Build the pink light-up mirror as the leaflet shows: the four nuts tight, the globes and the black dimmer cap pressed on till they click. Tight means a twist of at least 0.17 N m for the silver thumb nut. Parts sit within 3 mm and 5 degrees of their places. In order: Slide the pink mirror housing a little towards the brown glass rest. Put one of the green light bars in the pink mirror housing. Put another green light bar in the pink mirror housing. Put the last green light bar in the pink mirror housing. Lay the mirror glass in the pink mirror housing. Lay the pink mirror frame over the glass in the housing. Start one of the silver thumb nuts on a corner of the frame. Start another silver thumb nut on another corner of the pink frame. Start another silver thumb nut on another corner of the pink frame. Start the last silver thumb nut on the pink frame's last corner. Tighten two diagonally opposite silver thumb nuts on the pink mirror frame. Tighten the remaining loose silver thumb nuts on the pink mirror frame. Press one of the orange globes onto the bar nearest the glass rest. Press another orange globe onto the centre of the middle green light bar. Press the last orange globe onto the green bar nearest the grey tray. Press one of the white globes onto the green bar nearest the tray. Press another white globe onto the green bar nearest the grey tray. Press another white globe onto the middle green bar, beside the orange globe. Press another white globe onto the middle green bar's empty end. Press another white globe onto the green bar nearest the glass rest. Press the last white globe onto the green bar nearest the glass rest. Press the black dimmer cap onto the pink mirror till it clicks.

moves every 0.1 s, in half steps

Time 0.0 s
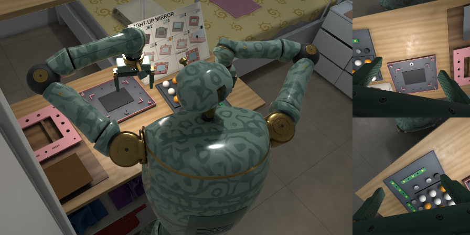C551 R554733473501600500402501480110e626678472 L474711454500600501402500481110e412668418

hold
L498494500
L496486502e503482488
R500498498 L479486511500494500500
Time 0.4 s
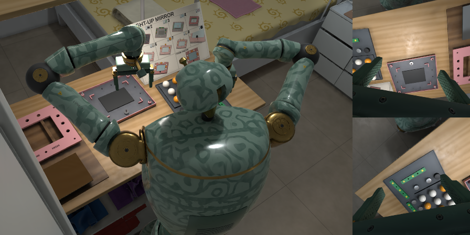C551 R554733474501600500402501480110e626678472 L473709455500600501402500480110e412666417

L456494525500490500460
L429502543500484500460
L404506560500478500460
L389520569500476500460
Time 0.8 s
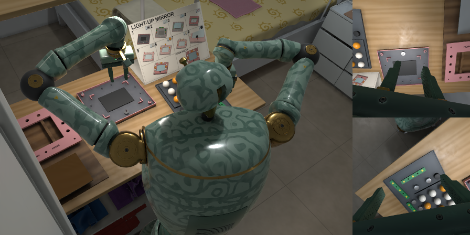C551 R554733473501600500402501480110e626678472 L455710466501600500406501467030e409669413

L385542570500474502460
L383562570502474502500
L385576570502474502500
L398584561502476502500
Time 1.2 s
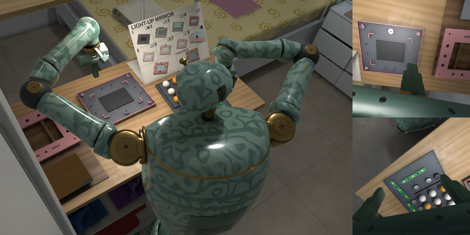C551 R554732473501600500402501480110e626678472 L430724481501600500414500449000e405680414

L419586549502482502500
L448586533502488502500
L475584516
L492584505
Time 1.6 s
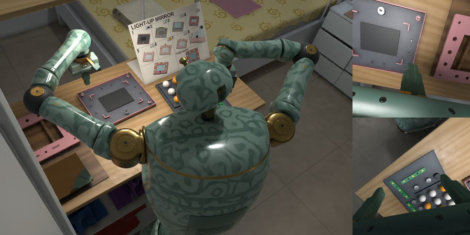C551 R554733473501600500402501480110e626677472 L420743487500600500418500443000e404690416

L500584500
L502584500
L502584500
L502580498
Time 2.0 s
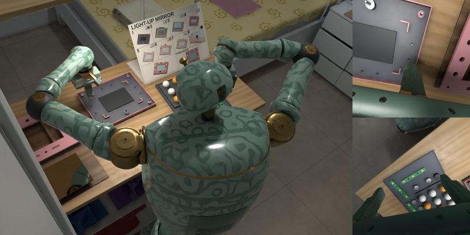C551 R554733473501600500402501480110e626678472 L420762487500600500418500443000e403698417

L500574498
L500560498
L502538500
L502518500
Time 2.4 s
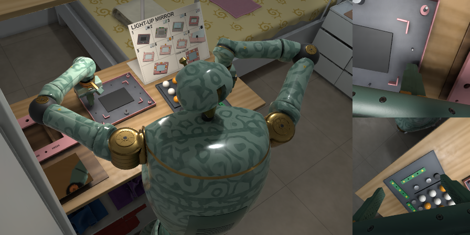C551 R554733473501600500402501480110e626678472 L420773487500600500418500443000e403704418

hold
L500500498500498500500
L500498498
hold
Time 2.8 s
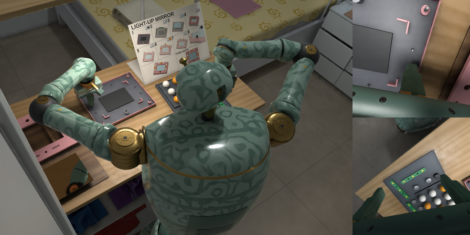C551 R554733473501600500402501480110e626677472 L420773487500600500418500442000e403704418

L498502498
L496512496
L494524494500498498500
L493536491
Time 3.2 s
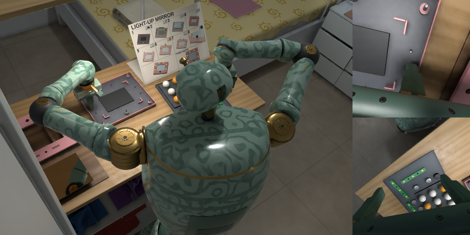C551 R554733473501600500402501480110e626678472 L419777486500600500419500442000e403705417

L494536494
L498526498
L500514498
L500504498
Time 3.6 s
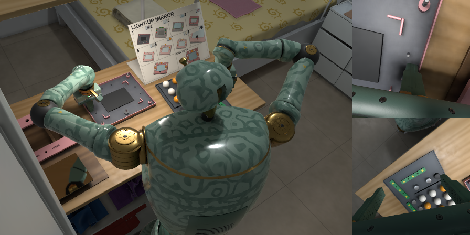C551 R554733473501600500402501480110e626678472 L419783485500600500419500442000e403708417

hold
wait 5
L500498498
L498498496
L494498494
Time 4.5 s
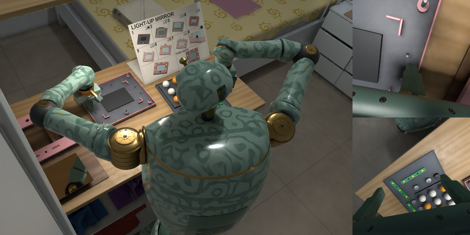C551 R554733473501600500402501480110e626678472 L418782485500600500419500442000e403708417

L492498493
L493500491
L489500489
L487500487
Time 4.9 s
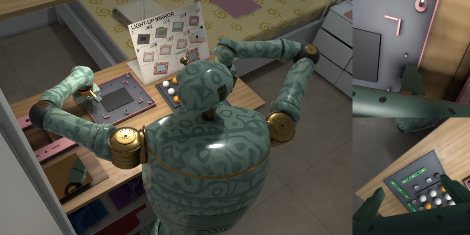C551 R555733474501600500402501480110e626678472 L418782484501600501418501442000e403708415

L483500485
L498498498500500500500 B500500500
L500500500
hold
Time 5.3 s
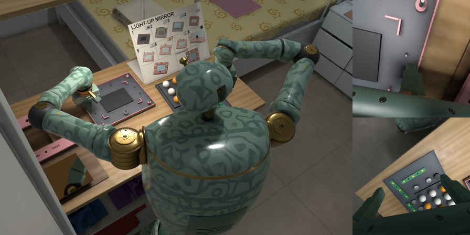C551 R554732473501600500402501480110e626677472 L418782484502600501419502442000e402708415

hold
hold
hold
L500498500500498502500
L498498498
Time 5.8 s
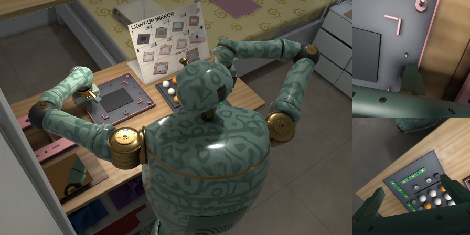C551 R554733473501600500402501480110e626678472 L418782484501600501419501442000e403708415

L494500496
L493500491
L489500489
L487500487498500502500
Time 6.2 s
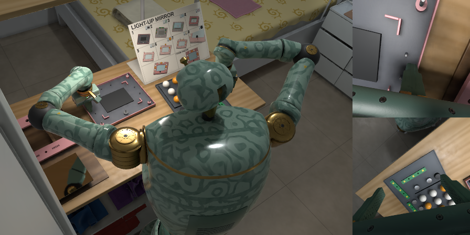C551 R555733474501600500402501481110e626678472 L417782484501600501419502442000e402708415

L483500485
L481500485
L479500483
L479500483
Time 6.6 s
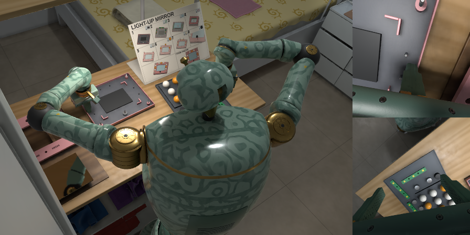C551 R555733474501600500402501481110e626677472 L416782483502600501419502442000e402708413

L477500482
L477500482
L477500480
L477500480
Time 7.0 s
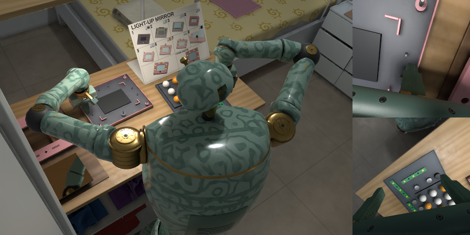C551 R555733474501600500402501480110e626678472 L415782481502600501419502442000e401708411

L475500480
L475500480
L475500480
L475500480
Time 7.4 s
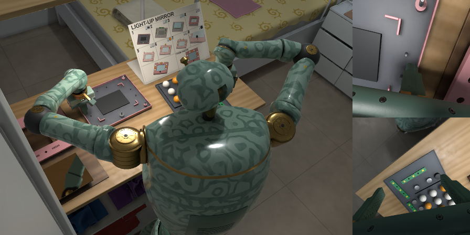C551 R555733474501600500402501480110e626677472 L413782480502600502419503442000e400708410

L475502480
L481500485
L487502489
L491502491
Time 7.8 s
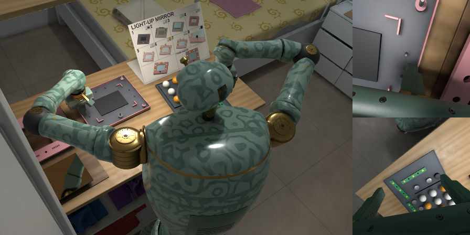C551 R555733474501600500402501480110e626677472 L412782479502600501419502442000e400708409

hold
hold
L487502489
L481502485
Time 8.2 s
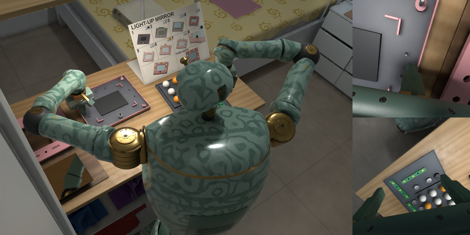C551 R555733474501600500402501480110e626678472 L412782479501600501419502442000e400708409

L477502482
L475502482
L481502487
L489502491
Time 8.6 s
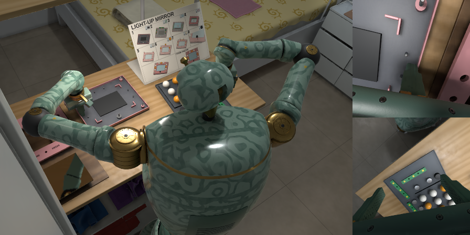C551 R555733474501600500402501480110e626678472 L410782478501600501419502442000e399708408

L498502498
L504500502
L504500502
hold
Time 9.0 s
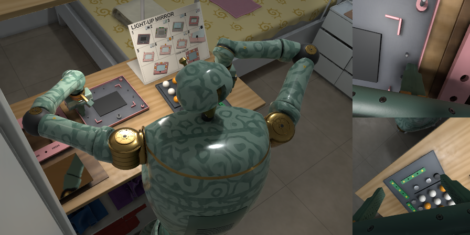C551 R554733473501600500402501480110e626678472 L410782478500600500419500441000e400708409

hold
hold
hold
hold
R516500503 L500482500
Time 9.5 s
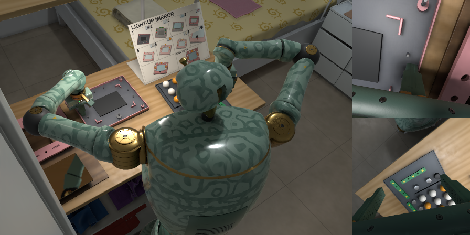C551 R554733473501600500402501480110e626677472 L411782478500600500419500442000e400708409

R538500509 L500462498
R573498515 L502434498
R603498521 L502412500
R623500526 L500404500
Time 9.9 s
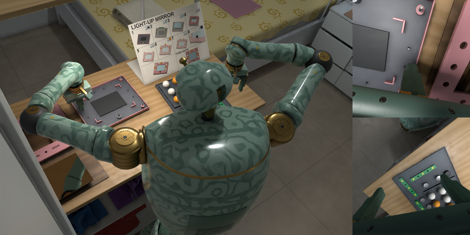C551 R569732477500600500402500480110e640680464 L411769478500600500419500442000e399703407

R632500529 L500412498
R630498529 L500438498
R621498526 L500464500
R587500518 L500486500
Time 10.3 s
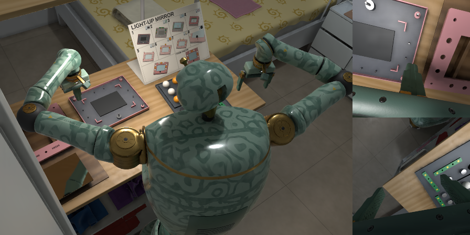C551 R596732483499600500402499480110e657687446 L411755478500600500419500441000e399699406

R551500511e518498467 L500496500
R534498508e508470472
R524498506e503468478
R512498503e503482488
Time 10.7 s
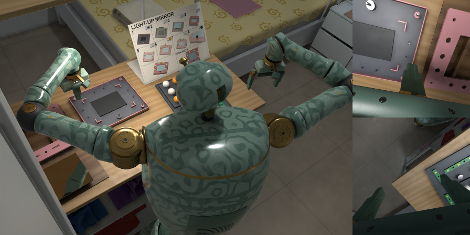C551 R604733485500600500402500480110e660684440 L411755478500600500419500442000e399699406

hold
hold
hold
hold
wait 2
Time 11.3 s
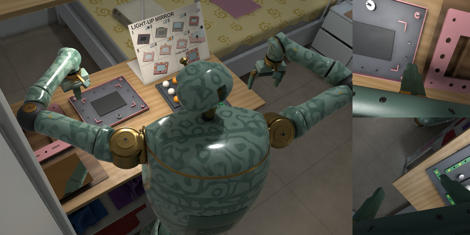C551 R605733485500600500402500480110e660683440 L411755478500600500419500442000e399699406

R500502500 L500502500
R500516500e502518502 L500516500e498524502
R500534500e502538506 L500536500e496550504
R500546502e504548506 L500548500498500500500e494562504
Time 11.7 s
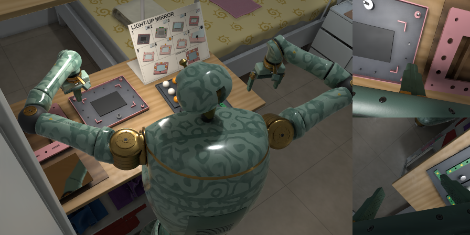C551 R605735485500600500402500480110e660687440 L411758478500600500419500442000e398704407

R500546502e504550506 L500548502e494560504
R500540498e504550504 L500540500e494558502
R500526496e504544502 L500526496502500500500e492550497
R500510496e502528500 L500508496e494534496
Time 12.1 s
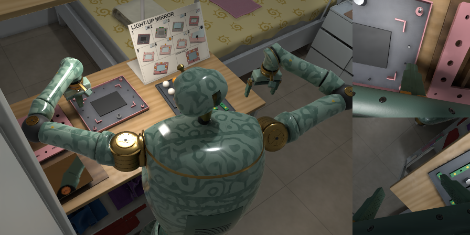C551 R605745486500600500402500480110e661697441 L411768478500600500419500442000e397716407

hold
hold
hold
R500500500500500500500
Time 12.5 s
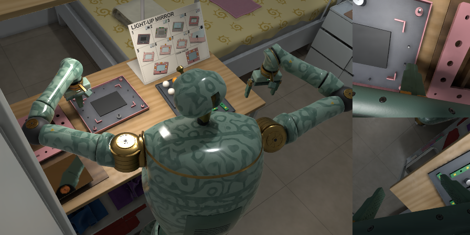C551 R605745485500600500402500480110e661699441 L411768478500600500419500442000e397718407

R500500500 B500499500
B502492500
B506479501
B510465502
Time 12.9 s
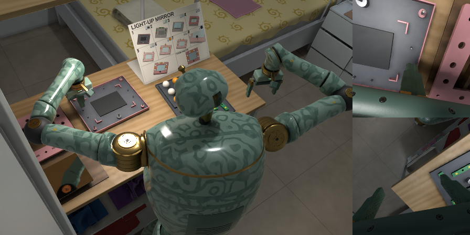C551 R607745487501600500402501480110e665699443 L414768479501600500419501441000e400718409

B513454502
B515447502
B515446502
B514448502
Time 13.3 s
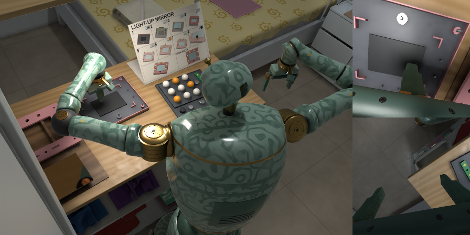C551 R625745496500600500402500480110e685699454 L431768488500600500419500441000e420718418

B512454502
B510465502
B506479501
hold
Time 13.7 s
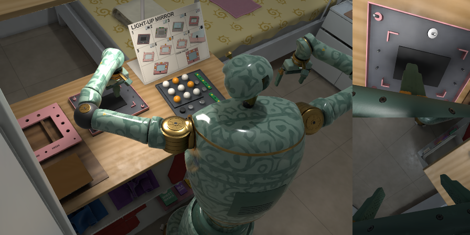C551 R642746506500600500402500479110e699699462 L449768496500600500420500441000e435718425

hold
hold
hold
hold
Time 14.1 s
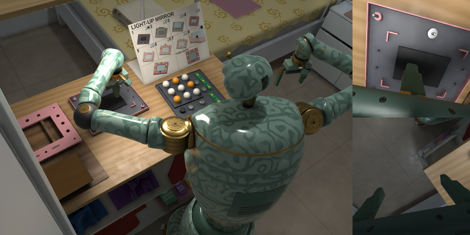C551 R642745506500600500402500479110e699699462 L448768496500600500420500441000e435718425

hold
hold
L516500497500508500500
L538498497500518500528
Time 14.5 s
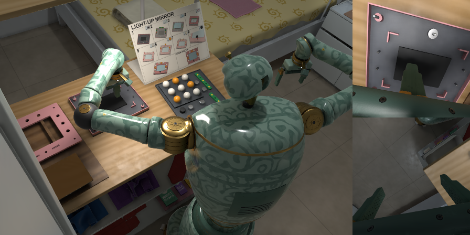C551 R642745506500600500402500479110e699699462 L449768496500600500418500442000e435718425

L573498495500532500500
L603498495500546500500
L623500492500558500500
L633500491500562500500
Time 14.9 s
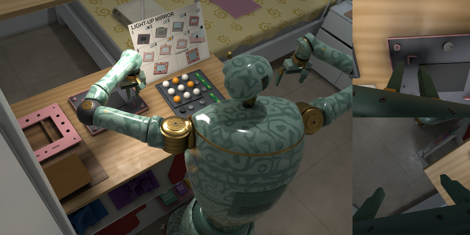C551 R642745506500600500402500479110e699699462 L470768495500600500404500472028e437719431

L635500491500564498500
L637498491498564498500
L637498491498564500500
L637500493500564500500
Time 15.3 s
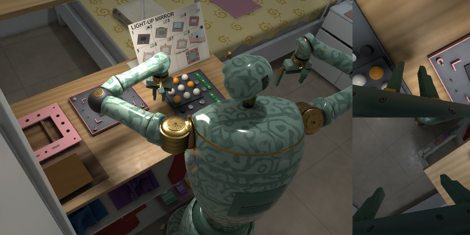C551 R642745506500600500402500479110e699699462 L500768493499600500402499520028e445720448

L637504493500564498500
L637506491500564498500
L637510491500562498500e595524585
L633512493500562498500e603530575
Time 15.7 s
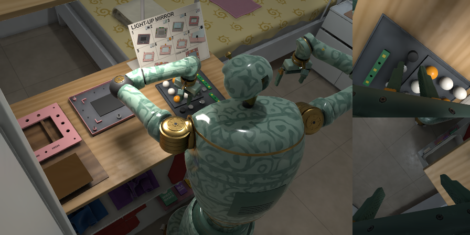C551 R642746506500600500402500479110e699699462 L530769492499600500422500563028e463723467

L617510494500554498500e596526559
L595508494500544498500e581520542
L560506498500528498500e555514524
L528504500500514498500e527510510
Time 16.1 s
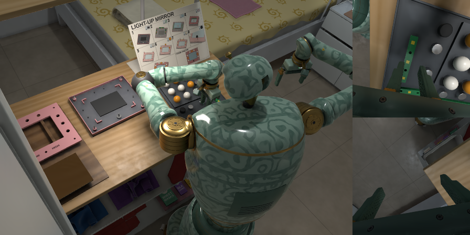C551 R642746506500600500402500479110e699699462 L550771491500600500447500585028e480727477

L510502501
hold
hold
hold
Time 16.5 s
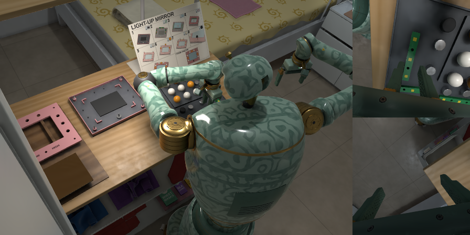C551 R642746506500600500402500479110e699699462 L552772491500600500449501586028e481728478

L500508498
L502520498502498502500
L504536498
L504548498
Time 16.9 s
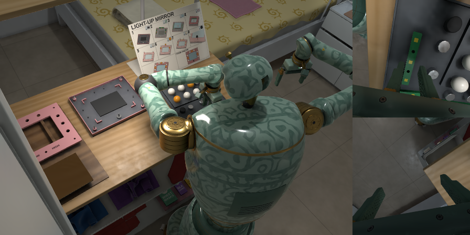C551 R642746506500600500402500479110e699699462 L552778491499600500448499586028e482731477

L502546498
L502534498e501536488
L500518498
L500506500
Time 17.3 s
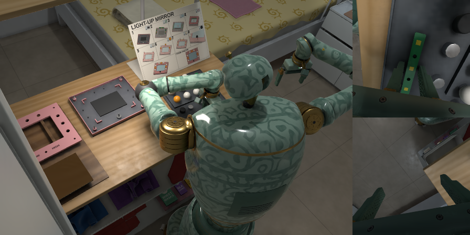C551 R642745505500600500402500479110e699698462 L552784491499600500448499586028e483738475

hold
hold
hold
hold
L500500498e493474508
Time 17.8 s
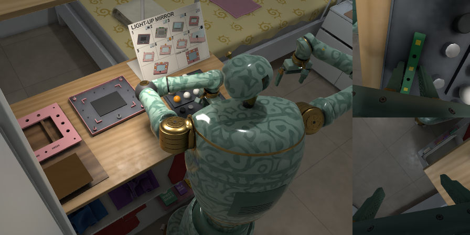C551 R642746506500600500402500479110e699698462 L553784491499600500448500586028e483738475

Le491448513
Le493438514
Le499434512
L498498498e499438508
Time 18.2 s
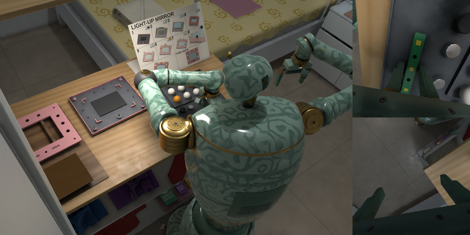C551 R642745506500600500402500479110e699699462 L553784491499600501448499586028e482725478

Le500462504
hold
hold
L500498500500500500484
hold
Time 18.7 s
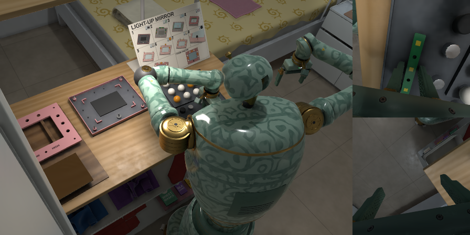C551 R642746506500600500402500479110e699699462 L553784491500600501448499586028e482721479

hold
hold
hold
L498488500500500500494
L496470500
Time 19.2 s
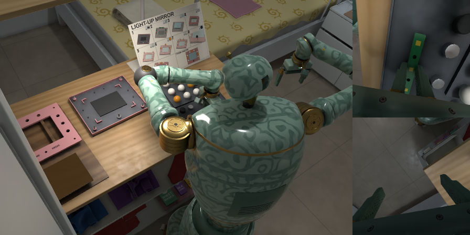C551 R642746506500600500402500479110e699699462 L552783491500600501448499586017e482720479

L478456497500506500500
L452448495500514500500
L418460493500526500500
L388482491498534500500
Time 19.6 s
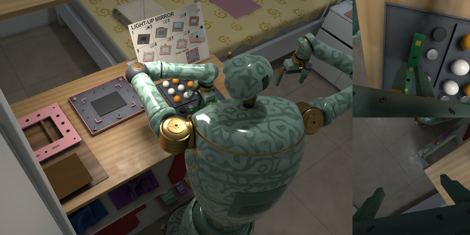C551 R642746506500600500402500479110e699699462 L542774490500600501458499591017e472714474

L373496487498538500500
L365500487500542500500
L364500489500544500500e405526395
L364502489500542502500
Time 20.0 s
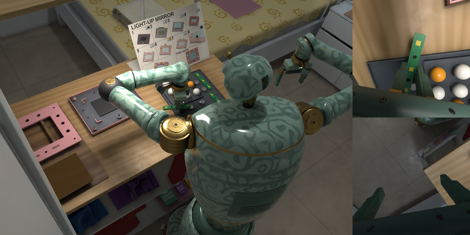C551 R642745506500600500402500479110e699699462 L513773488501600501487499599017e449718454

L362502489500542502500
L362500489500542502500
L362500489500542500500
L362500489500544500500
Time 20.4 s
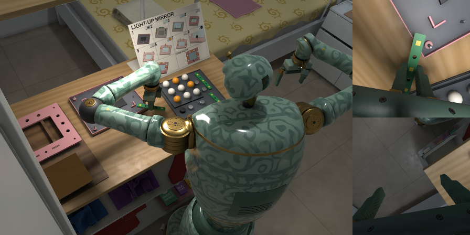C551 R642746506500600500402500479110e699699462 L484773485501600501519499598017e436720430

L362500489500544502500
L362500491500542502500
L362502491502542500500
L362504489502542500500
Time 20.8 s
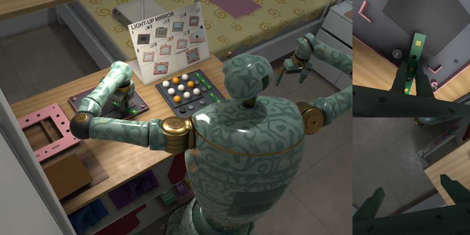C551 R642746506500600500402500479110e699698462 L454773483501600500549499587017e433719413

L360506489502542502500
L362506491500542502500
L372506491500538502500
L390508493502534502500
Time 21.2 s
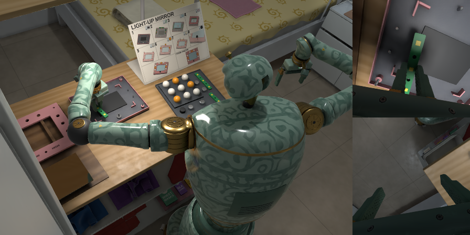C551 R642746506500600500402500479110e699698462 L425775480502600500573499568017e433719409

L422504495502524502500
L456502495500514502500
L482502499
hold
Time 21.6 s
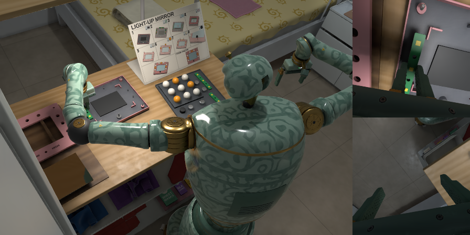C551 R642746506500600500402500479110e699698462 L413776479501600500581499559017e433719410

hold
hold
L500502498
L498504498502500502500
L498508498
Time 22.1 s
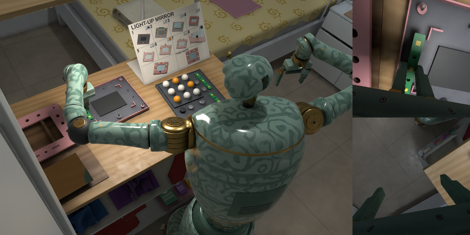C551 R642746506500600500402500479110e699698462 L413776479500600501581500559017e433719409

L500508498
L502508498
L500508498
L500508500
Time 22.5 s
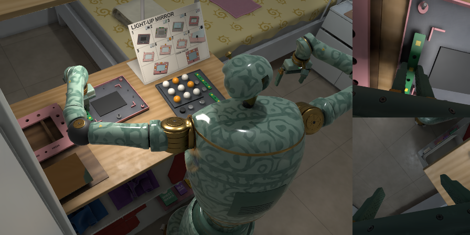C551 R642746506500600500402500479110e699698462 L413778479500600501581500559017e433720409

L500508500
L500510500
L500508498
L500508498
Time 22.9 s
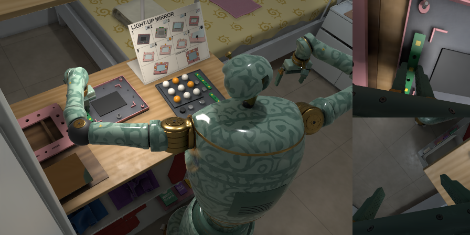C551 R642746506500600500402500479110e699698462 L413780479500600501581500559017e433720409

L500508498
L502508500
L500508500
L500506500
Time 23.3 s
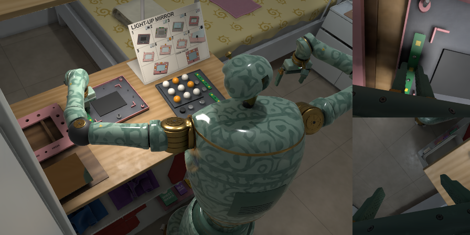C551 R642746506500600500402500479110e699698462 L413783479500600501581500559017e433721409

hold
hold
L500502498500500500510
L500502498500500500507
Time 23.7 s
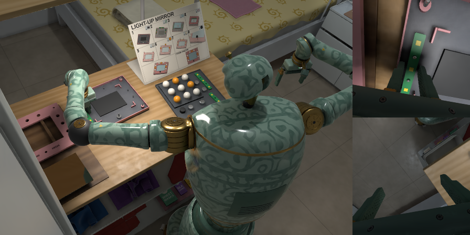C551 R642746506500600500402500479110e699698462 L413783479500600501581500559027e433721409

hold
hold
L500492500
L500478500
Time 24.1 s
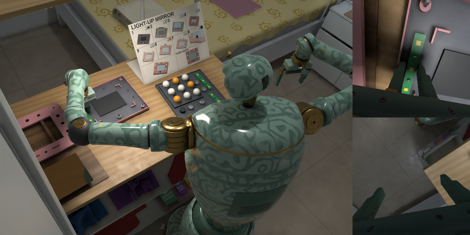C551 R642746506500600500402500479110e699698462 L413782479500600501581500559024e433721409

L506462502
L525450510
L549450521
L580470535
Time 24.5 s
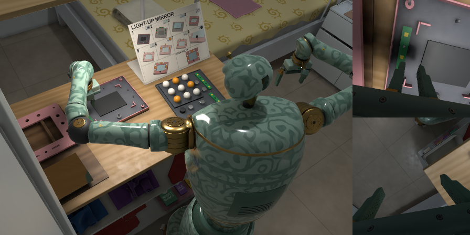C551 R642745505500600500402500479110e699698462 L421772483499600501581500559024e433719410

L603488545e503502540
L617498552500502500500e507504553
L623498554e510506563
L625500554e515508573
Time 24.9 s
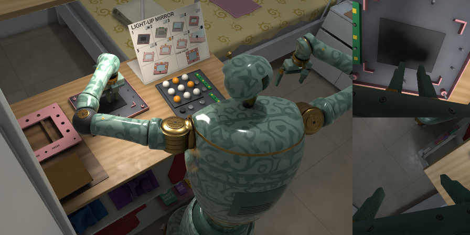C551 R642746505500600500402500479110e699698462 L446772495499600501581500558024e434720421

L625500554498502498500
L625498554
L625498554
L625500554
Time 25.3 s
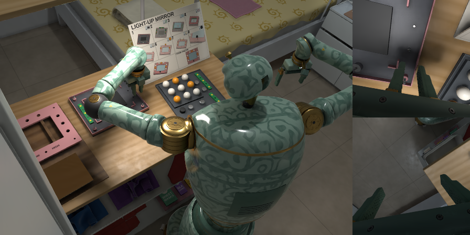C551 R642745506500600500402500479110e699699462 L470772506500600500582500557024e440722440

L625500554
L623498554
L623498554502502500500
L623500556
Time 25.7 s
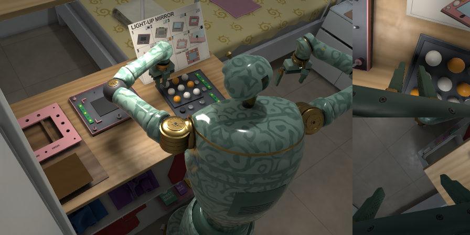C551 R642745506500600500402500479110e699699462 L501772519499600500582500557024e454722460

L625498556
L625498556
L625498556500502498500
L625498556
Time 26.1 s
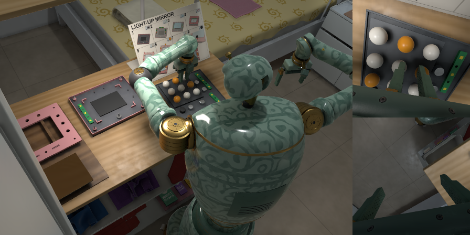C551 R642746506500600500402500479110e699699462 L528772532500600499583500556024e477721476

L619498554
L605500549
L586500540
L552498526
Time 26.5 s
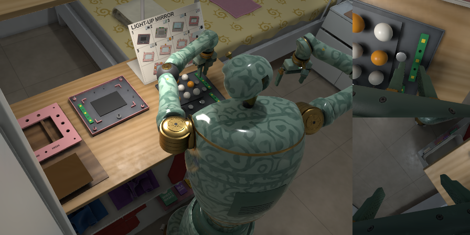C551 R642746506500600500402500479110e699699462 L550772541500600499583501556024e504720484

L525498514
hold
L500500502502502500500
hold
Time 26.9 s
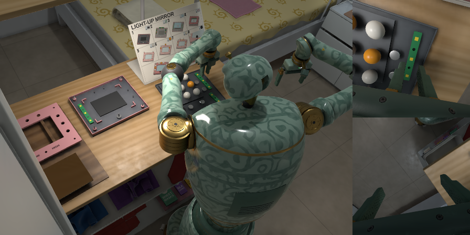C551 R642746506500600500402500479110e699699462 L552772543500600500583500555024e509720484

hold
L500508498
L500520498
L500536500
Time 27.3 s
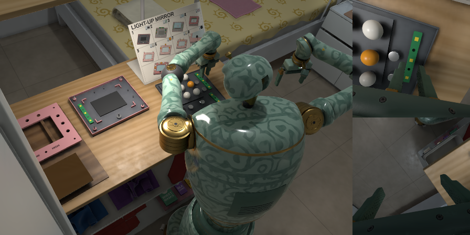C551 R642746506500600500402500479110e699699462 L552775543500600500583500555024e509722484

L500548500
L500546498
L500534498
L500518498
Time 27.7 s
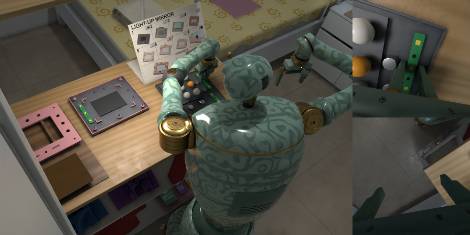C551 R642746506500600500402500479110e699699462 L552784542500600500583500555024e510727483

L500506500
hold
hold
L500498498500500500488
hold
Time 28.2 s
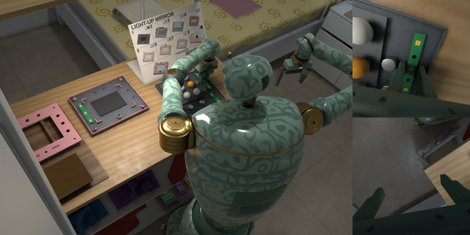C551 R642746506500600500402500479110e699699462 L552784542500600500583500555017e510727483

hold
hold
L500496500
L500482500500498500494
L496464498e488474501
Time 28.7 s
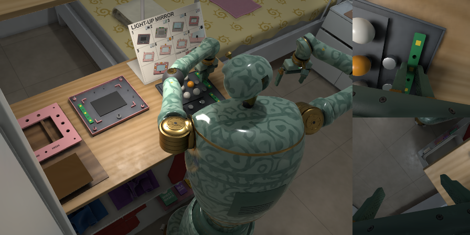C551 R642746506500600500402500479110e699699462 L552783543500600500583500556017e510727484

L479442491500492500500
L459428483500482500500
L431446475500470500500
L406472466498462500500
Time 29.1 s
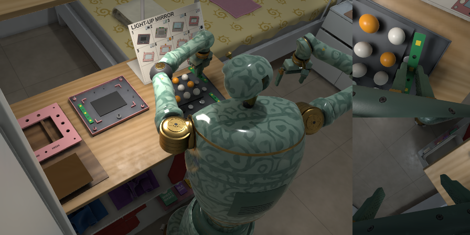C551 R642746506500600500402500479110e699699462 L541770539500600501573499569017e497719483

L385490458498458500500
L373496455498454500500
L369500451498454500500
L369500451498454500500
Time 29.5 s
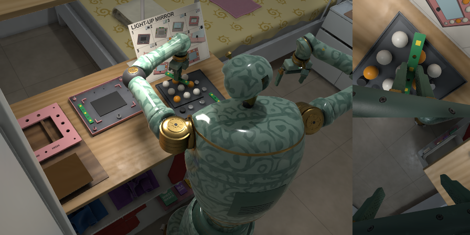C551 R642746506500600500402500479110e699699462 L514769529500600501546499589017e471718474

L369500455498454500500
L367500457498454500500
L366500463498454500500
L366500471498454500500
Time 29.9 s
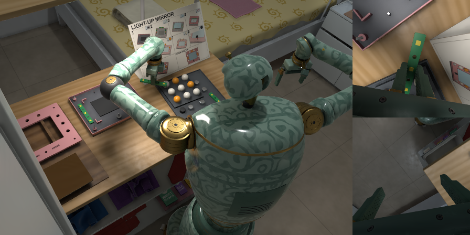C551 R642746506500600500402500479110e699699462 L485769521501600501513499599017e452717458

L365500479500454502500
L365500487500454502500
L362502491500454502500
L362506493500456502500
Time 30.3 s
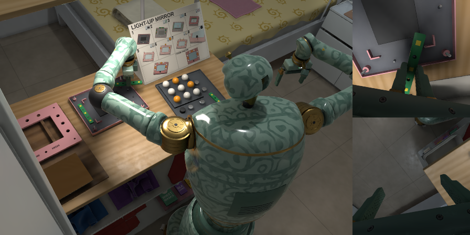C551 R642746506500600500402500479110e699699462 L455770518500600500478500598017e444716447

L364512495500456502500e489500479
L370518493502456502500e494500494
L388520495502458502500
L412518496502464502500
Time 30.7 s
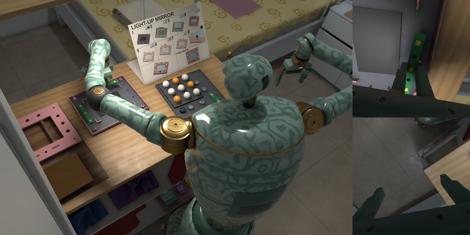C551 R642745505500600500402500479110e699698462 L429774516500600500449500586017e443717444

L442512498500476502500
L468506500500486502500
L488502499
L498500500
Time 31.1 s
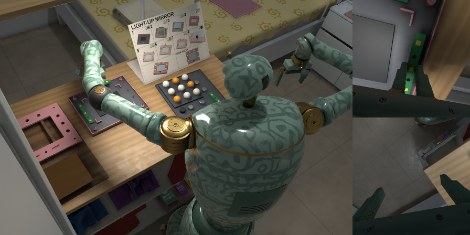C551 R642746506500600500402500479110e699698462 L423775516499600500441499581017e444718446

hold
hold
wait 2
L502502500500500498500
L504506502500502498500
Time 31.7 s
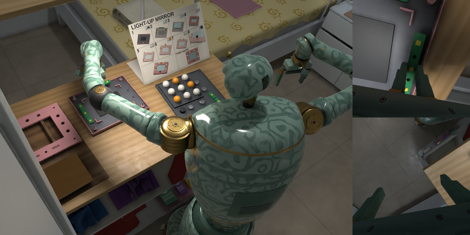C551 R642746506500600500402500479110e699698462 L423776516500600500441500581017e444718447

L504510502
L502510500
L500508500
L500506500
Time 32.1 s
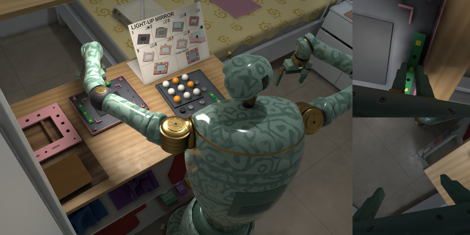C551 R642745506500600500402500479110e699698462 L423778516500600500442500581017e444719447

L500508500
L500508498
L500508498
L500508498
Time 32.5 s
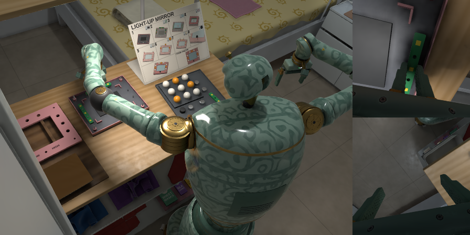C551 R642746506500600500402500479110e699698462 L423780516500600500442500581017e445720447

L502510500
L500510500
L500508500
L500508498
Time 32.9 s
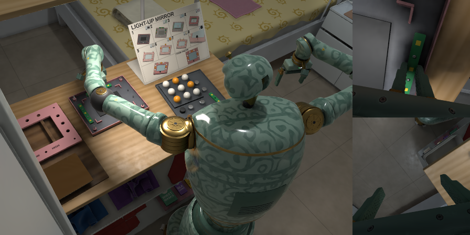C551 R642746506500600500402500479110e699698462 L423783516500600500442500581017e445721447

hold
hold
L500500500500500500510
L500500500500500500507
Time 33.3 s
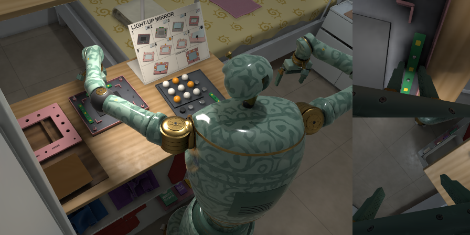C551 R642746506500600500402500479110e699698462 L423783516500600500442500581027e445722447

hold
L500484498
L502466498
L518452497500494500500
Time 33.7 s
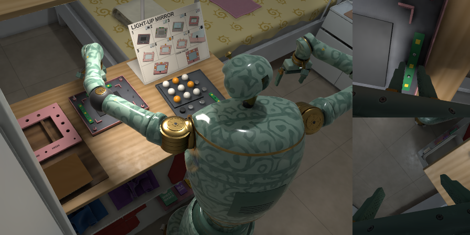C551 R642746506500600500402500479110e699698462 L424778516500600500441500581024e444720447

L544446497500486498504
L578462495500476500500
L607484491498466500500e489480483
L627496490498460498500
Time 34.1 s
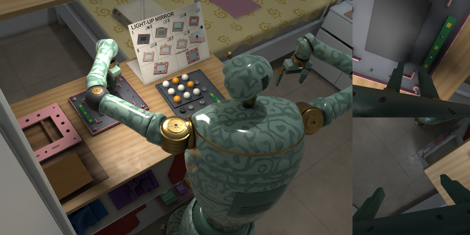C551 R642746505500600500402500479110e699699462 L442772515500600501426499567028e442716443

L635500491498458498500
L639500489498456498500
L639500489500456498500
L639500491500456500500
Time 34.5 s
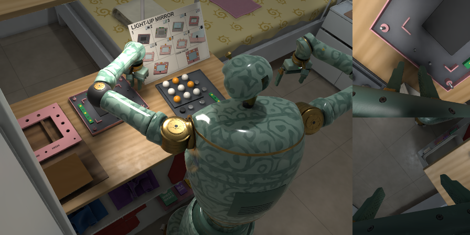C551 R642745506500600500402500479110e699699462 L472772514500600501408499540028e443713446

L639500491498456500500
L639500491498456498500
L639500489500458498500
L639500489500458498500e560470562
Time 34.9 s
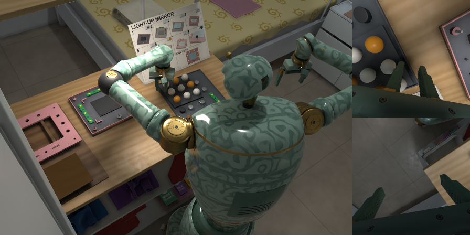C551 R642746506500600500402500479110e699699462 L502772512500600501400500508028e452709457

L639498491500456500500e572468565
L637498491500456500500
L637500491500458498500
L637500491500456498500
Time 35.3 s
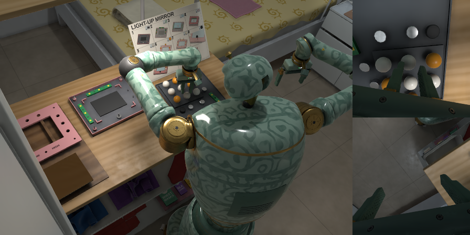C551 R642746506500600500402500479110e699698462 L532772511500600501403500476028e469703471

L637498493500456500500
L635498493500458500500
L631498493502460498500
L607500493502466498500
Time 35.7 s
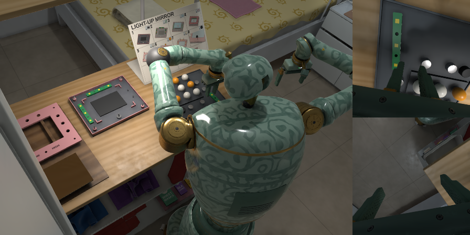C551 R642746506500600500402500479110e699698462 L560772509499600500415500447028e494698481

L578500497500476498500
L544498499500486498500
L518498499
hold
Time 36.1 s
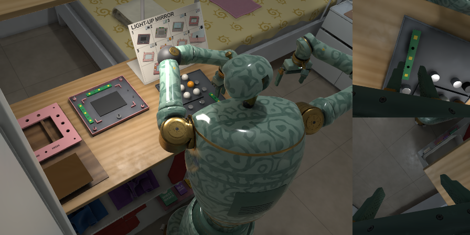C551 R642746506500600500402500479110e699698462 L569772509500600500420500440028e504697482

hold
hold
L500508500
L502520500
L502536500
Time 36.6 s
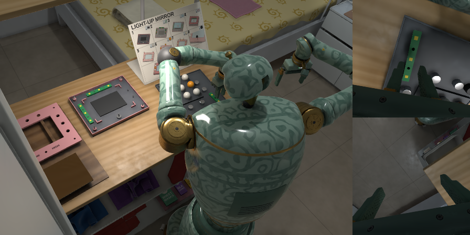C551 R642746506500600500402500479110e699699462 L569774509500600500420500440028e505699482

L502548498
L502546498
L500534500
L500516500
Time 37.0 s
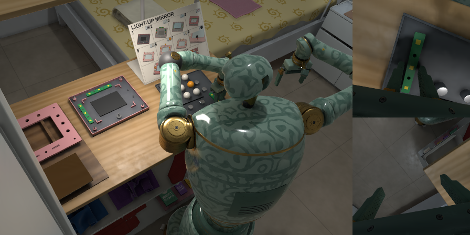C551 R642746506500600500402500479110e699699462 L569784509500600500420500440028e506705484

hold
L500500498
hold
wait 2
L498498500500500500484
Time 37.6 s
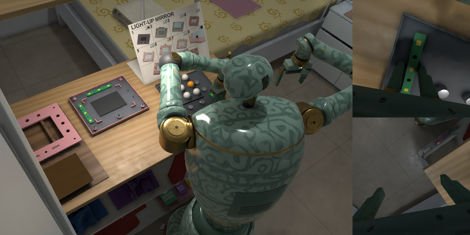C551 R642746506500600500402500479110e699699462 L569784509500600500420500440028e506705484

hold
hold
hold
L500490498
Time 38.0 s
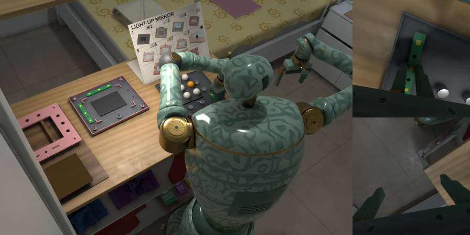C551 R642746506500600500402500479110e699699462 L569784509500600500420500440018e506705484

L498474498500500500494
L484452499
L462434501
L430438503
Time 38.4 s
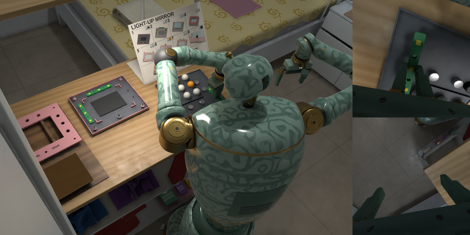C551 R642746506500600500402500479110e699699462 L563773510500600501420501440017e501699482

L396462503
L373484504
L365494505
L363498505
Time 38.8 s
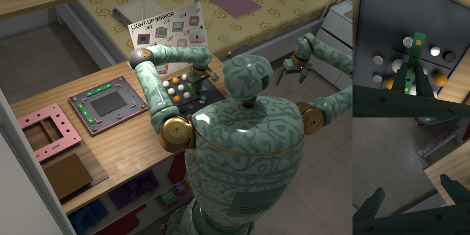C551 R642746506500600500402500479110e699699462 L536769511501600501420501440017e479695475

L363500505
L361502505500502500500
L361502507
L363504507
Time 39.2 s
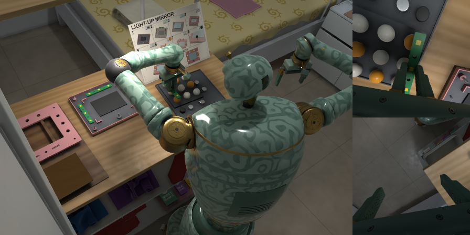C551 R642746506500600500402500479110e699699462 L506770512501600501420501441017e459698462

L363508507
L361514507
L361518505
L373520506
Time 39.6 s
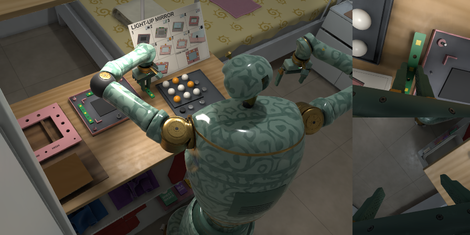C551 R642746506500600500402500479110e699699462 L476773513501600501420501441017e447704450

L389518505500502502500
L420514505
L454508503
L480502501
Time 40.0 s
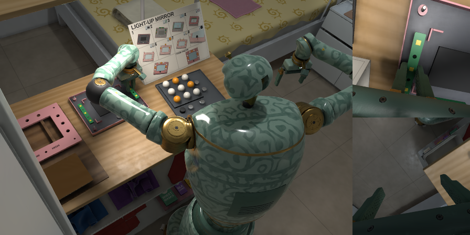C551 R642745506500600500402500479110e699699462 L461776514500600500419500441017e443708445

hold
hold
hold
L502502500
L502506502
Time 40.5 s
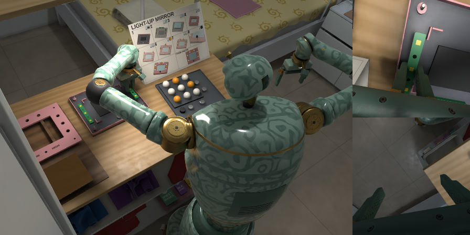C551 R642746506500600500402500479110e699699462 L461776514500600500419500441017e443708445

L502508502
L502508500
L502508500
L502508500
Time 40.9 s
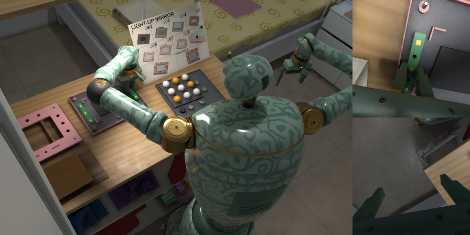C551 R642746506500600500402500479110e699699462 L461778514500600500419500441017e443709445

L500508498
L500508498
L500508498
L500508500
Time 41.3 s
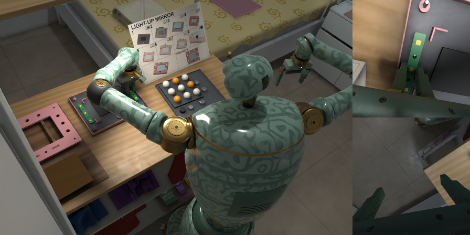C551 R642746506500600500402500479110e699699462 L461780514500600500419500441017e443710446

L500508500
L500508500
L500508498
L500508498
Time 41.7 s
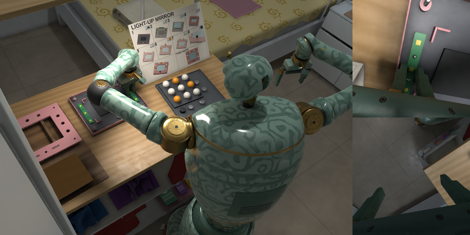C551 R642746506500600500402500479110e699699462 L461783514500600500419500441017e444711446

L500506500
hold
hold
L500502500500500498510
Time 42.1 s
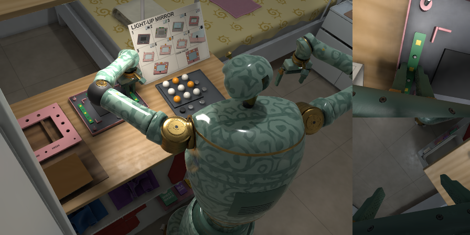C551 R642746505500600500402500479110e699699462 L461783514500600500419500441018e444711446

L500502500500502498507
hold
hold
L500494498
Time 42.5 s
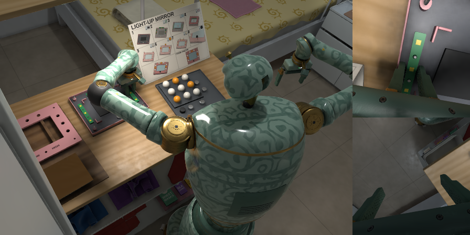C551 R642746506500600500402500479110e699699462 L461783514500600500418500442024e444711446

L500482498
L504464500
L520440503
L544428509
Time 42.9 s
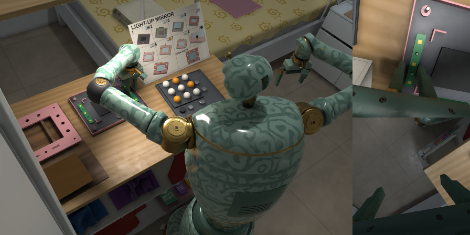C551 R642745506500600500402500479110e699699462 L464774515501600501419501442024e444708446

L577444517
L605470523
L622488528
L630496529
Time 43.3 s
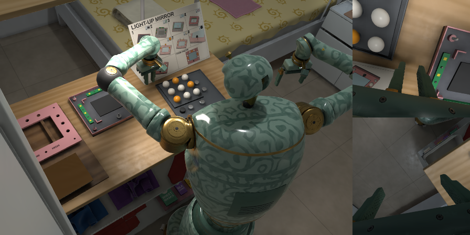C551 R642746506500600500402500479110e699698462 L488768521500600500419500442024e451703456

L629500527500498500500
L617500526
L591500520
L561500514
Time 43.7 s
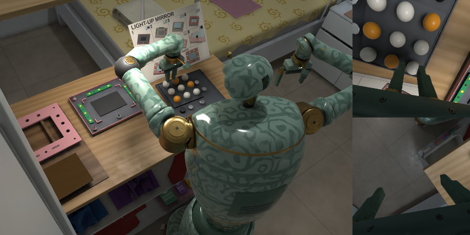C551 R642746506500600500402500479110e699698462 L510768526500600500419500441024e466701469

L532500506
hold
hold
hold
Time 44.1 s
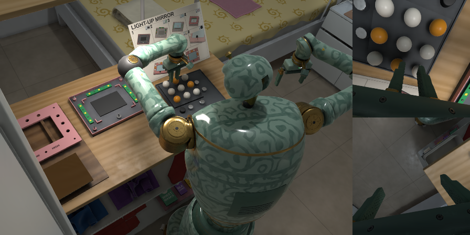C551 R642746506500600500402500479110e699699462 L513768527501600500419501441024e468701470

hold
hold
B500500505
B500501514
B500501524
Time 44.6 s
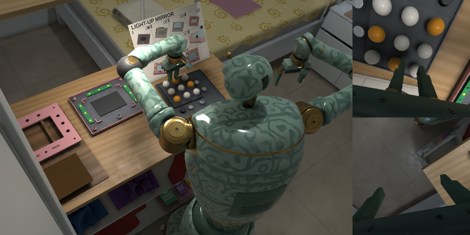C551 R640746507500600500403500477110e698699464 L511768525500600500420500440024e467701468

L498498500 B501501533
Le502492500 B501502542
B500502550
B500502558
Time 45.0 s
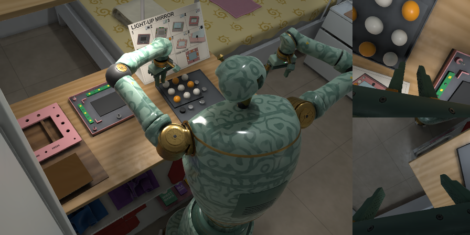C551 R624746514500600500406500466110e687699479 L494768517500600500428500431024e458700455

B501503564
B501503569
B501503574
B501503577
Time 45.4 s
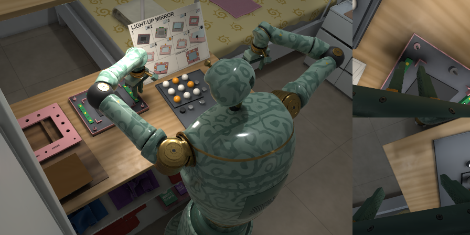C551 R596746521500600500415500447110e665699500 L468768497500600500444501417024e446700429

B501504579
B500504580
B500503580
B501503577
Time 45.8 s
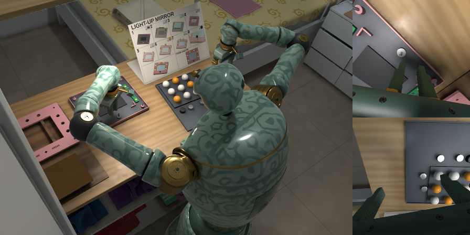C551 R563746522500600500431500428110e635699519 L444768468500600501466501406024e440700396

B501503574
B501503570
B501503566
B501503559
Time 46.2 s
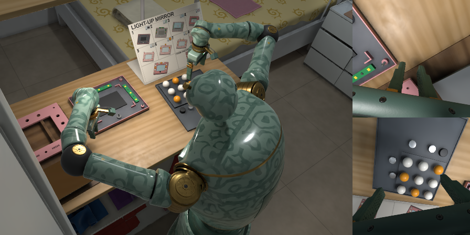C551 R534746517500600500448500415110e605699529 L430768438500600501487501401024e440700367

B500502552
B500502544
B500501535
B501501525
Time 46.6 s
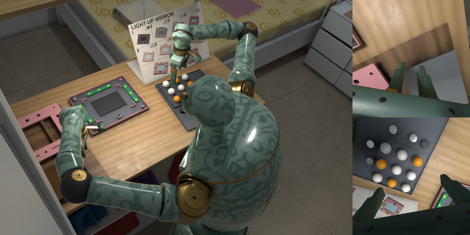C551 R516745510500600500460500408110e585699531 L424768417500600501501501400024e444700348

B500501516
hold
hold
hold
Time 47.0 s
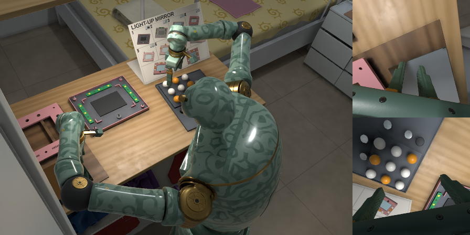C551 R513745508500600500463500407110e581699531 L423768413500600501503501400024e445700345

hold
hold
hold
hold
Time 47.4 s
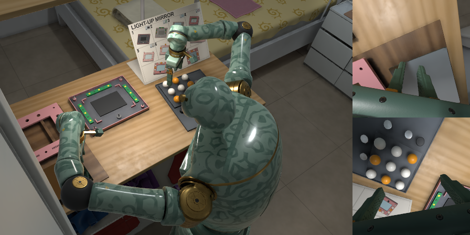C551 R513746508500600500463500407110e581699531 L424768413500600501503501400024e445700345

R489500487500502502500 L500488498
R474500470498504502460e468488502 L496478496500504500500
R452498445496508504460e440482502 L481482483502518498500
R431498421496512506460e414472498 L464494468506534494536
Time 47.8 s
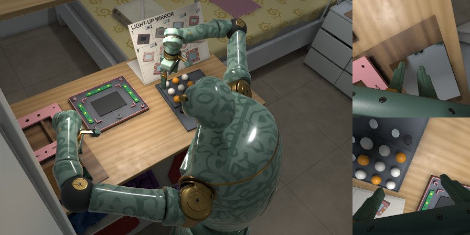C551 R505746500498600499458498409110e574696532 L421765411501600502494502400024e446699343

R414500404496514506500e393462489 L445500448509552491500
R407498396493516508500e385466480 L430500433511566491500
R407498394491516509460e382474468 L423500427515574493500
R407498394489516509474e385478458 L421498427516574495500
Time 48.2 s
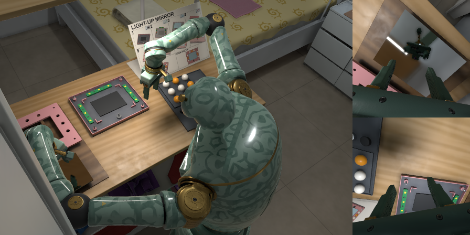C551 R486746478494600495448493415047e549688527 L405765396510599508448512416060e445707335

R407500394491516507500 L430498435516566495500
R405498393491516507500 L443498450512554497500
R405498395491516509500 L466500470508534501500
R407498396491516509500 L485498485504516502500
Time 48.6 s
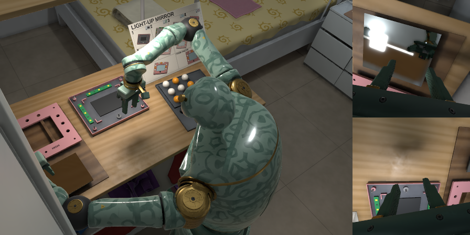C551 R465746455489599491439486422045e524686514 L395765386516598512423520439060e444712336

R407500396491516509500
R407506396491516507500
R405520395491516507500 L502498502500500500500
R405538397491516507500
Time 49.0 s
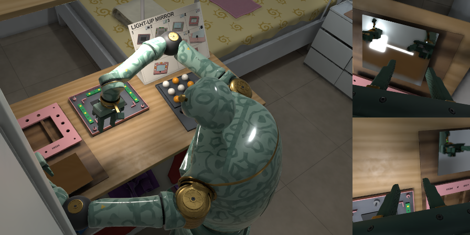C551 R445749432483598487431479431045e505690495 L395765386516598512422520440060e444712336

R407554398489516507500
R410562400491514509500 L500500500
R423558417493512508500
R440548436494510506500
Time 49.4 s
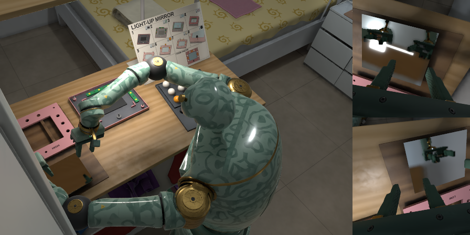C551 R427762412479596483425473440045e493701473 L395765386516598512422520440060e444712336

R464530462496506506500
R483514485
R494502498
R498500500
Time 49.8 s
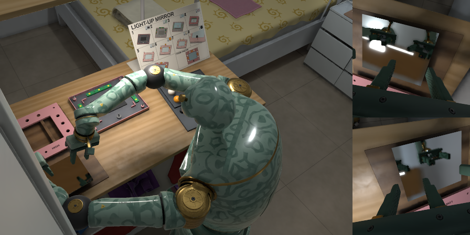C551 R424765408477596482424471441045e491706466 L395765386516598512422520440060e444712336

hold
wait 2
R500498502500502500500
R500502500 L500502498
R500510496 L496512494
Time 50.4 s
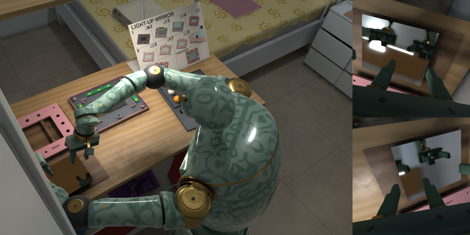C551 R424765408477596482424470442045e491706465 L395765386516598512422520440060e444713336

R498526494 L493526491
R499546492502500500500 L493544491
R500552494 L494552494
R500546496 L498546498
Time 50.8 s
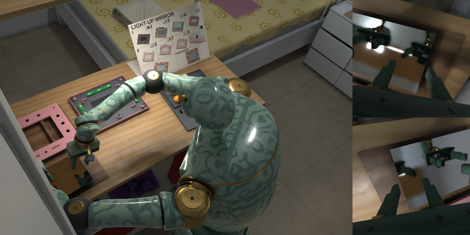C551 R423774407477596483424471442045e490711463 L393774384516598512422520440060e444717337

R500532500 L502532500
R498516498 L504516502
R494504494 L510506505
R491500489 L513500509
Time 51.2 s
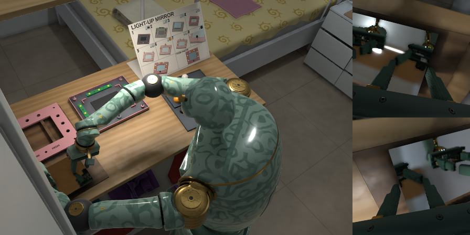C551 R422778406477596483424471442045e490714461 L394779385516598512422520440060e444720337

R491498489 L513498509
R490496493 L511498511
R490496493 L511498511
hold
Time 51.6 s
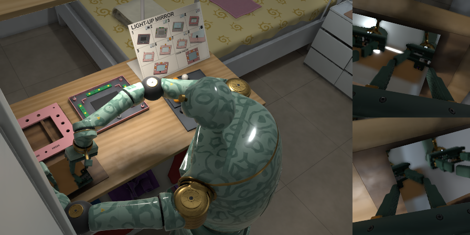C551 R421779406479596484424473441047e490715459 L394779385514598511422518439063e445720336

hold
R492480493 L511480513
R494464498 L513464515
R495458514498496506500 L518460527504496496500
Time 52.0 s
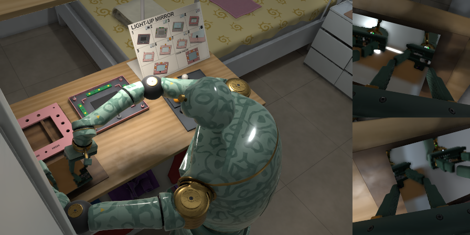C551 R422776406479596484424473441047e490713459 L394776385514598511422517439063e444718336

R496462536496490506500 L523468544504490496500
R495476568496482504500 L530480568504482496500
R498490594498474504500 L538492591504476496500e498486536
R499494608498470504500 L543496603504472496500
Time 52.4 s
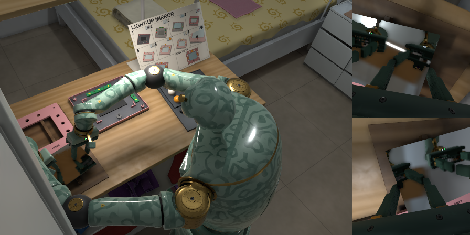C551 R422772421481596481432473432047e492710472 L398772396512599512431517429063e444715340

R499494608498470504500 L543494603504472496500
R498496590496474504500 L538496591504478496500
R498496564496482504500 L531496570504482496500
R498494534498490504500 L523496546
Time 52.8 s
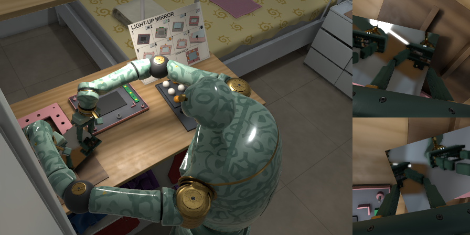C551 R422772442485596477446472421047e496710485 L403772413509599514446517418062e444714349

R499494510498494504500 L516494525
L511494515506500496500
L509496513
L509496511504500498500
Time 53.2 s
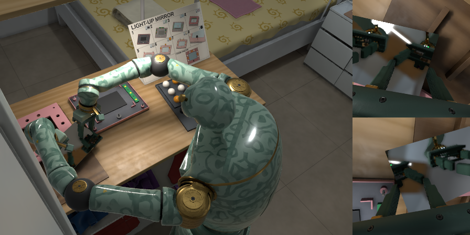C551 R422771444485596477448472419047e496710487 L404772415510598515447518417062e444714350

hold
hold
B500500499
B501498491
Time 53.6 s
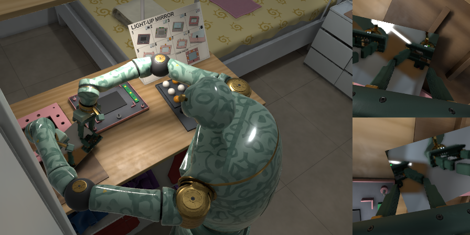C551 R423771445485596477448472419047e496710487 L404772416509598515447518417062e444714350

B503496476
B505493460
B506491447
B507489438
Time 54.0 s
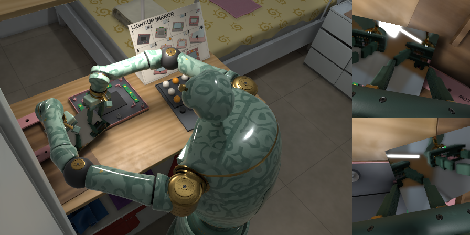C551 R430772468482596479437472427047e507710497 L408772441511598514437518425062e440714368

B508488433
R497494492 B508488434
B507489439
B505491449
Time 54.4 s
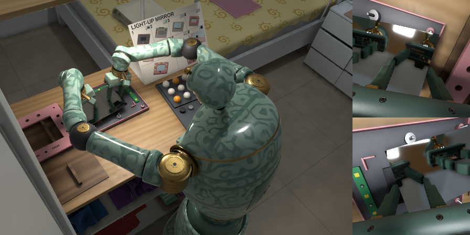C551 R447772499478596483425472440047e528710514 L421772478514598511423518438062e437714400

B504494463
B502496479
hold
hold
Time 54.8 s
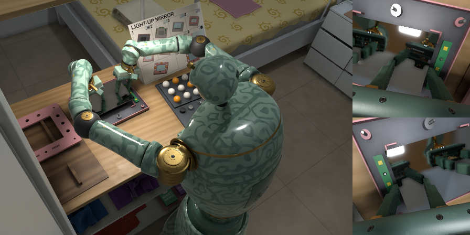C551 R453771507477596484422472445047e538710519 L425772487514598510420517443062e438714412

hold
hold
hold
hold
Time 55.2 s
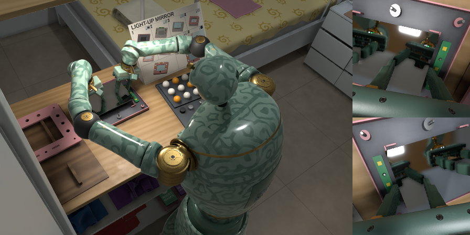C551 R453771507477596484422472445047e537710519 L425772487514598510420518442062e438714411

R495500490 L514502505
R495510490498502504500 L514510505502504496500
R495518490 L512520507
R495524490498502502500 L512524507502504496500
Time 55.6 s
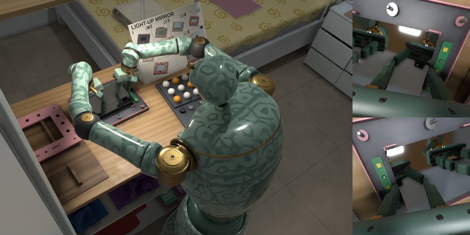C551 R453775506477596484421472445047e537712519 L425776487514598510419517443062e438715412

R495520488500502502500 L514522505
R495512490500502504500 L514514505504504496500
R495504490
L514498507
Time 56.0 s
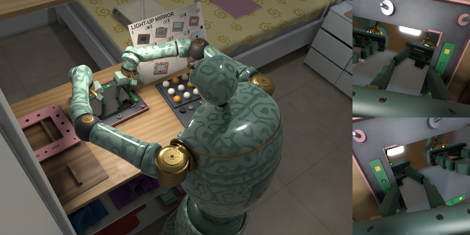C551 R453778506477596485420473446047e537714518 L425779486514598510419518444062e438718412

R495496492
hold
hold
R493494491 L512498505502500494500
R491492489 L512498503504500494500
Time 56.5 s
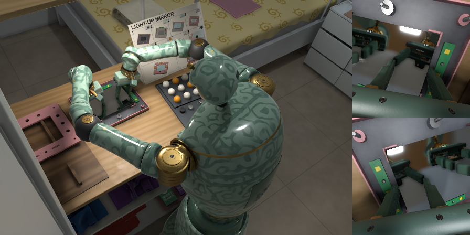C551 R453778506477596485420473446047e537714518 L425779486515598510419518444062e438718412

R493494489502500504500 L512498505506502496500
R493496489504500506500 L514498505508502499500
R495498492504500506500 L514498505508502501500
R495498492501498508500 L514498505508502501500
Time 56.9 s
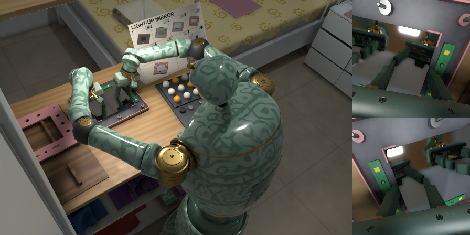C551 R453779506476596488421474445047e537714518 L425780486513598514419518445062e437718409

R495496490502498506500 L516498505
R497496488500500504500 L516496503
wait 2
L516494503
hold
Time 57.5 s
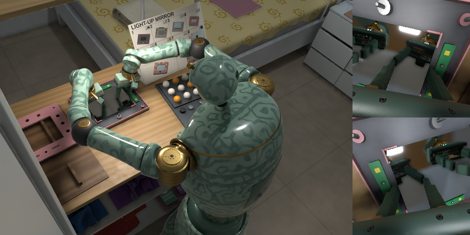C551 R453779506475596490421474445047e538713519 L425780486512598515418518445062e437718408

hold
R495494490496500504500 L516496503500500494500
R495496490 L516498503
R495500490494500502500 L516500505498502494500
R495500492492500499500 L516500505497502492500
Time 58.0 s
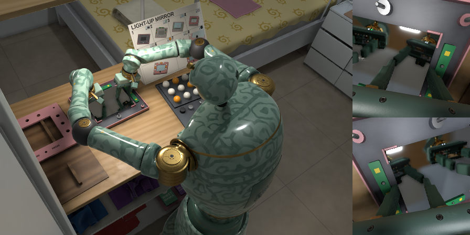C551 R453780506476596489421473445047e538714519 L425780486513598514419519445062e437719409

R495500492492500501500 L514500505497500492500
L514498505498500494500
R495496492496500502500 L514498505
hold
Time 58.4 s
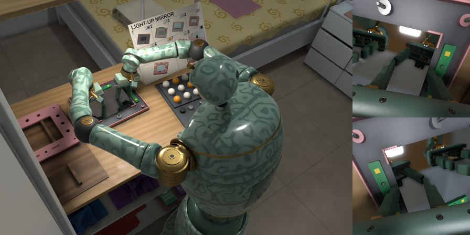C551 R453780506478596485420473446047e537715518 L425781486515598511419518444062e438719411

R495496492498500504500
hold
hold
R497494492 L512496503
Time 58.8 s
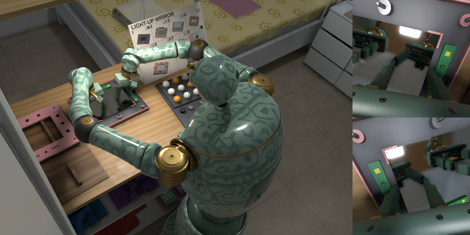C551 R453781506478596485420473446046e537715518 L425781486515598511419518444062e438719411

R500494494 L508498501
R502494496 L506498498
R504494498 L502496498
R506488500 L502490496
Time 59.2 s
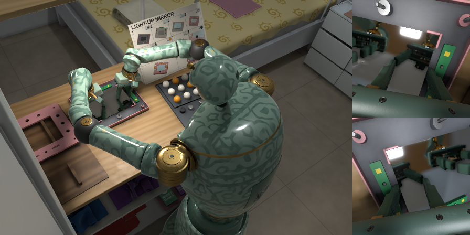C551 R454780506476596484421472446045e538715519 L425781486516598512419520445061e438719410

R506478500 L500478496
R508456501500500500500 L498456496500502500500
R514432503502496498540 L493440491500506500500
R538412503508484495540 L484448473502518500500
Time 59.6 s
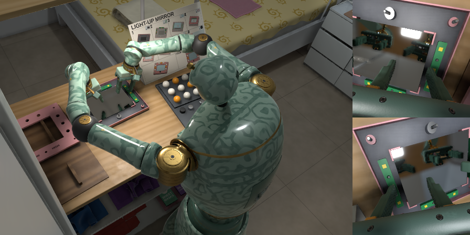C551 R457769506477596485422473443075e540709521 L424771484517598511417520448060e437715409

R566404498515470489540 L471468452504534502511
R596402496519458481525 L455486427504554504500
R612408500522452477500 L442496406504568506500
R594434500517460479500 L437498398505576508500e481506429
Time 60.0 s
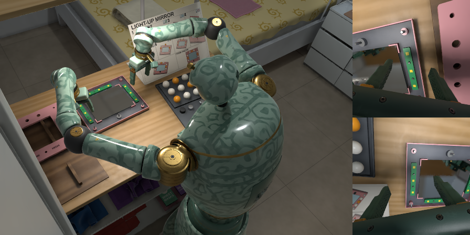C551 R477749507492600495441492420093e550691525 L413769467517598507402518488071e433715398

R564462498511472483500 L435498395505578510500e483504431
R534484498507486488500 L431502393503578510500
L431502395501578512500
R502498500 L431498397501578514500
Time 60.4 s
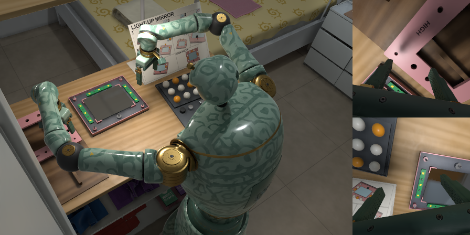C551 R483746506499600499448499415110e554685524 L398769444510599502411509545071e430717383

L435498399499574514500
L445498416499562514500
L458500437499548510500
L474498462500530506500
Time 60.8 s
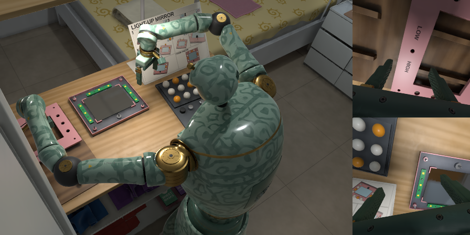C551 R483746506499600499448499415110e554685524 L387769427502600498438503578071e430719371

L489500483500514504500
L496498496
L500498500
hold
hold
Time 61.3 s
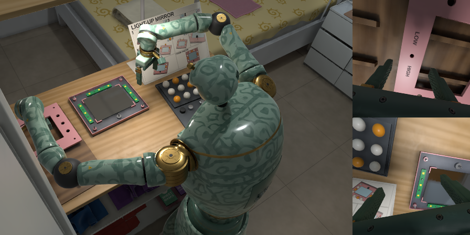C551 R483746507499600499448499415110e553685524 L386769426501600498440502580071e430720370

hold
hold
R502498498
hold
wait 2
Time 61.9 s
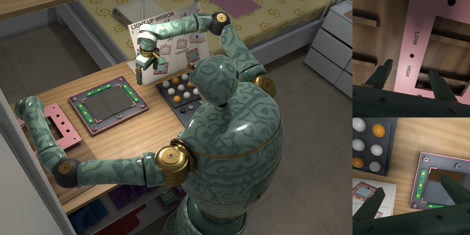C551 R483746506499600499448499415110e554685524 L386769426501600498440502580071e430720370

L498508496
L495520492502498502500
L493536489
L493546491502498500500
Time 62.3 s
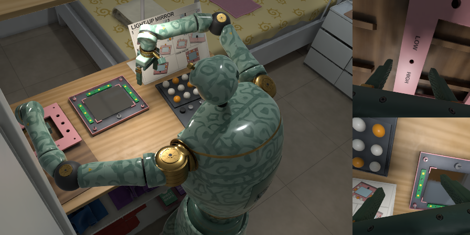C551 R483746506499600499448499415110e554685524 L385775424500600499439501580071e431722369

L496538496
L500524498
L502512498
hold
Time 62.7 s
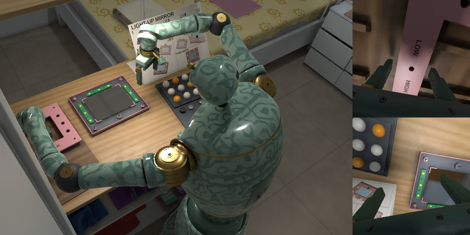C551 R483746506499600499448499415110e554685524 L385780424500600500439501579071e431725369

hold
hold
L500498500500500500473
hold
hold
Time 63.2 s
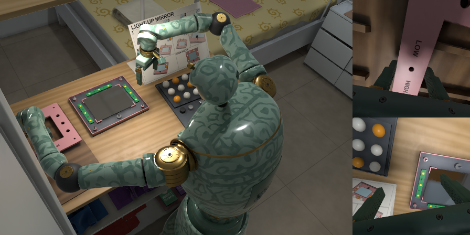C551 R483746506499600499448499415110e554685524 L385780424500600500439501579055e431725369

hold
L502488500
L502472500
L508458505
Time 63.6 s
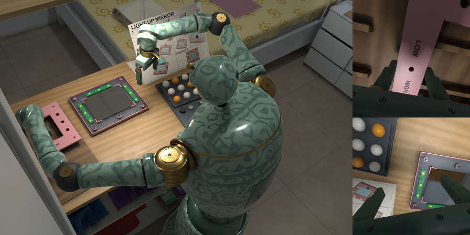C551 R483746506499600499448499415110e554685524 L385776424501600499439501579055e431724369

L519450513
L536460526
L559480544
L576494559502502500500e499490510
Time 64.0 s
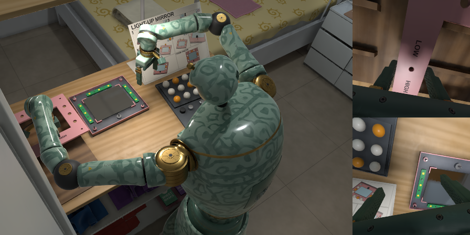C551 R483746506499600499448499415110e554685524 L394770432500600499439501579055e431721369

L586496566
L590496568502502500500
L590498568
L592498570
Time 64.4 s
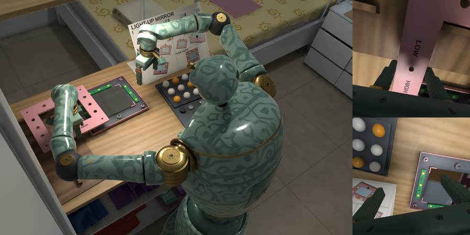C551 R483746506499600499448499415110e554685524 L414770447500600499439501580055e430719376

L592498568502502500500
L590496568502504500500
L590496568
L590498568
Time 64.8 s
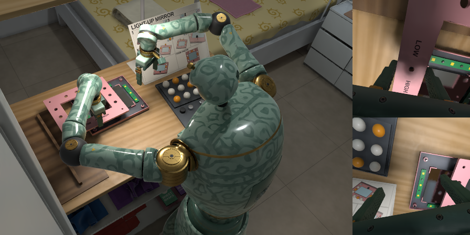C551 R483746506499600499448499415110e554685524 L433770462500600499440501580055e431719389

L590500568
L582502564502502500500
L569506553
L550506537
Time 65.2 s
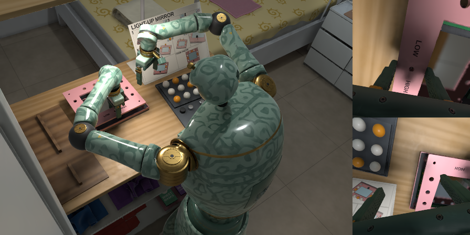C551 R483746507499600499448499415110e554685524 L450772475500600499441501581055e435718403

L527504520
R502498498 L511500509
hold
hold
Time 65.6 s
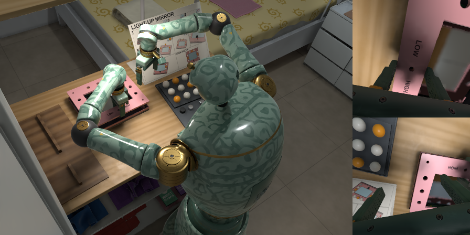C551 R483746506499600499448499415110e554685524 L452772477501600500441501581055e436719407

L500496498502500502500
hold
hold
L500502500
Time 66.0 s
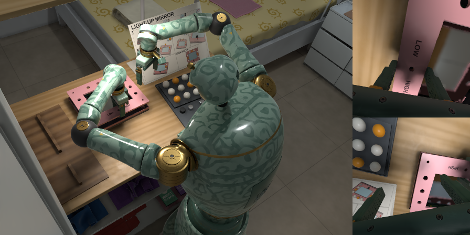C551 R483746506499600499448499415110e554685524 L452772477500600500441500581055e436719407

L500506500502502502500
L500508498
L500506498502500502500
hold
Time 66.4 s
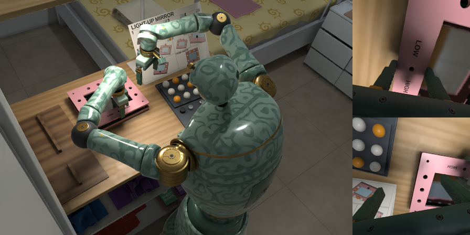C551 R483746506499600499448499415110e554685524 L452774477500600500442500581055e436720406

hold
L500498500
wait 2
L500500500
L500504500
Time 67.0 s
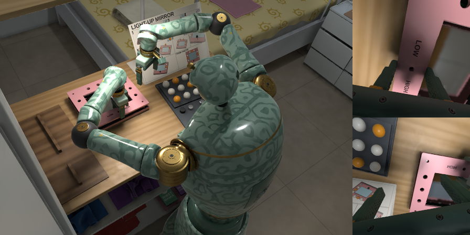C551 R483746506499600499448499415110e554685524 L452775477500600500442500581055e436720406

L502506500
L502508500
L500506498
L500506498
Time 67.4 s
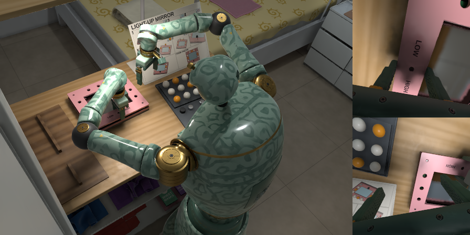C551 R483746506499600499448499415110e554685524 L452777477499600500442500581055e436721406

L500506500
L502506500
L502506500
L502506500
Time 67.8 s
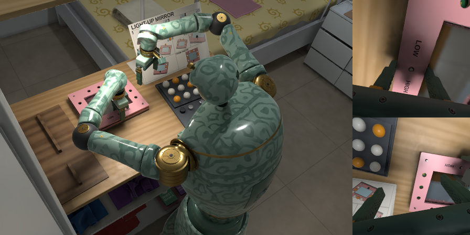C551 R483746506499600499448499415110e554685524 L452779477499600500442500581055e437723406

L500506500
L500506500
hold
L500500498
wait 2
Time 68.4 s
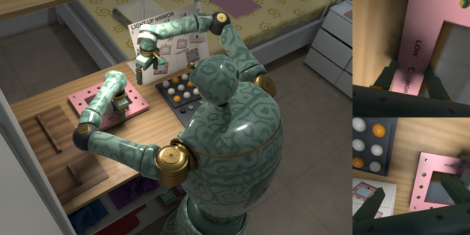C551 R483746506499600499448499415110e554685524 L452780477500600500442500581055e437724406

L500498500
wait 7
L500498498500500500511
hold
hold
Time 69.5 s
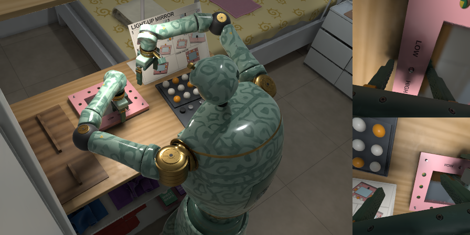C551 R483746506499600499448499415110e554685524 L452780477500600500442500581066e437724406

L502500500
R504498502 L502496500
R511498515500504500500 L502482500
R524498532500510500500 L500464500500500502500
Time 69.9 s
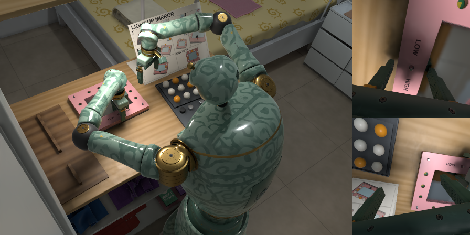C551 R485746509499600499446499416110e555685525 L452778477500600500442500581066e437723406

R544498561500520500500 L500446500
R562500586500530500500 L502440498
R573500601500534500500 L502458498
R579500610500538498500 L502482500
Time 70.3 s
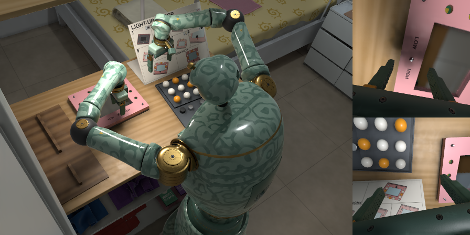C551 R498746528499600499429498430110e569685532 L452768477499600500442499581066e436716406

R579498612502538498500 L500496500
R579498612502538498500
R577498605502536498500
R568498593502532498500
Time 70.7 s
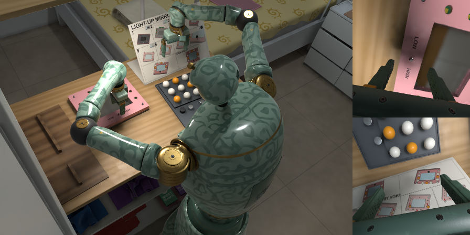C551 R515746551499600500412499452110e584687536 L452768477499600500442500581066e436715407

R549498569502524498500
R531498544500514498500
R515498519500506500500
hold
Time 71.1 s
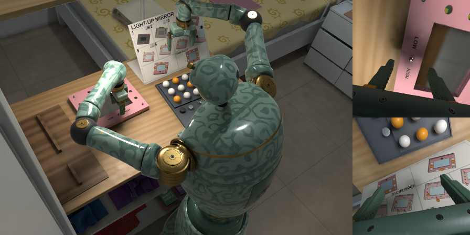C551 R520746560499600500408499461110e589689537 L452768477499600500442500581066e436715407

hold
hold
hold
hold
R498500498
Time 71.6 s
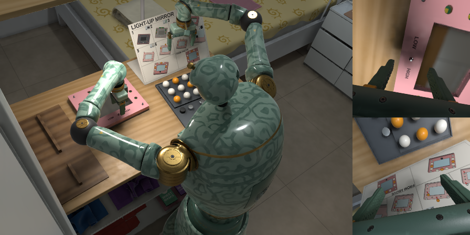C551 R520746560499600500408499461110e589689537 L452768477499600500442500581066e436715407

hold
hold
hold
B500500499
B500500491
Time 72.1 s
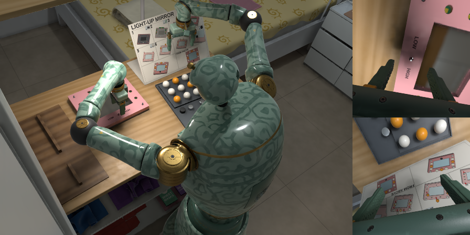C551 R520746560499600500408499461110e589689537 L452768477499600500442500581066e436715407

B499500477
B498499462
R504498500 B498499450
B498499440
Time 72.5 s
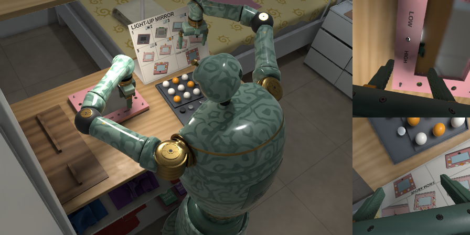C551 R534746563500600500405500469110e604689534 L459768487499600500449500586066e438715421

B497499433
B497498429
B497498429
B497499433
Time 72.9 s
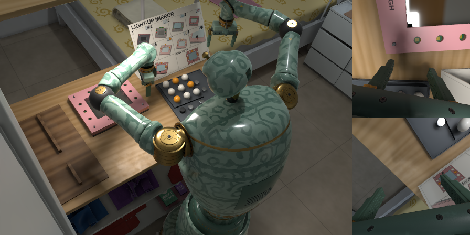C551 R574746567499600500400499491110e632689523 L483768510499600500470500595066e447715447

B497499441
B498499451
B499499463
B499500478
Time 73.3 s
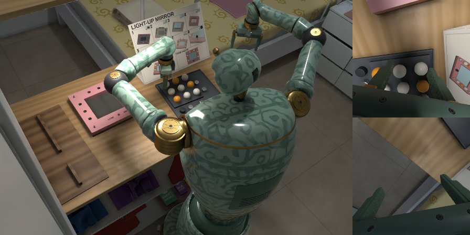C551 R600746564499600500400499507110e651689512 L502768521499600500485500599066e456715465

B500500492
hold
hold
hold
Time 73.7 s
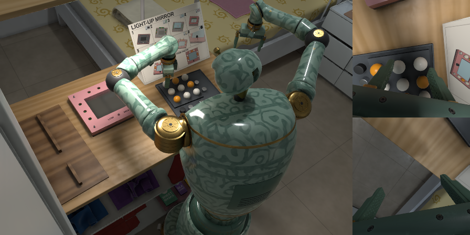C551 R602746563499600500400499508110e652689511 L503768522499600500486500599066e457715467

hold
hold
hold
L511498491500490500500
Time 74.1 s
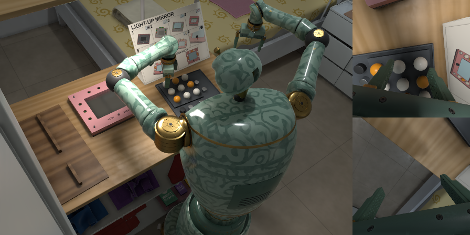C551 R602746563499600500400499508110e652689511 L504768522499600500485500599066e457715467

L523498480500478500469
L543500463500460500500
L560502448500442500500
L572506437500430500500
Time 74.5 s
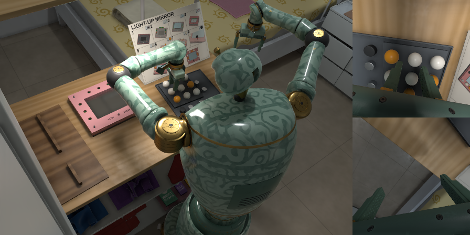C551 R602746563499600500400499508110e652689511 L514768513499600501452499588035e458712467

L579510433500424500500
L579512433500422500500
L574514437500428500500
L559512450500444500500
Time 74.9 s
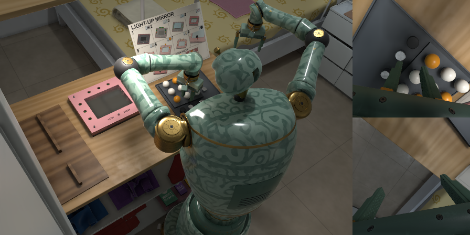C551 R602746563499600500400499508110e652689511 L529771501499600501416499554035e464704472

L540508465498460498500
L521502481498478498500
L509500493
hold
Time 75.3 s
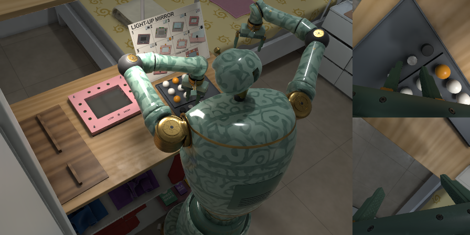C551 R602746563499600500400499508110e652689511 L535772496500600500407500538035e468702473

L500500500500500500500
L500498500
hold
L500500498
L498508500
L498518502
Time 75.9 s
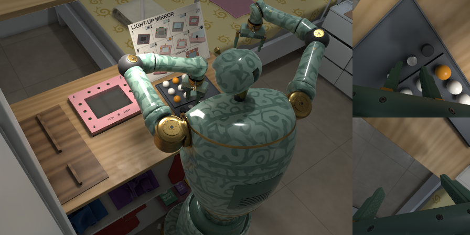C551 R602746563499600500400499508110e652689511 L535773497500600500407500537035e468702474

L498536502
L498548500502500498500e494544502
L498544500
L498532500
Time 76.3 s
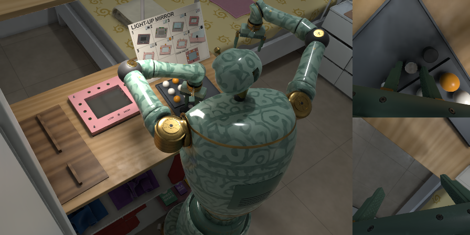C551 R602746563499600500400499508110e652688511 L534783497500600501407500537035e468710474

L500516500
hold
hold
L500498498500500500481
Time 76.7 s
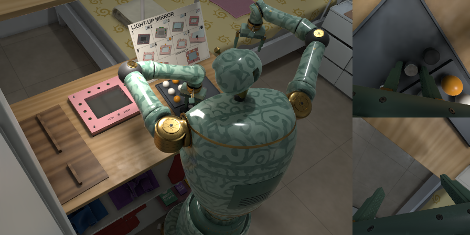C551 R602746563499600500400499508110e652688511 L534784497500600501407500537030e468712474

hold
hold
hold
L500496500
L500482500500500500490
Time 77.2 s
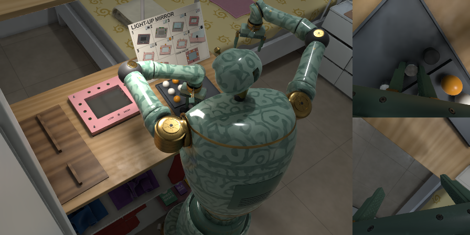C551 R602746563499600500400499508110e652688511 L534783497500600501407500537024e468711474

L494464500500496500500
L474438498500484500500
L448420499500470500500
L414430500500452500500
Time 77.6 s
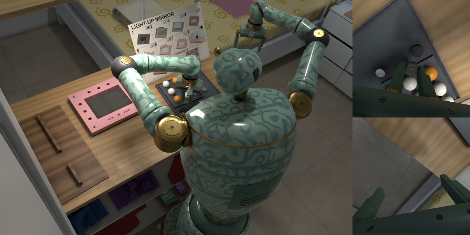C551 R602746563499600500400499508110e652688511 L526770497501600501402500522024e462702470

L386454500498436502500
L370478501498426500500
L364494501500422500500
L362500501500422502500
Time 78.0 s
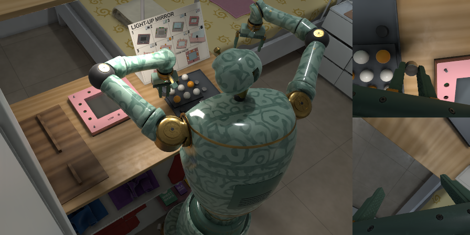C551 R602746563499600500400499508110e652689511 L498766498501600501405501468024e446696452

L362500501498422502500
L362500501498420502500
L362500501500420502500
L362500501500422502500
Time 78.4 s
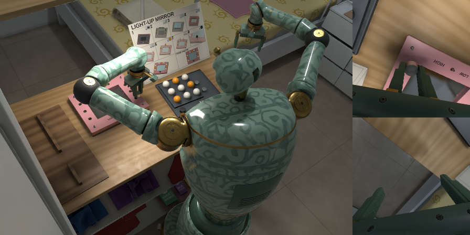C551 R602746563499600500400499508110e652688511 L468765498501600500440501420024e436697436

L362500501500422502500
L362500503500422502500
L360500503500422502500
L360502503500420502500
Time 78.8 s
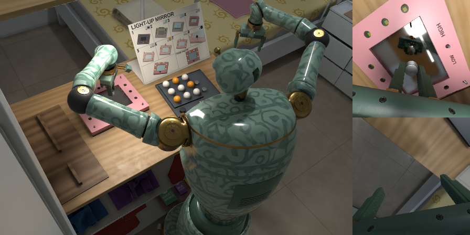C551 R602746563499600500400499508110e652688511 L438765498501600500494500400024e433699427

L362500501500422502500
L360500501500422502500
L364498503500424504500e506516526
L384500502500434504500e507520539
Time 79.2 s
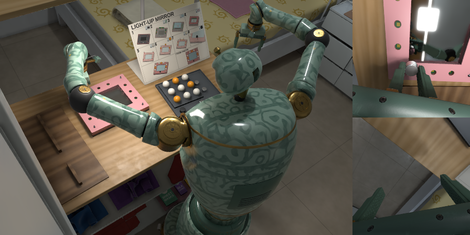C551 R602746563499600500400499508110e652688511 L409765498501600500548500412024e433702430

L410502500500448502500
L444500500500468502500
L474498500500486502500
L490498497
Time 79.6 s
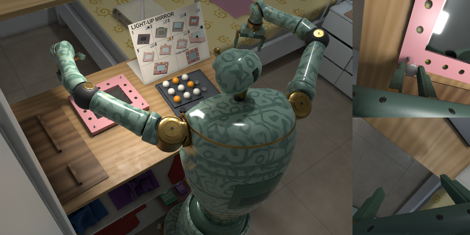C551 R602746563499600500400499508110e652689511 L399765498501600500565500424024e435704436

hold
L500500500
hold
L500500500
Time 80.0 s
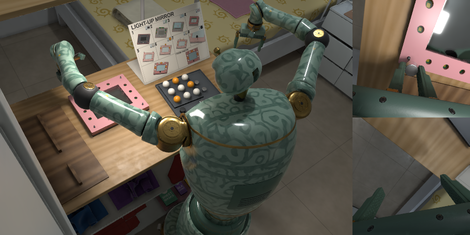C551 R602746563499600500400499508110e652689511 L399766499500600500565500424024e435704436

L498510500
L496522502
L494536502500498502500
L494542502
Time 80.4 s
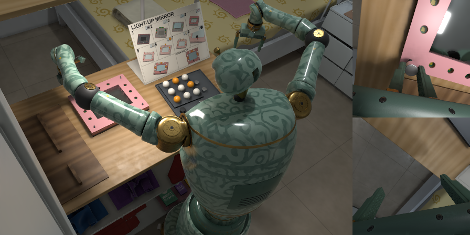C551 R602746563499600500400499508110e652689511 L398772499500600500566500424024e435707438

L496536502
L500522500
L502512500
L500508498
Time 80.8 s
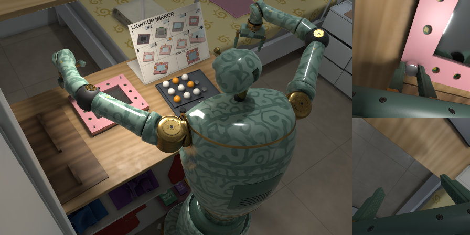C551 R602746563499600500400499508110e652689511 L397777499500600500566500425024e435710438

L500502500
hold
hold
L500502500500528500500
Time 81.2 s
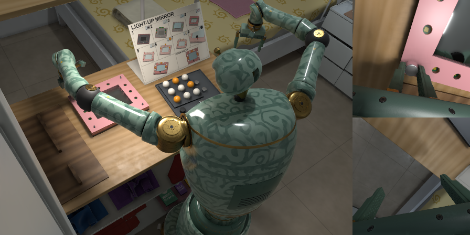C551 R602746563499600500400499508110e652689511 L397777499499600500564500423024e435710439

L500502500500558500500
L500502500500584500500
L500502500500604500500e500504498
L502502500500614500500
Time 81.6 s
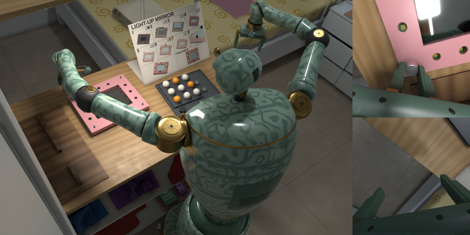C551 R602746563499600500400499508110e652689511 L397777499499600500513500401024e435711438

L502502500500616500500
L502502500500616498500
L502502498500616498500
L502502498500616500500
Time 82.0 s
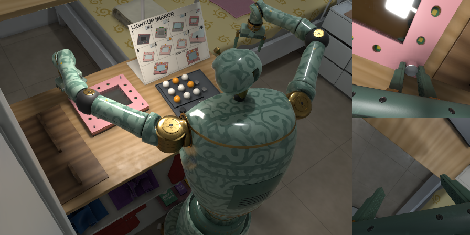C551 R602746563499600500400499508110e652689511 L397777500500600500425500434024e435714438

L502502498500616500500e498506500
L500502498500616500500
L500502498500614500500
L500500498500616500500
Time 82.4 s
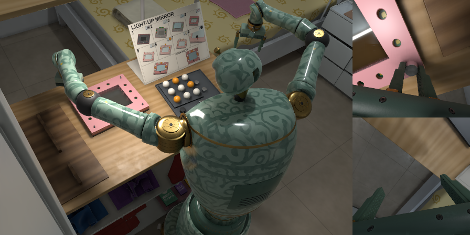C551 R602746563499600500400499508110e652689511 L398777500500600500401500514024e435715437

L500500498500616500500
L500500498500616500500e500504502
L498500498500614500500
L498500498500614500500
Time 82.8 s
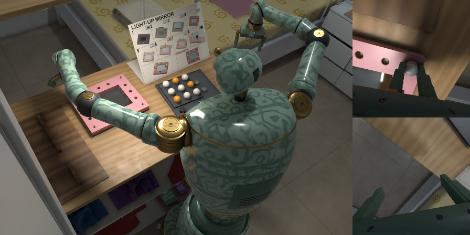C551 R602746563499600500400499508110e652688511 L398777499500600500438500579024e435717437

L498500498500614500500
L498500498500614500500
L498500498500614500500e500502502
L498500500500616500500
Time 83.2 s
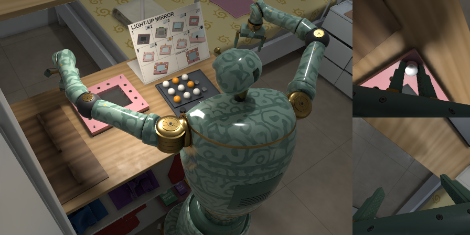C551 R602746563499600500400499508110e652689511 L398777499500600500530500595024e435719437

L498500500500616500500
L498500500502614500500
L498500500502610500500
L498500502500594500500
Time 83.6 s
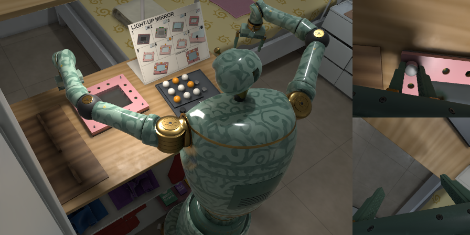C551 R602746563499600500400499508110e652689511 L398777499500600499591500542024e435721437

L498500502500570500500e502498504
L498500502502538500500
hold
hold
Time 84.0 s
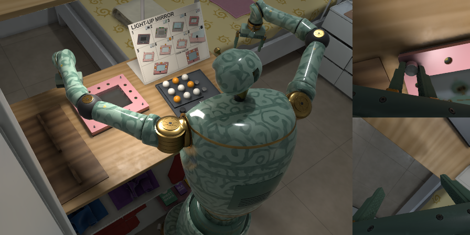C551 R602746563499600500400499508110e652689511 L398777499500600499598500518024e435720437

L500500500500500500500
hold
hold
hold
L500500500500500500500
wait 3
L500500500500500500510
L500500500500500500507
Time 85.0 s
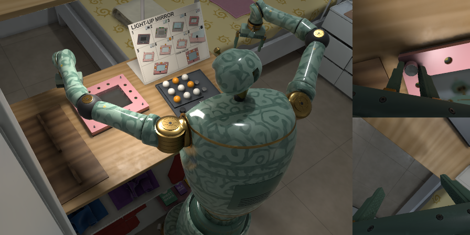C551 R602746563499600500400499508110e652689511 L398777499500600499598500518034e435720437

hold
L500488498500498500500
L500474500
L514472503502492500500
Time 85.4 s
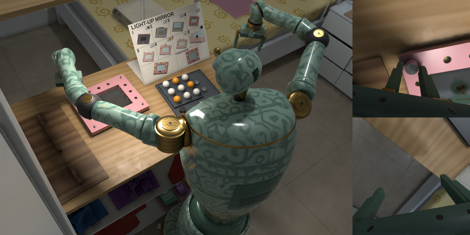C551 R602746563499600500400499508110e652689511 L397775499500600499598500519031e435719438

L536482502502480500504
L568490501500464500500
L600496501498448500500
L624498500498436500500
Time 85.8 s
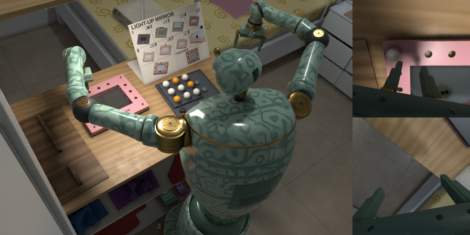C551 R602746563499600500400499508110e652689511 L411772500499600500590501543035e432718431

L634500501500428498500
L638500503500426498500e498482496
L638500503498426498500
L638500503498428498500
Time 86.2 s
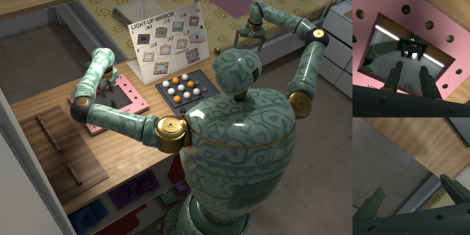C551 R602746563499600500400499508110e652689511 L441772501499600500555500584035e432715429

L640498503498428498500
L640498503500426500500
L638500503500426500500
L638500505500426498500
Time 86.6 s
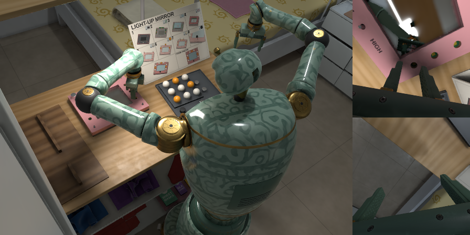C551 R602746563499600500400499508110e652689511 L471772502499600500503500600035e436711439

L638498505498426498500e547466577
L638498505498426500500
L638498505500428500500
L638500503500426500500
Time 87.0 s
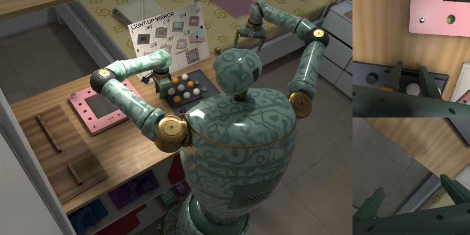C551 R602746563499600500400499508110e652689511 L501772504500600500450500587035e448704457

L638498505500426500500
L638498505500428500500
L638498505502428500500
L628498507502432500500
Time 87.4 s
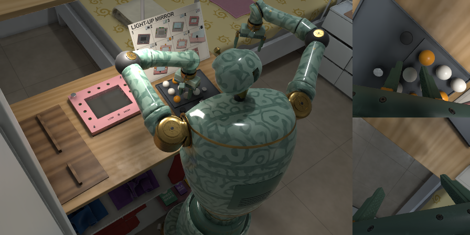C551 R602746563500600500400500508110e652689511 L527772505499600499416500554035e470696473

L610498505502442500500
L578500503502458498500
L544498503500476498500
L520498501500490498500
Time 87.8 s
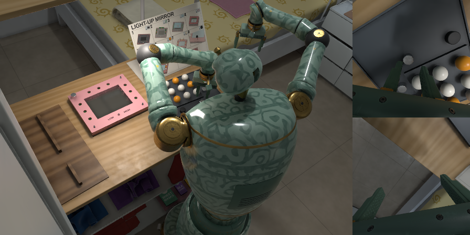C551 R602746563499600500400499508110e652689511 L548772506499600499401499517035e486692479

hold
hold
hold
L500508500
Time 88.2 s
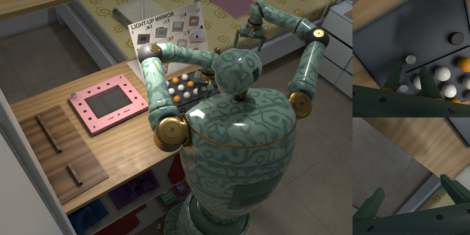C551 R602746563499600500400499508110e652689511 L549772506500600500401500516035e486692479

L500518498
L500534498
L500548498502500500500
L502544498
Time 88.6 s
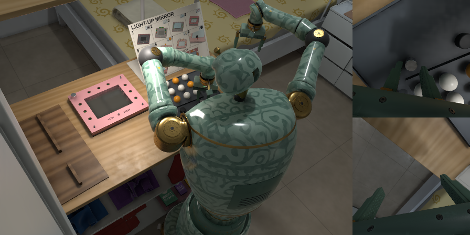C551 R602746563499600500400499508110e652689511 L549781506500600500401500516035e487697480

L502530498
L500516500
hold
hold
hold
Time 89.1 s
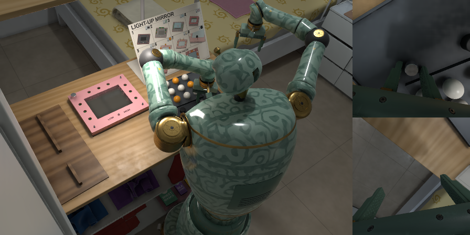C551 R602746563499600500400499508110e652689511 L549784506500600500401500516035e487700481

Le496512502
Le482534501
L500500498e476552500
Le480560501
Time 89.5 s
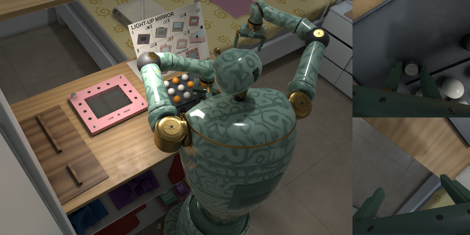C551 R602746563499600500400499508110e652688511 L549784506500600500401500516035e485706481

Le484558499
hold
hold
hold
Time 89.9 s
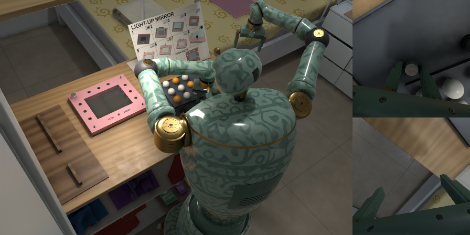C551 R602746563499600500400499508110e652689511 L549784506500600500401500516035e482714481

hold
L500498498
L500498496
L500498496500502500481
hold
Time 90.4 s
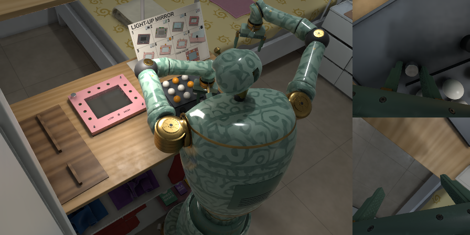C551 R602746563499600500400499508110e652689511 L549784505500600500401500516033e482713481

L500500500
hold
L500498500
L498484498500498500500
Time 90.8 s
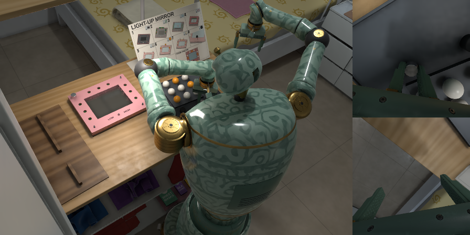C551 R602746563499600500400499508110e652689511 L549783506500600500401500516024e482713481

L494462496500496500500
L475436488500488500500
L449420481500476500500
L418434468500462500500
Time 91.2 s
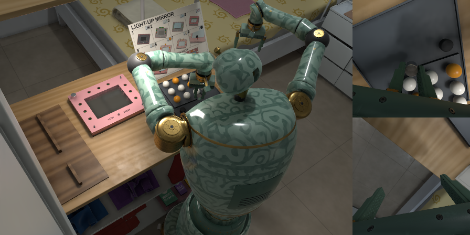C551 R602746563499600500400499508110e652689511 L541770503500600501400500503024e476703478

L393460457498450500500e402460439
L377480450498444500500e393478425
L371494449498440502500
L371500447498440502500
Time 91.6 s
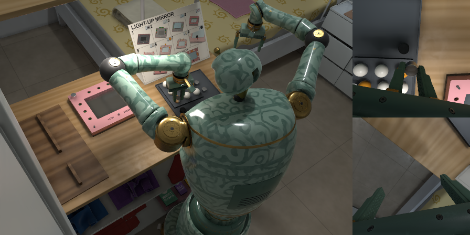C551 R602746563499600500400499508110e652689511 L514766492500600501408501462024e454697462

L373498447498440502500
L373498447498440502500
L371500449498438500500
L371502449500438500500
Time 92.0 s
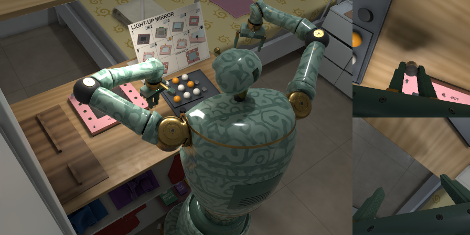C551 R602746563499600500400499508110e653689511 L486766481501600501434501425024e436697435

L371500449500440502500
L373500449498440502500
L373500449498440502500
L371500449498440502500
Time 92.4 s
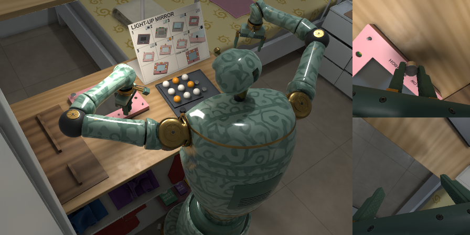C551 R602746563499600500400499508110e653689511 L462766472501600501467501405024e429705407

L371500449498440502500
L375502452498442502500
L385502456500446502500
L408500464500458502500
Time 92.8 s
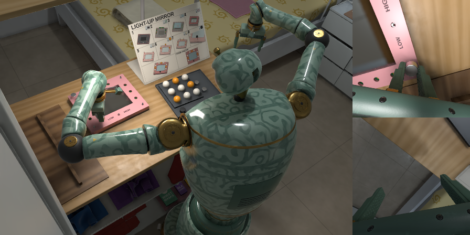C551 R602746563499600500400499508110e653689511 L433766461501600501514501401024e430715389

L438500474498472502500
L467500488498484502500
L488500495
hold
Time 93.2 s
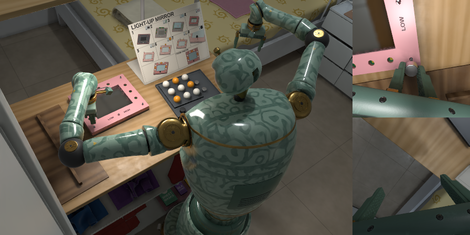C551 R602746563499600500400499508110e653689511 L427766458500600500523500403024e431716386

hold
hold
L500510500
L498520498
L498532498
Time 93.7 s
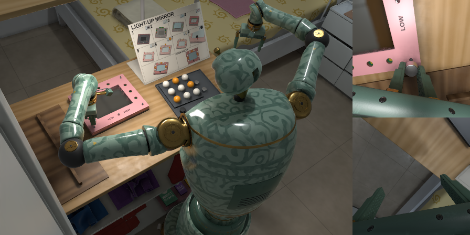C551 R602746563499600500400499508110e652689511 L427769458500600500523500403024e431717386

L498538498
L500532498
L500520498
L502512498
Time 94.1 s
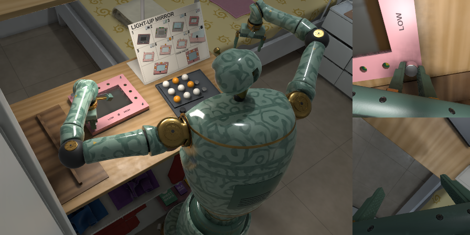C551 R602746563499600500400499508110e652689511 L427775458500600500523500403024e431717386

L500508500
hold
hold
hold
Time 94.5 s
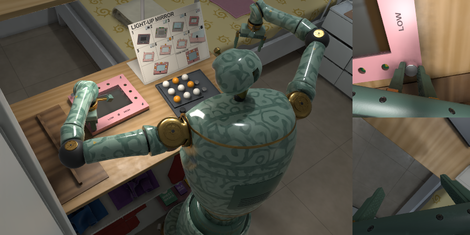C551 R602746563499600500400499508110e652689511 L427776458500600500523500403024e431717386

L500500500500526500500
L500500498500556500500
L500500498502584500500
L500500498502604500500
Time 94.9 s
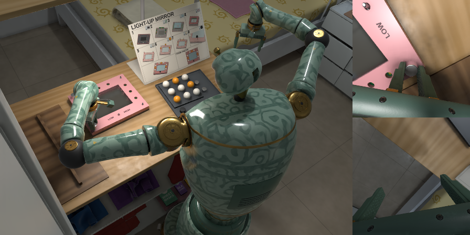C551 R602746563499600500400499508110e652689511 L427776458500600500475500403024e431717385

L500500498502612500500
L500500498500614500500
L500500498500616500500
L500500498500616500500
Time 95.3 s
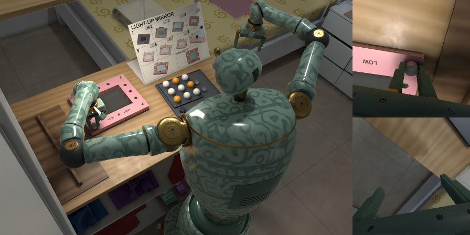C551 R602746563499600500400499508110e653689511 L427776458500600500410500456024e431717385

L500500498500614500500
L498500496500614498500
L498500496500614498500
L498500496502614500500
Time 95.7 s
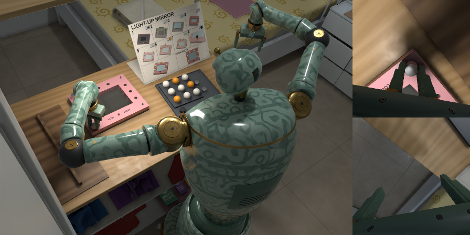C551 R602746563499600500400499508110e653689511 L427776458500600500404500529024e431717386

L498500498502614500500
L498500498500614500500
L496500498500616500500
L496500498500616500500e502504502
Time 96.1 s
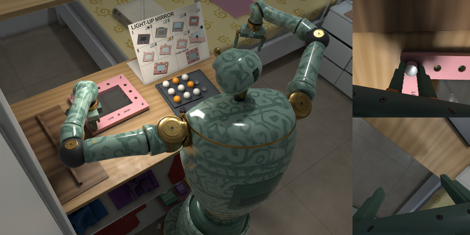C551 R602746563499600500400499508110e652689511 L427776458501600500471500596024e431716386

L496500498502614502500
L496500498502614502500
L496500498502614500500
L496500498502614500500
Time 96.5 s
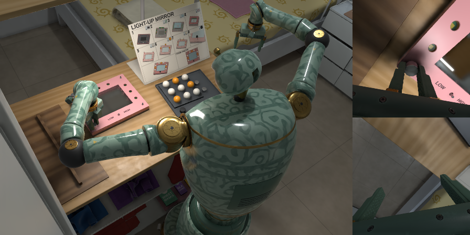C551 R602746563499600500400499508110e653689511 L427776458501600499553500585024e431717386

L496500500502616500500
L496500500502616500500
L496500500502614500500
L498500500502610500500
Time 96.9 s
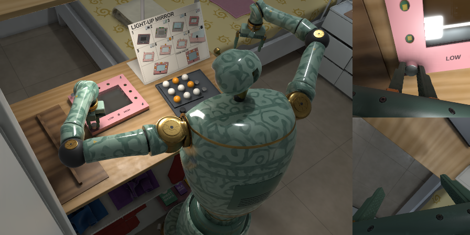C551 R602746563499600500400499508110e653689511 L427777458500600499599500514024e431716386

L498500500502594500500
L498500500502570500500
L498500500500538500500
hold
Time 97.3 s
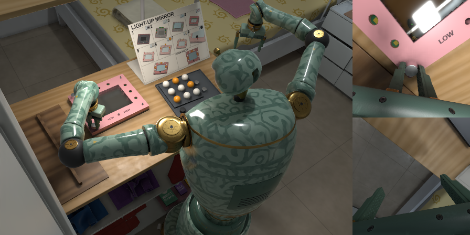C551 R602746563499600500400499508110e653689511 L427777458500600499596500471024e431716386

hold
L500500500500500500500
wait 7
L500500500500500500510
L500500500500500500507
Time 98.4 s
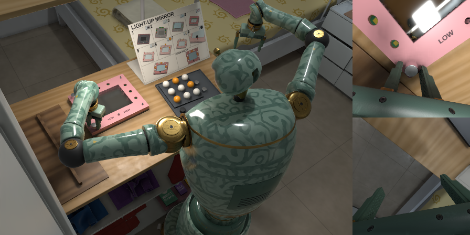C551 R602746563499600500400499508110e653689511 L427777458500600499596500471034e431716386

hold
L500490498
L500476500
L512474507500492500500
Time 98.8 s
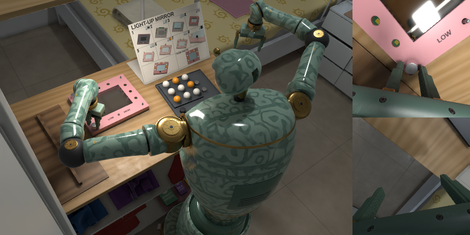C551 R602746563499600500400499508110e653689511 L427774458500600500596500472031e431716386

L531482520500480500504
L558492538500466500500
L584496558500450500500
L602498569500438500500
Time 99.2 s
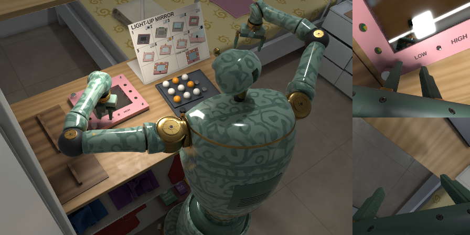C551 R602746563500600500400499508110e653689511 L442772468500600500600500502035e429715395

L609500571500434502500
L611500574500432502500e502478616
L613500576500430500500e514472625
L613498576500430500500e524470624
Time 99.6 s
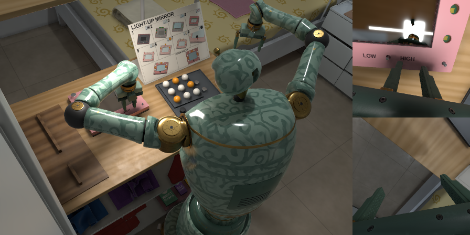C551 R602746563500600500400500508110e653689511 L466772485499600499586501551035e430711420

L613498576500430500500
L611498576502432500500
L611498576502432500500
L611498578502430500500
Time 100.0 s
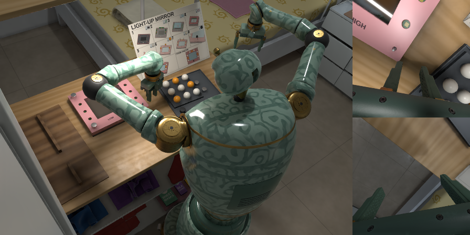C551 R602746563500600500400500508110e653689511 L488772500500600499556501583035e440705447

L611498578502430500500
L613498578502432500500
L613498578502430500500e608476587
L611498580502430500500e617476576
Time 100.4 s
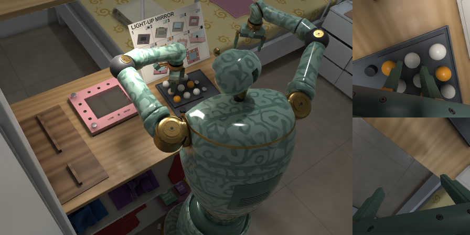C551 R602746563500600500400500508110e653689511 L513772516500600499507502600035e462700469

L611498582504430500500e624488566
L607498577504434500500
L599498571504440500500
L578496555504452500500
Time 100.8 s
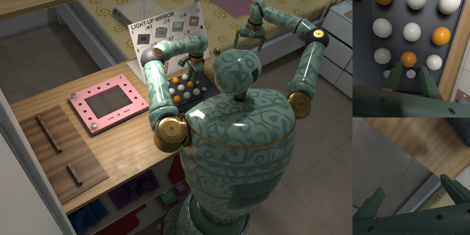C551 R602746563499600500400499508110e653689511 L538772534499600499455501589035e489699481

L554496538502468500500
L525498522502482500500
L507498511
L500498502
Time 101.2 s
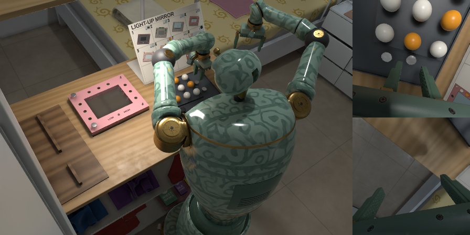C551 R602746563499600500400499508110e653689511 L543772538499600499445500584035e499702483

hold
hold
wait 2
L498498500
hold
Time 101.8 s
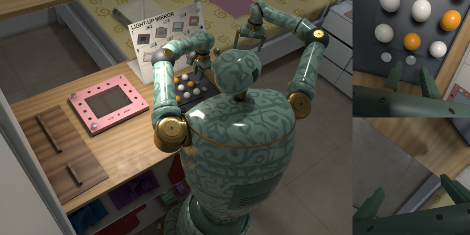C551 R602746563499600500400499508110e653689511 L543772538499600500445500584035e499701483

hold
L500500498
L500508498
L500520498500500498500
L502536498
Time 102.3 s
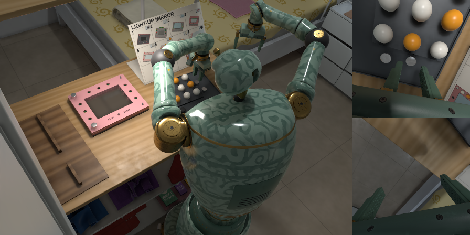C551 R602746563499600500400499508110e653689511 L543774538500600500445500584035e498703484

L500546498
L500544498
L500532498
L502516500
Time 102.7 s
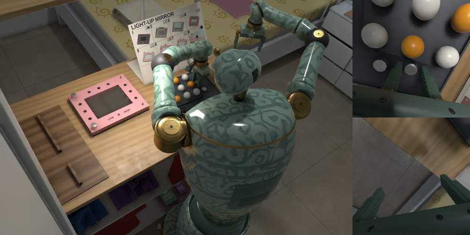C551 R602746563499600500400499508110e653689511 L543783538500600500445500584035e499708484

hold
hold
hold
L498498498502500500481
hold
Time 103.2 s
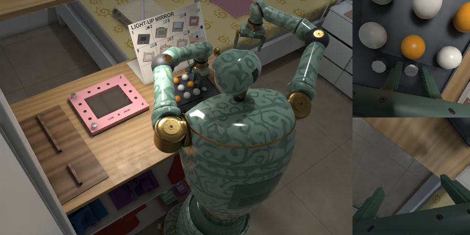C551 R602746563499600500400499508110e653689511 L543784538500600500445500584024e498709484

hold
hold
L500490500e502490498
L500474498500498500490e502478498
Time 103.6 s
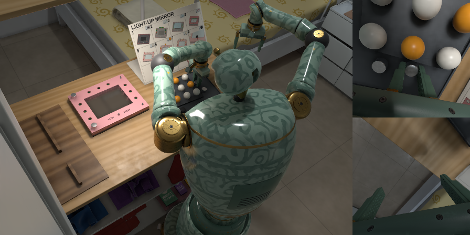C551 R602746563499600500400499508110e653689511 L543783538500600501445500584024e498708484

L490450495500492500500e488464493
L470426494500480500500e471448488
L443424490498464500500e453440481
L415444484498448500500e436444474
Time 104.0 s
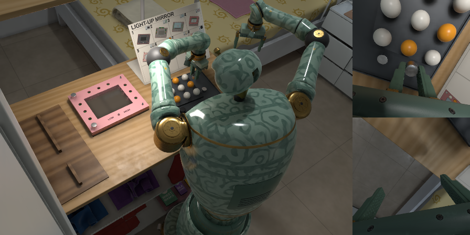C551 R602746563499600500400499508110e653689511 L539772537500600501436499577024e493697482

L391468479498436500500e412464466
L373486475498430500500e402478459
L365498475498430500500e405488456
L363498477500430502500e407500452
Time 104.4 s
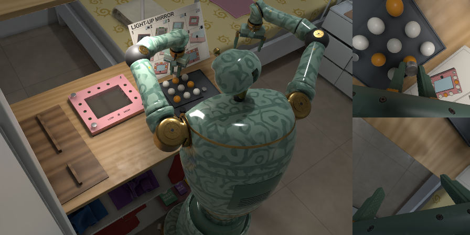C551 R602746563499600500400499508110e653689511 L511766532501600501406501533024e473691473

L363500475500428502500
L365500475498428502500e422508445
L365498475498430500500e431512449
L365500477500430502500e437516448
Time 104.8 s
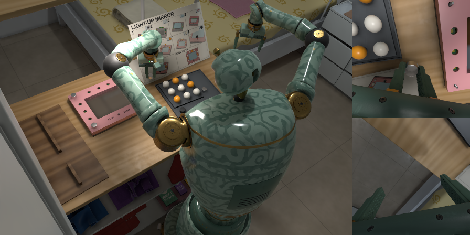C551 R602746563499600500400499508110e653689511 L485766528500600500401500486024e455693461

L367498477500430502500e447514450
L371498477500430502500e453524455
L385500486500432502500
L408500502500432502500e487520491
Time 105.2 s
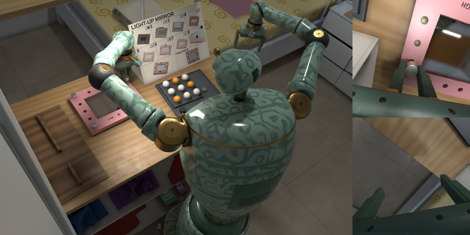C551 R602746563499600500400499508110e653689511 L456766523500600500422500438024e445697452

L441498520500430502500e507516516
L471498538500430502500e526512536
L493496548500434502500e535516544
L505498546502436502500
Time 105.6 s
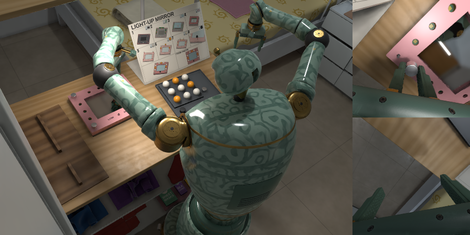C551 R602746563499600500400499508110e653689511 L445766529500600499470499405024e449701458

L509500539502448502500
L508498527502466502500e522514526
L505498512500480500500e511516513
L502500504
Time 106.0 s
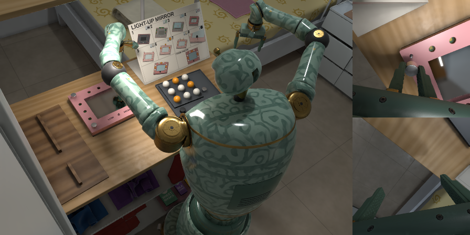C551 R602746563499600500400499508110e653689511 L446766535499600499499499400024e454704464

hold
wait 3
L500498498
hold
L502498498
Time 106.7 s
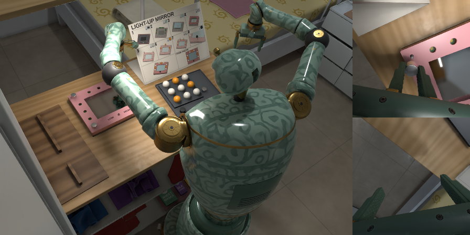C551 R602746563499600500400499508110e653689511 L446766536500600499499499400024e455704464

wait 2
L500498498
L500500498
L502510498502500500500
L504522496
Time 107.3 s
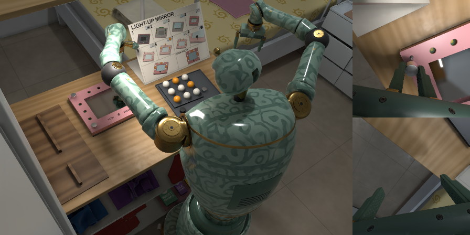C551 R602746563499600500400499508110e653689511 L446768535500600500499500400024e454705464

L504534496
L504540498
L502532498502500500500
L502522498
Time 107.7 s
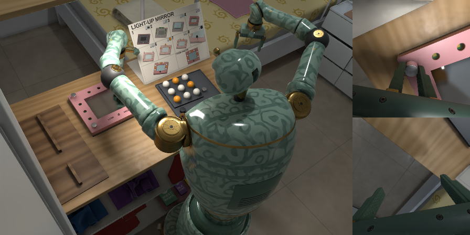C551 R602746563499600500400499508110e653689511 L447775535499600501499501400024e453708464

L500512498
L500508498
hold
L500500498
hold
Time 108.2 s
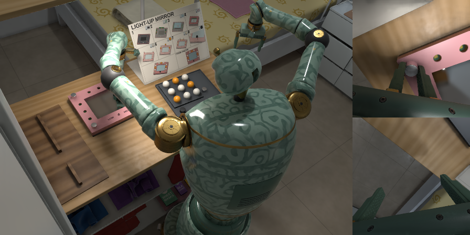C551 R602746563499600500400499508110e653689511 L447777535500600501499501400023e453709464

hold
L500500498500526500500
L500500498500556500500
L500500498500582500500
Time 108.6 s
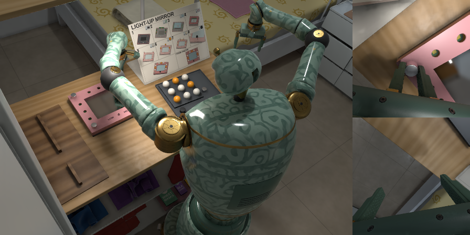C551 R602746563499600500400499508110e653689511 L447777535500600501472501404023e453710463

L500500498500602500500
L500500498500612500500e498510500
L500500498500614500500
L500500496500614500500
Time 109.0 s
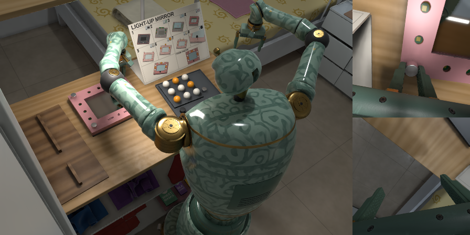C551 R602746563499600500400499508110e653689511 L447777536500600501410500456023e452713463

L500500496500614500500
L500500496498612500500
L498500496498614500500e502510502
L498500496500614500500
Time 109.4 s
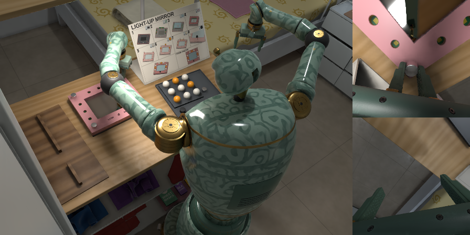C551 R602746563499600500400499508110e653689511 L447777535500600500408500539023e452716463

L498500496500614500500
L498500496500614500500
L496500498500614500500
L496500498500612500500
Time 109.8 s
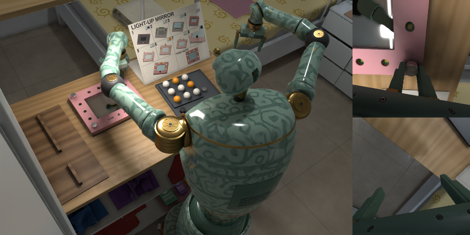C551 R602746563499600500400499508110e653689511 L448777535501600500468500595023e452719463

L496500498500612500500e502506500
L496500498500614500500
L496498498500614502500
L496498500500614502500
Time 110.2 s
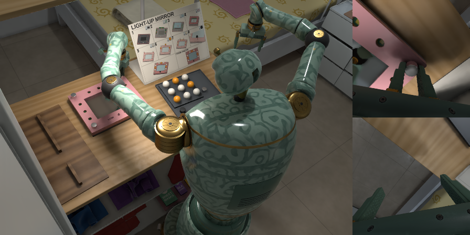C551 R602746563499600500400499508110e653689511 L448777535500600499551500586023e452721463

L496498500500614500500
L496498500500612500500
L496498502502614500500e500504500
L496498502502614500500
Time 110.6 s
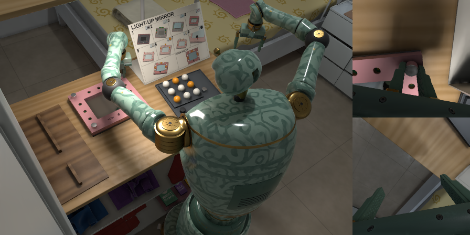C551 R602746563499600500400499508110e653689511 L447777535500600499598500519023e453724463

L498498502502610500500
L498498502502592500500
L498498502502570500500
L498498502500538500500
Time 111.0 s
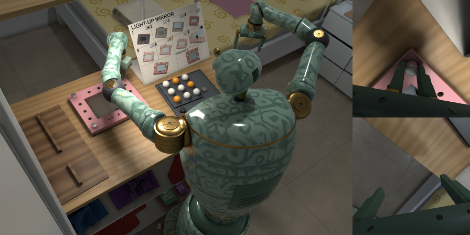C551 R602746563499600500400499508110e653689511 L447777535500600500591500459023e453726463

hold
L500498502502502500500
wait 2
L500500500500500500500
hold
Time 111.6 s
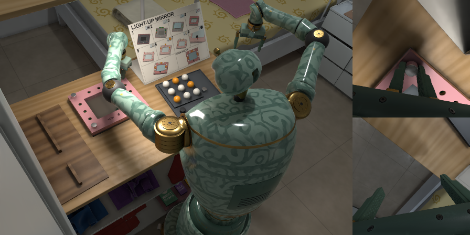C551 R602746563499600500400499508110e653689511 L447777535499600500590500457023e453726463

hold
hold
L500500500500500500510
L500500500500500500507
L500498500
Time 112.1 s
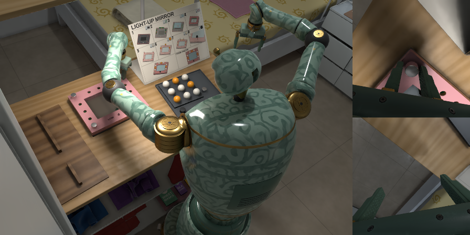C551 R602746563499600500400499508110e653689511 L447777535499600500590500457030e453726463

L502484500
L502470500
L504472496500490500500
L509482489500478500504
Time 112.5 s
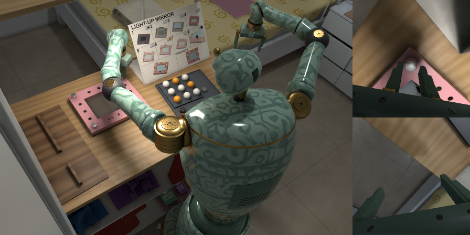C551 R602746563499600500400499508110e653689511 L448773535499600500592501462030e453724463

L519492479500462500500
L528498472500446500500
L544500467500436500500
L557500464500430500500
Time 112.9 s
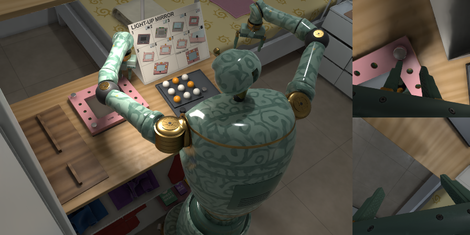C551 R602746563499600500400499508110e653689511 L455772529499600500600501502034e448723458

L576498469500428500500
L594498478498428498500
L613498490498428498500
L629500497500428500500e532472538
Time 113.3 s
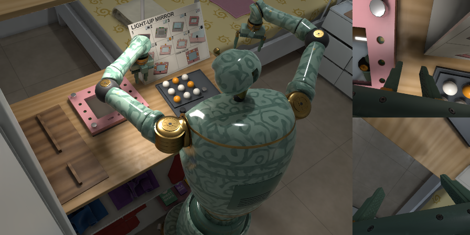C551 R602746563499600500400499508110e653689511 L477772525499600500584501554034e448720458

L634498499500428500500
L636498501500428500500
L636498501500428500500
L638498501500428500500
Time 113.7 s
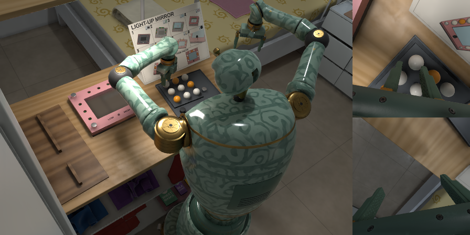C551 R602746563500600500400500508110e653689511 L507772526499600500544501590034e459714469

L636498501500428500500
L634498501500428500500
L630498501502428498500
L624498502502428498500
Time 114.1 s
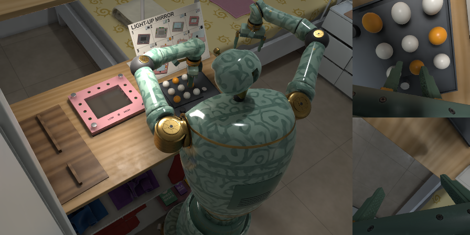C551 R602746563500600500400499508110e653689511 L536772526500600500492500600034e479708480

L604498501500438500500
L578498501500450500500
L550498499502466498500
L522498499502484498500
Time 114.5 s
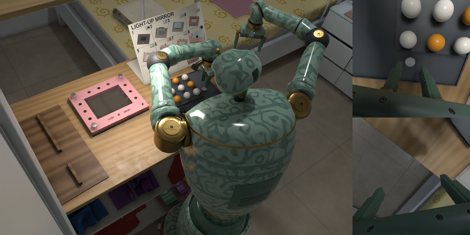C551 R602746563499600500400499508110e653689511 L552772527500600500460500592034e494705483

L508498501500494500500
L502500500500498500500
hold
hold
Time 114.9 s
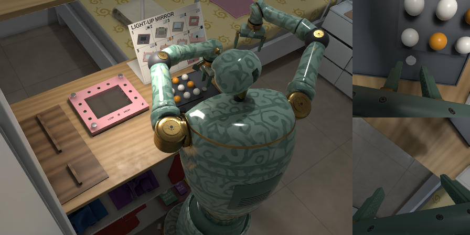C551 R602746563499600500400499508110e653689511 L552772527500600500458500591034e495705484

L500506498
L500518498
L502536498
L502548498
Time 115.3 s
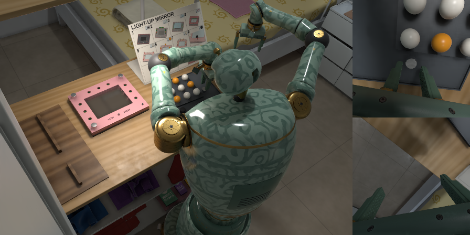C551 R602746563499600500400499508110e653689511 L552778527500600500459500591034e496708484

L500544498e502518500
L500530500e502512500
L500514500502500500500
hold
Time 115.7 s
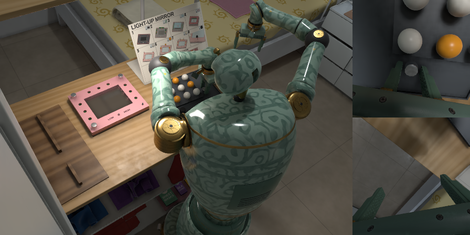C551 R602746563499600500400499508110e653689511 L552784527500600500458500591034e496712484

hold
hold
L500498498500500500481
hold
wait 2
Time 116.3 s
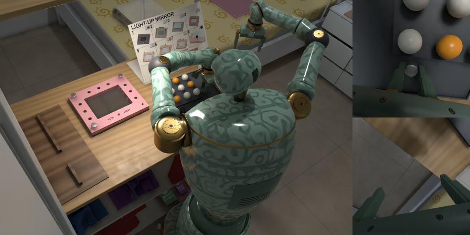C551 R602746563499600500400499508110e653689511 L552784527500600500458500591024e496712484

L500490500
L500474500
L490450493500492500500
L473426486500478500500
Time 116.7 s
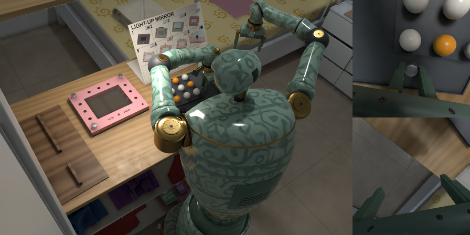C551 R602746563499600500400499508110e653689511 L552778526500600500456500590024e495708484

L451424479500458500500
L430446469500440500500
L416470462498428500500
L409488458498422500500
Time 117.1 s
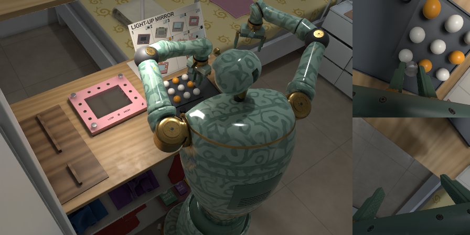C551 R602746563499600500400499508110e653689511 L538766521500600501424499565024e481695478

L409496458498420500500
L407500458498420502500
L407500458498420502500e439462446
L407500458498420500500e442462442
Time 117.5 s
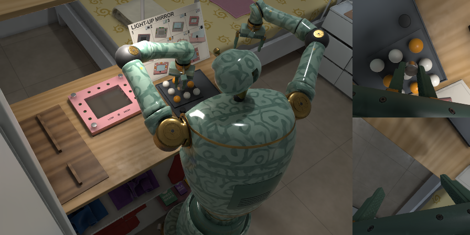C551 R602746563499600500400499508110e653689511 L518766512500600501401500511024e466687467

L409498458500420500500e442468438
L409500458500420502500e442478436
L409500458498420502500e434504435
L409498458498420500500e430524433
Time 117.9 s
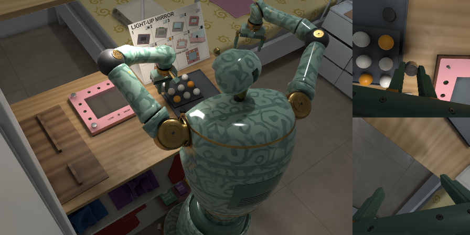C551 R602746563499600500400499508110e653689511 L498766503500600501412500453024e452683453

L410500460500424502500e434530431
L418500462500430502500e444532434
L436500470498442502500e458526445
L455500481498462502500e474518464
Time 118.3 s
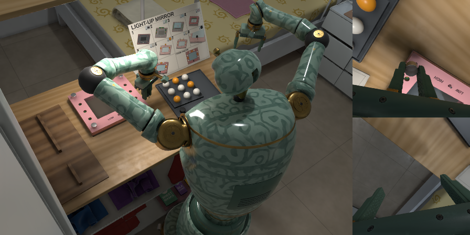C551 R602746563499600500400499508110e653689511 L482766496500600501443501418024e440689439

L475500490500480502500e487506479
L490500495500492500500
L498498498500498500500
hold
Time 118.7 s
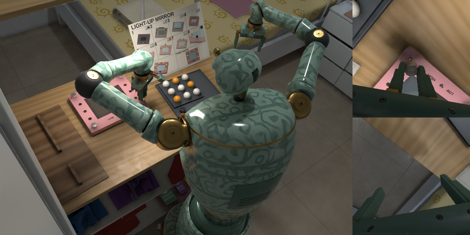C551 R602746563499600500400499508110e653689511 L477766494500600500455500411024e439690436

hold
L500510500
L500522502
L500534502
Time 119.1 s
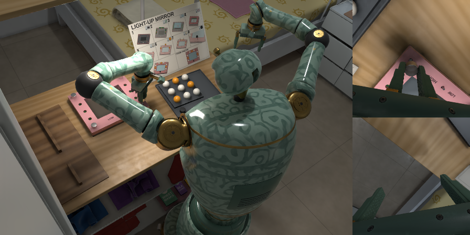C551 R602746563499600500400499508110e653689511 L477769494500600500455500411024e438692437

L500538502
L500532500
L500522498e496518502
L500512498e496520502
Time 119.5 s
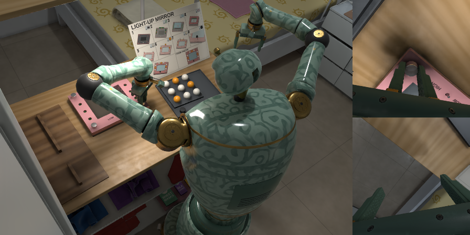C551 R602746563499600500400499508110e653689511 L477776494500600500455500411024e438695439

L500512498e494522500
hold
hold
L500500500500526500500
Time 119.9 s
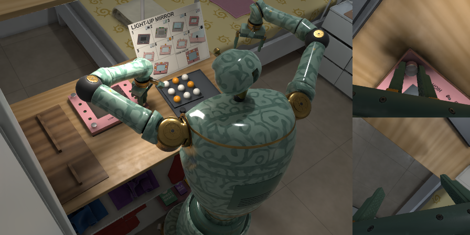C551 R602746563499600500400499508110e653689511 L477776494499600500453500412024e437698439

L500500500500556498500
L500500500500584498500
L500500500502604500500
L500500500502614498500
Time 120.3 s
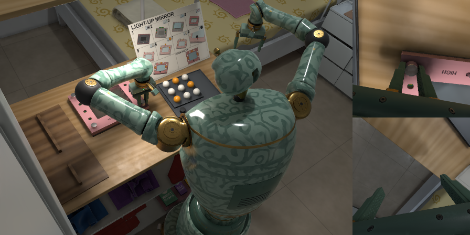C551 R602746563499600500400499508110e653689511 L477776494500600500408500460024e436702438

L500500498500616498500
L500500498500616498500
L500500498500616498500
L498500498500614500500e496514496
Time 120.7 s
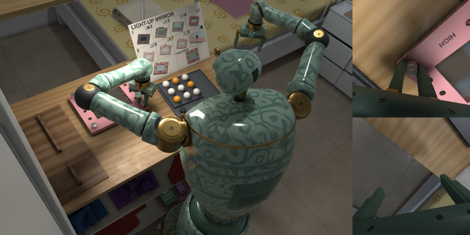C551 R602746563499600500400499508110e653689511 L477777494500600500410500545024e435707437

L498500498500614500500
L498500500500614498500
L498500500500614498500
L498500500502616498500
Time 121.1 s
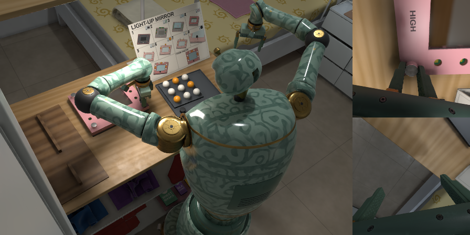C551 R602746563499600500400499508110e653689511 L477777494501600500475500597024e434711437

L498500500502616500500
L496500500502614500500
L496500502500614500500
L498500502502614500500e500512500
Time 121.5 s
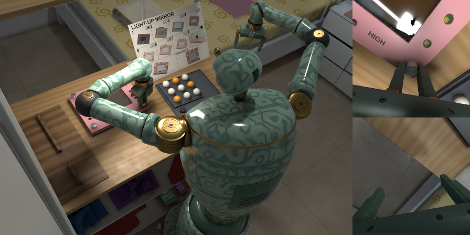C551 R602746563499600500400499508110e653689511 L477777494501600499558500581024e434715436

L498500502502614500500
L498500502502614500500
L498500502502614498500
L498500502502616498500
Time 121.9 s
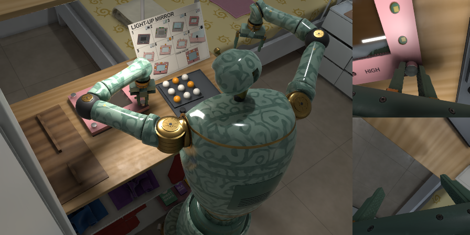C551 R602746563499600500400499508110e652689511 L477777494500600499600500509024e434718436

L498500504502614498500
L500500504502614500500
L500500504502612500500
L500500504500594498500
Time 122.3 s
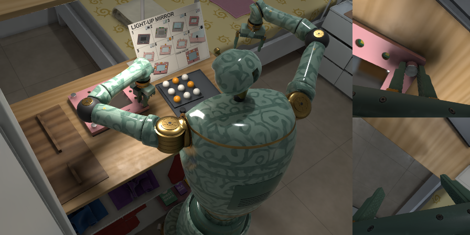C551 R602746563499600500400499508110e652689511 L477777494500600499573500432024e434723436

L500500502500570498500
L500500502502538500500
hold
hold
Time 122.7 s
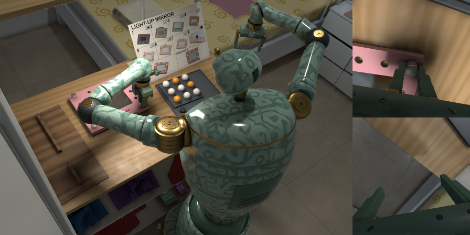C551 R602746563499600500400499508110e653689511 L477777494500600499555500416024e435725436

L500500500500500500500
hold
hold
hold
L500500500500500500500
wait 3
L500500500500500500510
L500500500500500500507
hold
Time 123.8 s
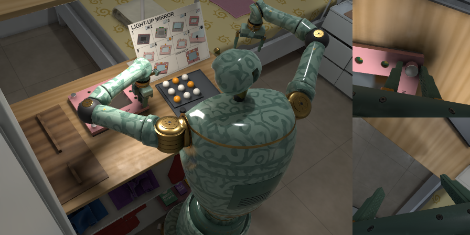C551 R602746563499600500400499508110e653689511 L477777494500600499554500416031e435725436

L500488498
L502470500502498500500
L511460511
L524458524
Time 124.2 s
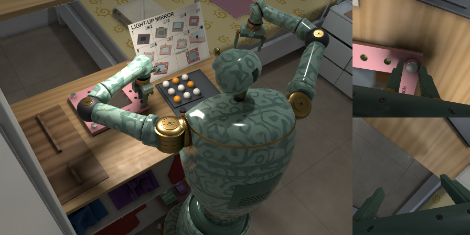C551 R602746563499600500400499508110e653689511 L478772495500600500555500416031e435722437

L547470541
L572486561
L576496563
L565500552
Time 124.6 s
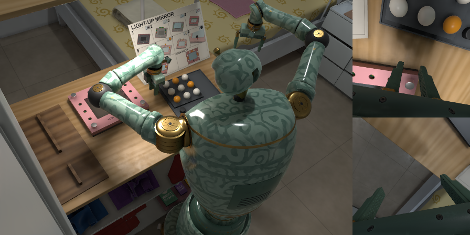C551 R602746563499600500400499508110e653689511 L491768507500600500555500416031e444720453

L542500533
L519500515
hold
hold
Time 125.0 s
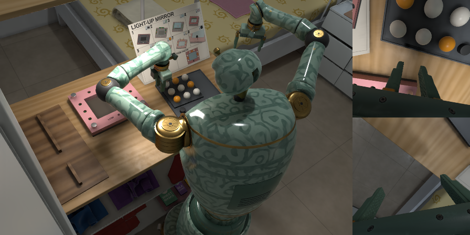C551 R602746563499600500400499508110e652689511 L497768511500600500555500416031e448720458

L500498498
B500504503
B501514510
B503527519
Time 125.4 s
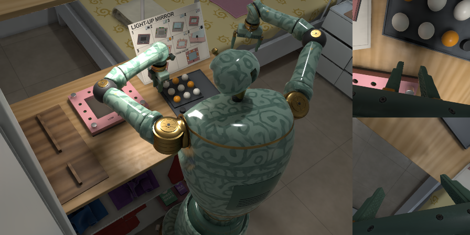C551 R599746563499600500400499507110e649689511 L494768510499600500556500417031e445720456

B504540529
B504550536
B504556541
L500498498 B504560544
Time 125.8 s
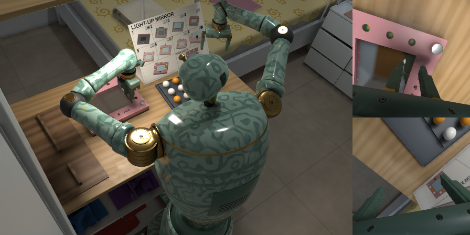C551 R555746559499600500400499495110e617689514 L457768493500600500566500424031e420720438

B504561544
B504558542
B504552538
B503543532
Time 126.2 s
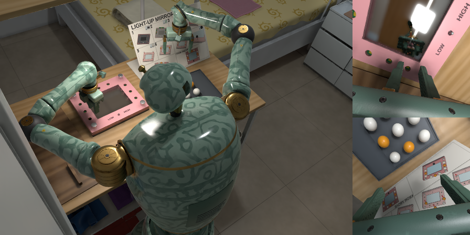C551 R511746549500600500402500483110e577689512 L423768472500600500574500433031e392720411

B503532523
B502518513
hold
hold
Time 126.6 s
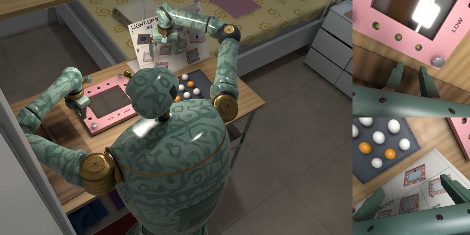C551 R500746545500600500402500479110e563689510 L414768465500600500577500436031e383720400

hold
hold
hold
hold
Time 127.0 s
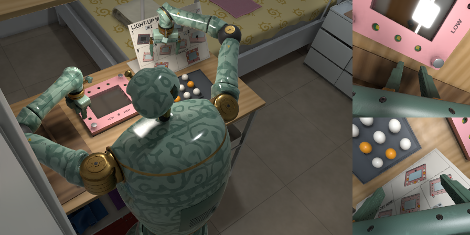C551 R500746545499600500402499479110e564689510 L414768466500600500576500436031e383720401

hold
R493498484500496500500 L500498502500488500500
R482498463500488500460 L498500506500470500504
R470502434500478500460 L493500510500446500500
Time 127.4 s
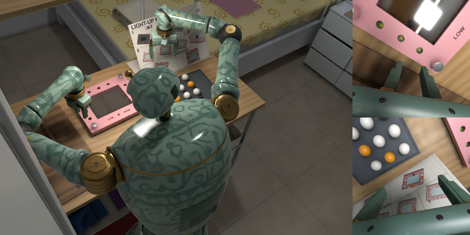C551 R498746540500600500404500473086e564688510 L414768467500600500586500448035e383719401

R458508407500470500460 L491498515500422500500
R447526388500466500464 L491498519500406502500
R442548378500462500500 L491498521500398502500
R442566374498460500500 L491498521500396500500
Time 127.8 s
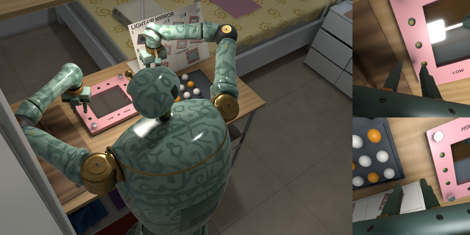C551 R487754516500600501414501449035e560689510 L412768471500600499598500517035e384714404

R444574378498462500500 L489498521500394500500
R453570397498468502500 L491498521500394502500
R465558420498474502500 L491498521500394502500
R481536453498484502500 L491498521502394502500
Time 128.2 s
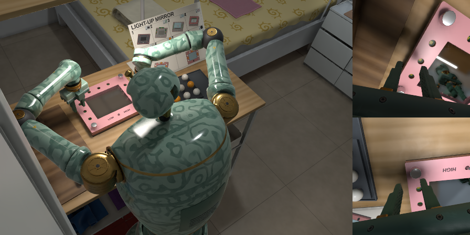C551 R478768496501600500428500431035e547695512 L409768476500600499556500583035e386709407

R491514477 L491498521502396502500
R497504492500498500500 L491498521500396502500e515470517
L491500521500394500500e517470519
L489498521500394500500
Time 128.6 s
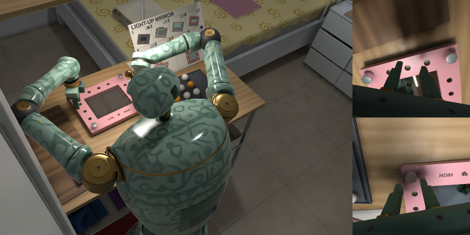C551 R477769494500600500429500430035e545696512 L407768481500600500479500598035e389703411

L489498521500396500500
L491498521500396502500
L491498521500394502500
L491498521500394502500e523478520
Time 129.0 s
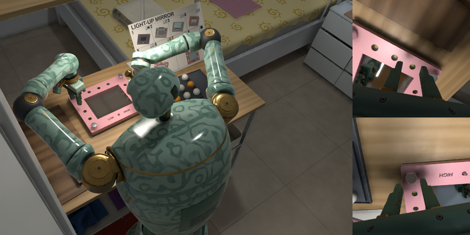C551 R477769494500600500429500430035e545696512 L405768486500600500415500553035e393699415

L489498521500394500500
L489498521502396500500e515496517
L491500521500396502500e513508515
L491500521500394502500e515510521
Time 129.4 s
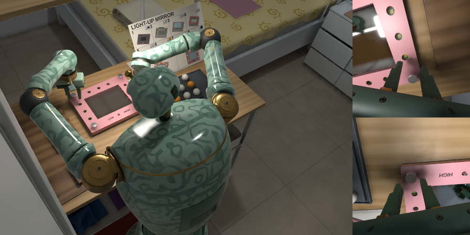C551 R477769494500600500429500430035e545696512 L402768491500600500403500477035e397697419

L490498523500394500500e515510517
L491500521500396500500e513516517
L489500521500396502500e513520517
L491500521502394502500e513518519
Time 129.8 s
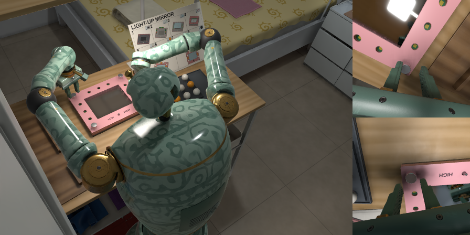C551 R477769494500600500429500430035e545696512 L400768496500600500449500414035e401701424

L491502521502396502500e515518519
L491502519500410500500e517518517
L493502516500426500500e515516515
L497500510502452500500e507508511
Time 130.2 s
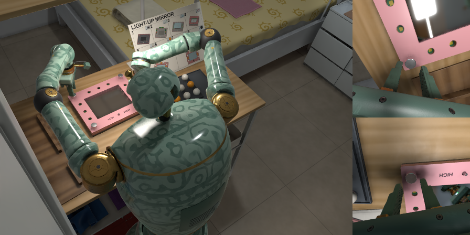C551 R477769494500600500429500430035e545696512 L398769499500600500505500400035e404704428

L498498504502476502500e502504504
L498498500500490502500
L500500500500498500500
hold
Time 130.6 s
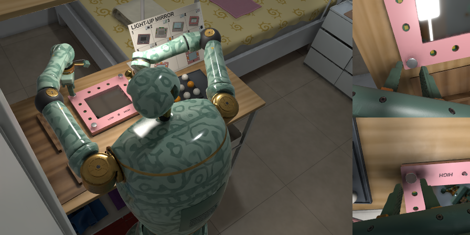C551 R477769494500600500429500430035e545696512 L398769500500600500516500401035e405705428

hold
R502504496 L500504498
R504512494 L500512496
R504524494 L500526496
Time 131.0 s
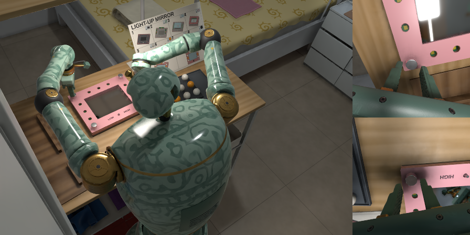C551 R478770494500600500429500430035e545697512 L398770500500600500516500401035e404706428

R504532494500500502500 L500532496
R502528496 L500528498
R502518498 L500518498
R500508498
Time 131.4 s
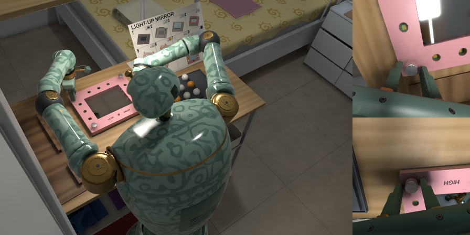C551 R478776493500600500429500430035e545700513 L398777499500600500516500401035e404709428

L500500498
hold
hold
R502498500500500500478 L500500500500500500478
hold
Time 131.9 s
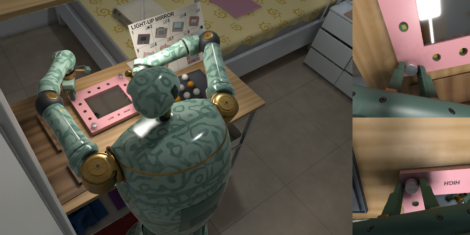C551 R478776493499600500429499430024e545700513 L397777500500600500516500401024e404709428

hold
hold
R502498500502514500500 L502498498500514500500
R502498500500540500500 L502498498500540500500
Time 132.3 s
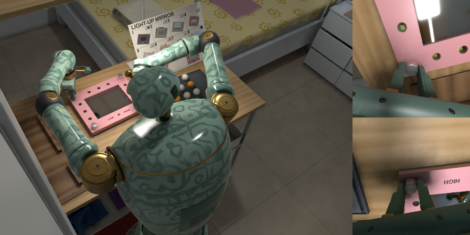C551 R478776493499600500423500436024e545700513 L397777500500600500508500400024e404709428

R502500500500570500500 L502498498500568500500
R502500500500594498500 L502498498500594500500
R502500498500610500500 L502498498500610500500e498510500
R502500498500614500500 L502498498500616500500
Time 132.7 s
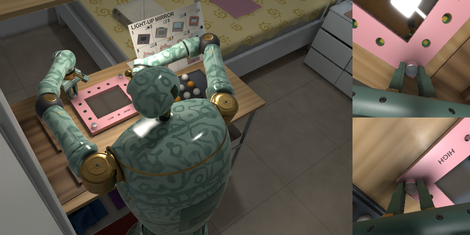C551 R478776493500600501400500503024e545703514 L397777500500600500440500420024e403712428

R502500498500614500500 L502498498500616500500
R500500498500614500500 L502498498500614500500
R500500498498616500500 L502498498500616500500
R500500498498616500500 L502498498500616498500e500510500
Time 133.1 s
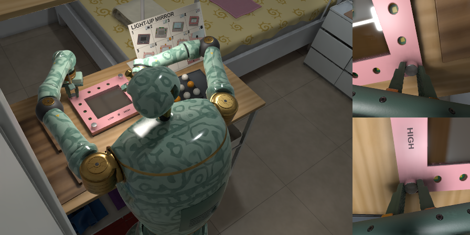C551 R478776493500600500430500571024e546707514 L398777500500600500401500483024e403716427

R500500500500614500500 L500498498498614500500
R500500500500614500500 L500498498500614500500
R500500500500614500500 L500498498500616500500
R500500500500614500500 L500498498500616500500
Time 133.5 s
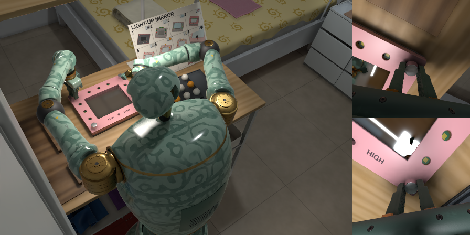C551 R478776493500600500518500598024e546712515 L398777500500600500431500572024e403718427

R500500500498614500500 L498498498500614500500
R500500500498616500500 L498498498500614500500e500506500
R500500500500616500500 L498498498500614500500
R500500500500614500500 L498498500500614500500
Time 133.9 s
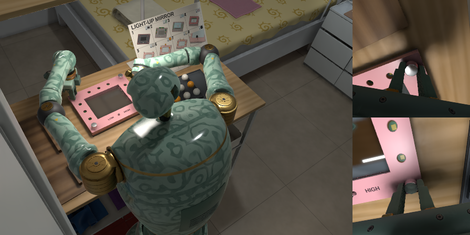C551 R478776493500600500587500549024e547718515 L398777499500600500510500600024e403721427

R500500500500614500500 L498498500500614500500
R502500500500614500500 L498498500500614502500
R502500500500614500500 L498498500502614502500
R502500500500616500500 L498496502502616500500e498506500
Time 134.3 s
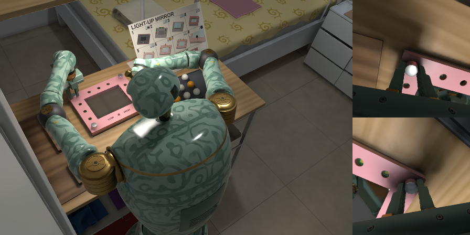C551 R478776493500600500594500466024e547724514 L398777499500600500582500557024e403724427

R502500500500616500500e500524498 L498496502500616500500
R502500500498614500500 L498496502502614500500
R502500500498602500500 L500496502502602500500
R502500500500582500500 L500496502502582500500
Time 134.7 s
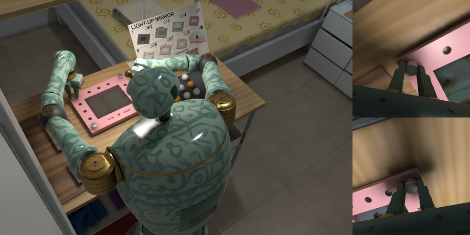C551 R478776493499600500541500409024e547730513 L397777499500600499598500481024e404726427

R504500500500554498500 L500496502502554500500
R504500500500524498500 L500496502502524500500
hold
hold
R502500500500500500500 L502498500500500500500
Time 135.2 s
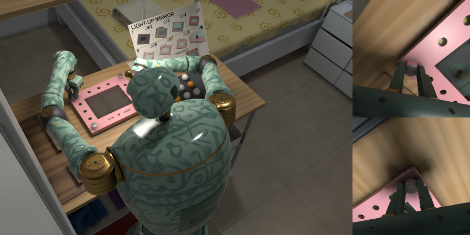C551 R478776493499600500524500403024e547732513 L397777499500600500593500464024e404727427

hold
hold
hold
R502500500500500500500
hold
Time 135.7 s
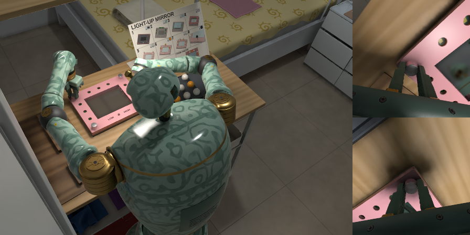C551 R478776493499600500523500403024e547732513 L397777499500600500593500464024e404727427

hold
hold
R500500500500498500510 L500498500500500500510
R500500500500498500509
hold
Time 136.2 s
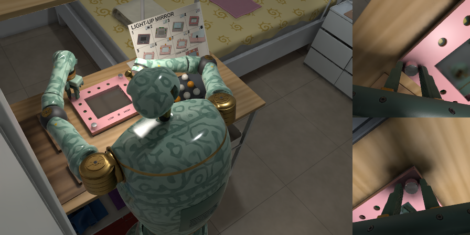C551 R478777493499600500523500403034e547732513 L397777499500600500593500464034e404727427

hold
hold
R502498498500480500500 L502498498500482500500
R504498498500454498500 L502498500500456500500
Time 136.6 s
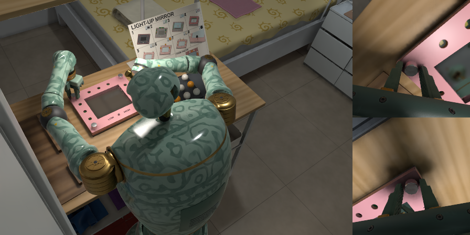C551 R478777493499600500534500406033e547732513 L398777499500600500596500473034e404727427

R502500498500426500500 L500498500500428500500
R500500498500402500500 L500498500500404500500
R500498500500390500500 L500498500500390502500
R502498500500388500500 L500498500500386502500
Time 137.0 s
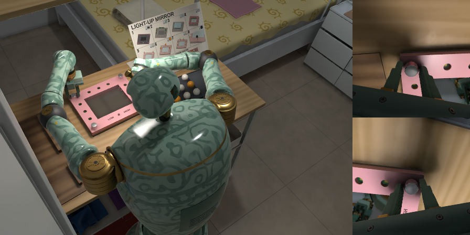C551 R478777493500600499588499453033e547726514 L397777499500600500590500545034e404725427

R502498498500386500500 L500498498500384500500
R500498498500386502500 L500498498500384500500e496484498
R500498498500386502500 L500498498500386500500
R502498500500386500500 L502498500500386500500
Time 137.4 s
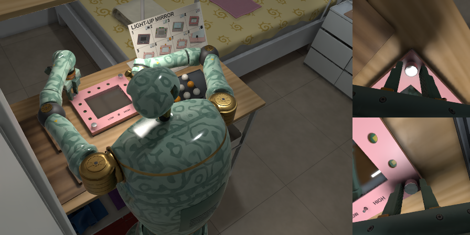C551 R478777493500600499593500537033e547720515 L397777499500600500524500597034e403723427

R500498500500386500500 L502500498500386500500
R500498500500386500500 L500498498500386500500
R500498498502386502500 L500498498500386500500e498482500
R500498498500384502500 L500498498500384500500
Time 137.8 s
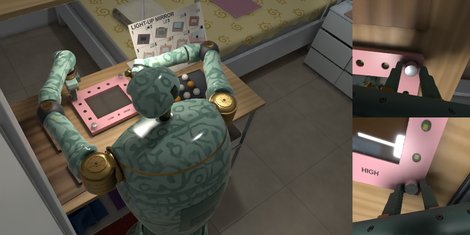C551 R478777493500600500532500595033e546714515 L397777499500600500442500581034e403720427

R502498500500384500500 L500498498500384500500
R500498500500386500500 L500500500500386500500
R500500498500386500500 L500500500500386500500
R500498498500386500500 L500498498500386500500
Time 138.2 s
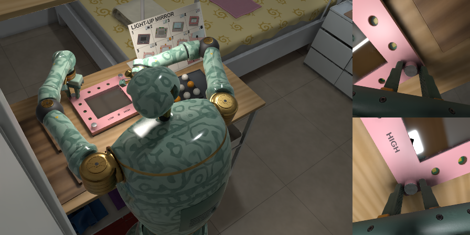C551 R478777493501600500449500586033e546709514 L397777499500600500400500508034e402718427

R500498498500386502500 L500498498500386500500e500480502
R500498500500386502500 L502498498500386500500
R502498500502386500500 L502496500500386500500
R500498498502386500500 L500498498500386500500
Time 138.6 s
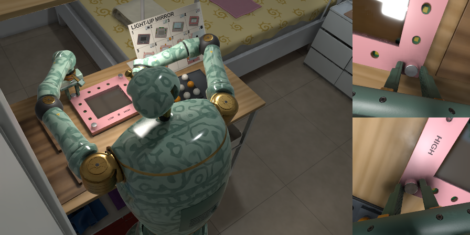C551 R478777493500600500404500527033e545704514 L398777500500600500422500437034e403714427

R500498498500386500500 L500498498500386500500
R500498500500386500500 L502500498500386500500
R500500500500400500500 L500498500500398500500e506482504
R500500500500420500480 L500498500500420500479
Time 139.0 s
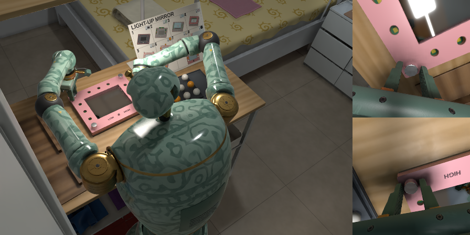C551 R478777493500600500418500442033e544700513 L397777500500600500501500400034e403711428

R500498498500452500500 L500498498500452500500
R502498498 L500498498500484500500
R502498498500516500500 L500498498500518500500
R502498498500546500500 L500498498500546500500
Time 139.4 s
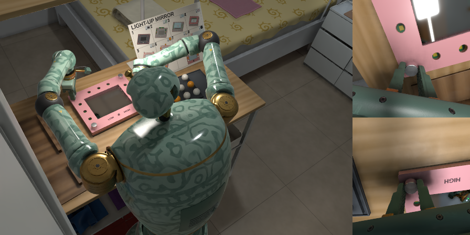C551 R478777493500600500424500435023e544700513 L397777500500600500509500400024e404710428

R502498498500574500500 L500498498500572500500
R502498498500596500500 L500498498500596500500
R502498498500608500500 L500498498500610500500
R500498498500614500500 L500498498500614500500e498510498
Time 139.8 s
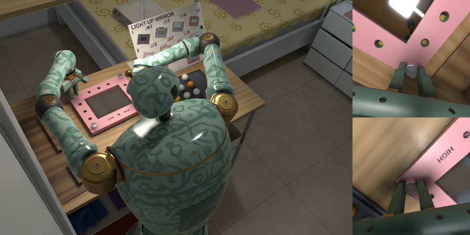C551 R478777493500600501400500507023e545703514 L397777500500600500436500423024e403714428

R500498498498614500500 L500498498500614498500
R500498498498614500500 L500498498500614498500
R500498498500614500500 L500498498500614500500
R500498498500614500500 L500498498500614500500
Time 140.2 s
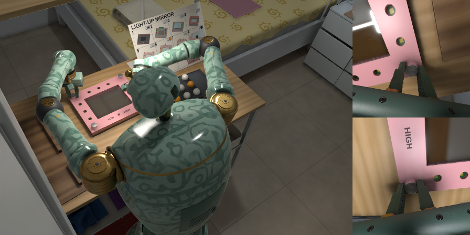C551 R478777493500600500441500581023e546707514 L398777500500600500400500498024e403717428

R500498498500614500500 L500498498500612500500
R498498498500614500500 L500498498500614498500e500508498
R498498498498614500500 L500498498500614498500
R498500500498614500500 L500498498500614500500
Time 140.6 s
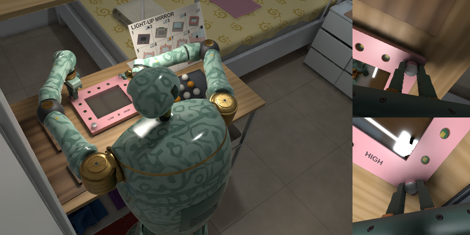C551 R478777493501600500523500597023e546712515 L398777500500600500433500575024e403719427

R498500500500614500500 L498498498500614500500
R498500500500614500500 L498498498500614500500
R500500500500614500500 L498498498500614500500e500506500
R500500502500612500500 L498498500500612500500
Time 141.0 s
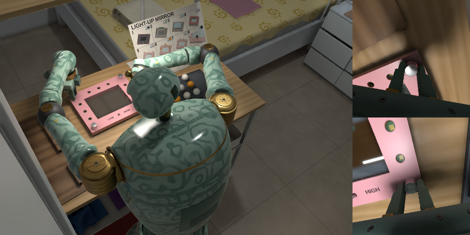C551 R478777493500600500589500547023e547718515 L398777499500600500513500599024e403722427

R500500502500614500500 L498498500500614500500
R500500502500614500500 L498498500500614500500
R500500502500614500500 L498498500500614500500
R502500502500614500500 L498496500500612500500
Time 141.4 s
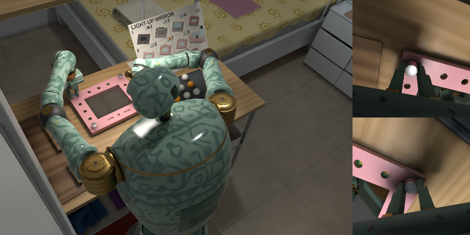C551 R478777493500600499593500464023e547724514 L398777499500600499584500555024e404725427

R502500502500614500500 L498496500502612500500e498504500
R502500500500614498500 L498496500502614500500
R502500500500600498500 L498496500502602500500
R504500500500580498500 L500496502500580500500
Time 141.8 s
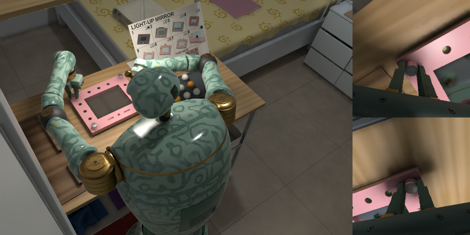C551 R478777493499600500540500408023e547730513 L397777499500600500598500479024e404727427

R504500500500550500500 L500496502500550500500
R504500500500522500500 L500496502502520500500
L500496500502504500500
hold
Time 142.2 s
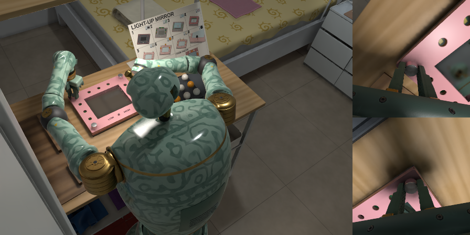C551 R478777493499600500524500403023e547732513 L397777499500600500593500464024e404727427

R502498500500500500500
hold
hold
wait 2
R502498500500498500510 L500496502500498500510
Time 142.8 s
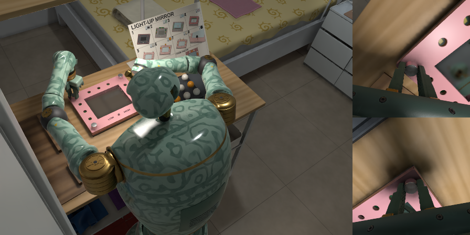C551 R478777493499600500524500403023e547732513 L397777499500600500593500464024e404728427

L500496502500498500509
hold
R500500498
R500500498500486498500 L502498498500488500500
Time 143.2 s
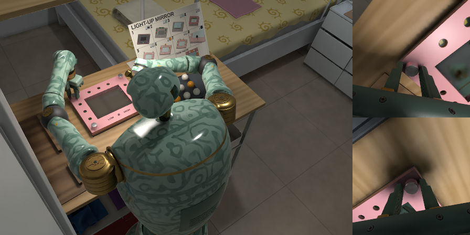C551 R478777493499600500526500403033e547732513 L397777499500600500594500466033e404727428

R502500498500462498500 L502498498500464500500
R502500498500434500500 L502500500500434500500
R502498498500408500500 L502500500500408500500
R502498500500392500500 L500498498500392502500
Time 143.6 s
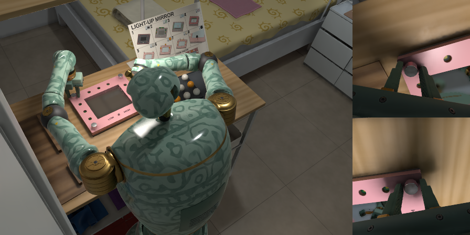C551 R478777493500600500573500432033e547728514 L398777500500600500598500520033e404726428

R502498500500386502500 L500498498500386502500
R502498500500386502500 L502498498500386500500
R500498498500384500500 L500498500500384500500e496484496
R500498498500386500500 L500498498500386500500
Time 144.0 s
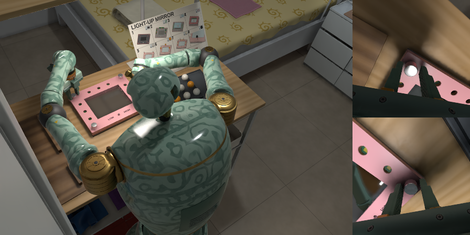C551 R478777493500600499599500512033e547721515 L397777499500600500548500588033e403724427

R500498498500386500500 L500498498500386500500
R500498500502386502500 L502498500500386500500
R500498500500386502500 L500500498500386500500
R502498500500386500500 L500500498500386500500
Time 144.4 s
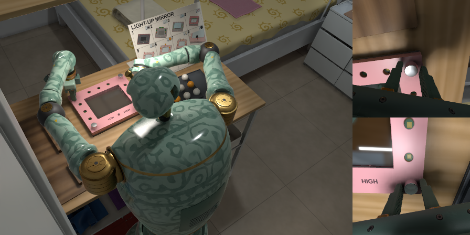C551 R478777493500600500555500583033e547715515 L398777499500600500464500593033e403722427

R500498498502386500500 L500498498500386500500
R500498498500386500500 L502498500500386500500e500480502
R500498500500386500500 L502498498500386500500
R500498500500386502500 L500496498500386500500
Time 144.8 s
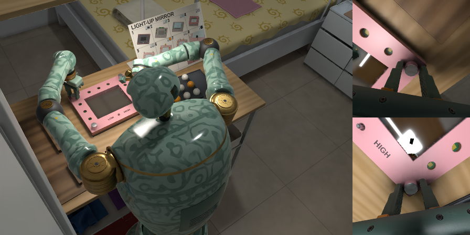C551 R478777493500600500473500596033e546710514 L398777499500600500406500534033e402719427

R500498498500386502500 L500498498498384500500
R500498498500386500500 L500498500500384500500
R502500500502386500500 L500500500500386500500
R500498500502386500500 L500500498500386500500
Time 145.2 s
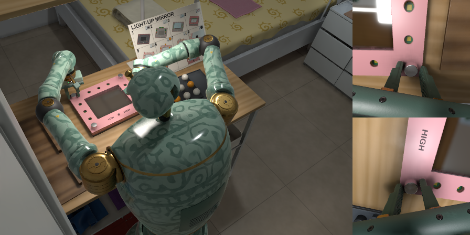C551 R478777493500600501409500542033e545705514 L397777499500600500414500450033e403717427

R500498498500386500500 L500498498500386500500e502480502
R500498498500386500500 L500498498500386500500
R500498500500384500500 L502498498500386500500
R500500500500394500500 L502498500500396500500
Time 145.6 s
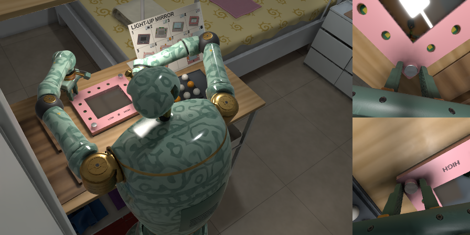C551 R478777493500600500409500458033e544701513 L398777499500600500481500402033e403713428

R500498498500416500500 L500498500500416500500
R502498498500444500480 L500498500500444500480
R502498498500478500500 L500498498
R500500500500512500500 L500498498500510500500
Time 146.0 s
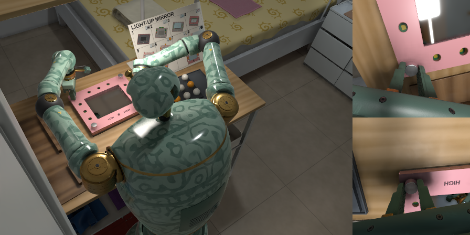C551 R478777493500600500427500432024e544699513 L397777500500600500513500401024e404712428

R500500500500540500500 L500498498500540500500
R500500500500566500500 L502498498500568500500
R500500500500594500500 L502498498500594500500e496506498
R500500500500610500500 L502498498500610500500
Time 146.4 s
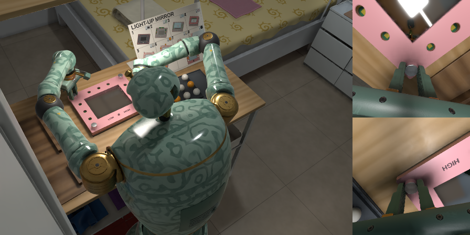C551 R478777493500600500402500482024e545702513 L397777500500600500458500409024e403713428

R500500500500614500500 L502498498500614500500
R500500500500614500500 L502498498500616498500
R500500500500614500500 L502498498500616498500
R500500500500614500500 L502498498500614500500e500508498
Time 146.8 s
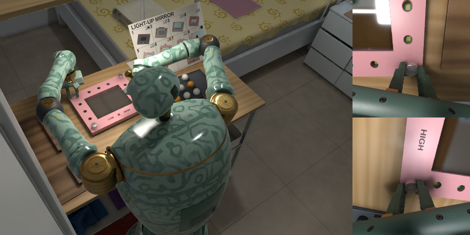C551 R478777493500600500422500562024e545706514 L398777500500600500404500472024e403717427

R500500500500616500500 L500498498500616500500
R500500500500614500500 L500498498500616498500
R500500500498614500500 L500498498500614498500
R500500500498614500500 L500498498500614500500
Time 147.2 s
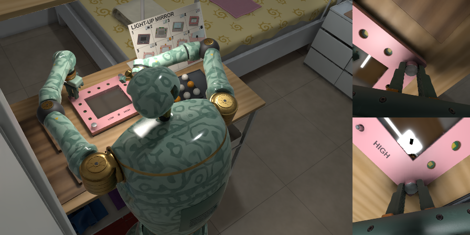C551 R478777493500600500496500600024e546710515 L398777500500600500416500555024e403720427

R500500500500616500500 L500498498500614500500
R500500500500614500500 L500498498500614500500e500506500
R500500500500614500500 L498498498500614500500
R500500500500614500500 L498498498500614500500
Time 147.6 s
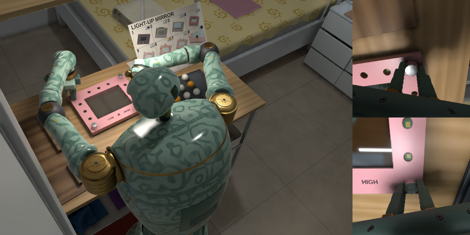C551 R478777493500600500574500568024e547716515 L398777499500600500488500599024e403722427

R500500500500614500500 L498498500500614500500
R502500500500614500500 L498498500500614500500
R502500500500614500500 L498498500502614500500
R502500500498614500500 L498498500502614500500e500504500
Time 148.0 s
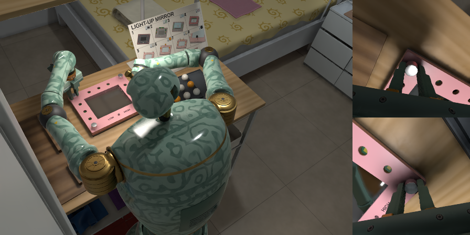C551 R478777493500600500599500489024e547722515 L398777499500600499567500574024e404725427

R502500500498614500500 L498496500502612500500
R502500500500614500500 L498496502502612500500
R502500500500614498500 L500496502502614500500
R502500500500604498500 L500496502502604500500
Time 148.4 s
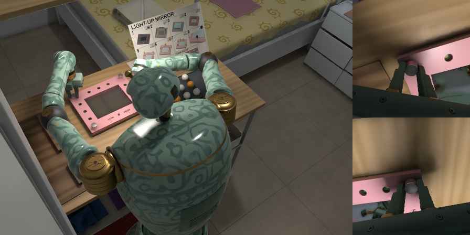C551 R478777493500600500557500418024e547728514 L398778499500600500600500499024e404727427

R502500500500584500500 L500496502502584500500
R502500500500558500500 L500496502502558500500
R502500500500528500500 L500496502500528500500
hold
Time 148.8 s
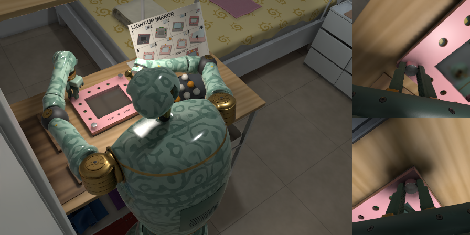C551 R478777493499600500524500403024e547732513 L397778499500600499593500464024e405728428

hold
R500500500500500500500 L500498500500500500500
hold
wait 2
R500500500500500500500 L500500500500500500500
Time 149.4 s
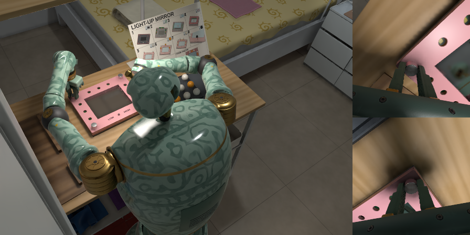C551 R478777493499600500523500403024e547732513 L397778499500600499593500463024e405728428

hold
hold
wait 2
R500500500500498500510 L500500500500500500510
R500500500500500500509
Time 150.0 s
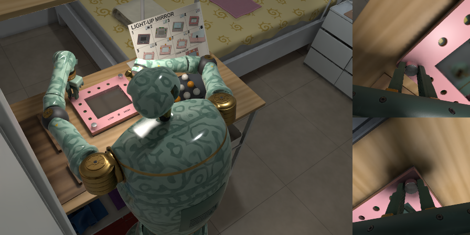C551 R478777493499600500523500403025e547732513 L397778499500600499593500463024e405728428

R500498498500500500500
R502498498
R502498498500482500500 L502496500502482500500
R502500498500456500500 L502496500502456500500
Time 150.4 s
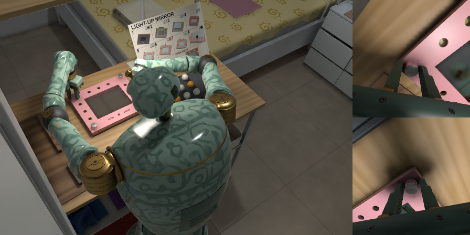C551 R478777493500600500528500404033e547731513 L397778499500600500595500468034e405728427

R502500498500430500500 L500496500500430500500
R500498498500406500500 L500498500500406500500
R500498500500390500500 L500498500500390500500
R500498500500386500500 L500498498500386500500
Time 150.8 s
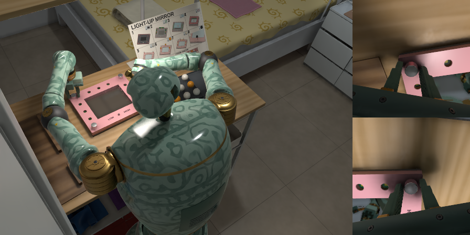C551 R478777493500600500582500442033e547726514 L397777499500600500594500533034e404727428

R502498500500386500500 L500498498500386500500
R502498498500386500500 L502498498500386500500e496486500
R500498498500386500500 L502498498500386500500
R500498500500386502500 L500498498500386502500
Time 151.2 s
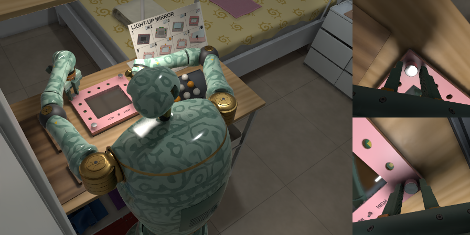C551 R478777493501600500597499524033e547719514 L397777499500600500536500593034e403725427

R500500500500386502500 L500500498498386500500
R500498500500386500500 L502498500500386500500
R500498498500386500500 L502498500500386500500
R500498498500386502500 L500498498500386500500e496484500
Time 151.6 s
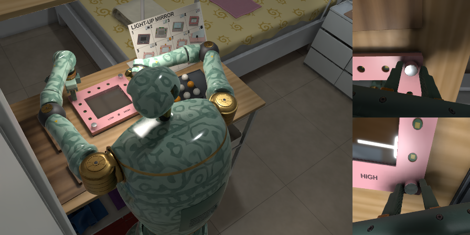C551 R478777493501600500544500590033e546714515 L397777499500600500453500588034e403723427

R500498500500386502500 L500498498500384500500
R502498500502386500500 L500498498500384500500
R500498498502386500500 L500500498500386500500
R500498498500386500500 L500500498500386500500
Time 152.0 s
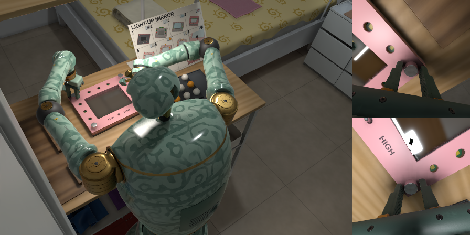C551 R478777493500600501461500592033e546709514 L397777499500600500402500521034e402720427

R500498500500384500500 L500498500500386500500
R500500500500384500500 L500498500500386500500e502480502
R500498498500386500500 L502498498500386500500
R500498498500386500500 L500498498500386500500
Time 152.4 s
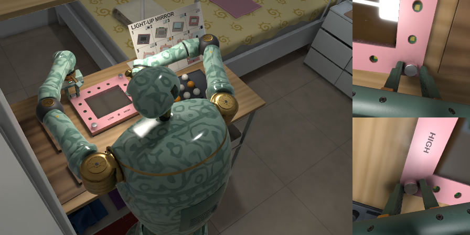C551 R478777493500600500404500529033e545704514 L397777499500600500421500439034e403716427

R500498500500386500500 L500500498500386500500
R500498500500386500500 L500498500500386500500
R500498498500398502500 L500498500500396500500
R502500498500418500500 L502498498500418500500
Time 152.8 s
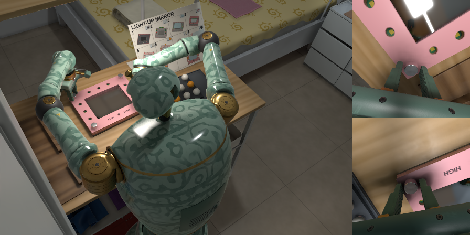C551 R478777493500600500414500449033e544700513 L397777499500600500492500400034e403714428

R502498500502448500480 L502498498500448500480
L500498500500482500500
R500500498500514500500 L500498498500514500500
R500500498500542500500 L500498498500542500500e498498500
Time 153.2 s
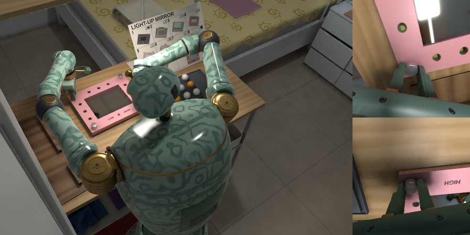C551 R478777493500600500425500434023e544699513 L397777499500600500510500401024e403714428

R500500498500570500500 L500498498500570500500
R500500498498596500500 L500498498500596500500
R500500498498610500500 L500498498500608500500
R500500498500614500500 L500498498500612500500
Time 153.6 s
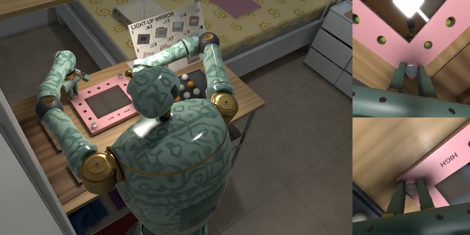C551 R478777493500600500400500494023e545703514 L397777500500600500447500415024e403716427

R500500498500614500500 L500498498500614500500
R500500498500614500500 L500498498500614498500e502508500
R500500498500612500500 L500498498500612498500
R500500498500612500500 L500498498500612500500
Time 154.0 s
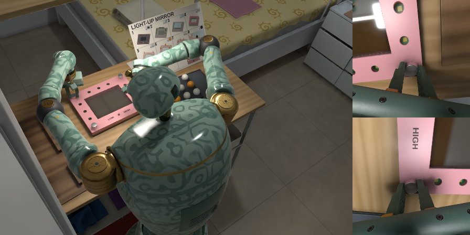C551 R478777493500600501430500572023e545707514 L398777500500600500401500484024e403718427

R500500498500614500500 L500498498500614500500
R500500498498614500500 L500498498500614500500
R500500498498614500500 L500498498500614498500
R500500500500612500500 L500498498500614498500e500506500
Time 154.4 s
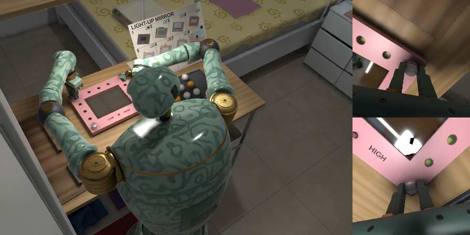C551 R478777493501600500498500600023e546712515 L398778499500600500417500556024e403722427

R500500500500614500500 L498498498500614500500
R500500500500614500500 L498498498500612500500
R500500500500614500500 L498498500500612500500
R500500500500614500500 L498498500500614500500
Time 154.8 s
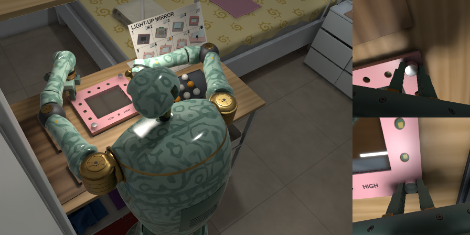C551 R478777493501600500574500567023e547717515 L398778499501600500488500599024e403724427

R500500500500612500500 L498498500500614500500
R500500500500612500500 L498498500502614500500
R500500500500606500500 L498498500502604500500e500502498
R500500500500590500500 L498498500502588500500
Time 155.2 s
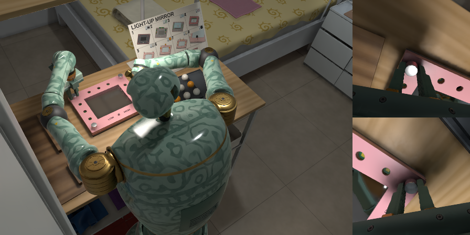C551 R478777493500600500598500480023e547723514 L398778499500600499573500568024e404726427

R502500500500578500500 L498498500502578500500
R502500500500574500500 L500498500500576500500
R500500498500558500500 L500498498500558502500
R500500498500528500500 L500498498500528500500
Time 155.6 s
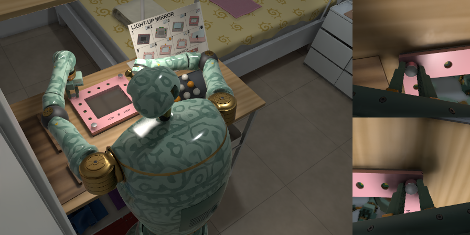C551 R478777493500600500577500437023e548727514 L397778499500600500596500527024e404727427

L500498500500508500500
L500498500
R500500498500502500500
hold
hold
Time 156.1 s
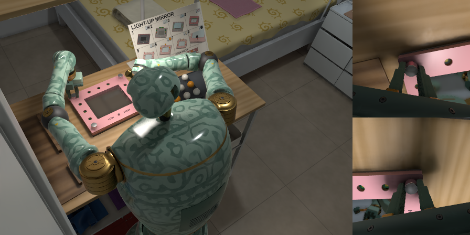C551 R478777493500600500573500432023e547727514 L397778499500600500598500519024e405727428

L500498500500522500500
L500498500500538500500
L500498498500528500500
L500498498502512500500
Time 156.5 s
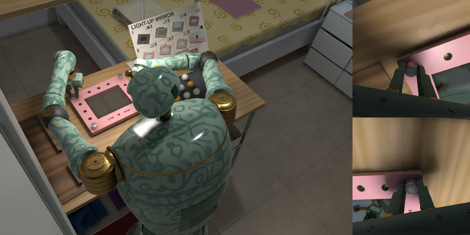C551 R478777493500600500573500432023e547727514 L398778500500600500600500502024e405728428

hold
hold
R500500498498502500510 L500498498500502500510
R500500498498502500507 L500498498500502500507
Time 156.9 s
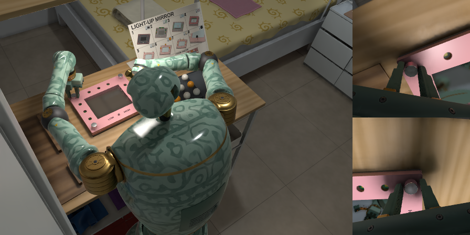C551 R478777493500600500573500431033e547727514 L397778499500600500600500501029e404728427

R500500500500500500500
hold
R502496500 L500496498
R502482498 L500482498
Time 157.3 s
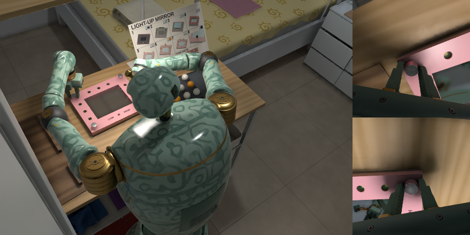C551 R478777493500600499573500431030e548727514 L397777499500600500600500501030e404728427

R500466500500498500500 L502466498500496500500
R496458506500484500500 L507458492500482500500
R491462509500466500505 L511460485500464500505
R485478519500438500500 L516474475498438500500
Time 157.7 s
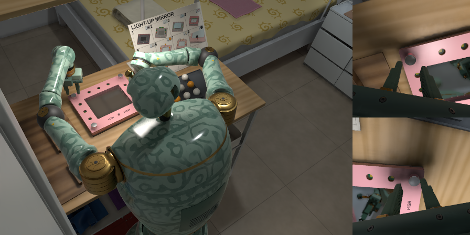C551 R477770494500600499581500441035e547722514 L399770498500600501599500515035e402724426

R480492527500416500500 L522490467498416500500e466484472
R478498533500404500500 L526500464500402500500
R476498534502396502500 L529500460500396500500
R476498534502394502500 L529498458498394498500
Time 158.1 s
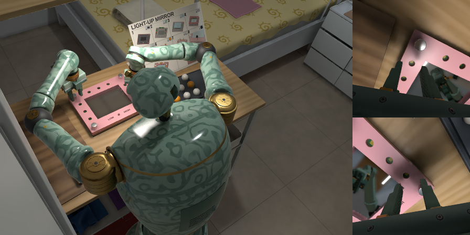C551 R472769502500600499599500517035e543715514 L405768490499600501559500581035e394721419

R476500534500394500500 L529498458498394498500
R476500534500394500500 L529500460498394500500
R476498534502394502500 L529500460498394500500
R476498534502394502500 L529500460500394500500
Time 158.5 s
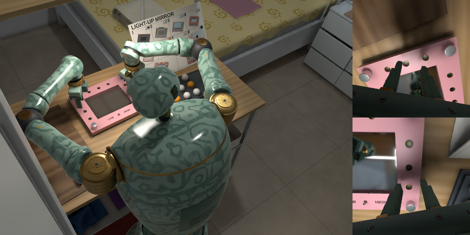C551 R466769510501600500556500583035e538710513 L411768481499600500483500599035e389715413

R476498534500394502500 L529500460500394500500
R476498534500394502500 L527500460500394498500
R476498534502394502500 L527498460500394498500
R476498534502394500500 L529498460498394500500
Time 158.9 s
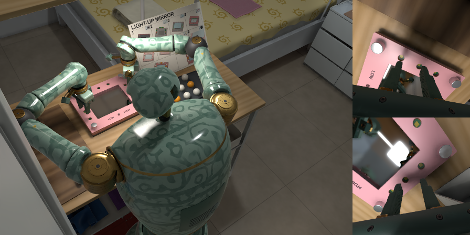C551 R460769518500600500480501598035e533707512 L417768472500600501417499556035e386708407

R476498534502394500500 L529498460498392500500
R476498534502394502500 L529498460500392500500
R476498534502394502500 L529498460500394500500
R476500534502394500500 L529498460500394500500
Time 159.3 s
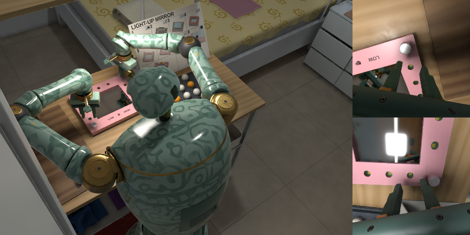C551 R455769525500600500416500554035e526705509 L423768464499600501402500479035e386699404

R476500534500394500500 L527498462500398500500
R476500532500396500500 L522500467498410498500
R478498531502404500500 L520500473498426498500
R482498525502422500500 L513498481500452500500
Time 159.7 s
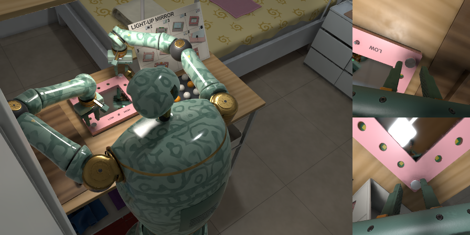C551 R449769532500600500401500483035e517706505 L428769458500600500433500426035e387691402

R487498517502444500500 L507498488500476500500
R493498510502468500500 L502498496500490500500
hold
R500500500500498500500
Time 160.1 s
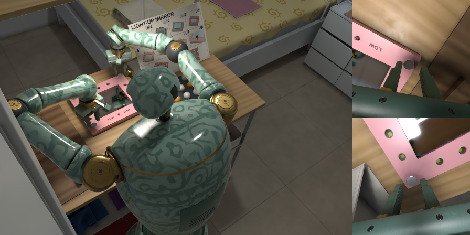C551 R448769534500600500407500464035e513707504 L428768457500600501438500422035e388690401

hold
hold
hold
R502498498
hold
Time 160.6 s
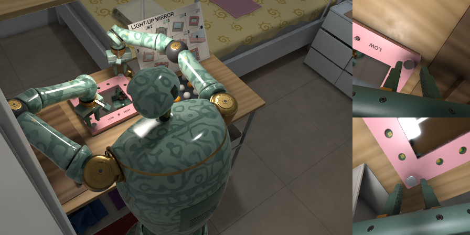C551 R448769534500600500407500464035e513707503 L428768457500600500438500422035e388690401

R500504500 L500506502
R500512500 L500516506
R500524500 L497528508
R500532500 L498534506
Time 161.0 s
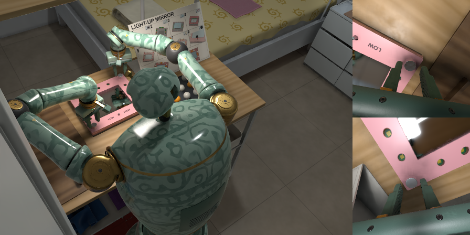C551 R448772534500600500407500464035e513708503 L428772458500600500438500422035e388692403

R500526500 L500530504
R500516500 L500520502500500500500
hold
R502502498
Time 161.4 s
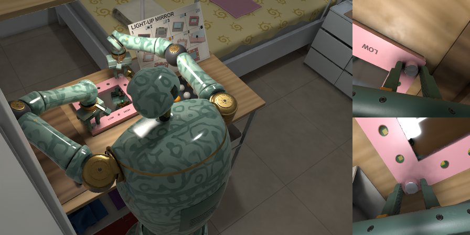C551 R448776535500600500407500464035e512711503 L427777459500600500438500422035e387695405

hold
hold
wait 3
R502496500
hold
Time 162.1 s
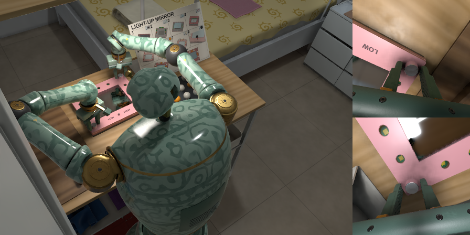C551 R448776535500600500407500464035e513711504 L427777459500600500438500422035e387695404

hold
hold
R500500500
R498500500500500500478 L502500498500500500478
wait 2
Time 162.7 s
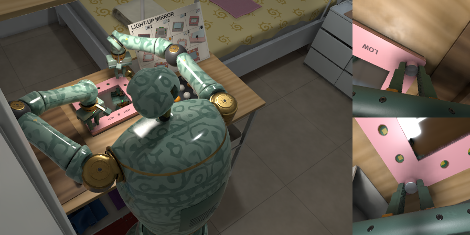C551 R448776535500600500407500464023e512711503 L428777459500600500438500422024e387695404

hold
R502498498500502500500 L500500498500504500500
R502498498500518500500 L500500498500526500500
R502498498500536500500 L500500498500554500500
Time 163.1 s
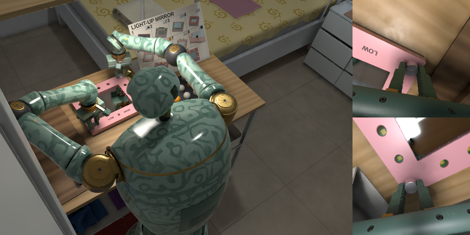C551 R448776535500600500405500469023e512711503 L428777459500600500432500427024e387696404

R502498498500556500500 L500500498500582500500
R502498500500570500500 L500500498500604500500
R500498500500578502500 L500500498500612498500
R500498500502578502500 L500500498500614498500
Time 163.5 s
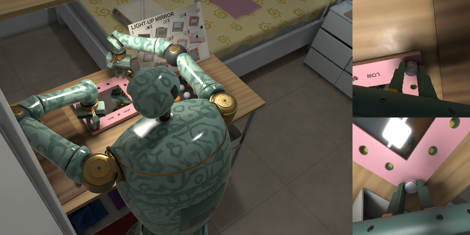C551 R448776535500600500402500518023e512711503 L428777459500600500400500490024e385702404

R500498500502578500500 L500500498500616498500
R500498500500578500500 L500500498500614498500
R500498500500578502500 L500500498500614498500
R500498500500576500500 L500500500500614498500
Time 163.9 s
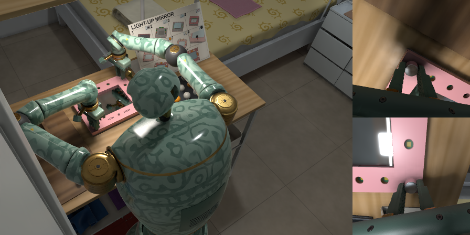C551 R448776535500600500428500570023e512712504 L428777459500600500428500570024e384709403

R500498500500576500500 L498500500500614500500
R500498500502578500500 L498500500500614500500
R500498500502578500500 L498500500500616498500
R498498500500576502500 L498500500500616498500
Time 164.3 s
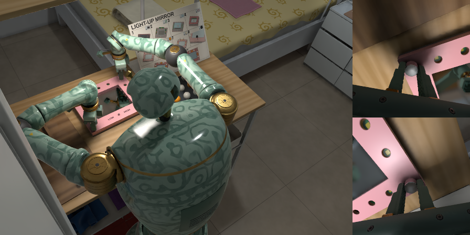C551 R448776534501600500478500598023e512712503 L428777458500600500507500600024e383716402

R498498500500578502500 L498500502500614500500
R498498502502578500500 L498498502500614500500
R498498502502578500500 L498498502500614498500
R498498502502576500500 L500498504502614498500
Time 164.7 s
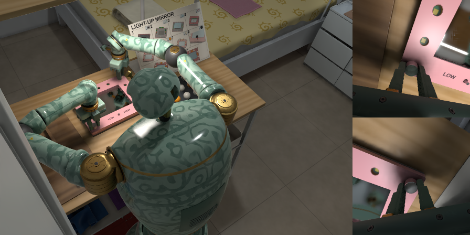C551 R448776534501600500536500593023e512713503 L428777458500600499580500560024e383722401

R500498502502576500500 L500498504502614500500
R500498502502578500500 L500498504502614498500
R500500502502578500500 L500498504502616498500
R500500502502578500500e500512500 L502498504502616498500
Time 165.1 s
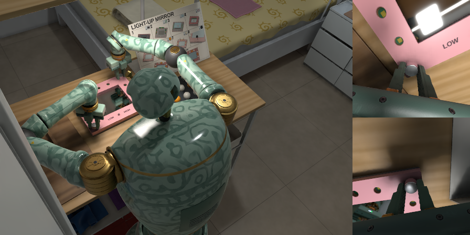C551 R448776534501600500577500564023e512713504 L427777458500600499599500489024e384728401

R500500502500578500500 L502498504502614498500
R500500504500574500500 L502498504502610498500
R500500504502562500500 L502498504502594498500
R500500504502546500500 L504498504500570498500
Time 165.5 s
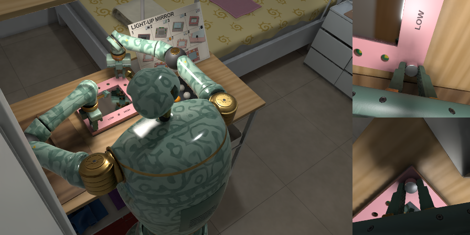C551 R448776534501600499600499508023e512715503 L427777458499600500552500415024e385735401

R502500504502526500500 L504498504500538498500
L504498504500512498500
hold
hold
R502500500500500500500 L502500500500500500500
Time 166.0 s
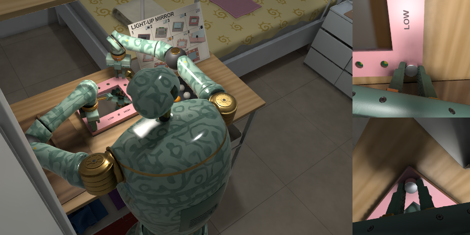C551 R448776534501600499600499496023e512715503 L427777458499600500537500407024e386736401

hold
hold
hold
R502498500500500500500 L502498500500500500500
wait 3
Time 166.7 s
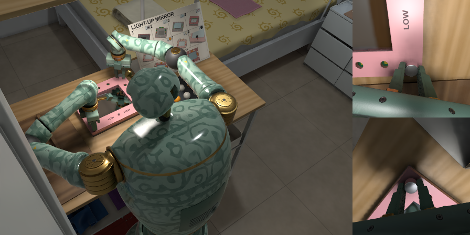C551 R448776534500600499600499495023e513715504 L427777458499600500536500407024e386736401

R502498500500500500510 L502498500500500500510
L502498500500500500509
hold
R500500498 L500500498
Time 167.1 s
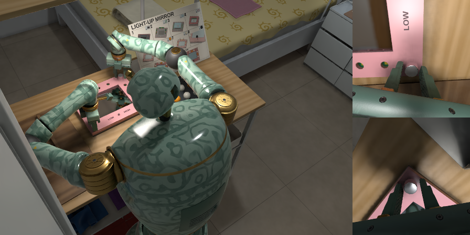C551 R448776534500600499600500495033e513715504 L427777458499600500536500407033e386736401

R500500498500494500500 L500500498500492500500
R500500500502480500500 L502500500500468498500
R502498502502466500500 L502498502500442500500
R502498502500448500500 L502498502500416500500
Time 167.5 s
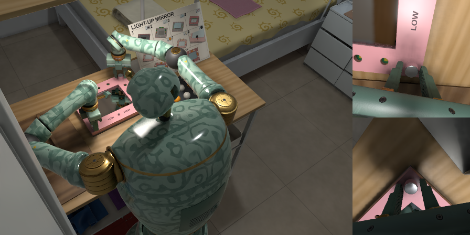C551 R448776535501600500600499509033e513715504 L427777458500600500556500417033e385734401

R500498500500436500500 L502498500500396500500
R500498498500432500500 L500498498500386500500
R500498498500432500500 L500498498500386502500
R502498500500432500500 L502498500500386502500
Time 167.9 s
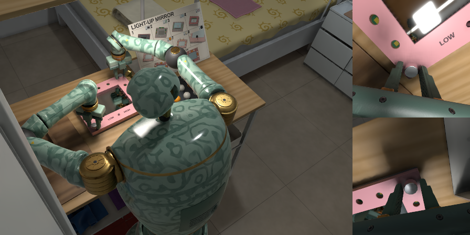C551 R448776535501600500583499556033e512714504 L427777459500600500599500485033e384727401

R500498500500432500500 L502498500500386502500
R500498500500432500500 L500498498500386500500
R500498500500432500500 L500498498500386500500e498478500
R502498498500432500500 L500498498500384502500
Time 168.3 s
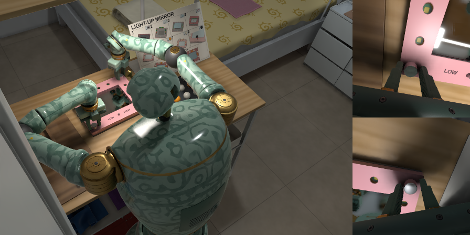C551 R448776535501600500544500590033e512714503 L428777459500600500576500565033e383720402

R502498498500432500500 L500500498500386502500
R502498500500432500500 L500498500500386500500
R500498500500432500500 L500498500500386500500
R498498498500432500500 L500498498500386502500
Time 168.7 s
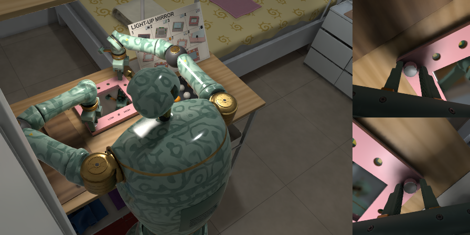C551 R448776535501600500494500600033e513713504 L427777459500600500499500600033e383714402

R500498498500432500500 L502498498500386502500
R500498500500432500500 L502498500500386500500
R502500500500432500500 L500500500500386500500
R500500498500432500500 L500500498500384500500
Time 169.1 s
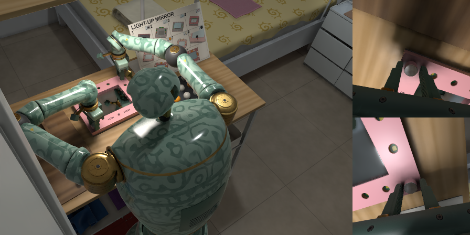C551 R448776535500600501445500584033e512712503 L428777459500600500423500564033e384707403

R500498500500432500500 L500498498500386500500
R500498498500432500500 L500498498498386500500
R502498498500432500500 L500498498498386500500
R502498500500432500500 L502498500500386502500
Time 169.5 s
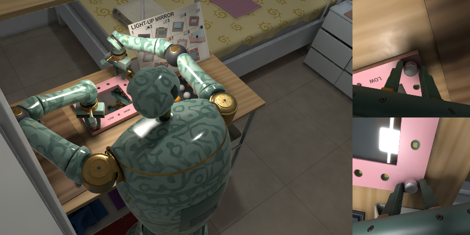C551 R448776535500600500411500546033e513712504 L427777459500600500401500483033e385700404

R500498500500434500500 L502498500500390502500
R500500498500446500500 L500498498500408500500
R500500498500462500480 L500500498500434500480
L500500498
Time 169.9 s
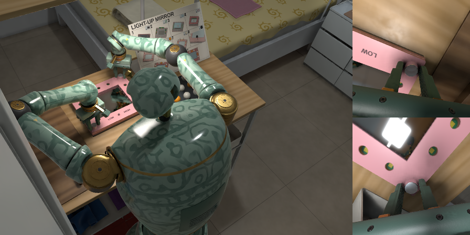C551 R448776535500600500400500507024e513711504 L428777459500600500434500425024e388695405

R502498500500504500500 L500498500500502500500
R500498500500522500500 L500498500500532500500
R500498500500536500500 L500498500500558500500
R500498500500552500500 L500498500500586500500
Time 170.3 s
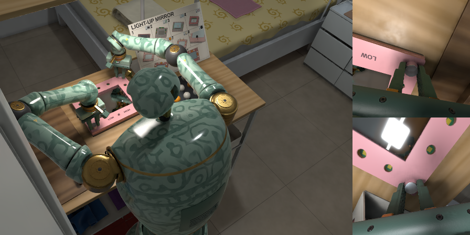C551 R448776535500600500402500520023e512712503 L428777459500600500420500439024e387697404

R502498500500564500500 L500498500500604498500
R502498500500568500500 L500498500500612498500
R502498500500570500500 L500498500502614498500
R500498500500570500500 L500498500502614498500
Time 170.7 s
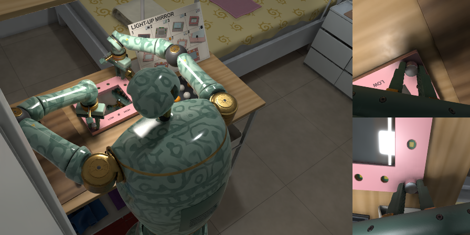C551 R448776535500600500424500564023e513712504 L428777459500600500401500517024e385703403

R500498500500568500500 L500498500500614498500
R500498500500568500500 L500498500500614498500
R500498500500570500500 L500498500500614498500
R500498500500570500500 L500498500500614500500
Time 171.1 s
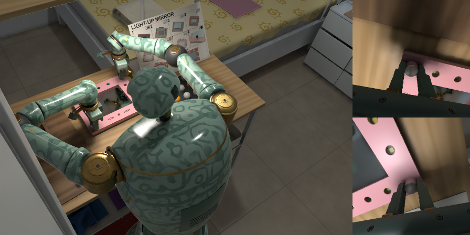C551 R448776534500600500466500594023e512712503 L428777459500600500449500586024e384710402

R500498500500568500500 L500498500500614500500
R500498500500568500500 L500498500500614498500
R500498502500570500500 L500498502500614498500
R500498502500570500500 L500498502500614498500
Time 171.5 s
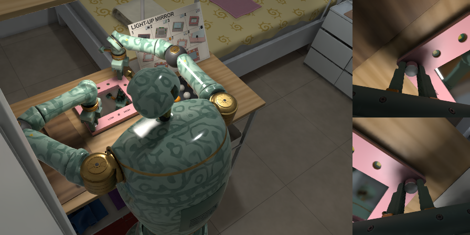C551 R448776534501600500518500598023e512713503 L428777458500600499532501595024e383717402

R500498502502568500500 L500498502502614498500
R500498502502568500500 L500498502502614498500
R500498502500570502500 L500498502502614498500
R500498502500570500500 L500498504502614498500
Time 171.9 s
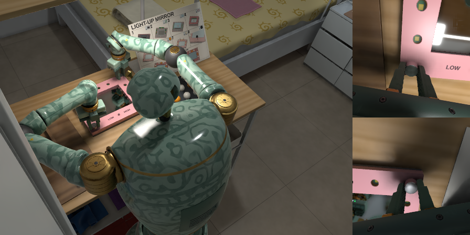C551 R448776534501600499564500577023e512713503 L428777458500600499592500538024e383723401

R500498502502568500500 L500498504502614498500
R500498502502568500500 L502498504502614498500
R502498502500568500500e502510502 L502498504502614498500
R502498502500570500500 L502498504502614498500
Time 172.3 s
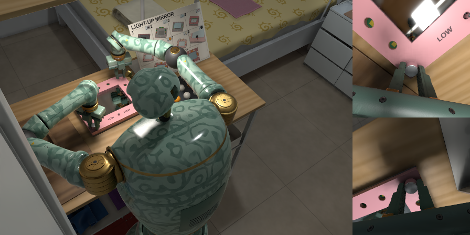C551 R448776534501600499591500541023e512715504 L427777458499600499593500465024e384730401

R502498502502566500500 L502498504502608498500
R502498502502554500500 L502498504500590498500
R502498502500540500500 L502498502500566498500
R502498502500522500500 L502498502500536498500
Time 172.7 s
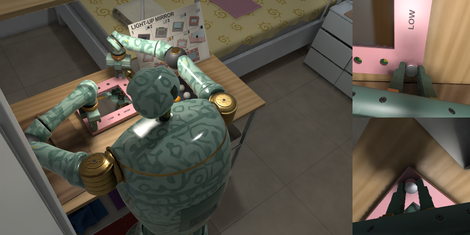C551 R448776534500600499600500494023e513715504 L427777458500600500542500409024e385735401

hold
hold
L502500500500500500500
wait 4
L502498500500500500500
hold
hold
hold
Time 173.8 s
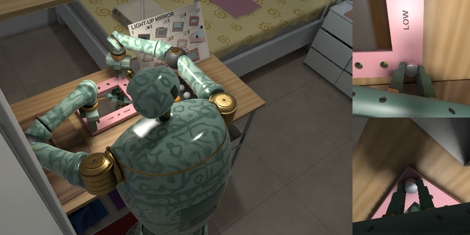C551 R448776534500600499600500491023e513715504 L427777458500600500536500407024e386735401

R502498502502498500510 L502498500500500500510
hold
R502498500500500500500
L500500498
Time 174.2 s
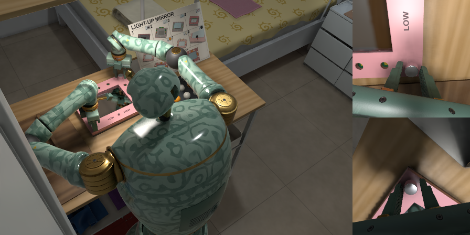C551 R448776535500600500600500491033e513715504 L428777458500600500536500407034e386735401

R500498498500494500500 L500500498500490500500
R500500500500480500500 L502498500500466500500
R500500500500464500500 L502498502500440500500
R500498498500448500500 L500498502500412502500
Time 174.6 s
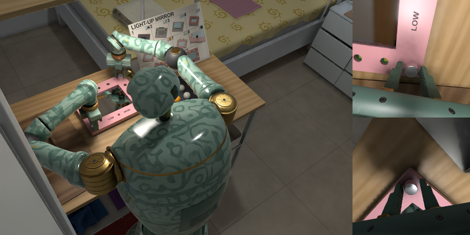C551 R448777535500600500600500505033e513715504 L428777459500600500558499418034e385733401

R500496498500436500500 L500498500500394502500
R502498500500432500500 L502498498500388502500
R502498500500432500500 L502500498500386500500
R500498500500432500500 L500498498500386500500
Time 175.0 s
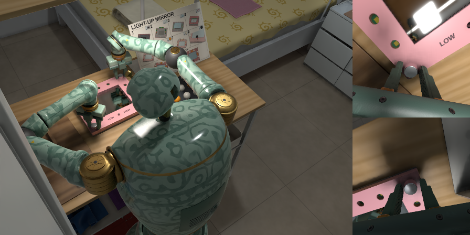C551 R448776535501600500585500552033e512714504 L428777459500600500599500487034e384726401

R500498498500432500500 L500498498500386502500
R500498498500432500500 L500498498500386502500
R502498500500432500500 L500498500500386500500e498478500
R500498500500432500500 L500498500500386500500
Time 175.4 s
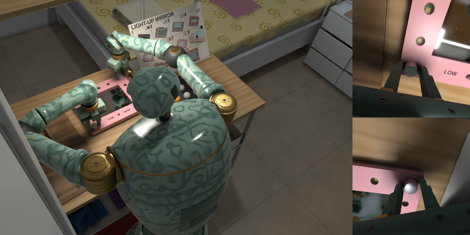C551 R448776535501600500548500588033e512714503 L428777459500600500574500567034e383720402

R500500500500432500500 L500500498500386502500
R502498500500432500500 L502500498500384502500
R502498498500432500500 L502498498500384502500
R500498498500432500500 L500498500500386500500
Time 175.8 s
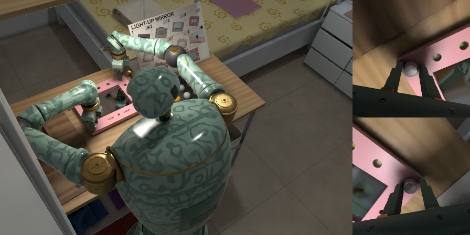C551 R448776535501600500498500600033e512713503 L428777459500600500496500600034e383713402

R500498500500432500500 L500498500500386500500
R500498500500432500500 L500498498500386500500
R500498500500432502500 L500498498500386502500
R500498498500432500500 L500498500498386502500
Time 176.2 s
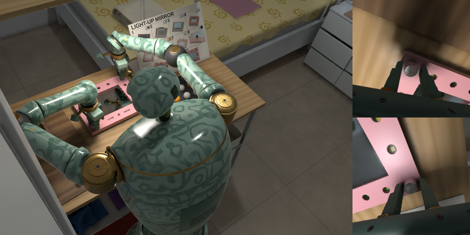C551 R448776535500600500449500586033e512712504 L427777459500600500422500562034e384707403

R502500498500432500500 L502498500500386500500
R500500498500432500500 L500498498500386500500
R500498500500432500500 L500498498500386500500
R500498500500432500500 L502498498500386500500
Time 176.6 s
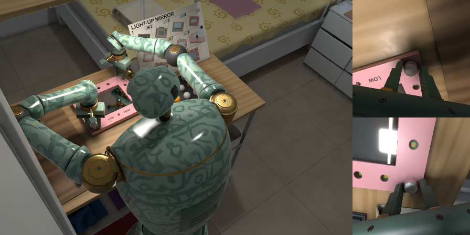C551 R448776535500600500413500549033e512712504 L427777459500600500402500481034e386700404

R502498498500436500500 L502500498500392502500
R502498498500446500500 L500498500500412502500
R500498500500462500480 L500498500500438500480
R500498500500486500500
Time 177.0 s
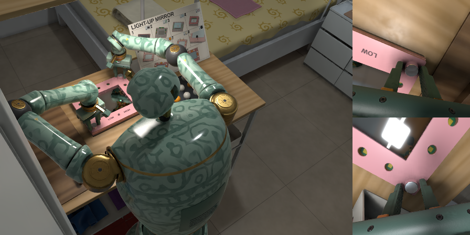C551 R448776535500600500401500511025e512711504 L428777459500600500434500424034e388694405

R500498498500506500500 L500500498500504500500
R500498498500522500500 L502498498500534500500
R500498498500538500500 L500498498500562500500
R500500498500554500500 L500500500500588498500
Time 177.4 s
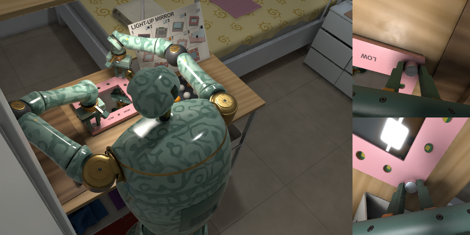C551 R448776535500600500403500526023e513712504 L428777459500600500419500441024e387696404

R500500498500564500500 L500500500500606498500
R500500498500566500500 L500500500500612498500
R500500498500568500500 L500500500502614498500
R500500498500568500500 L500500500502614498500
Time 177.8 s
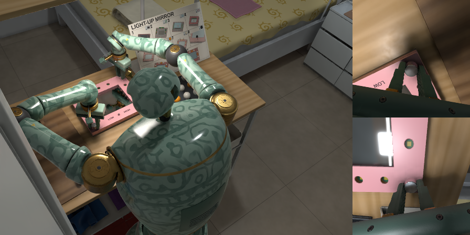C551 R448776535500600500427500569023e513712504 L428777459500600500402500519024e385703403

R500500498500568500500 L500500500500614498500
R498500500500568500500 L500500500500614498500
R498500500500568500500 L500500500500614498500
R498500500500566502500 L500500500500614498500
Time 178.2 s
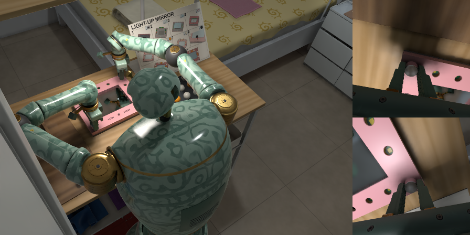C551 R448776535501600500470500596023e512712503 L428777459500600500450500587024e384710403

R498500500500568502500 L500500500500614498500
R498500500500568500500 L500500502500614498500
R498500502500568500500 L500500502500614498500
R498500502500568502500 L500500502500614498500
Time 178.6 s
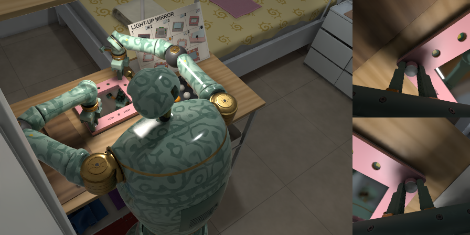C551 R448776534501600500521500598023e512713503 L428777458500600500533500594024e383717402

R498500502502568502500 L500500502502614498500
R498500502500568500500 L500500502502614498500
R498500502500568500500 L500500502502614500500
R498500504502568502500 L500500502502614498500
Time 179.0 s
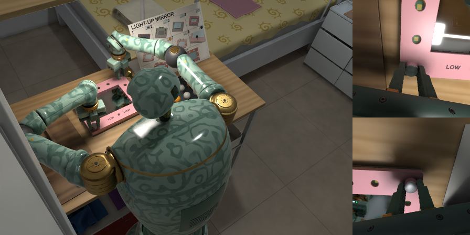C551 R448776534501600499566500575023e512713503 L428777458500600500593500536024e383723401

R500500504502568502500 L502500502500614498500
R500500504502568500500 L502498502500614498500
R500500504500568500500 L502498502502614498500
R500500504500568500500 L502498502502614498500
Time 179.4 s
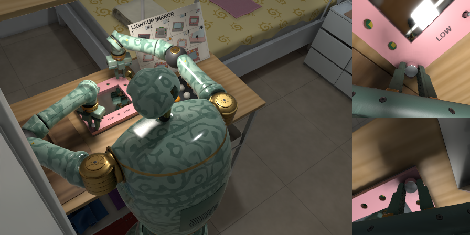C551 R448776534501600499595500532023e512714504 L427777458500600500588500453024e384729401

R500500504502564500500 L502498502500608498500
R502500504502552500500e502510502 L502498502500588498500
R502500504502538500500 L502498502500562498500
R502500504502520500500 L502498502500532500500
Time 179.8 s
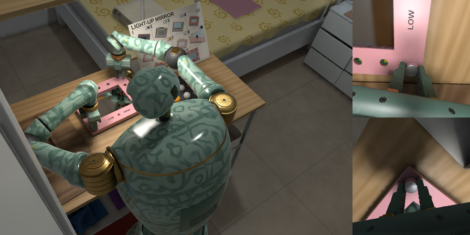C551 R448776534500600499600499496023e513715504 L427777458500600500545500411024e385735401

hold
hold
L500500500500500500500
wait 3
L500500500500500500500
hold
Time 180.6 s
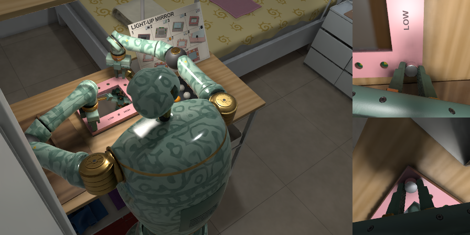C551 R448776534501600499600499491023e513715504 L427777458500600500536500407024e385735401

hold
hold
R502500504500500500510 L500500500500500500510
L500500500500500500509
hold
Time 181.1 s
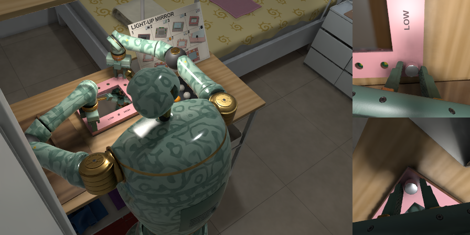C551 R448777535501600499600499490033e512715503 L427778458500600500536500407033e385735401

R502498500 L502498498
R502498500502498500500 L502498498500498500500
R502498500502486500500 L502498500500476500500
R500498500500470500500 L502498502500450500500
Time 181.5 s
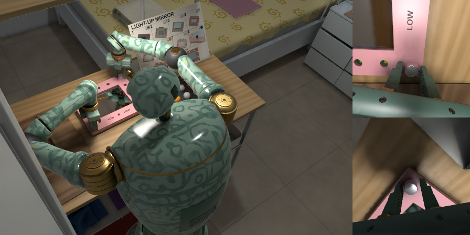C551 R448776535501600500600499498033e513715504 L427777459500600500548500412033e385734401

R500498500500454500500 L502498502500422500500
R500498498500440500500 L502500500500400500500
R500498498500434500500 L502498498500388500500
R500498500500432500500 L500498498500386500500
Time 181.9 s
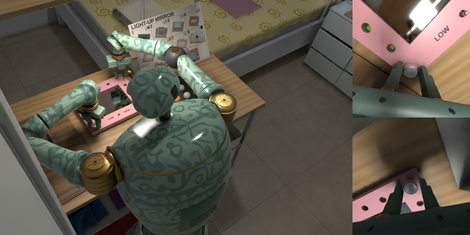C551 R448776535501600500591499542033e512715504 L428777459500600500595500468033e384728401

R502498500500432500500 L500498498500386502500
R502498498500432500500 L500498498500386502500
R502500500500432500500 L502498498500386500500
R500500500500432500500 L500498498500386500500
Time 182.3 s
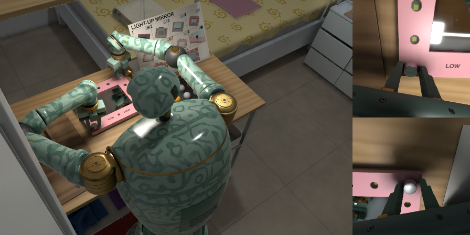C551 R448777535501600500558499581033e512714504 L428777459500600500586500552033e383721401

R498498498500432500500 L500498500500386502500
R500498498500432500500 L500498500500386502500
R502498500500432500500 L500500500500386500500
R502498500500432500500 L500500498500384500500
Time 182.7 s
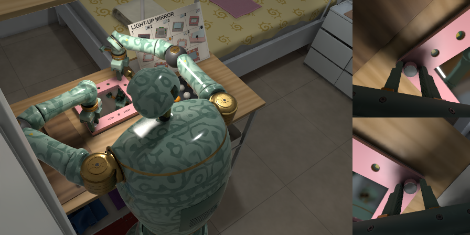C551 R448776535501600500510500600033e512713503 L427778459500600500516500599033e383715402

R500498498500432500500 L500498498500386502500
R500498498500432500500 L502498498500386502500
R500498500500430500500 L502498500500386500500
R500498500500430500500 L500498500500386500500
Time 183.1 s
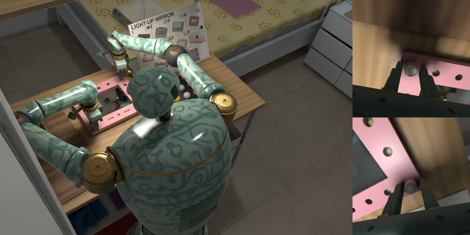C551 R448776535500600501465500594033e512712503 L428777459500600500444500583033e384708403

R500500498500432500500 L500498500500386500500
R502500498500432500500 L500498498500386500500
R502498500500432500500 L500498498498386500500
R500498500500432500500 L502498498498386500500e508474505
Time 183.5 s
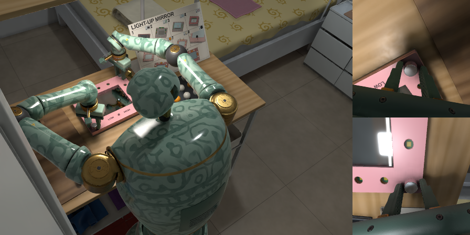C551 R448776535500600501419500559033e513712504 L427777459500600500400500500033e385701404

R500498498500432500500 L502500498500384502500
R500498498500434500500 L500500498500386502500
R502498500500444500500 L500498500500404500500
R500500500500456500480 L500498500500426500480
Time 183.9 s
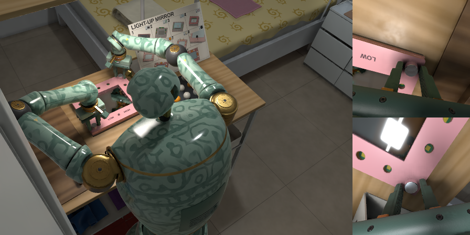C551 R448776535500600500401499517033e513711504 L428777459500600500428500430033e387695405

R500500498500476500500 L500498500500458500500
R500498498500498500500 L500498498500492500500
R502498500500518500500 L500498498500524500500
R500498498500534500500 L500498498500550500500
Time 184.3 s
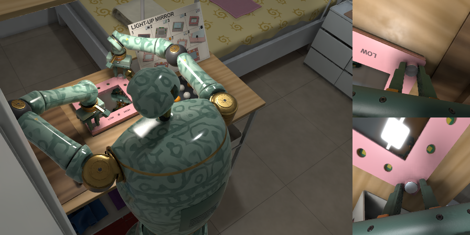C551 R448777535500600500402500519024e513711504 L428778459500600500427500431024e388694405

R500498498500550500500 L502498498500578500500
R500498498500564500500 L502498498500600500500
R500498498500572500500 L502498498500610498500
R500498498500574500500 L500498498500612498500
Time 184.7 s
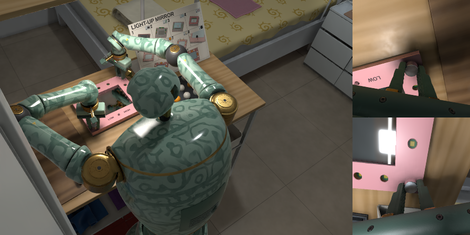C551 R448777535500600500422500563023e513712504 L428778459500600500400500499024e386700404

R500498498500574500500 L500498498500614498500
R500498498500576500500 L500498498500614498500
R498498500500576500500 L500498500500612498500
R498498500500574500500 L500498500500614498500
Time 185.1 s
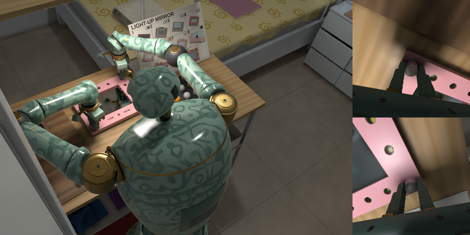C551 R448777535501600500468500595023e512712503 L428778459499600500434500575024e384707403

R498498500500574500500 L500498500500614498500
R498498500500574502500 L498498500500614498500
R498498500500574502500 L498498500500614498500
R498498502500574502500 L498498500500612500500
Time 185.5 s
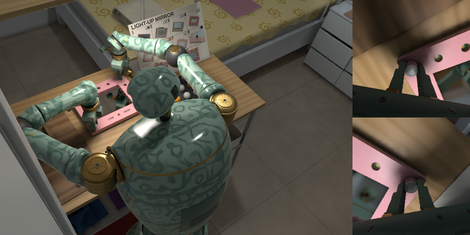C551 R448777534501600500523500597023e513713504 L428778458500600500513500599024e383714402

R498498502500576500500 L498498502500612500500
R498498502502576500500 L498498502500614500500
R498498502502574500500 L498498502502614500500
R498498504502574500500 L500498502502614498500
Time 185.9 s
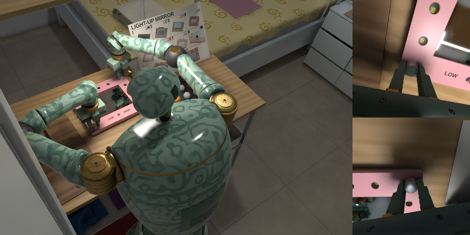C551 R448777534501600499571500570023e512713503 L428778458500600500584501555024e383720402

R498498504502574500500 L500498504502612498500
R500498504502576500500e504510502 L500498504502612498500
R500498504502576500500 L500498504502600498500
R500498504502574500500 L502498504500584498500
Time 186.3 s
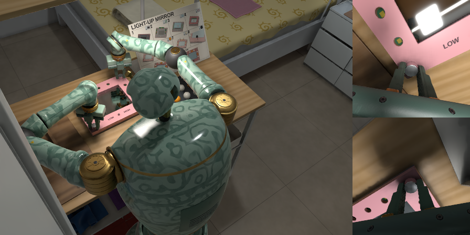C551 R448777534501600499596499528023e512715504 L427778458500600500599500487024e384727401

R500498504502562500500 L502498504500576498500
R500498504502548500500 L502498504502572498500
R502498504502530500500 L502498504502550498500
hold
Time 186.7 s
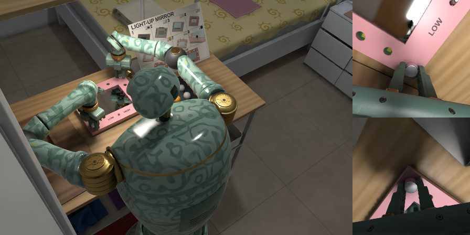C551 R448777534501600499600499491023e513715504 L427778458500600500581500441024e384730401

hold
R500500500500500500500 L500498500500500500500
hold
hold
R502500500
R500500500 L500500500
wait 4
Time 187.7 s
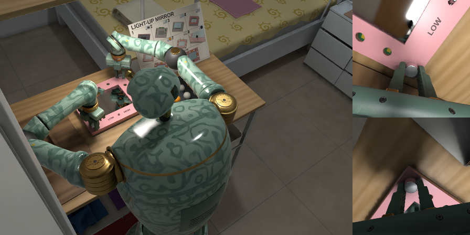C551 R448777534501600499600499491023e512715504 L427778458500600500581500441024e384731401

R500500500500500500510 L500500500500500500510
hold
hold
L502498498
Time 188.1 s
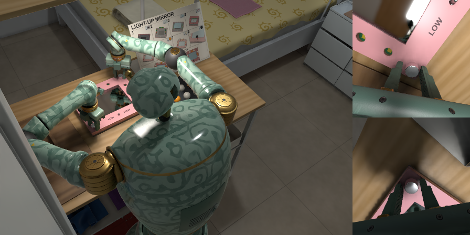C551 R447777534501600499600499491033e512716504 L427778458500600500581500441034e384731401

R502496500502488500500
R502496502502462500500
R502498504500432500500
R502498502500406500500
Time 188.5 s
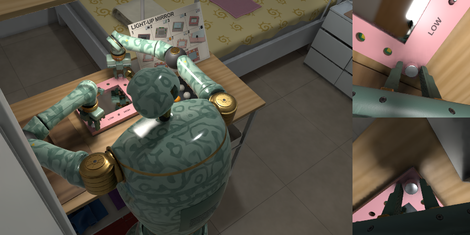C551 R448777535501600500596499528033e512715503 L427778458500600500581500441034e384730401

R502498500500390500500
R500498498500384500500
R500498500500382500500
R500498500500384500500
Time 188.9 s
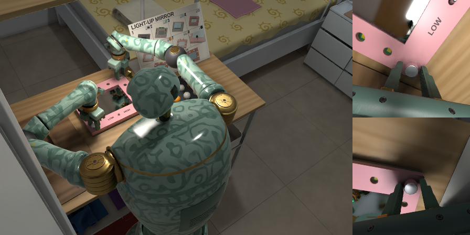C551 R448777535501600500540500592033e512714503 L427778458500600500581500441034e384730401

R502498500500384500500
R502498498500384500500
R500498498500384500500
R500498498500384500500
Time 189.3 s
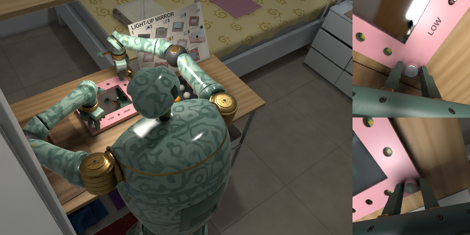C551 R448777535500600501455500589033e513712504 L427778458500600500581500441034e384730401

R500498500500382500500
R500500500500384500500
R500500498500394500500
R500498498500412500500
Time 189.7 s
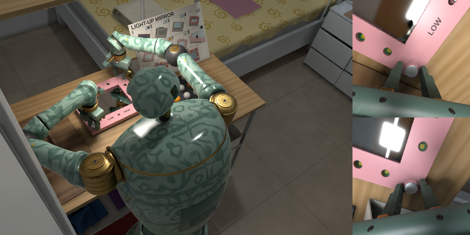C551 R448777535500600500404499528033e513712504 L427778458500600500581500441034e384730401

R502498500500442500480
hold
R500498500500510500500
R500498500500540500500
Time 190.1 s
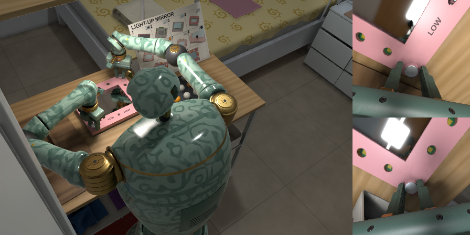C551 R448777535499600500402499518023e513712504 L427778458500600500581500441034e384730401

R500498500500568500500
R500498500500596500500
R500498500500612500500
R500498500500616500500
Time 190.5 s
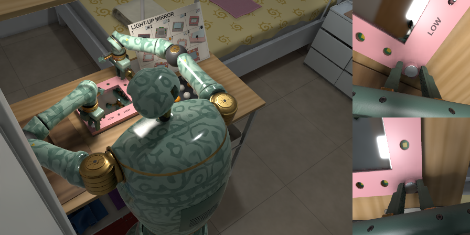C551 R448777535500600500438500579023e513712504 L427778458500600500581500441034e384730401

R500498500500618500500
R500498500500618500500
R500498500500618500500
R500498500500618500500
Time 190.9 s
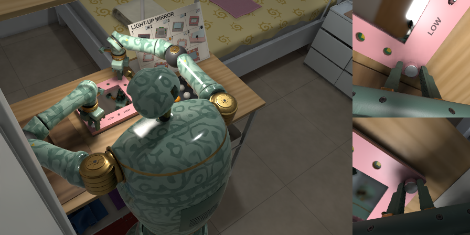C551 R448777534501600500521500598023e512713504 L427778458500600500581500441034e384730401

R500498500500618500500
R500498502500618502500
R500498502500618502500
R500498502500618500500
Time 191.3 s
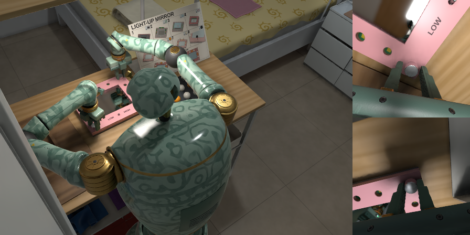C551 R448777534501600499588500547023e512714504 L427778458500600500581500441034e384730401

R500500502500608500500e502512500
R500500502502588500500
R502498502502560500500
R502498502502530500500
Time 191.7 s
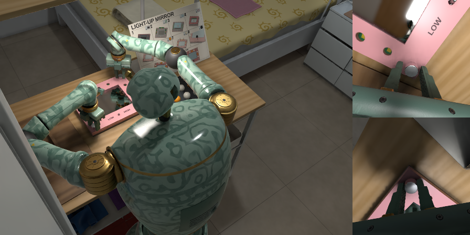C551 R448777534500600499600499493023e513715504 L427778458500600500581500441034e384730401

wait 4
L502500500
hold
hold
hold
R502498502500500500510
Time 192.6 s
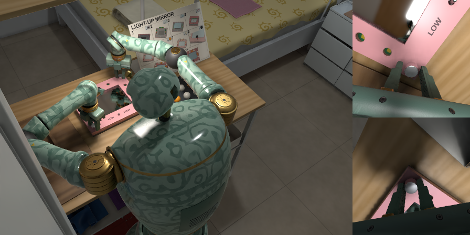C551 R448777534500600499600500492023e513715504 L427778458500600500581500441034e384731401

hold
hold
hold
R500500498500488500500
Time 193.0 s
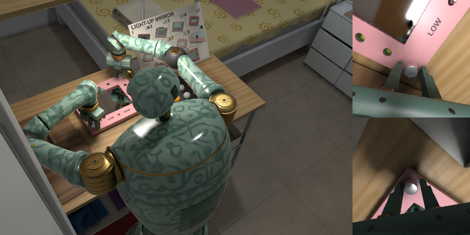C551 R448777535500600499600500493033e513715504 L428778458500600500581500441034e384731401

R500500500500462500500
R500498500500432500500
R500498500500406500500
R502498498500390500500
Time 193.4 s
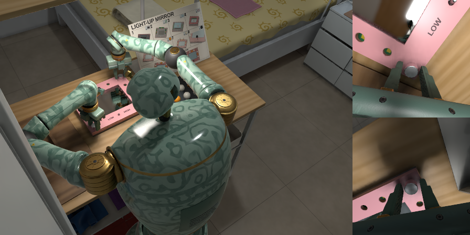C551 R448777535501600499588500548033e512715503 L428778458500600500581500441034e384731401

R502498498502384500500
R500498500500384500500
R500498500500384500500
R500498500500384500500
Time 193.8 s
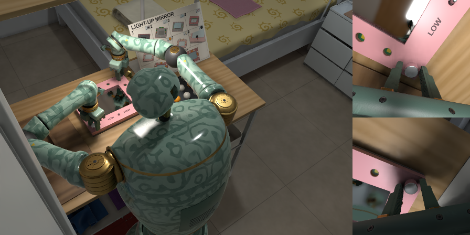C551 R448777535501600500519500598033e512713504 L427778458500600500581500441034e384731401

R502498500500384500500
R500498498500384500500
R500498498500384500500
R500498500500384500500
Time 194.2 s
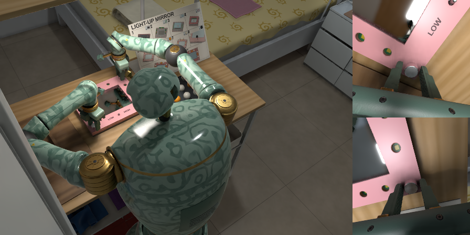C551 R448777535500600501437500577033e513712504 L427778458500600500581500441034e384731401

R500500500500384500500
R500500498500392500500
R500498498500412500500
R502498500500442500480
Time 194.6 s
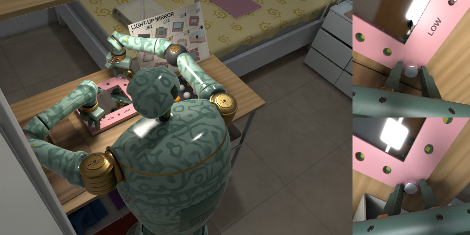C551 R448777535499600500401499516032e513712504 L427778458500600500581500441034e384731401

R502498500
R500498500500510500500
R500498500500542500500
R500498500500568500500
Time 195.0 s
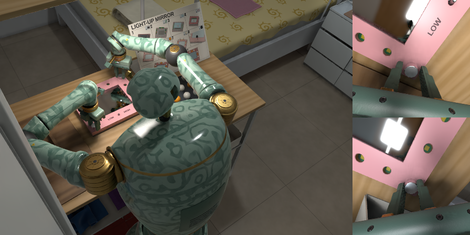C551 R448777535500600500405500530023e513712504 L428778458500600500581500441034e384731401

R500498500500594500500
R500498500500612500500
R500498500500618500500
R500498500500618500500
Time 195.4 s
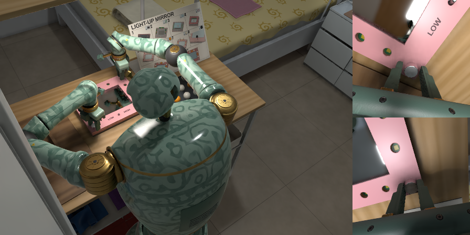C551 R448777535500600500457500590023e512712504 L428778458500600500581500441034e384731401

R500498500500616500500
R500498500500616500500
R500498500500618500500
R500498500500618500500
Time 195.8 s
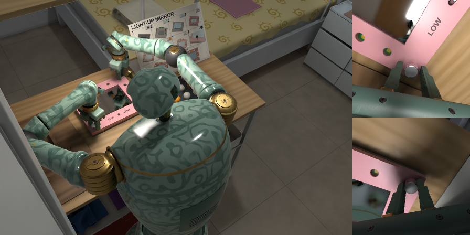C551 R448777534501600500542500591023e512713503 L428778458500600500581500441034e384731401

R500498502500618500500
R500498502500618500500e502512498
R500500502502618500500
R500500502502608500500
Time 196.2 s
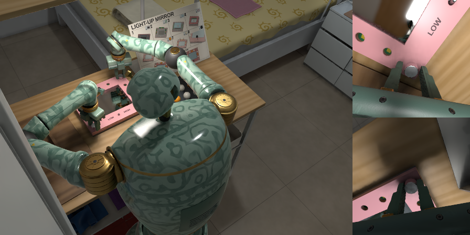C551 R448777534501600499596499527023e512715503 L428778458500600500581500441034e384730401

R500500502502586500500
R502500502502558500500
R502498502500530500500
hold
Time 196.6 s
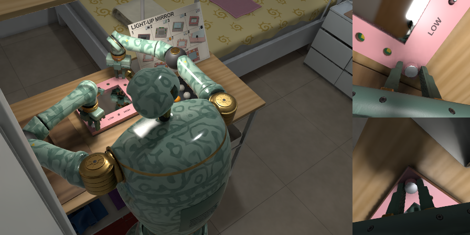C551 R448777534501600499600499491023e512715504 L427778458500600500581500441034e384731401

hold
R502498502502500500510
hold
hold
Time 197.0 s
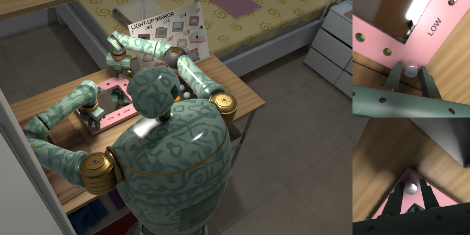C551 R448777535500600500600499491033e513715504 L428778459500600500581500441034e384731401

R500500498
R500500498500498500500
R500498498500476500500
R500498498500450500500
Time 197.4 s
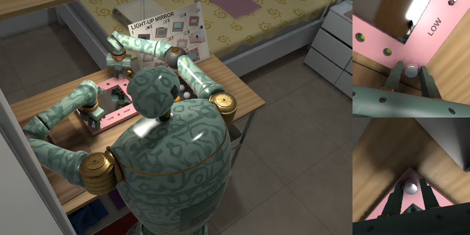C551 R448777535500600500600500504033e513715504 L428778458500600500581500441034e384731401

R500498500500422500500
R500498500500398500500
R500498500500388500500
R502498500500386500500
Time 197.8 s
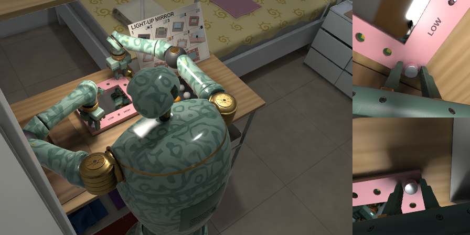C551 R448777535501600500570499572033e512714503 L428778458500600500581500441034e384731401

R502498498500386500500
R502500498500386500500
R500500500500388500500
R500498500500388500500
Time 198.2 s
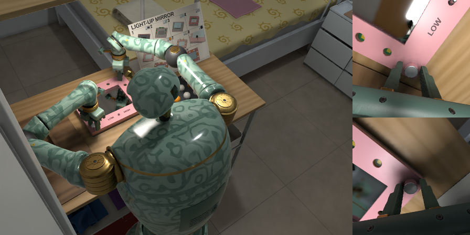C551 R448777535500600500492500600033e512713504 L428778458500600500581500441034e384731401

R500498498500386500500
R500498500500388500500
R500498500500406500500
R500498498500430500479
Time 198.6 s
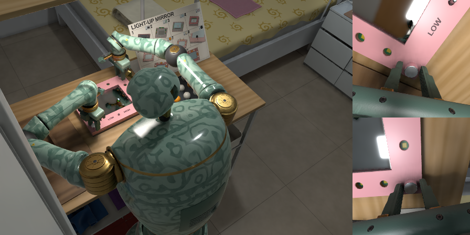C551 R448777535500600500426500567033e512712503 L427778458500600500581500441034e384731401

R502498498500462500500
R502498500500494500500
R500498500500520500500
R500498500500538500500
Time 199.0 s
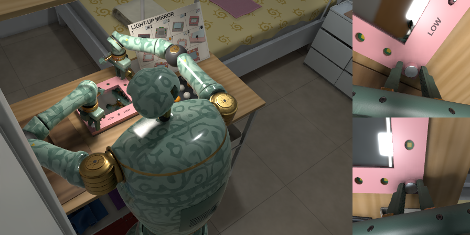C551 R448777534500600500425500566023e512712504 L428778458500600500581500441034e384731401

R500498500500558500500
R500498500500574500500
R502498500500582500500
R502498500500582500500
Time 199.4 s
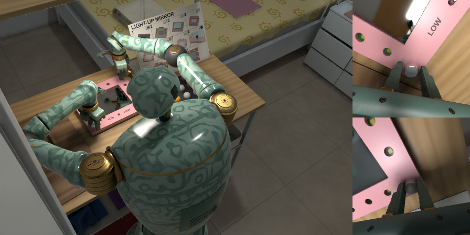C551 R448777534500600500470500596023e512712504 L427778458500600500581500441034e384731401

R500498500500580500500
R500500500500578500500
R500500500500576500500
R502500500500572500500
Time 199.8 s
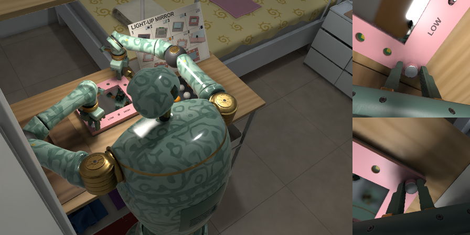C551 R448777534501600500526500596024e512713503 L427778458500600500581500441034e384731401

R502500500500548500500
hold
hold
R500500502502502500510
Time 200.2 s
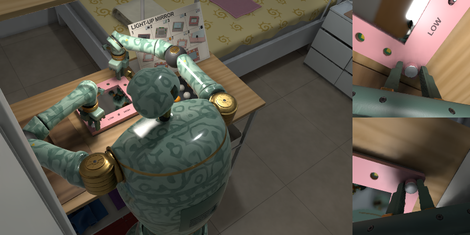C551 R448777534501600500540500592024e512713503 L428778458500600500581500441034e384731401

R500500502502502500507
hold
R500498498
R500496498 L500496500
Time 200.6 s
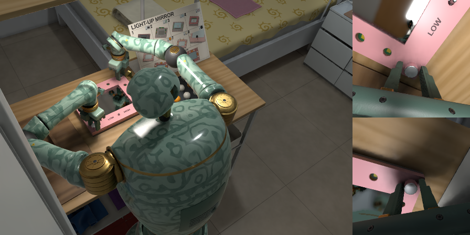C551 R448777535501600500540499591031e512713503 L428778458500600500581500441034e384731401

R502482498 L502482500
R502464498 L502466502
R506442494 L502454500
R511430489 L502450498
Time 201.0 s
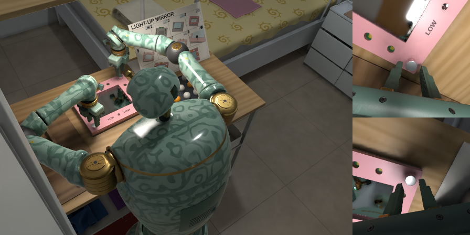C551 R449768534500600501540499591031e514709504 L428770459500600500581500441034e384726402

R519446481 L500464498500502502500
R530472474 L500484500
R542490467e562492526 L502496500500500500500
R555496462
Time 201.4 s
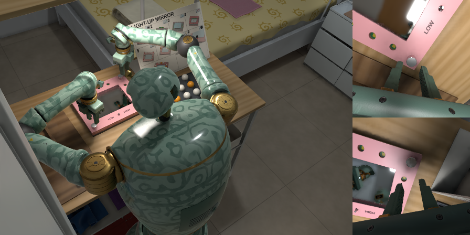C551 R456762528500600501540499591031e524703508 L428767459500600500580500440034e384722403

R573498457
R589498454498500500500
R607498453 L500500500
R619498452498500500500
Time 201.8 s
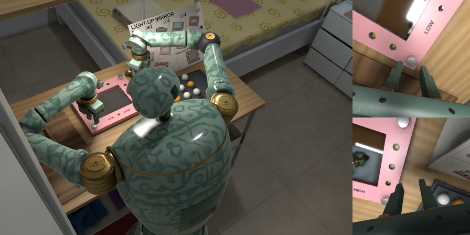C551 R473762520500600501541499591031e545702513 L428767459500600500580500440034e384722402

R617500454
R605500459
R580500469
R556500478
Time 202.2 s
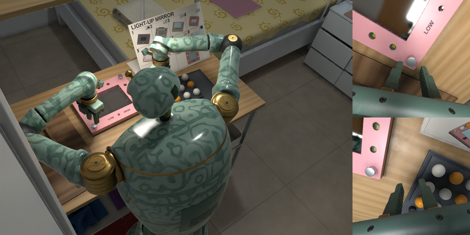C551 R497762511499600501540499591031e568702513 L428767459500600500580500440034e384722402

R531500488
R512500495
hold
R500498500500500500500
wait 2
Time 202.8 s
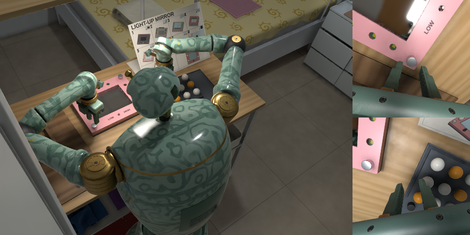C551 R499762510500600501540500591031e572702512 L428767459500600500580500440034e384722402

hold
R500500498 B499495495
B496487485
B493477475
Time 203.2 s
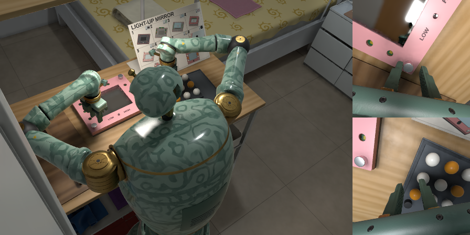C551 R506762511500600501543499590031e576702512 L433767463500600500579500438034e387722406

B491468465
B489461457
B486456451
B485453447
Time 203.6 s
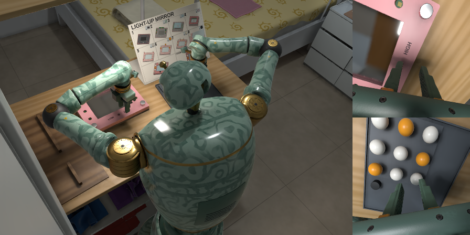C551 R542762517500600500555500584031e609702508 L463767479500600500569500428034e407722427

B484451445
B485452446
B486454450
B488459455
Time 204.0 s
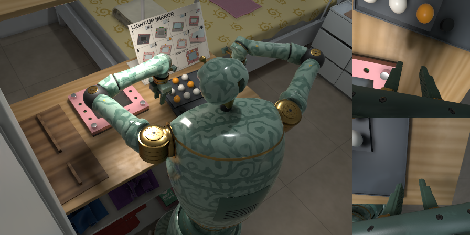C551 R580762518500600500566500575031e650702498 L497767491500600500558500419034e437722450

B489466462
B492475471
B495484482
B498493493
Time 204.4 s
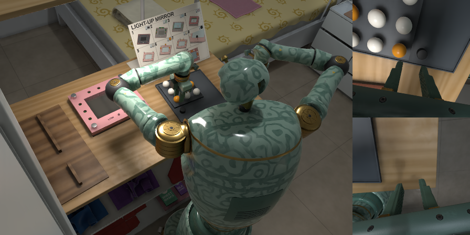C551 R605762515500600501573500569031e671702489 L519767496499600500551500414034e456722461

hold
hold
L497498516500500500510
L498498532
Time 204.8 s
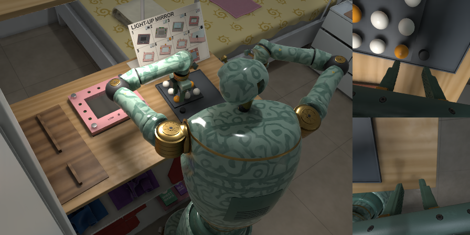C551 R605762515500600501573500569031e672702489 L518767498500600500551500414044e457722461

L497510538
L496520536500500498500
L497516522
hold
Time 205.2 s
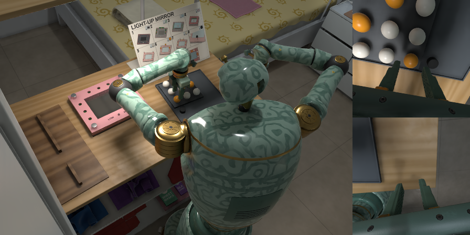C551 R604762515500600500573500569031e672702489 L517770505500600499551499414044e459725463

L500500500
hold
hold
hold
L500508498
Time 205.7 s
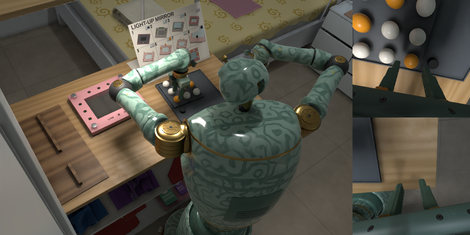C551 R605762515500600500573500569031e672702489 L517770505500600500551500414044e459726463

L500518498
L500530498
L500538498502500502500
L500534498
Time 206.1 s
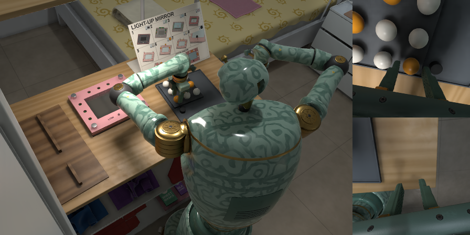C551 R605762515500600500573500569031e672702489 L517778504499600500551500414044e459730462

L500522498
L500510498
L500502500
L500500500
hold
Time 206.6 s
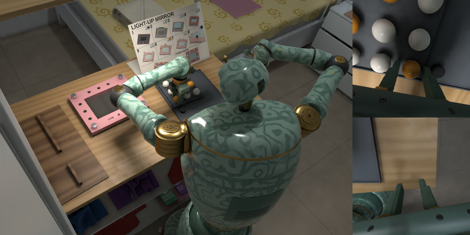C551 R605762515500600500573500569031e672702489 L517780504499600500551501414044e460732462

L500498498500500500480
hold
hold
hold
L500496500
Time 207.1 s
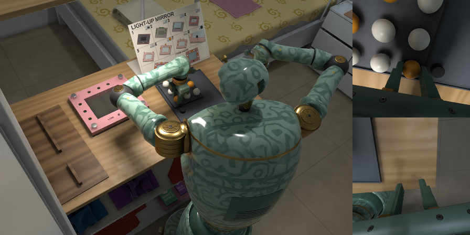C551 R605762515500600500573500569031e672702489 L517780504499600500551501414032e459732462

L500482500
L496466498500500500490
L478448493500496500500
L455440487500490500500
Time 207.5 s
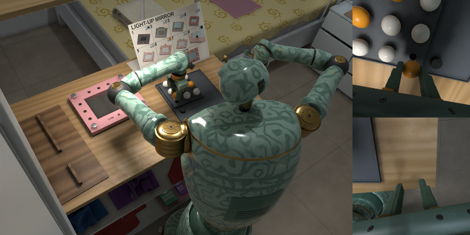C551 R605762515500600500573500569031e672702489 L514771504499600501553501415031e458727461

L423456481500484500500
L396482473498480500500
L376496468498476498500
L370498467500476500500
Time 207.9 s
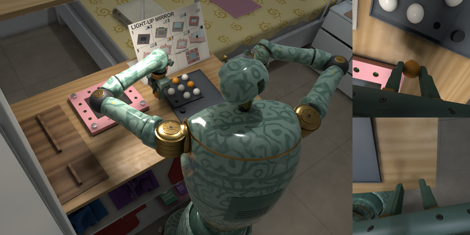C551 R604762515500600500573500569031e672702489 L490767498501600501566500425031e444723447

L368498467500474500500
L368500467500474500500
L368500467500474502500
L368500467498474502500
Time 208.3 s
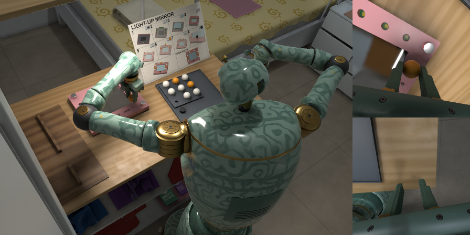C551 R604762515500600500573500569031e672702489 L461767490500600501579500439031e433722426

L368502467498474500500
L368504467500474500500
L368504467500476502500
L372504467500476502500
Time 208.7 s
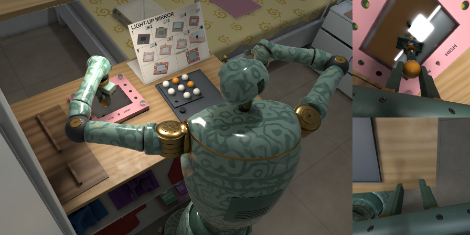C551 R604762515500600501573500569031e672702489 L432768483501600500589499455031e430720412

L384506472500478502500
L403506477500482502500
L437504486502488502500
L468500492502492502500
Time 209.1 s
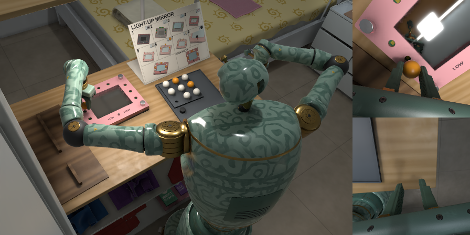C551 R604762515500600500573500569031e672702489 L414769478500600501594500466031e429720407

L488500497
L498500500
hold
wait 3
L502498500
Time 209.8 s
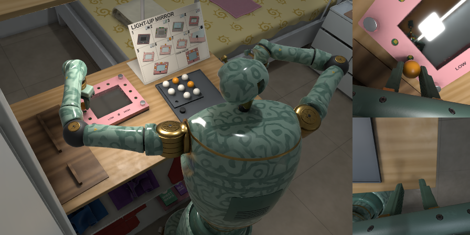C551 R604762515500600500573500569031e672702489 L414769478500600500594500467031e429720407

L502498502
hold
hold
hold
L498506502
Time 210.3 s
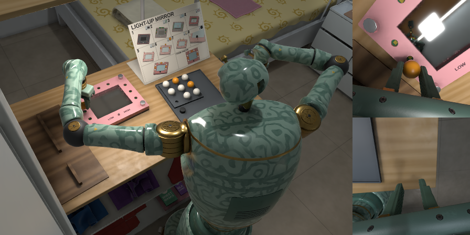C551 R604762515500600500573500569031e672702489 L414769479500600500594500467031e429720408

L496512506498500500500
L498520504
L500526500
L500524498
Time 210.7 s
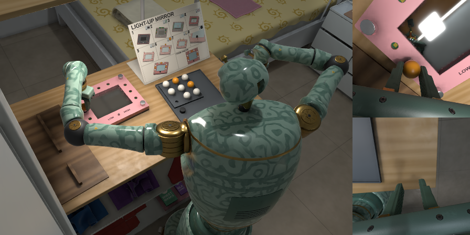C551 R604762515500600500573500569031e672702489 L413774479500600499594500467031e429721409

L500520500
L500516500
L500518500
L500520500
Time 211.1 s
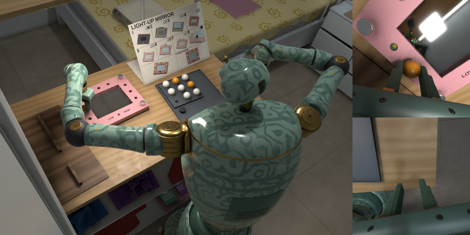C551 R605762515500600501573500569031e672702489 L413775479500600500594500467031e430722409

hold
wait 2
L500514500
L500508500
L500502500
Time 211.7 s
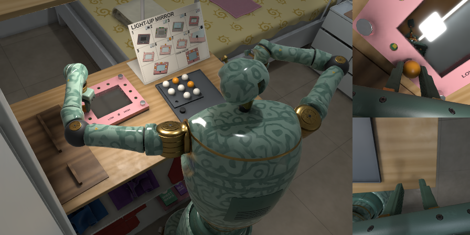C551 R605762515500600501573500569031e672703489 L413775479500600500594500467031e429722409

L500498500
L500496500
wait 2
L500496500500500498510
L500496500500500498509
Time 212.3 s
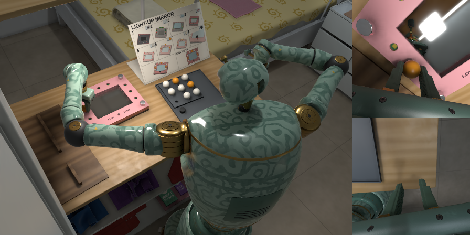C551 R604762515500600501573500569031e672702489 L413775479500600500594500467036e429722409

hold
hold
L502490498
L502474498
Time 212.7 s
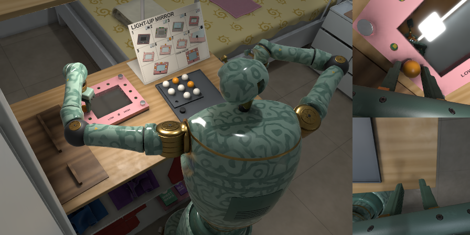C551 R604762515500600500573500569031e672702489 L413774479501600500594499467040e429721409

L512466505
L529468516
L556478530500500500504
L585490544e505500538
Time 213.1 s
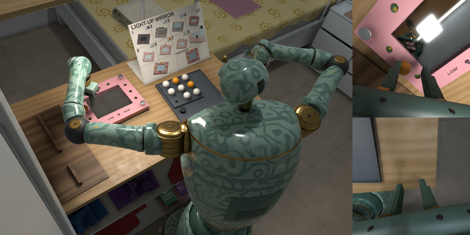C551 R604762515500600501573499569031e672702489 L420768483501600500594500467044e430721412

L607496555e509498551
L616498562e514504565
L620500564
L620500562
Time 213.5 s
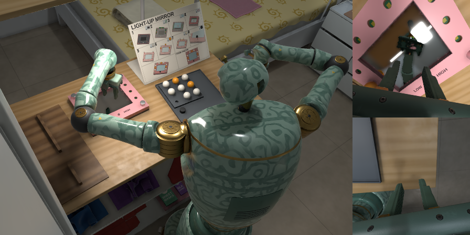C551 R605762515500600500573499569031e672703489 L444768496500600500594500467044e433722425

L620498562
L620498562
L620498564
L620500564
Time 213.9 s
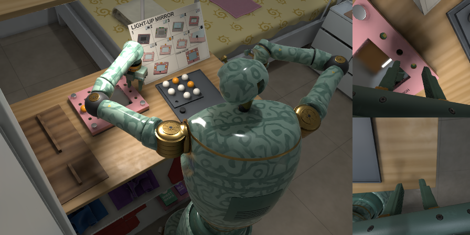C551 R604762515500600501573499569031e672703489 L471768511501600500594499467044e442722445

L618500564
L620502562
L618504562
L616506564502500500500
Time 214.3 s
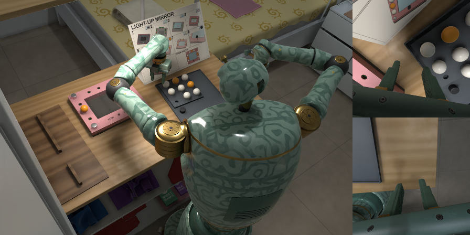C551 R604762515500600501573499569031e672703489 L497768525501600499594499467044e459722464

L603506555
L581504542
L550502527
L521502513
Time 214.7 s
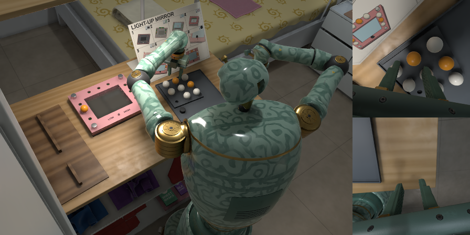C551 R605762515500600501573499569031e672703489 L515770535500600499594500467044e476722474

L504500504
L500500500
hold
hold
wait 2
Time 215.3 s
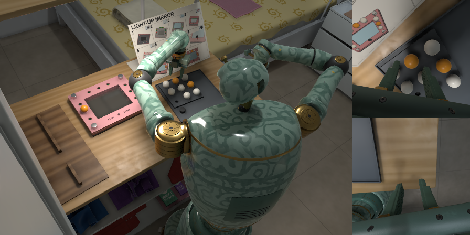C551 R605762515500600500573500569031e672703489 L515770535501600500594499467044e477723474

hold
L498498496
hold
hold
hold
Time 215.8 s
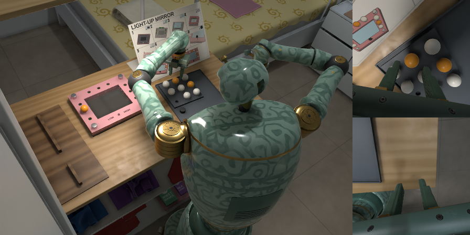C551 R605762515500600500573500569031e672703489 L515770535501600500594499467044e477723474

L502508498
L502518498
L502532498500502502500
L502542500
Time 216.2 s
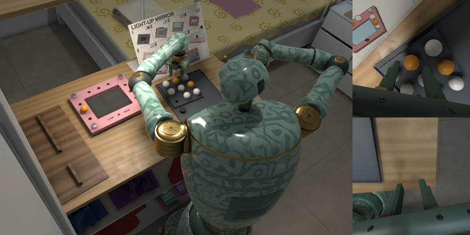C551 R605762515500600500573500569031e672703489 L516774535500600500594500466044e477725474

L502538498
L500524498
hold
hold
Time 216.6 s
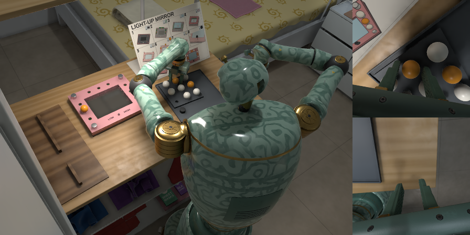C551 R605762515500600500573500569031e672703489 L516780535500600500594500466044e478729473

L500498500
hold
L500500498500500500480
hold
hold
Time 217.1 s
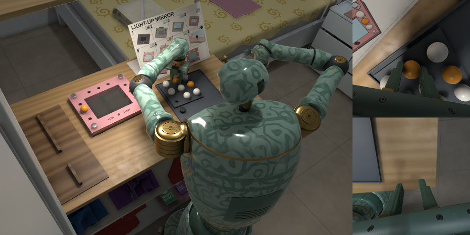C551 R605762515500600500573500569031e672703489 L516780535500600500594500466031e478729473

hold
L500496500
L500482500500500500491
L498462498e494472502
L482442493500498500500e480460497
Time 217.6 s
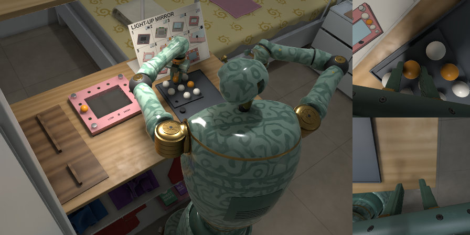C551 R605762515500600500573500569031e672703489 L515776535500600500594500466031e477726474

L465434488500496500500
L437452480500496500500
L412476472500494500500
L390492465500494500500
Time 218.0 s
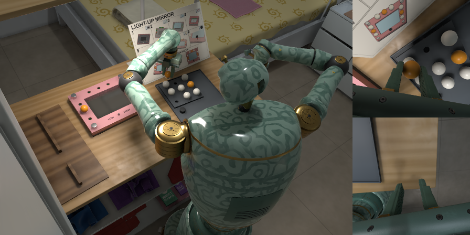C551 R605762515500600500573500569031e672703489 L502766531500600501595501470031e466720469

L376498460498494500500
L371498457498494500500
L370498459500492500500
L372500461500492500500
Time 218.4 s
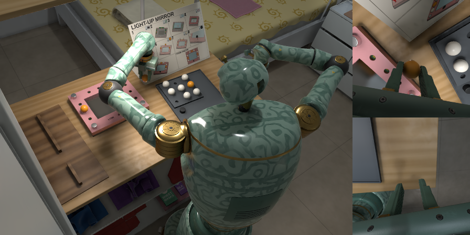C551 R605762515500600500573500569031e672703489 L475766522500600501597500474031e449721454

L372502465498494500500
L371504475500494500500
L373508483500494502500
L378514494500494502500
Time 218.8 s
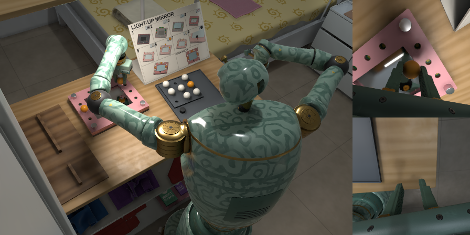C551 R604762515500600501573500569031e672703489 L447767516501600500598499479031e442723444

L386518500502492502500e500502500
L406518504502494502500e505496508
L427514505502496502500e511500517
L456510505
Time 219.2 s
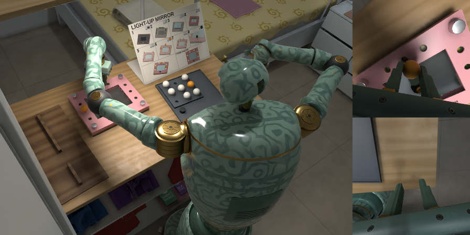C551 R604762515500600501573500569031e672702489 L425771516501600500599499483031e443723446

L478506503500498502500
hold
hold
hold
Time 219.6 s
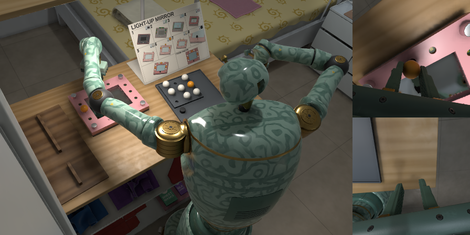C551 R605762515500600500573500569031e672702489 L422772516500600500599500484031e444723447

hold
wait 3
L502498502
hold
L500498500
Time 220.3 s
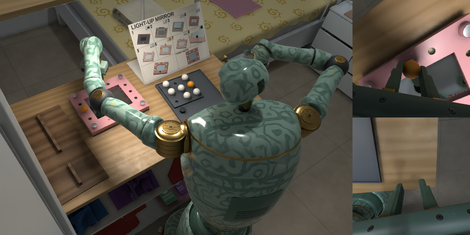C551 R604762515500600500573500569031e672702489 L423772517500600500599500484031e444723448

hold
hold
L502502496
L502508496
L502512496
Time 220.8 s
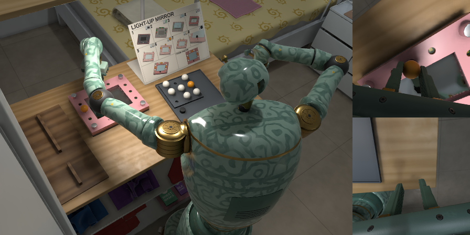C551 R605762515500600500573500569031e672702489 L423773516500600500599500484031e444724447

L500516498
L500518498
L500516498
L500514500
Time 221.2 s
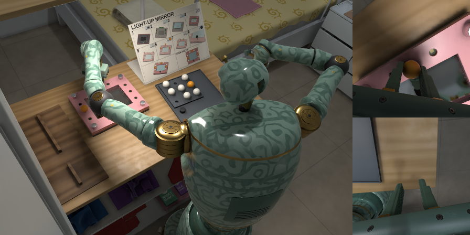C551 R605762515500600501573500569031e672702489 L423775516500600500599500484031e444725447

L500520500
hold
hold
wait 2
L498514498
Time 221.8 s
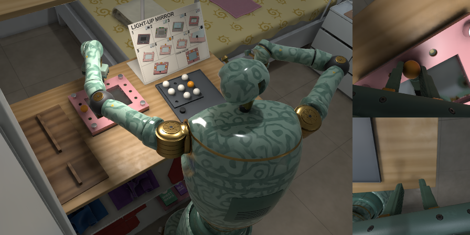C551 R605762515500600501573500569031e672702489 L423776516500600501599500484031e444725447

L498508498
L498502498
L500498500
L500496500
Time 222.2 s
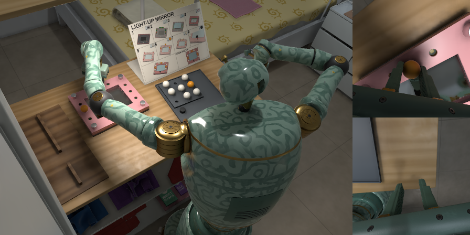C551 R605762515500600500573500569031e672702489 L423776516500600500599500484031e444725447

hold
hold
L500498498
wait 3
L500498500500500500510
L500498500500500500509
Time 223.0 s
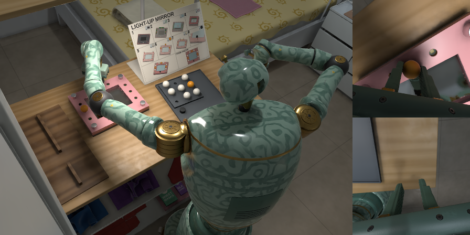C551 R605762515500600501573500569031e672702489 L423776516500600500599500484041e444725447

hold
hold
L502492498
L502476498
L508460501
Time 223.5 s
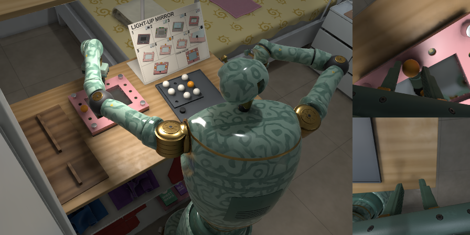C551 R604762515500600500573500569031e672702489 L423773516500600500599500484040e443724447

L522454499
L544460501500500500504
L572480503
L600494505
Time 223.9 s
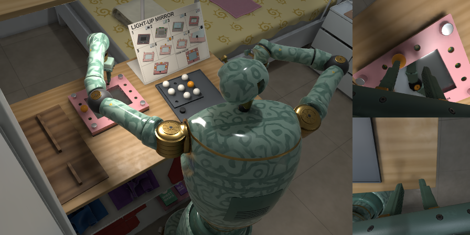C551 R604762515500600500573500569031e672702489 L430766517500600501599500484044e442722446

L620500506
L634500507
L640500509
L638500511
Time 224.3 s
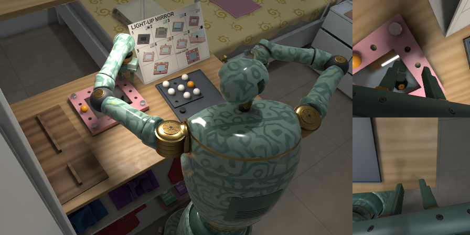C551 R605762515500600500573500569031e672702489 L460766519499600501599501484044e445722449

L639500513e537488547
L637500515498500498500
L635498517
L635500519
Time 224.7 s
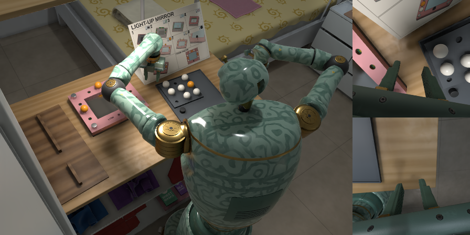C551 R605762515500600500573499569031e672702489 L490766523500600500599500484044e455720460

L635504519
L633508519
L629510519
L615512516
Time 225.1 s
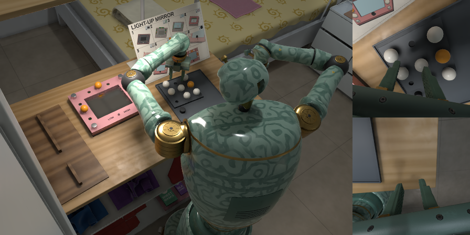C551 R605762515500600500573499569031e672702489 L519768527500600499599500484044e473720472

L591512512
L564508508
L534504506
L514502503
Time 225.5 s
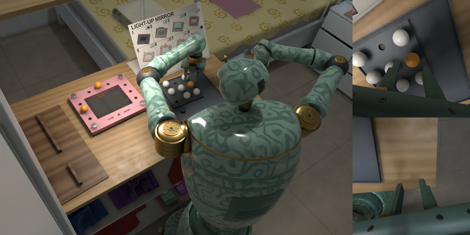C551 R605762515500600500573500569031e672702489 L534770530500600499599500484044e485721477

hold
hold
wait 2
L498498498
L496500496
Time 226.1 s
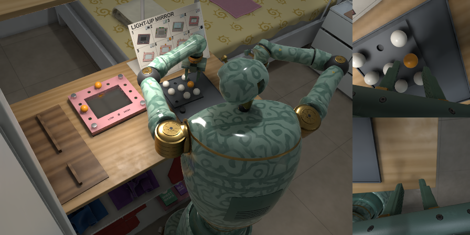C551 R605762515500600500573500569031e672702489 L535770530500600500599500484044e485721477

L496500498
hold
hold
hold
L500506498
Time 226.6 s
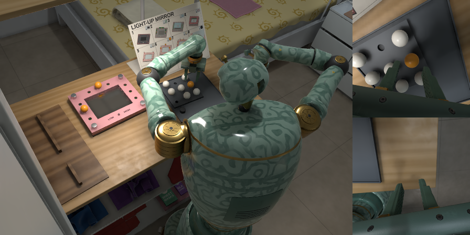C551 R605762515500600500573500569031e672702489 L534770530500600500599500484044e485721477

L502516498
L502532498500500502500
L502540500
L500536500
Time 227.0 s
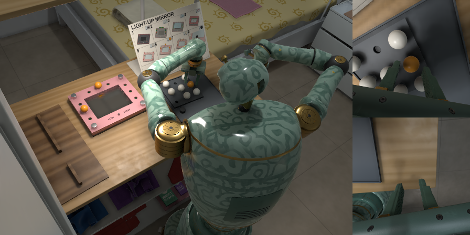C551 R605762515500600500573500569031e672702489 L535776530500600500599500484044e486725477

L500522500
L500510498
hold
hold
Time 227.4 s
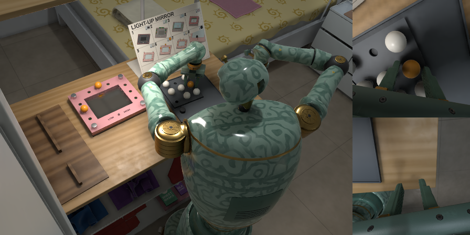C551 R605762515500600500573500569031e672702489 L535780530500600500599500484044e486727476

hold
L500498500502500500480
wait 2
L500500498
L500490498
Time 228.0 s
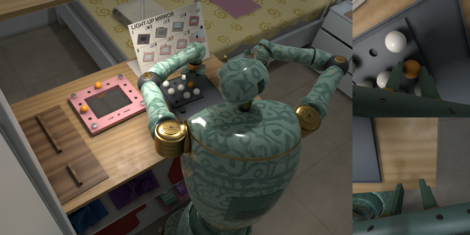C551 R605762515500600500573500569031e672702489 L535780530500600501599501484031e485727476

L500474498
L488456497500500500490
L466442492
L437448486
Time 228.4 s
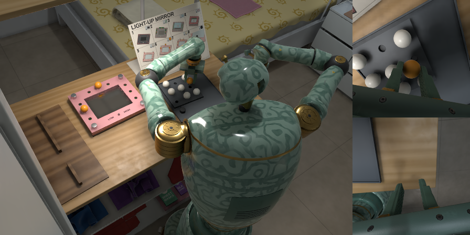C551 R605762515500600500573500569031e672702489 L533773529499600501599501484031e482722476

L405472478
L382492472
L372500471
L368504471498500500500
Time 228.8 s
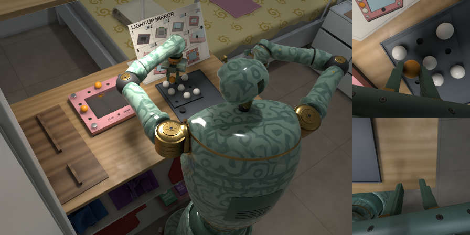C551 R604762515500600500573500569031e672703489 L507767524500600501599500484031e463721467

L366506469
L366510469
L368512471
L379512474500500500500
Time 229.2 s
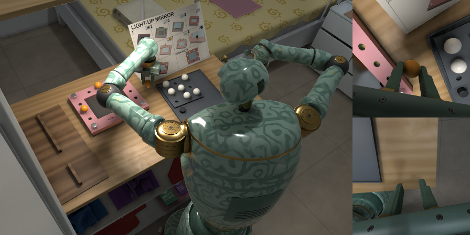C551 R604762515500600500573500569031e672702489 L482769518500600501599500484031e448724452

L397510477
L427508483500500500500
L460504491
L484502497
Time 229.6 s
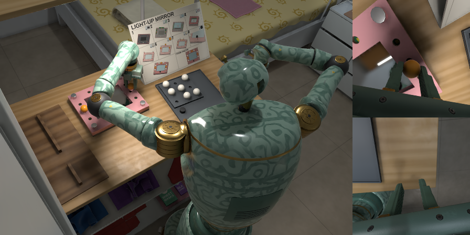C551 R604762515500600500573500569031e672702489 L462772514501600501599500484031e442725444

hold
hold
L502498498
hold
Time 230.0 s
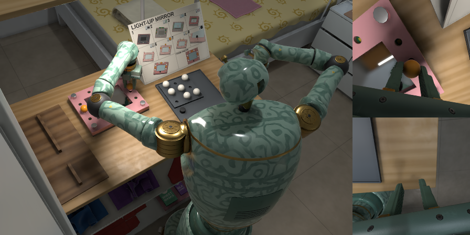C551 R604762515500600500573500569031e672702489 L461772513500600501599500484031e442725444

L500500498
L500504500
L502510500498500500500
L502514500
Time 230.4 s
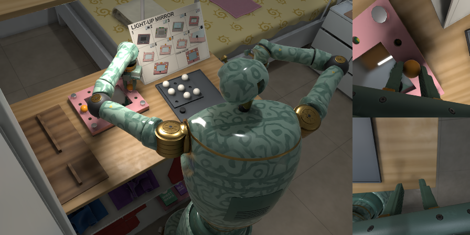C551 R604762515500600500573500569031e672702489 L461773514500600500599500484031e442726444

L500516498
L500518498
L500518498
L500520498500500500500
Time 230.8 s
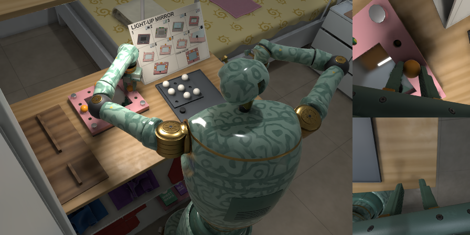C551 R605762515500600501573500569031e672702489 L461775514500600501599500484031e442727444

L500522498
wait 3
L502518498
L502512498
L502506498
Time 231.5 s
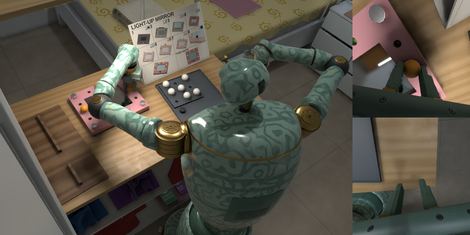C551 R605762515500600501573500569031e672703489 L461775514499600501599501484031e442727444

L502500498
L502498498
L502496498
hold
hold
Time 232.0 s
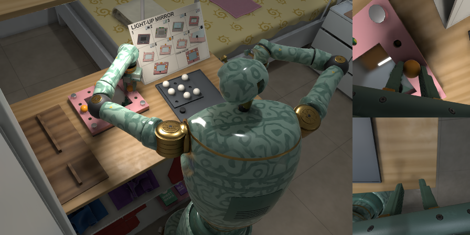C551 R604762515500600500573500569031e672702489 L461775514500600500599500484031e442727444

L502496498500500500510
L502496498500500500509
hold
hold
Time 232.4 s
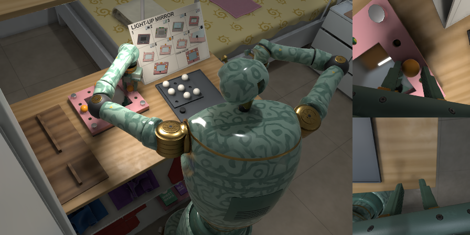C551 R605762515500600501573500569031e672702489 L461775514499600500599501484040e442727444

L500492500
L500474500
L512460499
L532456500
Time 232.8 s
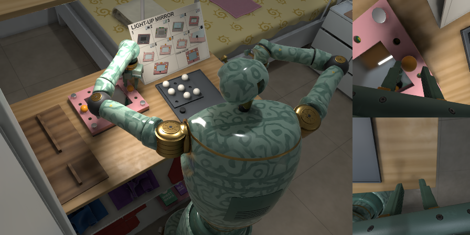C551 R604762515500600500573500569031e672702489 L462770514500600500599500484040e442724445

L564466502500500500504
L598484503e524480536
L620496504
L630498505
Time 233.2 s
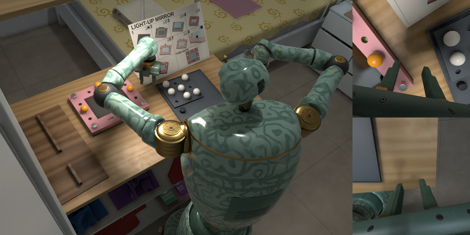C551 R605762515500600500573500569031e672702489 L485766515500600500599501484044e447720452

L636500505
L638502505
L636506503
L636510505
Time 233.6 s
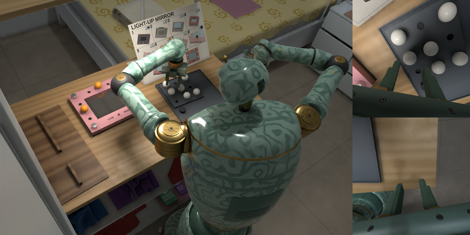C551 R605762515500600500573499569031e672702489 L515767516500600500599500484044e461719465

L630512505
L620512504500500498500
L596510504
L564506502
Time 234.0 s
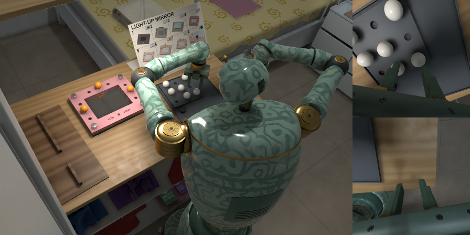C551 R605762515500600500573500569031e672702489 L539769518500600499599500484044e479720475

L532502500
L510500501
hold
hold
hold
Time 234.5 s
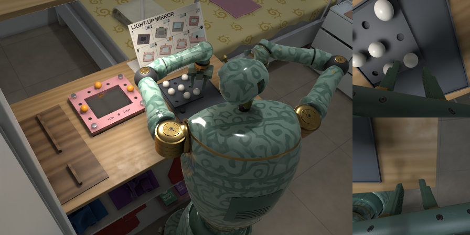C551 R605762515500600500573500569031e672702489 L542770518500600500599500484044e483720476

L500508498
L498518500
L498532500
L498542500
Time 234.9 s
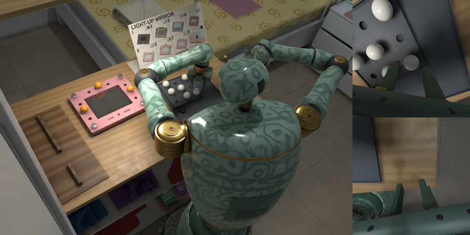C551 R605762515500600500573500569031e672702489 L541774518500600500599500484044e482723476

L500536498
L500524498
L500512498
hold
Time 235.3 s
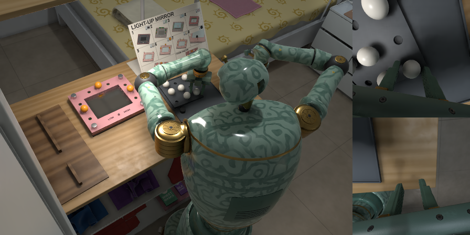C551 R605762515500600500573500569031e672702489 L541780518500600500599500484044e483727475

hold
hold
L500498500500500500480
hold
hold
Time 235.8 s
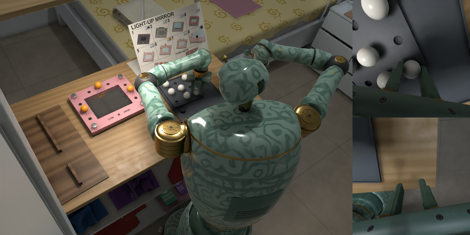C551 R605762515500600500573500569031e672702489 L541780518500600500599499484031e483727475

hold
L500490498
L500474498502500500490
L488456497
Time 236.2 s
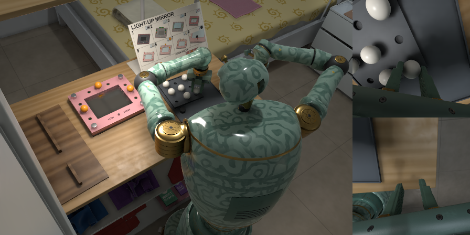C551 R605762515500600500573500569031e672702489 L541777518500600500599500484031e482725476

L466444492
L437450486498500500500
L405472480
L381490476
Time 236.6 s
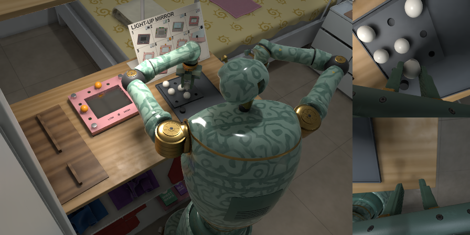C551 R605762515500600500573500569031e672702489 L525768515501600501599499484031e471719471

L367498475
L366504473
L366508471
L364510473
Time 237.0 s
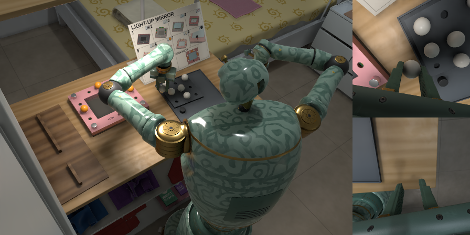C551 R605762515500600500573500569031e672702489 L496769509501600501599499484031e451721456

L366512473
L379514476500500502500
L401512479
L433508485
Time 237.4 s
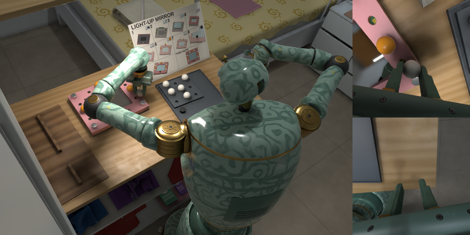C551 R604762515500600500573500569031e672702489 L471772504500600500599500484031e440724441

L464504494
L486500497
hold
hold
hold
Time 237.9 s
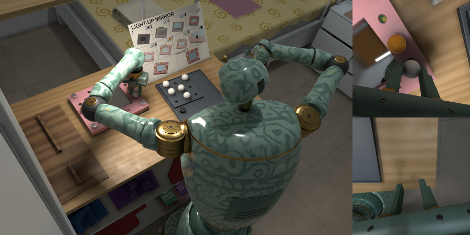C551 R604762515500600500573500569031e672702489 L468772503500600500599500484031e438724438

hold
hold
L502500500
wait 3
L500502498
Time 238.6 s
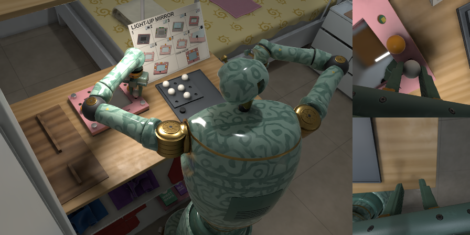C551 R604762515500600500573500569031e672702489 L469772504500600500599500484031e438724438

L498506500
L498510500
L500514500
L500516498
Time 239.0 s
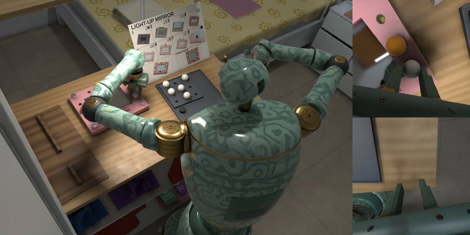C551 R604762515500600500573500569031e672702489 L468774504500600500599500484031e438725438

L500516498
L500516498
L500520500
L500520500498500498500
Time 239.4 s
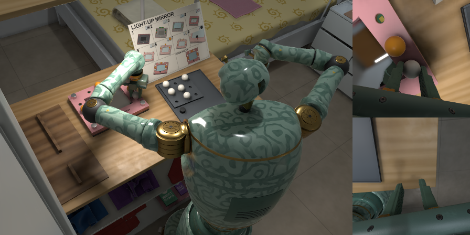C551 R605762515500600501573500569031e672702489 L468776504500600501599501484031e438726438

hold
L500520498
L500518498
L500514498
L500508498
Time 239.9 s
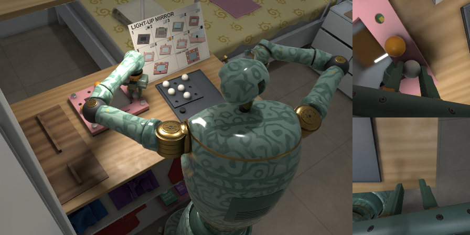C551 R605762515500600501573500569031e672702489 L468776504500600501599500484031e438726438

L500500500
L500496500
L500494500
hold
hold
L500498498500500500500
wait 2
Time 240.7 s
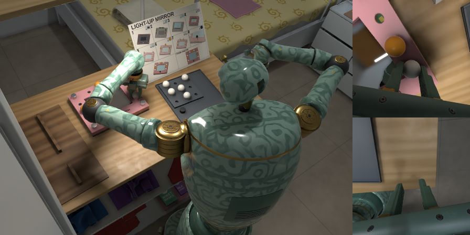C551 R605762515500600500573500569031e672702489 L468776504500600500599500484031e438726438

hold
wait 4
L500498498500500500510
L500498498500500500509
hold
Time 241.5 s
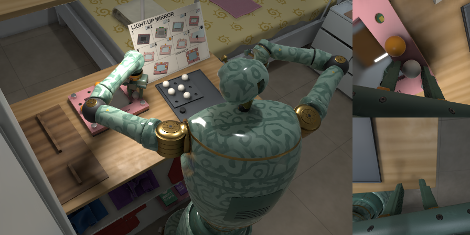C551 R604762515500600500573500569031e672702489 L468775504500600500599500484041e438726438

hold
L500496500
L502480500
L506464502
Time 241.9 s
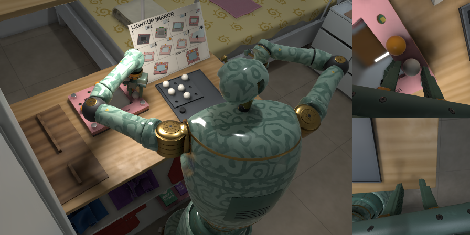C551 R604762515500600500573500569031e672702489 L469773504500600500599500484040e438725438

L521464511
L542472527500500500504
L571484545
L596496561
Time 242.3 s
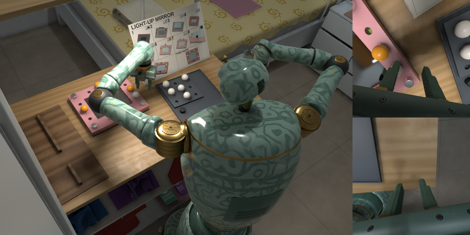C551 R604762515500600501573499569031e672702489 L480768511500600500599500484044e443722447

L610500569
L613500572
L615502572
L617504572
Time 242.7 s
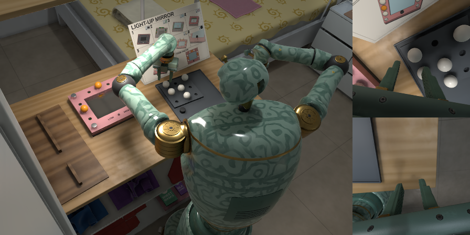C551 R604762515500600501573499569031e672702489 L505768527500600499599500484044e462722466

L614504570
L606504565
L583504552
L558502536
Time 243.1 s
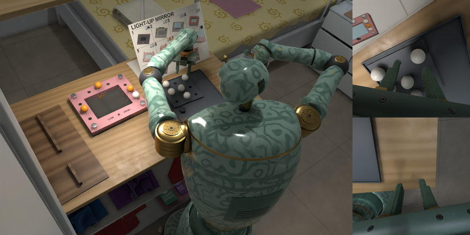C551 R605762515500600501573500569031e672702489 L525770540500600499599500484044e487721478

L529500520
L509500509
hold
hold
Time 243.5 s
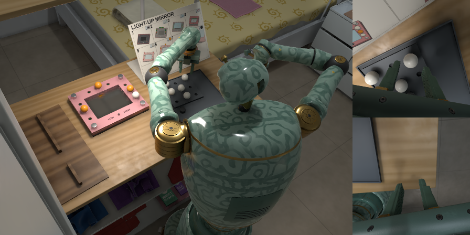C551 R604762515500600500573500569031e672702489 L528770542500600499599500484044e493721479

L498500498
L498508498
L498518498502500500500
L498532498
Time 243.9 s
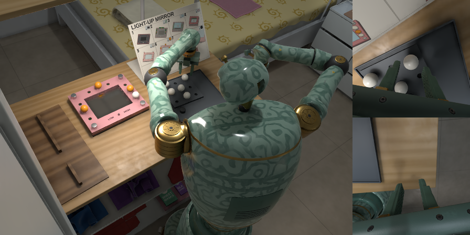C551 R605762515500600500573500569031e672702489 L528773542500600500599500484044e492722479

L498542496
L500538498
L500524500
L500510498
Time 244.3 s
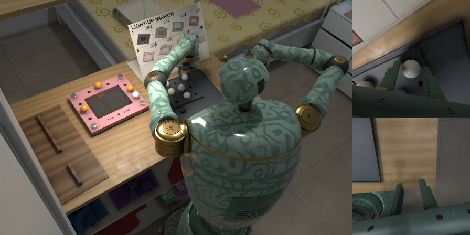C551 R605762515500600500573500569031e672702489 L528780541500600500599500484044e492727478

L500502498
hold
hold
L500498500500500500480
hold
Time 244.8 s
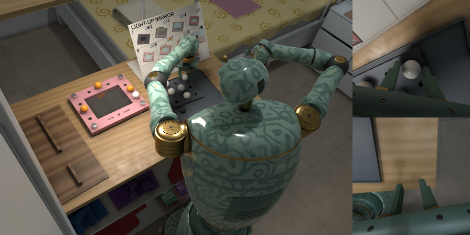C551 R605762515500600500573500569031e672702489 L528780542500600500599500484032e492727478

L500498498
hold
L498490498
L498474498
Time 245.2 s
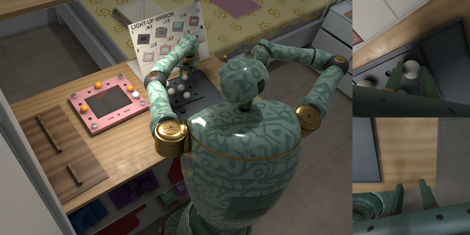C551 R605762515500600500573500569031e672702489 L527779541500600500599500484031e492727478

L490452495500498500490
L477428490e470456498
L453432481500498500500
L426454469500496500500
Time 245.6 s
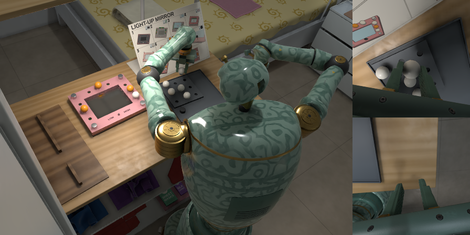C551 R605762515500600500573500569031e672702489 L520766538500600501599500486031e485720477

L402478459498494500500
L383492454498494500500
L373498449498494500500
L371500447498494500500
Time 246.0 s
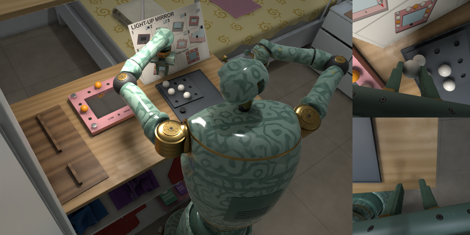C551 R604762515500600500573500569031e672703489 L495764529500600501600500490031e463719467

L373500449498492500500
L377500454498494500500
L386500462498494500500
L401500477498494502500
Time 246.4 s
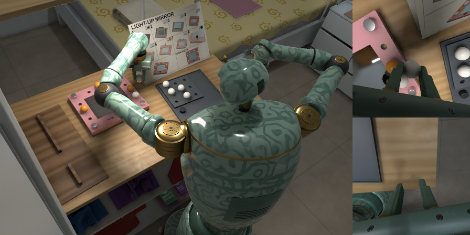C551 R604762515500600500573500569031e672703489 L469764520500600500600500495031e448721453

L420502495500494502500
L439506510500494500500
L455516517500494500500
L467532520500494502500
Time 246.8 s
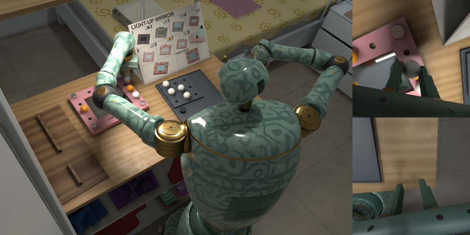C551 R605762515500600501573500569031e672702489 L457766521501600500600499499031e446722451

L477536516502496502500
L485526509
L494514504502498500500
hold
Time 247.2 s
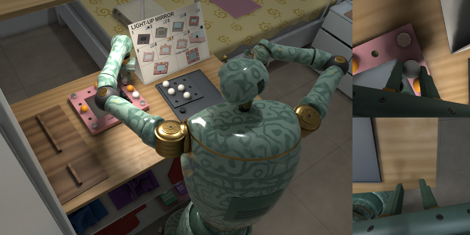C551 R604762515500600501573500569031e672702489 L453772524500600500600500502031e447725452

hold
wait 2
L502502498
L502506498498500500500
L502512500
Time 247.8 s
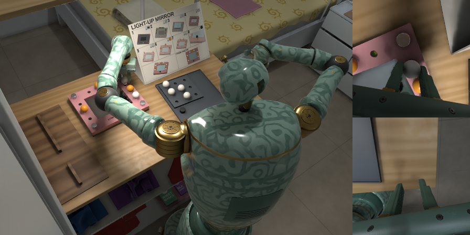C551 R604762515500600500573500569031e672702489 L454773524500600500600500502031e448725452

L502516500
L500516498
L500518498
L500522500
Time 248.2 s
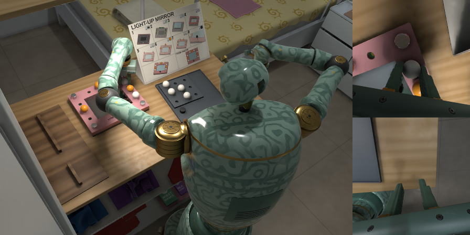C551 R605762515500600501573500569031e672702489 L454775524500600500600500502031e448727452

L500520500
hold
hold
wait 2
L500514500
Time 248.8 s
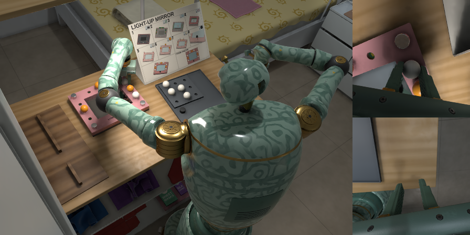C551 R605762515500600501573500569031e672703489 L454776524500600500600500502031e448727452

L500508500
L500502500
L500498500
L500496500
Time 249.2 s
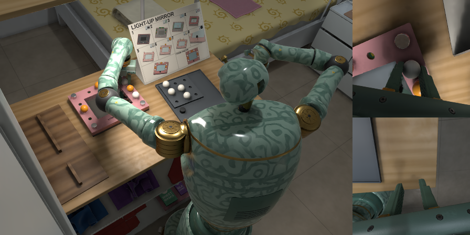C551 R605762515500600500573500569031e672703489 L454776524500600500600500502031e448727452

hold
hold
L502496500500500500510
L502496500500500500509
hold
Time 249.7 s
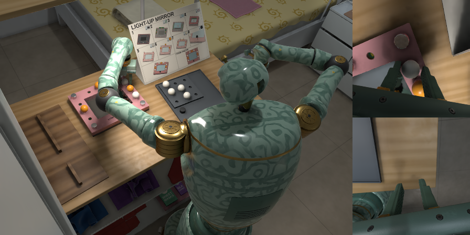C551 R605762515500600501573500569031e672702489 L454775524500600499600500502040e448727452

hold
L498490498
L500474498
L504460496e496474500
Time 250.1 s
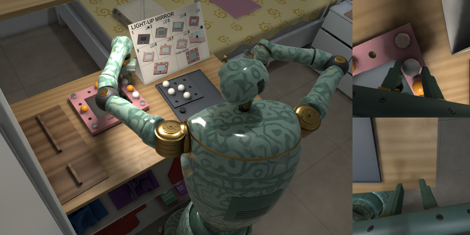C551 R604762515500600500573500569031e672702489 L454773524500600500600500502040e448725452

L513456493500502500500
L527464486500504500504
L542482479500506500500
L556496474500506500500
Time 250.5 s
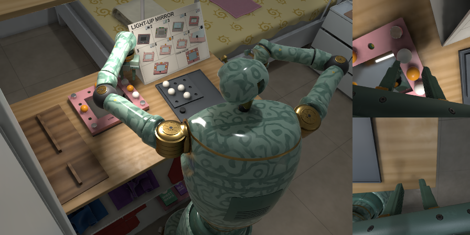C551 R605762515500600500573500569031e672702489 L459766521500600500600500499044e446721451

L572500473500506500500
L588500478500508500500
L601500489500508498500
L616500500498508498500
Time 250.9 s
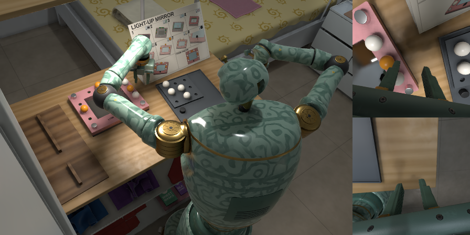C551 R604762515500600500573500569031e672702489 L478766517500600501600500493044e447721452

L626504510498506500500
L631506515500506500500
L631510517500508500500
L617512514500508498500
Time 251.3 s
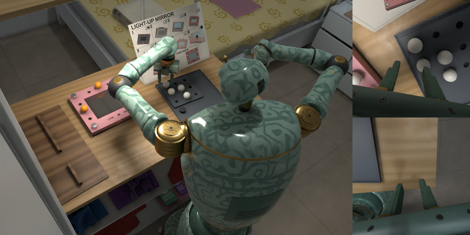C551 R605762515500600500573499569031e672702489 L506767520499600500599501488044e461721465

L595512512502506498500
L568510509502504498500
L540506505
L520502501500502500500
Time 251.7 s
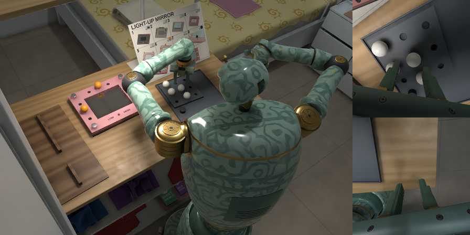C551 R605762515500600501573500569031e672702489 L522770523500600500599500485044e471722471

hold
hold
hold
hold
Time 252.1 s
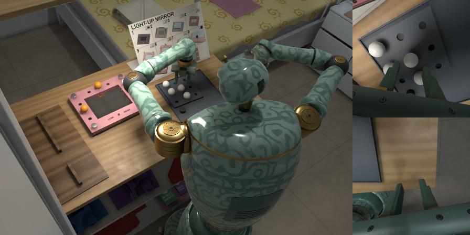C551 R605762515500600500573500569031e672702489 L523770523500600500599500484044e472722472

L500508500
L498518500
L498532500
L500540500
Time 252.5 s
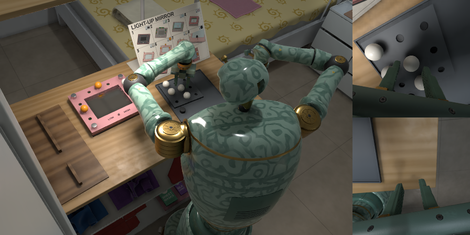C551 R605762515500600500573500569031e672702489 L522775523500600500599500484044e472725471

L500536498
L500522498
L500510498
L500502500
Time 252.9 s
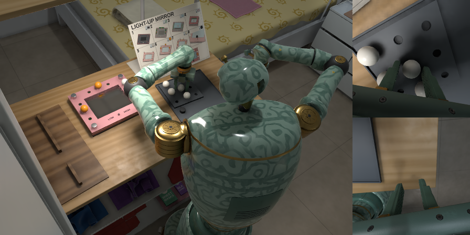C551 R605762515500600500573500569031e672702489 L522780523500600500599500484044e472729471

hold
hold
L500498498500500500480
hold
hold
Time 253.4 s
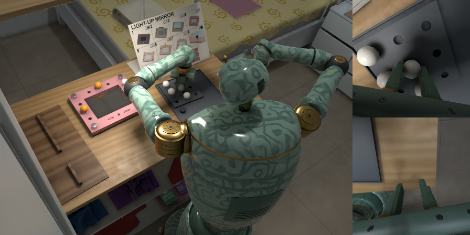C551 R605762515500600500573500569031e672702489 L523780523500600500599500484031e472729471

hold
L500496500
L500482500
L498464498500500500490
L482440497
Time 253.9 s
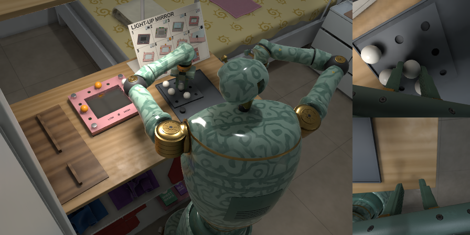C551 R605762515500600500573500569031e672702489 L522776523500600500599500484031e472726471

L462426495
L434442496
L408470492
L384488490
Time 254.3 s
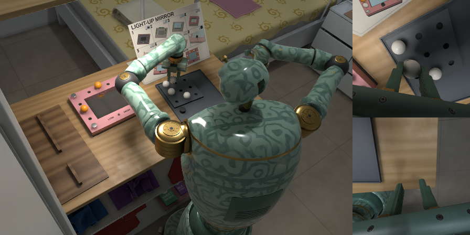C551 R605762515500600500573500569031e672702489 L512765522500600500599500484031e463720467

L370496489
L364500489500500500500
L364500489
L366498491
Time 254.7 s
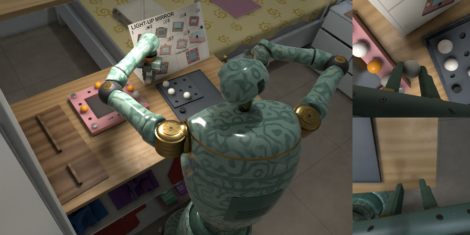C551 R604762515500600500573500569031e672702489 L480764520501600500599499484031e449721455

L370498495
L378498502
L385500508
L395506515
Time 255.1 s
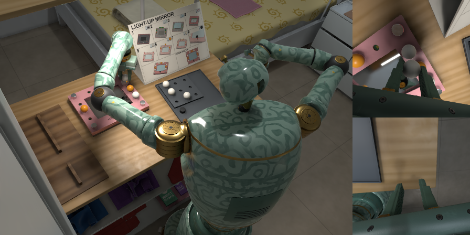C551 R605762515500600501573500569031e672702489 L452764519501600500599499484031e445722449

L407514518
L427526517
L447536514
L467530510
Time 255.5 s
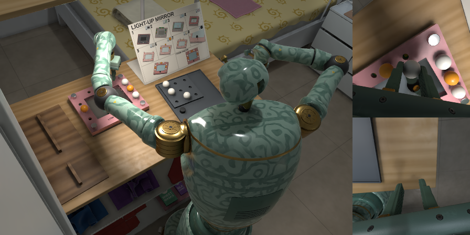C551 R604762515500600501573500569031e672702489 L437768522501600499599499484031e448724452

L485516507
L496506504
hold
hold
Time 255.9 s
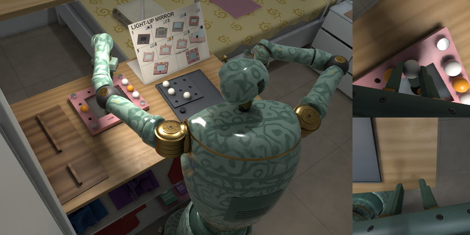C551 R604762515500600500573500569031e672702489 L433772523500600500599500484031e449725453

hold
L502502498
L502506498
L500512498502500500500
L500516498
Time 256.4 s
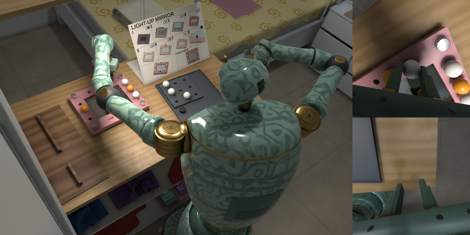C551 R605762515500600500573500569031e672702489 L433774523500600500599500484031e448726453

L500516498
L500516498
L500516498
L500522498
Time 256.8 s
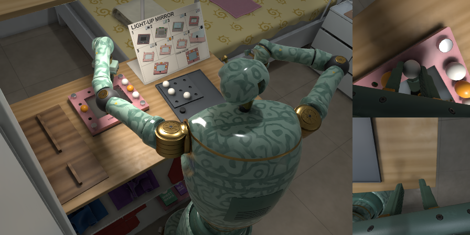C551 R605762515500600501573500569031e672702489 L433775523500600501599501484031e448727452

L500522500498500498500
hold
hold
hold
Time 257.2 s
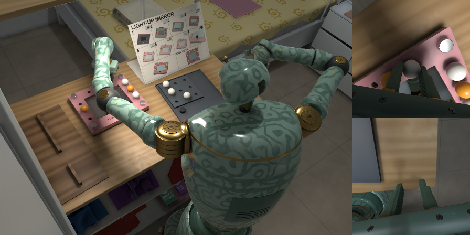C551 R605762515500600501573500569031e672702489 L433776523500600501599500484031e448727452

L502514498e498498498
L502508498
L502502498
L502496498
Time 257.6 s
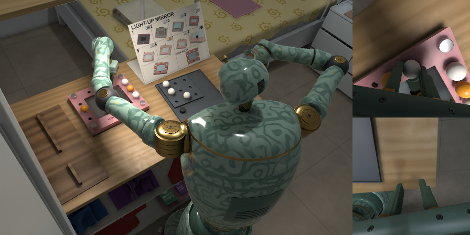C551 R605762515500600500573500569031e672702489 L433776523500600501599500484031e448726452

hold
hold
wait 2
L502494498500500500510
L502494498500500500509
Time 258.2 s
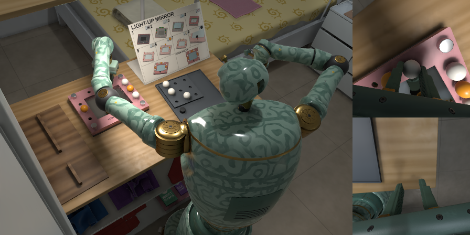C551 R604762515500600500573500569031e672702489 L433776523500600501599500484033e448726452

hold
hold
L498492500
L500474500
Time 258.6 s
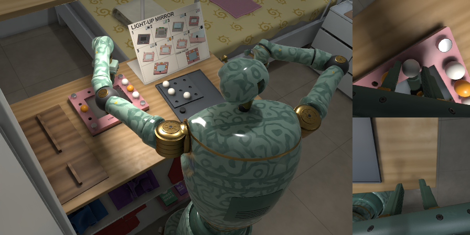C551 R604762515500600500573500569031e672702489 L433775523500600500599500484040e448726452

L510464497
L524466494
L549476491498500500504
L579488489
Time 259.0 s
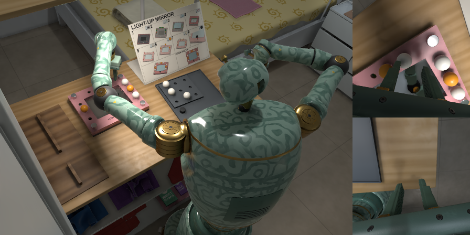C551 R604762515500600500573500569031e672702489 L439768522500600500599500484044e447723451

L603496487
L621500482
L633502485
L635502493
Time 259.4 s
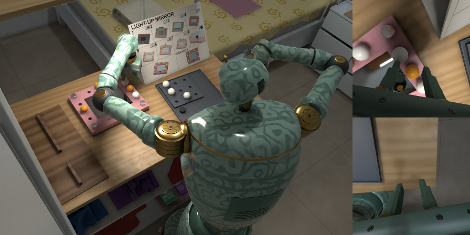C551 R604762515500600500573500569031e672702489 L464767520499600500599501484044e446724450

L630502507
L625504518
L615506524
L600504527
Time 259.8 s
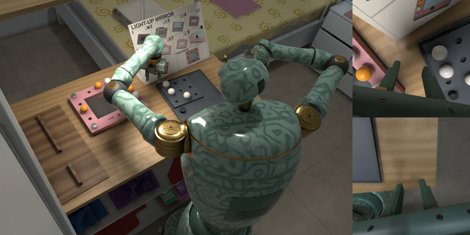C551 R605762515500600500573500569031e672702489 L491768523500600500599500484044e456724461

L579504523
L555504518
L531502510
hold
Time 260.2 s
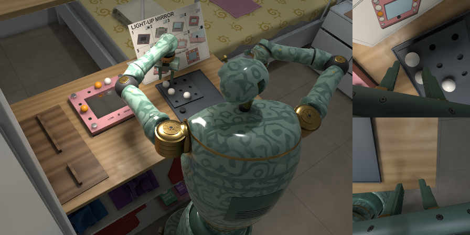C551 R605762515500600500573500569031e672702489 L503769528500600500599500484044e465724467

L502500500
hold
hold
hold
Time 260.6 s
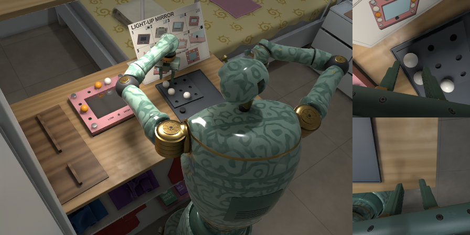C551 R605762515500600500573500569031e672702489 L504770528500600500599500484044e465724467

L500506498e498498500
L500518498
L498532500
L498542500
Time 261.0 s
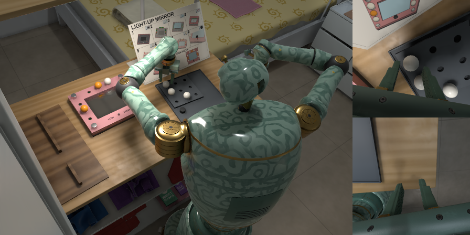C551 R605762515500600500573500569031e672702489 L504775528500600500599500484044e465726467

L500536498
L500524498
L500512500
hold
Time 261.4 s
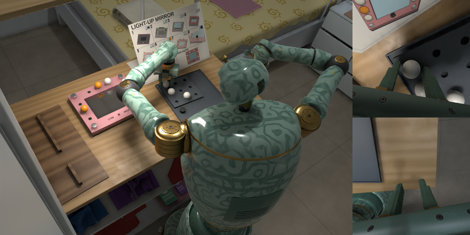C551 R605762515500600501573500569031e672702489 L504780528500600500599500484044e465730467

hold
hold
L500498498500500500480
hold
hold
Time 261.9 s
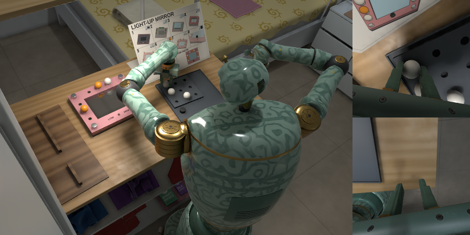C551 R605762515500600500573500569031e672702489 L504780528500600500599500484031e465730467

hold
L500490498500500500491
L500472500
L494450498
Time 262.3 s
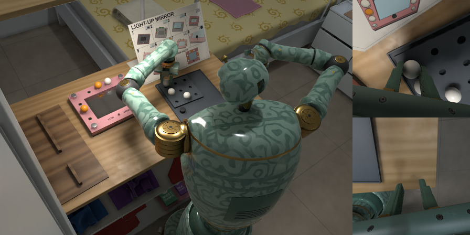C551 R605762515500600500573500569031e672702489 L504776528500600500599500484031e465728467

L482426493
L465424488
L447446482
L425472479
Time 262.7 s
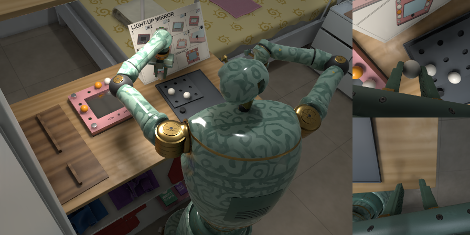C551 R605762515500600500573500569031e672702489 L494763525500600500599500484031e460720464

L407488476
L396498473
L386500472
L379500474
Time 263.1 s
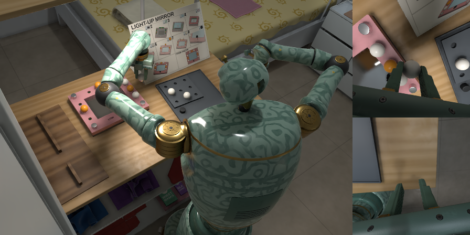C551 R605762515500600500573500569031e672702489 L474762520501600500599499484031e448720453

L373500475
L367498475
L365498475
L367502477
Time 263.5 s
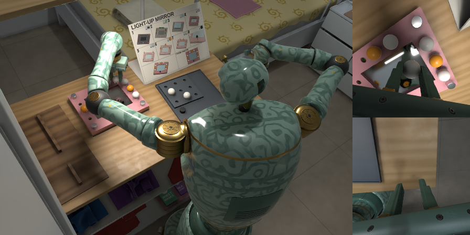C551 R604762515500600501573500569031e672702489 L442762514501600500599499484031e441721444

L369506477
L381518478
L399538483
L427544489
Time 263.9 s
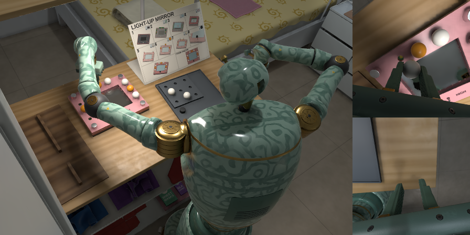C551 R604762515500600501573500569031e672702489 L417768509501600499599499484031e440723442

L456536493
L478520497
L492508499
hold
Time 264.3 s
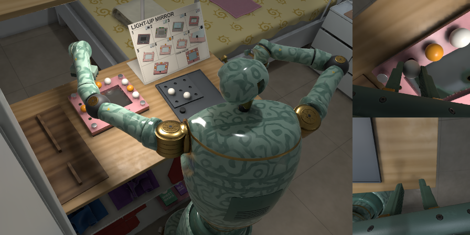C551 R604762515500600501573500569031e672702489 L413772508500600499599500484031e441725442

hold
hold
hold
L502502500502500502500
L502506500
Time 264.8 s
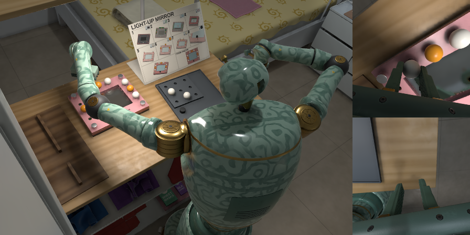C551 R604762515500600500573500569031e672702489 L413773509499600500599501484031e441725442

L500510500
L500516500
L500518498
L500518498e498500496
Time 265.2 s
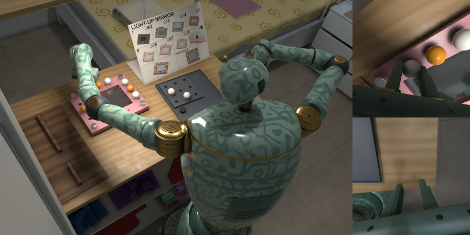C551 R605762515500600501573500569031e672702489 L413775509499600500599501484031e441727442

L500518500
L500520500
L500522500
hold
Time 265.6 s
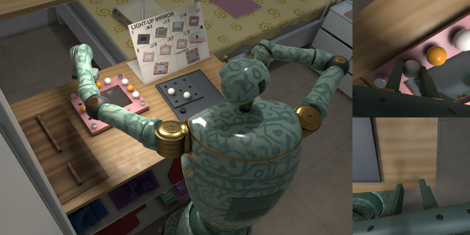C551 R605762515500600501573500569031e672702489 L413776509499600501599501484031e441726442

hold
hold
L502514498
L502508498
L502500500
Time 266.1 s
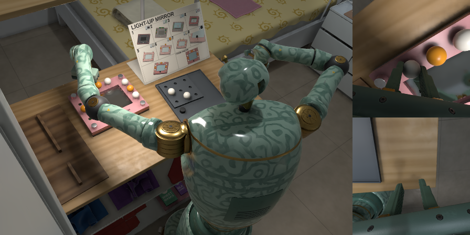C551 R605762515500600500573500569031e672702489 L413776509499600501599501484031e440726441

L502496500
L502494500
hold
hold
L502498498
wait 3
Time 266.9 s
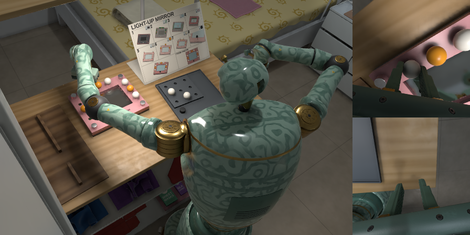C551 R604762515500600500573500569031e672702489 L413776509499600500599501484031e440726441

hold
hold
L500498498
hold
L500498498500500500510
L500498498500500500509
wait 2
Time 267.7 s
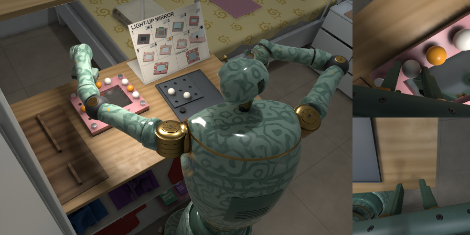C551 R605762515500600501573500569031e672702489 L413776508499600500599501484040e440726441

L502494500
L502478500
L508462501
L524454500
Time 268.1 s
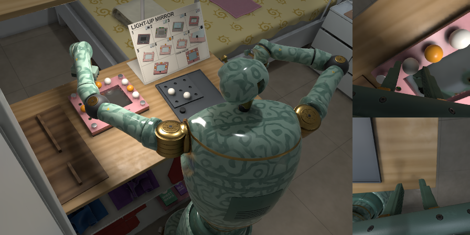C551 R604762515500600500573500569031e672702489 L414771509499600500599501484040e440724441

L550458499500500500504
L584476500
L612492500
L630500499498500498500
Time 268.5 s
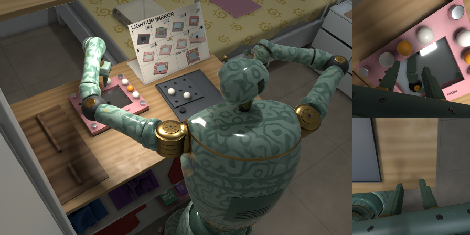C551 R604762515500600500573500569031e672702489 L430766509499600501599502484044e438723438

L636500499
L640500499
L640500499
L640500499
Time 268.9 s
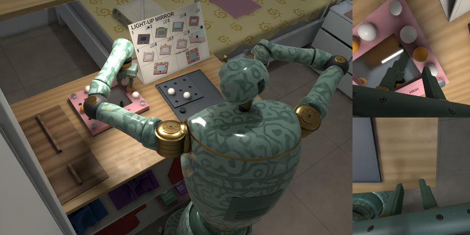C551 R604762515500600500573500569031e672702489 L460766510499600501599501484044e440724441

L640500501
L638500501
L638502501e544488559
L638506499
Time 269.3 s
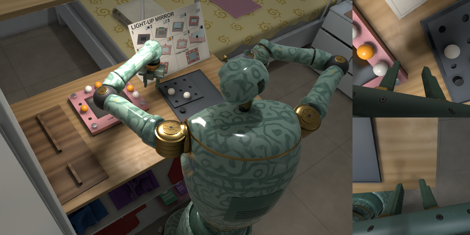C551 R604762515500600500573499569031e672702489 L490766510499600500599501484044e448722453

L638508499
L634512501
L626512500
L602510501
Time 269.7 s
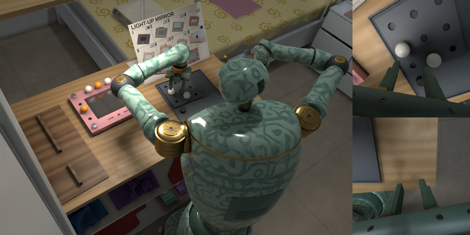C551 R605762515500600500573499569031e672702489 L519769511500600500599500484044e463721466

L572508501
L538504501
L514500499
hold
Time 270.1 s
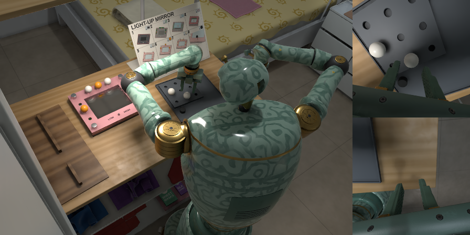C551 R605762515500600500573500569031e672702489 L530770511500600500599500484044e470722471

hold
hold
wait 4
L498508500
L498518500
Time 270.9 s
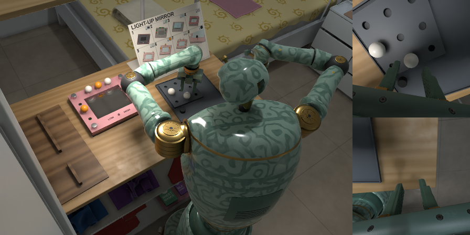C551 R605762515500600500573500569031e672702489 L530770511500600500599500484044e470722471

L498532500
L500542498
L500536498
L500524498
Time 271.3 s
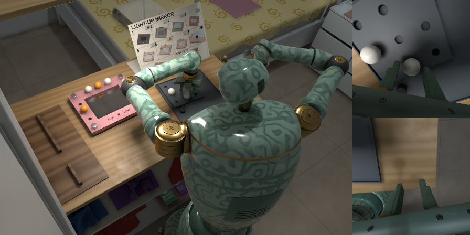C551 R605762515500600500573500569031e672703489 L529778511500600500599500484044e470728470

L500510500500500500500
hold
hold
hold
L502500498
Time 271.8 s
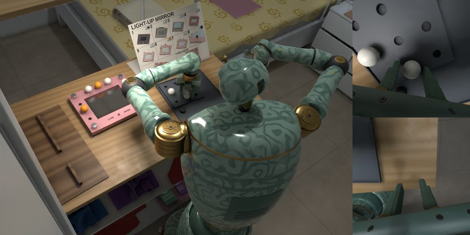C551 R605762515500600500573500569031e672702489 L529780511500600500599500484044e470729470

L502500496
hold
L500498498500500500480
L500498500
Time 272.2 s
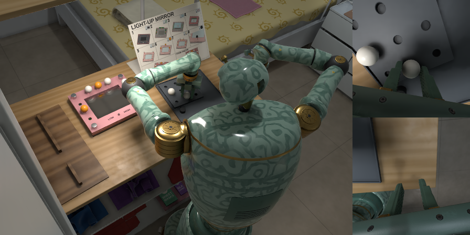C551 R605762515500600500573500569031e672702489 L530780511500600500599500484031e470729470

hold
hold
L500496498
L500482498500500500491
L496466498
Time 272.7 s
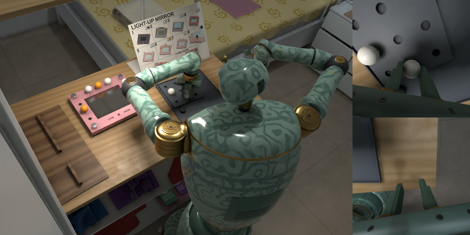C551 R605762515500600500573500569031e672703489 L530778511500600500599500484031e470728470

L479450491
L455444481
L424460469
L397484459
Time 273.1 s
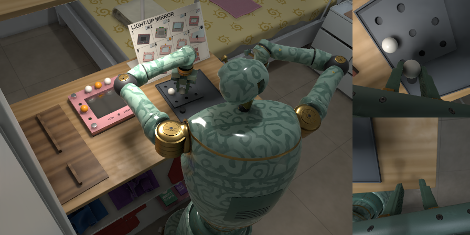C551 R605762515500600500573500569031e672702489 L520768507500600501599500484031e461721465

L379496454
L373500449
L371500449498500500500
L371500449
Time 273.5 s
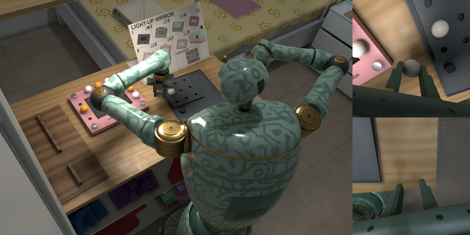C551 R605762515500600500573500569031e672703489 L493768497501600501599499484031e442721446

L371500449
L371500449
L371500449
L371502449
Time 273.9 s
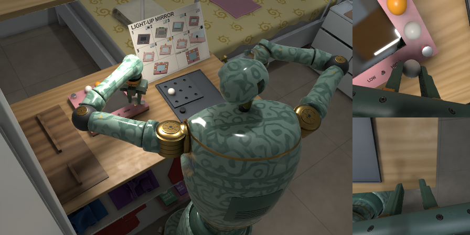C551 R605762515500600500573500569031e672703489 L465768486501600500599499484031e432721422

L371508449
L371510451
L375512452500500500500
L383512454
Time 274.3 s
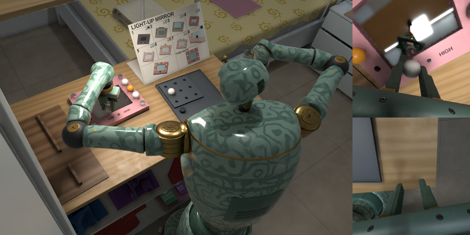C551 R604762515500600500573500569031e672703489 L437770475501600500599499484031e429718403

L404510462
L430508473
L461504485
L486500495
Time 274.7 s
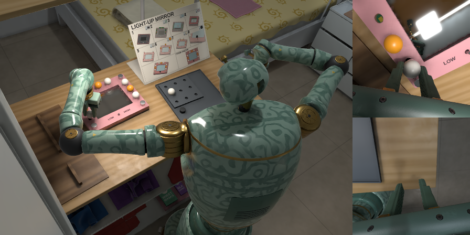C551 R604762515500600500573500569031e672703489 L421772469501600500599499484031e429717397

hold
L500500500
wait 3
L502498498
L500500498
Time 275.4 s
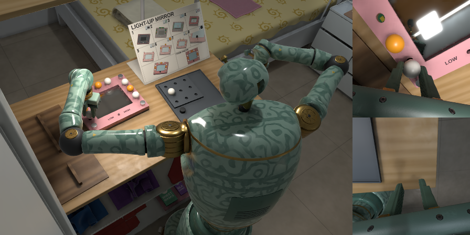C551 R604762515500600500573500569031e672702489 L421772469500600500599500484031e429717397

L496504500
L496508500502500500500
L500512500
L500516500
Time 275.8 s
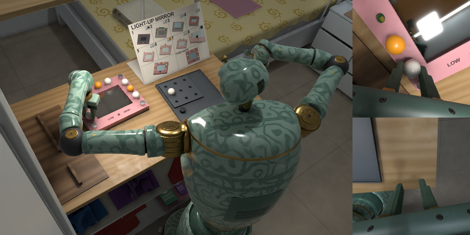C551 R604762515500600501573500569031e672702489 L420774469500600501599500484031e429717397

L500516500
L500516498
L502518498
L502520498
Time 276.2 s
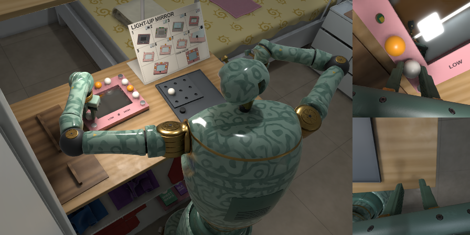C551 R605762515500600501573500569031e672702489 L420775469499600501599501484031e429717397

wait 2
L500522498
L500518498
L500512498
L502506498
L502500498
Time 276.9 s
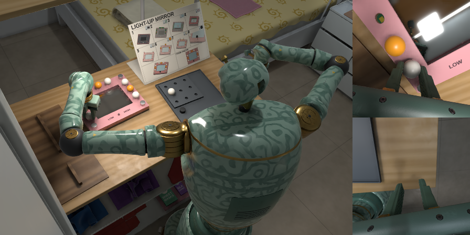C551 R605762515500600500573500569031e672703489 L420775469500600501599501484031e429717397

L502498498
hold
hold
L500498498498500500510
L500498498498500500509
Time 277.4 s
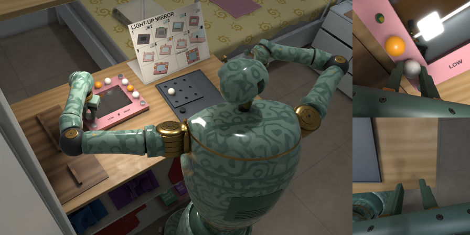C551 R604762515500600501573500569031e672702489 L420775469499600500599501484041e429717397

hold
L502498500
L502490500
L502474500
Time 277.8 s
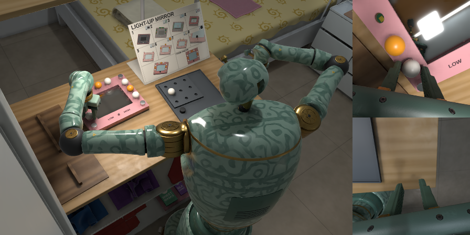C551 R604762515500600501573500569031e672702489 L420775469500600500599500484040e429717397

L510460505
L527454514
L556464528500500500504
L587484544
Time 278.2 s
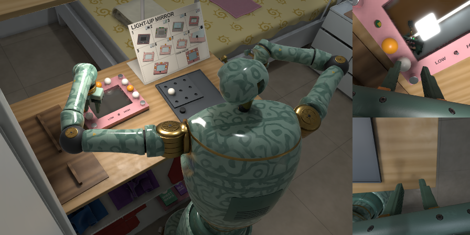C551 R604762515500600501573499569031e672702489 L427766472500600500599500484042e429717400

L609496553e502510562
L618500558e507514577
L620498560e514512591
L620500560e522514598
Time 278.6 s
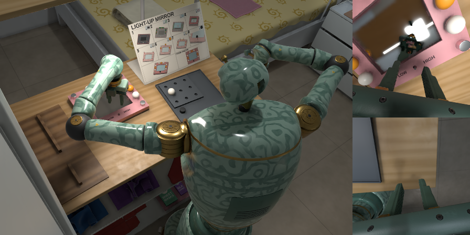C551 R605762515500600501573499569031e672702489 L452766485500600500599500484044e430720417

L622500562e531510604
L622500560
L620502560
L620506560
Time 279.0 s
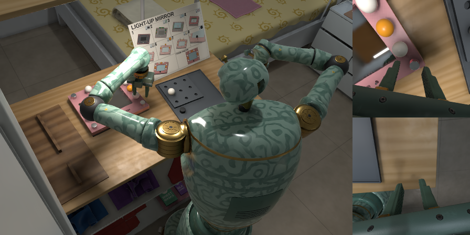C551 R604762515500600501573499569031e672702489 L478766499500600500599500484044e439722439

L620510562
L618512562500500500500
L605512553
L583510542
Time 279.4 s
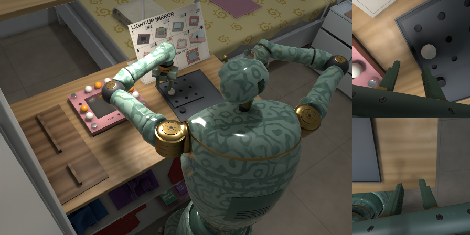C551 R605762515500600500573499569031e672702489 L504769512499600499599500484044e455723460

L552506528
L523504514
L506502504
L500500500
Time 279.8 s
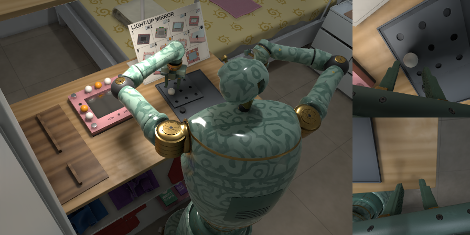C551 R605762515500600501573500569031e672702489 L511770516500600499599500484044e461723465

hold
hold
L498508500
L498518500
L498532500
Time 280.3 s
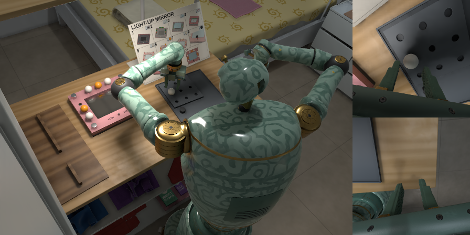C551 R605762515500600500573500569031e672702489 L511772516500600500599500484044e461725464

L498540500
L500536498
L500524498502500498500
hold
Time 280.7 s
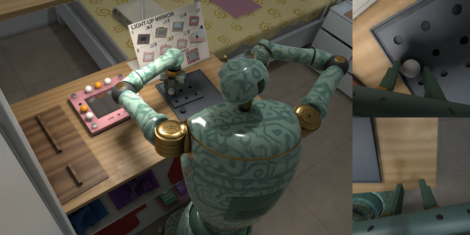C551 R605762515500600500573500569031e672702489 L511779516501600500599499484044e461730463

hold
hold
L502500500500500500480
hold
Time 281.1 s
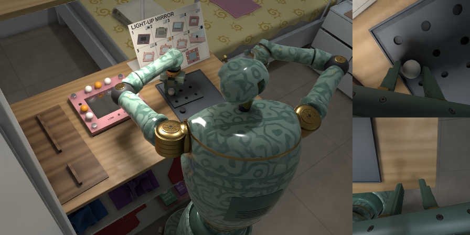C551 R605762515500600500573500569031e672702489 L511780516501600500599499484032e461730463

L500500498
hold
L500496498
L500482500500500502490
L496464500
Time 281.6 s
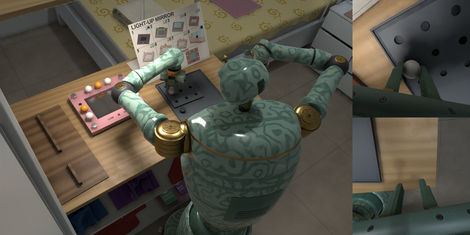C551 R604762515500600500573500569031e672702489 L511777516500600500599500484031e461729464

L480438495500500500500
L457420487
L423432479
L396458473
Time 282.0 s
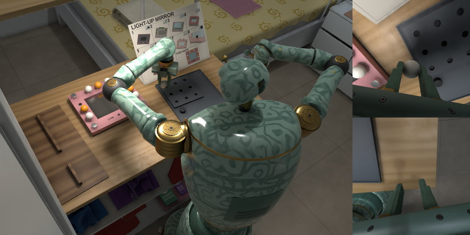C551 R605762515500600500573500569031e672702489 L498763513501600501599500484031e454720459

L378480468
L370492465
L368500465
L368500467
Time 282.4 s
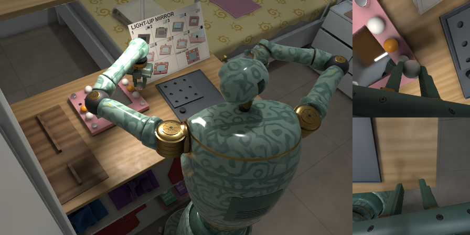C551 R605762515500600500573500569031e672702489 L470762506501600500599499484031e441720443

L366500467
L368500467
L368506467
L368514467
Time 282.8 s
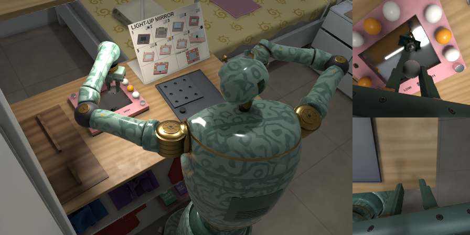C551 R605762515500600501573500569031e672702489 L441763498501600500599499484031e434721429

L368522467
L370530467
L380532470
L397530475
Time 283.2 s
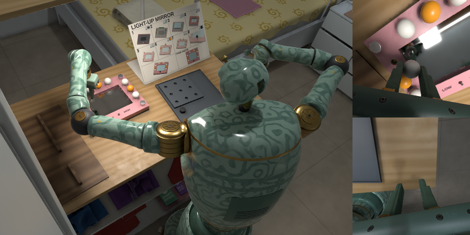C551 R604762515500600501573500569031e672702489 L413769491501600500599499484031e432723422

L431522483
L462512491
L484504497
hold
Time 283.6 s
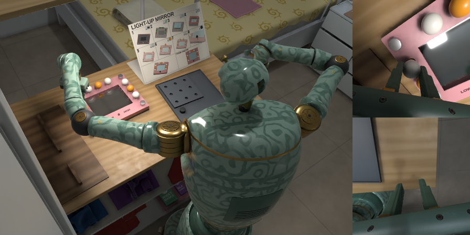C551 R604762515500600501573500569031e672702489 L406772489500600500599500484031e432724422

hold
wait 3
L502498500
L504498500
hold
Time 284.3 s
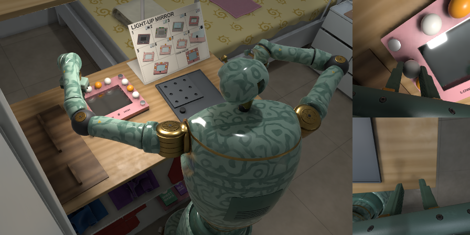C551 R604762515500600500573500569031e672702489 L406772489500600500599500484031e432724422

hold
hold
L498504498
L498508498
L500512498
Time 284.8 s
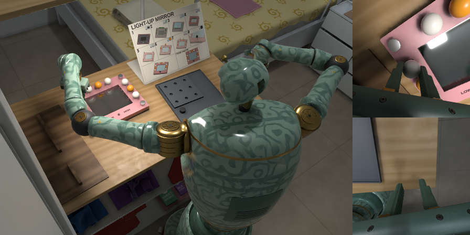C551 R604762515500600500573500569031e672702489 L406773489500600500599500484031e432725422

L500514498
L500516500
L500516500
L500516498
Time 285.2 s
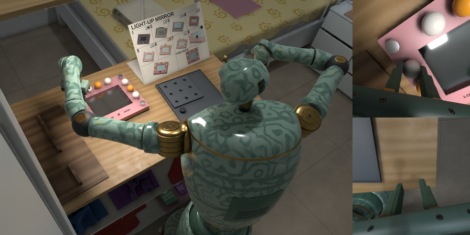C551 R605762515500600501573500569031e672702489 L406775489500600500599500484031e432726422

L500520500
L500522500
hold
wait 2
L498516498
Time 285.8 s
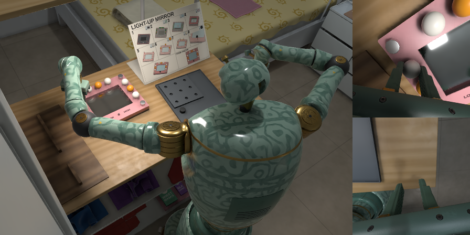C551 R605762515500600501573500569031e672702489 L406775489500600501599500484031e432726422

L498508498
L500502500
L500496500
hold
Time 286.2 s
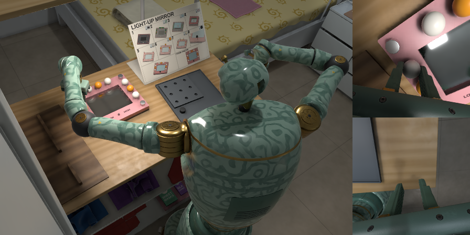C551 R604762515500600500573500569031e672702489 L406775489500600500599500484031e432726422

hold
hold
L500496500500500500510
L500496500500500500509
hold
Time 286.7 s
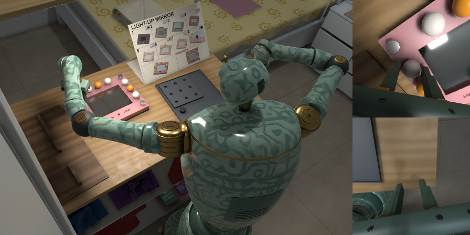C551 R604762515500600501573500569031e672702489 L406775489500600500599500484040e432726422

hold
L500490498
L500474498
L512462499
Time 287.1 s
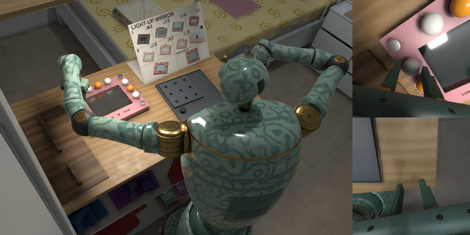C551 R604762515500600500573500569031e672702489 L406773489500600500599500484040e432725422

L534456498
L564466498
L598484501
L622496500500500500500e495490484
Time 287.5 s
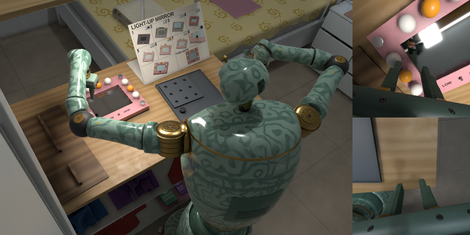C551 R604762515500600500573500569031e672702489 L419766490500600500599501484040e431723419

L634500499
L638500499
L638502499
L640502499
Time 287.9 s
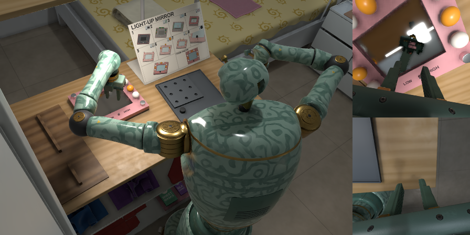C551 R604762515500600500573500569031e672702489 L448766490499600501599501484040e431722421

L640500499
L640500499
L638500499
L638504499
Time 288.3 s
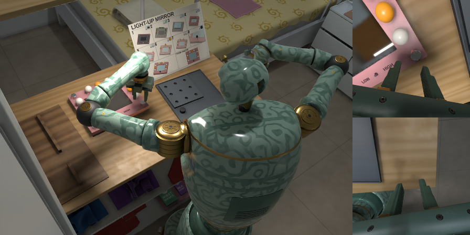C551 R604762515500600500573499569031e672702489 L478766491499600501599501484040e436723433

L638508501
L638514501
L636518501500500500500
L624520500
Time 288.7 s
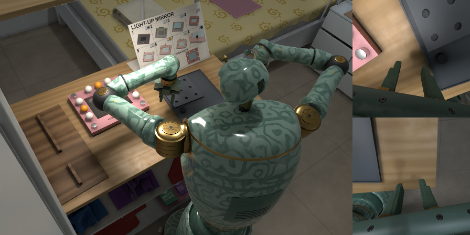C551 R604762515500600500573499569031e672702489 L508769491499600500599501484040e448723453

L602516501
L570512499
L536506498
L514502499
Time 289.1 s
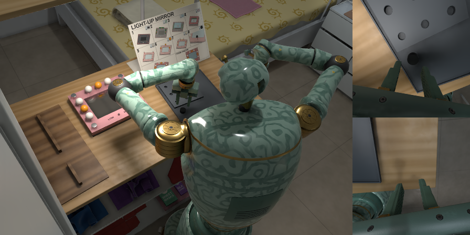C551 R605762515500600500573500569031e672702489 L524772492499600500599501484040e459724463

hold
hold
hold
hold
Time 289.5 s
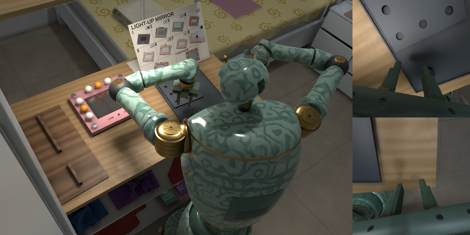C551 R605762515500600500573500569031e672702489 L525772492500600501599501484040e459724463

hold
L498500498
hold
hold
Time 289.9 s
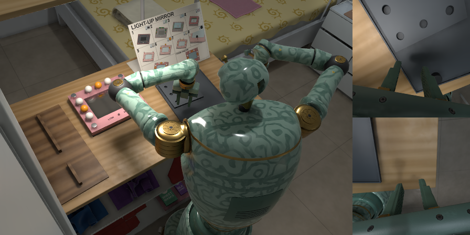C551 R605762515500600500573500569031e672702489 L525772491500600501599500484040e459725463

hold
L513490489500492500500
L530486476500482500500
L555492460500470500500
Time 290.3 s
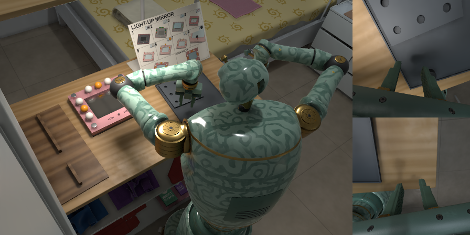C551 R604762515500600500573500569031e672702489 L528770489500600501600500491040e460722464

L572504447498460500500
L565508450498462500500
L551508461500472500500
L528504478500484500500
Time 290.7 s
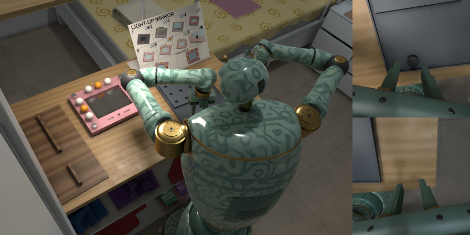C551 R605762515500600500573500569031e672702489 L542772479499600500598500518040e470718471

hold
hold
hold
L502508498
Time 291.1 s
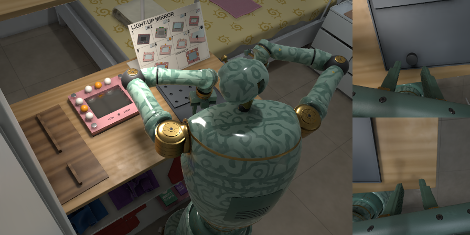C551 R604762515500600500573500569031e672702489 L542772478500600500598500519040e471718471

L502520498500500498500
L502536500
L500548500
L502544498
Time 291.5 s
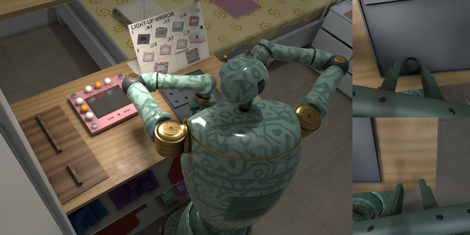C551 R605762515500600500573500569031e672702489 L543780479500600500598500519040e471724471

L502532498
L500518498
hold
hold
hold
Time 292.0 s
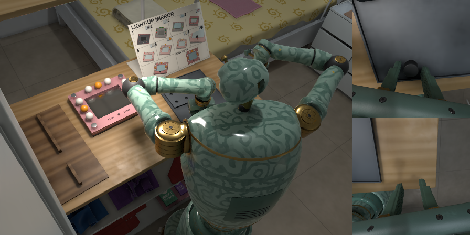C551 R605762515500600500573500569031e672702489 L543784478500600500598500519040e471728470

L500498500500500500479
hold
hold
hold
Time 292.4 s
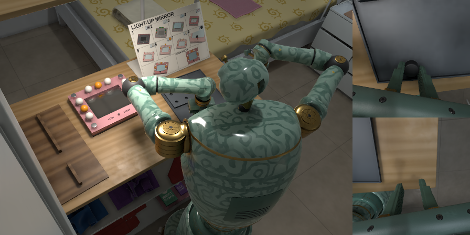C551 R605762515500600500573500569031e672702489 L543784479500600500598500519027e471728470

L500490498
L498474498500500500490
L482450499
L458424499
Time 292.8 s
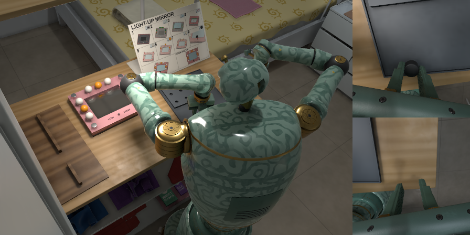C551 R605762515500600500573500569031e672702489 L540776478501600500598499519027e469723470

L428420499e434446462
L396438497e410466436
L374462496
L366484497
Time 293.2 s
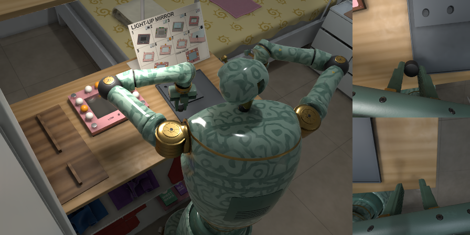C551 R604762515500600500573500569031e672703489 L517765478501600500598499519027e451715457

L364496497
L362500497
L362500499
L362500499500500500500
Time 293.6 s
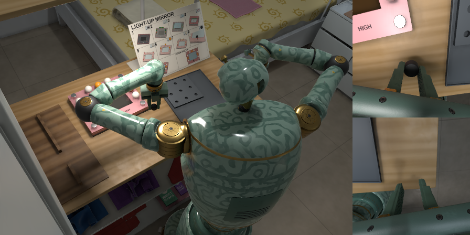C551 R605762515500600500573500569031e672702489 L487764478501600500598499519027e435717432

L362502497
L362502497502500502500
L374500498
L396500499
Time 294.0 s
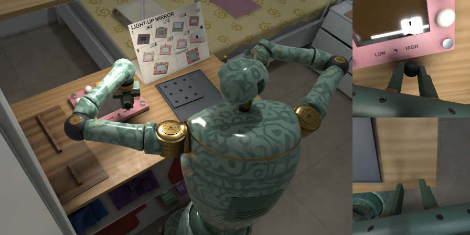C551 R604762515500600501573500569031e672702489 L459764477501600501598499519027e430717412

L428500499
L460500499
L484500499
L496500498
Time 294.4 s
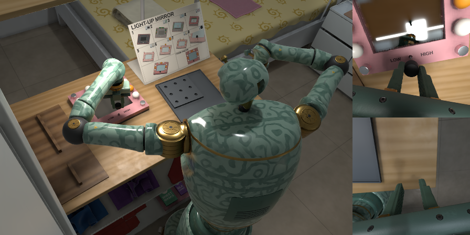C551 R605762515500600500573500569031e672702489 L452764477500600500598500519027e429717408

hold
hold
hold
L500512500
L500526500
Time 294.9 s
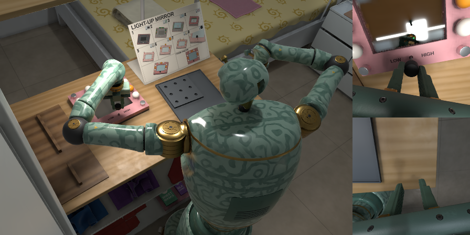C551 R605762515500600501573500569031e672702489 L451767477500600500598500519027e429717408

L500538500
L500546500500500500500
L500538498
L500524498
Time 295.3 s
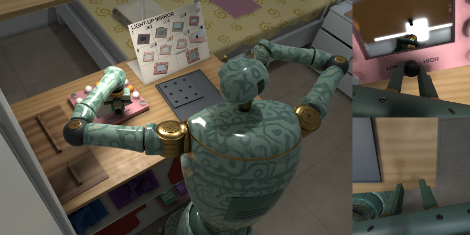C551 R604762515500600500573500569031e672702489 L451775477500600500598500519027e429720408

L500512498
L500506500
hold
hold
hold
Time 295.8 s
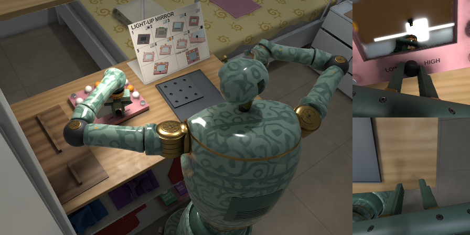C551 R604762515500600501573500569031e672702489 L451777477500600500598500519027e429720408

L500504500
L500508500
L500512500
L500518500
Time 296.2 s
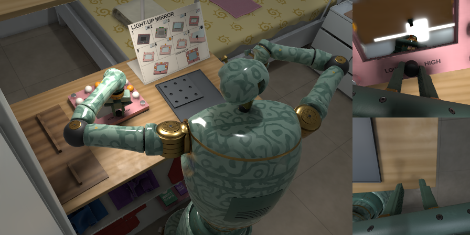C551 R605762515500600501573500569031e672702489 L451777477500600500598500519027e429720408

L500520500
L500522498
hold
hold
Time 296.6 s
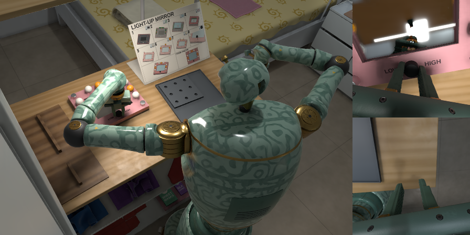C551 R605762515500600501573500569031e672703489 L451778477500600501598500519027e429720408

L500514500
L500510500
L500506500
L500502500
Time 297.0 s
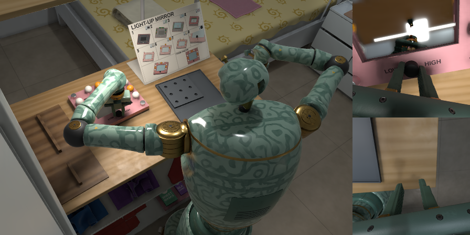C551 R605762515500600501573500569031e672703489 L451778477500600500598500519027e429720408

hold
hold
L500498500
L500496500
hold
hold
L500498498
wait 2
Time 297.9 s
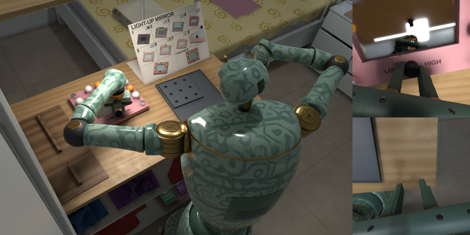C551 R605762515500600500573500569031e672702489 L451778477500600500598500519027e429720408

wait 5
L500498498500500500510
L500498498500500500508
hold
hold
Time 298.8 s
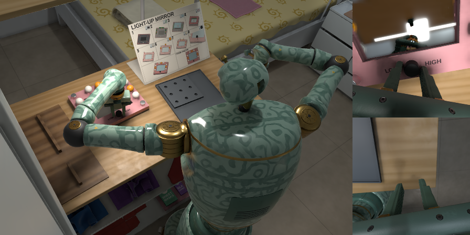C551 R604762515500600501573500569031e672702489 L451778477500600500598500519035e429720408

L500496500
L500480500
L500458500500500500536
L502430500
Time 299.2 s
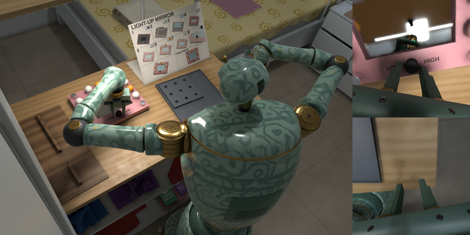C551 R604762515500600500573500569031e672702489 L451773477500600500598500519043e429719408

L504412496
L519410485
L538420470
L559450454
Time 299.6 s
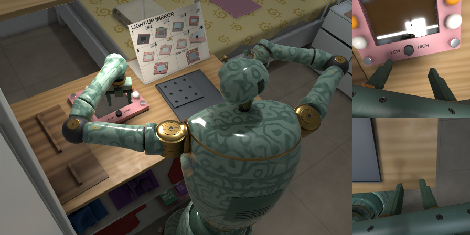C551 R604762515500600500573500569031e672702489 L456755474500600501598500519071e429715408

L568476446
L553492457
L532498474
L517502487
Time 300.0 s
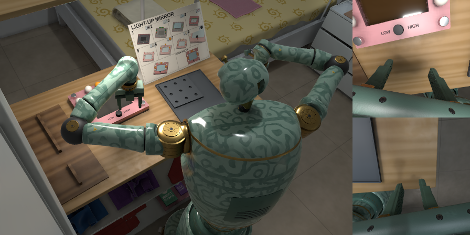C551 R605762515500600500573500569031e672702489 L467751465500600501598500519071e429714406

hold
hold
hold
hold
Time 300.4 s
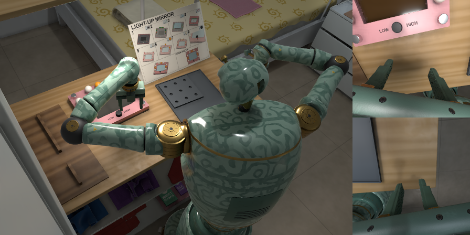C551 R604762515500600500573500569031e672702489 L467752465500600500598500519071e429714406

hold
hold
hold
hold
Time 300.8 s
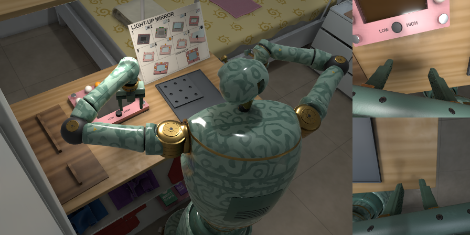C551 R604762515500600500573500569031e672702489 L467752465500600500598500519071e429714406

done
